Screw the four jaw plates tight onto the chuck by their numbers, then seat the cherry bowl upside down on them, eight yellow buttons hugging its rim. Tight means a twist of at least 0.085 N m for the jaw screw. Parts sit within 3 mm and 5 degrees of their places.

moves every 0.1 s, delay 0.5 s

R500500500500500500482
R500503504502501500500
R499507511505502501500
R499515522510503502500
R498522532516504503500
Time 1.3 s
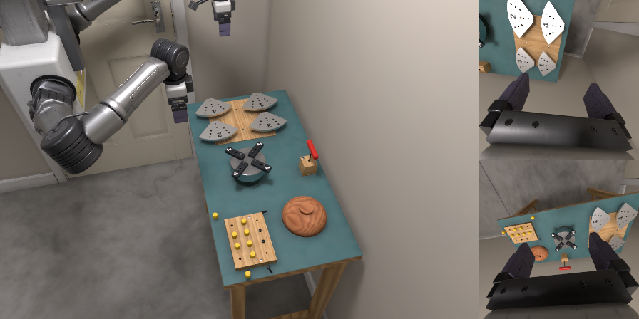C550 R456691456500600500478500598094e405661393 L484691563500600500478500598094e413659602

R498529541520506503500e508513499
R498534547523507504500e509513500
R498537550525507503500
R498538550526507502500
R498539549526507502500
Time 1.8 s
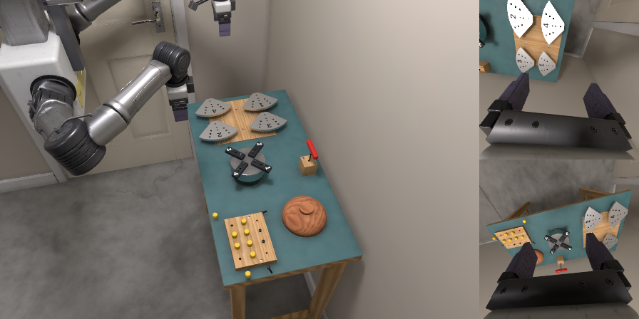C550 R455696462498599511481489598080e407662393 L484691563500600500478500598094e413659602

R499539547525507501500e516521506
R499540546524507500500e518520509
R499540545524507500500e521523512
R499541545523507499500
R500541544523507498500
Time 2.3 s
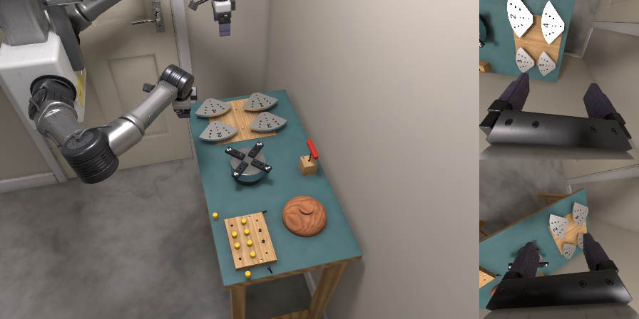C550 R454715487497586551494449586076e413671394 L484691563500600500478500598094e413659602

R500542542523507498500
R500543540522507498500
R499540537520506497500
R499536532517505497500
R500529525514504497500
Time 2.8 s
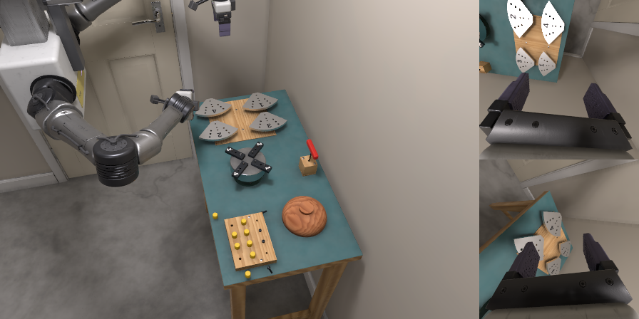C550 R454736512505557582504418557076e423682400 L484691563500600500478500598094e413659602

R500521518510503498500
R500512510506502499500
R500505504
hold
hold
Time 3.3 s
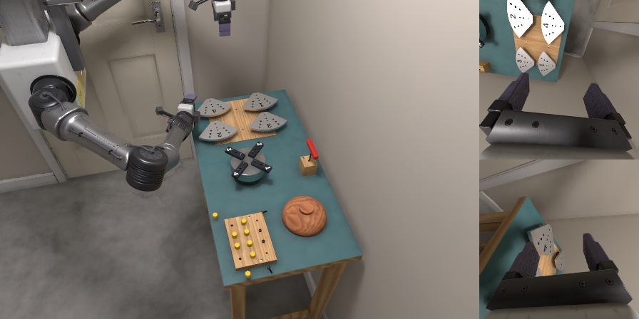C550 R453757531516525596504403525076e436706413 L484691563500600500478500598094e413659602

R500501500
R501508501
R501515503
R501517508
R502515512
R503510515
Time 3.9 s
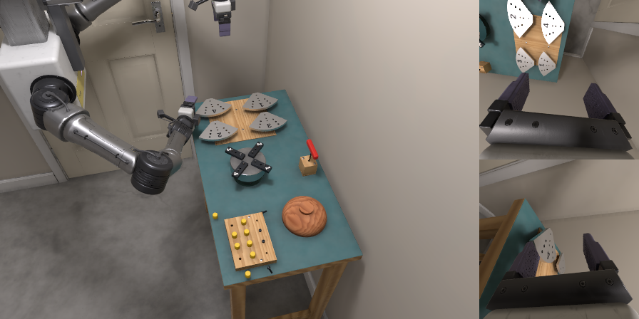C550 R453761535518517597503402517076e437716417 L484691563500600500478500598094e413659602

R503504516
R503502517
R503501517
R503501516
R503501513
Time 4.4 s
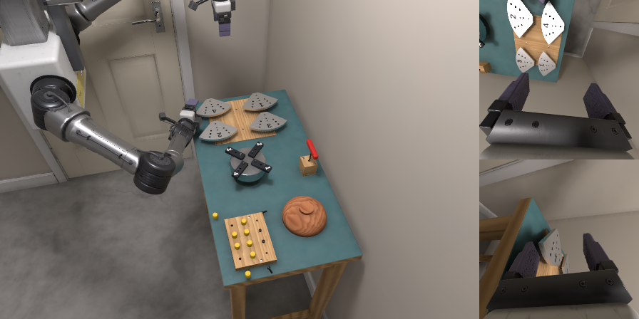C550 R454767538518517597503402517076e438721421 L484691563500600500478500598094e413659602

R502501507
hold
R500500500
R500500500500501500460
R500500500500500500460
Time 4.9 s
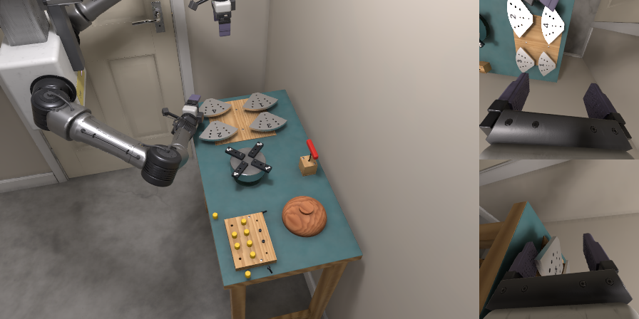C550 R456769547518517597503402517076e441723430 L484691563500600500478500598094e413659602

R500500500500500500460
hold
hold
R500499500500500500460
R500499500500500500460
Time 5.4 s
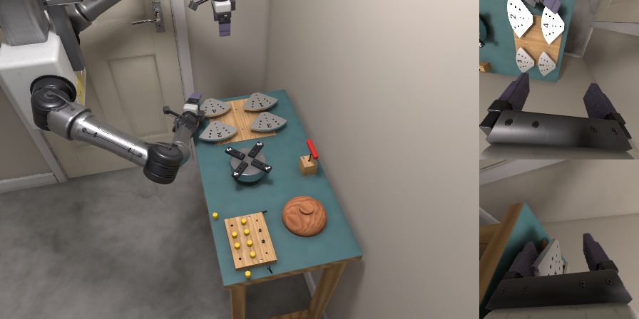C550 R456769549519517597503402517076e442723432 L484691563500600500478500598094e413659602

R500500500500500500460
R500500500500500500461
R500500500
hold
hold
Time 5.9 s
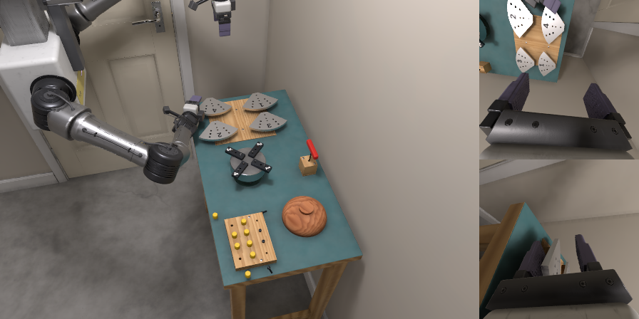C550 R456769549519517597503402517048e442723432 L484691563500600500478500598094e413659602

hold
hold
R500498500
R500491500502500499500
R501484500504500498500
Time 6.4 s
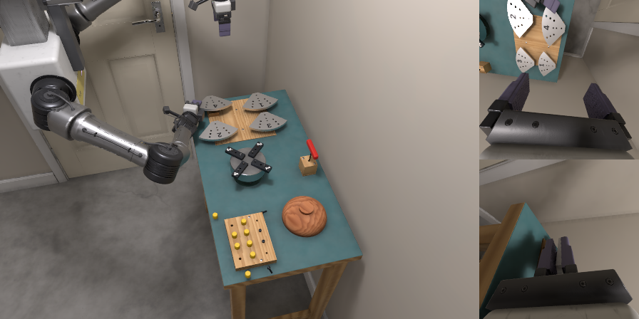C550 R456769549519518597504402517010e442723431 L484691563500600500478500598094e413659602

R501481500505500498500
R500482500505500498500
R500488500
hold
hold
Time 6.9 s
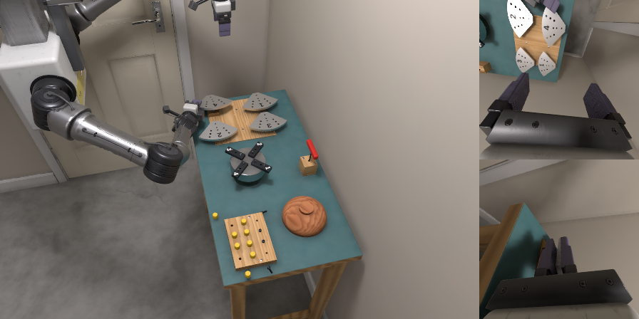C550 R456768549519517597504401516010e442723431 L484691563500600500478500598094e413659602

hold
R500492500
R500481500e503485499
R501467500e505474498
R501458500e505466497
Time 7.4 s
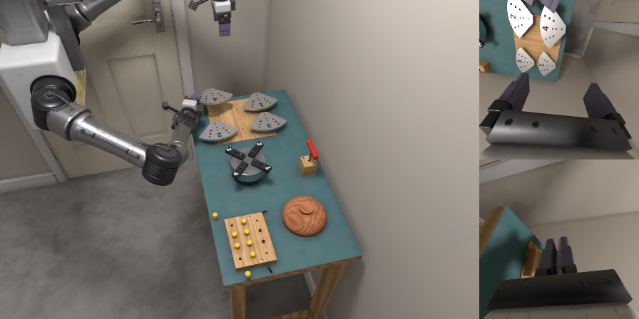C550 R456761549519511598502401511010e441722429 L484691563500600500478500598094e413659602

R501454500e504462496
R500455500e502464497
R500465500e501471498
R500477500e501481500
R500489500e500493499
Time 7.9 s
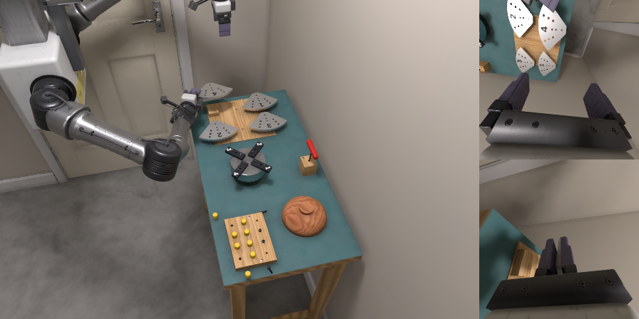C550 R456751549519511597502401511010e443716429 L484691563500600500478500597094e413659602

Re500499499
R500499500501500499500
R500500500
hold
hold
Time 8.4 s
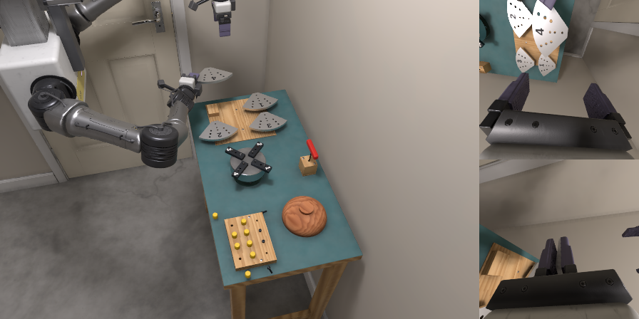C550 R456734548519511598502401511010e444699427 L484691563500600500478500598094e413659602

R501496500e501493501 L500496500e500496500
R500489500e501487501 L500489500e500490500
R500481501e500481500 L501482500e500483500
R500476500e500477500 L501477500e500478499
R501472500e500473500 L500472500e500475498
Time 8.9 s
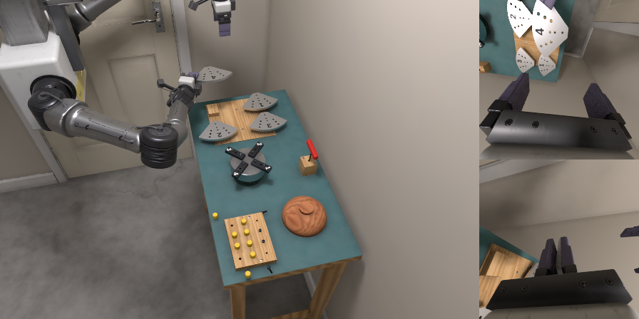C550 R456733548519510598502401510010e444699427 L484691563500600500478500598094e413659602

R501473500e500474499 L500473500e500476498
R500477500e500478500 L500477500e500478499
R499479500e500481500 L500480500e500480500
R500479500e500481500 L500480500e500480500
R501480500e500481500 L500480500e500480500
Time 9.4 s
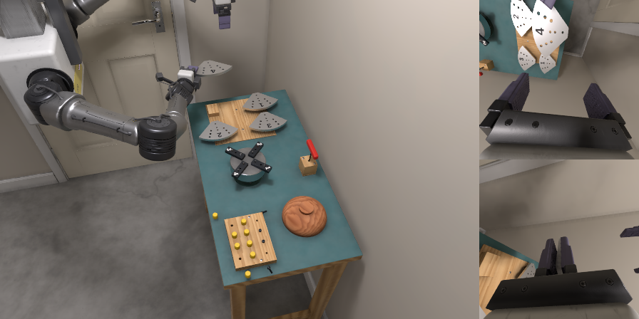C550 R456725549519510598502401510010e444692427 L484682563500600500478500597094e413653601

R501482500e500482500 L500481500e500481501
R500480500e500481500 L500481500e500480500
R500480500e500481500 L500481500e500480500
R500481500e500482500 L500482500e500481501
R500486500e500486500 L500487500e501483503
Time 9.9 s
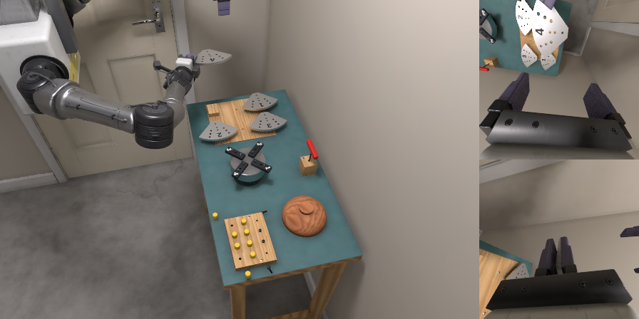C550 R456712549519510598502401510010e444679427 L484670563500600500478500598094e413641601

L500493500e501489502
R500498500
hold
hold
hold
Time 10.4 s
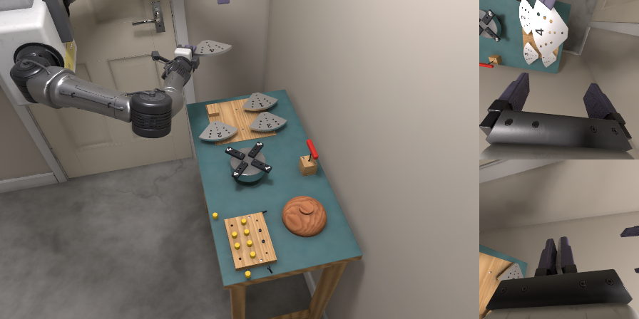C550 R456703548519510598502401510010e444669427 L484660563500600500478500598094e413630601

hold
B501500496
B504500489
B508500479
R501499500 B512500469
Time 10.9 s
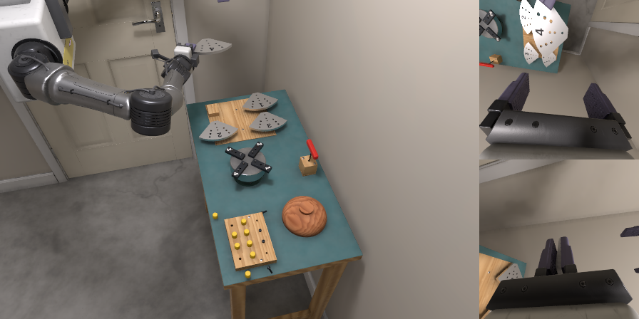C550 R456702549519510598502401510010e444667427 L484659563500600500478500598094e413628602

B515501460
B519501452
B522502445
B525503437
B527505431
B529507426
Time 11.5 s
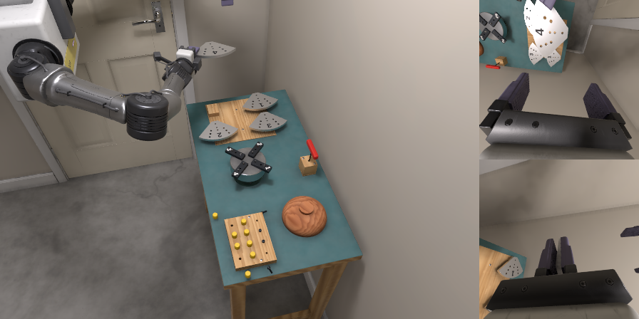C550 R461702542525510596502401510010e441667422 L489659555500600500483500599094e421628598

B531508423
B532510420
B532513418
B532516416
B531517417
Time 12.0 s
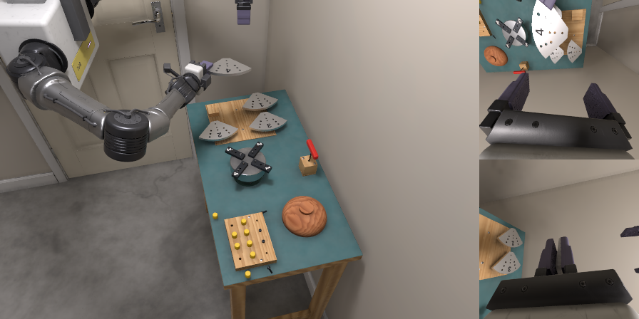C550 R474702518545510589504401509010e430667405 L505659525500600500505500600094e447628581

B529518419
B526519422
B523519426
B520519431
B517518437
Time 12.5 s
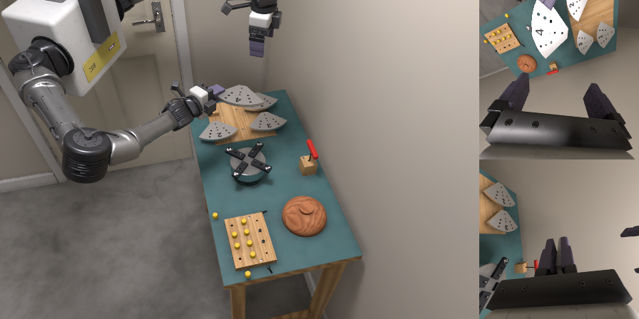C550 R485702486569510572507401508010e409667390 L516659483500600500534500594094e478628554

B514516444
B512514452
B509512460
B506510469
B504507478
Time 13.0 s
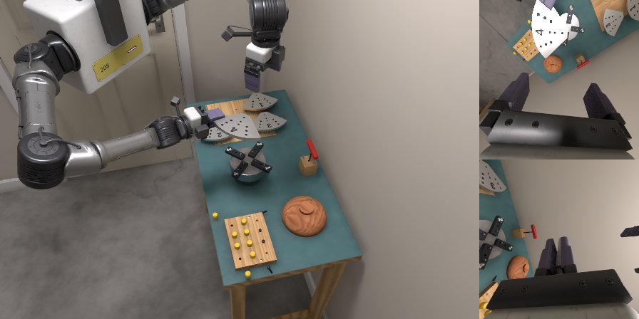C550 R486702458586510550509401505010e386667388 L514659447500600500559500581094e497628525

B503504488
hold
hold
hold
hold
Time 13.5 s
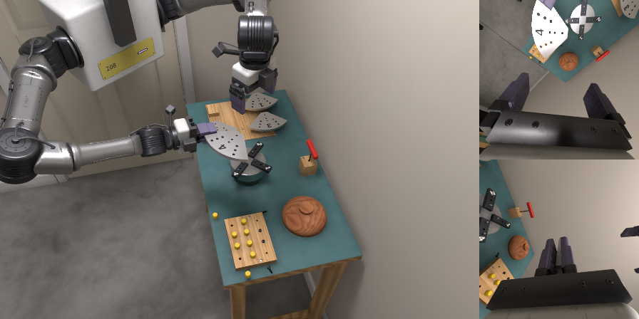C550 R481702444593510534510401504010e371667391 L507659428500600500572500570094e504628508

R501507503500499499500
R503517507
R504531513500498498500
R506540517500496497500
R506549519501496497500
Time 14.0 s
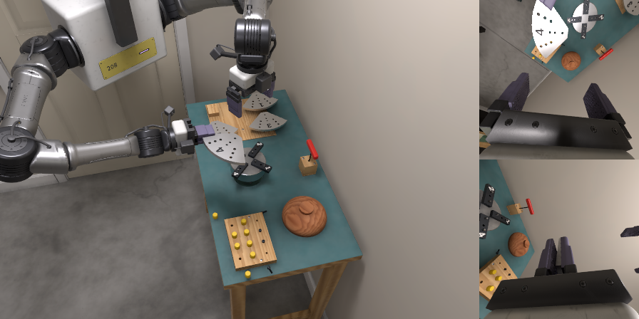C550 R480702442594510532510401504010e369667392 L506659426500600500573500568094e504628506

R507552521501496497500e512552513
R507553521501496496500e516544515
R507553521501495496500e520536516
R506550520501496497500e521529516
R506544518501496498500
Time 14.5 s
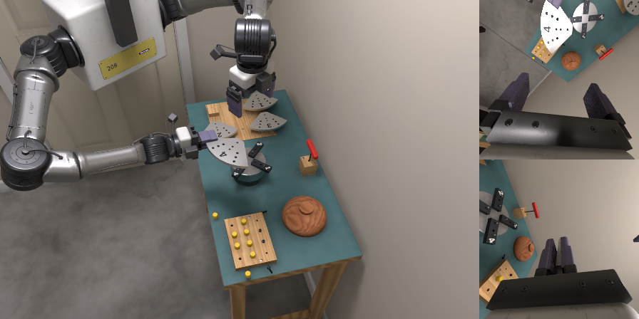C550 R482714447593508536507400503010e372680393 L506659426500600500573500568094e504628506

R505532513500497498500
R503521508
R501510503
R500503501
hold
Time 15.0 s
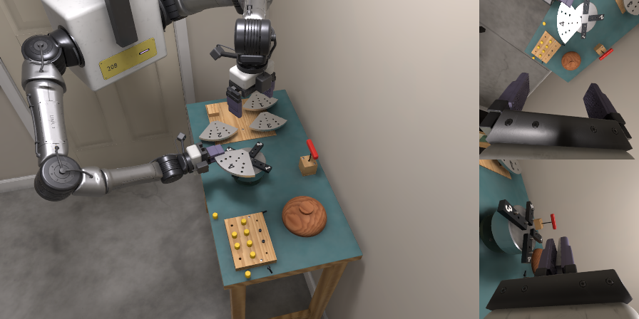C550 R486742458590502544501400501010e382703401 L506659426500600500573500568094e504628506

R500499500500499499500
hold
hold
R500504501499501500500
R499509503499502500500
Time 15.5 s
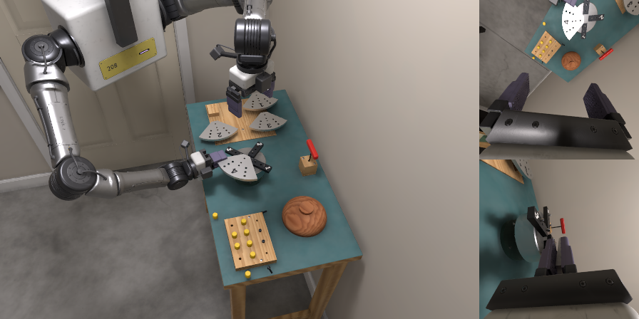C550 R487752462589500546500400500010e386708405 L506659426500600500573500568094e504628506

R499511503500502499500
R499510502
R500509500
R500508500
R500505500
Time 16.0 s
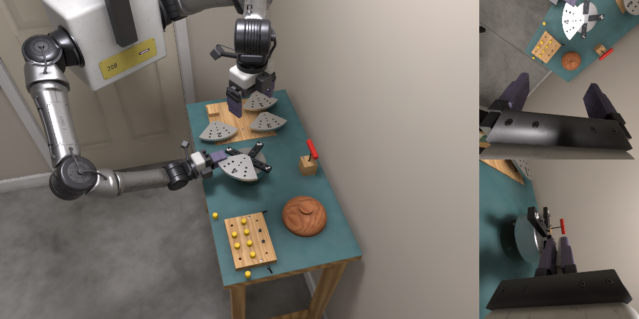C550 R487752462589500546500400500010e387708406 L506659426500600500573500568094e504628506

hold
R500500500
R500500500500500500500
R500500500500500501510
R500500500500500500509
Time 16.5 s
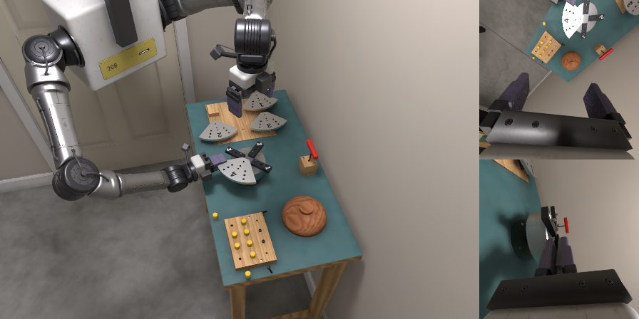C550 R486758463589500545500400500010e387712408 L506659426500600500573500568094e504628506

R500501500500500500500
hold
R498500499 L500501501500500500460
R490500495 L500508505498502502460
R480500490 L499516511496504505460
R476500488 L498527520494507508500
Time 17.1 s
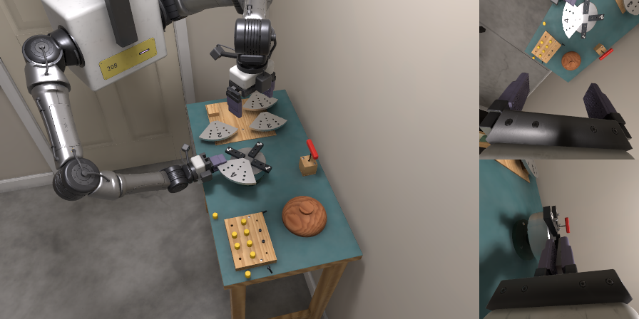C550 R486758463589500545499400500015e387713408 L506659426500600500573500568094e504628506

R478500489e484492491 L497535526492509510466
R487500494 L497543532491511513500
L497547535490513515500e538534546
R500500500 L497549538490513516500
L496549538491513517500
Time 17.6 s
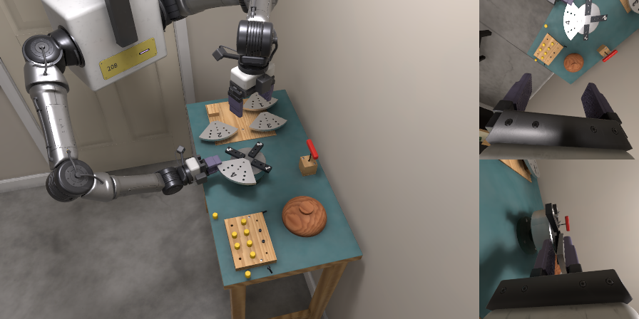C550 R481759460589500545500400500019e383712406 L506664429495600496576506565082e509629510

L495550538492513518500
L496549538493513518500e516545540
L496548539494513518500e511543539
L496548539495513518500e507541536
Re499501500 L496548539495513518500
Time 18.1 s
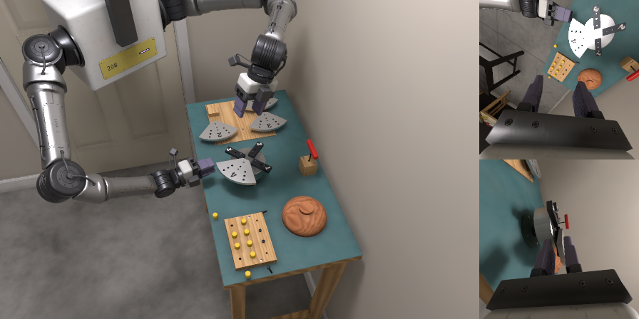C550 R476758458589500545500400500019e379709404 L504687447469594483582535544052e529645533

L497548539496513518500
L497547540497513518500
L497549540498513518500
L497546540499513518500
L497546540500514518500
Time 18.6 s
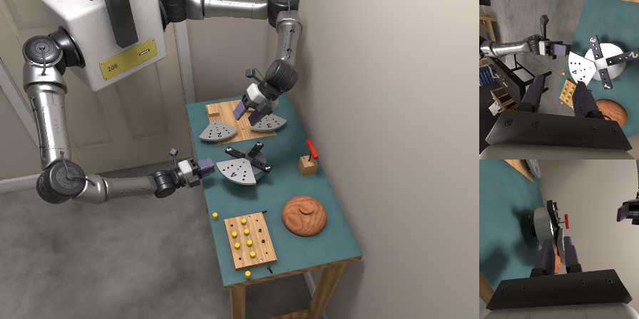C550 R476759458589500545500400500019e378710403 L502714467437576484573565519052e537669554

L498546540501514518500
L498546539501513517500
L498541536502511516500e491526496
L498536531502510514500
L500527523502508510500
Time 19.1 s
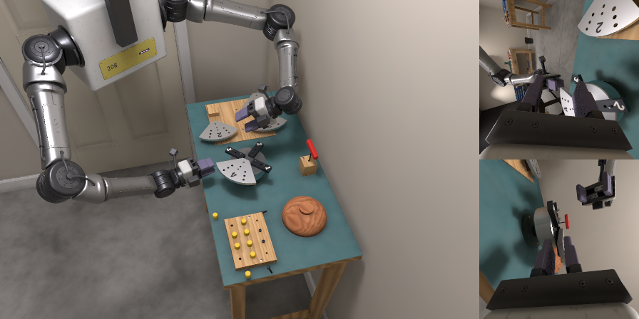C550 R476758458589500545500400500019e378710404 L500739488413549499549587501052e535688566

L500519516502506507500
L500510509
hold
hold
hold
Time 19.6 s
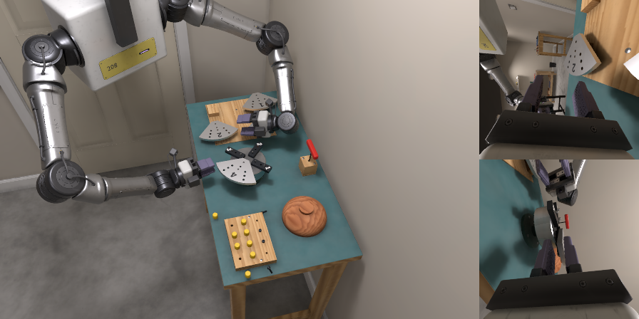C550 R476758458589500545500400500019e378710404 L499760507404522519521598495052e530704565

L498509500
L495517501
L490518502
L486514503
L483509505
L481504505e500500505
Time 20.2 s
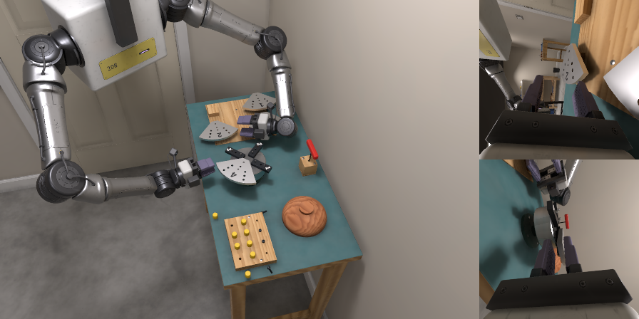C550 R476758458589500545500400500019e378710404 L499764511404517523517598496052e528708564

L482501505
L485500503
L491501502
hold
hold
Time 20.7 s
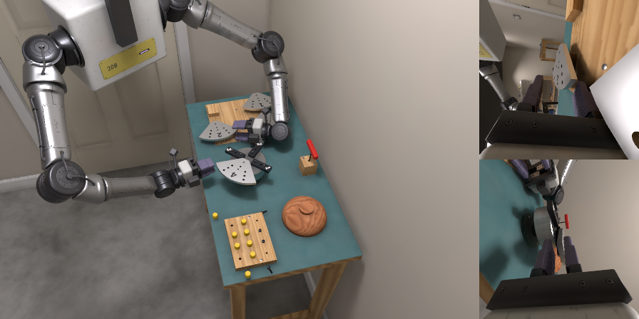C550 R476758458589500545500400500019e378710404 L494771512404517523517598496052e526712564

L501499500500500500460
L500499500500500500460
L500500500500500500460
hold
L500500500500500500460
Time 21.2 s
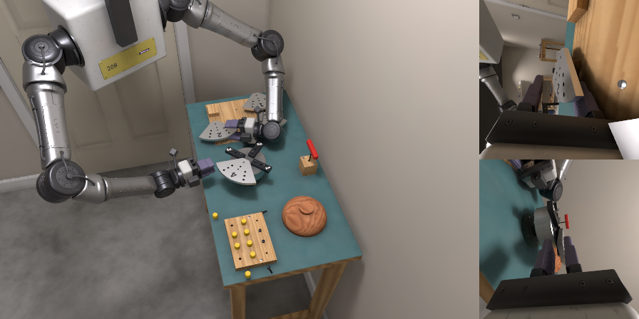C550 R476758458589500545500400500019e378710404 L487772513404517523517598496052e526712566

L500500500500500500463
hold
hold
hold
hold
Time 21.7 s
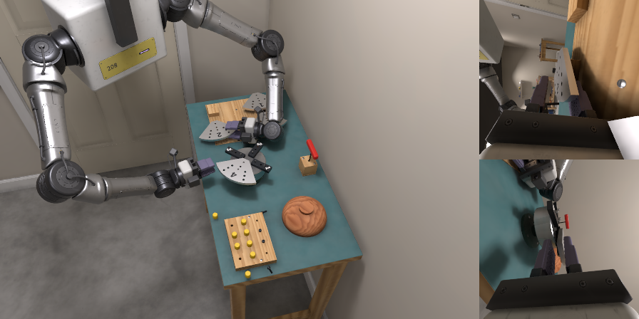C550 R476758458589500545500400500019e378710404 L487772513404517523517598496033e526712566

L500498500
L500491500500500502500
L500484500501500504500
L500481500501500505500
L500482500501500505500
L500489500
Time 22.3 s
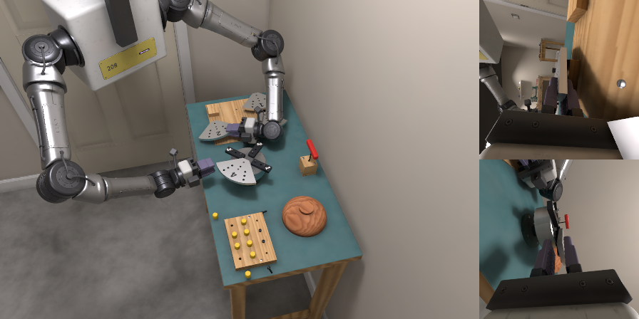C550 R476758458589500545500400500019e378710404 L487772513404518523517598496010e526712566

L500496500500500502500
L500499500
hold
hold
Le497505502
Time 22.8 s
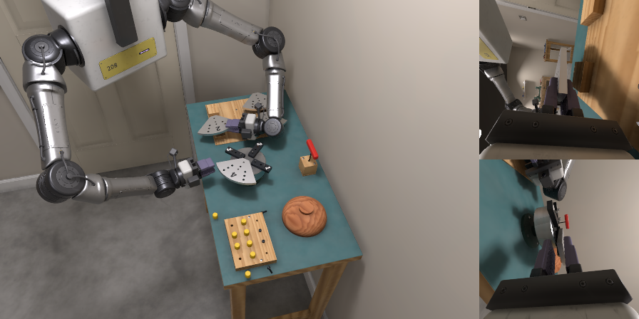C550 R476758458589500545500400500019e378710404 L487765513404512523512599497010e527710568

Le493513507
Le490518510
L500500500501500501500e490517508
Le489517508
L500499499500500501500e488518508
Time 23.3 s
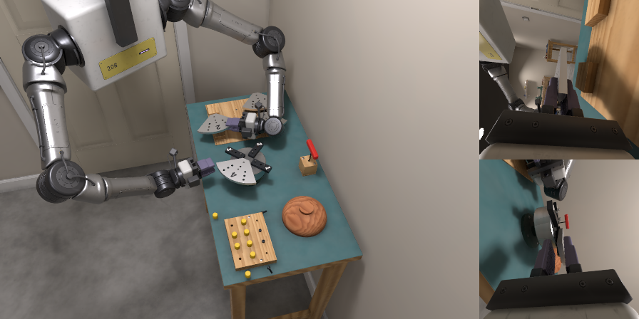C550 R476758458589500545500400500019e378710404 L487764513403511523511599497010e527710568

Le487518508
Le486517507
Le486517506
L500500500
hold
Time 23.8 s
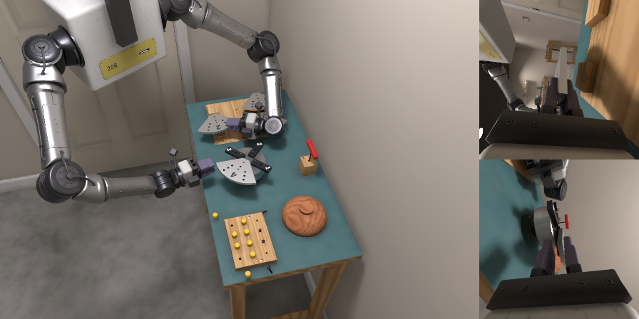C550 R476758458589500545500400500019e378710404 L487764513403511523510599498010e522718572

hold
L502496498500494501500
L502492495500488501500
L504488492500481501500
L506486488500475502500
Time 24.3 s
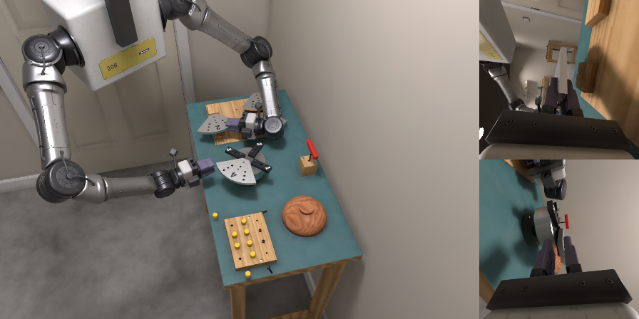C550 R476759458589500545500400500019e378710404 L487764513403511523510599497010e516726575

L507486487500472502500
L507486487500472502500
L508487487500472502500
L509488487500471502500
L509489487499471502500
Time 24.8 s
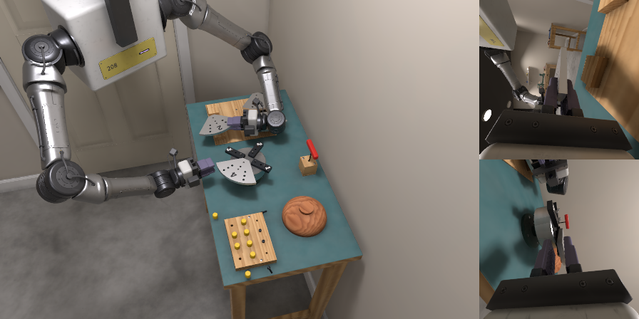C550 R476758458589500545500400500019e378710404 L488760510401510503510600499010e516725581

L510490487499471502500
L510492487499471501500e479506527
L510493488499472501500e469517526
L510495489498472501500e463523523
L511495489498471501500e464522520
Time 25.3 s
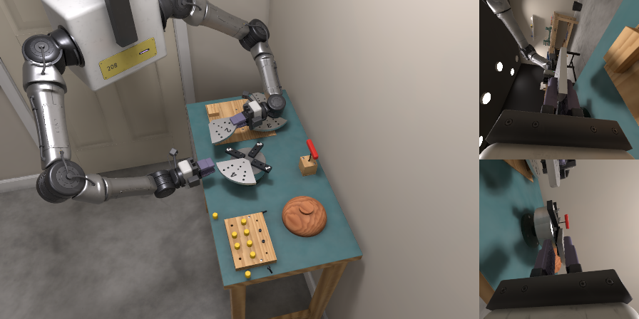C550 R476758458589500545500400500019e378710404 L492754504412508453506600504010e514720597

L512496490498471501500e463521516
L512497490498471501500e463522511
L512498490498471501500
L512499491498471500500
L512501492498471500500
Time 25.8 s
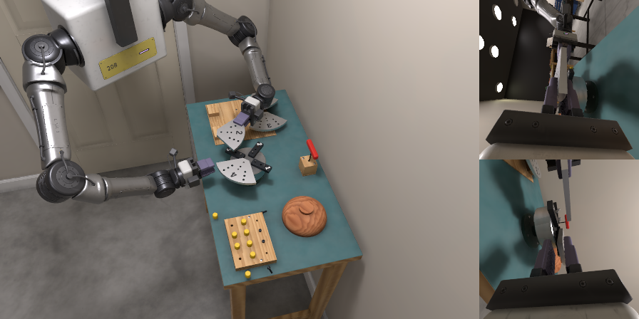C550 R476759458589500545500400500019e378710404 L498750497448505415503600505010e502725611

L512502492498471500500
L511503493498472500500
L510503494498474499500
L508503495499478499500e461524480
L506502496499484499500e468519482
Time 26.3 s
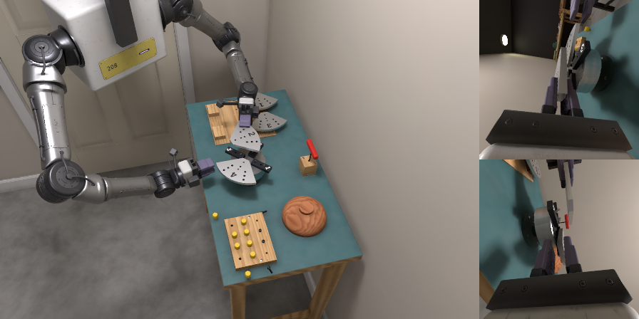C550 R476758458589500545500400500019e378710404 L504749492498503400500600503010e485735616

L503501498499492499500e481511489
L502500499
hold
hold
hold
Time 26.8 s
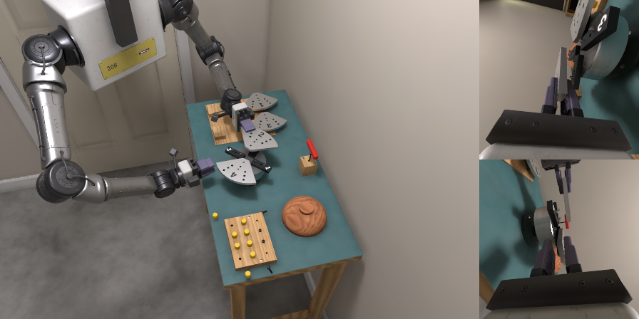C550 R476758458589500545500400500019e378710404 L510751489543501410499600501010e467747610

hold
L499504500
L498509499499500499500
L498512499
L499511499
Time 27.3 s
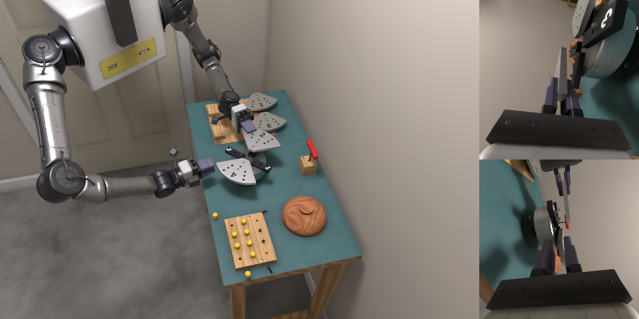C550 R476758458589500545500400500019e378710404 L510752489547500411500600500010e463749607

L500509500
L500507500
L499505500
L500501500500500500500
hold
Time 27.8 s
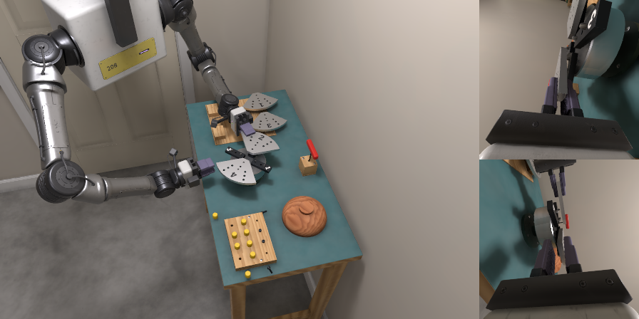C550 R476758458589500545500400500019e378710404 L510756489546500411500600500010e457751605

hold
L500501499500500500510
L500501499500500500509
hold
L500500500
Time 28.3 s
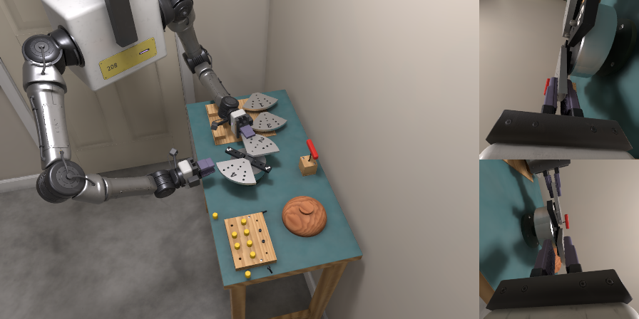C550 R476758458589500545500400500019e378710404 L510758489547499412500600500010e452753603

L498500505
L493500513
L490500523501498501540
L490500531502494501540
L495502538503488502540
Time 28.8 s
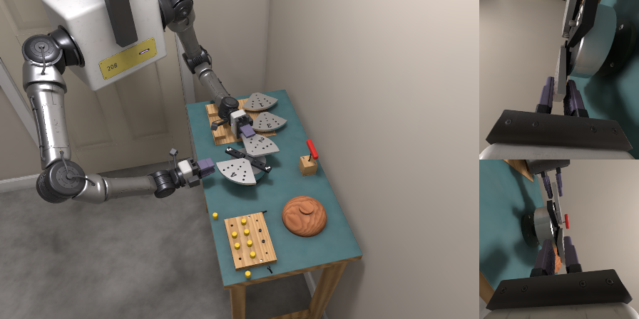C550 R476758458589500545500400500019e378710404 L510758488547499412501600499020e452753602

L501504545505479504540
L505504549507474506540e459488513
L506504548506474506537e462489508
L504504539505478505500e469492503
L503502527503484504500e478495499
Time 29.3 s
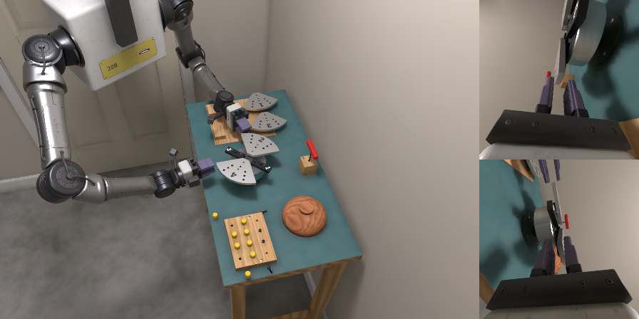C550 R476758458589500545500400500019e378710404 L506759499552502415499600502025e445751609

L502501515502491503500e487498498
L502500506501496501500e494500498
Le498501499
hold
hold
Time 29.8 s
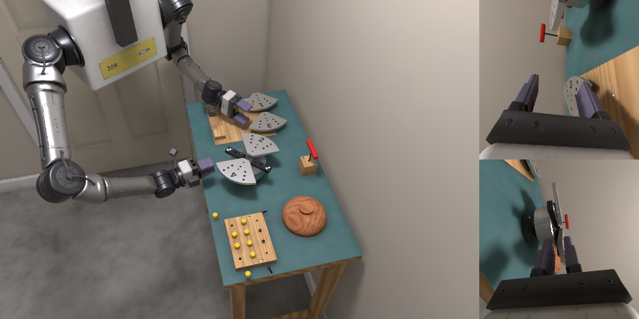C550 R476758458589500545500400500019e378710404 L508761522581516443487599509070e425745615

L501510499
L503518498
L508518495
L513513492
L516508490
L517504490
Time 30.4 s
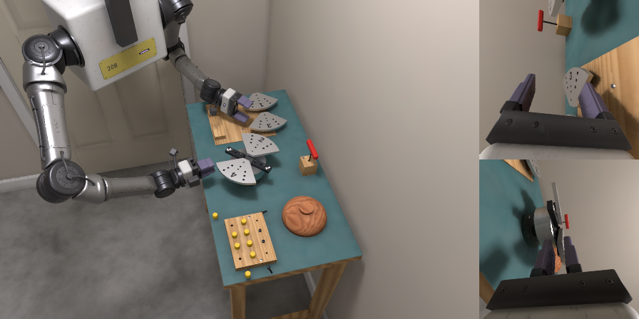C550 R476758458589500545500400500019e378710404 L508761525583518448485598510076e422744615

L516502490
L514501491
L508500495
L502500498
hold
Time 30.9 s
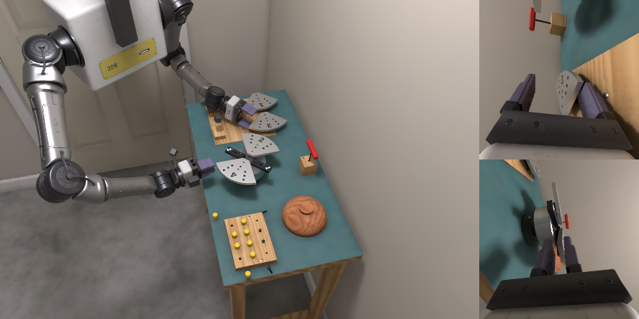C550 R476758458589500545500400500019e378710404 L513768522583517448485598509076e424748609

L499500500500500500460
L500500500500500500460
L500500501500500500460
L500500501500500500460
L500499500500500500460
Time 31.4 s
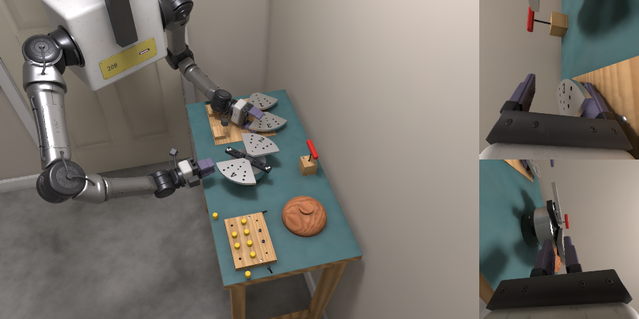C550 R476758458589500545500400500019e378710404 L519769518583518448485598509076e431751607

L501499500500500500460
L500500500500500500460
L500500500500500500463
hold
hold
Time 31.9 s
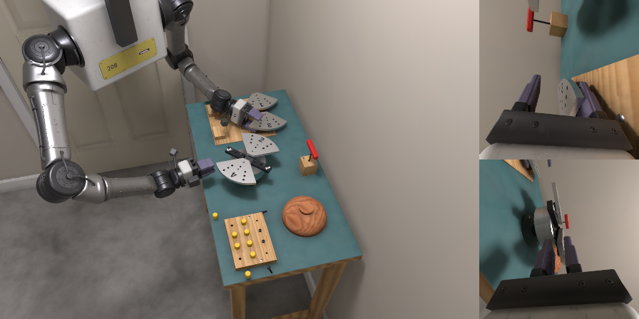C550 R476758458589500545500400500019e378710404 L519769519583518448485598509055e431751607

hold
hold
L500498500500500499500
L500491500499500497500
L500484500498500496500
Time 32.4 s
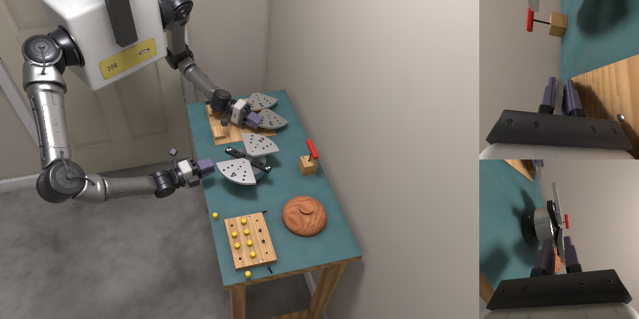C550 R476758458589500545500400500019e378710404 L519769518583518448485598509011e431751607

L500482500497500496500
L501482500498500496500
L501489499499500497500e495501497
hold
L500499500
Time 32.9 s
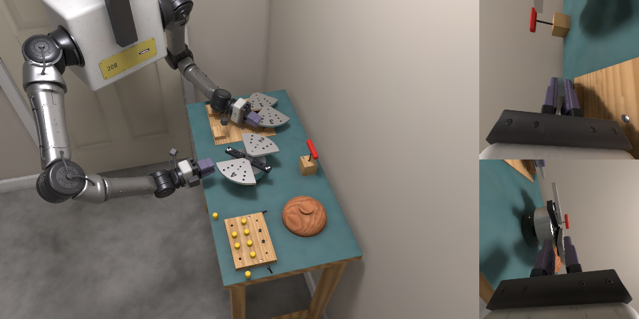C550 R476758458589500545500400500019e378710404 L519766518584516448487599508010e431751607

L500499501500500499500
hold
hold
R491495503500500500513 L495494495500505499500
R480488506 L489488489500512499500
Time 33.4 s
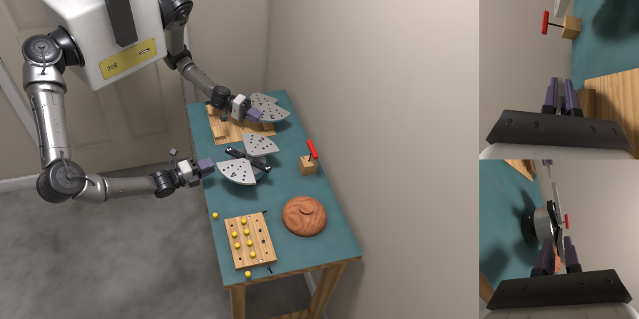C550 R476758458589500545500400500019e378710404 L519761518584511447491599506010e429751607

R466478510500498500500 L483480483499520498500
R459468511500497500500e464482487 L477475478499525498500
R464457505500496500500 L473473475499529498500
R475450499500496499500 L471473474499531498500
R495447489500496499500 L470472474498532499500
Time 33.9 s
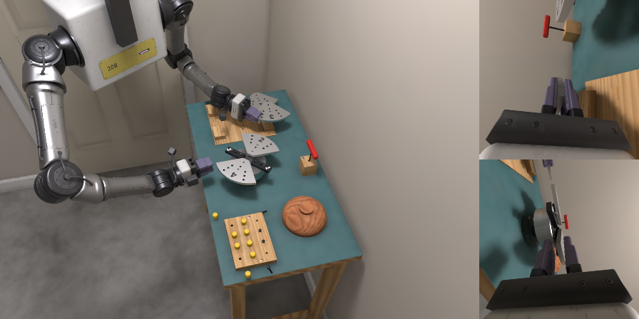C550 R474757459589500545500400500019e377709403 L518759517581510443492599506010e430750608

R512451482500496500500e502460488 L470473475498531499500
R519464482500497500500e511466491 L470474475498531499500
R516478488 L469475476498532499500
R509490494500499499500 L469477478498532499500
L469478478498531500500
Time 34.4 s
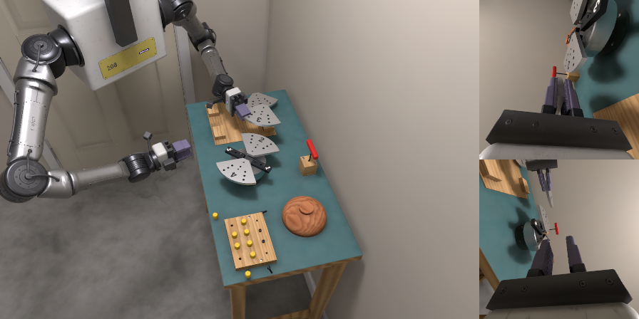C550 R457737461587500549500400500031e359699397 L504747505545507411497600507010e458739624

L469479478498531500500e545485468
L470479480498531500500e537490464
L471481481498531500500e531496461
L473482482498529501500e524501459
L478487486498523501500e516504465
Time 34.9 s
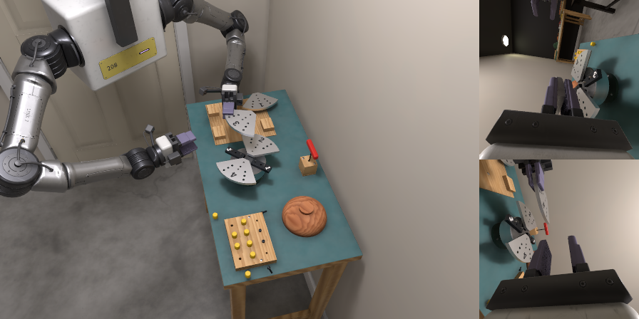C550 R464723455585500553500400500032e362686393 L488734493489504401500600504010e493724621

L485491490499515500500
L493495495499508500500
hold
hold
hold
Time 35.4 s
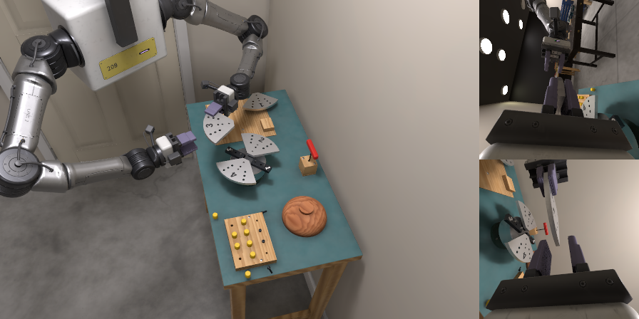C550 R464723454585500553499400500032e362686393 L472725483439501420500600501010e513719602

R507500502501500500500 L500499499499500500500
R515500504502499500500
R518500507
R518500509
R515501509 L500500500
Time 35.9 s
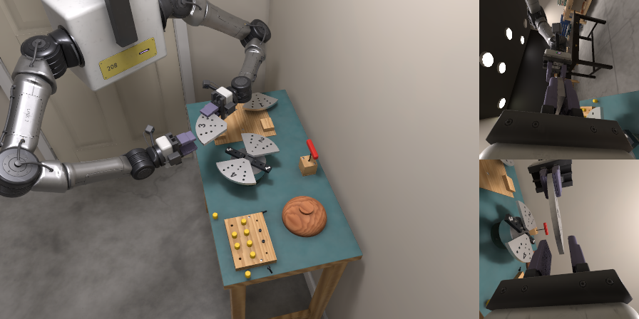C550 R464723454585500553500400500032e362686393 L470723481432501427500600501010e515720595

R513500508
R508499505
hold
hold
R499501499500500500468
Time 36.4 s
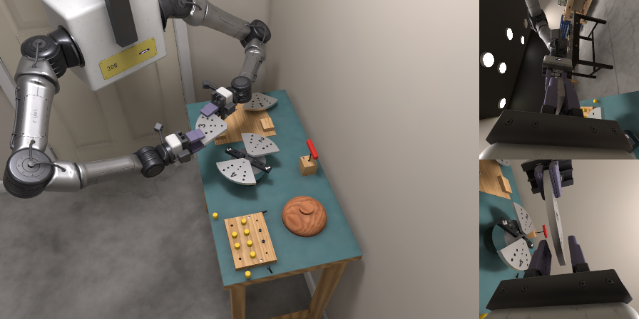C550 R471723458585499553500400499032e369688394 L469723481432500427500600500010e515720595

hold
hold
hold
hold
hold
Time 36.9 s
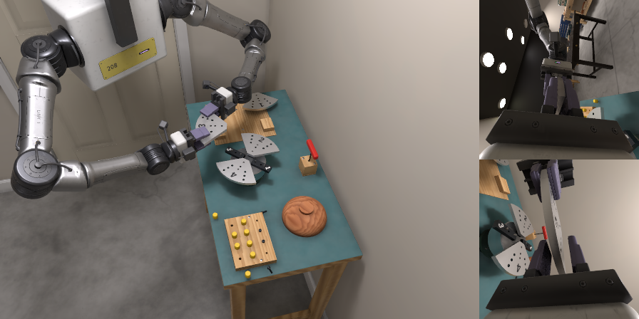C550 R474723460585499553500400499032e372690395 L469723481432500427500600500010e515720595

R501499500 L500499500498500500500
hold
hold
hold
L499500500500500500516
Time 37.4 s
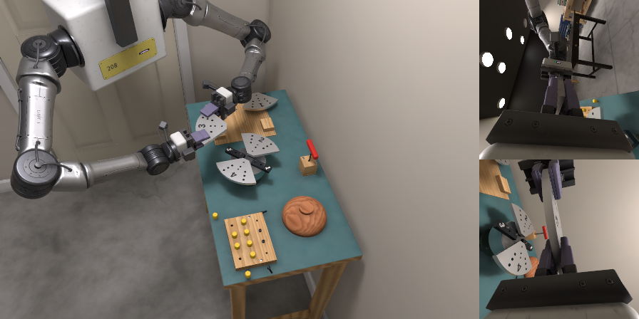C550 R474723459585499553500400499010e372690395 L469723481432501427500600501010e515720595

hold
L500500500
hold
hold
hold
Re501496499 L504500504
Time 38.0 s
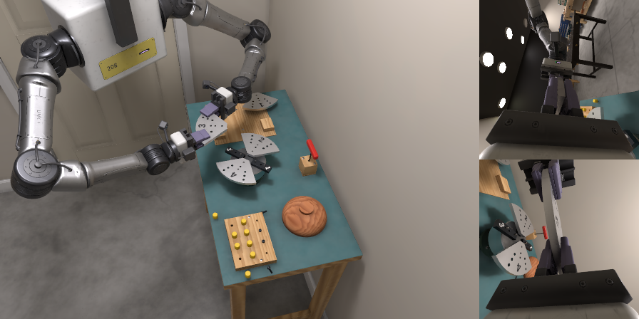C550 R474723460584499554500400499010e372690395 L469723481432501427500600501010e515720595

L510500510
L518500519
L525499527
L524492526e494487527
L517480518e497488519
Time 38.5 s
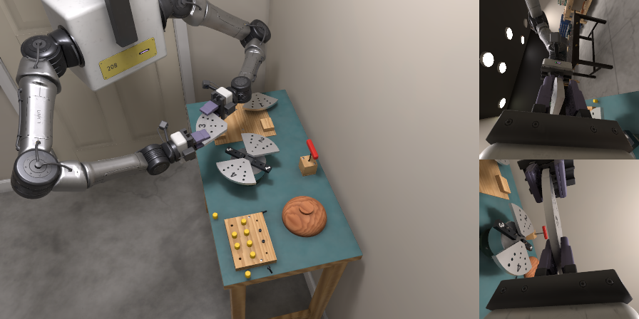C550 R474723459585499553500400499010e372690395 L469723481432500427500600500026e515720595

L509467508e501490510
L504456503
R500499500 L500457501
L500467500
L500480499
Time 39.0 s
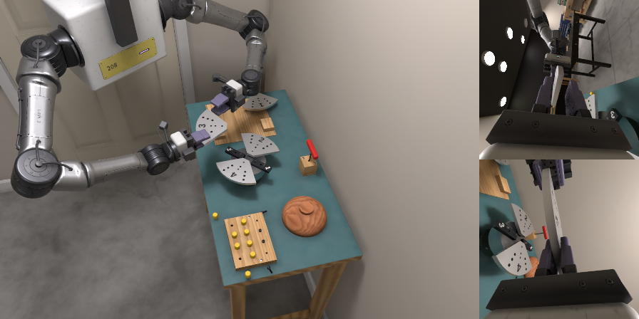C550 R474723460585499553500400499010e372689395 L479722491432501427500600501026e513715606

hold
hold
hold
L500500500
L499499499
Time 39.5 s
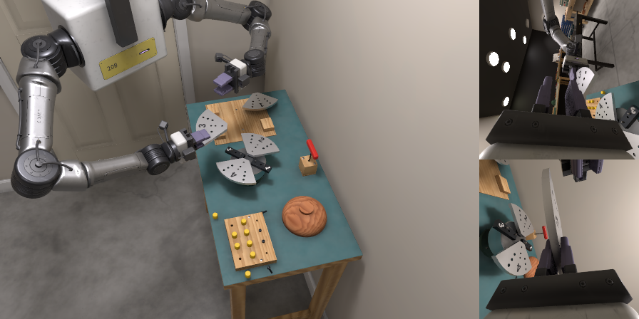C550 R474723460585499553500400499010e372689395 L481703494432501427500600501026e517707609

L497498494501503502500
L494495487503507505500
L490490477507511509500
L485487469510515511500
L477483462514518509500
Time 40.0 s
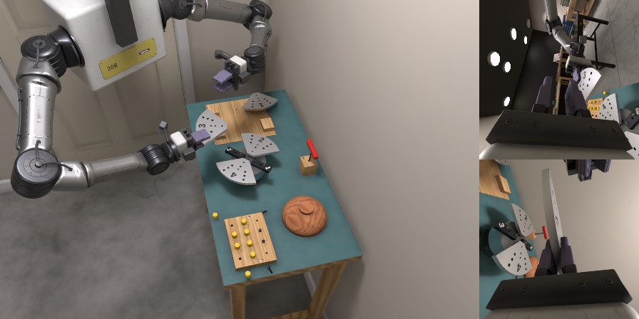C550 R474723460585499553500400499010e372689395 L481700493432500427500600501026e517706609

L470481459517520505500e520495422
L464480459518518499500
L461481461518516493500
L457483464518512487500
L455485467517508483500
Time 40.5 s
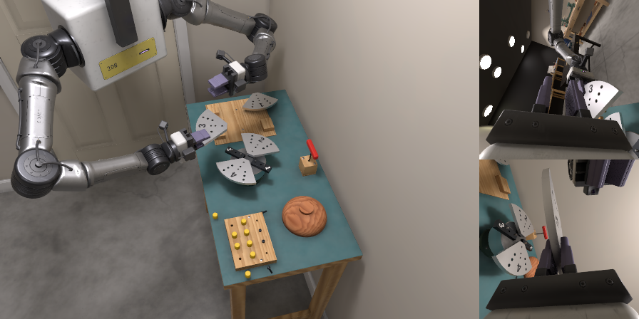C550 R474723460585499553500400499010e372689395 L476696483419498441488598513026e521712593

L454487469516504478500
L454490470513500472500e493427431
L456494470509495466500e484414435
L462497471505490462500e473406443
L476500473499485462500e467411457
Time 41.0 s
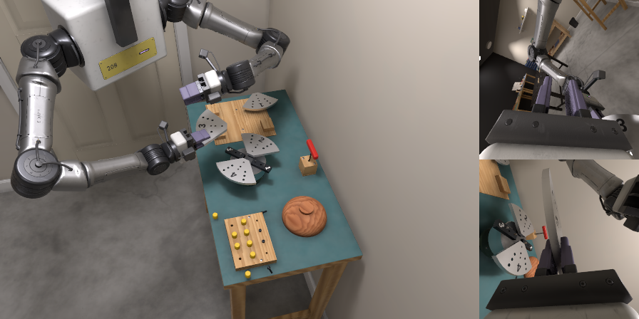C550 R474723459585499553500400499010e372689395 L455686462407522469506588547026e530702551

L489501475494483463500
L500500478490483466500
L506499481489485470500
L507499487491489478500
L505499491494493486500
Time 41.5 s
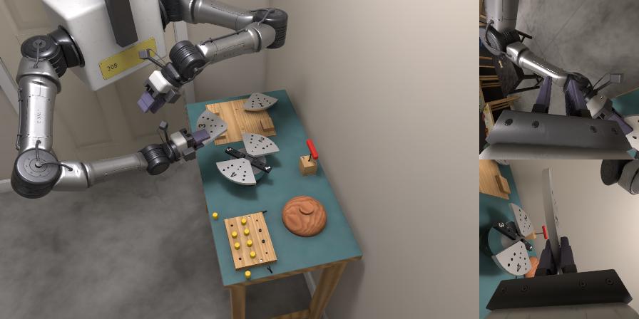C550 R474723459585499553500400499010e372689395 L433683446438574472545562564026e523663516

L503500496497497493500
hold
hold
hold
B500500501
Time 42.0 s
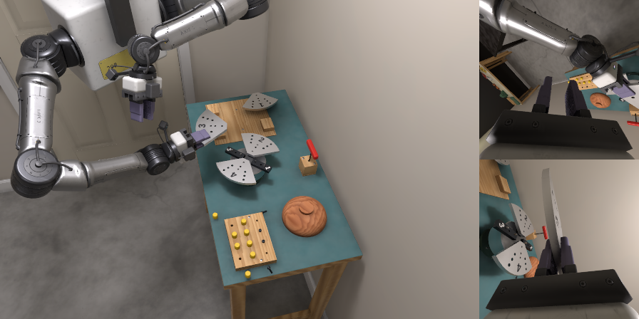C550 R474723460585499553500400499010e372689395 L434683436492586450556545570026e505632504

B499499508
B499498520
L500500500 B498497535
B497496549
B497495560
B497495568
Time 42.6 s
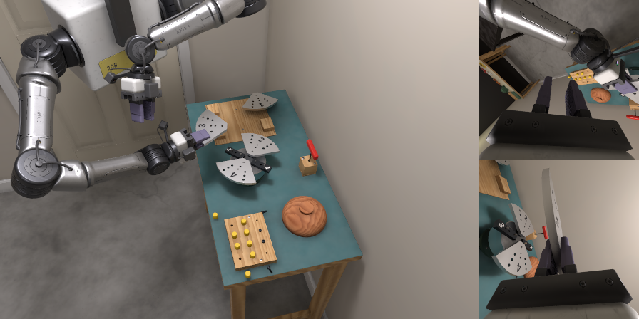C550 R474723460584499554500400499010e373689395 L434683435496586449556544570026e503629503

B496495573
B495494574
B494494573
B494496567
B496497560
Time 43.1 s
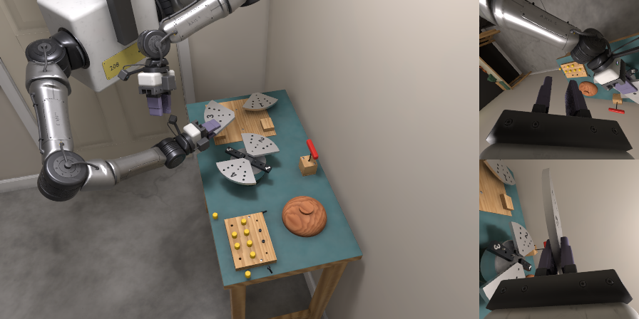C550 R483723473574499567500400499010e390689393 L447683443504586449544544578026e504630519

B497497550
B497498537
B498499522
hold
hold
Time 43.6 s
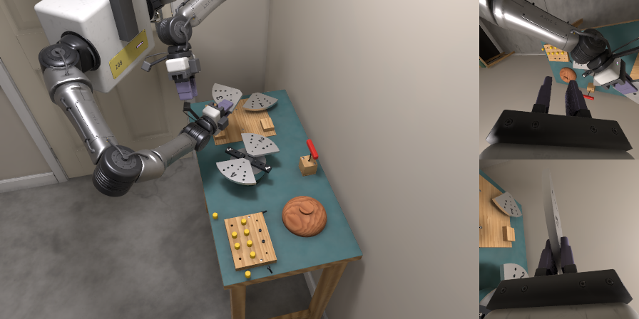C550 R491723499554499584500400499010e423689397 L465683460517586452522544587026e500630548

hold
hold
hold
R500503493500506500500
R499506486500512500500
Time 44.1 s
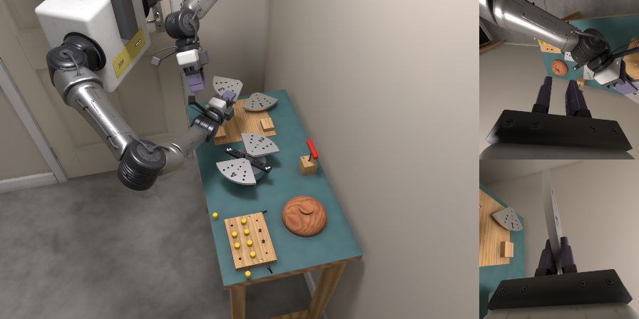C550 R492723508546499589500400499010e437689401 L470683467522586454514544589026e496630561

R496511478501518500500e473524489
R496513472501523500500e476515489
R496515467500528500500e480511492
R495517464499530500500e482513495
R494518462499531500500e482517497
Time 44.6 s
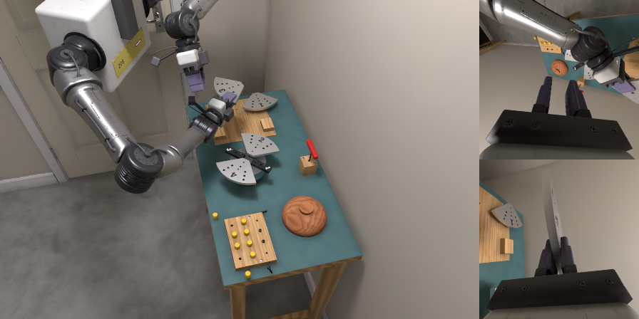C550 R493724506552500586500400500010e435691400 L470683467522586454514544589026e496629561

R493518461500531500500e483520499
R493518462501531500500
R494520463500530499500
R494524468500526499500
R495527475500520499500
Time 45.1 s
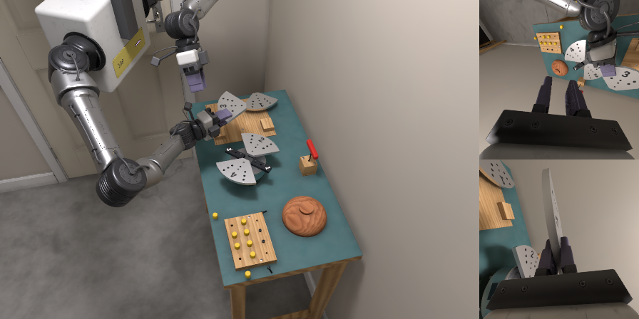C550 R490732490585500553500400500010e423700396 L470683467522586454514544589026e496629561

R497526486501512499500
R499522495
R501514500
R501505501
hold
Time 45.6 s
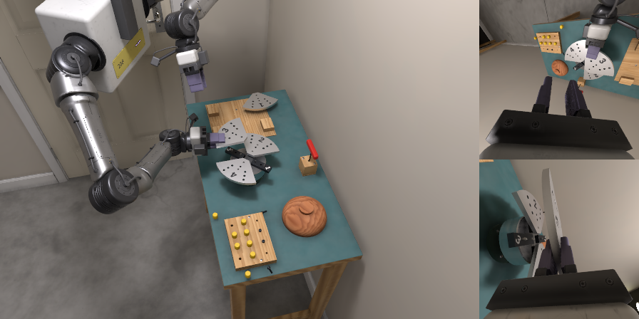C550 R486744470600501503501400501010e415712397 L470683467522586454514544589026e496630561

hold
hold
hold
hold
hold
hold
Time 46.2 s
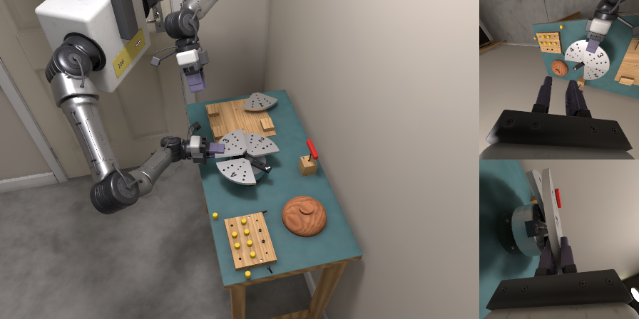C550 R486752468600501496501400500010e414718400 L470683467522586454514544589026e496630561

R500504499500498500500
R500509498500496500500
R500510497500496499500e501497499
R501510499500497499500
R501509500
R500508500
R500506500
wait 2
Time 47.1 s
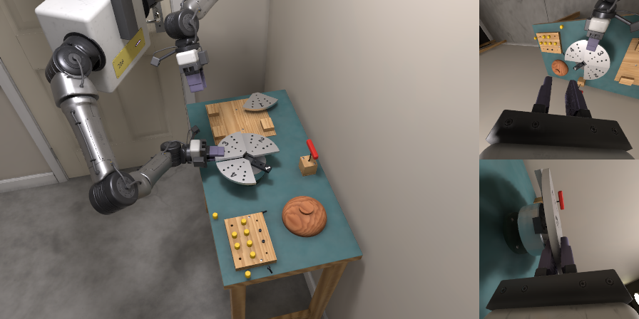C550 R486756467600500501500400500010e413717400 L470683467522586454514544589026e496630561

R500500500500500500510
R500500500500500500509
hold
hold
R499500500
R490500500
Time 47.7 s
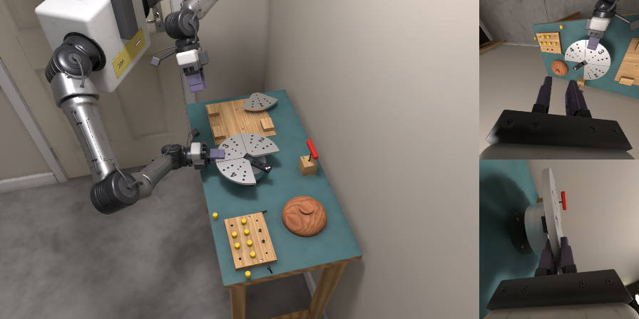C550 R486758468600500502500400500010e414718401 L470683467522586454514544589026e496630561

R481500500500500500540
R477500501500500500540
R482500506500498500540
R494501517500495501540
R507501530500491502540
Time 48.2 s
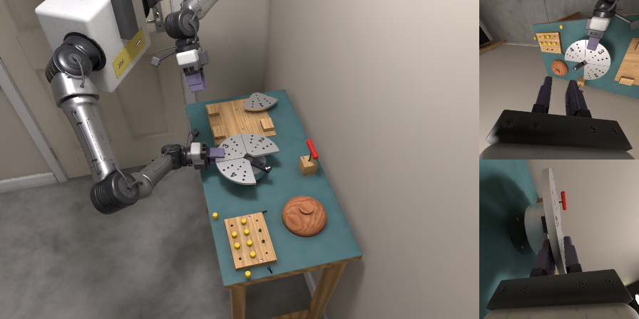C550 R486758468600500502500400500019e414718401 L470683467522586454514544589026e496630561

R518501544500486503540e528502516
R523501554499483504533e536501521
R524502559499482504500e539501525
R523502562499481504500e539500528
R523502562499481504500e540497530
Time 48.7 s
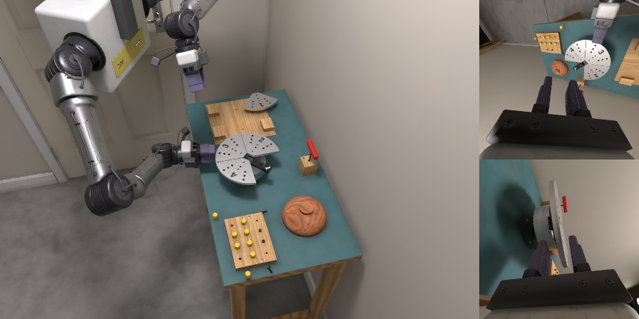C550 R478759473600501507501400500039e410719400 L470683467522586454514544589026e496630561

R524502561498481504500
R523502561498481504500
R522502560498481504500
R521502556497482504500
R519501549497484503500
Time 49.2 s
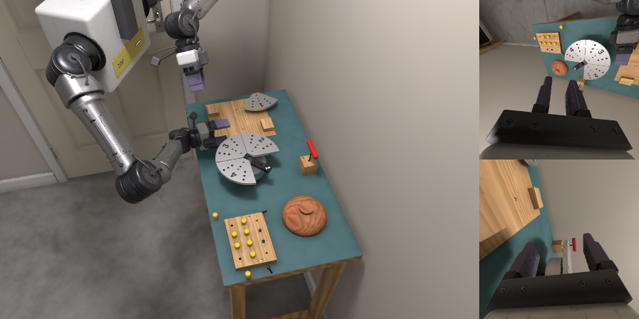C550 R490760502592508537507400503076e428721412 L470683467522586454514544589026e496629561

R514501536498488502500
R509501523499492502500
R504501511
hold
hold
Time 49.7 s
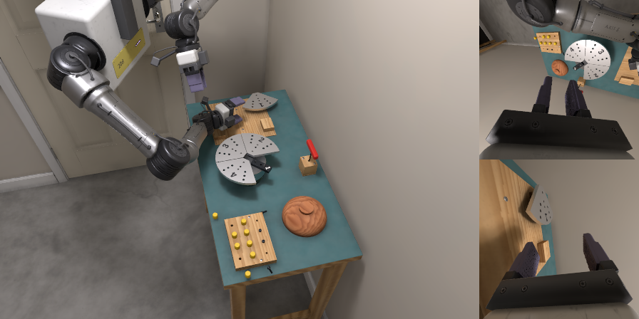C550 R502761534574515565511401510076e447718431 L470683467522586454514544589026e496629561

hold
hold
hold
R501508501500499500500
R502515503
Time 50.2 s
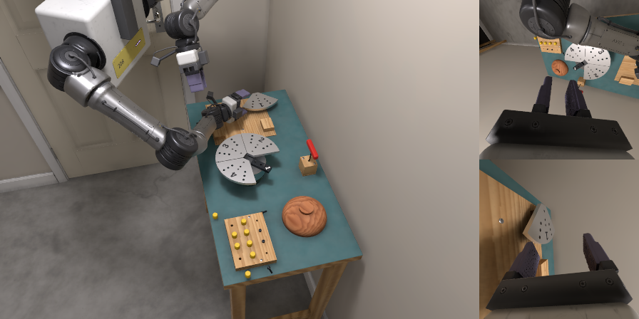C550 R505761543567518572512402513076e452716439 L470683467522586454514544589026e496630561

R504517506
R507515509e500508515
R510510511
R511504512
R512501513
R512501512
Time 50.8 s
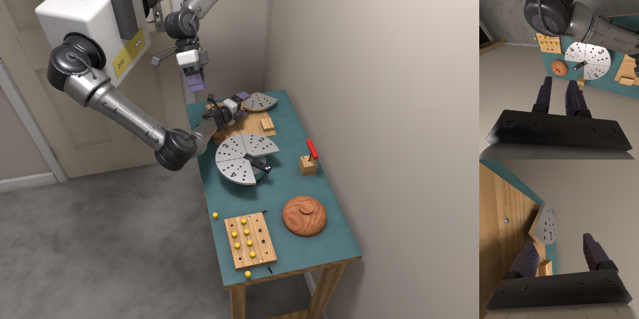C550 R506765543567518572512402513076e451719441 L470683467522586454514544589026e496630561

R511501512
R509501510
R505500506
hold
R500500500
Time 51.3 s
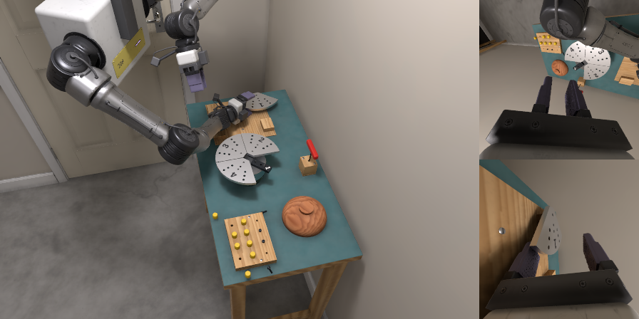C550 R511769550567517573512402513076e452722449 L470683467522586454514544589026e496629561

R500500500500500500460
R500500500500500500460
R500500500500500500460
hold
R500500500500500500460
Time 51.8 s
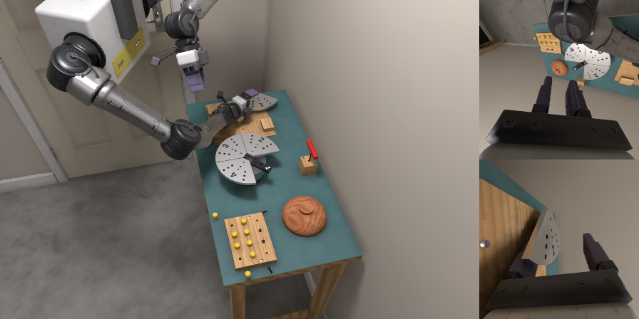C550 R514769553567518572512402513076e453722454 L470683467522586454514544589026e496629561

R500500500500500500460
R500500500500500500460
R500500500500500500461
hold
hold
hold
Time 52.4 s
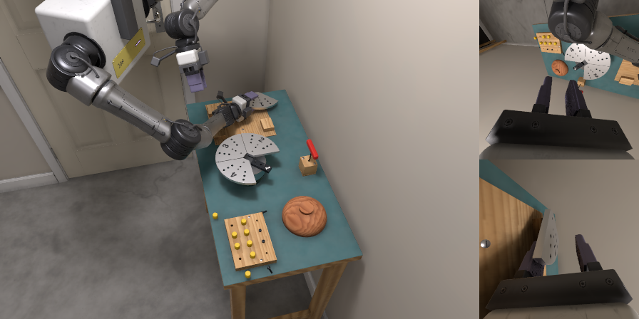C550 R514769553567518572512402513049e453722454 L470683467522586454514544589026e496629561

hold
R500497501
R500491501502500498500
R501484500503500497500
R501481500504500496500
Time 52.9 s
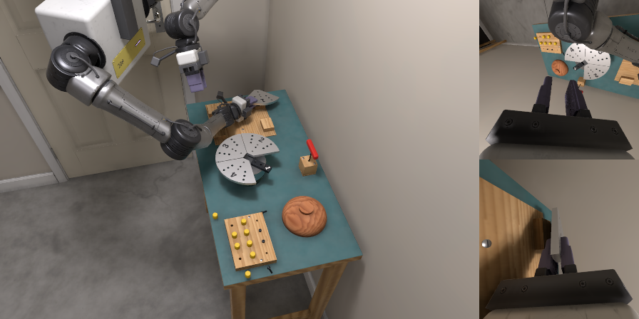C550 R514769553567518572512402513010e453722454 L470683467522586454514544589026e496629561

R501481500504500496500
R500488500
hold
hold
hold
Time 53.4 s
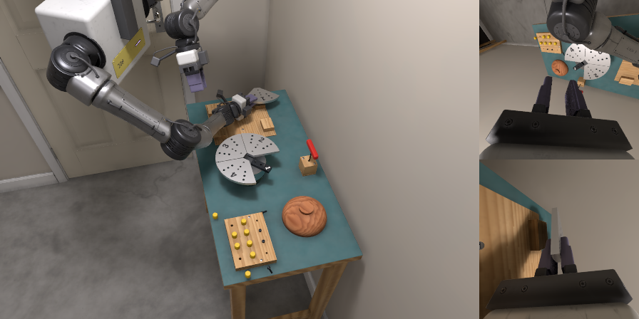C550 R514766553567515573511401511010e453721453 L470683467522586454514544589026e496629561

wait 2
R500489500
R500476500
R501460499
R500449496
R498449484501501499500
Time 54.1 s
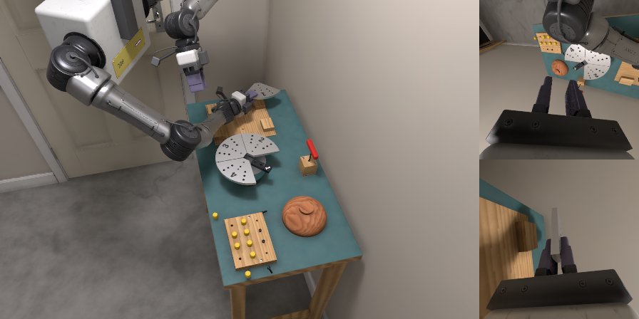C550 R514761553567511573508401508010e454721452 L470683467522586454514544589026e496629561

R495456469501502499500e509456469
R492472453500503499500e499461459
R491484442500504499500e486475451
R490494436501505500500
R490497435501505500500
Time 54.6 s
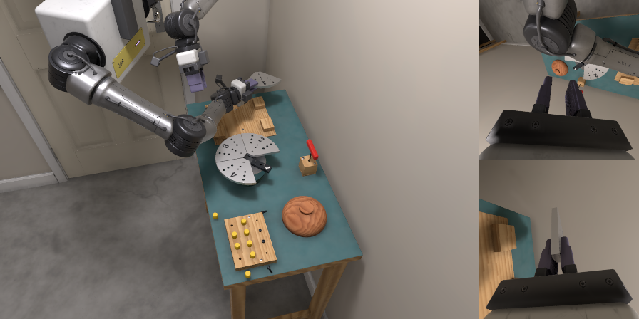C550 R514743551568511573508401508010e459710447 L470683467522586454514544589026e496629561

R491498435500504499500
R491498435500504499500
R490498438501504500500
R491499444501504500500
R493499457500504499500
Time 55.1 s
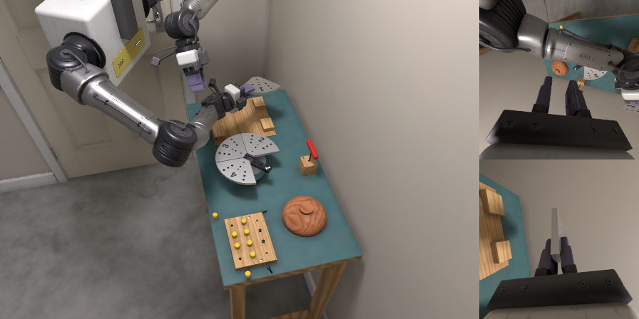C550 R509732524573511568508401507010e455694424 L470683467522586454514544589026e496630561

R496499471
R499499487
R500500496
hold
hold
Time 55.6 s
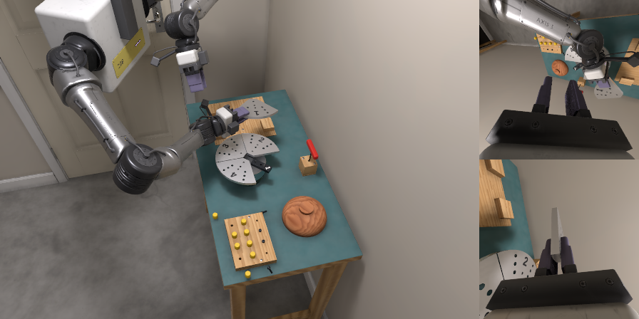C550 R505731492577511562509401507010e435691400 L470683467522586453514544589026e496629561

hold
hold
B504502503
B515508514
B528516527
B539522536
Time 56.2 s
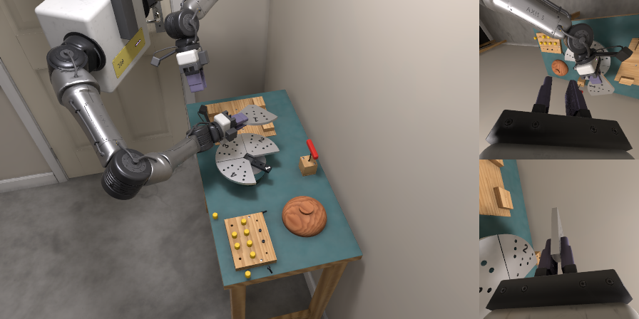C550 R504731486578511561508401507010e428691396 L470683467522586454514544589026e496629561

B541522538
B535517532
B521509519
hold
hold
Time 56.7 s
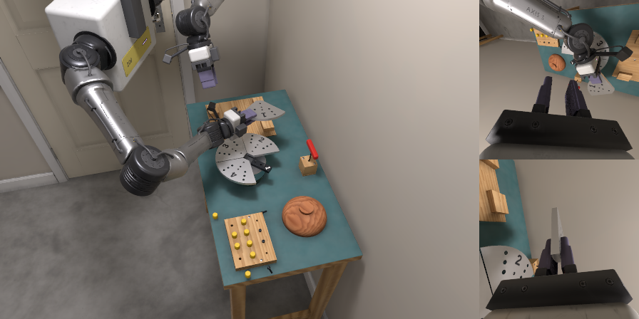C550 R514731495575511565508401507010e440691399 L482683473524586455509544589026e501629566

hold
hold
hold
hold
R499500493501497499500
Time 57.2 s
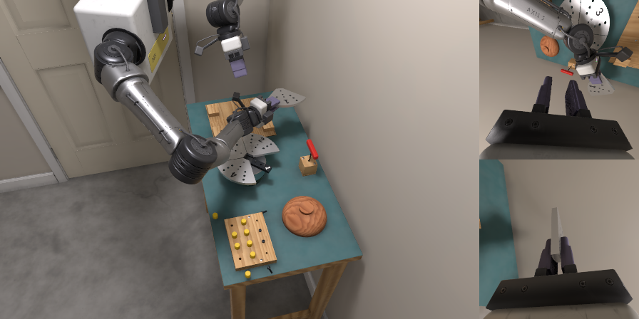C550 R531731507570511571507401508010e469691407 L500683484528586457502544590026e513630580

R498501485501494499500
R496502477501492499500e477505484
R496502474501492498500e483495486
R497502473501491498500e493480489
R496502469501489498500e501467492
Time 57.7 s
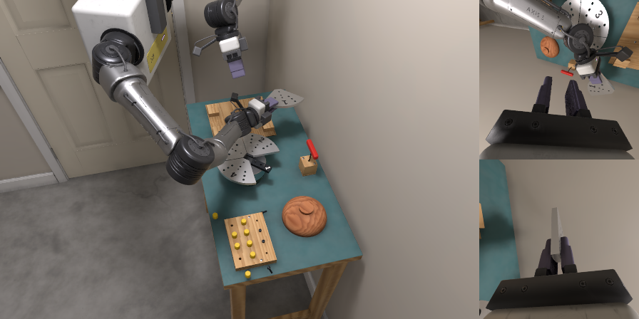C550 R530731507569510571507401508010e467691407 L499683483528586457502544590026e513629579

R495503464501487498500e504464495
R493503458502485498500e500472495
R491504452503482498500e497479495
R490505447503480499500e501485499
R490506444503479499500e504490502
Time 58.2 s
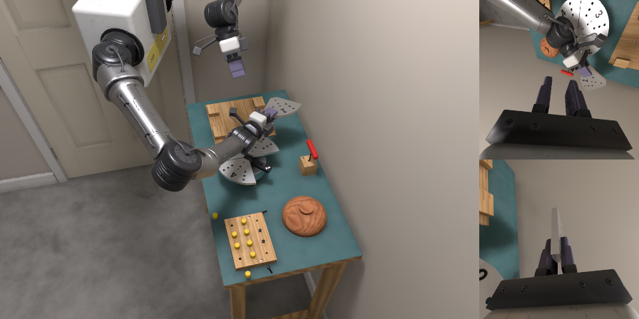C550 R528732494558508581504400507010e460689400 L499683483528586457502544590026e513629579

R491507445503480498500e506501504
R491512450503482498500e509512507
R492517457503484499500
R496524473502490499500
R498529488501495499500
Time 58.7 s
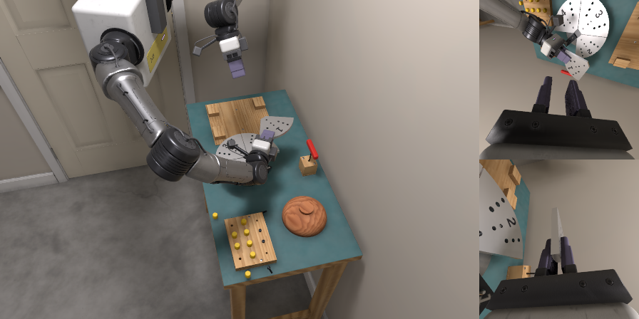C550 R524735469529503596499400504010e460675398 L499683483528586457502544590026e513629579

R499527497
R500520500
R501510500
R501503501501500500500
R501500500
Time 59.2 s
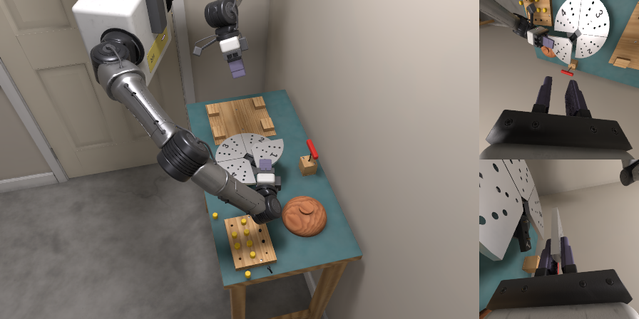C550 R520744447503500600497400501010e465681402 L500683483528586457502544590026e513629579

R500500500
hold
hold
hold
R499500500
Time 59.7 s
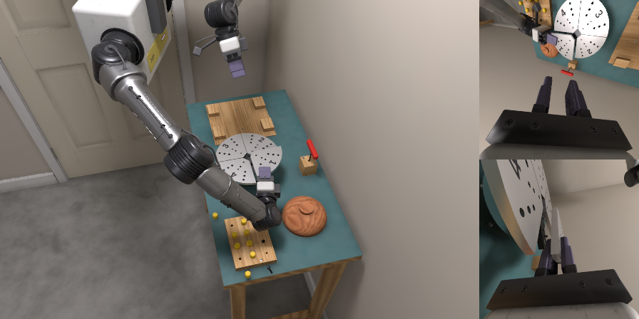C550 R520752447502500600497400500010e467689406 L499683483528586457502544590026e513629579

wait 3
R500504499501500502500
R500509499501500503500
R500511500
R500509500500501501500
R500509500
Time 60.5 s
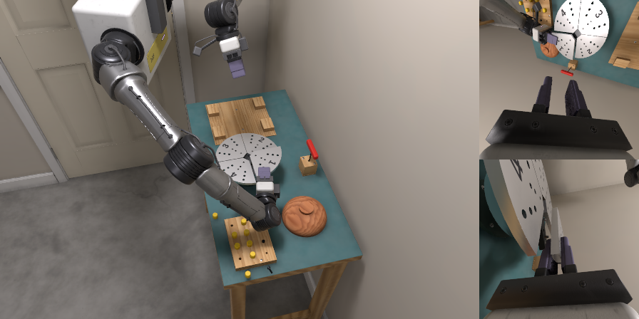C550 R519752447502500600497400500010e467689406 L499683483528586457502544590026e513629579

R500508500
hold
R500501499
hold
hold
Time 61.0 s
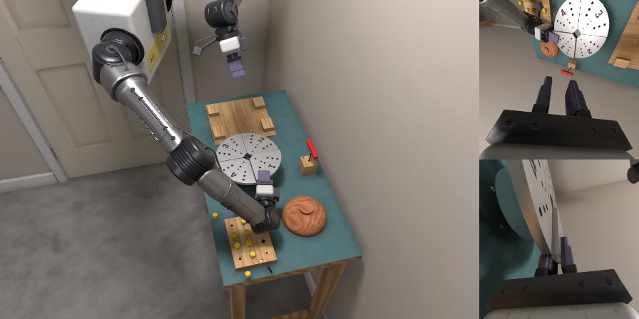C550 R519757447503500600500400500010e468692408 L499683483528586457502544590026e513629579

R500500499500500500510
R500500499500500500509
hold
hold
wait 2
R500500495
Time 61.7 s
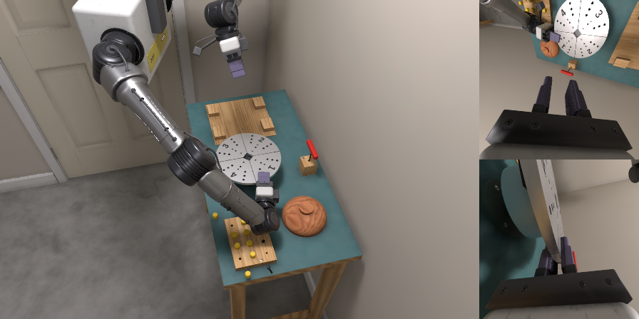C550 R519758447502500600500400500010e468694409 L499683483528586457502544590026e513629579

R500500485
R499499476500500500497
R499497473
R500491478499502500500
R503482488497505500500
R507475494492512501500
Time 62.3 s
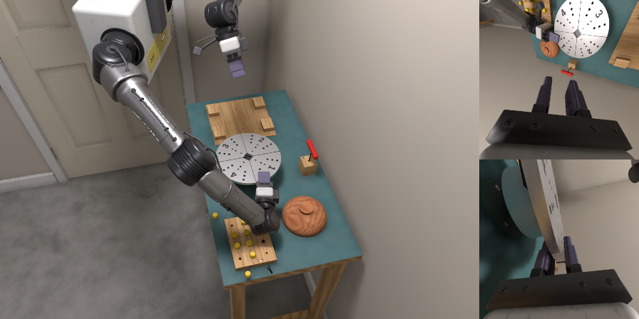C550 R519758446502500600500400500019e468695409 L499683483528586457502544590026e513629579

R512473495487522503500
R514475494484529505500e458453465
R514479493483532506500
R513483492483533508500
R512486491484533511500
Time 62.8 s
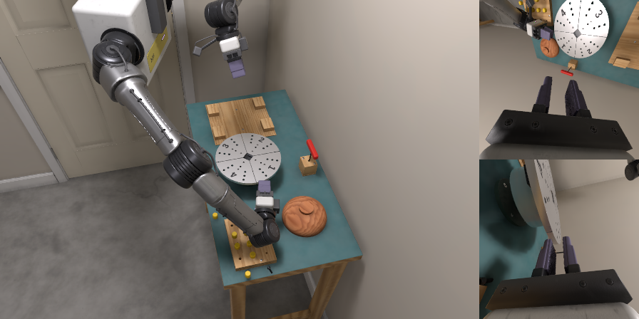C550 R520754435506502600500400502016e465693406 L499683483528586457502544590026e513629579

R509490491486533513500
R507494491488533514500
R505498491489532515500
R503501491490532517500e485513496 Le500500500
R501505490493533518500e491521498 Le500500500
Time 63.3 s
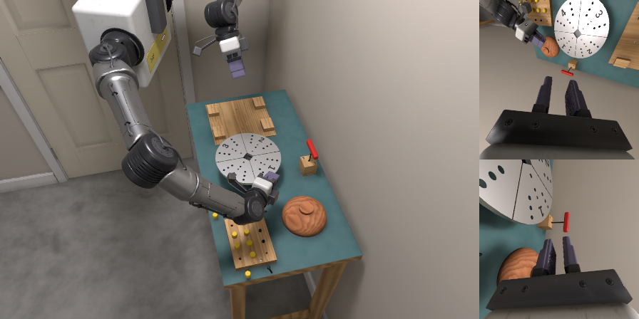C550 R527742432551530580517405525016e445671390 L499683483528586457502544590026e513629579

R497509490495533519500e504518502
R497510491497533519500e516509505
R496513493499533519500e525503508
R494517494501533518500e527501509
R492520495504533518500e528503511
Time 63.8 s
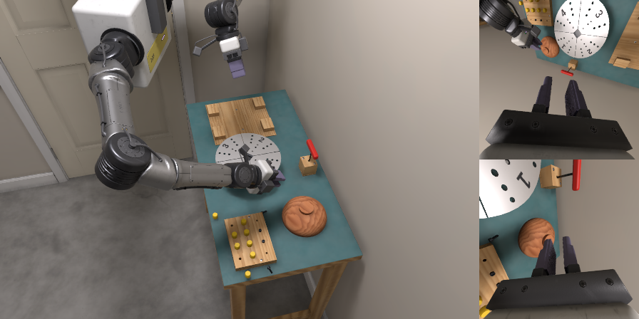C550 R530739428573561532556420523016e433668386 L500683483528586457502544590026e513629579

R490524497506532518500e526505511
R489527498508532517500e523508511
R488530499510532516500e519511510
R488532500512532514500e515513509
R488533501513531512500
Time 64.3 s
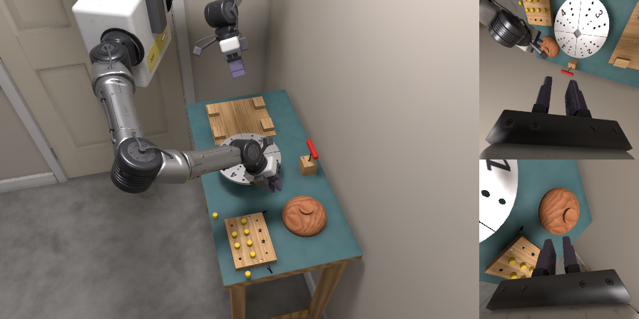C550 R528746424553584490582446481016e441672388 L499683483528586457502544590026e513629579

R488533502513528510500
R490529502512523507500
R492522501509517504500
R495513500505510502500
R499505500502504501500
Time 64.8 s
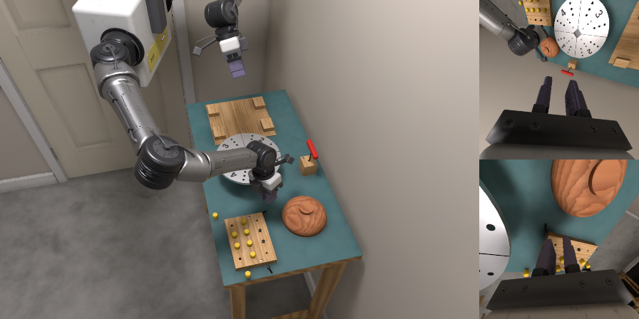C550 R522761423516598485566478429016e452677394 L499683483528586457502544590026e513629579

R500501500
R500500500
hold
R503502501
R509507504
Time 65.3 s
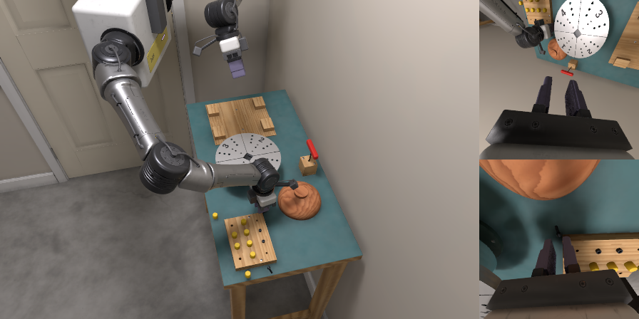C550 R518774423501600500536500407016e453685396 L499683483528586457502544590026e513629579

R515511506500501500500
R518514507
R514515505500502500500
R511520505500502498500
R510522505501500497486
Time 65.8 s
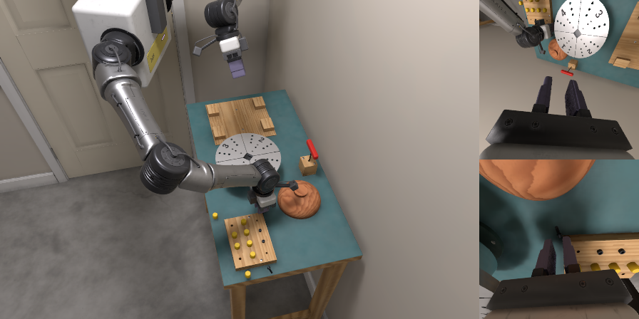C550 R518774424500600500535500406016e454685396 L499683483528586457502544590026e513629579

R503500503501499499500 B500500500
R503500503501499498500
R502501501
hold
R500498500
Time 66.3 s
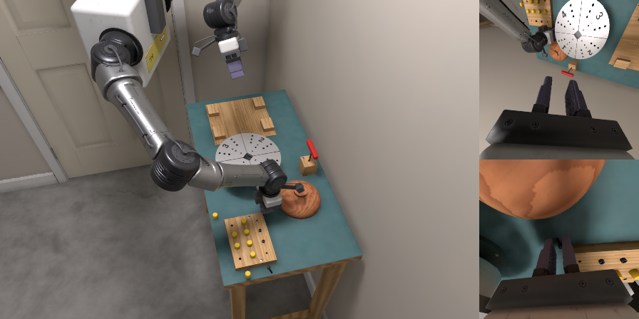C550 R522777425497600499531500405014e460688400 L499683483528586457502545589026e513629579

R502500501501499498510
R505504502501498497510
R506509502501499497500
R504512502501501498500
R501511500501501499493
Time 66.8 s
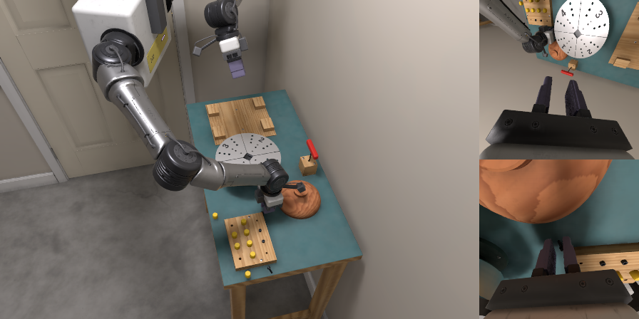C550 R523778425497600499531500405015e460688400 L499683483528586457502544590026e513629579

R500506500500499500500
R500502500500498500500
hold
hold
R500490500 L503507499499500502492
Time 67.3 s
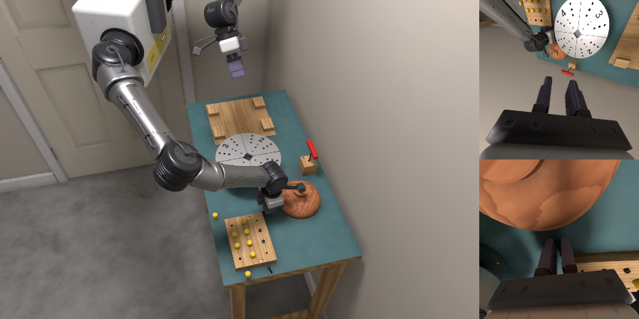C550 R525781426501600501532500405016e460690401 L499683483528586457502544590026e513629579

R500477500 L507516497498499504500
R500460499 L513528495497498507500
R499449499 L518537494495497509500
R495444500499505503500e491470489 L522545493494497511500e513541506
R490445500497512506500 L524549492493497512500e512546507
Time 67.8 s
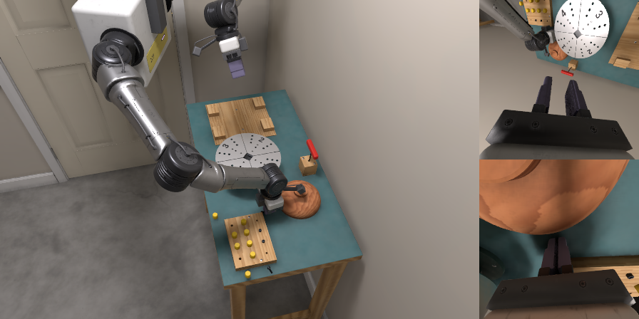C550 R525782426501600501534501406003e460691402 L499683483528586457502544590026e513629579

R481458502496525511500 L524550492493497512500e509547504
R473473506495537517500 L523550492493497512500
R473486515497545521500 L522546493493497511500
R479492525500548523500 L520539494494497509500
R487493535504550524500 L515530495496497507500
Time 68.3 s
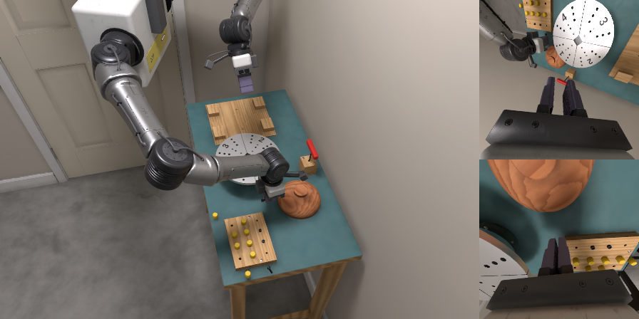C550 R524761426500600500531500405003e456680396 L507699481517586452493550586018e518645581

R496492544508549522500e515507510 L509519496497498505500
R507490552511548519500 L504509498
R515488556513545517500
R518489553514538513500
R518490544512531508500
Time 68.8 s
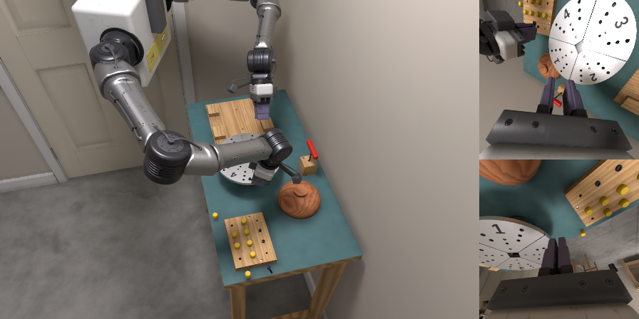C550 R512747432471596505467495406003e456675396 L519724476503582442477557579018e521669583

R515493532508522504500
R511496521506513502500
R506498511504506501500
hold
R500500500500501500500
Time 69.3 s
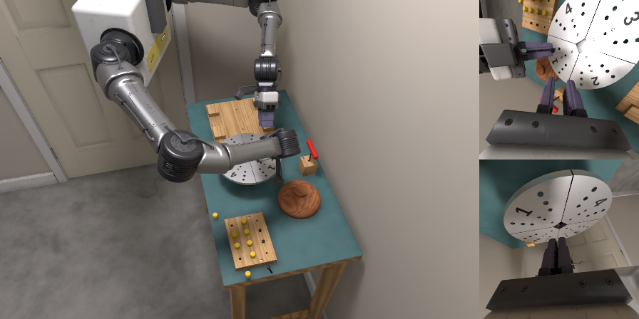C550 R516741458464577552410486458003e463680401 L521729476500580440473558577018e521675583

hold
hold
L500506496e499502495
L499512492499501500500e499504491
Re501499500 L498514491499502499500e498507490
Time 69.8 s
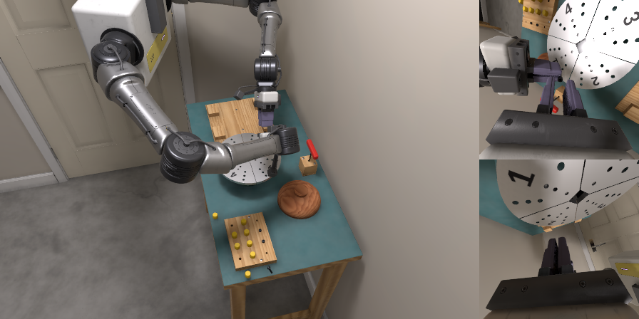C550 R521739468474570566404484478003e464682402 L521729475500580440473558577018e521674583

L500511494500502498482
L500504496500500499500
L501502499500498501500
L500500500
hold
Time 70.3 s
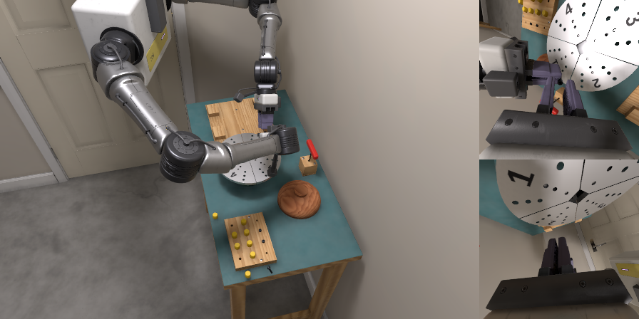C550 R521739468474570566404485479003e463682402 L521731474500580440474558577018e521675581

hold
hold
hold
R500500501500500500515
hold
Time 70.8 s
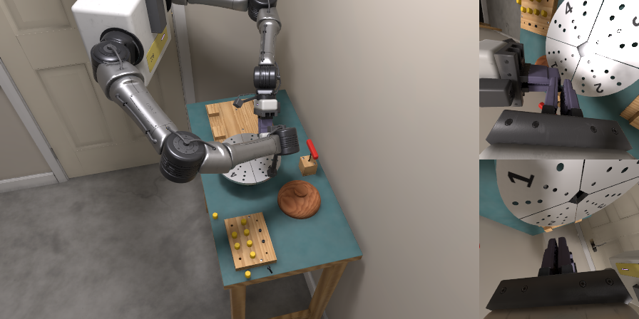C550 R521739468474570566404484479003e464682402 L521734472500580439474558577009e520677579

L500500500
hold
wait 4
R501497495
R504492488
R506486477 L500502498502498500500
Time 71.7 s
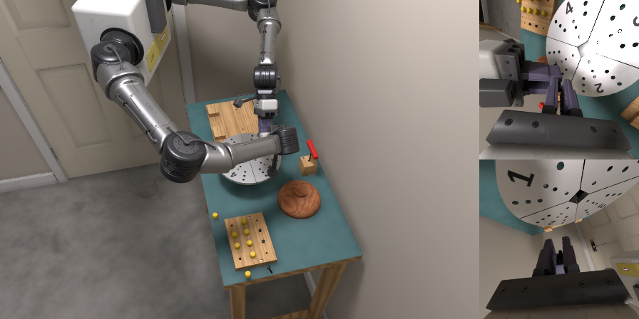C550 R521739468474570566404484479018e464682402 L521734472500580439474559577009e520677579

R506483466 L500505495505495500500
R502486454 L498509491509489501500
R496492445 L496514488514483502500
R491498440 L494518491520476504500
R489500439 L491519498524469508500e487494456
R489501438 L489517508525467510500e487495463
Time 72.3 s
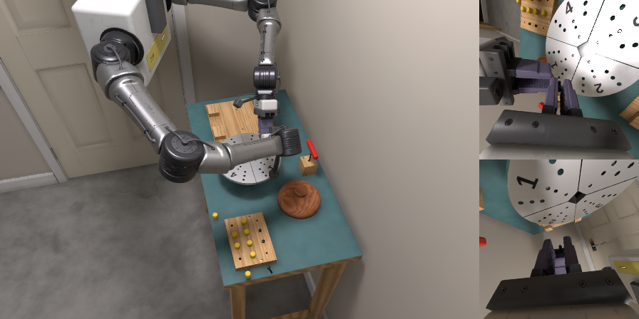C550 R522736463474570566404485479018e463680401 L521735472501580440473558577009e520677578

R490500439 L489514517522471511500e491500477
R490501441 L490511520517476511500e495505489
R491501445 L492510518512483509500e498506498
R492500454 L495511512507490506500e499506500
R494501467 L498513505
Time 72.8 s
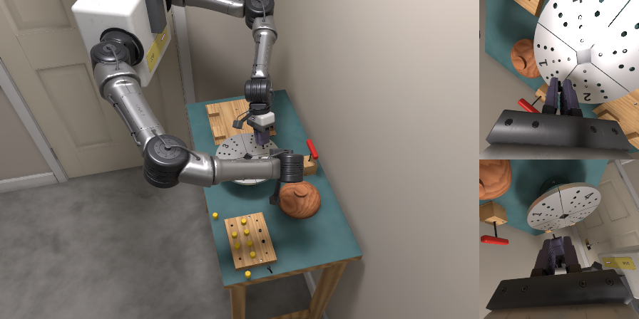C550 R520732435474570566404484479018e454678395 L518742468511594469442532575009e516675561

R497501481 L499511502
L500505500500500500500
L501501500
hold
R500500500
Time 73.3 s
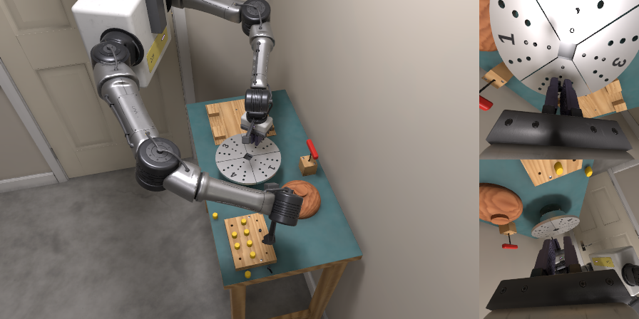C550 R515732404474570567403485479018e450678393 L514749476501600499414501551009e513677554

hold
hold
R501500500
hold
hold
hold
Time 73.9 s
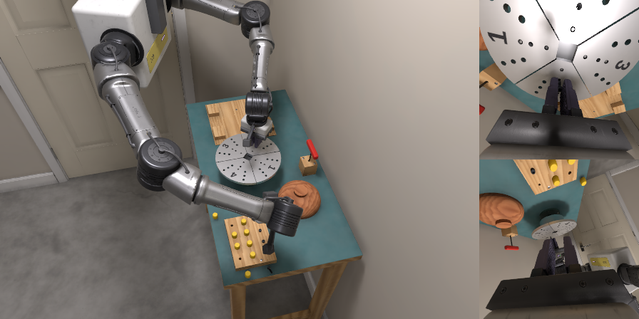C550 R514732400474570566404484479018e451678393 L514752477500600500413500550009e513679554

L500504500
L501509500
L501511500
L500510500
L499507500
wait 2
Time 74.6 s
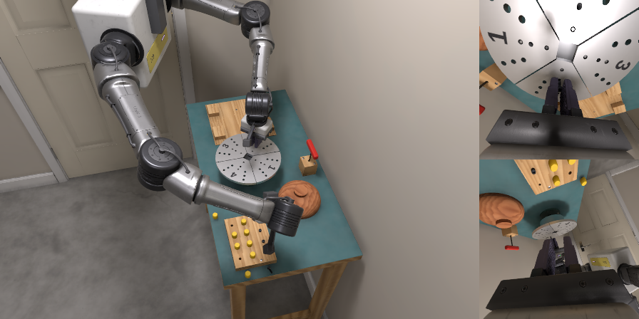C550 R514732400474570566404484479018e451679394 L514752477500600500413500550009e513679554

R501506496497497498497 L501501500
R501513491493494497500 L501502500500504500500
R503523485488491495500 L501503500500525500500
R504532479484488492500 L500503500500547500500e499500499
R505540474481485488500 L501503500500558500500
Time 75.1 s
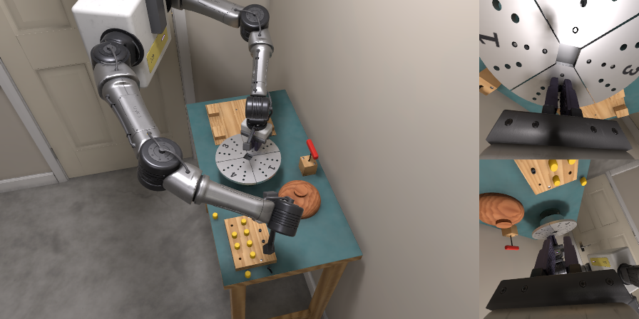C550 R514732400474570566404484479018e451678394 L514756477500600500413500550008e512682554

R506546470478482485500 L501503500500561500500e499498498
R507548469477481484500 L501503500500561500500
R509547469479481482500 L501503500500562500500
R508541473483484483500 L501503499500561500500e499501498
R507534477486486485500 L501503499500561500500
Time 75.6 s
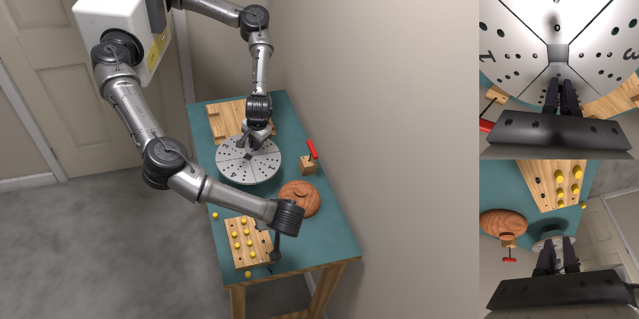C550 R516741394472581551406488469015e454680395 L514756477500600500435500576008e512682554

R506523483490490488500 L501503499499561500500
R504515489493493492500 L501503499499562500500e500500501
R502507494496497496500 L501503499500561500500
R501502498499499498500 L500503499500561499500
L500503499499561500500e499500498
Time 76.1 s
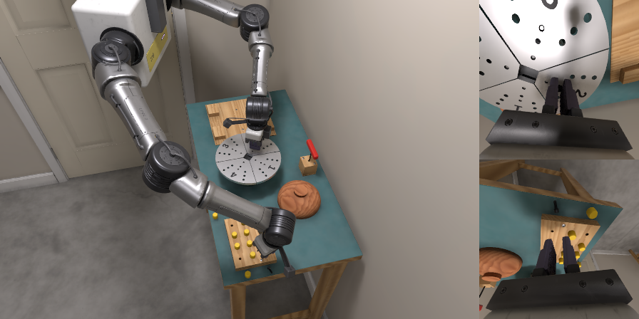C550 R519765378489599511418497443015e454685396 L514756477499600500540500592008e512681553

L500502499499562500500
L500502499500562500500
L500502499500562500500e500501500
Re501498499 L500502499500562500500
L500502499499561500500
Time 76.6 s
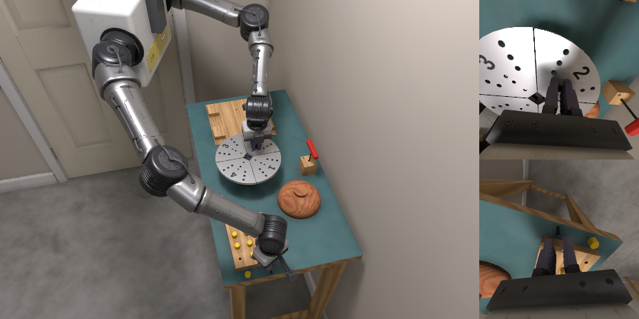C550 R521773373501600499425500434015e452688396 L514756477500600501600500505008e512681553

L500502499499561500500
L500502499500561500500e499500498
L500502499500561500500
L500502499499561500500e500499500
L500502500499562500500
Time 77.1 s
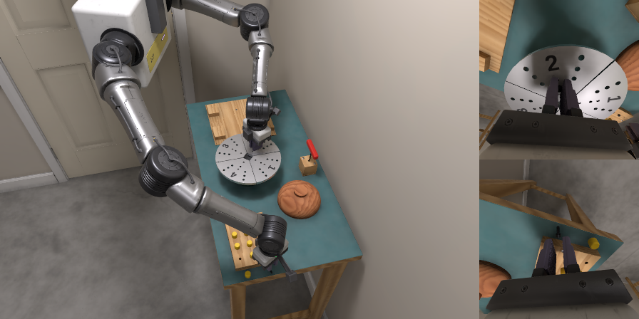C550 R521773373501600500425501434015e452688396 L514756477500600501548501412008e512681553

L500502500500558500510
L500502500500538500509
L500502500500517500500
hold
hold
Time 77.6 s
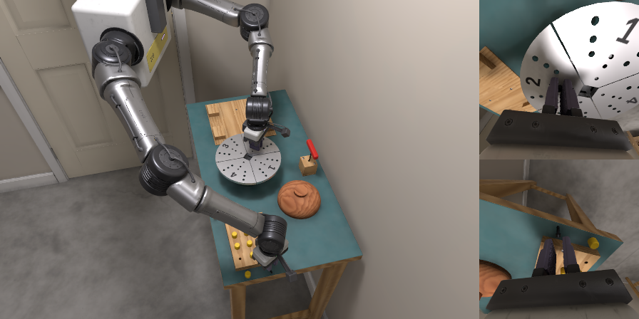C550 R521772373501600500425501434015e452687396 L514756477500600500443500418008e512680553

hold
hold
hold
R504503495 L500500500500476500500e500496499
R508506490500501500500 L500500500500451500500
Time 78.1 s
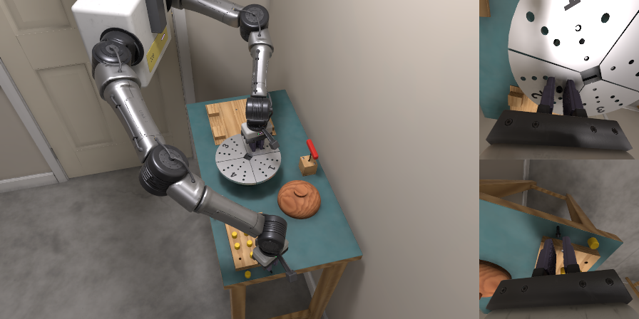C550 R521772373501600500425501434015e452687396 L514757477500600500407500462017e512681553

R512509488 L501500500500441499500
R511511489500501501500 L500500500500439500500e500500500
R506515493500502501500 L500499500500439500500
R503516498 L500499500500440500500
R500515499499502500500 L499500500500439500500e500499500
R500513500499501500485 L499500500500439500500
R500508500500499500500 L501499500500439500500
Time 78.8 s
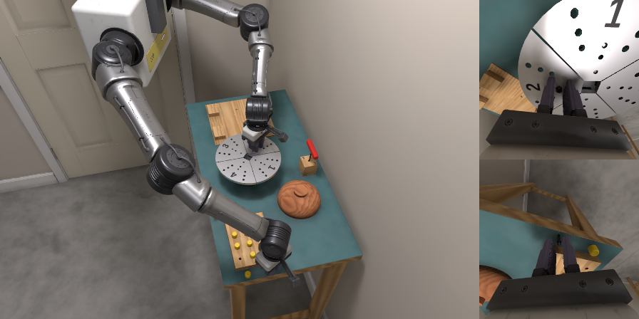C550 R524774370501600500424501435015e457691400 L514757477500600500442500419017e512681553

R501503500500498500500 L500500500500440500500e500500500
R500501500 L500500500500439500500
L500500500500439500500e500499499
R499501499500499500500 L500500500500439500500
R499501500 L500499500500440500500
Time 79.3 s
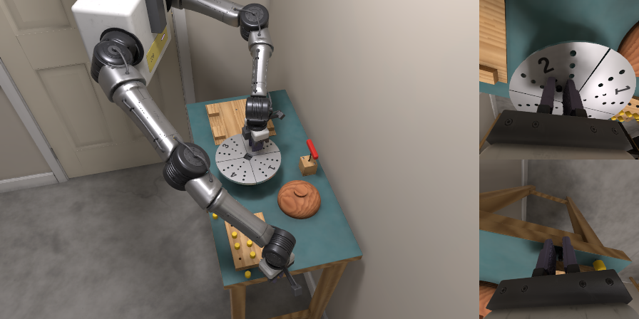C550 R525782368500600499423500437015e464699408 L514756477500600500548500412017e512681553

L500500500500440500500e500500500
L499500500500439500500
L499499500500439500500e500498499
L500500501500439500500
L500499500500440500500
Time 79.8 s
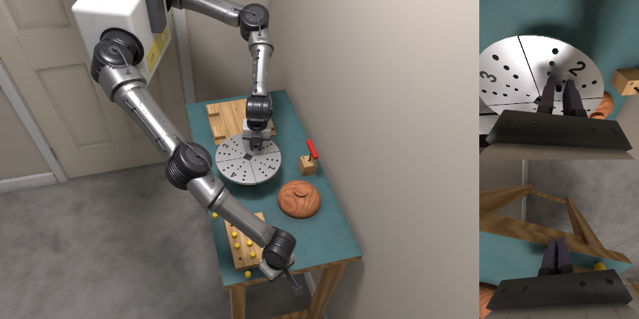C550 R526783368500600500424500435003e465700409 L514756477500600500600500504017e512681553

L500500500500439500500e500500501
L500500500500440500500
L500500501500440500500e501499502
L499500501499439500500
L500499500500443500483e500499501
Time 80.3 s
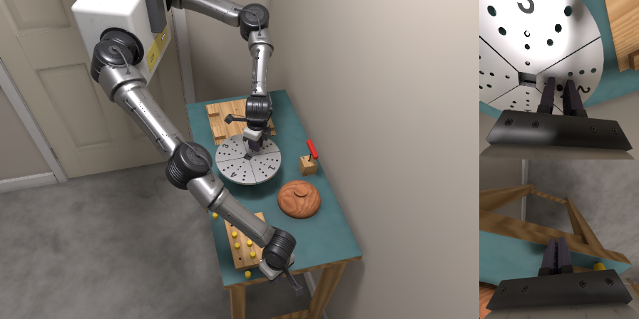C550 R526783368500600500424500435003e465700409 L514756477500600500540500591017e512681553

L500499500500463500500
L500500500500484500500
hold
hold
L501501500500500500500
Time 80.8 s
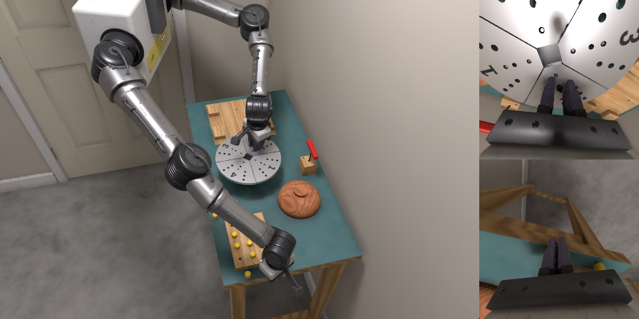C550 R526783368500600500424500435003e465700408 L514756477500600500436500576017e513682554

hold
hold
R500493500 L501501500500525500500
R500486500 L501501500500550500500e500499501
R500481499 L501501500500561500500
R500483500 L501501500500561500500e500498500
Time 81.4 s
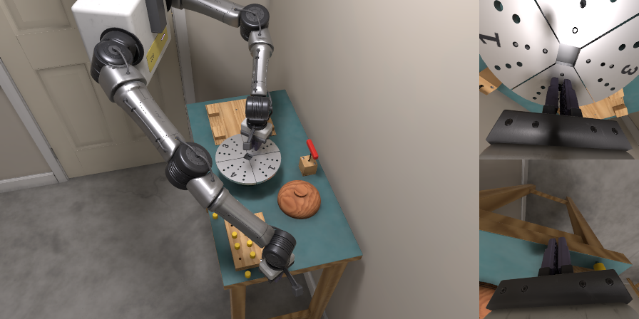C550 R526783368500600500424500435003e465700409 L514756477500600500413500550008e512681553

R500489500 L501501500500562500500
L501501500500562500500e499499498
L501501500499562500500
L501501499500562500500
L501501499500561500500e500500500
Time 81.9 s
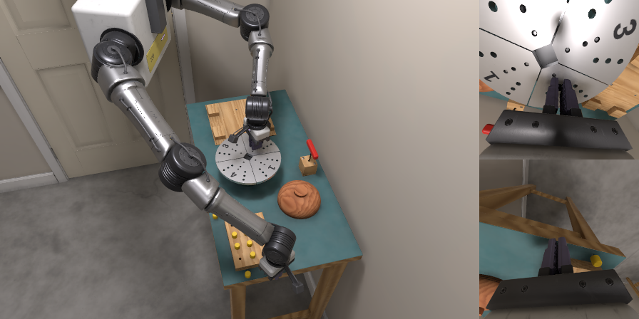C550 R525777368500600499424500435003e462695405 L513756477500600500463500593008e512681553

L501501499499561500500
L501501499499561500500e500499499
L501501499500561500500
L501501499500561500500
L500501499499561500500e500499499
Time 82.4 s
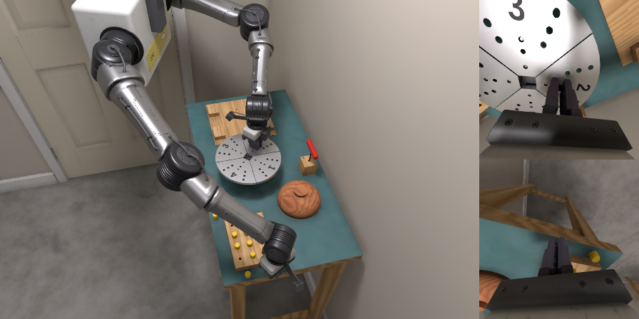C550 R525775368500600500424500435003e461693403 L514756477499600501568500573008e512681553

L500501499499561500500
L500501499500561500500
L500502499500561500500e499500498
L500502499499561500500
L499502499499560500500
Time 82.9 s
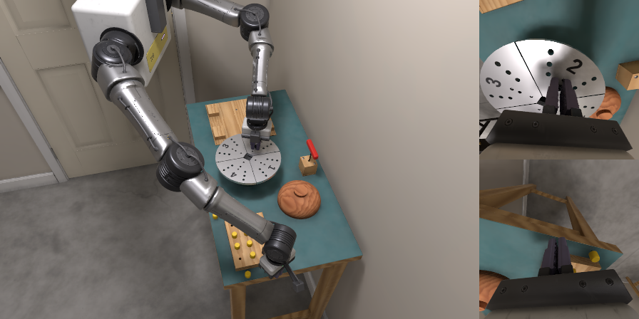C550 R525775368500600500424500435003e461693403 L514756477499600501596501471008e512681553

L499502499500560500500e500500500
L499502499500561500500
L499502500500561500500e500499501
L499502500500561500500
L500502500500557500510
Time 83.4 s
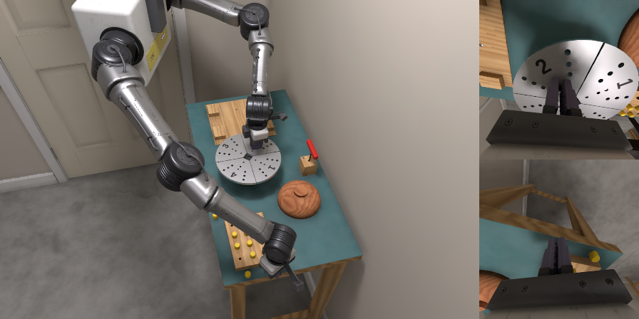C550 R526775368500600500424500435003e461693403 L514756477500600500516500401008e512680553

L500502500500538500500e500500501
L500502500500516500500
hold
L499500500
hold
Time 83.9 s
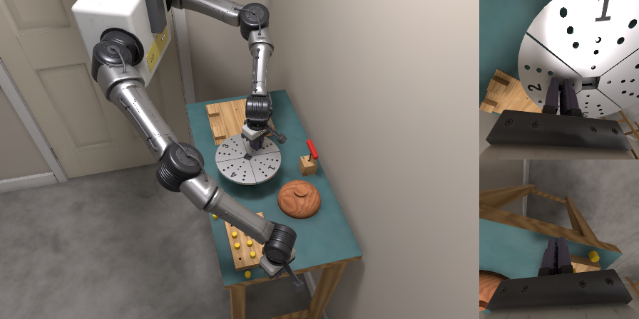C550 R526775368500600500424500435003e461693403 L514756477500600500419500442008e512680553

hold
hold
hold
L500500500500476500500
L500500500500451500500e500500501
L500500500500440500500
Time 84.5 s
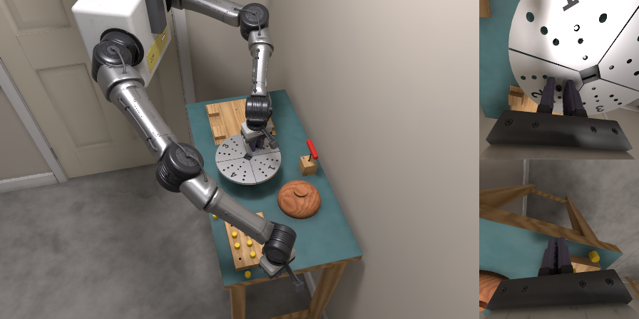C550 R526775368500600500424500435003e461693403 L514756477500600500407500462018e512680553

L500500500500440500500e500499501
L500500500500439500500
L500500500500439500500e500499500
L500500500500439500500
L500500500500440500500
L500500500500439500500e500499500
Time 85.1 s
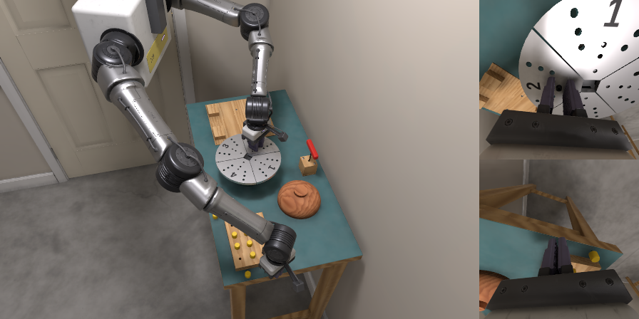C550 R526775368500600500424500435003e461693403 L514756477500600500442500419018e512681553

L500500500500439500500
L500500500500439500500
L500501500500439500500e499500499
L500500500500440500500
L500500500500440500500
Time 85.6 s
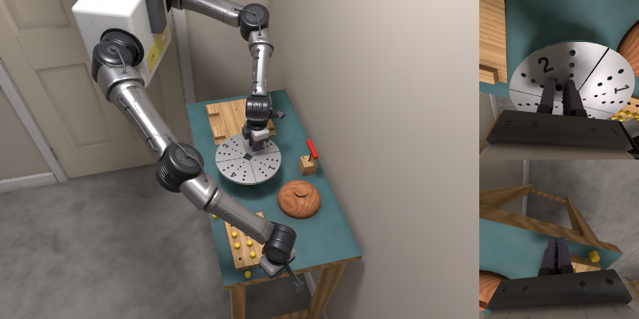C550 R526775368500600500424500435003e461693403 L514756477500600500548500412018e512681553

L500501500500439500500e500501499
L500500500500439500500
L500499500500439500500e501499501
L500499500500439500500
L500500500500440500500e500499500
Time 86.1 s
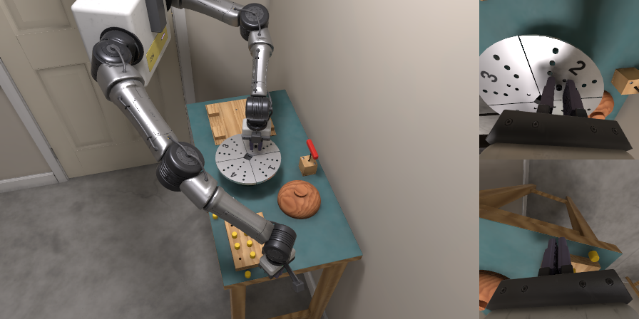C550 R526775368500600500424500435003e461693403 L514756477500600500600500504018e512681553

L500500500499440500500
L500500500500439500500
L500500500500439500500e500501500
L500500500500439500500
L500500500500443500482e500499500
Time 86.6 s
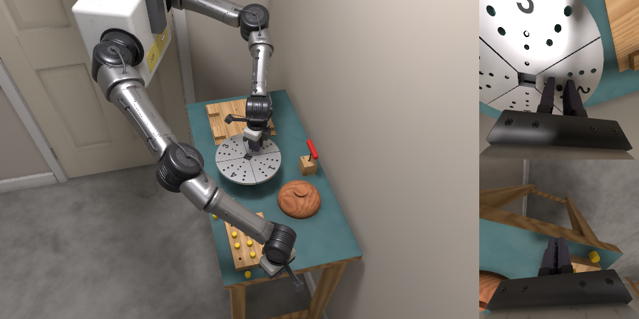C550 R525775368500600500424500435003e461693403 L514756477500600500540500592018e512681553

L500500500500463500500
L500500500500484500500
L500500500
hold
hold
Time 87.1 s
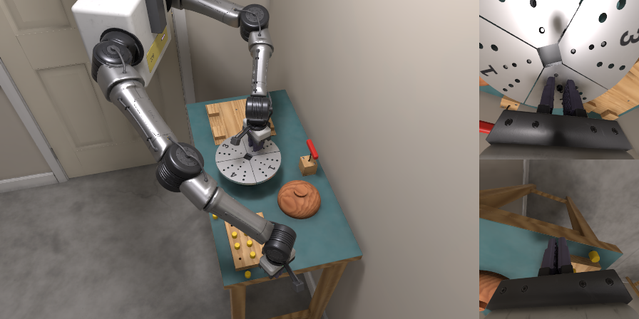C550 R525775368500600500424500435003e461693403 L514756477500600500435500576018e512682553

hold
hold
L501500500499524500500
L501500500499549500500e500498499
L501500500500560500500
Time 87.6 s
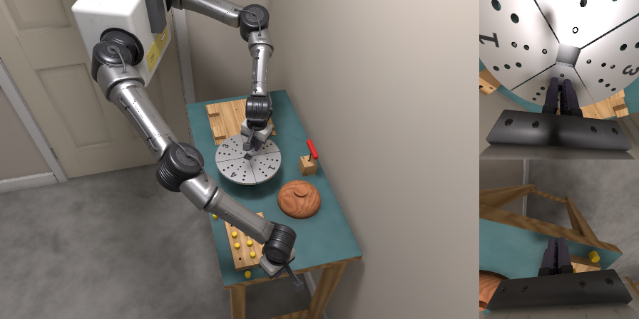C550 R525775368500600500424500435003e461693403 L514756477500600500414500550008e512682553

L501500500500561499500
L501500500500561499500e500499499
L501500500500560500500
L501500499500560500500
L501500499500560500500e500499500
L501500499500561500500
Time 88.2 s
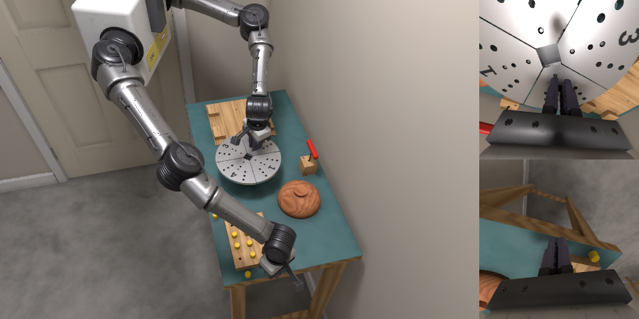C550 R525775368500600500424500435003e461693403 L514756477499600500454500589008e512681553

L501500499500561500500e500498500
L501500499499560500500
L501500499499561500500e500498499
L500500499499561500500
L500500499500561499500
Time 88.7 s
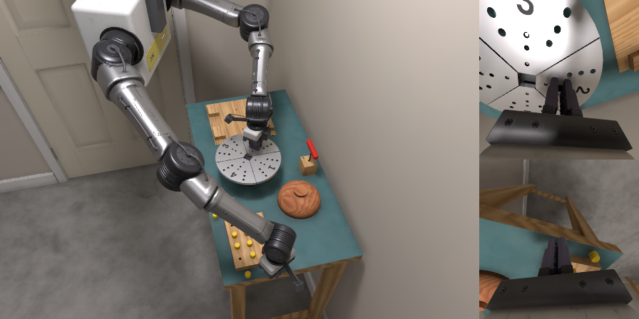C550 R525775368500600500424500435003e461693403 L514756477499600500560500580008e512681553

L500500499500561499500e499499498
L500500499500560500500
L500500499500561500500
L500500499500561500500e500499499
L500500499500561500500
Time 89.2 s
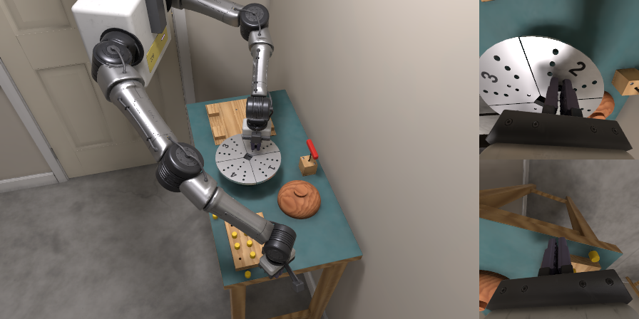C550 R525775368500600500424500435003e461693403 L514756477499600500598501482008e512681553

L500500499500560500500
L500500499500560500500e500499499
L500500500500561500500
L500500500500561500500
L500500500500557500510e500499499
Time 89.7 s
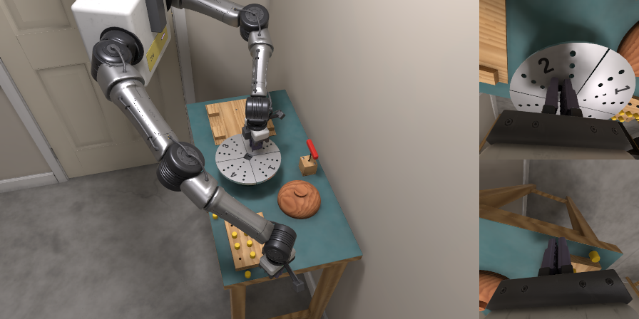C550 R526775368500600500424500435003e461693403 L514756477500600501527500404008e512681553

L500500500500537500509
L500500500500516500500
L500500500500504500500
hold
hold
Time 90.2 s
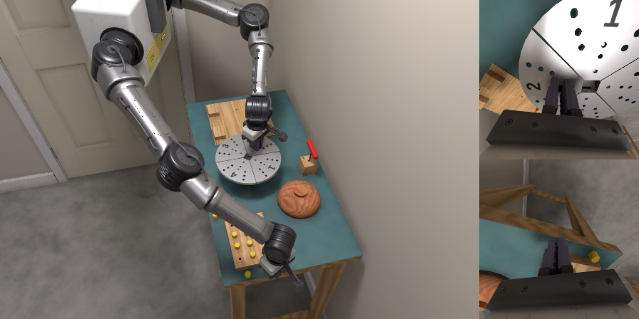C550 R525775368500600500424500435003e461693403 L514756477501600500425500434008e512681553

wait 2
L500500500500475500500
L500500500500451500500e500500499
L500500500500441500500
L500500500500440500500e500499499
L500500500500439500500
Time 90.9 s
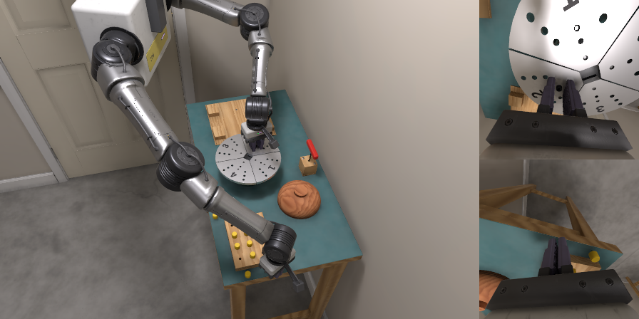C550 R526775368500600500424500435003e461693403 L514756477501600500407500463017e512680553

L500500500500439500500e500500500
L500500500500439500500
L500500500500439500500e500500501
L500500500500439500500
L500500500500440500500e500499501
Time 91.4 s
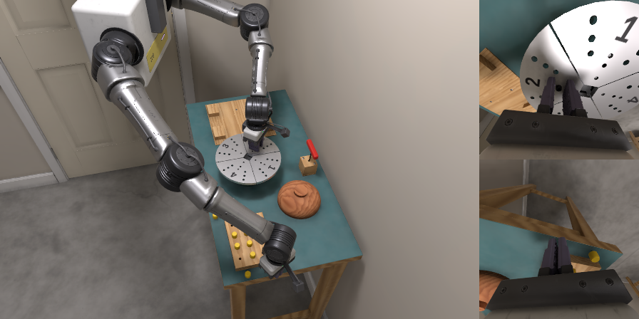C550 R525775368500600500424500435003e461693403 L514756477501600500461500408017e512680553

L500500500500440500500
L500500500500439500500e500499500
L500500500500439500500
L500500500500439500500
L500500500500440500500e500500500
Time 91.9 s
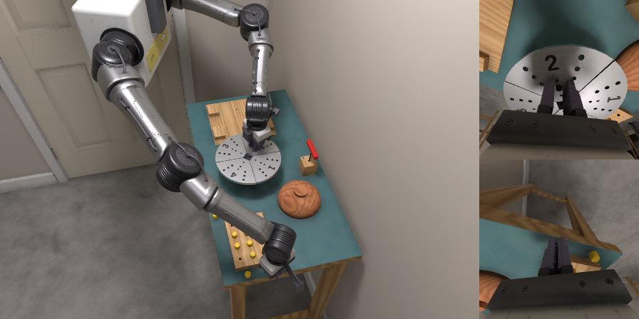C550 R526775368500600500424500435003e461693403 L514756477500600500566500425017e512681553

L500500500500440500500
L500499500500439500500e500499499
L500500500500439500500
L500500500500439500500e500499499
L500500500500439500500
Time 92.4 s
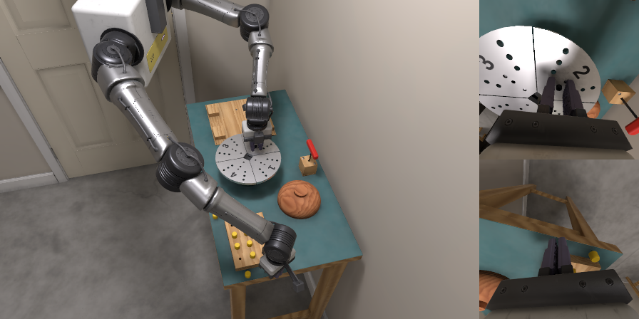C550 R526775368500600500424500435003e461693403 L514756477500600500597500526017e512682553

L500500500500439500500
L500500500500440500500e500501500
L500500500500440500500
L500500500500443500483
L500500500500463500500e500499500
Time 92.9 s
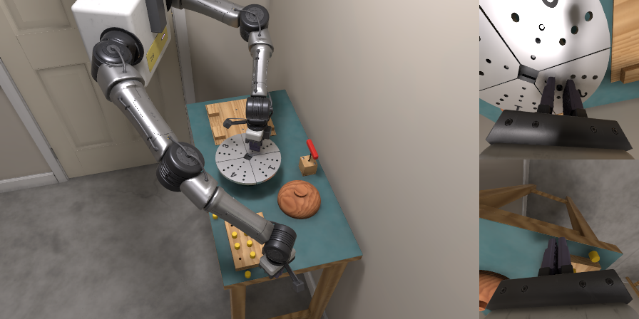C550 R526775368500600500424500435003e461693403 L514757477500600500519500598017e512681553

L500500500500484499500
hold
L500500500500499500500
hold
hold
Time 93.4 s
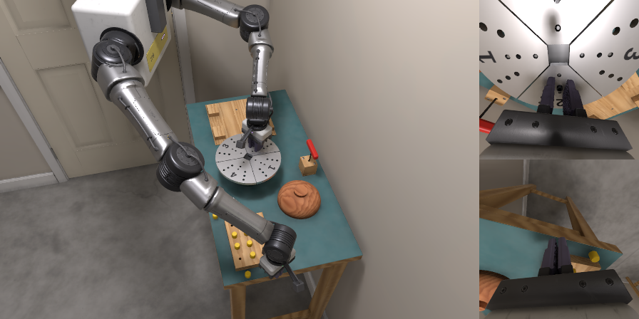C550 R526775368500600500424500435003e461693403 L514756477500600500422500562017e512682553

hold
hold
L501500500500525500500
L501500500500550500500
L501500500500560500500e500499499
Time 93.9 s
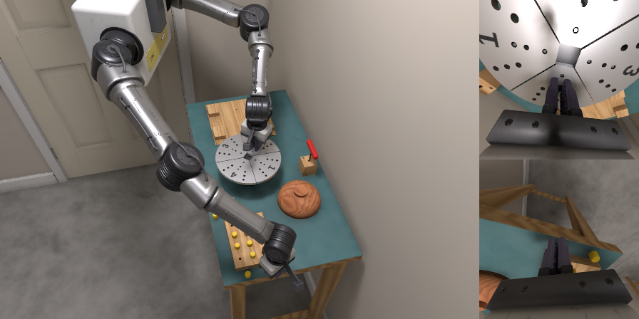C550 R525775368500600500424500435003e461693403 L514756477500600500413500550009e512681553

L501500500500560500500
L501500500500561500500
L501500500500561500500e500498498
L501500499500561500500
L501500499500561500500
L501500499500561500500e500499500
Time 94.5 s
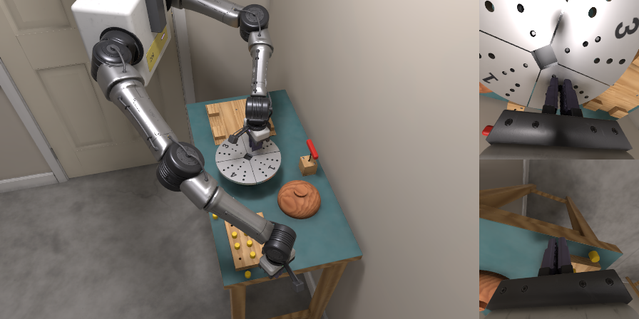C550 R525775368500600500424500435003e461693403 L514756477500600500464500593008e512682553

L501500499500561500500
L501500499500561500500e500498500
L501500499500561500500
L500500499499561500500e500498499
L500500499499561500500
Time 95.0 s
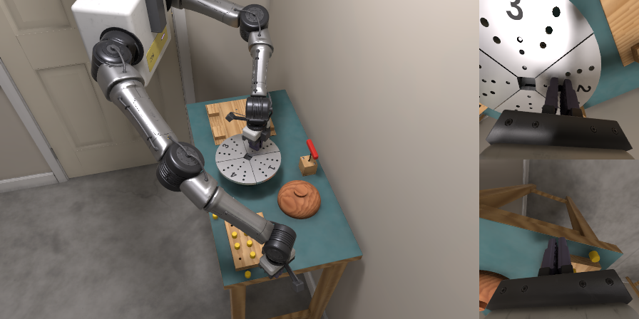C550 R525775368500600500424500435003e461693403 L514757477500600500568500573008e512682553

L500500499500561500500
L500500499500561500500e500499500
L500500499500560500500
L500500499500561500500
L500500499500561500500e499498499
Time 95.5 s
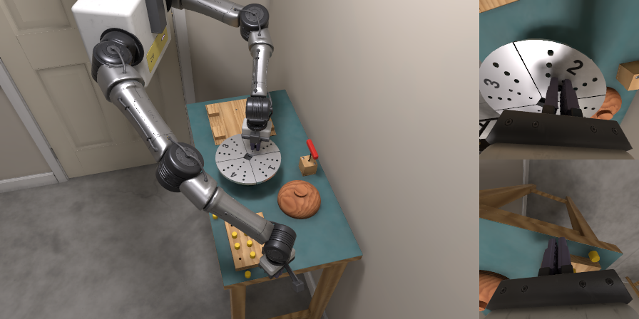C550 R525775368500600500424500435003e461693403 L514757477500600500596500471008e512681553

L500500499500561500500
L500500499500561500500
L500500500500560500500e501499502
L500500500500560500500
L500499500500557500510e500498499
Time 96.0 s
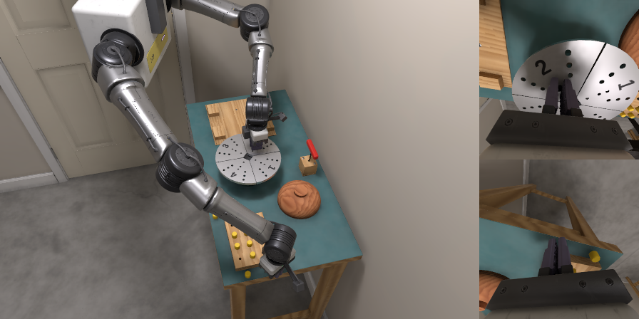C550 R526775368500600500424500435003e461693403 L514757477500600501516500401008e512681553

L500499500500538500509
L500499500500516500500
L500499500500504500500
hold
hold
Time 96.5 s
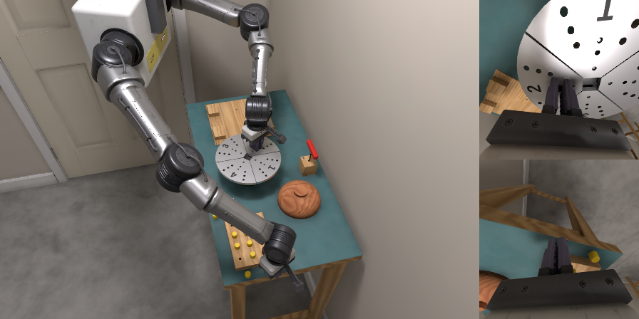C550 R525775368500600500424500435003e461693403 L514757477501600500419501441008e512681553

hold
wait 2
L500500500500475500500
L500500500500451500500e500500499
L500500500500441500500
L500500500500439500500e500499500
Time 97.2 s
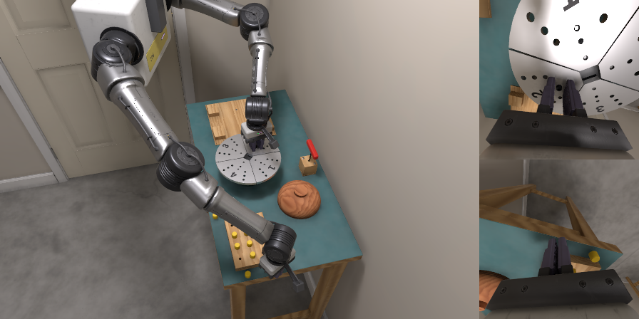C550 R526775368500600500424500435003e461693403 L514756477501600500407501463017e512680553

L500500500500439500500
L500500500500439500500
L500500500500440500500e500500499
L500500500500440500500
L500499500500439500500e500499499
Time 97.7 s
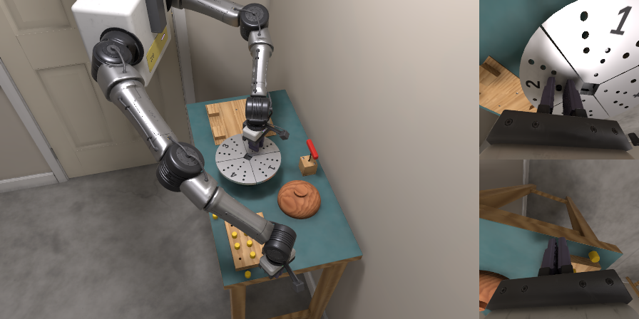C550 R525775368500600500424500435003e461693403 L514756477500600500451500413017e512680553

L500500500500439500500
L500500500500439500500e500499499
L500501500500440500500
L500499500500439500500
L500500500500439500500e500500499
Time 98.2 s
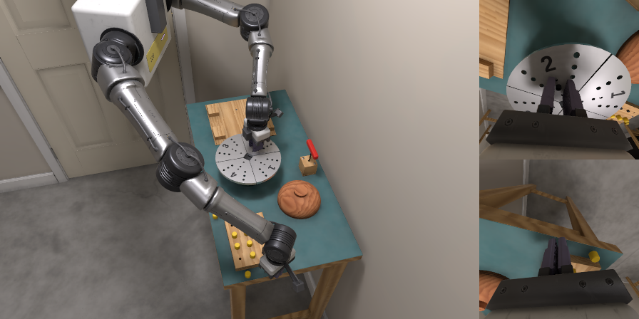C550 R526775368500600500424500435003e461693403 L514756477500600500557500418017e512681553

L500500500500440500500
L500500500500439500500
L500500500500439500500e500501500
L500499500500439500500
L500499500500439500500e501498501
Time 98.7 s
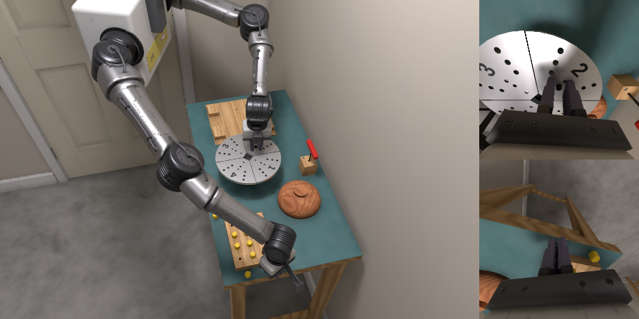C550 R525775368500600500424500435003e461693403 L514756477500600500599500515017e512681553

L500500500500439500500
L500500500500440500500
L500500500500440500500e500500500
L500500500500440500500
L500500500500443500483e500499501
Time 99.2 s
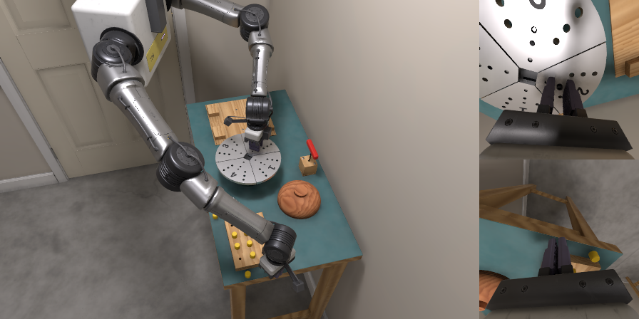C550 R526775368500600500424500435003e461693403 L514756477500600500530500596017e512681553

L500500500500462500500
L500500500500484500500
L500500500500496500500
hold
hold
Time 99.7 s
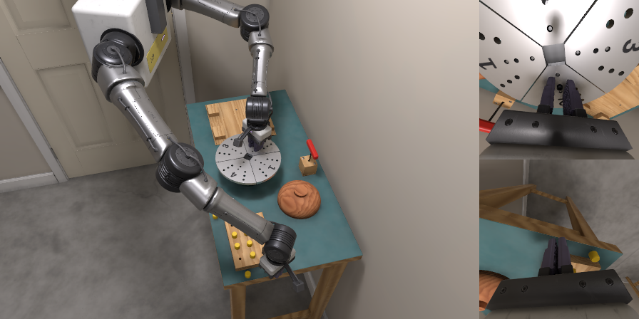C550 R526775368500600500424500435003e461693403 L514756477500600500428500570017e512681553

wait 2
L501500500500525500500
L501500500500550500500e500499501
L501500500500560500500
L501500500500561500500e500498500
L501500500500561500500
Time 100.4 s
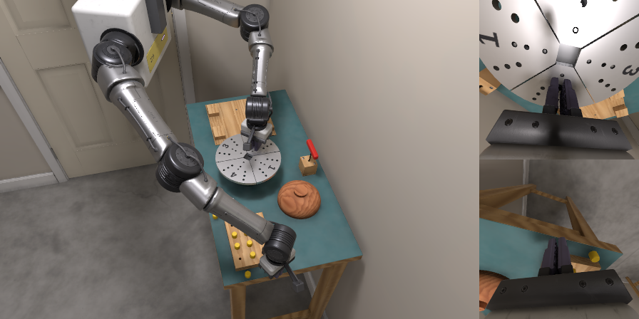C550 R525775368500600500424500435003e461693403 L514756477500600500413500550008e512682553

L501500500500561500500e500498500
L501500499500561500500
L501500499500562500500e499498498
L501500499500562500500
L501500499500562500500
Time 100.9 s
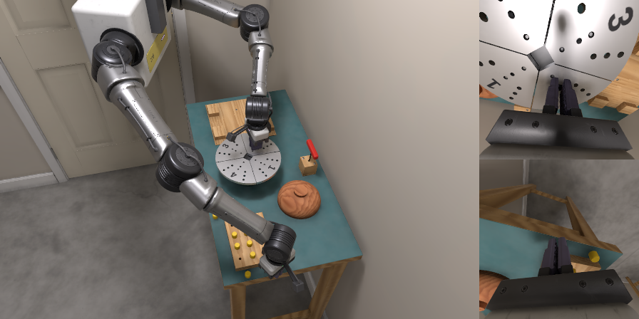C550 R525775368500600500424500435003e461693403 L514756477500600500475500597008e512681553

L501500499499561500500e500499499
L501500499499561500500
L500500499500561500500
L500500499500561500500e500499500
L500500499500561500500
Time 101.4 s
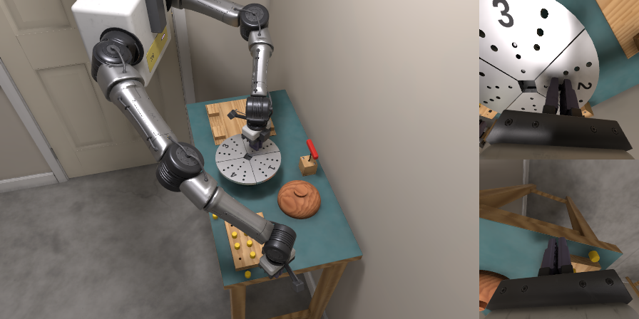C550 R525775368500600500424500435003e461693403 L514756477500600501577500564008e512681553

L500500499499561500500
L500500499499561500500e500498500
L500500499500561500500
L500500499500561500500
L500500499500557500500e500499501
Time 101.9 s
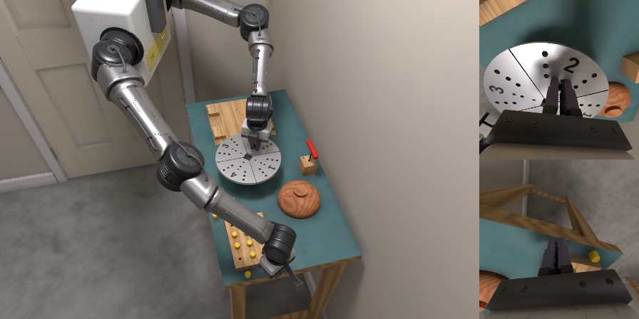C550 R526775368500600500424500435003e461693403 L514756477500600501591501459008e512681553

L500500499500536500500
L500500500500514500500
hold
hold
L500500500500517500500
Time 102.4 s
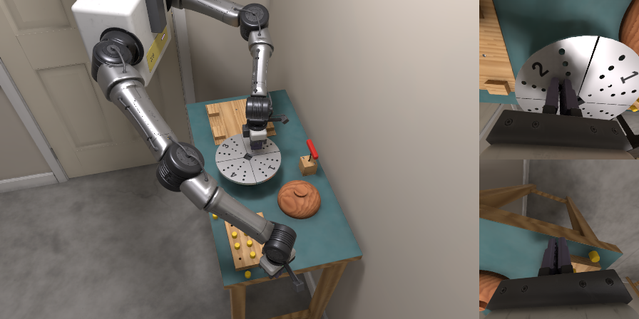C550 R525775368500600500424500435003e461693403 L514756477500600500503500400008e512681553

L500500500500531500500
L500500500500524500500
hold
L500500500500502500500
hold
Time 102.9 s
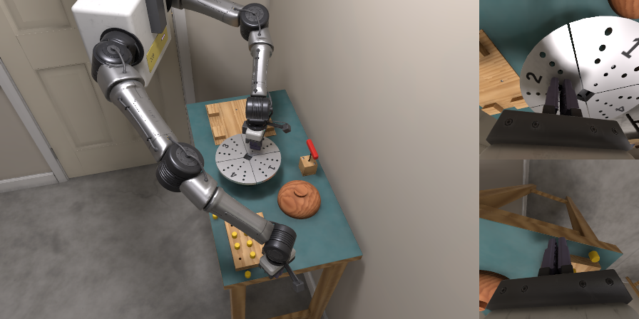C550 R525775368500600500424500435003e461693403 L514756477500600500471500404008e512680553

L500500500500503500500
L500500500500517500500e500497499
L500500500500529500500
L500500500500523500500
hold
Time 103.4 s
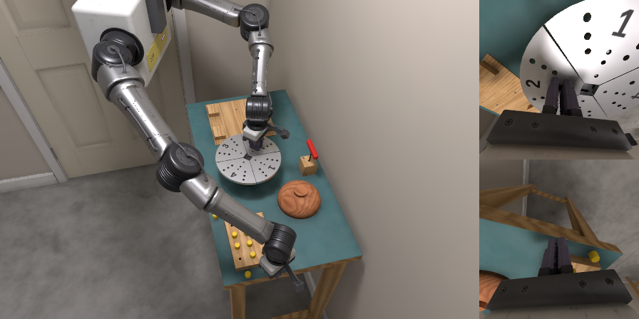C550 R525775368500600500424500435003e461693403 L514756477500600500444500417008e512681553

L500500500500502500500
hold
hold
L500500500500500500510
hold
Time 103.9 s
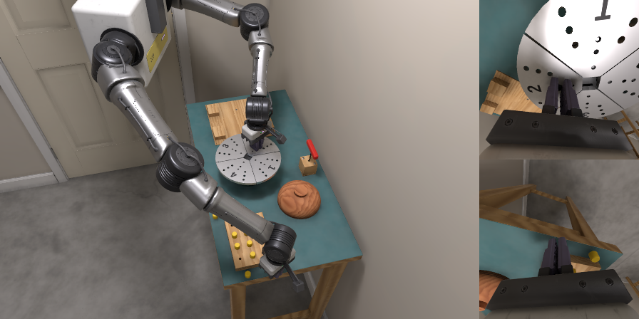C550 R525775368500600500424500435003e461693403 L514756477500600500423500436009e512680553

hold
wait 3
R500499501 L500498500
R498496509502502502500 L499491499500499500500
R495491518504503504500 L499483497499496501500
R492483531508505507500 L497477492497486504500
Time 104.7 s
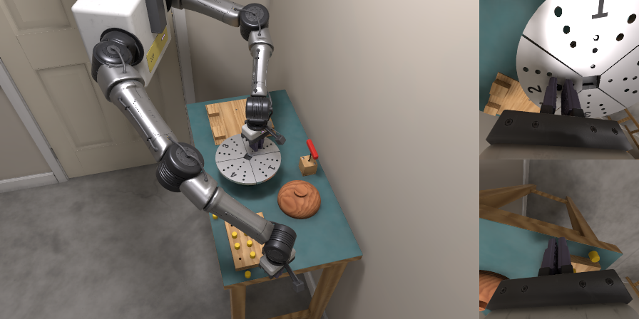C550 R525775368500600500424500435003e461693403 L514756477500600500422500437016e512681553

R489478543511506510500 L494475486494477508500e502492501
R487473553513507512500 L492475481492471509500e501493501
R485471558515508513500 L492475480491468509500e502494503
R485469560516509514500 L491474478489467508500e503494506
R485469560517509513500 L492474478488467507500e503493504
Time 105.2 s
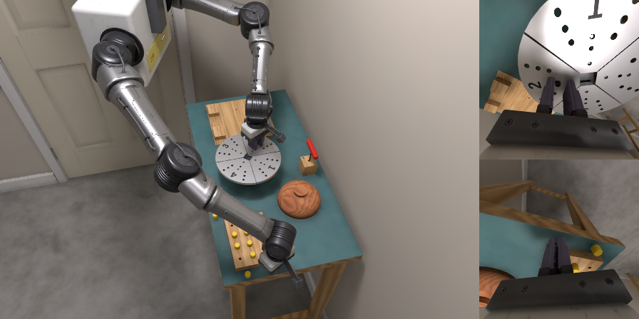C550 R525773372497600502423499437003e459691401 L513753476500600499424499435018e513679553

R486468561517509512500 L493472478488467505500e502489503
R487468560517509512500 L494473479487467504500e502486502
R487469560518509511500 L495475480487469502500
R487469559518509510500 L496478483489472501500
R488470555517508509500 L497483486491479500500
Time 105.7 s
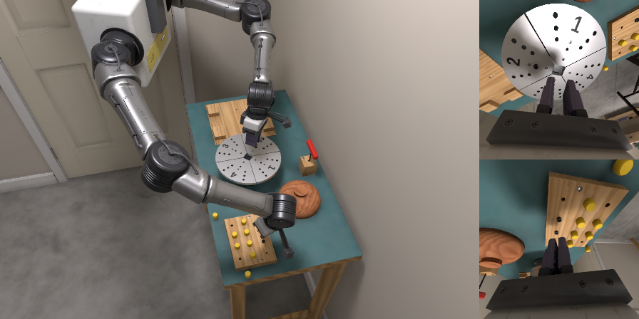C550 R518760399479594526415496447003e453683395 L510739467490598481467479408018e514675555

R490473549516507508500 L498488491494486500500
R493480537512506506500 L499494496497493500500
R495486524508504504500
R498493512
hold
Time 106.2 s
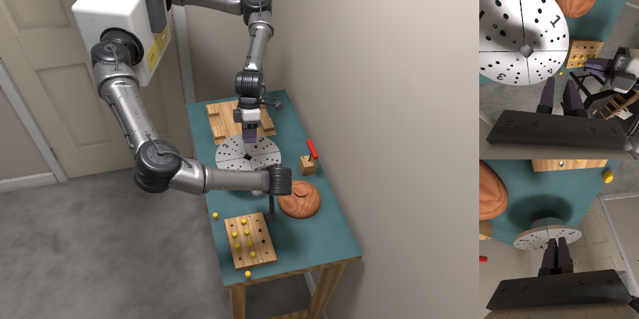C550 R511743431469576557409493460003e449680393 L507726456503590457522457412018e514668555

R500500501501500500500
R500500500
L500501500
L501506498
L501512495499500500500
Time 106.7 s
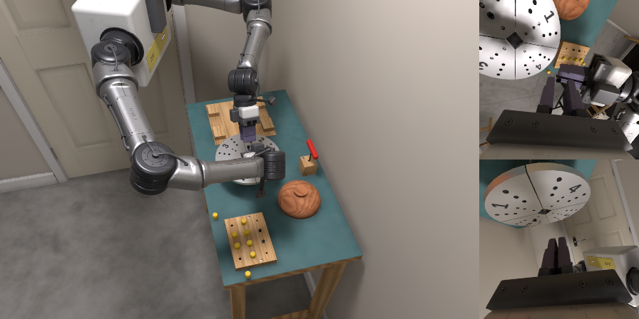C550 R507734447468562572406491466003e447680392 L506722453509588452533452419018e514666555

L500513494499501499500
L500510495499501499482
L501505497500500500500
L501502499500498501500
L500500500
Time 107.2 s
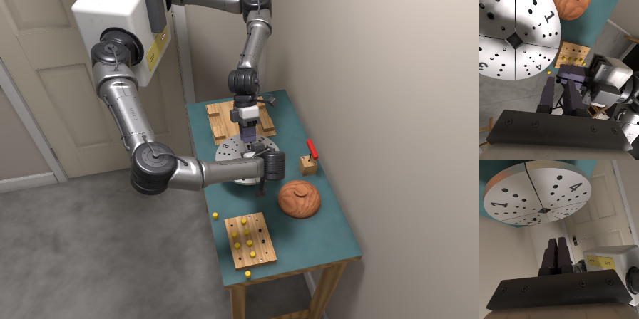C550 R507734448468561572406491466003e447680392 L506723453509588453533453419018e514667554

hold
hold
hold
hold
R500500500500500500515
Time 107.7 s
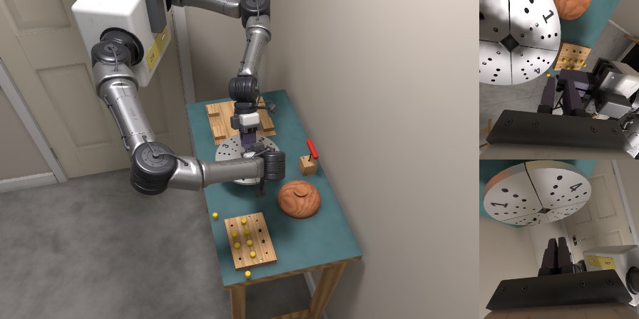C550 R507734448468561572406491466003e447680392 L507728451509587452533452419012e513670552

hold
hold
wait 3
R501498497
R503495492
R506492486 L501501501500497500500
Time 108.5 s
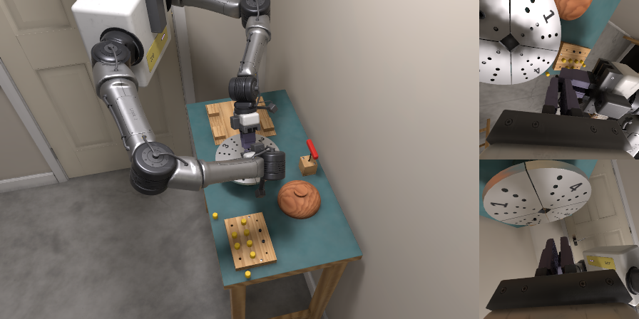C550 R507734448468561572406491466014e447680392 L507728451509587452534452419009e513670552

R509489481 L501503503501491500500
R509488480 L502507506503482501500e498495495
R506490484e502493500 L503510508504472502500
R503495491 L503513511505463503500
R502497496 L502515513506455504500
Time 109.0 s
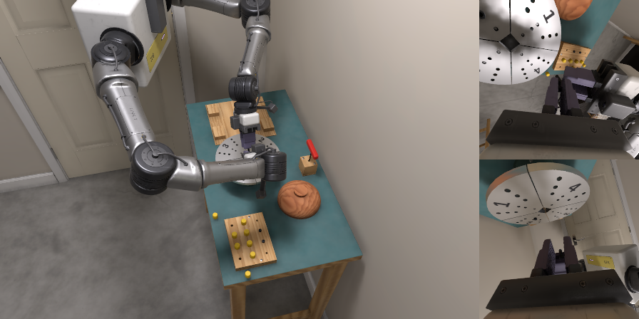C550 R508732445468561572406491466018e447680392 L507728451509587452534452420009e513670552

L501517515505451505500
L500515515504449506500
L499514514503449506500
L496513514502449507500e491513487
L494512513500449508500e493514492
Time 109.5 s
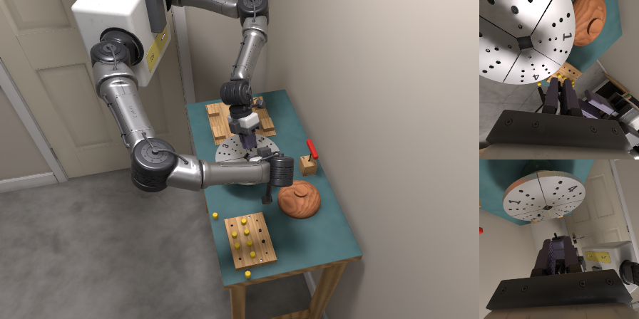C550 R511728437468561572406491466018e448677392 L508732455526590466570458442009e512668549

L494511512499450508500e495515496
L493510512498449507500
L492509511497449506500
L492508510495449506500
L491507508494449505500e503517511
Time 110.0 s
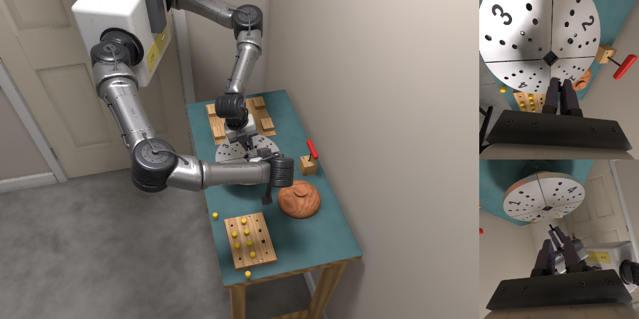C550 R511728437468561572406491466018e448678392 L507740463530595501593470522009e507675541

L491506507493450503500e505513514
L490505506493450502500e506513516
L490505506493450501500e506514519
L490504506493452500500
L491504504494458499500
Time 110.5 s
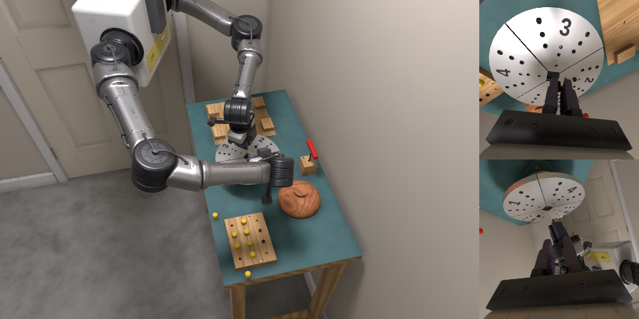C550 R511728437468561572406491466018e448678392 L503745469509599514539483591009e505685542

L493505503495467498500
L496507502497478498500
L498510501499488499500
L499509501
L499504500
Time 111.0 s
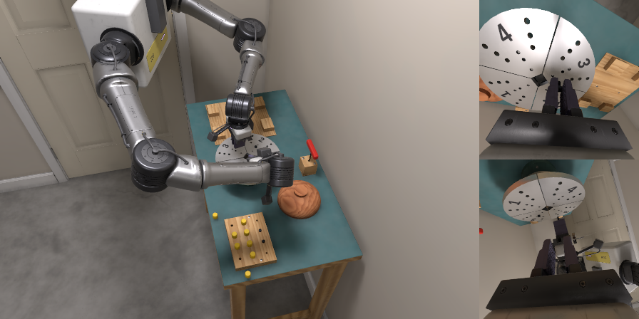C550 R511728437468561572406491466018e448677392 L498748472499600504453496588009e508692550

L500501500
hold
hold
L499505499
L498509499
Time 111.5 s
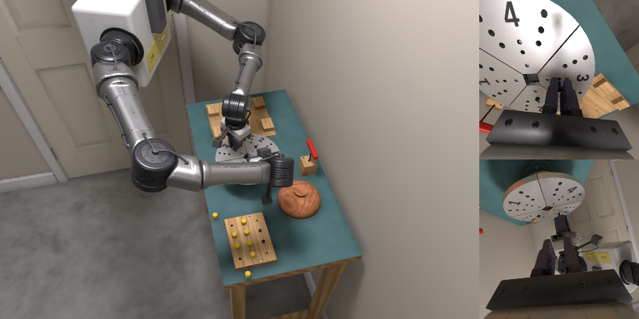C550 R511728437468561572406491466018e448678392 L496752473500600500430500572009e508697553

L498512499
L500511500
hold
L501502500
hold
hold
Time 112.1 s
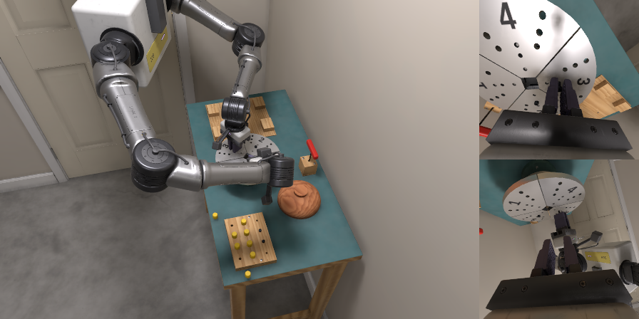C550 R511728438468561572406491466018e448678392 L496754472500600500430500572009e507699553

R500502497498494499500 L501503500
R499504494496486498500 L501504500500504500500
R499507490494477496500 L501504500500524500500e502494499
R498509486493470495500 L501504500500547500500e503490498
R499510484493467493500 L501504500499558500500e503490497
R499510483493465492500 L501504499499561500500e503490498
R500511483494465491500 L501504499500561500500e502491497
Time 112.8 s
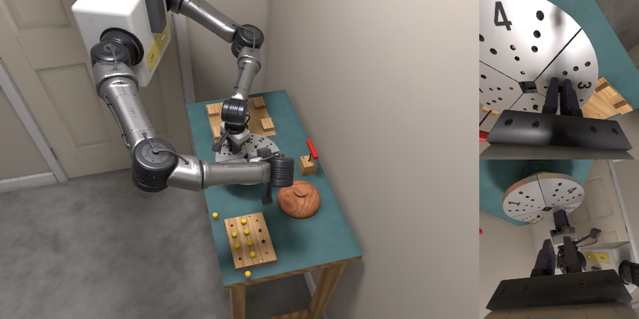C550 R511728437466562571407491463018e449678392 L495756472500600500430500572009e507700553

R501510483495465490500 L501504499500561500500e501492497
R501510483496465490500 L501504498500561500500e501491498
R502510483498464490500 L501504498499562500500e501492497
R502510484499464489500 L501504498499562500500e501493498
R503509483501465489500 L500504498499561500500e500495497
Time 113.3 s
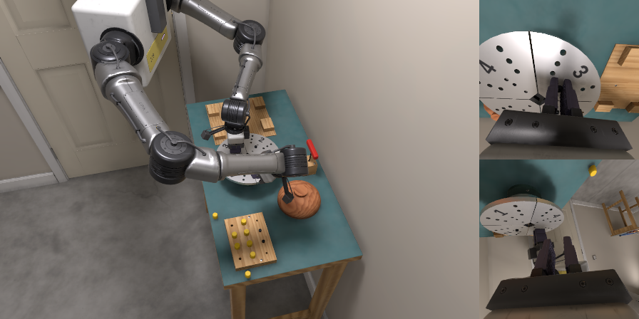C550 R510733430444574538438493422018e459677398 L495756473500600500502500600009e508695552

R503510484502465490500 L500504497499561500500e500495498
R503510485503465490500 L500504497499561500500e499496495
R503510486505465490500 L499504497499562500500e500495498
R504509486507465491500 L499504497499561500500e499497496
R504510487507465493500 L499504497499561500500e499497496
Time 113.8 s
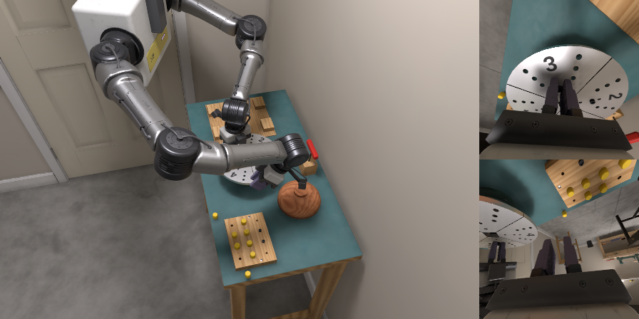C550 R511739422448585497497494400018e461675399 L496756473500600501591500542009e509690551

R503510487508465493500 L498504498499561500500e499497496
R503510488509465494500 L498504498499562500500e499498496
R502510488510465495500 L498504498500562500500e499497497
R502511490510465497500 L498504498500561500500e499497497
R501512489510465498500 L498504499500561501500e499499497
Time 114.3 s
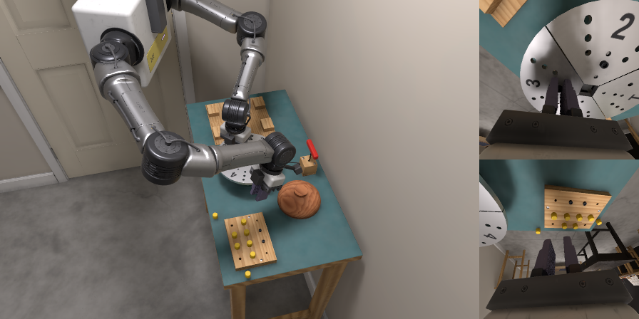C550 R514744414474594478558496418018e454674394 L496756473500600501578500438009e510686550

R501516490511465500500 L498504499500561501500e499498497
R500521490510466501500 L498504499500562501500e499498497
R500532493507474501500 L498504500499562500500e500499499
R500541496505484501500 L498504500499558500510e500499499
R500537499503492500500 L499504500500538500509
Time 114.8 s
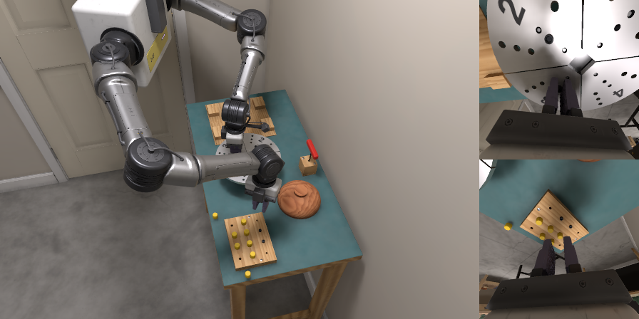C550 R515750408497599485595498469018e444675390 L496756473501600501478501402009e510683548

R499526500 L499504500500517501500
R499513499499500500500
hold
R500501500 L500501500
hold
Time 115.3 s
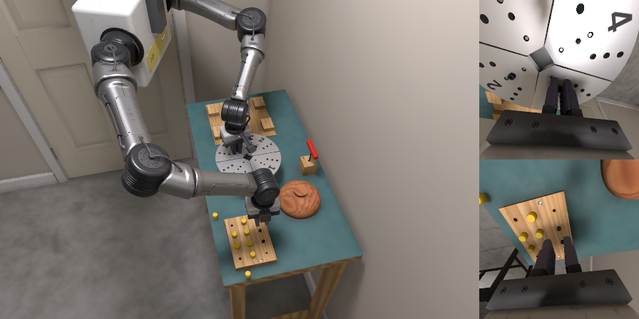C550 R516764404500600500598500520018e444681391 L496756472501600500403500475009e510681548

hold
hold
R500506501 L500501500500475500500
R500512501 L500500500500450500500
R499515501500501500500 L500500501500440500500e500502501
R499512500500502500482 L499500500500440500500
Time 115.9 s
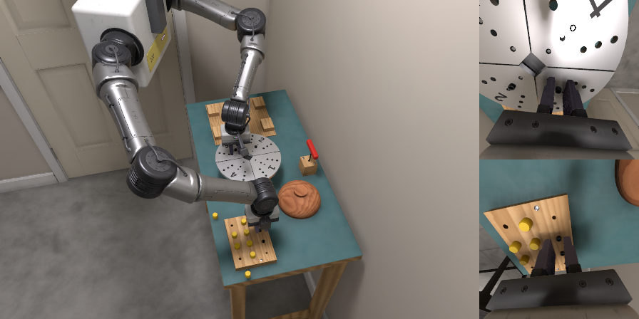C550 R516771404500600500598500522018e446684392 L496757472500600500401500489017e509682548

R500507499500501500500 L500500500500439500500
R500503500500499500500 L500500500500439500500e500503501
R500500501500498500500 L501499501500440500500
L500499500500440500500
L500500500500439500500e500505501
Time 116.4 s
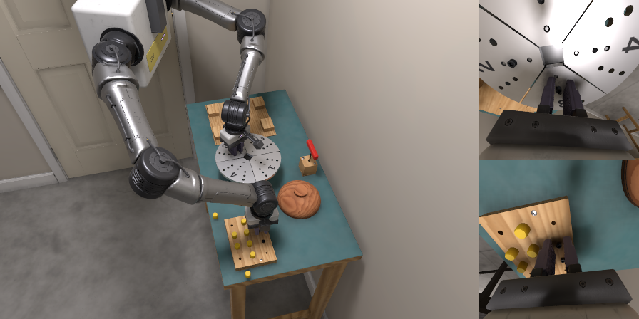C550 R516776404500600500598500521018e447686393 L496757473500600500430500429018e509683548

L500500499500439500500
L500499500500439500500
L500499500500439500500e500503503
L500500500500440500500
L500500500500440500500
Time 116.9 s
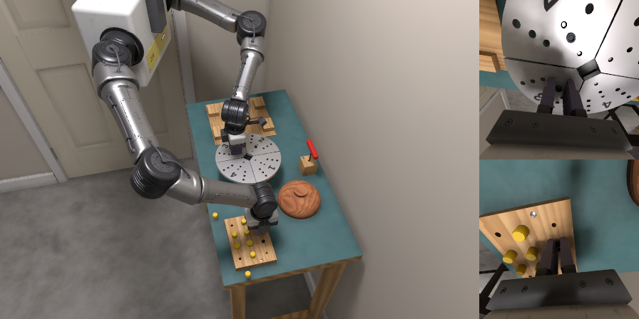C550 R516777404500600500598500522008e447687393 L496757473500600500533500405018e510685549

L500500500500439500500e499507502
L499500500500439500500
L500499500500439500500
L500500500500440500500e499507502
L500500500500440500500
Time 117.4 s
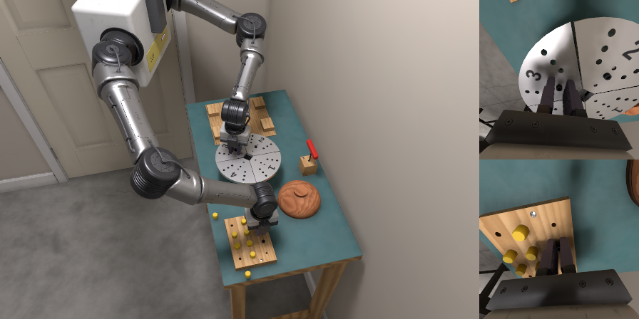C550 R516777404500600500598500522008e447687393 L496756472500600500599500488018e509687550

L500499500500440500500
L500499500500439500500e499508504
L500500500500439500500
L501500500500440500500
L500500500500443500483e497511503
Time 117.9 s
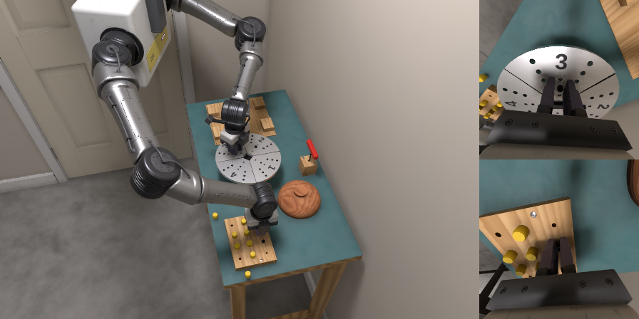C550 R515777404500600500598500522008e447687393 L496756472500600500555500584018e509692551

L500500500500463500500
L500500500500484500500
L500500500
hold
hold
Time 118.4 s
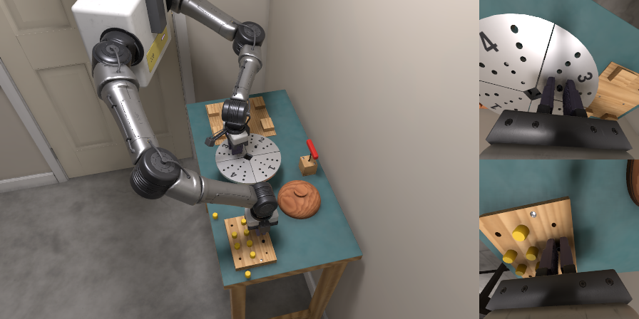C550 R516777404500600500598500522008e447687393 L496756472500600500449500586018e508697552

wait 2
R501494500 L500500500499525500500
R501489500 L500500500499549500500e504488498
R500486499 L500500499500560500500
R499488499 L501500499500560499500
R500493499 L501500499500561500500
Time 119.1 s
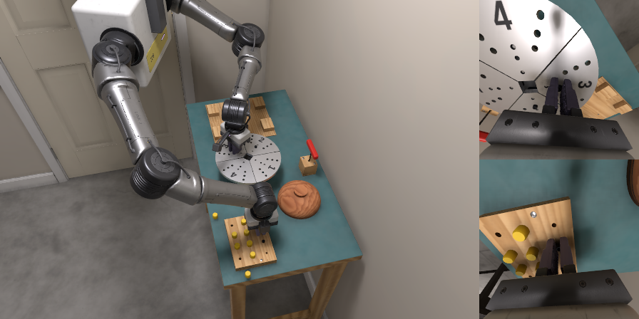C550 R515777404500600500598500522008e447687393 L496756473500600500430499572008e507699553

L501500499500561500500e502489497
L501500498499561500500
L500500498499560500500
L500500498499561500500e501491496
R500499499 L500500498499561500500
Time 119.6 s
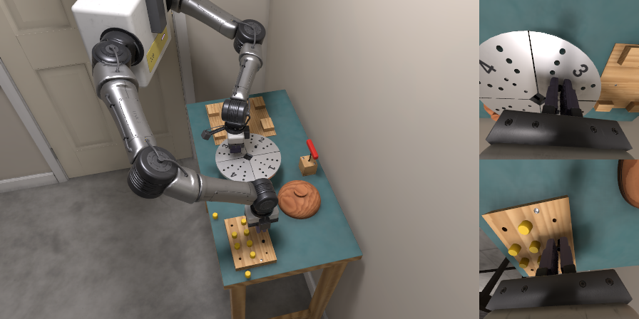C550 R515772404500600500598500522008e446685392 L495756473500600500502500600008e508695552

L500500498499561500500
L500500498500561500500e500492496
L499500498500560500500
L499500498499560500500
L499500498499561500500e500495497
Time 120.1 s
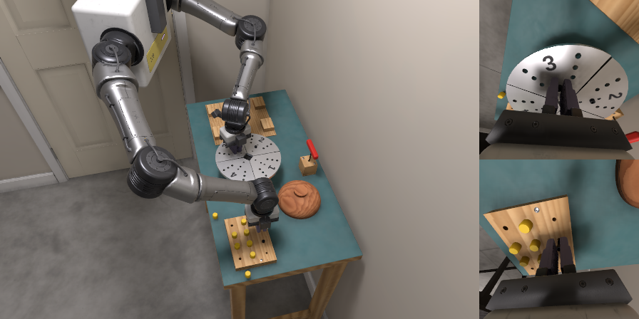C550 R516772404500600500598500522008e446684392 L496756473500600501591500542008e509690551

L499500498500561500500
L498500498500561500500
L498500498500561501500e500494498
L498500498500561501500
L498500499500560501500
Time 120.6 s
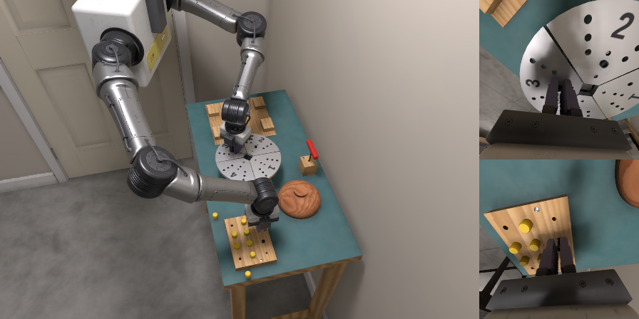C550 R516771404500600500598500522008e446684392 L496756473500600501578500437008e510686550

L498500499499560501500e500496498
L498500499500561501500
L498500499500561500500
L499500500500557500510e500496498
L499500500500538501509
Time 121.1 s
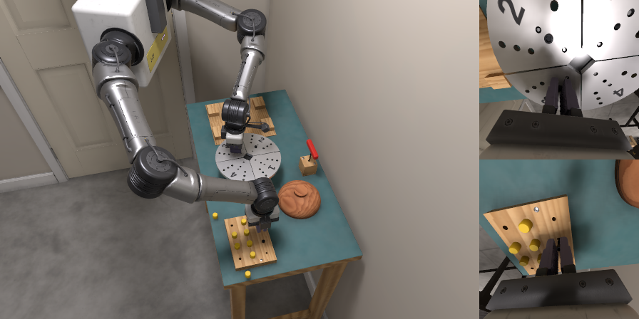C550 R516771404500600500598500522008e446684392 L496756473500600501478501403008e510683548

L499500500500516501500
L499500500500504500500
hold
hold
hold
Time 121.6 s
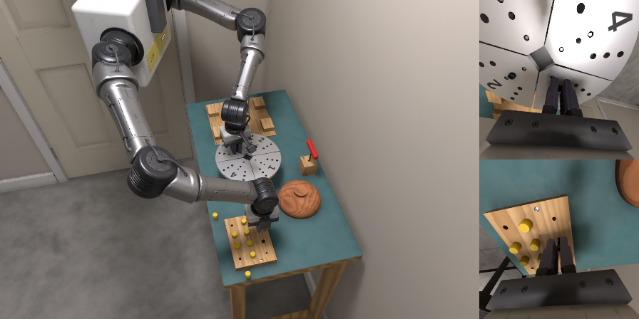C550 R516771404500600500598500522008e446684392 L496756472501600500403501475008e510681548

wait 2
L500500500499475500500
L500500500499450500500
L500500500500440500500e500502501
L500500500500440500500
L500500500500440500500
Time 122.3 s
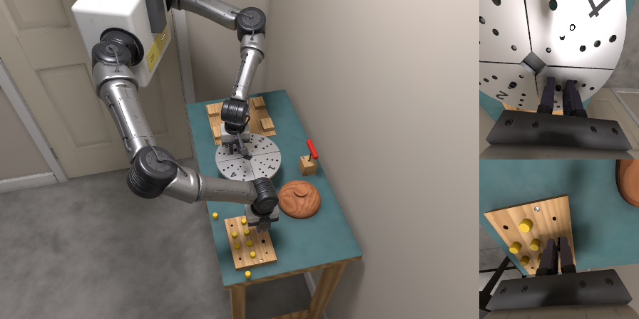C550 R516771404500600500598500522008e446684392 L496756472500600500401500489017e509681547

L500500500500439500500e500503502
L500500500500439500500
L500500500500439500500
L500500500500440501500e500504501
L500500500500440500500
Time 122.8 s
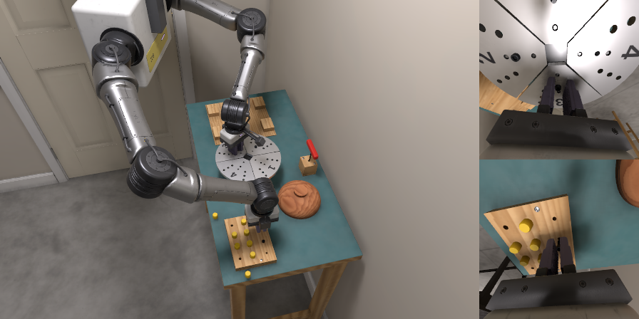C550 R516771404500600500598500522008e446684392 L496756472500600500438500422017e510682548

L500500500500439500500
L500500500500439500500e500504503
L500500500500439500500
L500500500500439500500
L500500500500439500500e499507502
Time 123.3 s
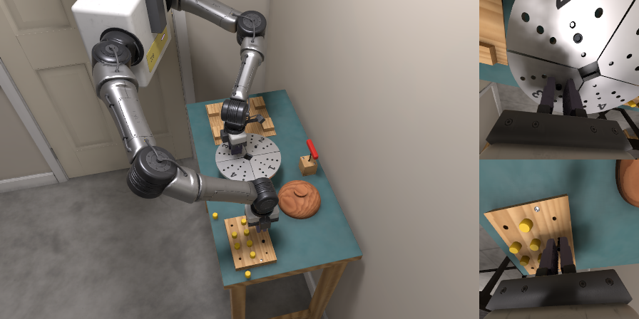C550 R516771404500600500598500522008e446684392 L496756472500600500543500410017e510685549

L500500500500440500500
L500500500500440500500
L500501500500439500500e499507502
L500500500500439500500
L500499500500440500500
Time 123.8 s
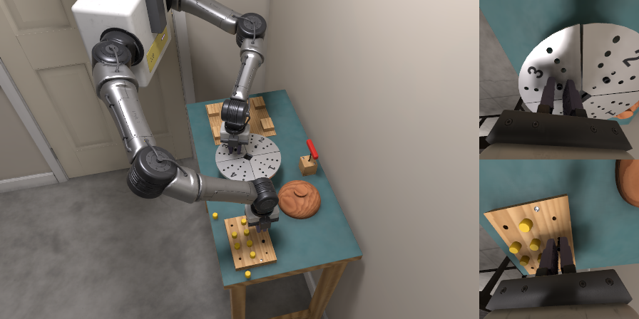C550 R516771404500600500598500522008e446684392 L496756472500600500600500499017e509688550

L500500500500440500500e499508504
L500501500500439500500
L501500500500439500500
L500500500499443500483e498510503
L500500500500463500500
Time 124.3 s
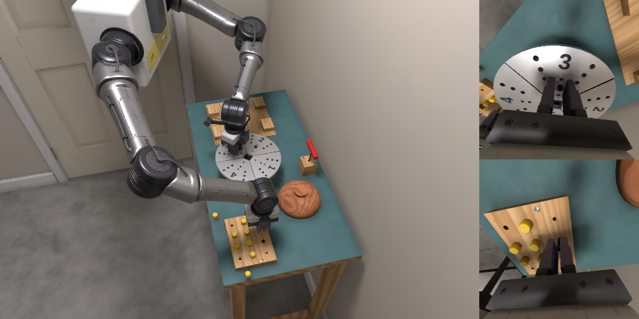C550 R516771404500600500598500522008e446684392 L496756472500600500545500589017e509692551

L500500500500484500500
hold
L499500500500499500500
hold
hold
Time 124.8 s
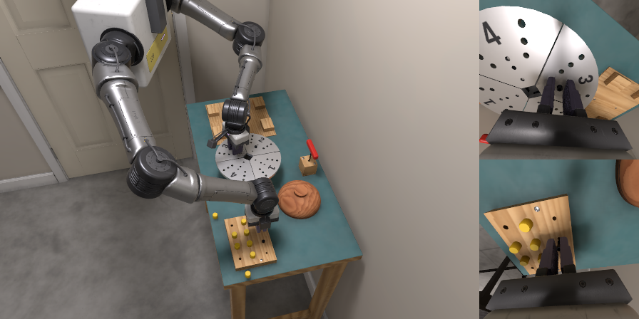C550 R516771404500600500598500522008e446684392 L496756472500600500441500581017e508697552

hold
hold
L500500499500525500500
L500501499500550500500
L500501499500560500500e503488498
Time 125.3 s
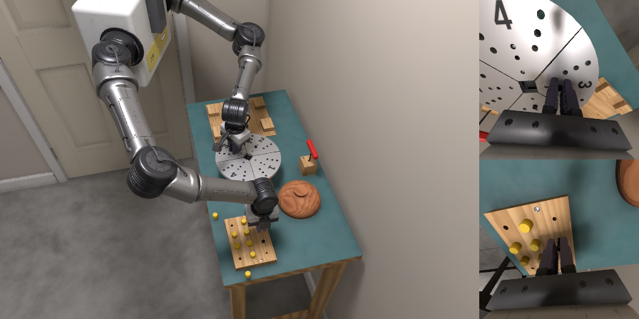C550 R516771404500600500598500522008e446684392 L496756473500600500430500571008e507698552

L500501499499561500500
L500501499499561500500
L500501499500562500500e502488497
L500501499500562500500
L500501498500561500500
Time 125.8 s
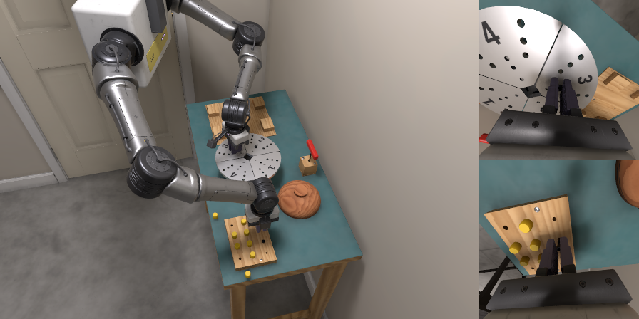C550 R516771404500600500598500522008e446684392 L496756473500600500459500591008e508697552

L500501498499561500500
L500501498499561500500e501492498
L500501498499561500500
L500501498500562500500
L499501498500561500500e500492497
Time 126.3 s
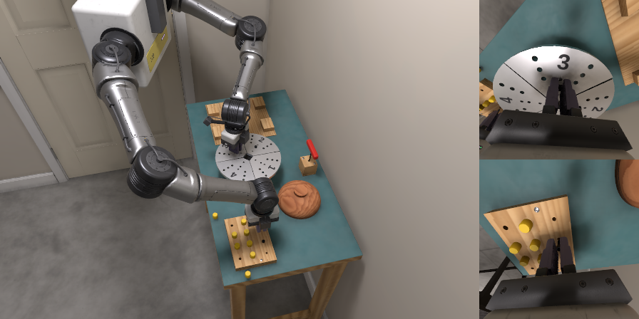C550 R516771404500600500598500522008e446684392 L496756473500600500563500577008e509691551

L499501498499561500500
L499501498499562500500
L499501498499562500500
L499501498500561500500e499494496
L498501498500561500500
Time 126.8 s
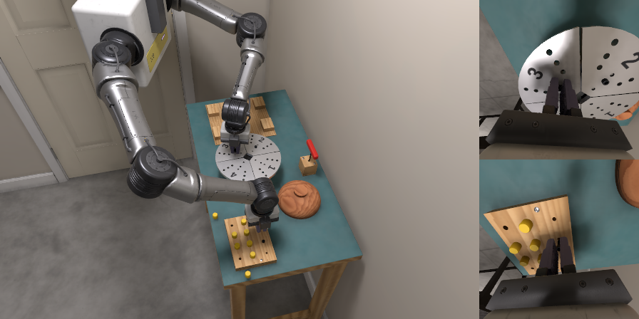C550 R516771404500600500598500522008e446684392 L496756473500600501597500477008e509687550

L498501499500562500500
L498501499500561501500e500496498
L498501499500561501500
L498501499500561501500
L499501499500562501500e500496500
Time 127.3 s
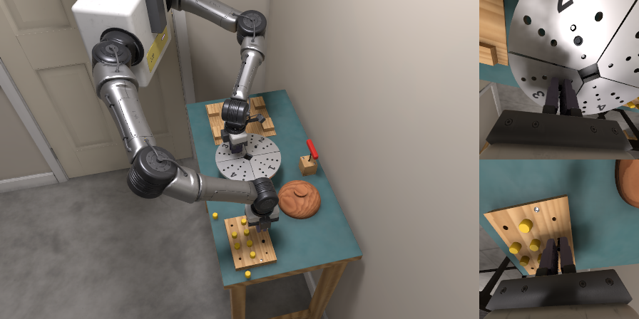C550 R516771404500600500598500522008e446684392 L496756473500600500523500403008e510684549

L499501499500558500510
L499501500500538500500
L499501500500516500500
L499501500500504501500
hold
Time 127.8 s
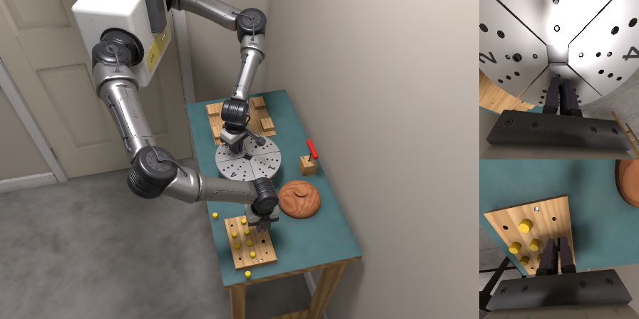C550 R516771404500600500598500522008e446684392 L496756473500600500423501437008e510682548

hold
hold
hold
hold
L500500500500475499500
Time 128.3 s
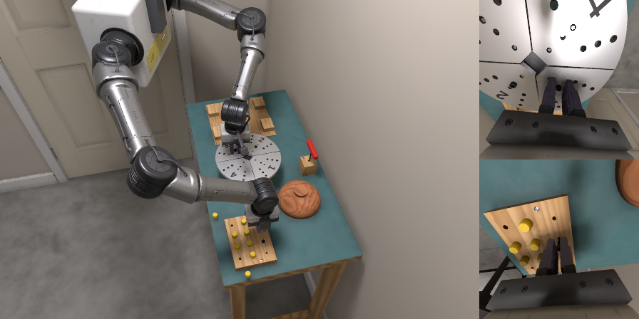C550 R516771404500600500598500522008e446684392 L496756473500600500401500489018e510682548

L500500500500450499500e500500500
L500500500499440500500
L500500500499440500500
L500500500500440500500e500503502
L500500500500440500500
L500500500500439500500e500502501
L500501500500439501500
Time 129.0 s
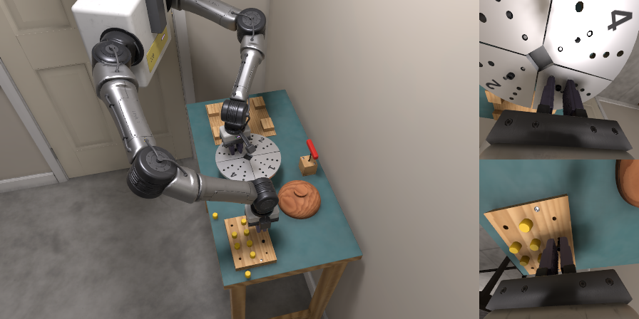C550 R516771404500600500598500522008e446684392 L496756473500600500410500455018e510682548

L500500500500439501500
L500500500500440500500e500503502
L500500500501440500500
L500500500500439500500
L500500500500439500500e499507501
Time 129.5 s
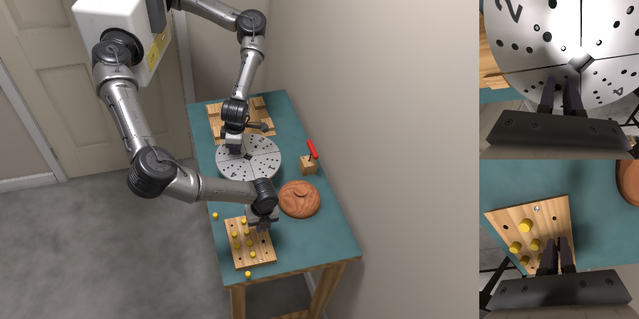C550 R516771404500600500598500522008e446684392 L496756472501600500500500400018e510684549

L500500500500439500500
L500500500500439500500e499506500
L500501500500440500500
L500500500500439500500e499507501
L500500500500439500500
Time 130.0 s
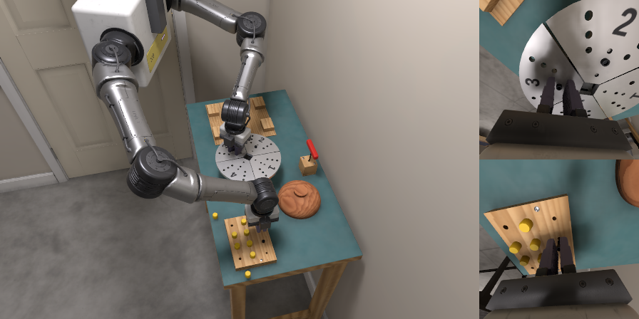C550 R516771404500600500598500522008e446684392 L496756472500600500590500456018e509687550

L500500500500439500500e499507502
L500500500500439500500
L501500500500440500500
L500500500500440500500e498509503
L500500500500439500500
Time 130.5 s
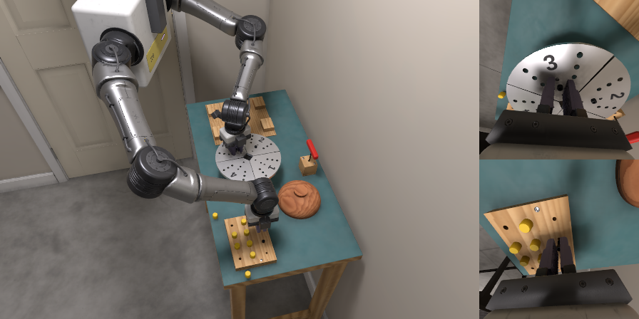C550 R516771404500600500598500522008e446684392 L496756472500600500579500561018e509690550

L500500500500443500482
L500501501500462500500
L499500500500484500500e500500500
hold
L500500499
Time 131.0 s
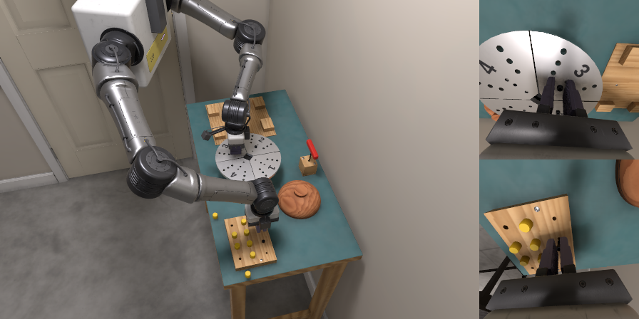C550 R516771404500600500598500522008e446684392 L496756472500600500480500598018e508695552

hold
hold
hold
hold
L500500499499524500500
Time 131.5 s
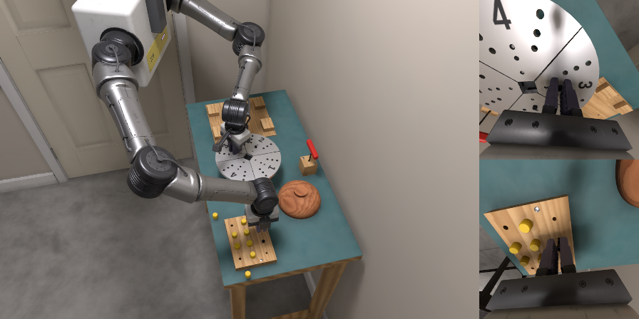C550 R516771404500600500598500522008e446684392 L496756473500600500430500572008e507698552

L500500499499549500500
L500500499500560500500e503488497
L500500499500561500500
L500500499500561500500
L500500499499562500500e502489497
L500500499499562500500
L500500498500562500500
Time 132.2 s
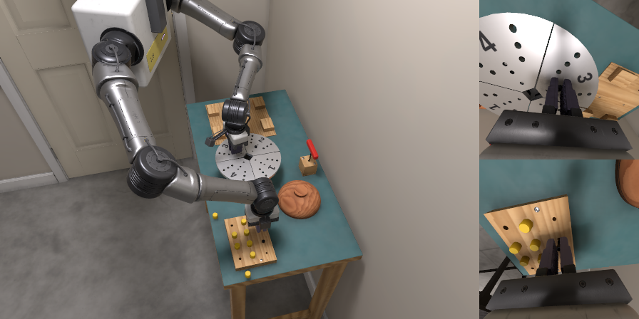C550 R516771404500600500598500522008e446684392 L496756473500600500469500595008e508696552

L500500498500561500500
L500500498499561500500e501491497
L500500498499561500500
L500500498499561500500
L499500498499561500500e500494496
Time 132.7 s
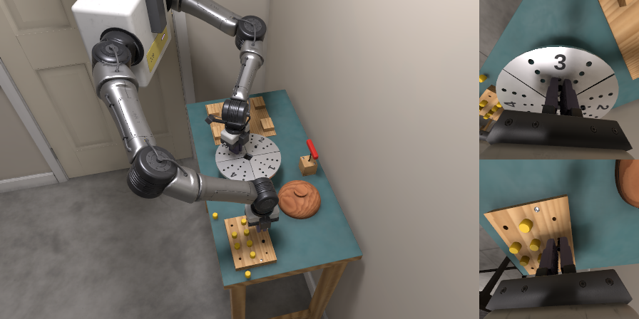C550 R516771404500600500598500522008e446684392 L496756473500600500572500570008e509691551

L499500498499562500500
L499500498500562500500
L499500498500561500500e500493498
L499500498499561500500
L499500498499562500500
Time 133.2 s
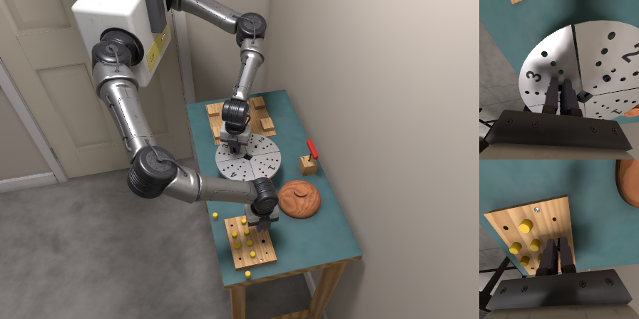C550 R516771404500600500598500522008e446684392 L496756473500600500594500467008e509687550

L499500499499562500500e500495497
L499500499500561500500
L499500499500561500500
L499500499500561500500e500496499
L499500499500561501500
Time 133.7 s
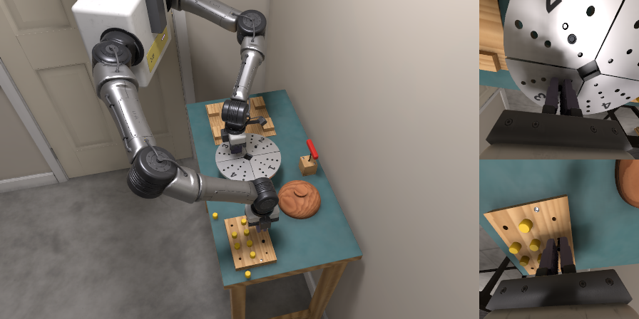C550 R516771404500600500598500522008e446684392 L496757473500600500512500401008e510684549

L499500499500557501510
L499500499500538500509
L499500499499516500500
L499500499499504500500
L500500500
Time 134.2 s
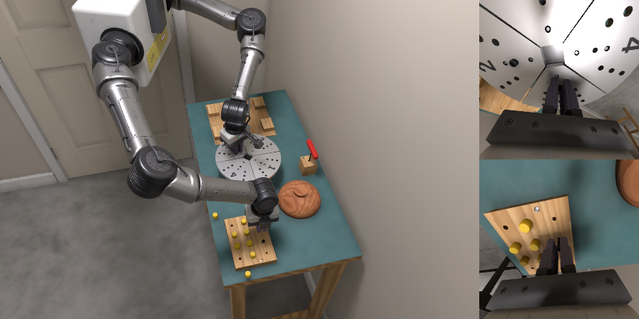C550 R516771404500600500598500522008e446684392 L496757473501600500416501446008e510682548

hold
hold
hold
hold
L500500500500475500500e500498499
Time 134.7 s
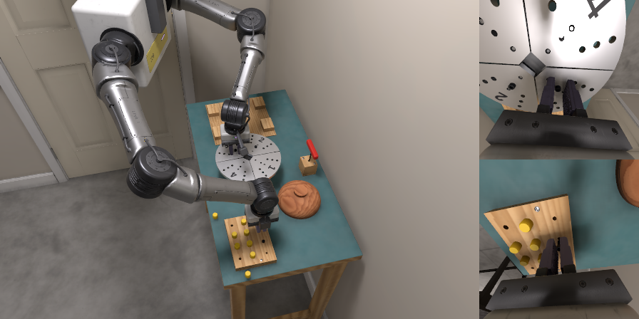C550 R516771404500600500598500522008e446684392 L495757472500600499401500490017e510682548

L500500500500450500500
L500500500500441500500
L500500500500440501500e500502501
L500500500500439501500
L500500500500439500500
L500500500500439500500e500504501
L500500501500439500500
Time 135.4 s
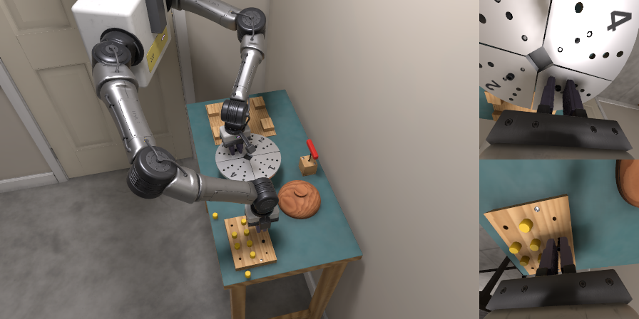C550 R516771404500600500598500522008e446684392 L496757472500600500410500456017e510682548

L501500500500439500500
L500500500500440500500e499505500
L500500500500440500500
L500500500500439500500e500502502
L500500500500439501500
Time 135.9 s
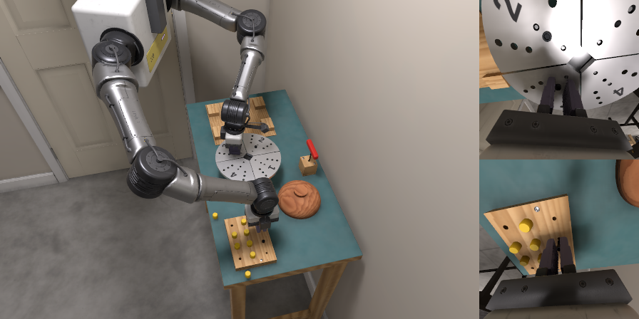C550 R516771404500600500598500522008e446684392 L495757472500600500500500400017e510684549

L500499500500439501500
L500500500500439500500e499507501
L500500500500439500500
L499500499500439500500e499506501
L500500500500440500500
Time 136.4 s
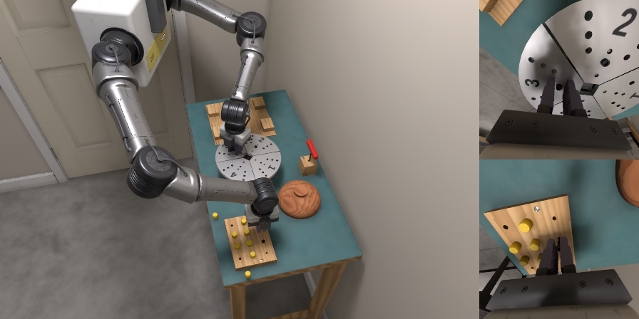C550 R516771404500600500598500522008e446684392 L496757473500600500590500456017e509686549

L500500500500439500500
L500500500500439500500e499507504
L500500501500440500500
L500500500500440500500
L500500500500439500500e498509503
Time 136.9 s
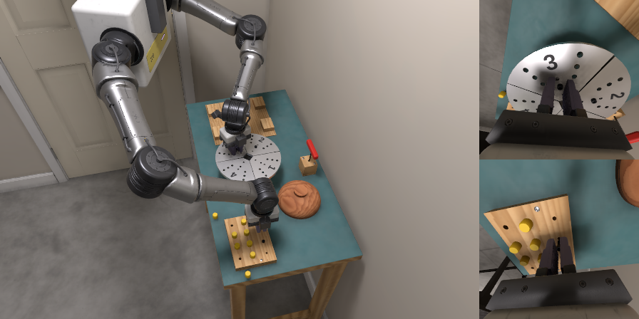C550 R516771404500600500598500522008e446684392 L496756472500600500579500561017e509690550

L500500500500443500483
L500500500500462500500
L500501500500484500500
hold
hold
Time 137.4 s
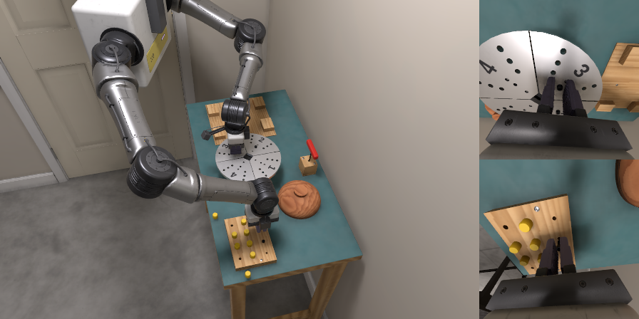C550 R516771404500600500598500522008e446684392 L496756472500600500480500598017e508695552

L500500500500500500500
hold
hold
hold
L500500500500525500500
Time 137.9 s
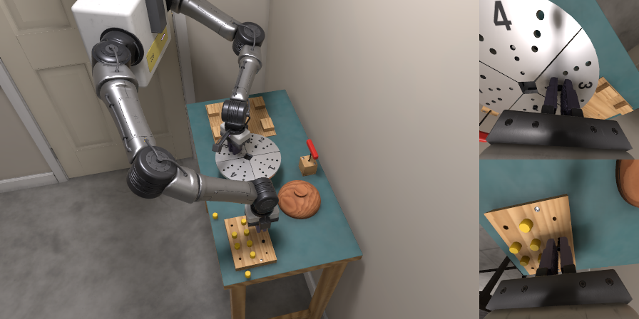C550 R516771404500600500598500522008e446684392 L496756473500600500430500572009e507698552

L500500500500550500500e503489498
L500500500500560500500
L501500499500561500500
L501500499500561500500e502489497
L501500499500561500500
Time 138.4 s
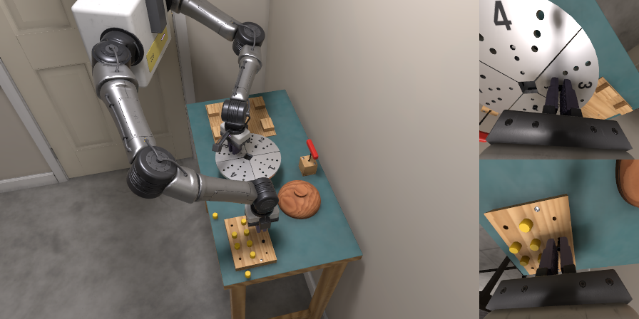C550 R516771404500600500598500522008e446684392 L496756473500600500433500574008e507698552

L501500498500561500500
L501500498499561500500e501491497
L500500498499561500500
L500500498499561500500
L500500498499561500500
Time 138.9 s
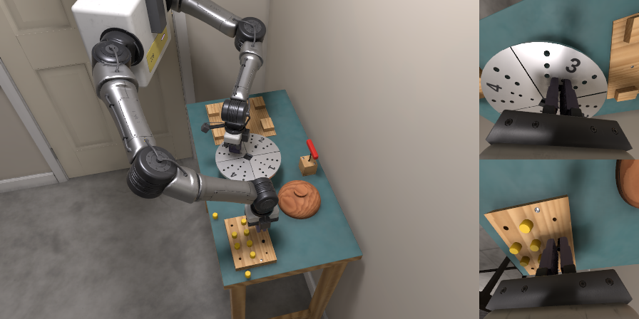C550 R516771404500600500598500522008e446684392 L495756473500600500535500594008e509692551

L500500497499561500500e500492496
L499500497499561500500
L499500497499561500500
L499500498499562500500e500494496
L499500498499561500500
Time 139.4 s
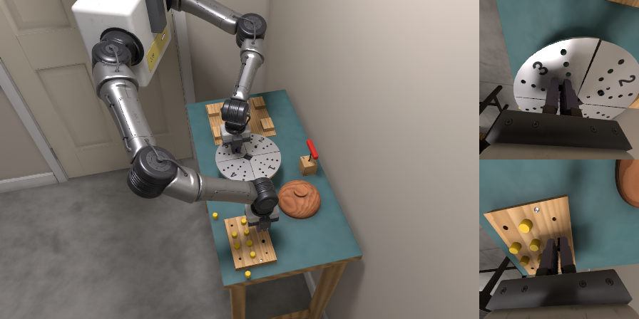C550 R516771404500600500598500522008e446684392 L496756473500600501600500509008e509688550

L498500498500561500500
L498500498500561500500
L498500498500562500500e500493499
L498500499499558501500
L498500499500536501500
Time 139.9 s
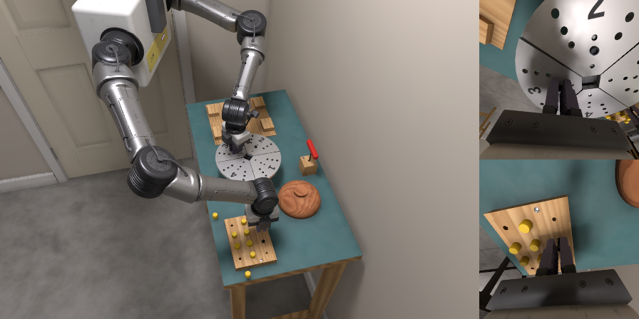C550 R516771404500600500598500522008e446684392 L496756473500600500551500414008e510685549

L498500499500514500500
L499500499
hold
L499500499500503500500
L499500499500517500500
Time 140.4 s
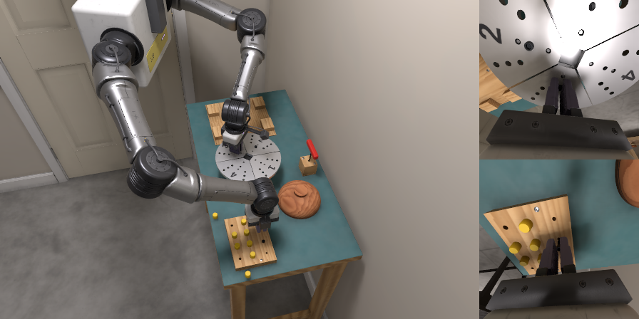C550 R516771404500600500598500522008e446684392 L496756473500600500451500413008e510682548

L499500499500529501500
L499500499500523501500
hold
hold
hold
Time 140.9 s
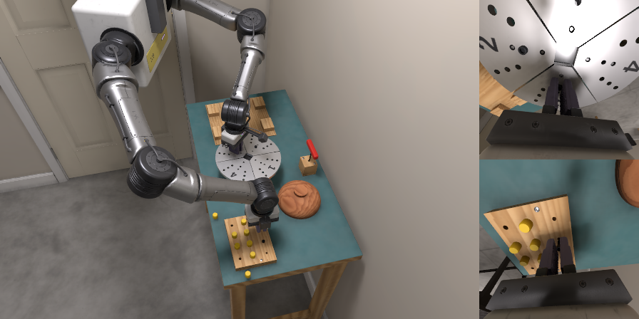C550 R516771404500600500598500522008e446684392 L496756473501600500443501418008e510682548

L499500499499517500500e500496498
L499500499499530500500
L499500499500523500500
L499500499500509500500
hold
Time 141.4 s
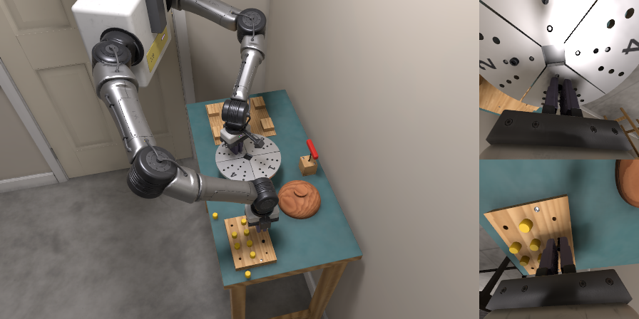C550 R516771404500600500598500522008e446684392 L496756473500600500424500435008e510683548

hold
L499500499500499500510
hold
hold
hold
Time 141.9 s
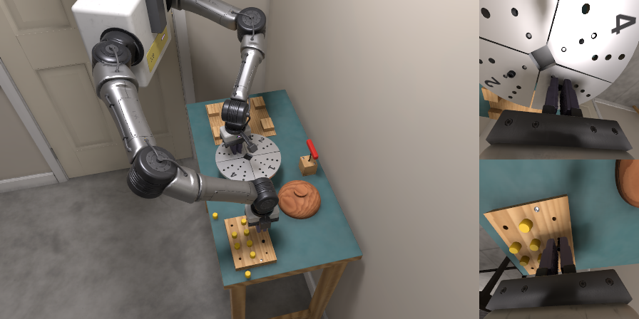C550 R516771404500600500598500522008e446684392 L496756473500600500408500461008e510681548

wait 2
R500499500 L501498501
R500491500 L500490500
R500482501500499500500 L500481501
R498475507500493500500 L501480506
R495472515500485500500e494485495 L503484515
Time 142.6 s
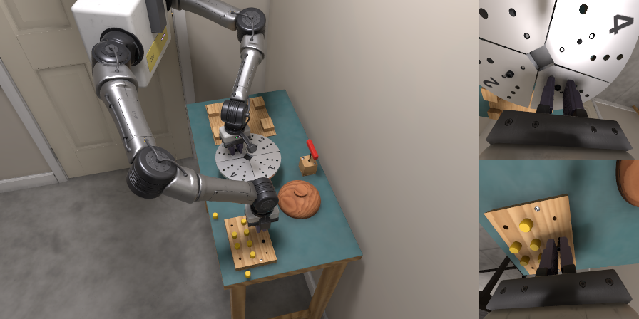C550 R516771404500600500598500522008e446684392 L495756472500600500408500461018e509681547

R492471527501475500500 L506486531
R489472535501466500500 L509487546e519483543
R487476544500458500500 L511489558e520482554
R485480549500453501500e503491500 L510490563e516484558
R484485550500452501500e508493503 L511491565e514487562
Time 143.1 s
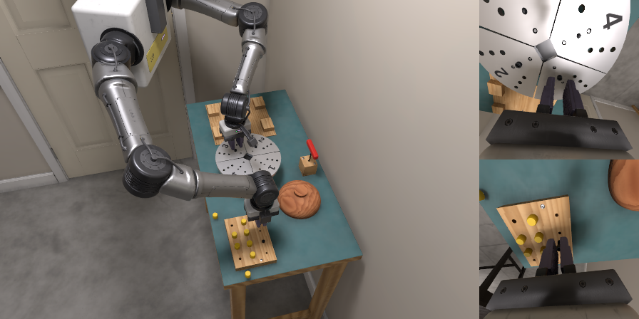C550 R515763406500600500596500529008e444681391 L496749474500600500408500461018e511678549

R485490550500451500500e512496505 L512491565e507485563
R485498549500452500500e515500506 L510492563
R486502546500456501500e519500508 L509491557
R488505537500464501500 L508493544
R491507530500471501500 L506496530
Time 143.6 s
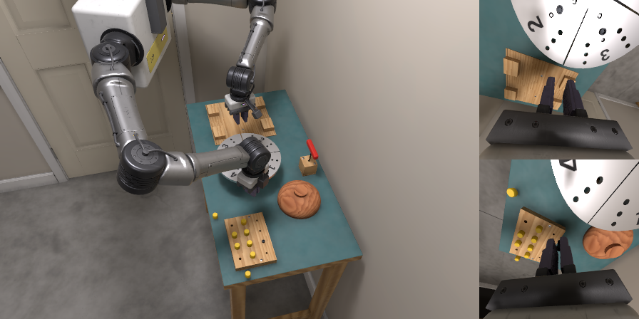C550 R508750427500600500554500584008e442675389 L500743501501600500408500460018e520670572

R493507520501480500500 L502499514
R496504513501487500500
R498502506500494500500
R500501502500498500500
hold
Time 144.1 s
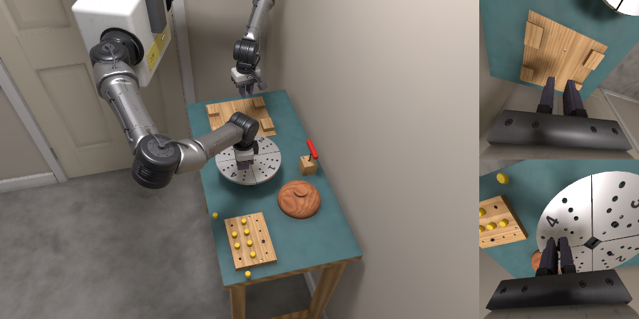C550 R501750450500600499479501598008e450675392 L505739529500600500408500460018e521663602

hold
R500504499
R500509499
R499512499
R499511500
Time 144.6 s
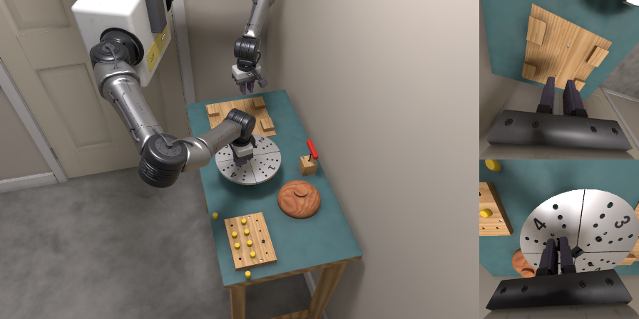C550 R500752455500600500462500593008e453676394 L506738532500600500408500460018e521662606

R500506500
R500502500
hold
hold
R500502500500525500500
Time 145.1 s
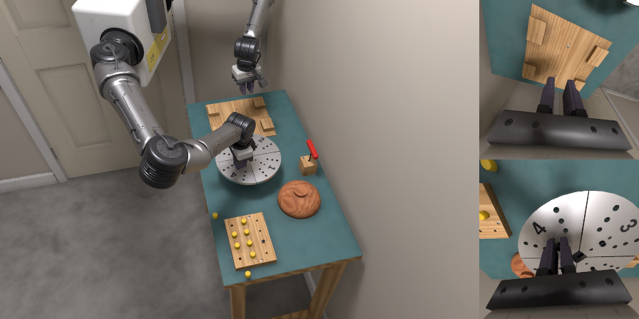C550 R500755455500600500462500593008e453678395 L506738532500600500408500460018e521662606

R500502500500549500500
R500502500500560500500e497506499
R500502499500561500500
R500502499500562500500
R500502499500562500500
R500502499500561500500e497506500
R500502499500561500500
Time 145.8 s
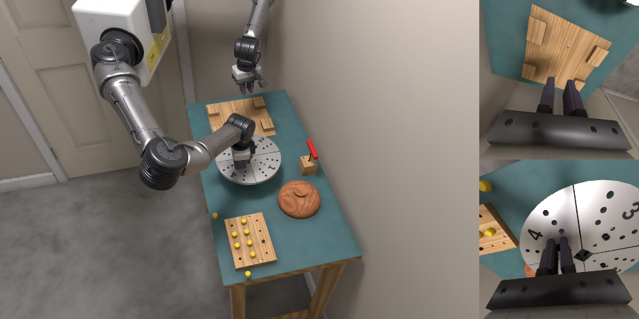C550 R500756455500600500496500600008e453680395 L506739531500600500408500460018e521662606

R500502499500562500500
R499502499500562500500
R499502499500561500500e497506500
R499502499500561500500
R499502499500561500500
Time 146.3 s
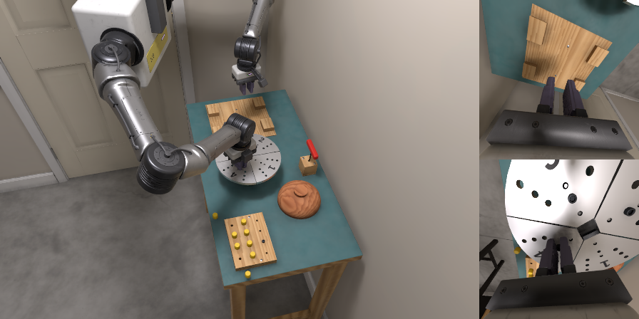C550 R500756455500600501588500548008e451683394 L506738532500600500408500460018e521662606

R499502499500562501500
R499502499500562501500
R499502499500562500500e497506500
R498502499500561500500
R498502499500561501500
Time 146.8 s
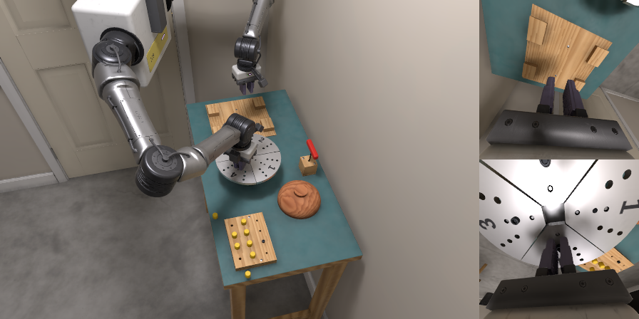C550 R500756455501600501582500443008e449687394 L506738531500600500408500460018e521662606

R498502499500561501500
R499502500500562501500e498507501
R499502500500562500500
R499502500500561500500
R499502500500561500500
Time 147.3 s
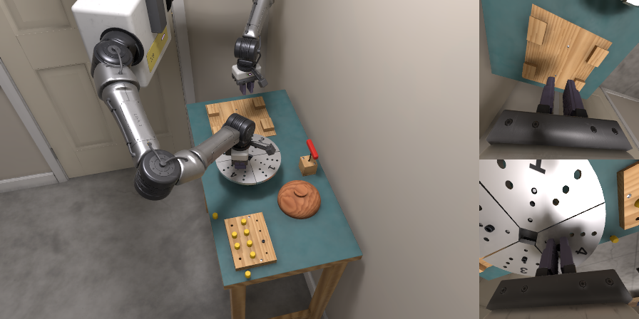C550 R500756455501600500484501401008e448691394 L506738531500600500408500460018e521662606

R499501500500557501510e498506501
R499501500500539501509
R499501500500517500500
hold
hold
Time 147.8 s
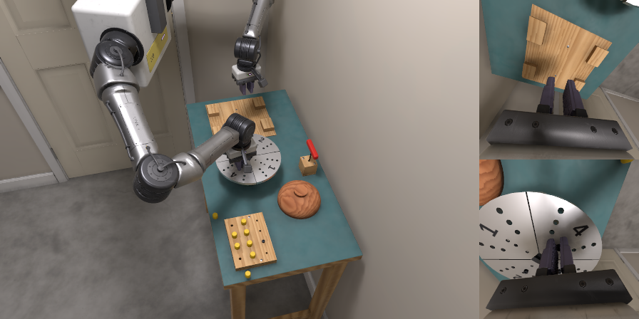C550 R500756455501600500404501471008e446695395 L506738531500600500408500460018e521662606

R500500500500500500500
hold
hold
hold
R501500500500475500500
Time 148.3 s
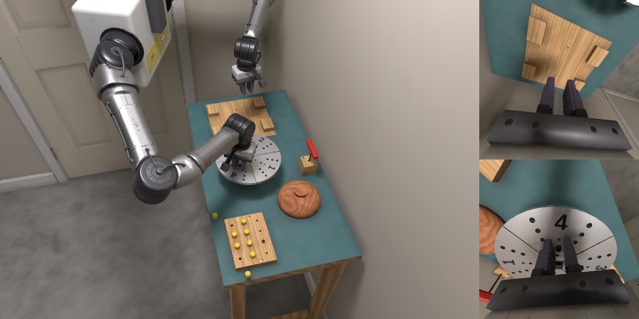C550 R499756455500600500404500527017e445697395 L506738532500600500408500460018e521662606

R501500500500451500500
R500500500500440500500
R500499500500439500500e504489498
R500500500500439500500
R500499500500440500500
R499500500500440500500
R500500500500440500500e503491499
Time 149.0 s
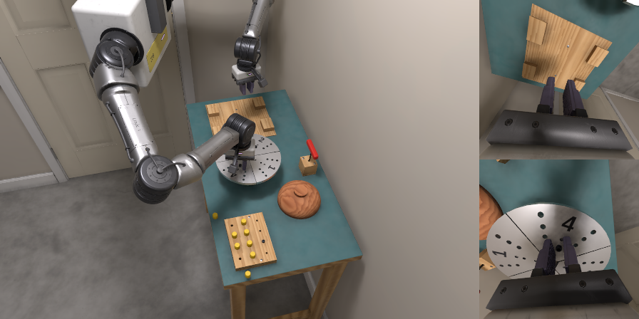C550 R500757455500600500400500493017e446696395 L506738532500600500408500460018e521662606

R500500500500439500500
R501499500500439500500
R500500500500439500500
R500500500500439500500e504491499
R500499500500439500500
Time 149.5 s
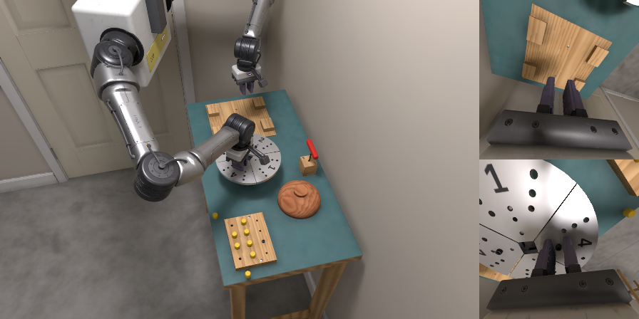C550 R500756455501600500462500407017e447692394 L506738532500600500408500460018e521662606

R500499500500440500500
R500500500500440500500
R500500500500439500500e504493501
R500500500500439500500
R500500500500439500500
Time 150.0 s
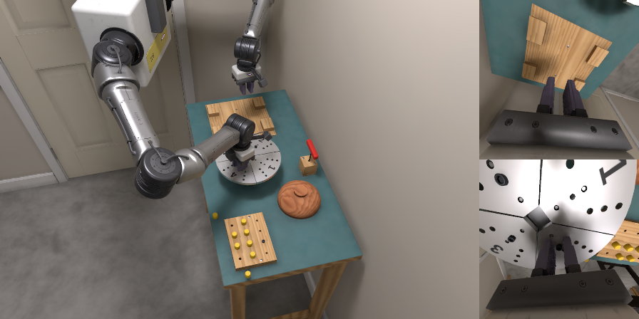C550 R500756455500600500567500426017e449688394 L506739532500600500408500460018e521662606

R499500500500439501500e505492501
R500499500500440500500
R501499500500440500500
R500500500500439500500
R500500500500439500500e504492501
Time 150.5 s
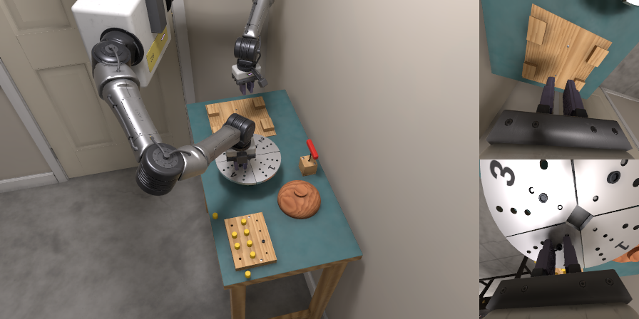C550 R500756455500600501596500527017e451684394 L506738532500600500408500460018e521662606

R500500500500443500483
R500500500500462500500
R500500500500484500500
R500500500500496500500
hold
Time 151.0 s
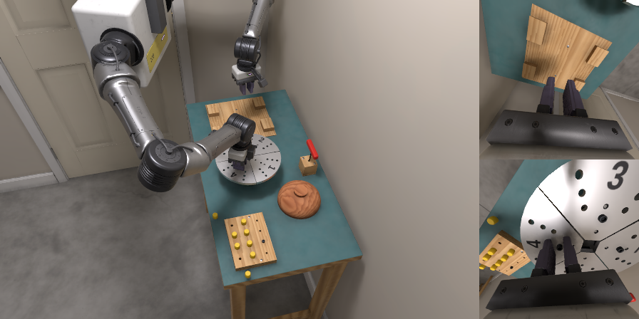C550 R500756455500600500519500598017e452681394 L506738532500600500408500460018e521662606

hold
hold
hold
hold
R500500500500525500500
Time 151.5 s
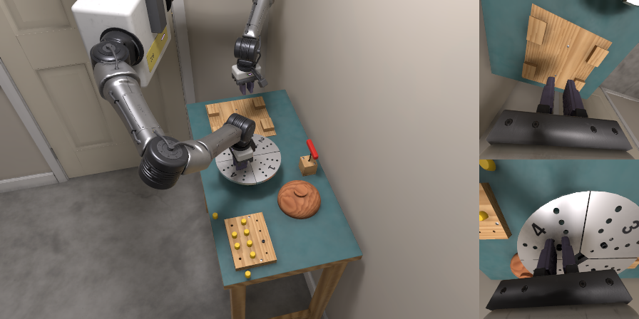C550 R500756455500600500462500593010e453679395 L506738532500600500408500460018e521662606

R500500500500550500500e498505500
R500501500500560500500
R500501499500560500500
R500501499500561500500e497505499 L500500500
R500501499500560500500
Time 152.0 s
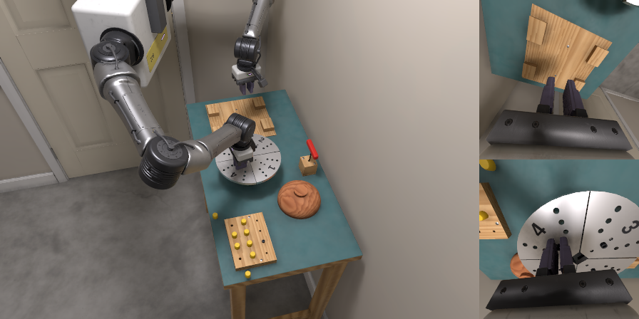C550 R500756455500600500462500593008e453679395 L506738532500600500408500460018e521662606

R500501499500560500500
R500501499500561500500
R500501499500561500500
R499501499500561500500e497506500
R499501499500560500500
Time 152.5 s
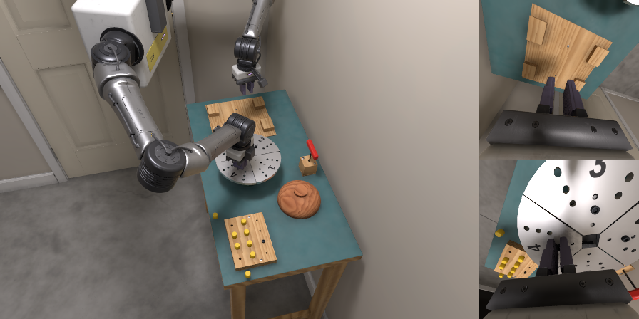C550 R500756455500600501559500581008e452682394 L506739532500600500408500460018e521662606

R499501499500560500500
R499501499500561501500
R499501499500561501500e498505500
R499501499500561500500
R499501499500561500500
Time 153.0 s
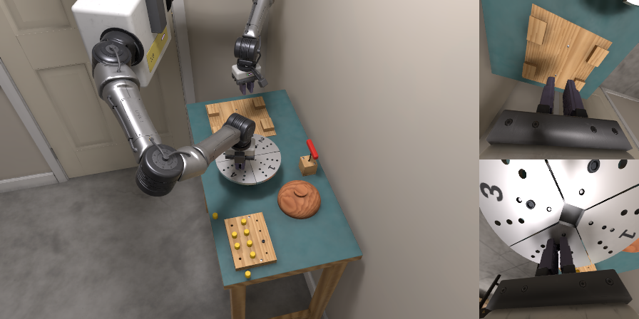C550 R500756455500600501598500483008e450685394 L506738532500600500408500460018e521662606

R499501499500561501500
R499501499500560501500
R499501499500560500500e498505501
R499501500499561500500
R499501500500561500500
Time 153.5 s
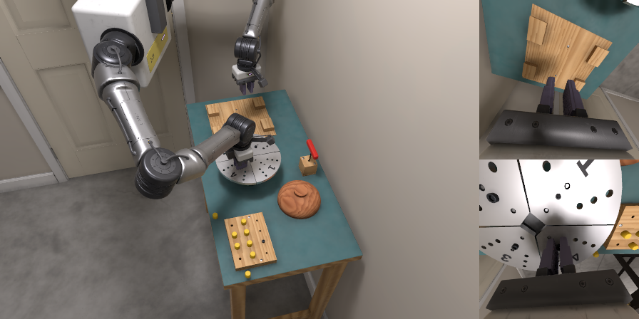C550 R500756455501600501528500404008e448689394 L506738532500600500408500460018e521662606

R499501500500561500500
R499501500500561500500e497507501
R499501500500557500510
R499501500500537501500
R499501500500515500500
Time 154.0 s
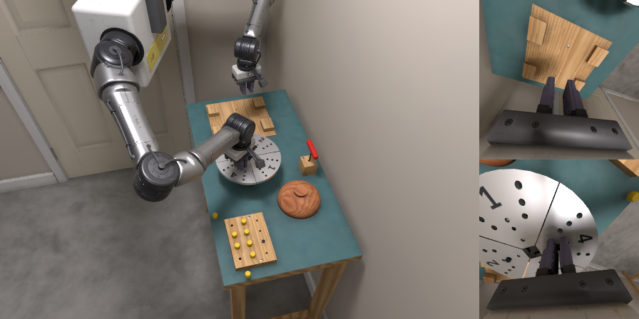C550 R500756455501600500426500433008e447693395 L506738532500600500408500460018e521662606

R499501500500504500500
hold
hold
hold
hold
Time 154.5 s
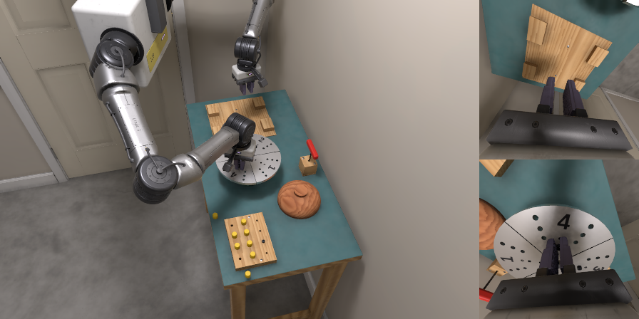C550 R500756455500600499403500524008e445697395 L506738532500600500408500460018e521662606

R501500500500475500500
R501500500500450500500
R500500500500440500500e504490498
R500499500500440500500
R500499500500439500500
R500500500500439501500
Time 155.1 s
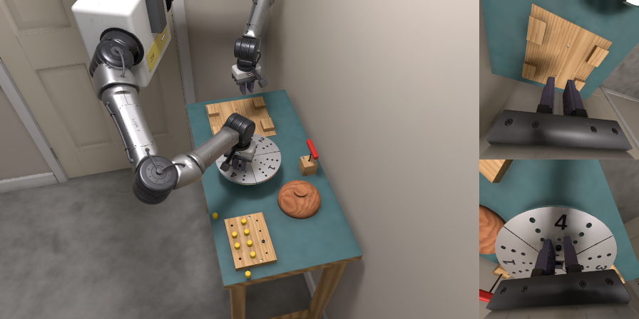C550 R499756455500600499404500528018e445697395 L506738532500600500408500460018e521662606

R499500500500439501500e503491499
R500500500500440500500
R500500500500440500500
R500501500500439500500
R500500500501439500500e503491499
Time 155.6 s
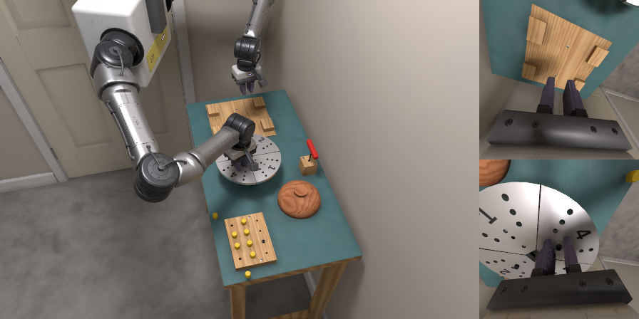C550 R500756455501600500426500433018e447693395 L506738531500600500408500460018e521662606

R500500500500440500500
R500499500500440500500
R500500500500439500500
R500500500500439500500e504491500
R500500500500440500500
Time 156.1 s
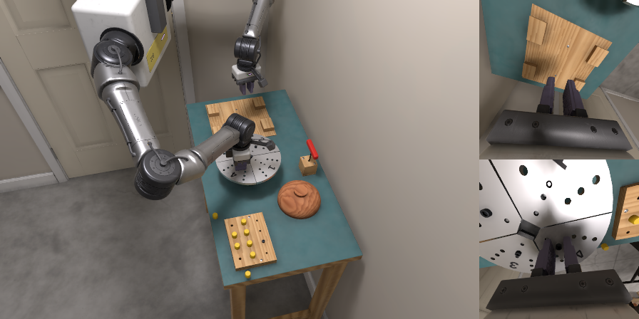C550 R500756455500600500528500404018e448690394 L506738532500600500408500460018e521662606

R500499500500440500500
R500500500500439500500
R500500500500439501500e505492501
R500500500500439500500
R500500500500439500500
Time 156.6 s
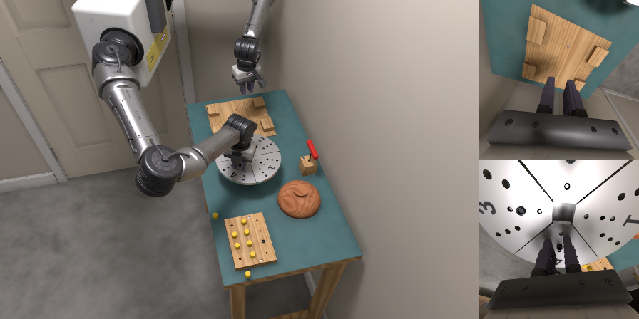C550 R499756455500600500599500483018e450685394 L506738532500600500408500460018e521662606

R500500500500440500500
R501500500500440500500e505491501
R500500500500443500482
R500500500500462500500
R500500500500484500500
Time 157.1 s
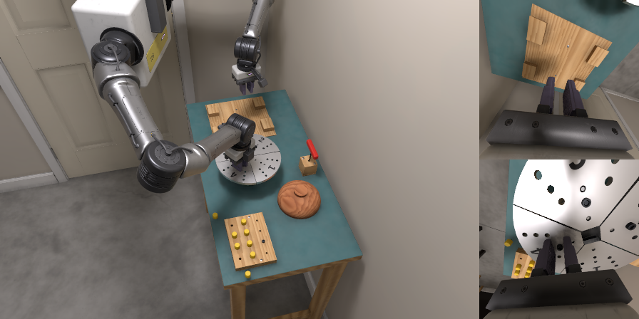C550 R500756455500600500559500581018e452682394 L506738532500600500408500460018e521662606

hold
hold
R500500500500500500500
hold
hold
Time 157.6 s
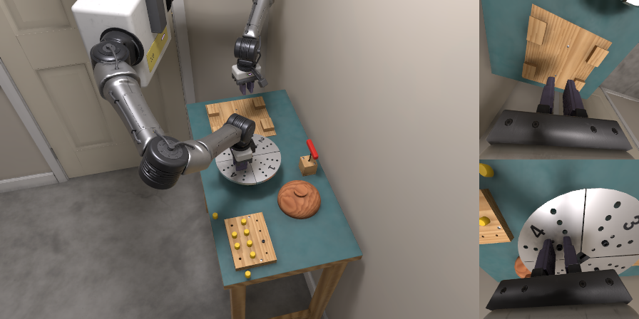C550 R500756455500600500466500594018e454678395 L506738531500600500408500460018e521662606

hold
R500500500500525500500
R500500500500549500500
R500500500500560500500e497505499
R500500499500560500500
R500500499500560500500
R500500499500561500500
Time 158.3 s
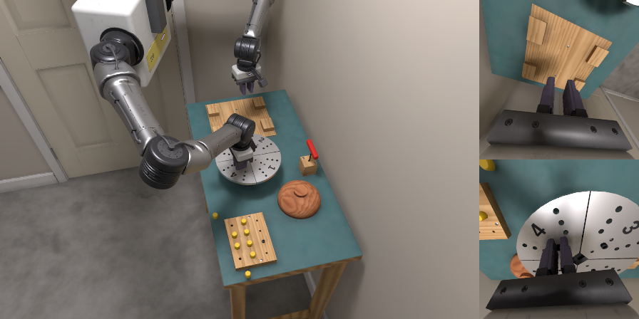C550 R500756455500600500462500593008e454678395 L506738532500600500408500460018e521662606

R500500499500561500500e497507500
R500500499500560500500
R500500499500560501500
R499500499500561501500e497506500
R499500499500561500500
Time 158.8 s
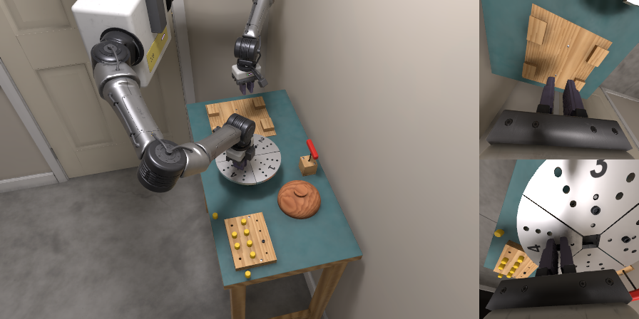C550 R500756455500600501559500581008e452682394 L506738532500600500408500460018e521662606

R499500499499560500500
R499500499499560500500e498505500
R499500499500561500500
R499500499500561500500
R499500499500561500500
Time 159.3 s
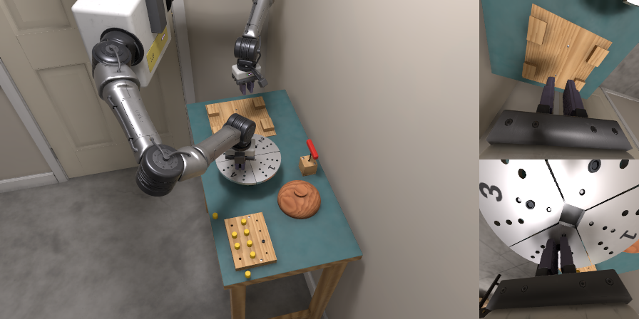C550 R500756455500600501598500482008e450686394 L506738532500600500408500460018e521662606

R499500499500560500500e497506500
R499500499500561500500
R499500499500561500500
R499500500500561500500
R499500500500560500500e498505501
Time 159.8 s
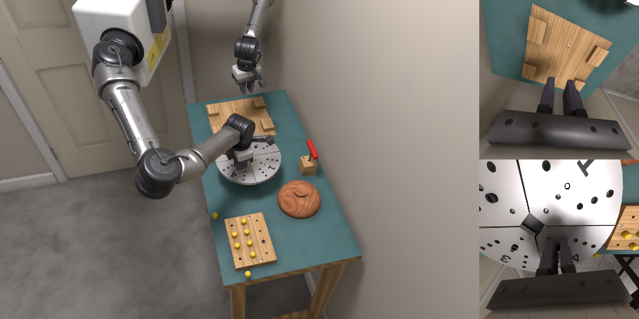C550 R500756455501600500528500404008e448689394 L506738532500600500408500460018e521662606

R499500500500560500500
R499500500501560500500
R499500500501557500510
R499500500500537500509
R499500500500517500500
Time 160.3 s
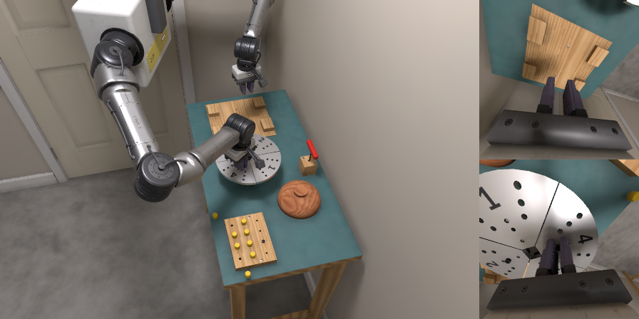C550 R500756455501600499426500433008e447694395 L506738532500600500408500460018e521662606

hold
hold
hold
hold
hold
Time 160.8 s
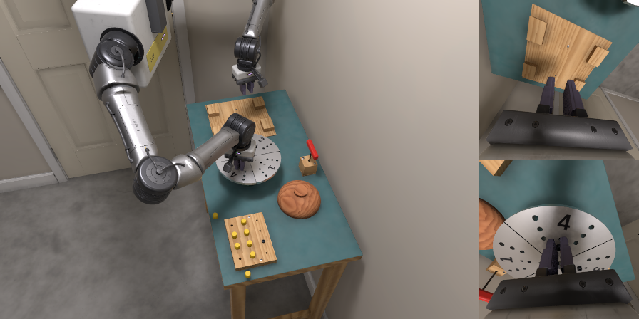C550 R500756455500600499403500524008e445697395 L506738532500600500408500460018e521662606

hold
R500500500500475500500e504494500
R500500500500450500500
R501500499500441500500
R500500500500440501500
R500500500500439500500e504491499
R500500500500439500500
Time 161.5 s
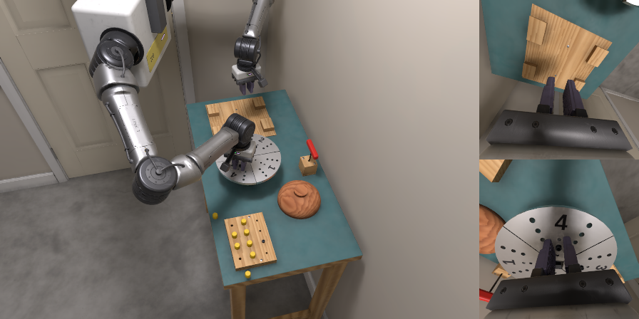C550 R500756455500600500404500527017e445697395 L506738532500600500408500460018e521662606

R500499500500440500500
R500500501500440500500
R500500500500439500500e504492500
R500500500500439500500
R500499500500440500500
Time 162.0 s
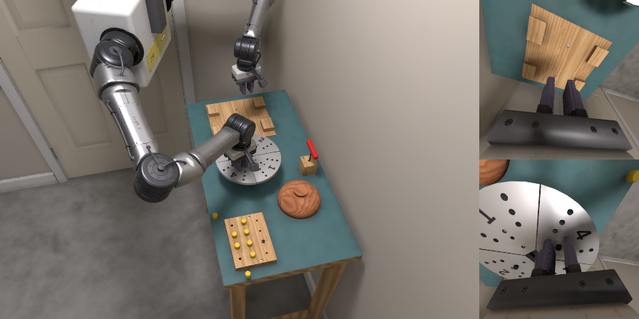C550 R500757455500600500426500432017e447693395 L506738532500600500408500460018e521662606

R500500500500440500500e503491499
R500500500500439500500
R500500500500439500500
R500500500500440500500
R500500500500440500500e504491500
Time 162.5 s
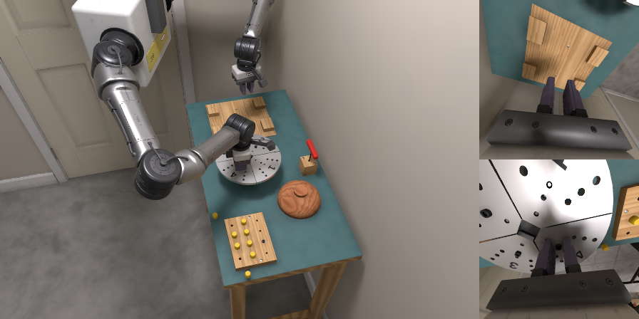C550 R500756455500600500528500404017e448689394 L506738532500600500408500460018e521662606

R500500500500439500500
R500500500500439500500
R500500500500439501500
R500499500500440501500e505492501
R500500500500440500500
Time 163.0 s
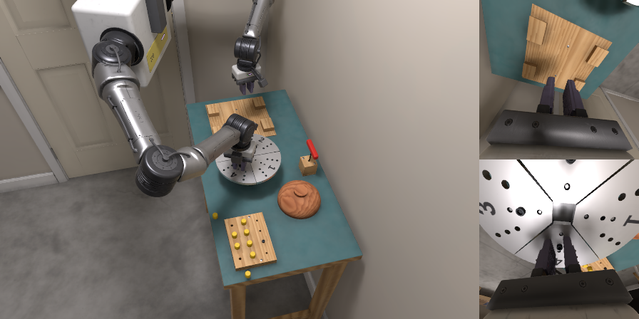C550 R500756455500600500598500482017e450686394 L506738532500600500408500460018e521662606

R500500500500440500500
R500500500500439500500e505493502
R500500500500443500483
R500500500500462500500
R500500500500484500500
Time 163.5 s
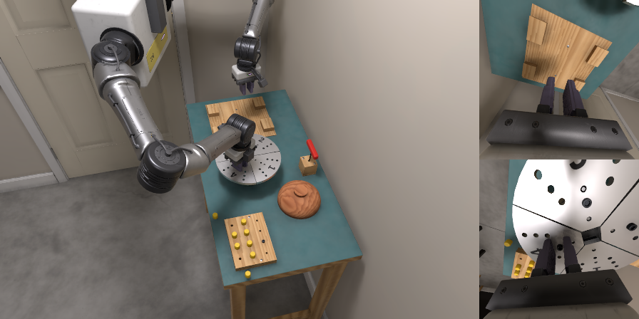C550 R500756455499600500559500581017e452682395 L506738532500600500408500460018e521662606

R500500500500496500500
hold
hold
hold
hold
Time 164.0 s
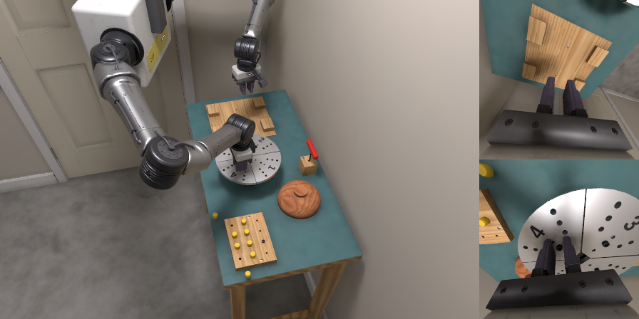C550 R500756455500600500466500594017e454679395 L506738531500600500408500460018e521662606

R500500500500525500500
R500500500500550500500e497505499
R500500500500560500500
R500500499500560500500
R500500499500560500500e497505499
R500500499500560500500
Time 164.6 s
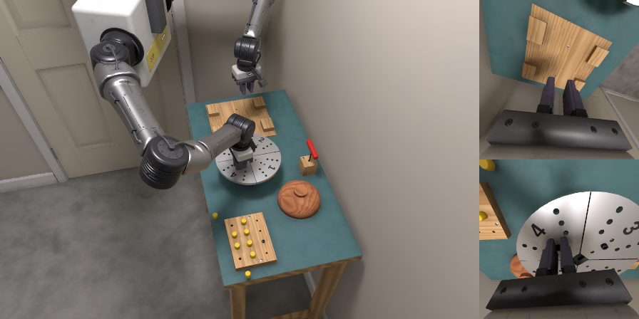C550 R500756455500600500466500594009e454679395 L506738532500600500408500460018e521662606

R500500499500560500500
R500500499500561500500
R500500499500561500500e496505499
R500500499500560500500
R499500499500561500500
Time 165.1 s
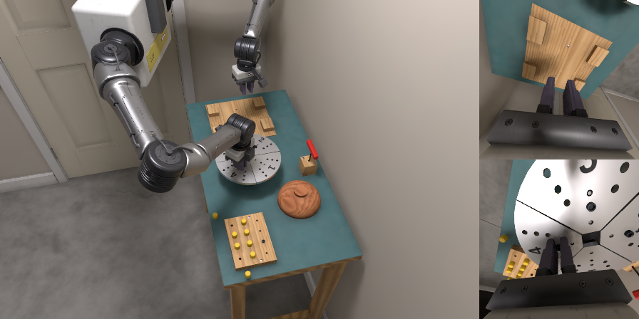C550 R500757455500600500568500574009e452682395 L506738532500600500408500460018e521662606

R499500499500561500500
R499500499500560500500e497506500
R499500499500561500500
R499500499500561500500
R499500499500561501500
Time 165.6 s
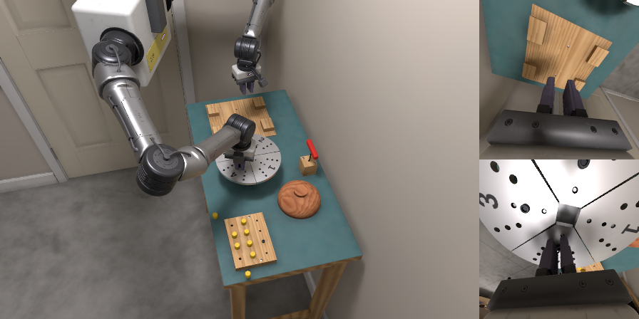C550 R500757455500600501596500472009e450685394 L506738532500600500408500460018e521662606

R499500499500560501500e498504500
R498500499500561500500
R498500499500560500500
R499500500500560501500
R499500500500560501500
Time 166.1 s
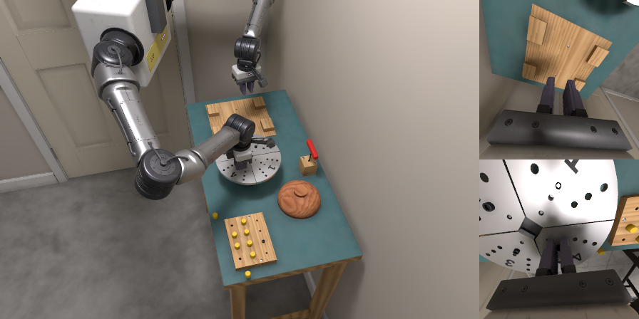C550 R500757455501600500517500401009e448690394 L506738532500600500408500460018e521662606

R499499500500561500500e498505501
R499499500500561500500
R499499500500557500510
R499499500500537500508
R499499500500516500500
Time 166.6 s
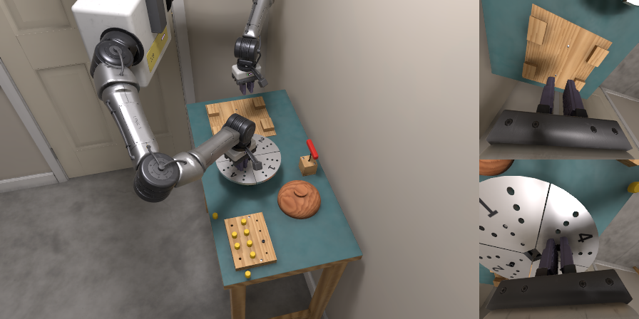C550 R500757455500600500419500441009e447693395 L506738532500600500408500460018e521662606

hold
hold
hold
hold
hold
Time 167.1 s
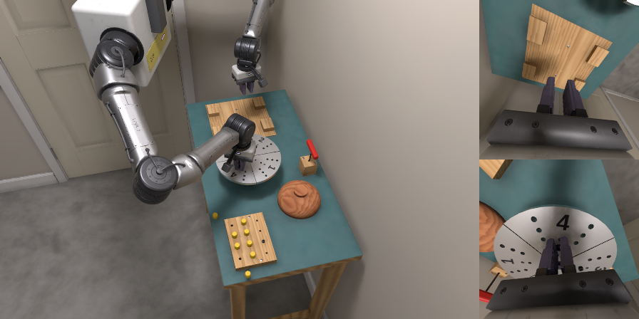C550 R500757455500600499403500526009e445697395 L506738532500600500408500460018e521662606

R500500500500475500500
R501500500500451500500e504492499
R501500500500441500500
R500500500500439500500
R499500500500439500500
R499500500500440500500e504490499
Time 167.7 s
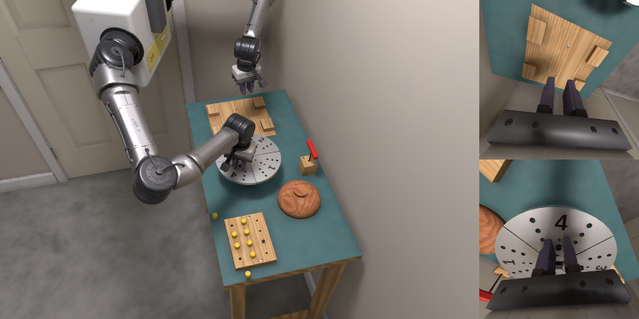C550 R499756455500600499403500524017e445697395 L506738532500600500408500460018e521662606

R500500500500440500500
R501499500500439500500
R500500500500439500500
R500500500500439500500e504492500
R500500500500440500500
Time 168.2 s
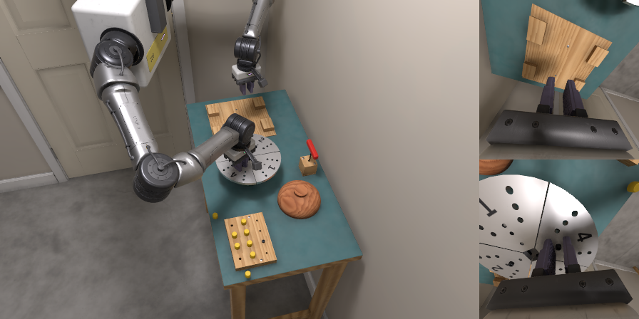C550 R500757455501600500434500425017e446694395 L506738532500600500408500460018e521662606

R500499500500439500500
R500500500500439500500
R500500500500439500500e505490500
R500500500500439500500
R500499500500439500500
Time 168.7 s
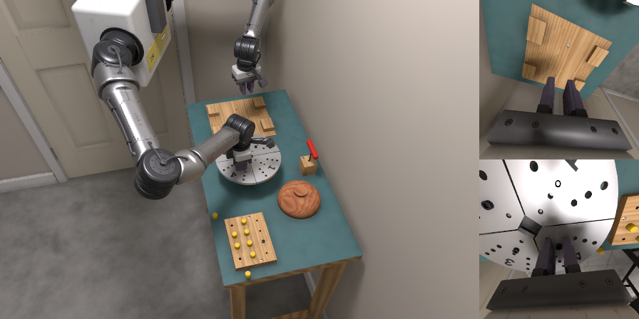C550 R500756455501600500538500408017e448689394 L506738532500600500408500460018e521662606

R500500500500440500500
R500500500500439500500
R500500500500439500500e505491501
R500500500500439500500
R500500500500439500500
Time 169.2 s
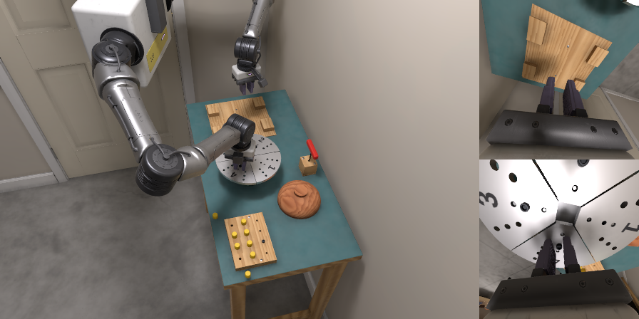C550 R500756455500600501600500494017e450685394 L506738531500600500408500460018e521662606

R500500500500440500500
R500499500500439500500
R500500500500443500483e505490501
R500500500500463500500
R500500500500484500500
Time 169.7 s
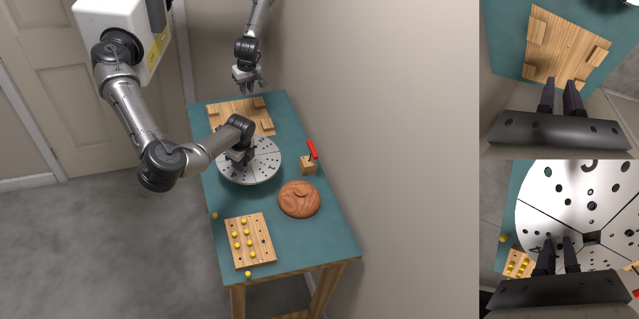C550 R500756455500600500549500587017e452681394 L506738531500600500408500460018e521662606

R500500500500496500500
hold
hold
hold
hold
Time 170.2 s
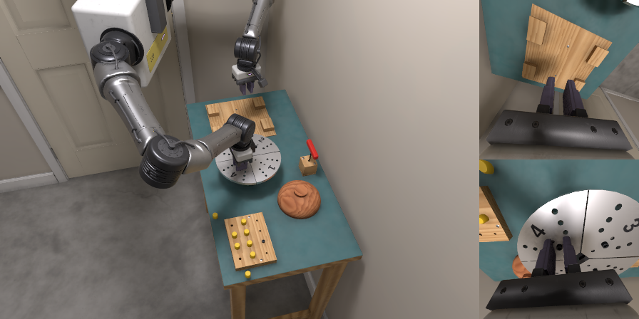C550 R500756455500600500464500593017e454678395 L506738532500600500408500460018e521662606

hold
R500500500500525500500
R500500500500550500500
R500500500500560500500
R500500499500560500500
R500500499500561500500e497504499
R500500499500561500500
R500500499500561500500
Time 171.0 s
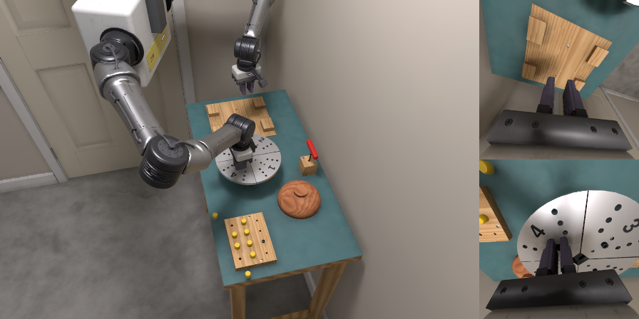C550 R500756455500600500475500597008e454678395 L506738532500600500408500460018e521662606

R500500499500562500500
R500500498500562500500
R500500498500561500500e496505499
R499500499500561500500
R499500499500561500500
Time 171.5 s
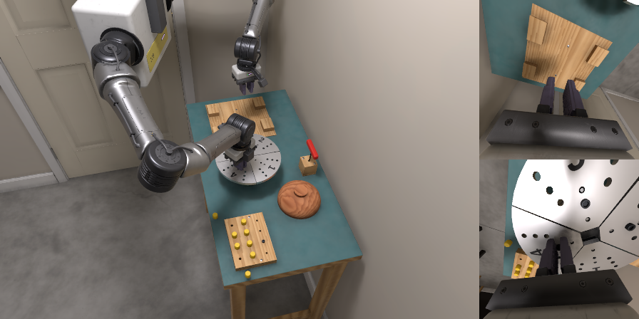C550 R500756455500600500575500566008e452682395 L506738532500600500408500460018e521662606

R499500499500561500500
R499500499500561500500e498506501
R499499499500561501500
R499499499500561501500
R499499499500561500500
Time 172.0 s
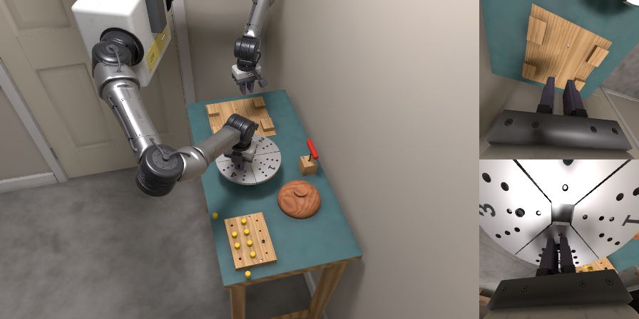C550 R500756455500600501592500460008e450686394 L506738532500600500408500460018e521662606

R499499499500561500500e498505501
R499499499500561501500
R499499499500557501500
R499499499500536500500
R499499499499514500500
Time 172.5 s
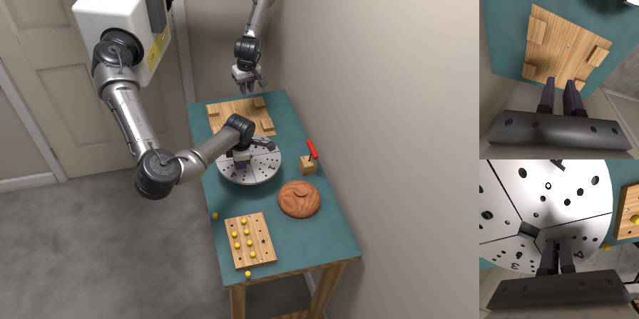C550 R500756455501600500504500400008e448690394 L506738532500600500408500460018e521662606

hold
hold
R499499499500517500500
R499499499500531500500
R499499499500524500500
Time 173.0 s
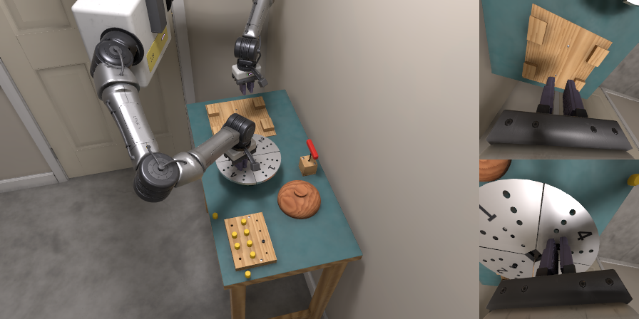C550 R500757455501600500420501440008e446694395 L506738532500600500408500460018e521662606

hold
hold
hold
R499500499500500500510
hold
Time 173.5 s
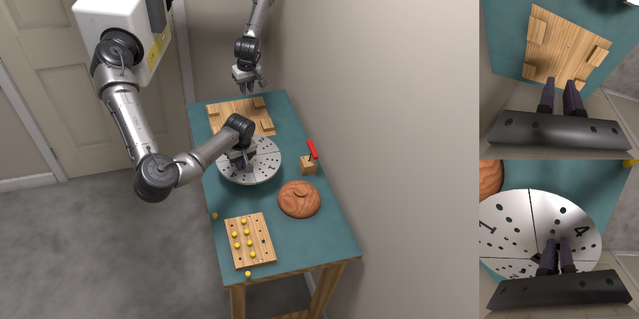C550 R500756455501600499408500461008e446695395 L506738532500600500408500460018e521662606

hold
hold
R500498501500503500500
R500495500500509500500
R500490500500515500500e501495499
R500485500500520500500e501493498
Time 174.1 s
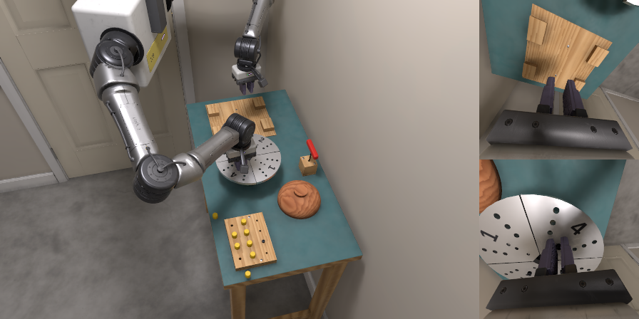C550 R500756455501600499405500469015e446695395 L506738532500600500408500460018e521662606

R501482497500518500500
R502483492
R506489482
R511497467500497500500
R514506453500495501500
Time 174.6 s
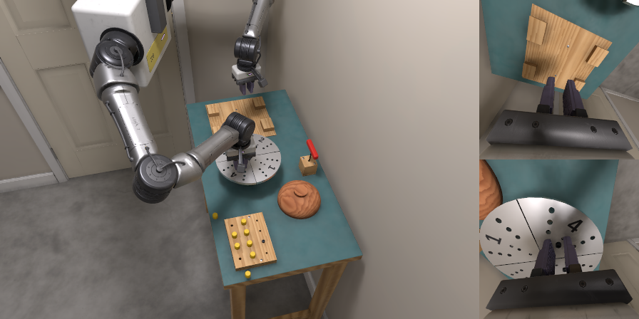C550 R499754455500600499402500481018e446694395 L506738532500600500408500460018e521662606

R516512446500495500500
R517517445500495500500
R517521444500495500500
R517524445500494500500
R516526446500494499500e502502501
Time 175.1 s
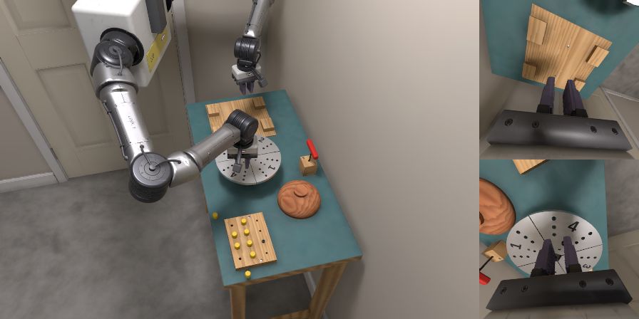C550 R502748447500600499400500496018e443690392 L506738532500600500408500460018e521662606

R515527449500495499500
R515527453499496499500
R512525462499496500500
R508518474
R505511485500498500500
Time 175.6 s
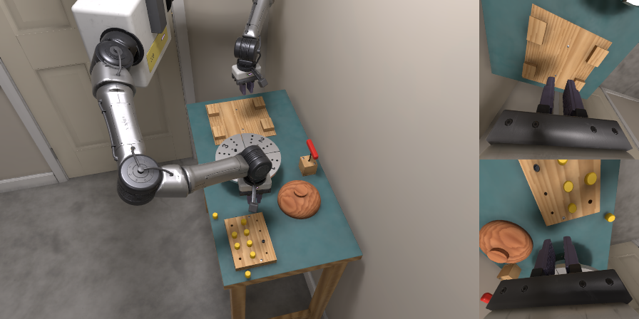C550 R511757417499600500401499486018e437690390 L506738532500600500408500460018e521662606

hold
hold
hold
hold
R500507500
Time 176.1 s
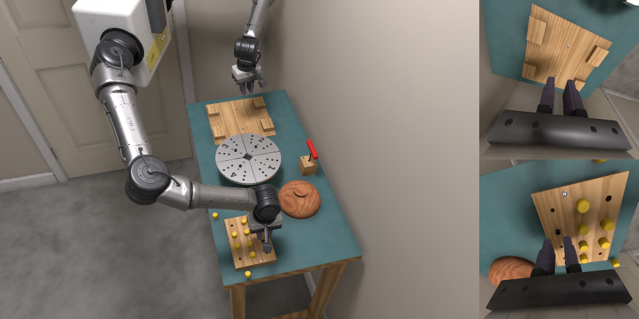C550 R518770395500600500402500479018e442693392 L506738532500600500408500460018e521662606

R500513500499501499500
R499515501499502500500
R499512500500502500482
R500507499
R501502500500498500500
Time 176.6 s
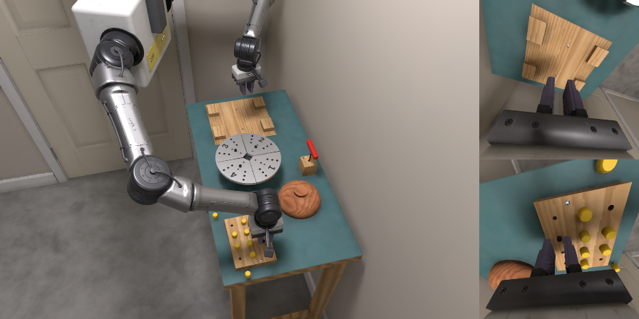C550 R518771394500600500402500478018e442694393 L506738532500600500408500460018e521662606

hold
R500500500
hold
hold
hold
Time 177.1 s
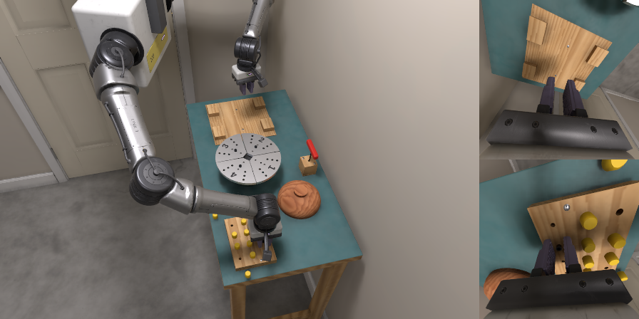C550 R518777394500600500402500480018e443697394 L506738532500600500408500460018e521662606

hold
R500491500
R500480501
R500471501500498500500
R500468502500494500500
R500470508500482500500
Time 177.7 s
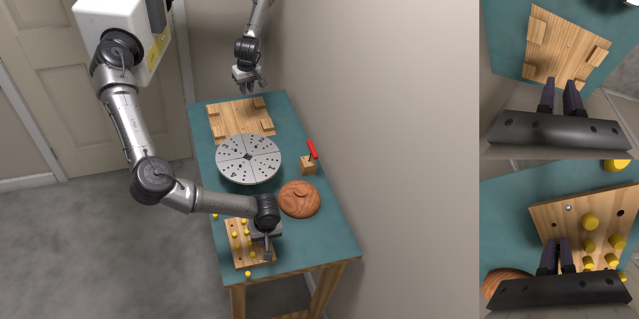C550 R518777394500600499402500478008e443697394 L506738532500600500408500460018e521662606

R500475514500470500500
R500480520501459500500
R500482523501452500500
R500483525500449500500e503491499
R500485525500448500500e505492500
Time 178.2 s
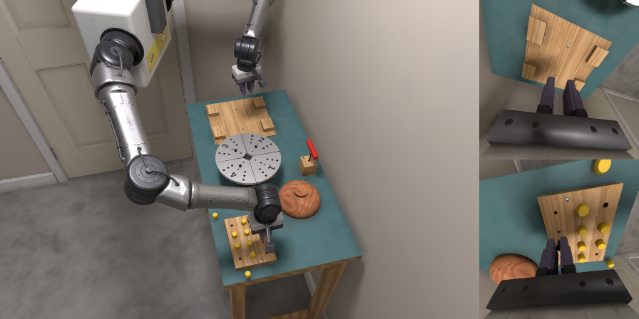C550 R518765395500600499404500471008e441692392 L506738531500600500408500460018e521662606

R501487525500447500500e504493500
R500488525500447500500
R500489525500448501500
R500490524500448501500
R500491525500447500500
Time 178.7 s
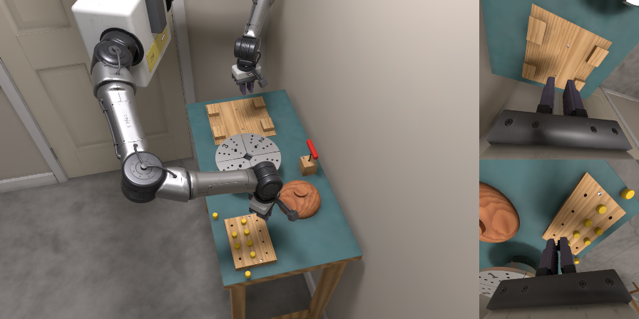C550 R518754406501600500455500410008e440687390 L506738532500600500408500460018e521662606

R500492525501447500500
R500493525501448500500
R500494525500448500500
R500496525500447500500e511495504
R500498525500447500500
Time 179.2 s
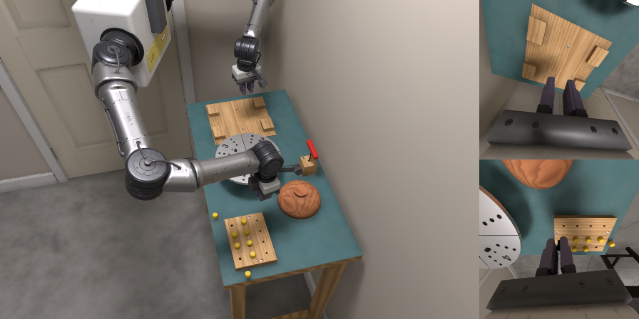C550 R518748419500600500549500413008e443685391 L506738532500600500408500460018e521662606

R500498524500448500500
R499499525500448500500
R500500525500448500500
R500501524500447501500
R500502524500447501500
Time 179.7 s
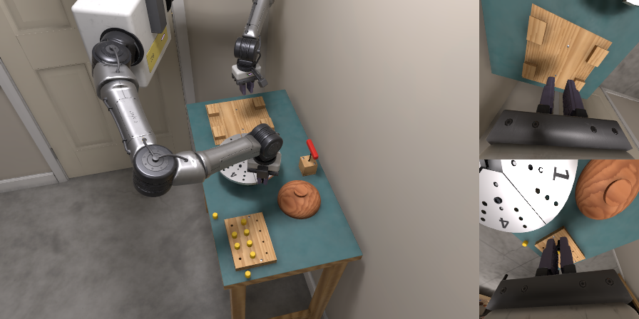C550 R518745433500600500600500492008e447684392 L506738532500600500408500460018e521662606

R500504525500448500500
R500505524500450500500e515498509
R500506522500453500500
R501507518500461500500
R500509514501471500500
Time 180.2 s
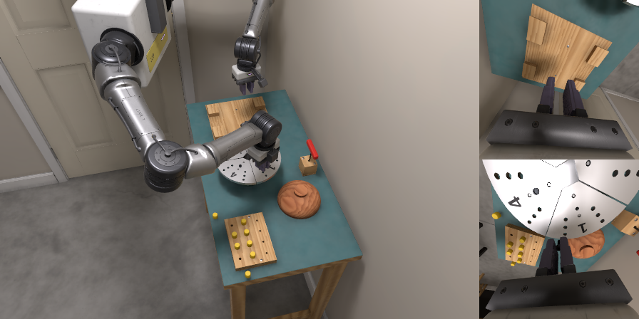C550 R518745446499600500563500577008e454684396 L506738532500600500408500460018e521662606

R499511508500483500500
R500511503500493500500
R500507501
hold
R500500499500500500500
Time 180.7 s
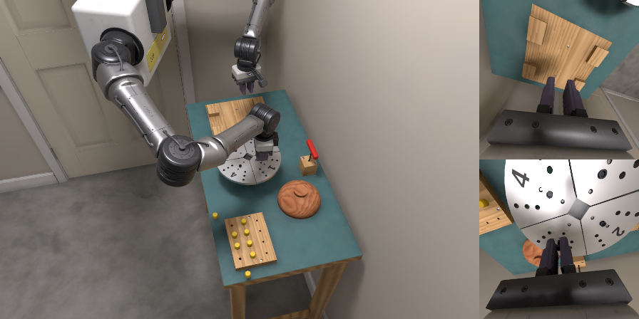C550 R518748457500600500486500599008e461684401 L506738532500600500408500460018e521662606

hold
R500500500
hold
R500504501
R500509500
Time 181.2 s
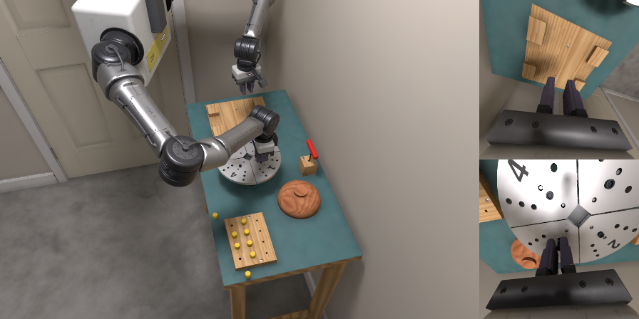C550 R518752459500600500476500597008e462686402 L506738532500600500408500460018e521662606

R500511500
R500510500
R500506500
hold
hold
R500502500500525500500
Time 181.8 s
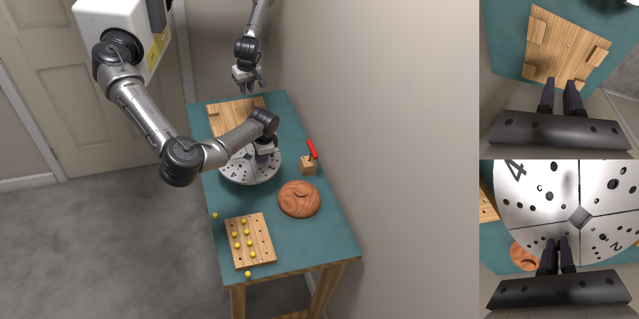C550 R518754459499600500476500597008e462687402 L506738532500600500408500460018e521662606

R500502500500549500500
R500502500500560500500
R500502500500561500500
R500502500500561500500e498505500
R500502500500562500500
R500502500500562500500
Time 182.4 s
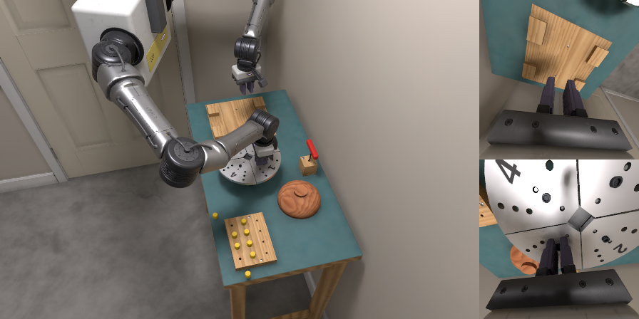C550 R518756459499600500488500599008e462688403 L506738531500600500408500460018e521662606

R500502500500561500500
R500502499500561500500
R500501499500562500500
R500501499500561500500
R500501499500561500500
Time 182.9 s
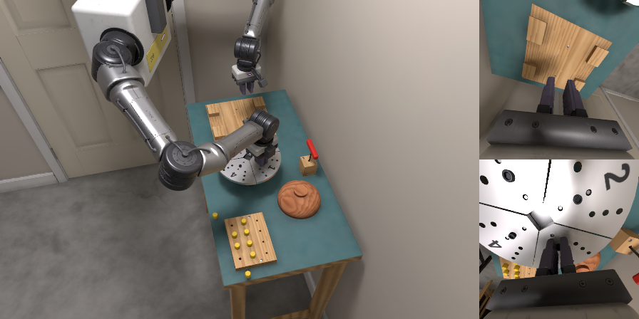C550 R518756459500600501583500555008e461692403 L506738531500600500408500460018e521662606

R499501499500561500500
R499501499500562500500
R499501500500562500500e498507502
R499501500500561501500
R499501500500560501500
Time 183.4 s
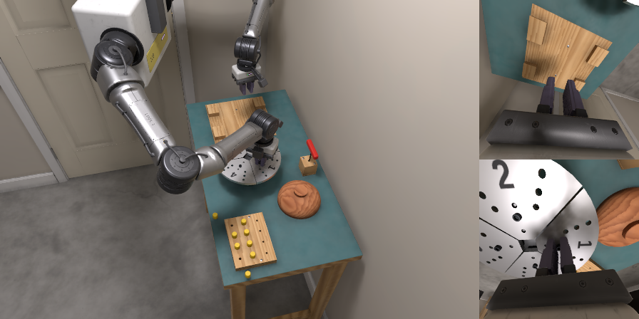C550 R518756459500600501586500450008e459697403 L506738532500600500408500460018e521662606

R499501500500561500500
R499501500500561500500
R499501500500561501500
R499501500500561501500
R499501500500560500500
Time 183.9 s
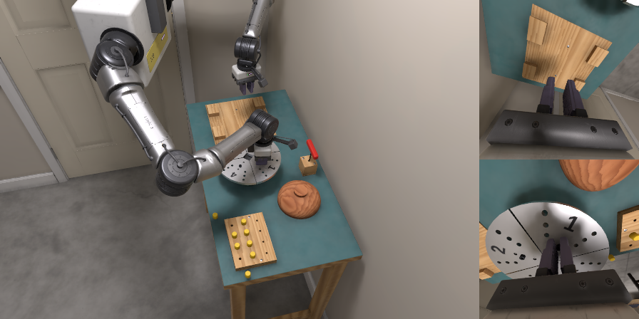C550 R518756459501600500492500400008e457701404 L506738531500600500408500460018e521662606

R499501500500560500500e497510504
R499501500500557500510
R500501500500537500509
R500501500500516500500
R500501500500504500500
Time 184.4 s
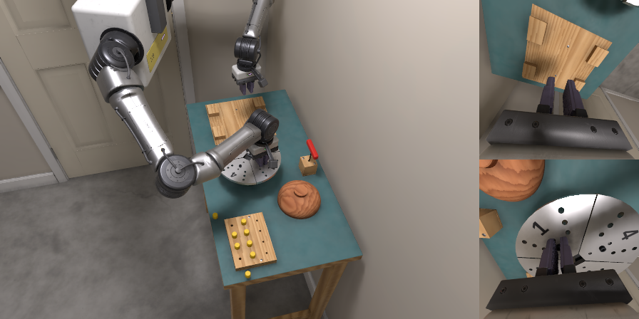C550 R518756459500600500407500464008e455708406 L506738532500600500408500460018e521662606

R500500500
hold
hold
hold
hold
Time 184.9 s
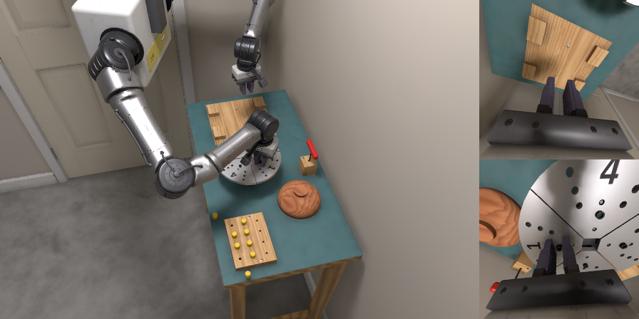C550 R518756459500600499408500540017e454712408 L506738532500600500408500460018e521662606

R500500500500475500500
R500500500500451500500
R500499500500440500500
R500499500500440500500
R500500500500439500500
R500500500500439500500
R500499500500440500500e505486496
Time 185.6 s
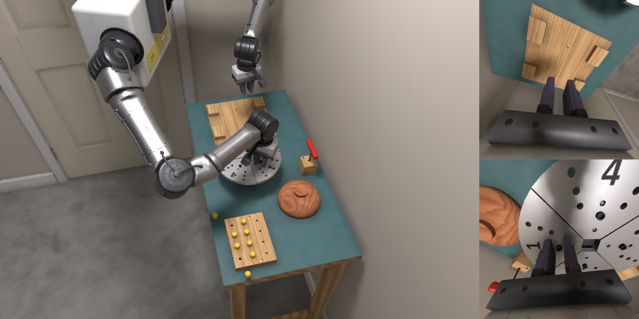C550 R518757459500600499404500528017e454711407 L506738532500600500408500460018e521662606

R500500500500440500500
R500500499500439500500
R500500500500439501500
R500499500500439500500
R500500501500439500500
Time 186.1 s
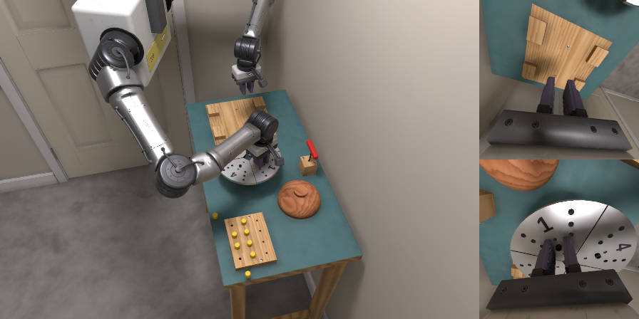C550 R518756459501600500432500426017e456705405 L506738532500600500408500460018e521662606

R500500500500439500500
R500500500500440500500
R500499500500440500500
R500499500500439500500e504490499
R500500500500439500500
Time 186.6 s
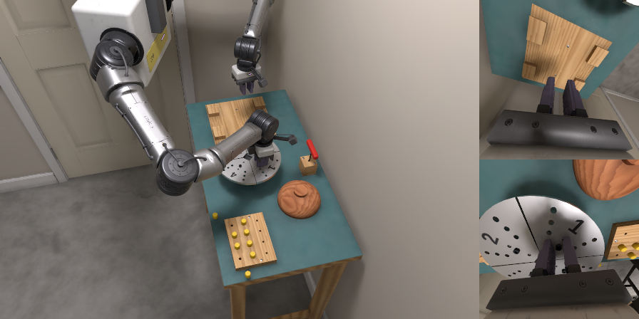C550 R518756459500600500536500407017e458700404 L506738532500600500408500460018e521662606

R500500500500439500500
R500500500500440500500
R500500500500440500500
R500500499500439501500
R500499500500439501500e505489500
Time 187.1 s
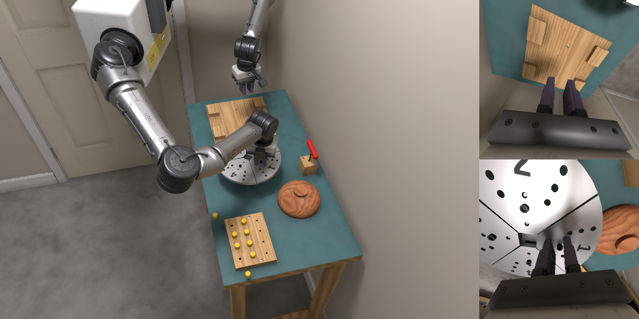C550 R518756459500600500600500491017e460695403 L506738532500600500408500460018e521662606

R500499500500439500500
R500500500500443500483
R500501500500463500500
R500500501500484500500
hold
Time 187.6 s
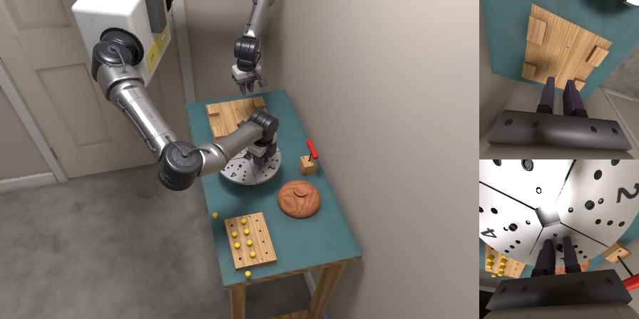C550 R518756459500600500552500585017e461691403 L506738532500600500408500460018e521662606

hold
R500499500500500500500
hold
hold
hold
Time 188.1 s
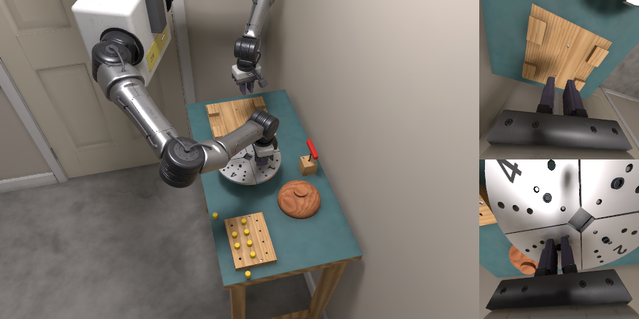C550 R518756459500600500476500597009e463688403 L506738532500600500408500460018e521662606

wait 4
R500499500500525500500
R500499500500550500500
R500499500500560500500
R500499500500560500500
R500499500500560500500
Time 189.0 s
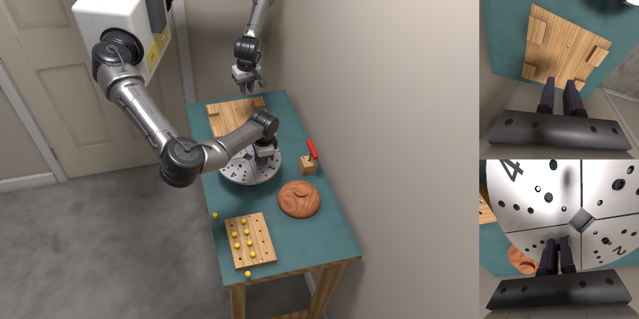C550 R518756459500600500475500597008e463688403 L506738532500600500408500460018e521662606

R500499500500561500500e498504500
R500499500500561500500
R500499500500561500500
R500499500500561500500
R499499500500560500500
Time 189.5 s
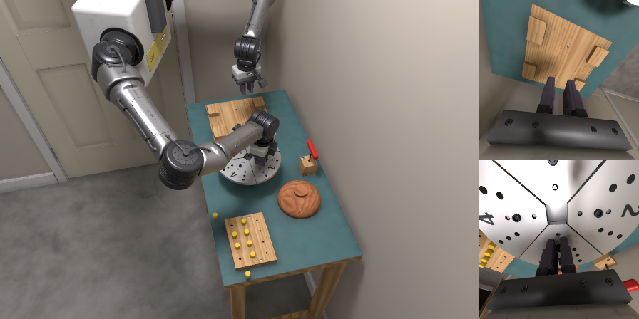C550 R518756459499600500552500586008e461691403 L506738532500600500408500460018e521662606

R499499500500560500500
R499499500500560500500
R499499500500561500500
R499499500500561500500e498506501
R499499500500561500500
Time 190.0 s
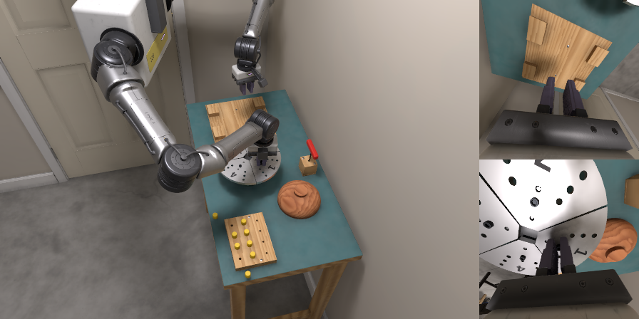C550 R518756459500600501600500491008e460695403 L506738532500600500408500460018e521662606

R499499500500560501500
R499499500500560501500
R499499500500561500500
R499499500500561500500
R499499500500561500500
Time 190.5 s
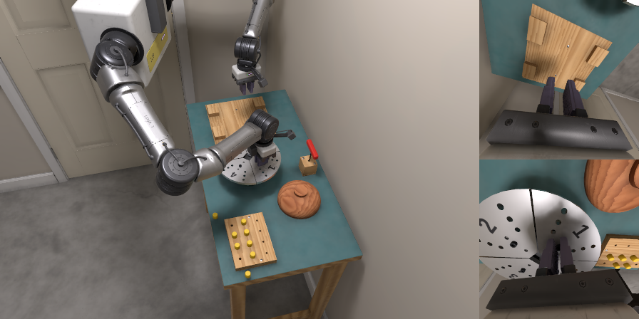C550 R518756459501600500535500407008e458699404 L506738532500600500408500460018e521662606

R499499500500561500500e497508503
R499499500500560500500
R499499500500560500500
R499499500501557500510
R499499500501538500509
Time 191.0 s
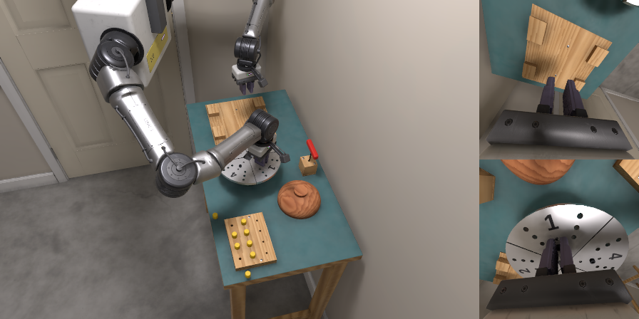C550 R518756459501600500432500427008e456705405 L506738532500600500408500460018e521662606

R499499500500516500500
hold
hold
R500499500
hold
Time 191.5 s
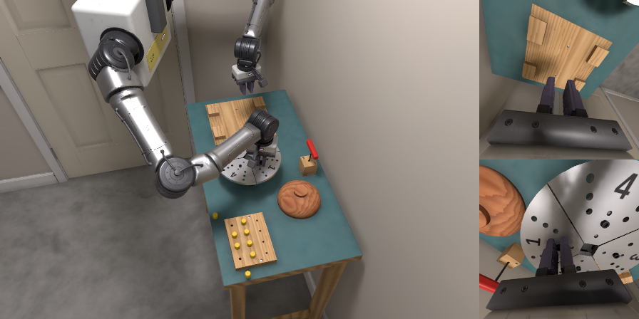C550 R518756459500600500404500527008e454711407 L506738532500600500408500460018e521662606

hold
hold
hold
hold
R500501500
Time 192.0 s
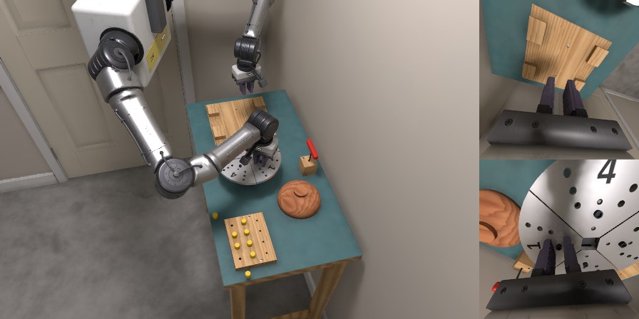C550 R518756459500600499409500540017e454711407 L506738532500600500408500460018e521662606

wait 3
R500500500500476500500
R500500500500451500500
R500500500500440500500
R500500500500439500500
R500500500500439500500e505486495
R500500500500439500500
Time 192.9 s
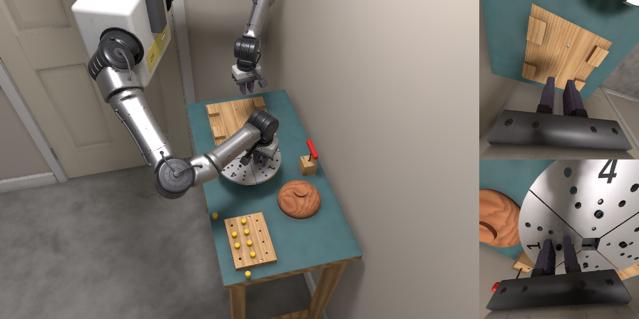C550 R518756459500600500407500537017e454711407 L506738532500600500408500460018e521662606

R500499500500439500500
R500500500500440500500
R500500500500440500500
R500500500500439500500
R500499500500439500500
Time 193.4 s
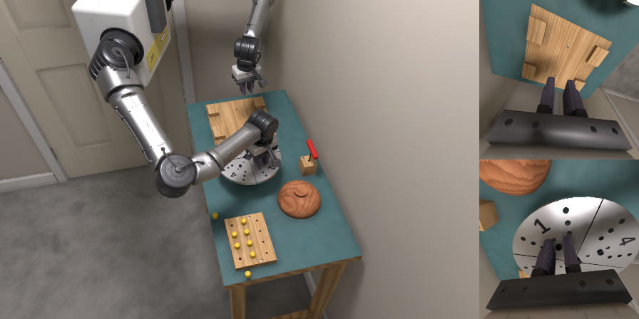C550 R518756459501600500424500435017e456706405 L506739532500600500408500460018e521662606

R500500500500439500500
R500500500500439500500e505489499
R500500500500440500500
R501499500500439500500
R500500500500439500500
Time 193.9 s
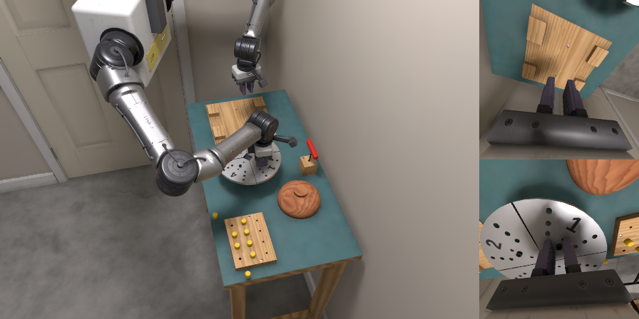C550 R518756459500600500525500403017e458700404 L506738532500600500408500460018e521662606

R500500500500440500500
R500500500500439500500
R500500500500439500500
R500500500500440500500
R500500500500440500500e505489500
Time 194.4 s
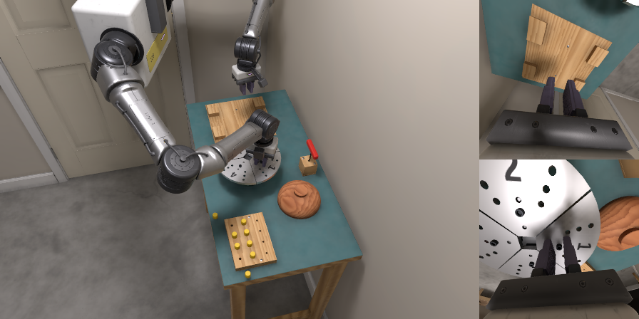C550 R518756459500600500598500480017e459695403 L506738532500600500408500460018e521662606

R500500500500439501500
R500499500500439500500
R500500500500443500483
R499500500500463500500
R500500500500484500500
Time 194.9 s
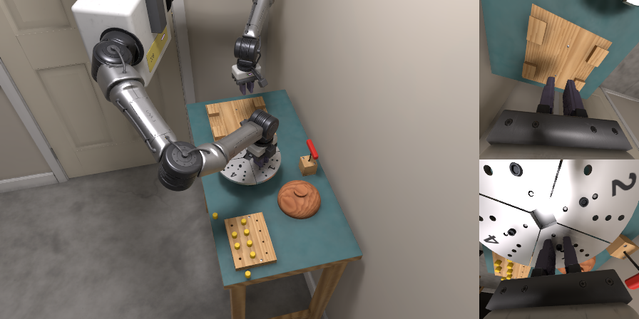C550 R518756459500600500561500579017e461692403 L506738532500600500408500460018e521662606

hold
R500500500500499500500
hold
hold
hold
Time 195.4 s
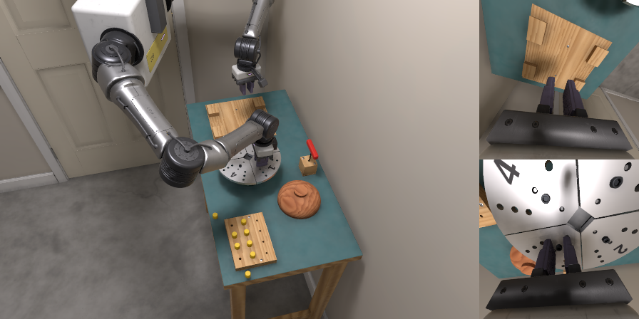C550 R517756459500600500477500597014e463688403 L506738532500600500408500460018e521662606

hold
R500500500500525500500
R500500500500550500500
R500500500500560500500
R500500500500560500500
R500500500500560500500e498505500
R500500500500560500500
R500500500500561500500
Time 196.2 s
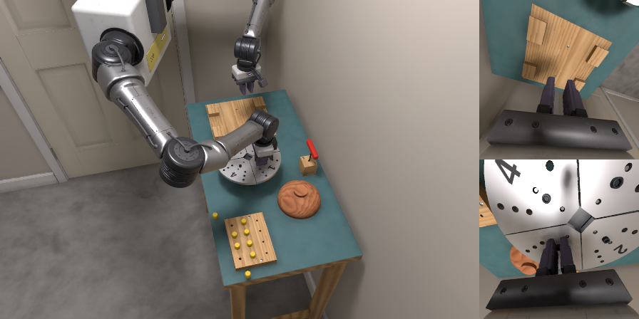C550 R517756459500600500488500599008e462688403 L506738532500600500408500460018e521662606

R500500499500561500500
R500500499500561500500
R500500499500561500500
R499500499500561500500
R499500499500560500500
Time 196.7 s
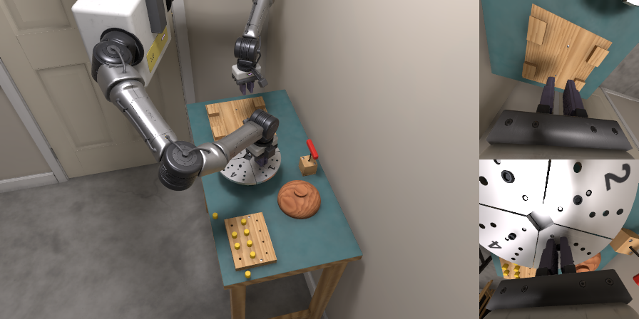C550 R518756459500600500583500555008e461692403 L506738532500600500408500460018e521662606

R499500499500560500500e498505501
R499500499500561500500
R499500500500561501500
R499500500500561501500
R499500500500560500500
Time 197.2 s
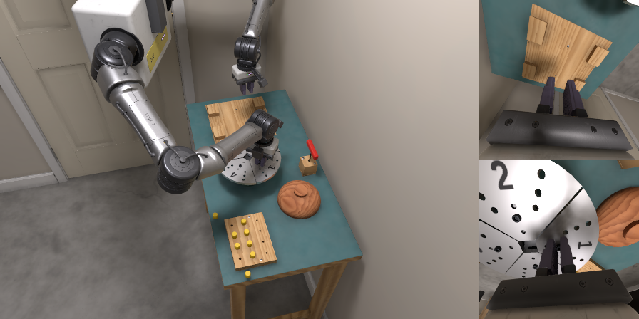C550 R518756459500600501586500449008e459697403 L506738532500600500408500460018e521662606

R499500500500560500500
R499500500500560500500
R499500500500561500500
R499500501500561500500e497509503
R499500501500561500500
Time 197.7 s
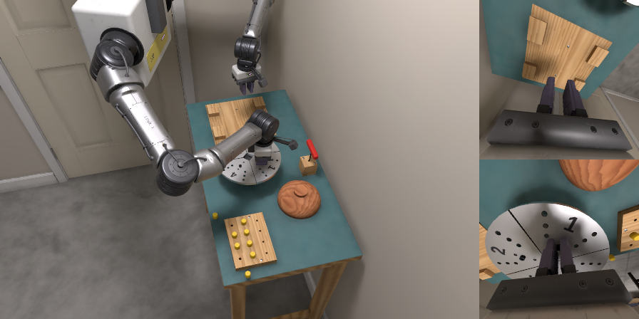C550 R518756459501600500492500400008e457701404 L506738532500600500408500460018e521662606

R499500501501560500500
R499500501501557500510
R499500501500537500509
R500500501500516500500
hold
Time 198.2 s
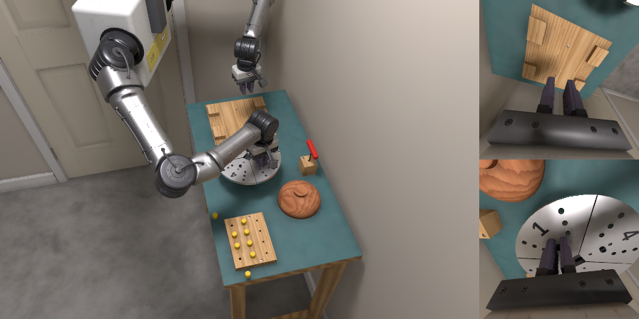C550 R518756459501600499407500464008e456707406 L506738532500600500408500460018e521662606

hold
hold
hold
hold
R500500500500475500500
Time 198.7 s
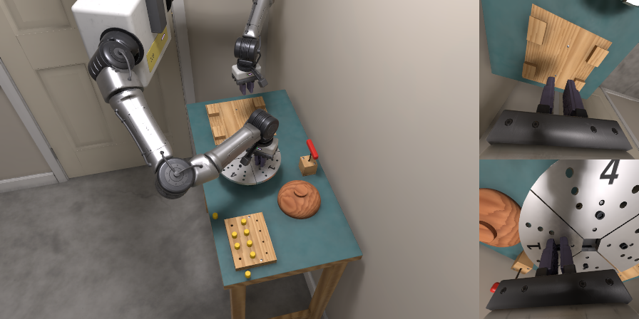C550 R518756459500600499408501540012e454711408 L506738532500600500408500460018e521662606

R500500500500451500500
R500499499500440500500
R500500500500439500500
R500500500500439500500e505486495
R500500500500440500500
R500499500500440500500
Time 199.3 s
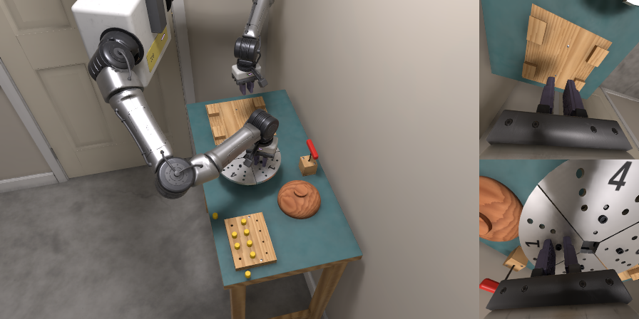C550 R518757459500600499402500518017e454711407 L506738532500600500408500460018e521662606

R500500500500439500500
R500500500500439500500
R500500500500439500500
R500500500500440500500
R500500500500440500500
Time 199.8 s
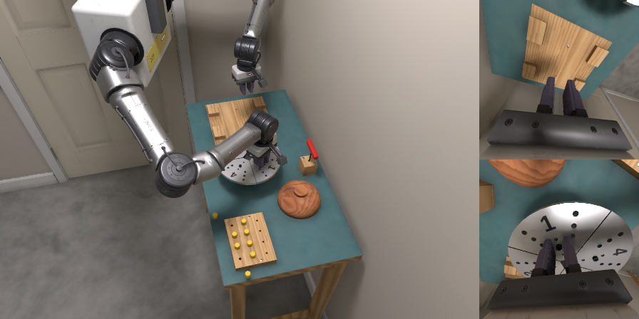C550 R518756459501600500440500420017e456704405 L506738531500600500408500460018e521662606

R500499500500439500500e504488498
R500500500500439500500
R500500500500439500500
R500500500500440500500
R500500500500440500500
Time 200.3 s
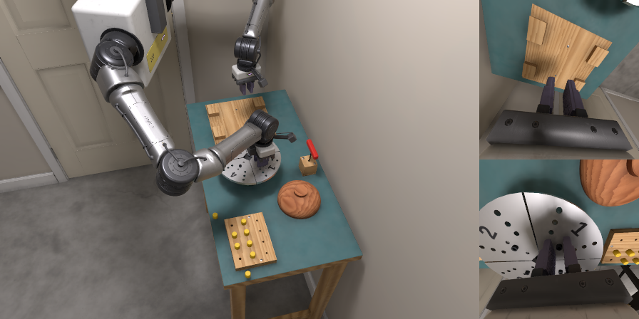C550 R518756459501600501546500411017e458700403 L506738532500600500408500460018e521662606

R500500500500439500500
R500500500500439500500
R500500500500439500500e505490500
R500500500500440500500
R500499500500440500500
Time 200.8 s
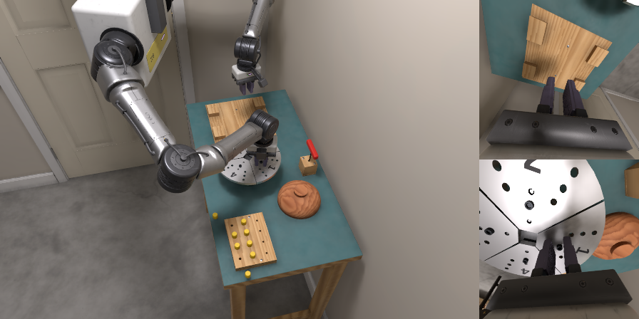C550 R518756459500600501600500502017e460695403 L506738532500600500408500460018e521662606

R500500500500440500500
R500500500500443500483
R500500500500462500500
R500500500500483500500
R500500500
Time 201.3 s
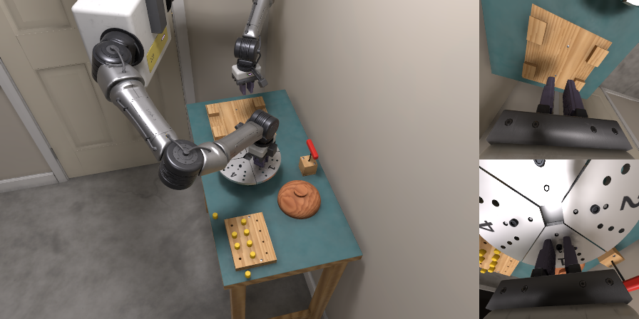C550 R518756459500600500542500591017e462690403 L506738531500600500408500460018e521662606

hold
hold
hold
hold
R500500500500525500500
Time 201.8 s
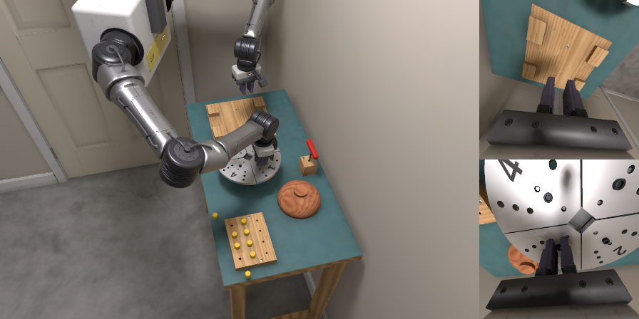C550 R518756459500600500475500597009e463688403 L506738532500600500408500460018e521662606

R500500500500550500500
R500500500500560500500e498505500
R500500500500560500500
R500500500500560500500
R500500500500560500500
R500500500500561500500
R500500500500561500500
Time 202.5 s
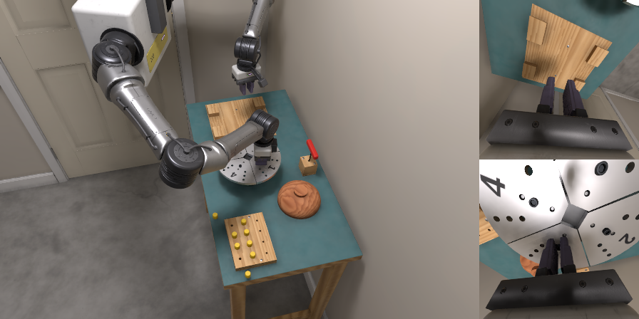C550 R518756459500600500511500599009e462689403 L506738532500600500408500460018e521662606

R500500500500561500500
R500500500500561500500e498505501
R499500500500560500500
R499500500500560500500
R499500500500561500500
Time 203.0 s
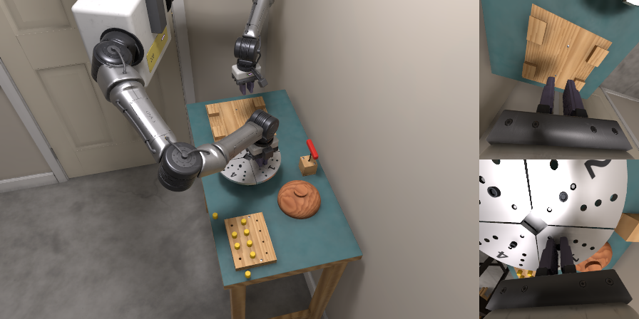C550 R518756459500600500594500535009e461693403 L506738532500600500408500460018e521662606

R499500500500561500500
R499500500500561500500
R499500500500560500500
R499500500500561500500e498507502
R499500500500561500500
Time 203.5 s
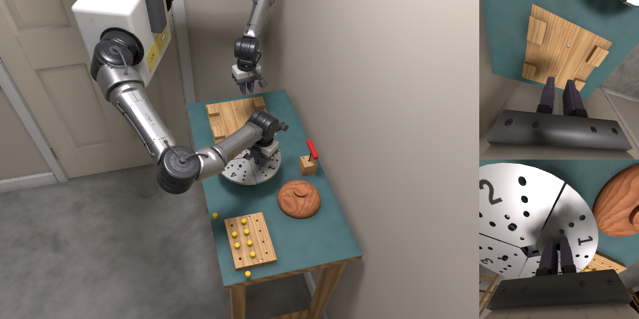C550 R518756459500600500573500431009e459697403 L506738532500600500408500460018e521662606

R499500500500561500500
R499500500500560500500
R499500500500560500500
R499500500501561500500
R499500500501561500500
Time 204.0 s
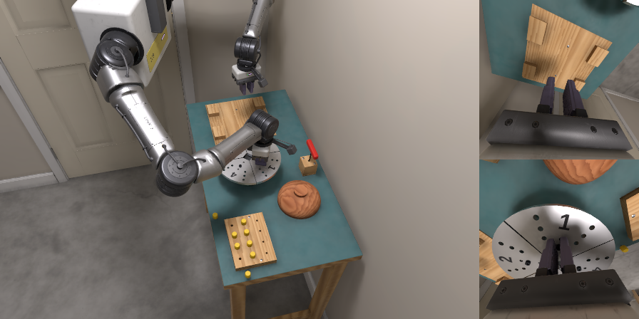C550 R518756459501600500470500405009e457702404 L506738532500600500408500460018e521662606

R499500500500556500510
R499500500500537500508e499505502
R500500500500516500500
R500500500
hold
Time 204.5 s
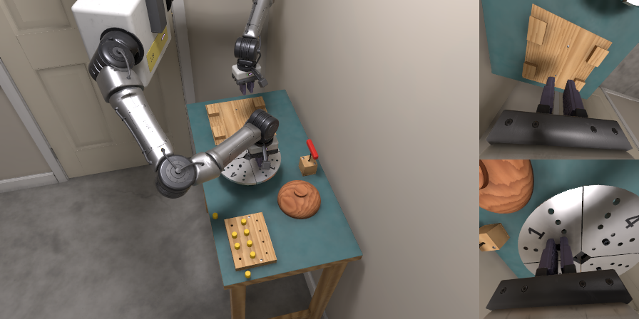C550 R518757459500600500401500485009e455708406 L506738532500600500408500460018e521662606

R500500500500500500500
hold
hold
hold
R500500500500475500500
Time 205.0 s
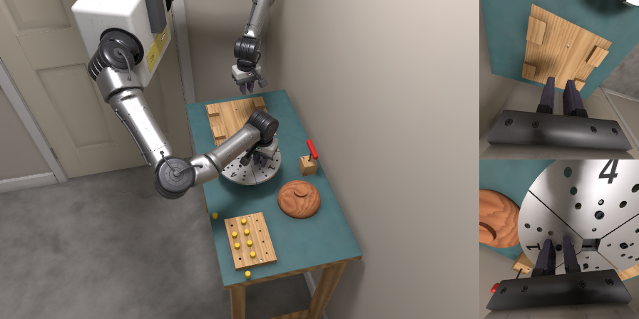C550 R518757459500600500409500540017e454711407 L506738532500600500408500460018e521662606

R500500500500450500500
R500499500500440500500
R500499500500440501500
R500500500500440500500
R500500500500440500500
R500500500500439500500
R501499500500439500500e505487497
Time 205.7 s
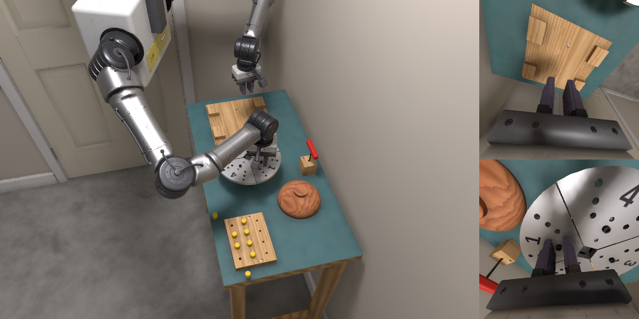C550 R518757459501600500400501495017e455709406 L506738532500600500408500460018e521662606

R500500500500439500500
R500500500500439500500
R500500501500439500500
R500499500500439500500
R500500500500439500500
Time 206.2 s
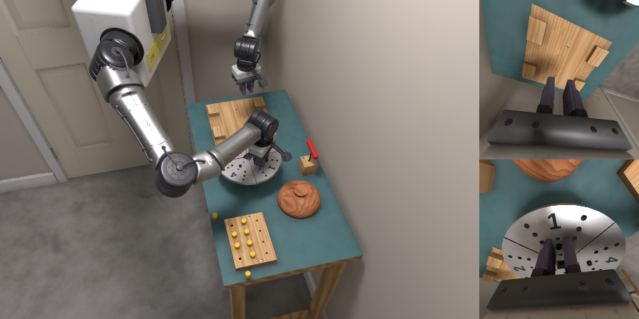C550 R518757459500600500459500409017e457704405 L506738532500600500408500460018e521662606

R500500500500440500500
R500500500500440500500
R500500500500439501500e505488499
R500499500500439501500
R500499500500439500500
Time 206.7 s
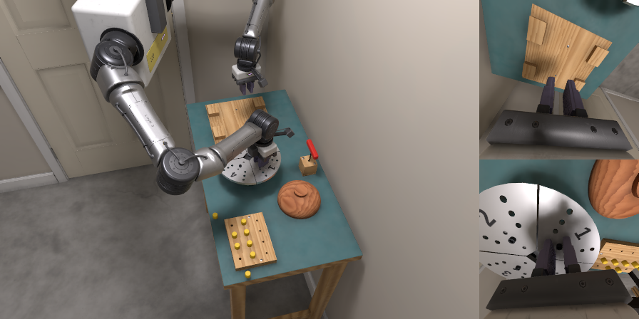C550 R518756459500600500565500424017e459698403 L506738532500600500408500460018e521662606

R499500500500440500500
R500500500500440500500
R500500500500439500500
R500500500500439500500
R500500500500439501500
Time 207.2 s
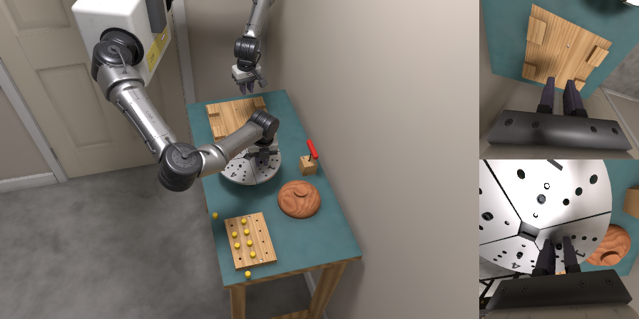C550 R518756459500600500597500524017e461693403 L506738532500600500408500460018e521662606

R500499500500444501483
R500499500500463500500
R500500500500484500500
R500500500500496500500
R500500500500499500500
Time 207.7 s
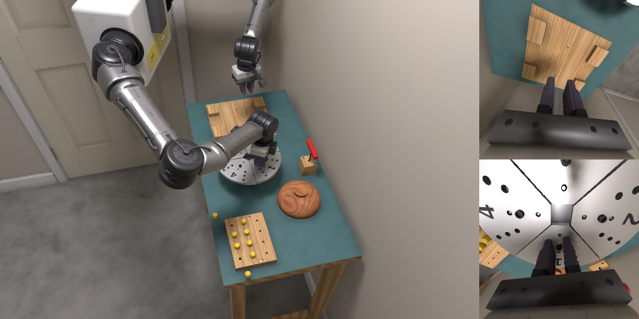C550 R517756459500600500521500598017e462690403 L506738532500600500408500460018e521662606

hold
hold
hold
hold
R500500500500525500500e500500500
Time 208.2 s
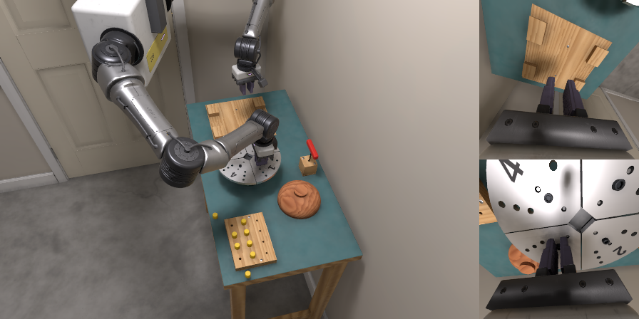C550 R518756459499600500476500597008e463688403 L506738531500600500408500460018e521662606

R500501500500550500500
R500501500500560500500
R500501500500560500500
R500501500500561500500
R500501500500562500500
R500501500500561500500e497506500
R500501500500561500500
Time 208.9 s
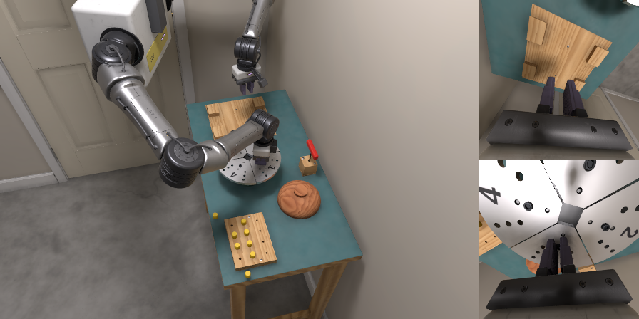C550 R518756459499600500521500598008e462689403 L506738532500600500408500460018e521662606

R500501499500561500500
R500501499500561500500
R499501499500561500500
R499501499499561500500
R499501500499561500500
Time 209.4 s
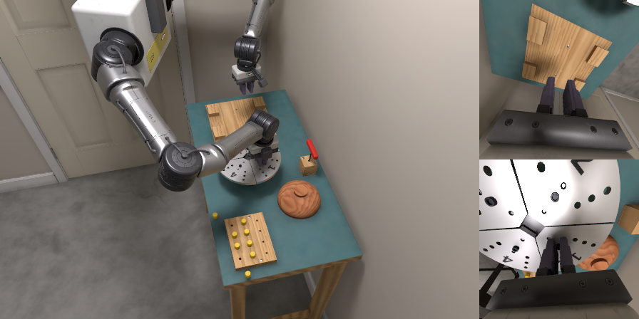C550 R518756459500600501597500523008e461693403 L506738532500600500408500460018e521662606

R499501500500561500500e498506501
R499501500500561500500
R499501500500561500500
R499501500500561500500
R499501500500561500500
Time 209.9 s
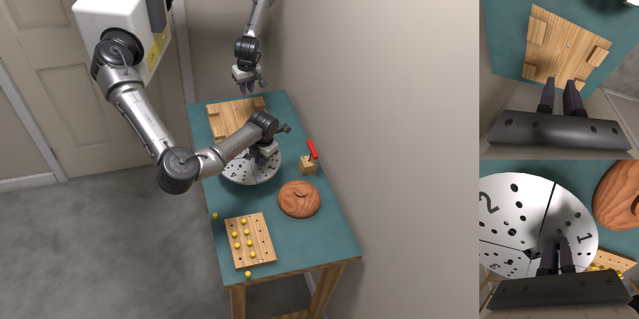C550 R518756459501600500563500423008e459698403 L506738532500600500408500460018e521662606

R499501500500561500500
R499501500501557500500
R499501500501536500500
R499501500500514501500
hold
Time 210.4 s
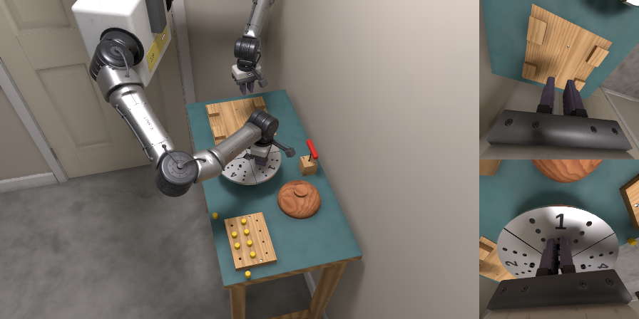C550 R518756459501600500458500409008e457702404 L506738532500600500408500460018e521662606

R499500500500501500500
hold
hold
R499501500500517500500
R499501500500530500500e499503501
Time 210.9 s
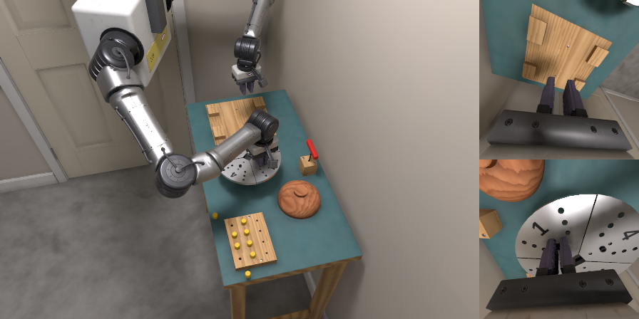C550 R518756459500600500411500454008e456706405 L506738532500600500408500460018e521662606

R499501500500524500500
hold
hold
hold
R499501500500500500510
hold
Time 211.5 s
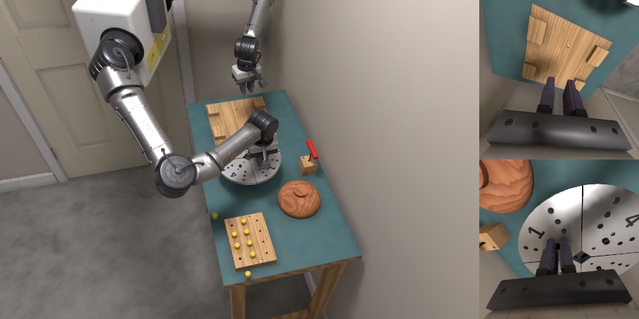C550 R518756459501600500402500478008e455707406 L506738532500600500408500460018e521662606

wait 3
R501499500500500500500
R501497500500503500500
R501495500500509500500
R500491499500515500511
R499487496500520500500
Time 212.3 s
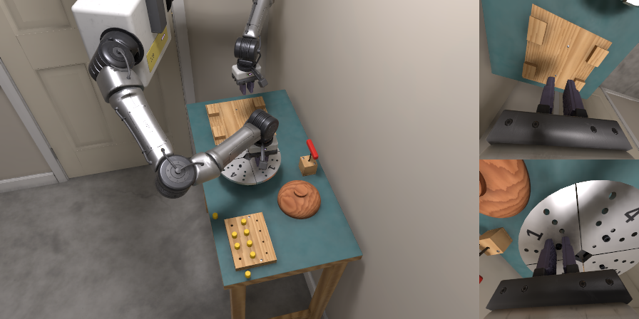C550 R517757459500600500402500482018e455707406 L506738532500600500408500460018e521662606

R496485486500515500500
R490484471500504500500
R486485456500495500500
R483488446500490500500
R482495442500488500500
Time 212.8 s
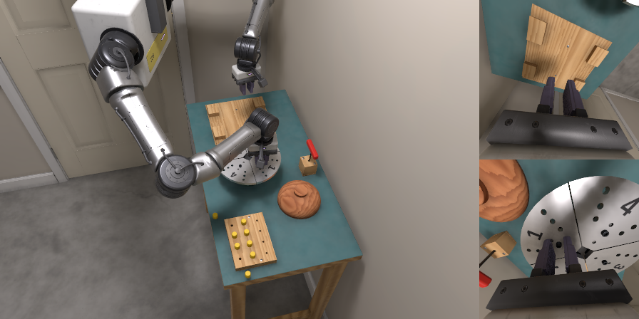C550 R518755459500600500400500494018e455707406 L506738532500600500408500460018e521662606

R481503441500487501500
R482513443500488501500
R484524448500489500500
R488534460500492500500
R492538477500495500500
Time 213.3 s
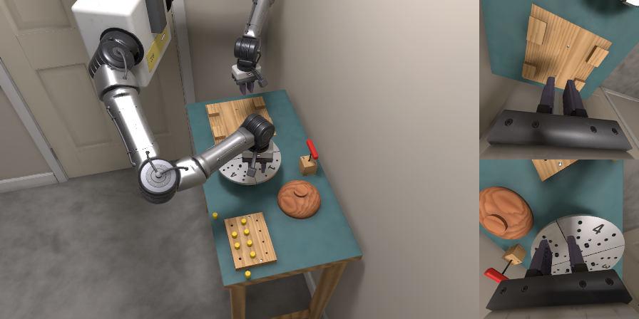C550 R512747441501600500400501500029e444700396 L506738532500600500408500460018e521662606

R497536490
R499529498
R500519500
R500508500
hold
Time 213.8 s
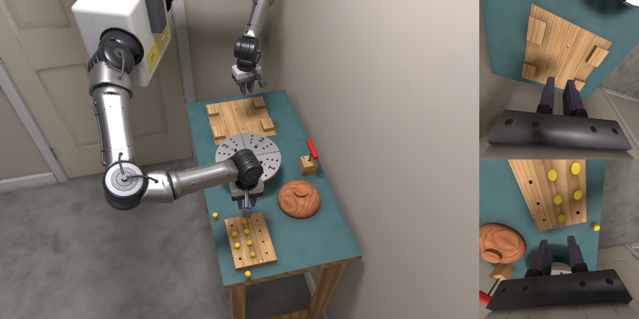C550 R504756413500600500402500480029e428694388 L506738531500600500408500460018e521662606

hold
R500508501e502499500
R500516501
R500519500500501500500
R500517500500502500471
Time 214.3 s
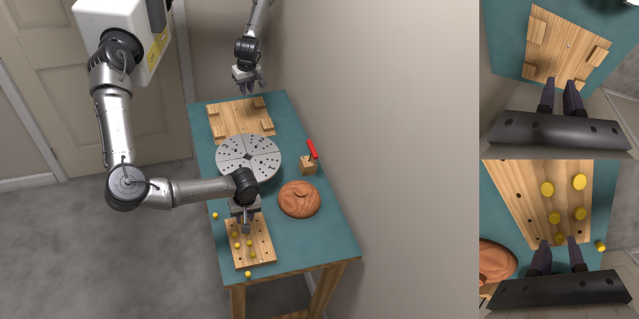C550 R503769411500600500402500478029e427698390 L506738532500600500408500460018e521662606

R500510500500501500500
R500503500500498500500
R500500500
hold
hold
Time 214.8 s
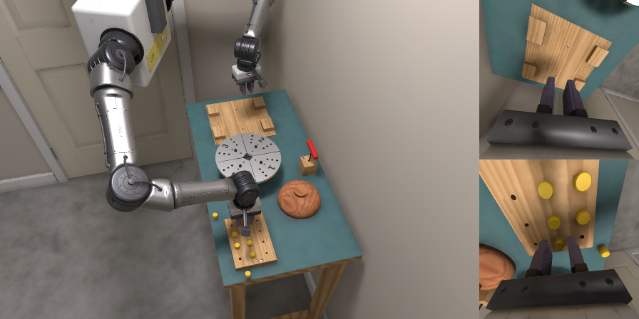C550 R503774411500600500402500479029e429700390 L506738532500600500408500460018e521662606

hold
hold
hold
R500491501
R500481503500501500500
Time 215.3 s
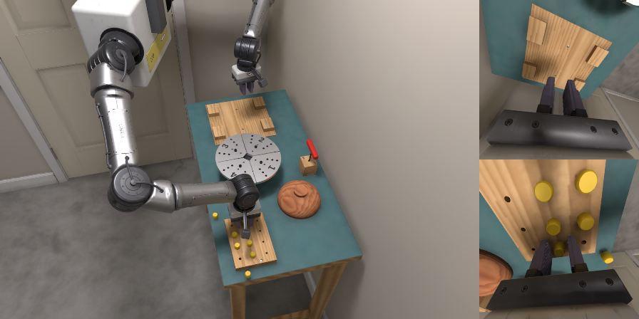C550 R503777411500600500402500478029e429701391 L506738532500600500408500460018e521662606

R500471509500503500500
R500465516500504500500
R501459525500506500500
R501455531500508500500
R501461539500510500500
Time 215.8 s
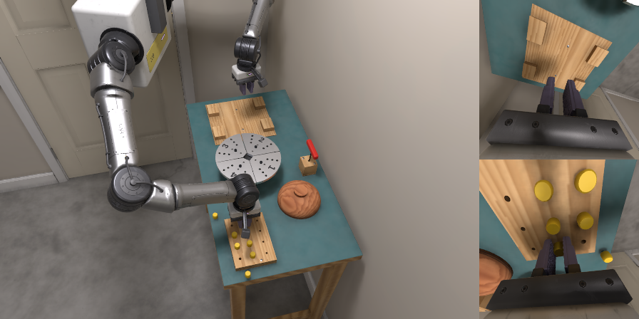C550 R502775411500600500403500478017e429700391 L506738532500600500408500460018e521662606

R501471544501511500500
R501488546501512501500
R501504542500511501500
R501512531500508500500
R500512519500505500500
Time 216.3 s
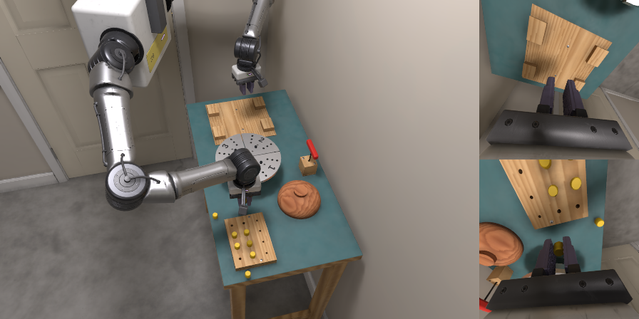C550 R503756421501600499401501487016e429695389 L506738532500600500408500460018e521662606

R499507508
R500503503
hold
hold
R500504500
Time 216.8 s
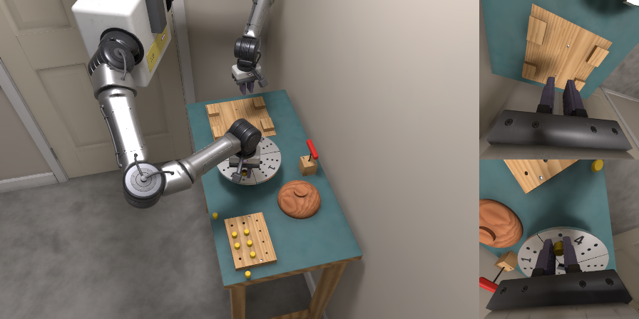C550 R503751443500600500400500506016e438701394 L506738532500600500408500460018e521662606

R500508500
R500510500
R500509500
hold
hold
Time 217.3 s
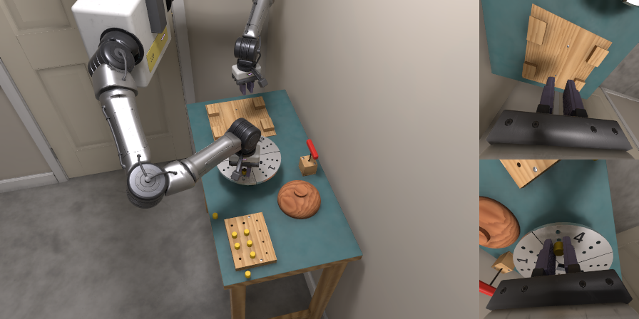C550 R503753445500600500400500508016e439702395 L506738532500600500408500460018e521662606

hold
R500500500500500500513
hold
hold
hold
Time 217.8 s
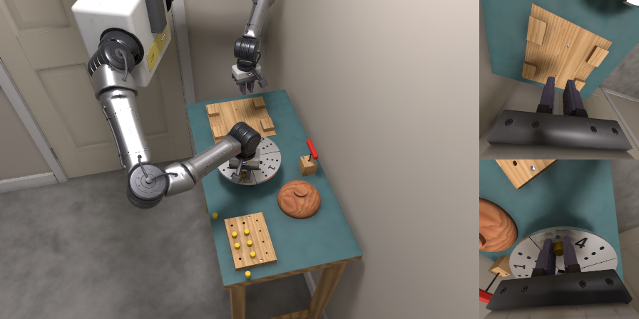C550 R503757445500600500400500508016e439704395 L506738532500600500408500460018e521662606

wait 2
R500495500
R500486499
R495480494500495500500e495486492
R488482487500488500500e487481488
R478490477500479500500
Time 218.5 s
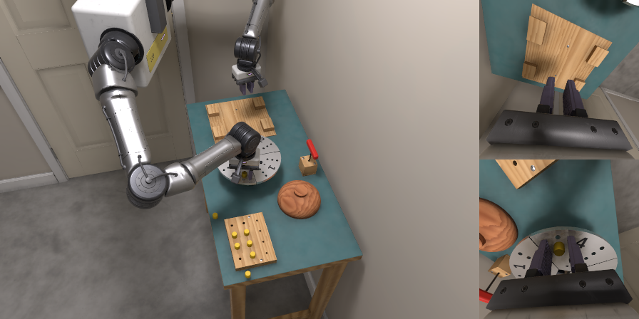C550 R503757445500600500400500508029e439704395 L506738532500600500408500460018e521662606

R470501469501471500500
R466515464501468501500
R466529464500468501500
R470539469500471500500
R475541475500476500500
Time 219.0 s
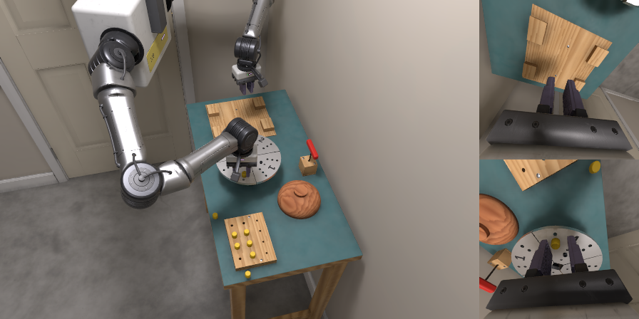C550 R500749441500600499400500496029e436699392 L506738532500600500408500460018e521662606

R482535481500482500500
R489526487500488500500
R494516492500493500500
hold
hold
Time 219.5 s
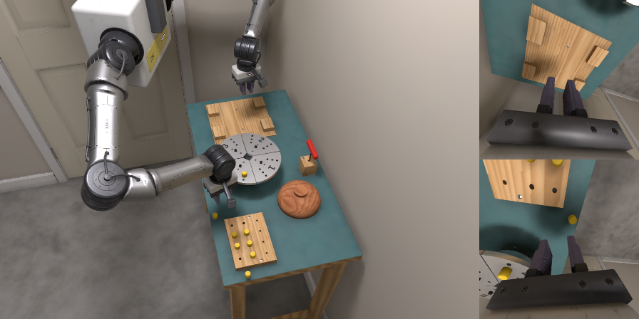C550 R483762424500600500417500444029e417689385 L506738532500600500408500460018e521662606

hold
hold
R500508500
R500516500499501499500
R500519501499502499500
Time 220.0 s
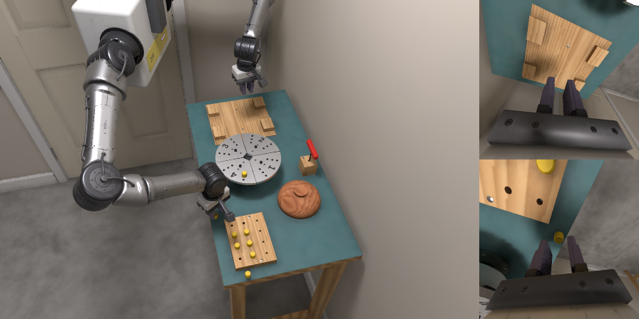C550 R479772419500600501427500432029e413690385 L506738532500600500408500460018e521662606

R500516501500502500471
R500510500
R500503500500498500500
R500500499
hold
hold
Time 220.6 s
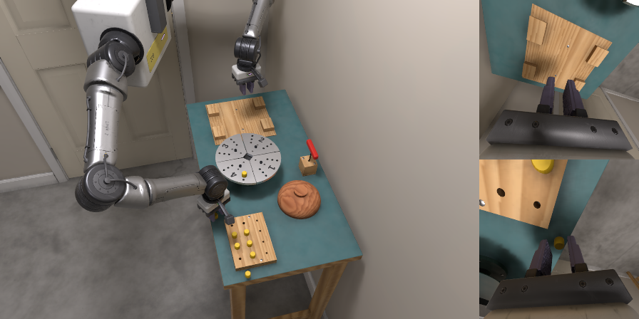C550 R479777419500600500426500433029e414692386 L506738532500600500408500460018e521662606

hold
hold
hold
R500491501
R501481504500499500500
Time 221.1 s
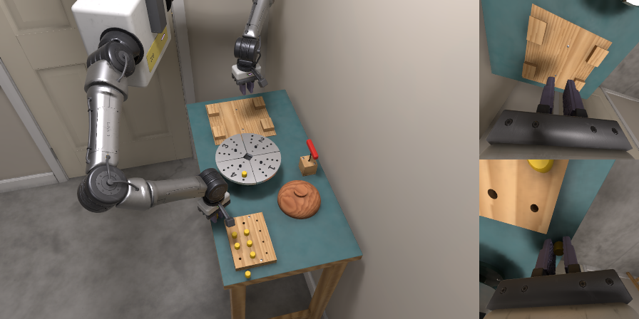C550 R479780419500600500426500432016e415694386 L506738532500600500408500460018e521662606

R502471512500497500500
R503465522500495500500
R504460531500492500500
R506458537500490500500e514497500
R506460543500489501500e523502503
R507465548500488501500
R507475554501486500500
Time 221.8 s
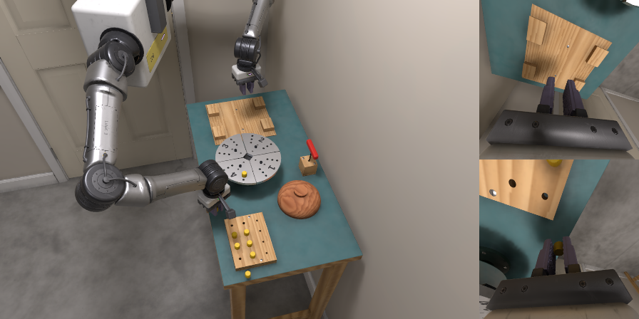C550 R479770422500600500428500430016e414691386 L506738531500600500408500460018e521662606

R508486556501485500500
R508499553500486500500
R507508547500488500500
R505512535500492500500
R503511522500495500500
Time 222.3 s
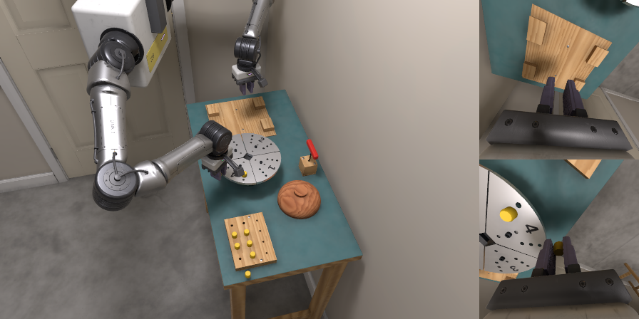C550 R482750444500600499443500418016e423691387 L506738531500600500408500460018e521662606

R501506509
R500503503501499500500
hold
hold
R500503499
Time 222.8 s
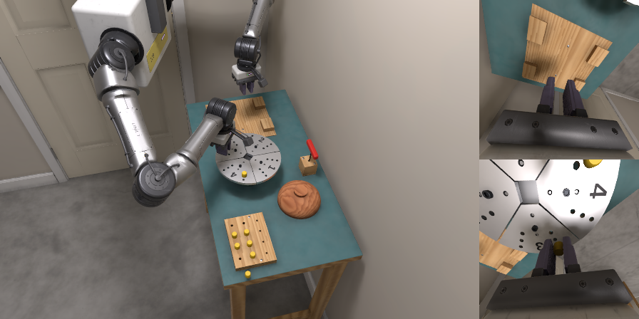C550 R486751468500600499462500408016e443705397 L506738532500600500408500460018e521662606

R499507499
R499510499
R500509499
hold
R500501500
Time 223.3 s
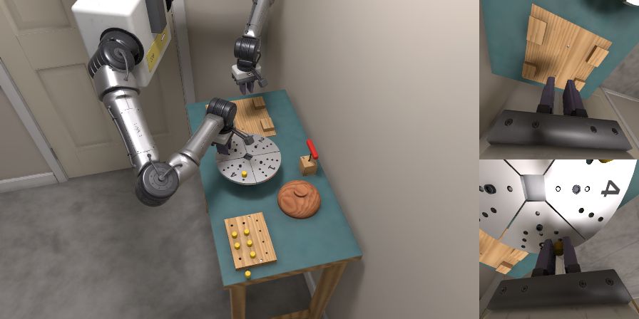C550 R486753470501600500464501407016e444707399 L506738532500600500408500460018e521662606

hold
hold
R500500500500500500513
hold
hold
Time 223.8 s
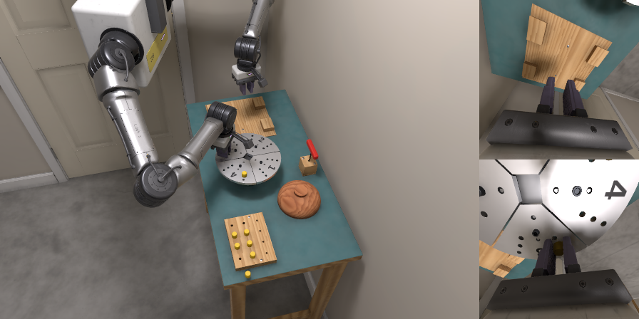C550 R486756469501600500463501407016e443708399 L506738532500600500408500460018e521662606

hold
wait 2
R500495500
R500486500
R501481498500501500500
R502484494500502500500
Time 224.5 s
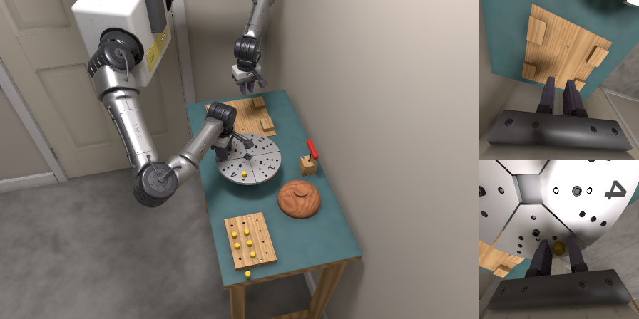C550 R486756469501600500463501407029e443708399 L506738532500600500408500460018e521662606

R505489484500507500500
R508492470500513500500e486481486
R512494455500518501500e478478482
R516497444500522501500e473480483
R518501439500525500500e473481485
R518505438499526500500
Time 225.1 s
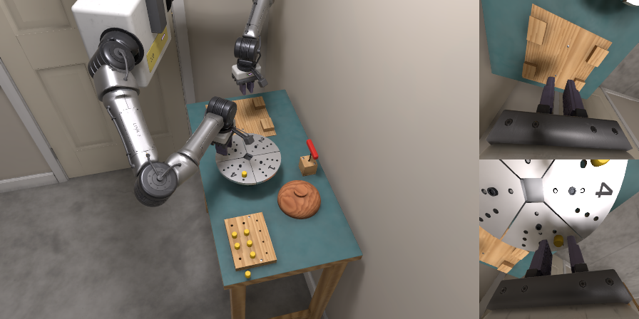C550 R486750468501600500462501407029e443705398 L506738532500600500408500460018e521662606

R518510437499526500500
R518514438500526500500
R517519440500524499500
R516523443499523499500
R514526452499520500500
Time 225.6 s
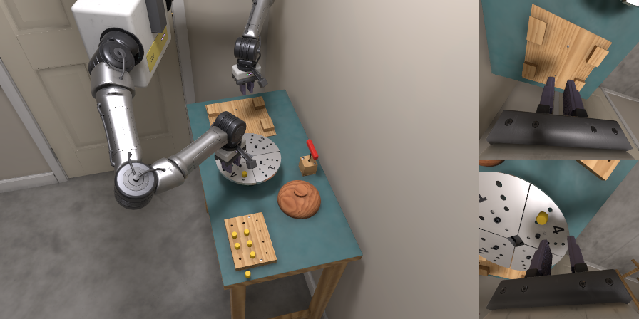C550 R493748444500600500433500426029e432695390 L506738532500600500408500460018e521662606

R510527466500515500500
R506525480500509500500
R503523492
R501517499
R500508501
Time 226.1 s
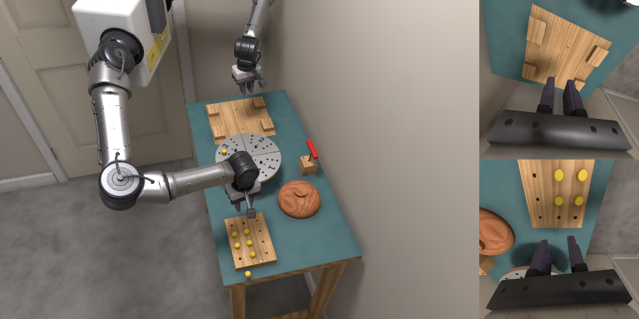C550 R502756411500600500407500464029e426693388 L506738531500600500408500460018e521662606

hold
hold
hold
hold
R499508500
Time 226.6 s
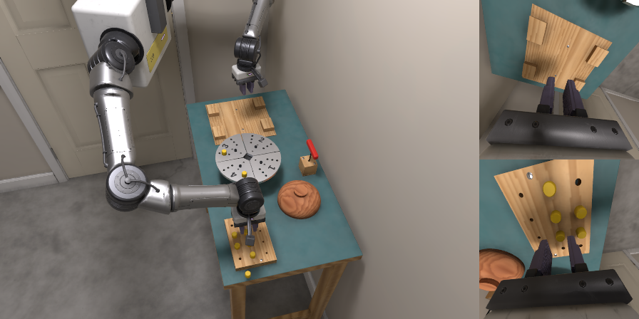C550 R505768401500600500402500478029e428698390 L506738532500600500408500460018e521662606

R498516500500501499500
R498520501500502500500
R499517500499502500471
R501510500499500500500
R500503500500498500500
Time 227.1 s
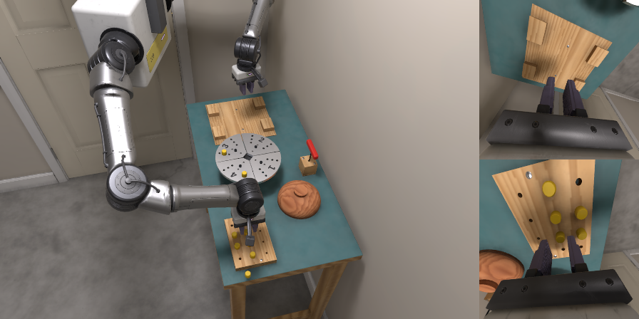C550 R505769401500600500402500478029e428698390 L506738531500600500408500460018e521662606

hold
R500500499
hold
hold
hold
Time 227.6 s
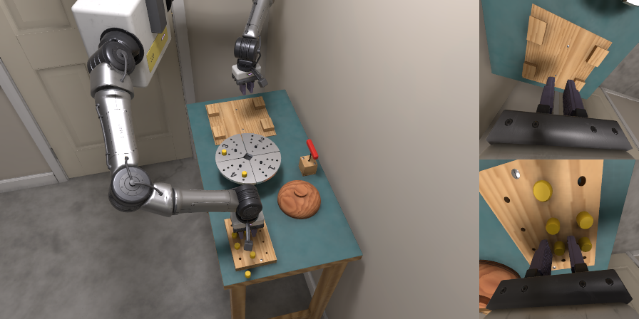C550 R505777401500600500402500479029e429701391 L506738532500600500408500460018e521662606

hold
R500492501500499500500
R501482503500498500500
R503471509500495500500
R505465517500492500500
R508459525500488500500e506486497
R510455531500484500500
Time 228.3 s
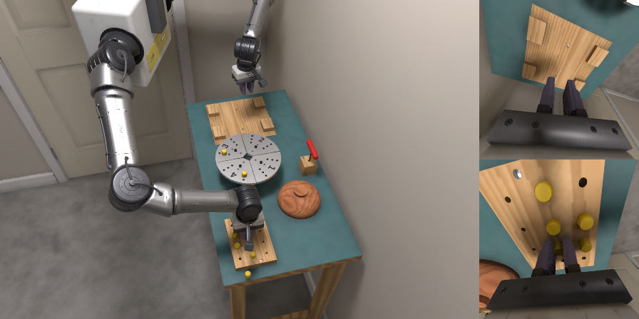C550 R505776401500600500402500478016e429701391 L506738532500600500408500460018e521662606

R512455536500481500500
R513460542501480500500
R514470548501477501500
R515481551500474501500
R516498551500474500500
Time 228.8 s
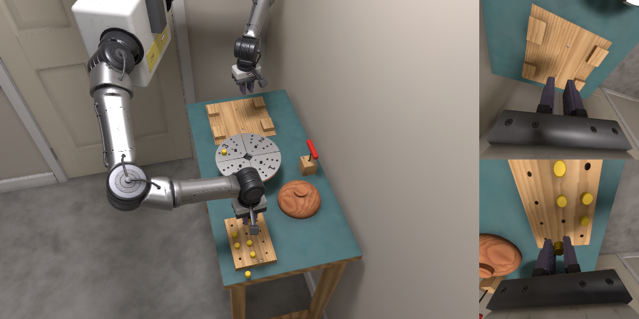C550 R507761408500600500406500467016e429696389 L506738532500600500408500460018e521662606

R515512547500477500500
R511519537500482500500
R508520526500487500500
R504518513500493500500
R501514505
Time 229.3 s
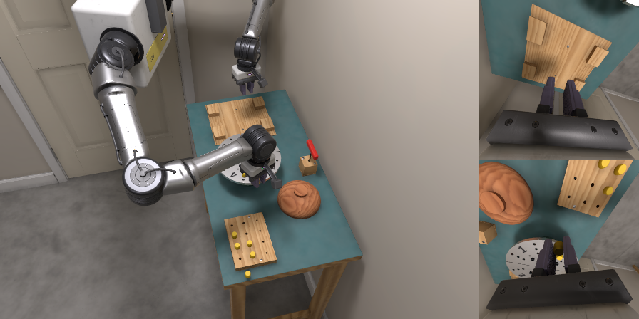C550 R514742431500600500427500432016e441695393 L506738531500600500408500460018e521662606

R500507501
hold
hold
R500504499
R500508499
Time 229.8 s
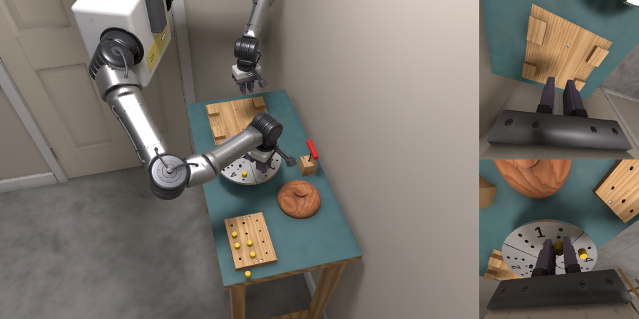C550 R519751448500600499450499413016e453702401 L506738532500600500408500460018e521662606

R499509500
R500508501
R500507500
hold
hold
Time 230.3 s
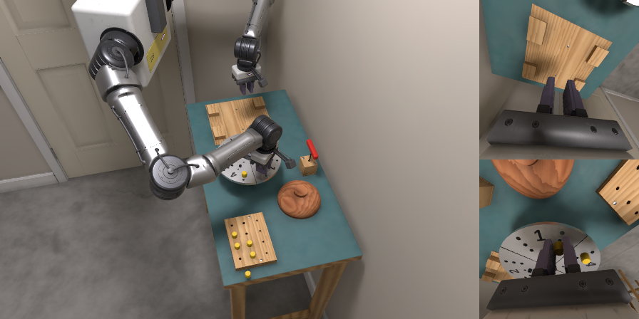C550 R519754448500600500450500413016e452703402 L506738532500600500408500460018e521662606

R500500500500499500513
hold
hold
hold
hold
hold
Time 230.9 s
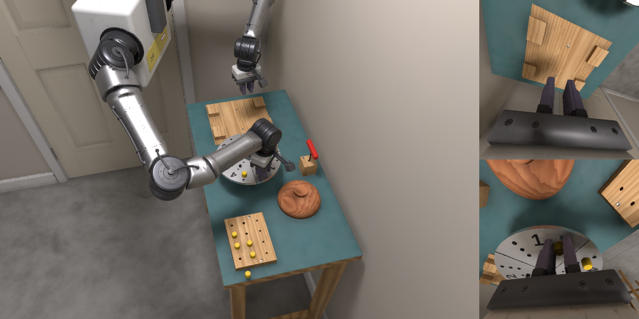C550 R519756448500600500450500413016e452704402 L506738532500600500408500460018e521662606

R500499500
R500492500
R499485498500501500500
R496485490500505500500
R491490481500510500500
R485496468500515500500e476488482
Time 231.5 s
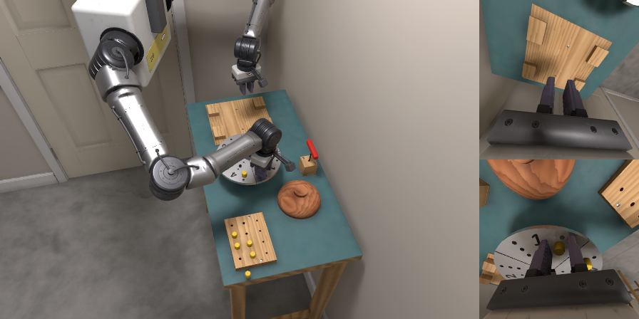C550 R519756448500600500451500413029e452704402 L506738532500600500408500460018e521662606

R480501459501519500500
R476504451501523500500
R475507448500525500500
R475510447500525500500
R475514448500525500500
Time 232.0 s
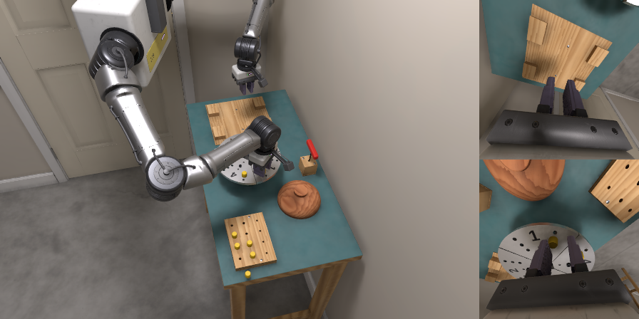C550 R517751444500600500444500417029e449701399 L506738532500600500408500460018e521662606

R477517452500523500500
R479520458500521500500
R485521468499515500500
R491521480499509500500
R496520491500505500500
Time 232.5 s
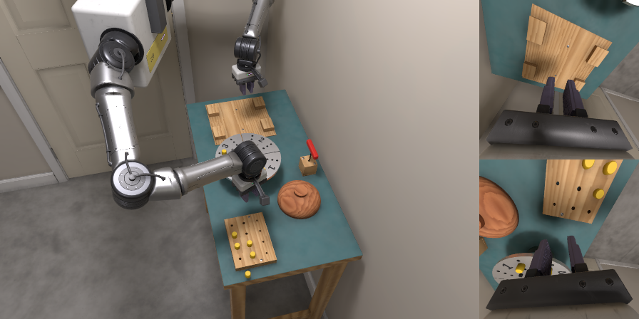C550 R505754419500600500416500446029e430694389 L506738532500600500408500460018e521662606

R499517498
R500510500
hold
hold
R500500500
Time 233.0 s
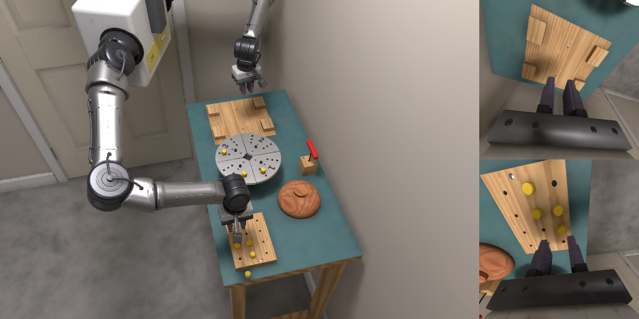C550 R496764399500600500403500476029e419691386 L506738531500600500408500460018e521662606

R500501500
R499508500
R498516500
R498519501500501500500
R500517501500502500471
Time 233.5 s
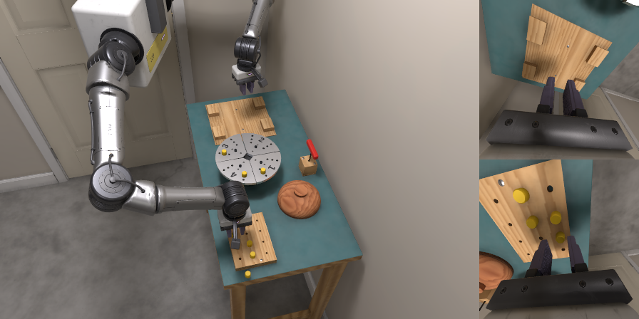C550 R495768399500600500402500478029e420693387 L506738531500600500408500460018e521662606

R501510500
R500503500500498500500
hold
hold
hold
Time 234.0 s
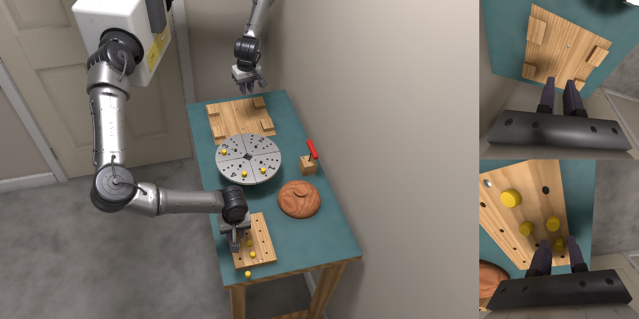C550 R495775399500600500402500479029e420695387 L506738532500600500408500460018e521662606

hold
hold
hold
R500491500
R500481500
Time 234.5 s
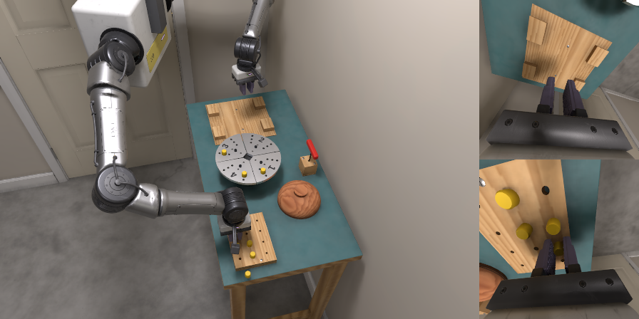C550 R495776399500600500403500478017e421697388 L506738532500600500408500460018e521662606

R500472502
R500469508500498500500
R498470524500495500500
R496474540500492500500e502491498
R495478553500489501500
R494480558500488501500
R494482560500487500500
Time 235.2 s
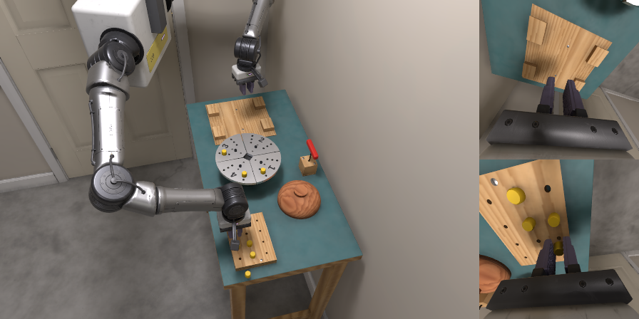C550 R495769399501600500403501478016e420693387 L506738531500600500408500460018e521662606

R494483560501487500500
R494485559501488501500
R495488555500489501500
R496494543500491500500
R497501530501494500500
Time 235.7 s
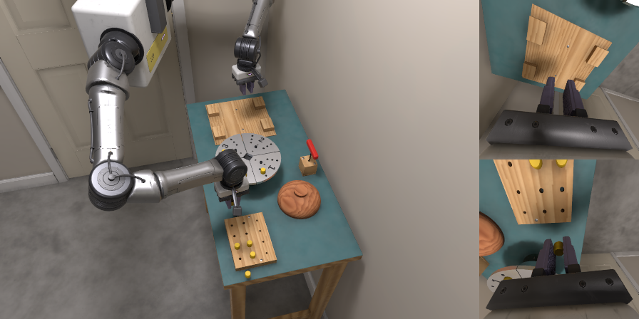C550 R493756421500600499407500463016e421691386 L506738531500600500408500460018e521662606

R498508515501497500500
R500513505
R500510500
hold
hold
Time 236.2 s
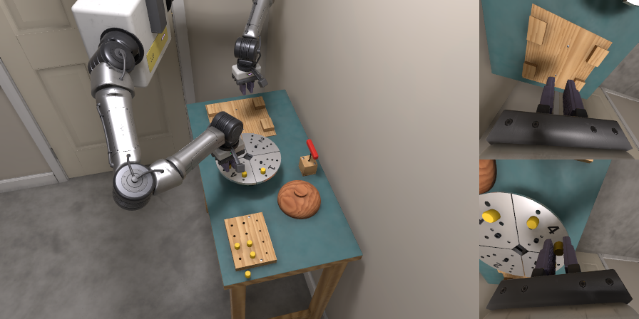C550 R490749450500600499417500444016e433698391 L506738532500600500408500460018e521662606

hold
R500504500
R500508500
R500509501
R500508501
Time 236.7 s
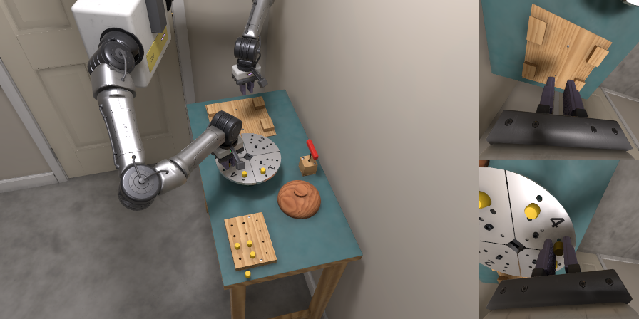C550 R489753453500600500418500442016e434702393 L506738532500600500408500460018e521662606

R500505500
hold
hold
R500500500500500500513
hold
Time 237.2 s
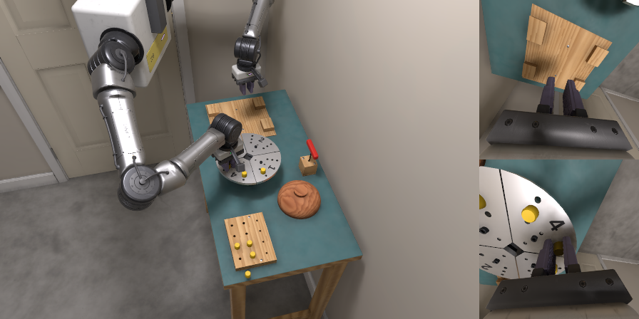C550 R489756454500600500418500442016e434703393 L506738532500600500408500460018e521662606

hold
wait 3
R500498500
R500490500e503493498
R500482499
R501481497500499500500
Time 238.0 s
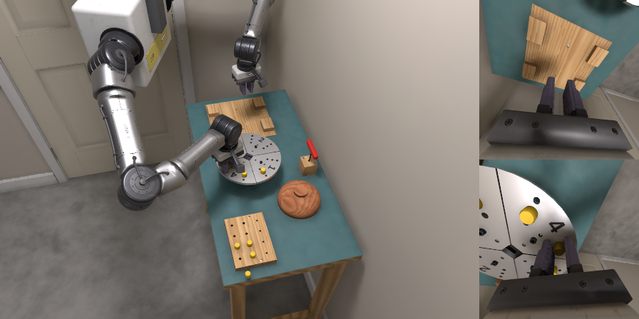C550 R489756454500600500418500442025e434703394 L506738532500600500408500460018e521662606

R501486493500497500500
R502494482500492500500
R504501468500487500500
R506506454500482500500
R507510445500478500500
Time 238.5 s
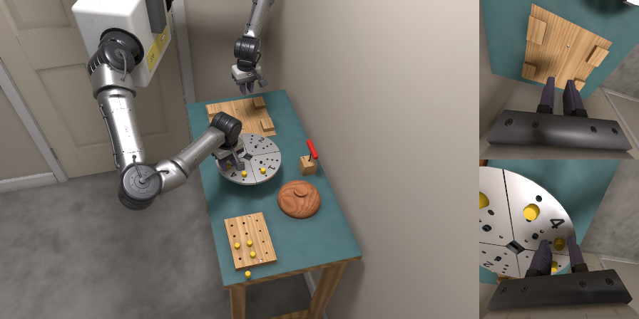C550 R489752453500600500418500442029e435701393 L506738532500600500408500460018e521662606

R507512440499476500500
R507512440499475500500
R507512440500474500500
R508512439500475500500
R507513441500476500500
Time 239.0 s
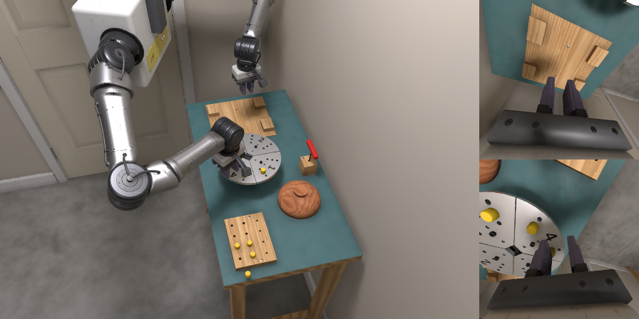C550 R491750441500600500430501428029e428694389 L506738532500600500408500460018e521662606

R507515446500477500500
R505517459499482499500
R504519473499488499500
R502519487499494500500
R501518496
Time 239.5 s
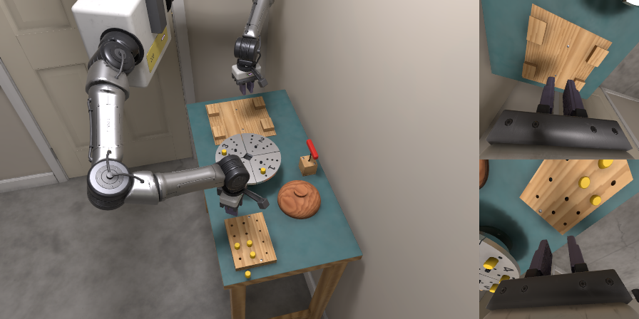C550 R495757408500600500469500405029e420688385 L506738532500600500408500460018e521662606

R500511501
R500504501500500500500
R500500500
hold
R500501500e501498500
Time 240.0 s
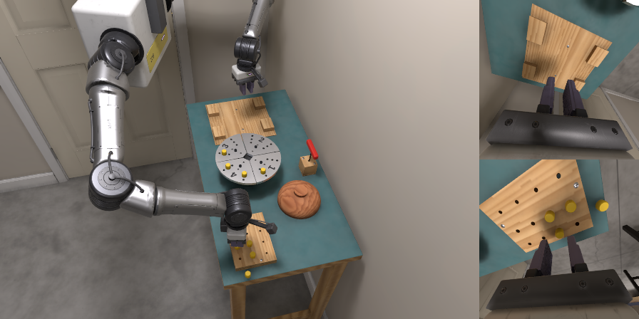C550 R498765389500600500496500400029e421690386 L506738532500600500408500460018e521662606

R499508500e503501501
R499516500500501500500e504504502
R499520501500502500500
R500517501500502500471
R500510500500500500500
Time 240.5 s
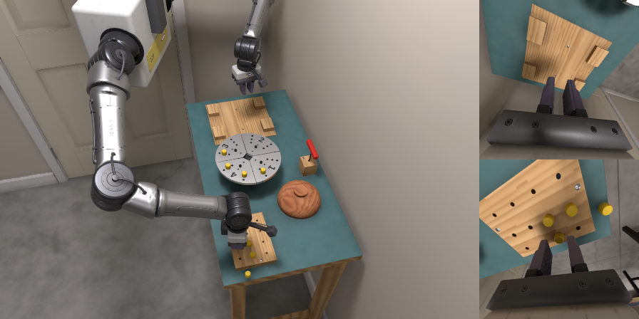C550 R498768389500600500496500400029e422692387 L506738532500600500408500460018e521662606

R500503500500498500500
hold
hold
R500500500
hold
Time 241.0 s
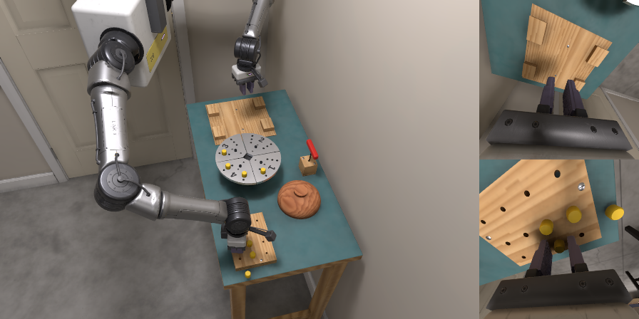C550 R497776389500600500494500400029e424694388 L506738532500600500408500460018e521662606

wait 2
R501491502
R503480506
R508472519500501500500
R513468532500502500500
R518465542500503500500
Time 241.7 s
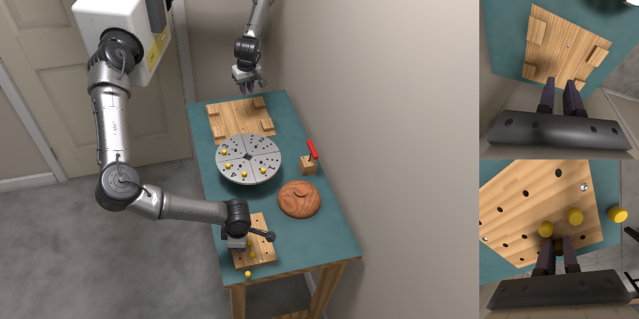C550 R497776389500600500496500400016e424694388 L506738532500600500408500460018e521662606

R521464548500503500500
R521467551501503500500
R522470553501503500500
R523473554500504500500
R524477556500504500500
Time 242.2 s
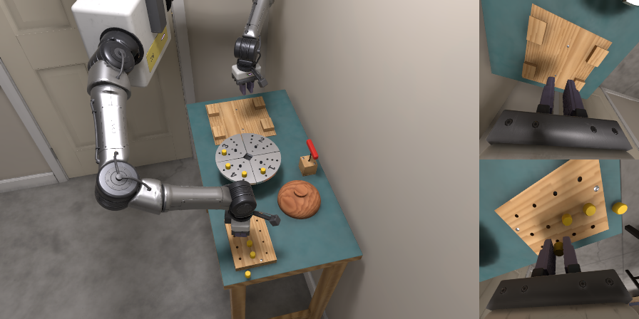C550 R501764399500600500494500400016e424691387 L506738532500600500408500460018e521662606

R524483558500504500500
R524488558500503500500e543509524
R524494558500503500500e544509528
R523501555501504500500
R518511543501503500500
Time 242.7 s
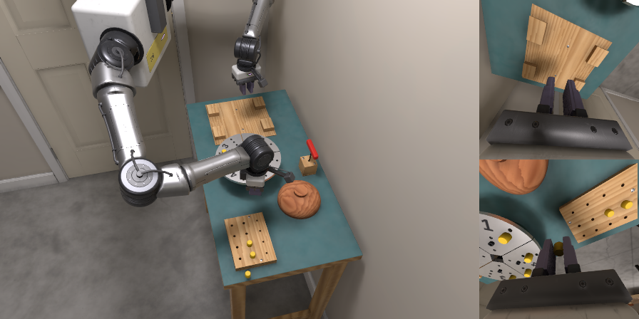C550 R513747427501600500487500401016e437694391 L506738531500600500408500460018e521662606

R512518529
R506520513500501500500
R502519504
R500512500
hold
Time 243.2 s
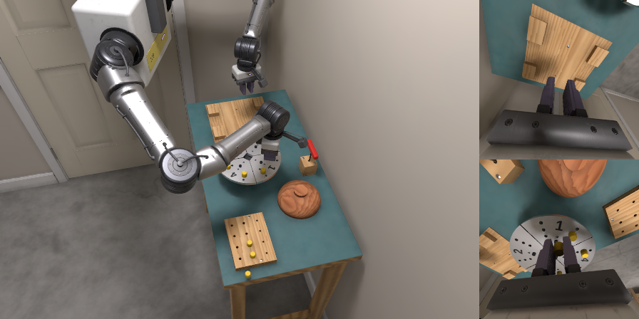C550 R526744457500600500481500402016e459699405 L506738532500600500408500460018e521662606

R500500499
hold
R500501500
R500505500
R500509500
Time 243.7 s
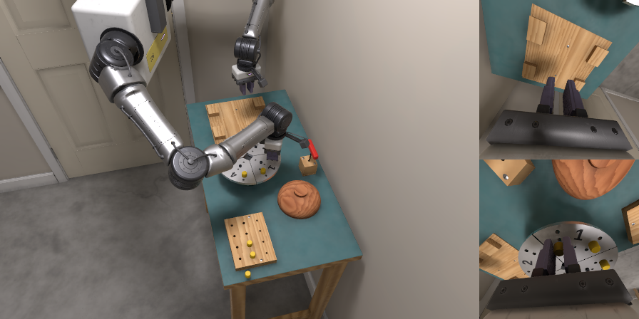C550 R528752462500600500480500402016e464704411 L506738532500600500408500460018e521662606

R500510500
R500509500
R500506500
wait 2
R500501500500500500513
hold
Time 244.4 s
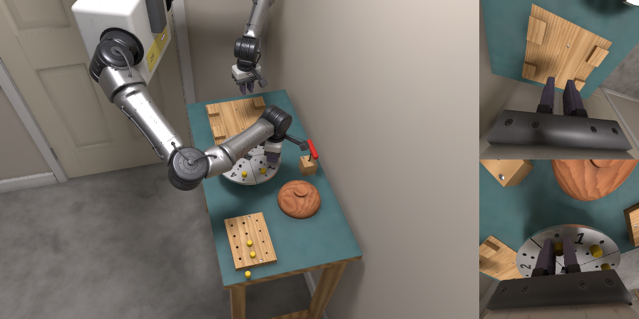C550 R528755462500600500480500402016e464706411 L506738532500600500408500460018e521662606

hold
hold
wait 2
R500494500
R500485500
R500479498
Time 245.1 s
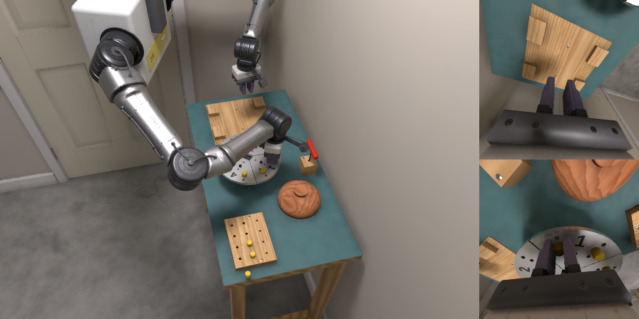C550 R528757462500600500480500402021e464706411 L506738532500600500408500460018e521662606

R499479496500501500500
R496483488500504500500
R493489476500509500500
R489496461500514500500
R485501450500518501500
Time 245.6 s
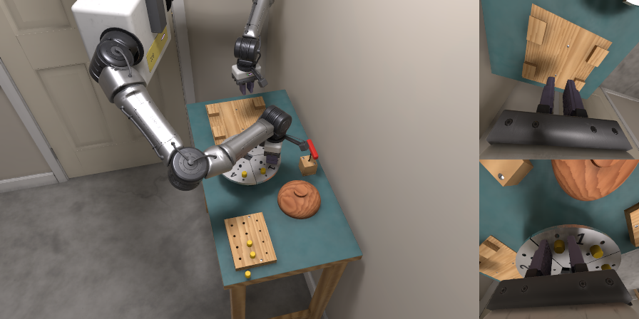C550 R528754462500600500480500402029e464705411 L506738532500600500408500460018e521662606

R483503444500520500500
R483504441500521500500
R483505441500521500500
R483506441500521500500
R483507441500521500500
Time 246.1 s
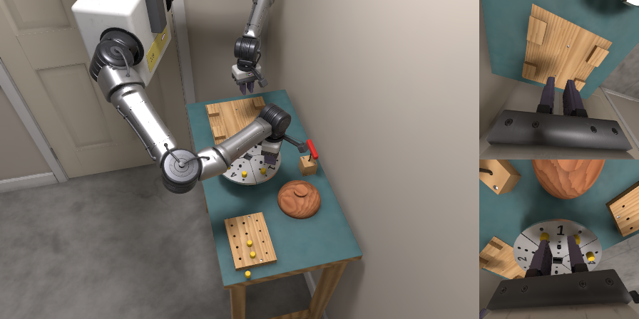C550 R525747452500600500468500405029e458701404 L506738532500600500408500460018e521662606

R483508441500522500500
R483511444499520500500
R485517449499518500500
R489525462500514500500
R494532478500508500500
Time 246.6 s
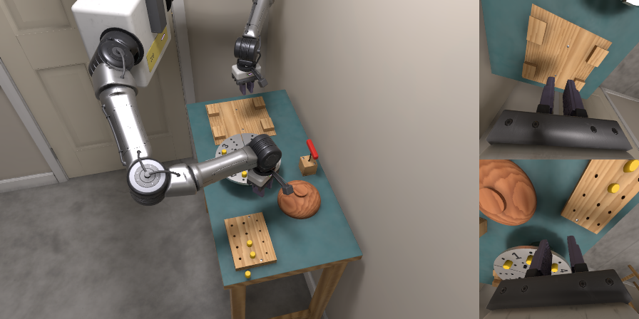C550 R516749421500600500435501424029e440696393 L506738532500600500408500460018e521662606

R498532492500503500500
R500527499
R500518500
hold
hold
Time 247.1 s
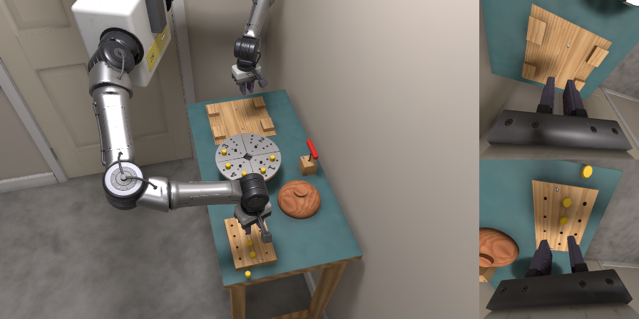C550 R508757393500600500413500451029e428693388 L506738531500600500408500460018e521662606

hold
hold
R499508500e502500500
R499517500499501500500
R499519500500502500500
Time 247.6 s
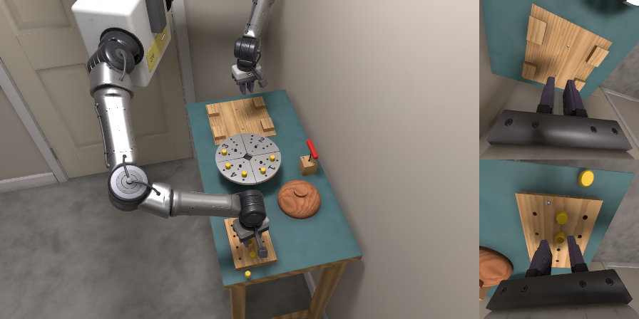C550 R507769391500600500412500453029e429698390 L506738532500600500408500460018e521662606

R499517500500502500471
R500510499500500500500
R500504500500498500500
hold
hold
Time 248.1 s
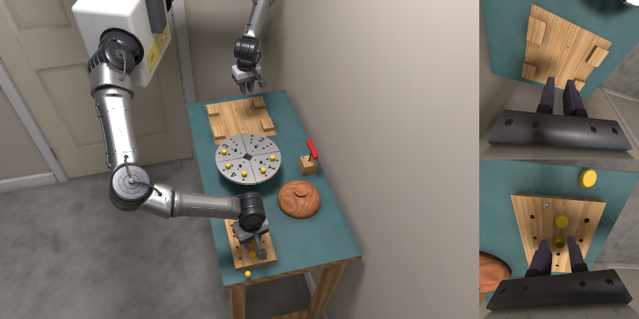C550 R507773391500600500411500454029e430699390 L506738531500600500408500460018e521662606

hold
hold
hold
hold
R500491501
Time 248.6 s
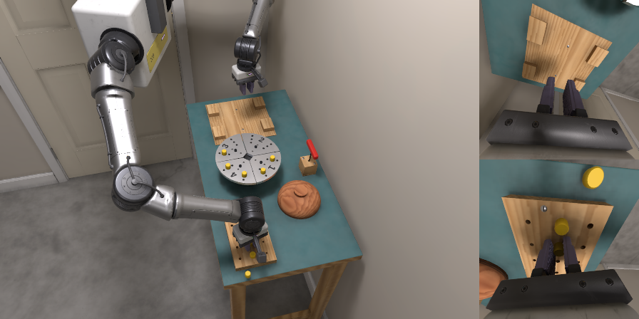C550 R507777391500600500411500453017e431701391 L506738532500600500408500460018e521662606

R501482505
R504475517500499500500
R507473531
R509470541500498500500
R509469547500498500500
R510470551500498501500
R511473553501497501500
R511476555501497500500
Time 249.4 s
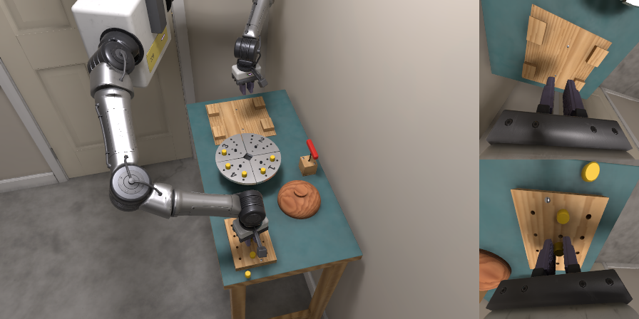C550 R507770394500600500412500453016e430698390 L506738531500600500408500460018e521662606

R511480555500498500500
R511484556500498500500
R512488557500497500500e533507519
R512493558501497500500
R512497558501497500500
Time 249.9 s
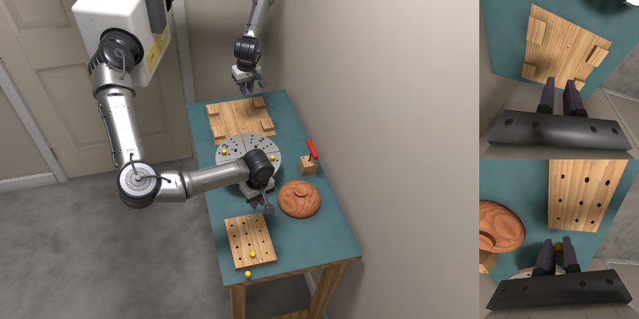C550 R513754419500600499414500450016e436698392 L506738532500600500408500460018e521662606

R511502558
R511506556500498500500
R510509547500498500500
R507511535500498500500
R504511520
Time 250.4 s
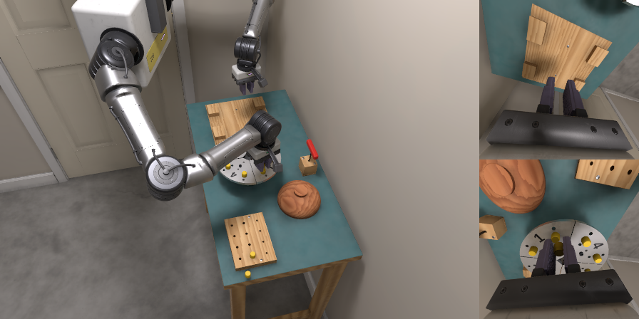C550 R519746449500600500416500446016e453702401 L506738531500600500408500460018e521662606

R501510508
R500506501
R500503500
hold
hold
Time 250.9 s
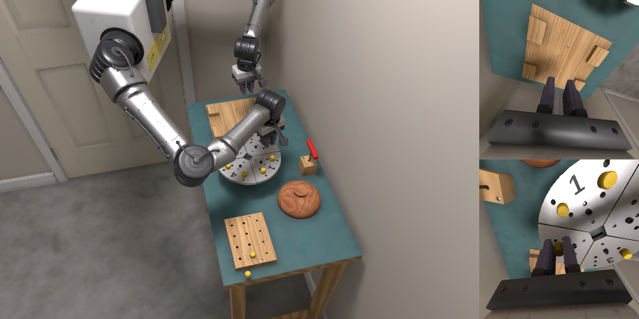C550 R524750476500600500418500443016e468709417 L506738532500600500408500460018e521662606

R500504500
R499508500
R499510500
R500509500
R500506500
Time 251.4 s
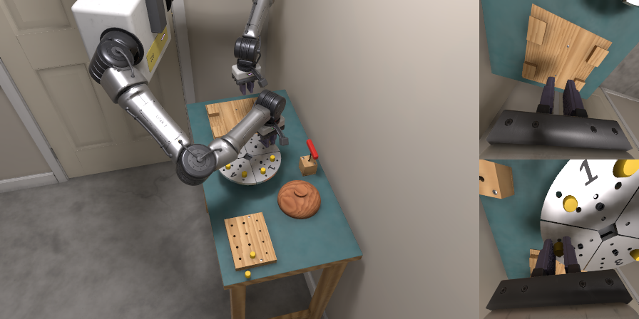C550 R524753478500600500418500442016e468710419 L506738532500600500408500460018e521662606

hold
hold
R500501500500500500513
hold
hold
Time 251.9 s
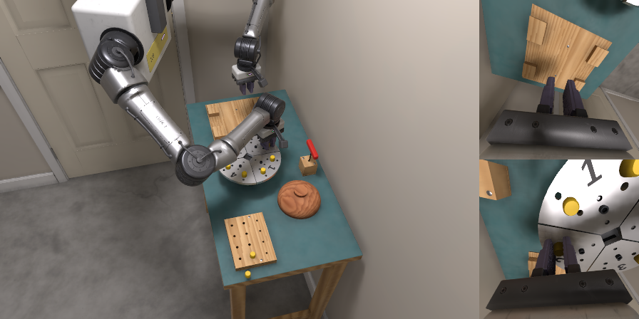C550 R524756478500600500418500442016e468712419 L506738532500600500408500460018e521662606

hold
hold
hold
R500495500
R500486500
R500482498
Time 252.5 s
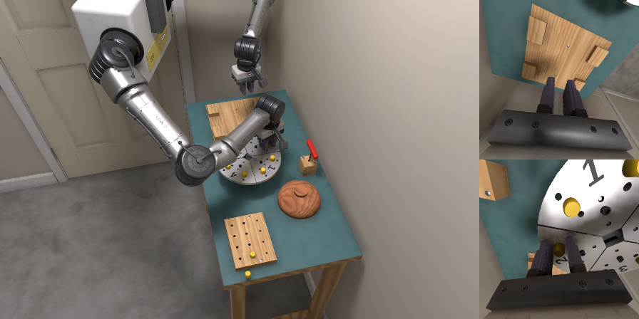C550 R524757478500600500418500442029e467712419 L506738532500600500408500460018e521662606

R500484495
R498487487
R496487474500501500500
R494488459500502500500
R492489448500502500500
R491493442500502500500
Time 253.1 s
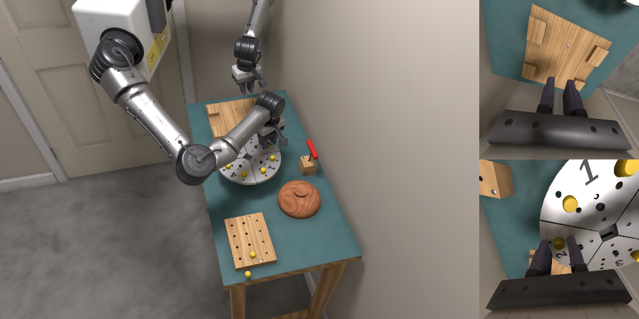C550 R524752478500600500418500442029e468710418 L506738532500600500408500460018e521662606

R491496440500503500500
R490500440
R491504441500502500500
R491509441500502500500
R491513441500503500500
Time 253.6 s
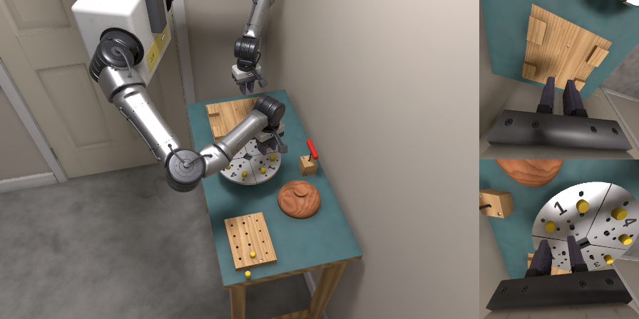C550 R522746462500600500417500444029e460705408 L506738532500600500408500460018e521662606

R491516443
R491520443499502500500
R492523445499502500500
R492526446500502500500e488496495
R493527449500502500500
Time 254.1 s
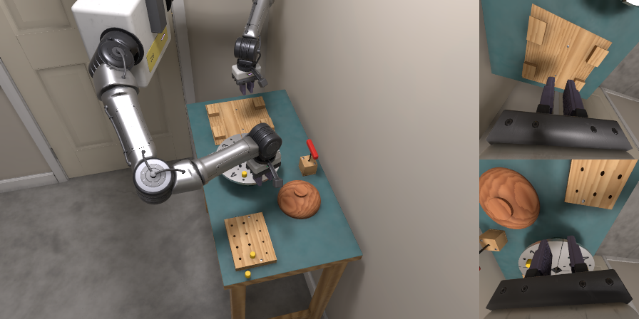C550 R517747430500600500415500447029e443698395 L506738532500600500408500460018e521662606

R493527453500502500500
R494524463500502500500
R496519474
R499511486
hold
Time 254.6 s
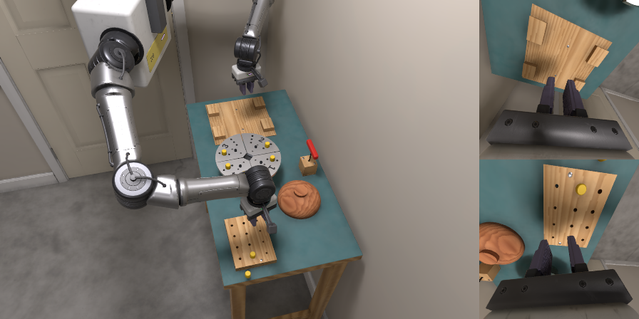C550 R512758399500600500413500451029e433695390 L506738532500600500408500460018e521662606

R500501500
hold
hold
R499508500499501500500
R498516500
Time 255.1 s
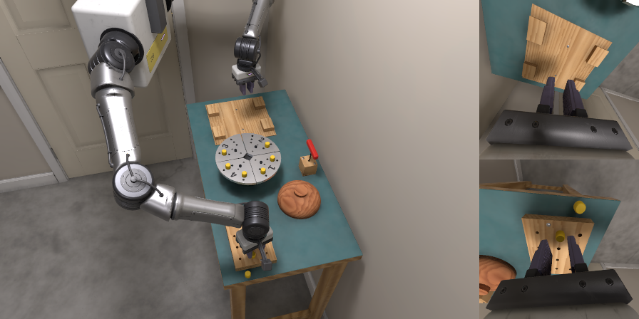C550 R510769382500600500412500453029e432698391 L506738532500600500408500460018e521662606

R498519501500502500500
R500516500500502500471
R501510500500500500500
R500504500500498500500
hold
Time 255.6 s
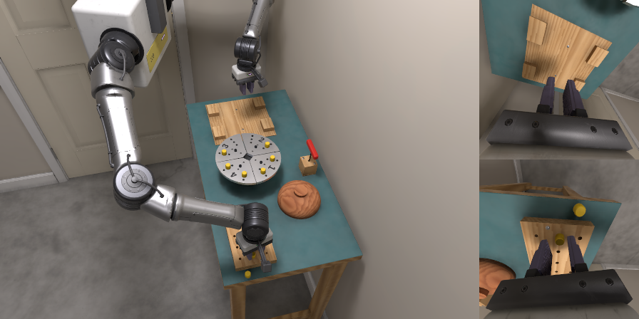C550 R509771381500600500411500454029e432698391 L506738531500600500408500460018e521662606

hold
hold
hold
hold
R500491502
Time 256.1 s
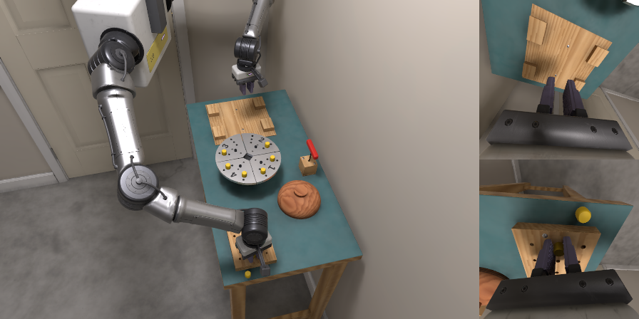C550 R509777382500600500411500454017e434701392 L506738532500600500408500460018e521662606

R499482505
R498473518500499500500
R496470531500498500500
R494467541501497500500
R493465547501496500500
R493465551501496500500
R492468554501496501500
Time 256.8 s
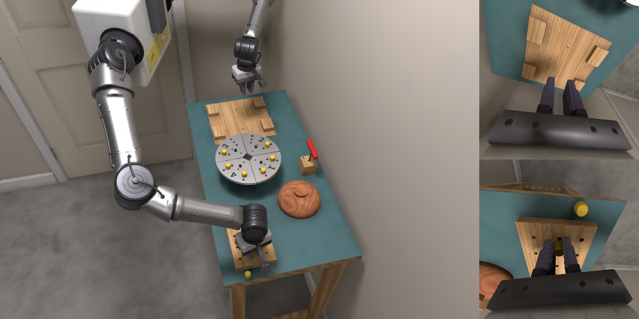C550 R509772383500600499411500454016e432699391 L506738531500600500408500460018e521662606

R492472555500497501500
R492476557500497500500
R492480558501496500500
R491484560501495501500
R492489561500496501500e525511511
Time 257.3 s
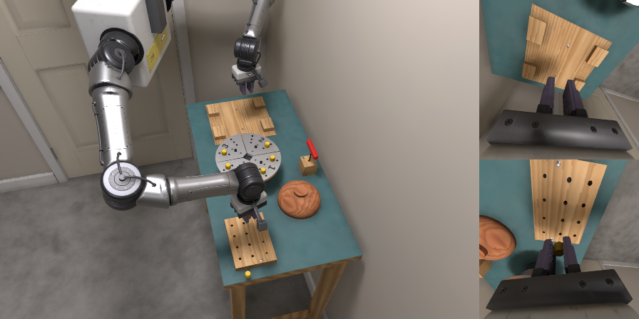C550 R505754407501600500414500448016e427693388 L506738532500600500408500460018e521662606

R492495562500496500500e529513514
R492500562501496500500
R491505561501496500500
R491510560500496500500
R492514557500496500500
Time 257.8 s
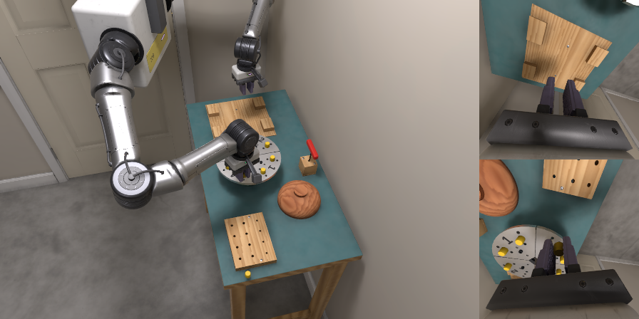C550 R501743437500600499418500442016e433694390 L506738531500600500408500460018e521662606

R493516548500496500500
R495517536
R497515520
R498512509501499501500
R499507502
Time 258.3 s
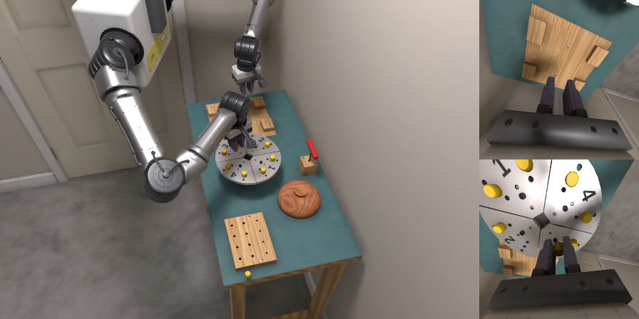C550 R496745470500600499423500437016e449705401 L506738532500600500408500460018e521662606

R500502500500500500500
hold
hold
R501504500
R501508500
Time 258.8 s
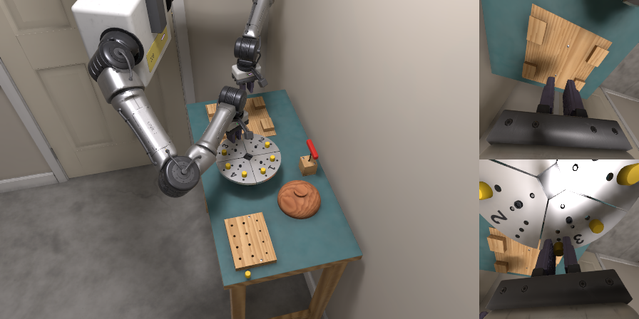C550 R494753483500600500425500434016e457714411 L506738531500600500408500460018e521662606

R500509500
R500508500
hold
hold
R500500500
hold
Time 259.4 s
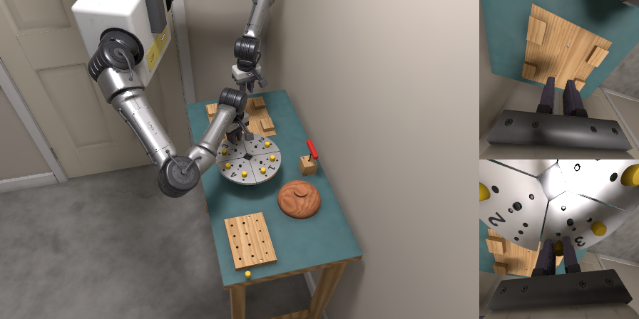C550 R494754483500600500425500434016e456715411 L506738532500600500408500460018e521662606

R500500500500500500513
hold
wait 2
R500498500
R500491499
R501484497
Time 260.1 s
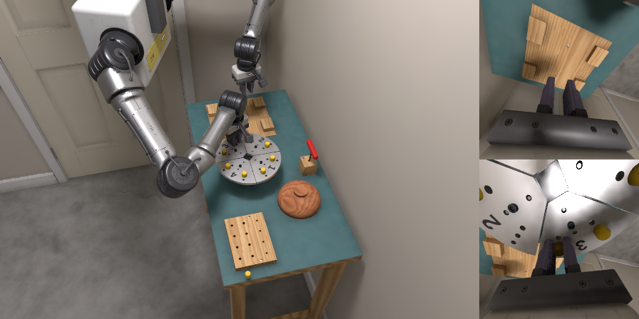C550 R494757483500600500425500434016e455716412 L506738532500600500408500460018e521662606

R502482486500502500500
R502484473500503500500
R503486458500505500500
R505487449500506500500
R506489443500507500500e469472470
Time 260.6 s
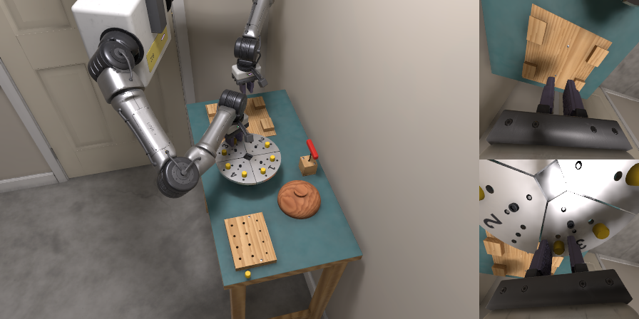C550 R494755483500600500425500434029e456715411 L506738532500600500408500460018e521662606

R506492440500507500500
R506495439500507500500
R505499440500507500500
R506502440500508500500
R506505440499508500500
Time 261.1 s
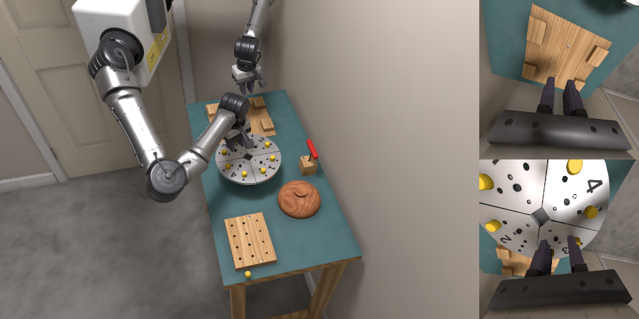C550 R496747467500600500421500439029e448707401 L506738532500600500408500460018e521662606

R506508440499507500500
R506512441500507500500
R506515442500507499500
R506518443499507499500
R505521443499507500500
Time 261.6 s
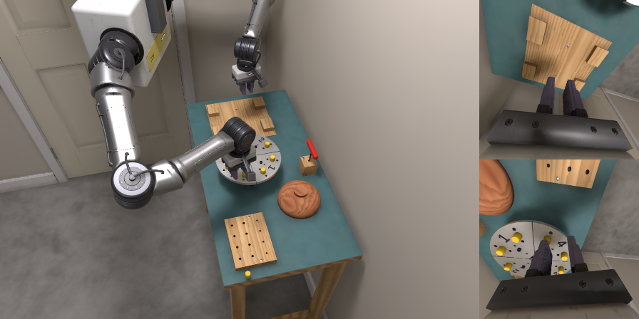C550 R499745435500600500413500451029e431694389 L506738532500600500408500460018e521662606

R506524445500507500500
R506526446500507500500
R505528448499506500500
R505528453499505500500
R505526459499505500500
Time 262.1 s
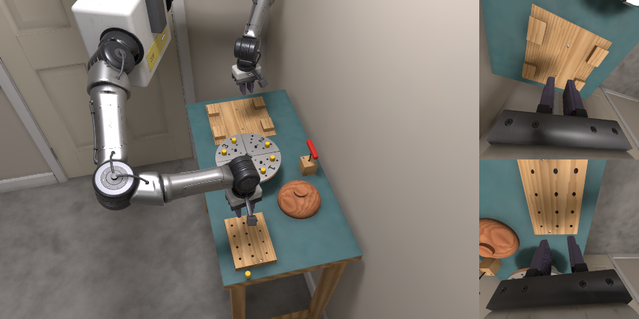C550 R502751403500600500407500462029e423690387 L506738532500600500408500460018e521662606

R504521469499504500500
R503515479499503499500
R502509490
R501503498500500500500
hold
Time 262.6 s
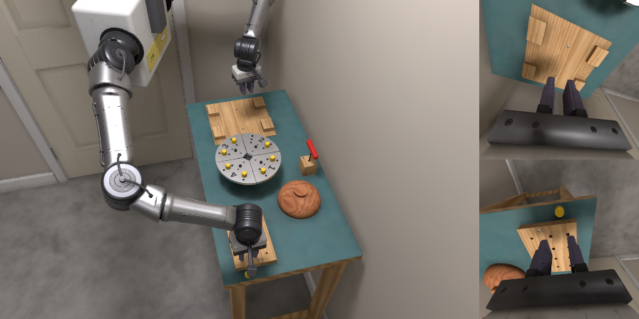C550 R505765374500600500404500474029e428695389 L506738531500600500408500460018e521662606

R501500501
R501502501
R500509501
R499516501500501500500
R499519501500502500500
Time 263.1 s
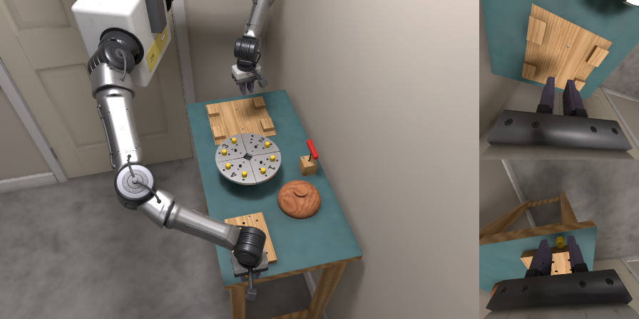C550 R506772364500600500402500478029e433699392 L506738532500600500408500460018e521662606

R500517500500502500471
R501510500500500500500
R500503500500498500500
hold
hold
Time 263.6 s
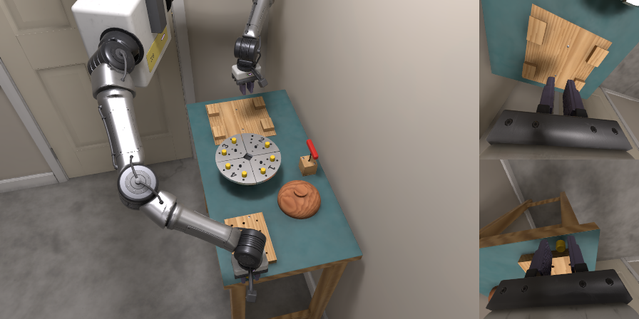C550 R506776365500600500402500479029e434701393 L506738532500600500408500460018e521662606

hold
hold
hold
hold
R500490500
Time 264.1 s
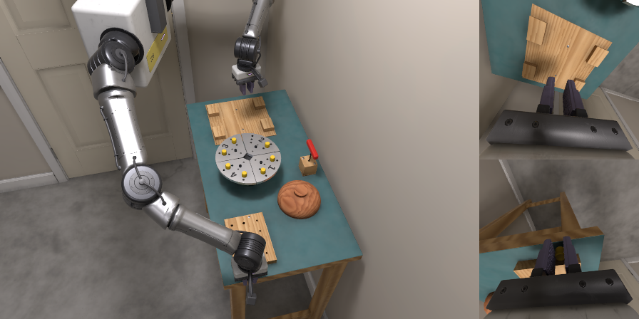C550 R506780365500600500402500478017e436703394 L506738531500600500408500460018e521662606

R500479500
R501464499
R501454502e488476488
R501451513500499500500e487473487
R501455526500498500500e484479490
R501466543500496500500e488486493
R503477556501495501500
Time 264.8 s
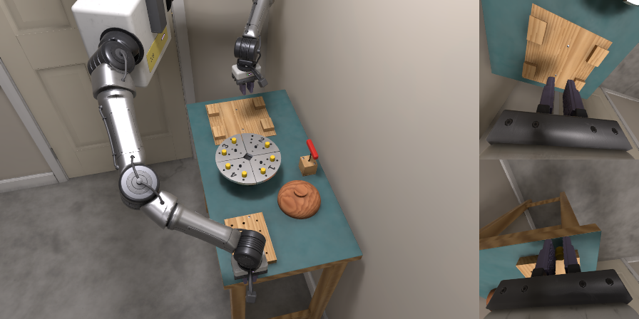C550 R506775365500600500402500478016e434701393 L506738532500600500408500460018e521662606

R503486563501495501500
R503490564501495500500
R503492565501495500500
R504493565501495500500
R505495566500495500500
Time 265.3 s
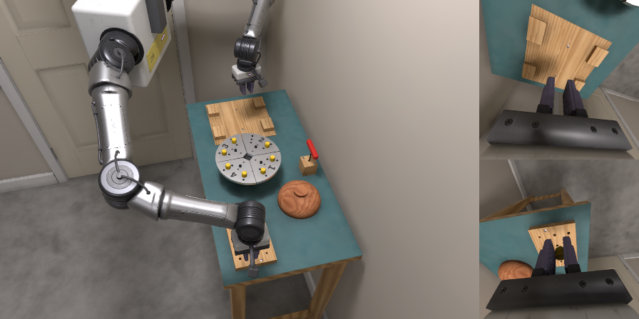C550 R506752375501600499403500476016e427690387 L506738531500600500408500460018e521662606

R504495566500495501500
R503495565501495501500
R503496565501495500500
R504497564500495500500e533514518
R504498565500495500500
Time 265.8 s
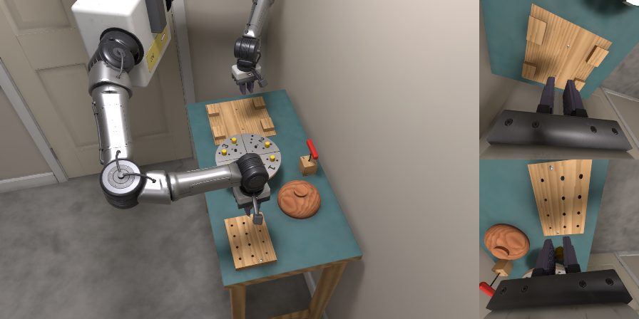C550 R508746408501600499406500467016e429691388 L506738531500600500408500460018e521662606

R504498564501495500500
R503499564501495500500
R503502563500495500500
R503505559500495500500
R503510545
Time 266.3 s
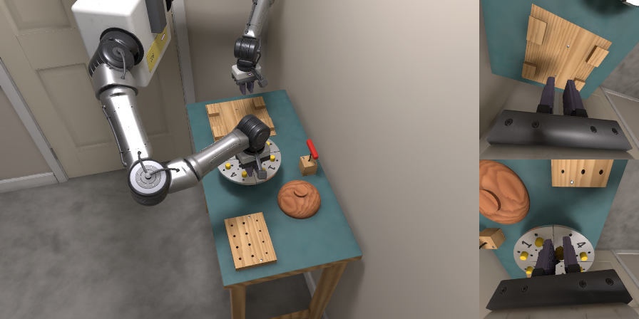C550 R510744443500600499409500458016e443699395 L506738532500600500408500460018e521662606

R502515530500498500500
R500519514
R500519505
R500512500
R500504499
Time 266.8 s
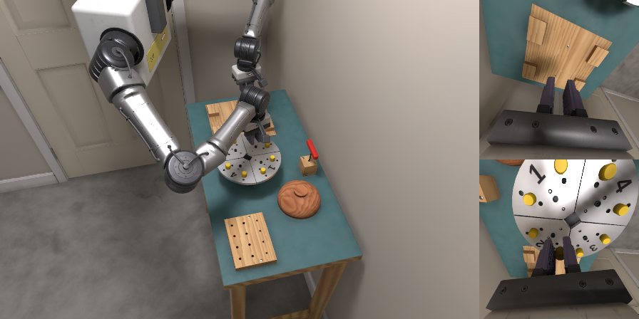C550 R511744476500600499413500450016e462708411 L506738532500600500408500460018e521662606

hold
hold
R500504500
R500508500
R499510500
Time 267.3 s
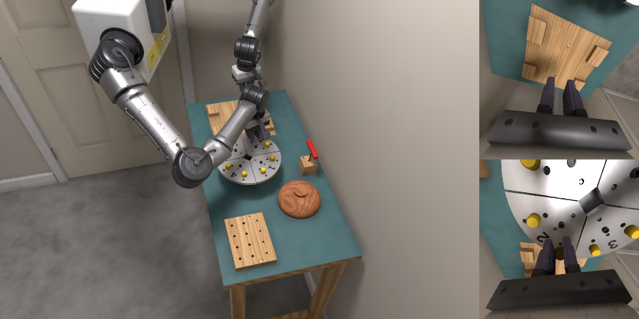C550 R512752484500600499414500449016e465713418 L506738532500600500408500460018e521662606

R499509500
R500506500
hold
hold
R500501500500500500513
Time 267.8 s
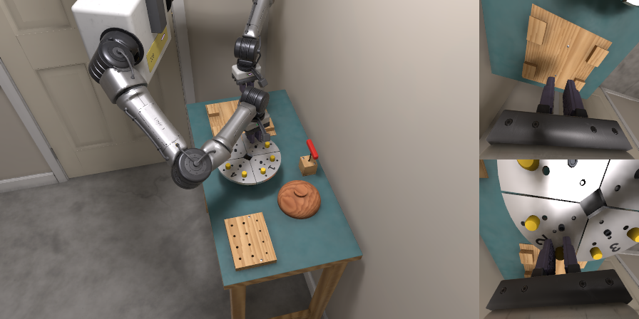C550 R512755484500600499414500449016e465714418 L506738532500600500408500460018e521662606

hold
hold
hold
hold
hold
R500494500
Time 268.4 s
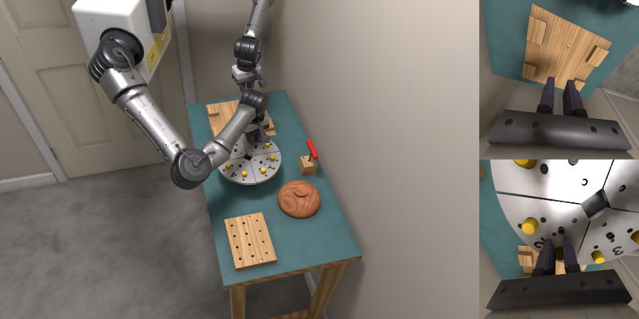C550 R512756484500600499414500449016e464715418 L506738531500600500408500460018e521662606

R500484500
R502479498500500500535
R505481495500499500500
R512486486500498500500
R522491473500497500500
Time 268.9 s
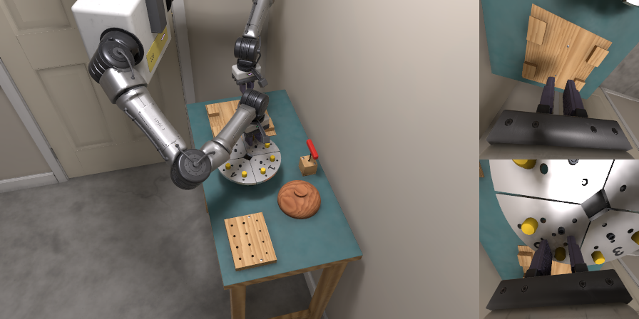C550 R512756484500600499414500449029e464715418 L506738532500600500408500460018e521662606

R532495461501495500500
R538499453500494500500
R541503450500494500500
R542507449500494500500
R542511450500494500500
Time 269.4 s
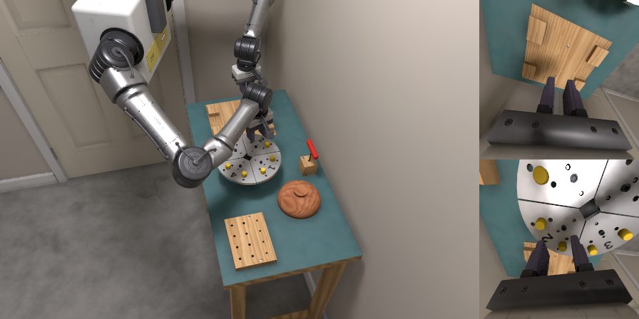C550 R515748480500600499415500447044e466711416 L506738532500600500408500460018e521662606

R541514451500494499500
R536517457500494499500
R529519465500495499500
R519519478499497500500
R509517490
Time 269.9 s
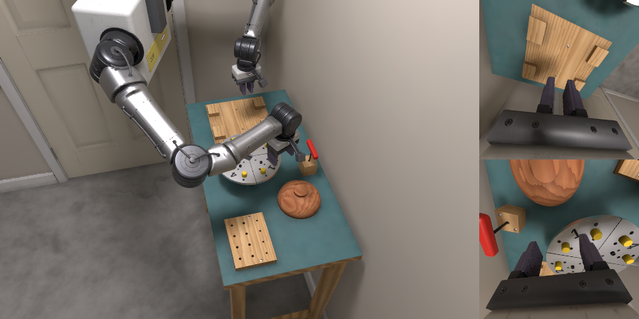C550 R536749455499600500421500438064e466704412 L506738532500600500408500460018e521662606

R503512498
R500507500
hold
hold
hold
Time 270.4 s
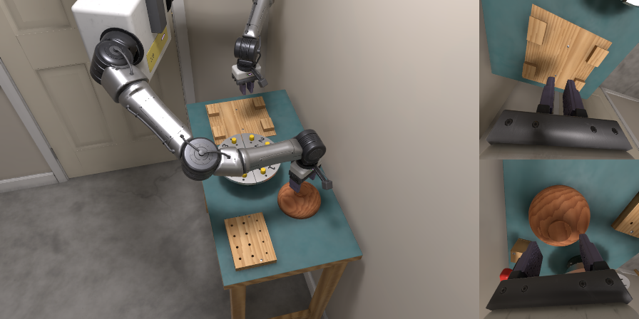C550 R551758437499600501427500432064e472702417 L506738531500600500408500460018e521662606

R500509500
R499518499
R499521500500501499500
R500517499500502499460
R500510499500501500460
R500504500500499500460
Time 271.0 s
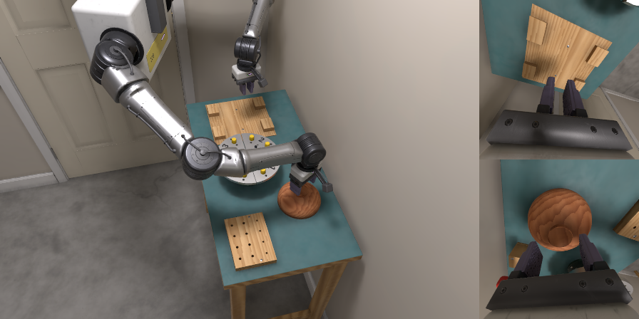C550 R551760437500600500427500432064e472703418 L506738532500600500408500460018e521662606

R500500501500498500460
R500499500500499500460
R500499500500500500490
R500499500500500500490
R500500500500500500490
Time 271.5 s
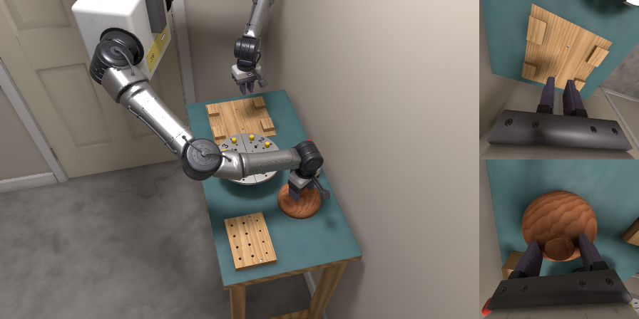C550 R551769436500600500425500433060e472707420 L506738532500600500408500460018e521662606

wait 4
R500490500
R500479500
R501468499
R500461499
R500450501
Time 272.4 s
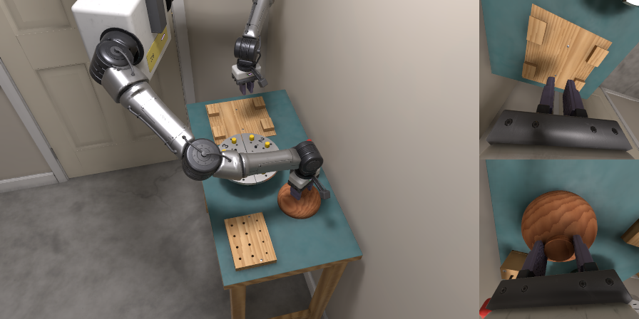C550 R551769436500600500426500432047e472707420 L506738532500600500408500460018e521662606

R497443503500499500500
R486448509500496500500
R472462518500494500500
R459480527500492501500
R450494533501490501500
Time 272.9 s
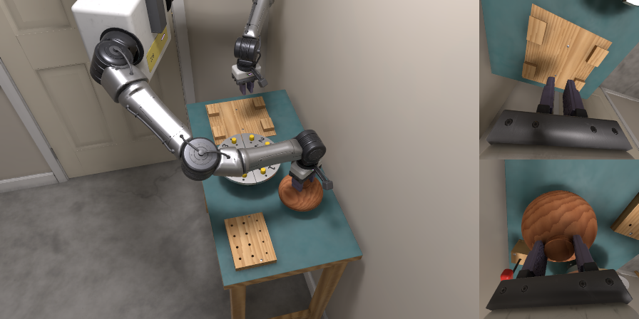C550 R551754436500600500426500432047e472702417 L506738532500600500408500460018e521662606

R446502536501488501500
R445506537500488501500e480505487
R448506535500489501500
R453505531501490501500
R464505524501492501500
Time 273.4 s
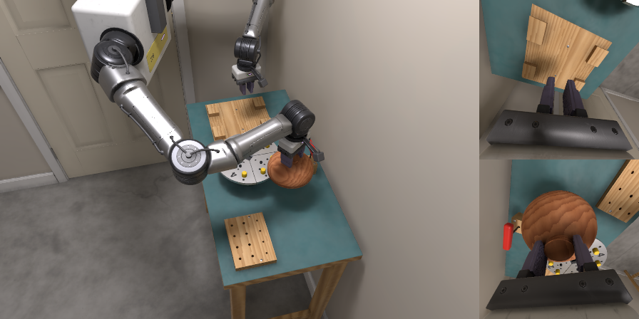C550 R538734445501600500433500425047e467695408 L506738532500600500408500460018e521662606

R476504516500495501500
R488502509
hold
hold
hold
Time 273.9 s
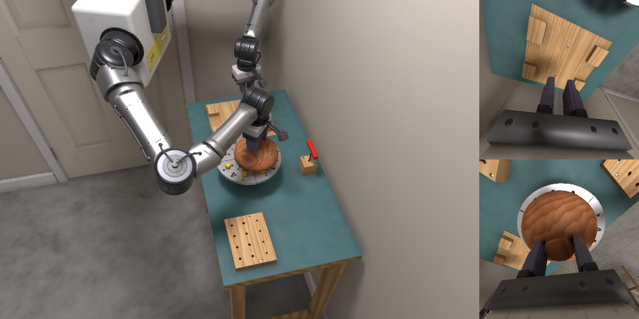C550 R511736463501600500449501414047e457698402 L506738532500600500408500460018e521662606

R501504500501499500500
R501509500
R500511499501500500500
R500510500
R500509500
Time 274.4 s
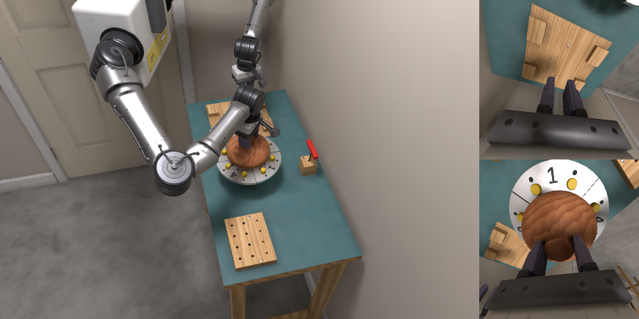C550 R507737466500600500452500412047e456699402 L506738532500600500408500460018e521662606

R500508500
R500505500
hold
hold
hold
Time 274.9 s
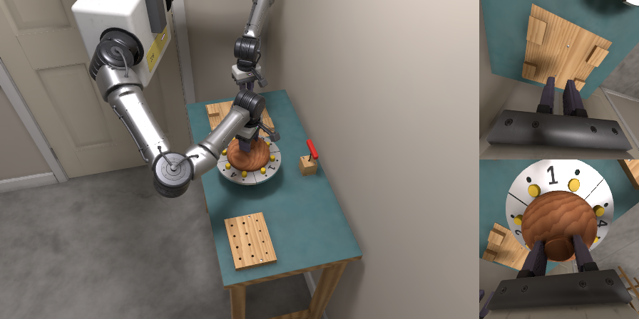C550 R507741466500600501452501412047e455701402 L506738531500600500408500460018e521662606

R500501500500500499517
hold
hold
hold
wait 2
R500494500
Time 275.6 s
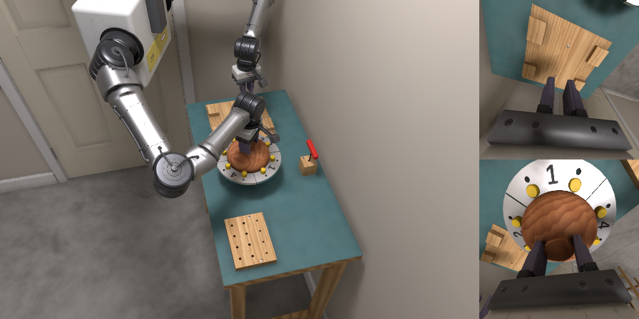C550 R507743466500600501452501412047e455702403 L506738532500600500408500460018e521662606

R500485500
R500481495
R498484487
R495490474
R493496458
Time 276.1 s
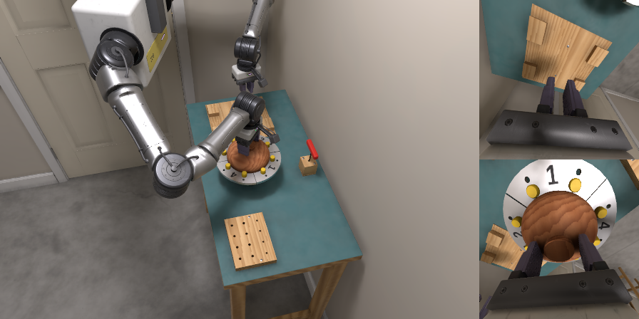C550 R507743466501600501452501412064e455702402 L506738532500600500408500460018e521662606

R491500446
R489500440
R489500439
R489500438
R489500439500500501500
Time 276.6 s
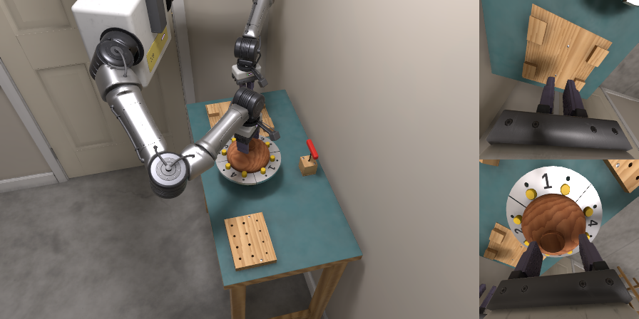C550 R506736460501600501452501412064e452697399 L506738532500600500408500460018e521662606

R490500442
R492500452500500500500
R494500466
R497500481
R499500493
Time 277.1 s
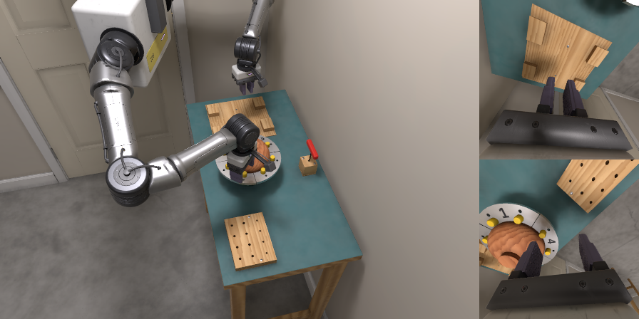C550 R501736429501600501452501412064e430688387 L506738532500600500408500460018e521662606

R500500499
hold
hold
hold
hold
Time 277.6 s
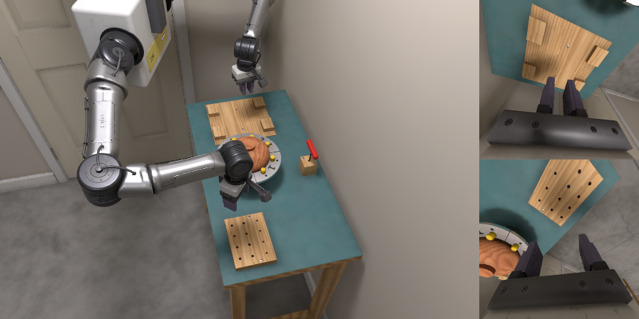C550 R497736407500600502453501412064e419682384 L506738531500600500408500460018e521662606

hold
hold
hold
hold
hold
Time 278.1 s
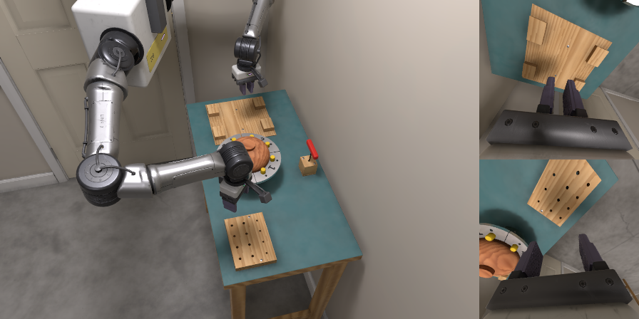C550 R497736406500600501452501412064e418682384 L506738532500600500408500460018e521662606

hold
hold
hold
hold
hold
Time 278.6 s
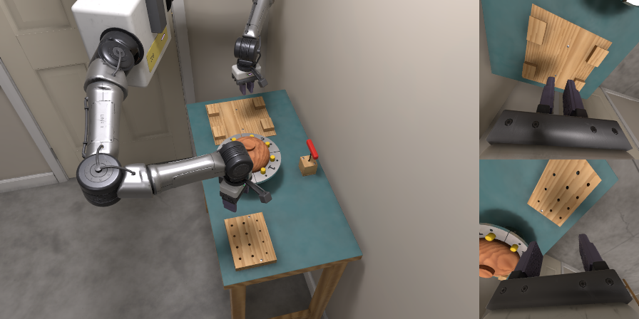C550 R497736407500600501452501412064e418682384 L506738532500600500408500460018e521662606

done
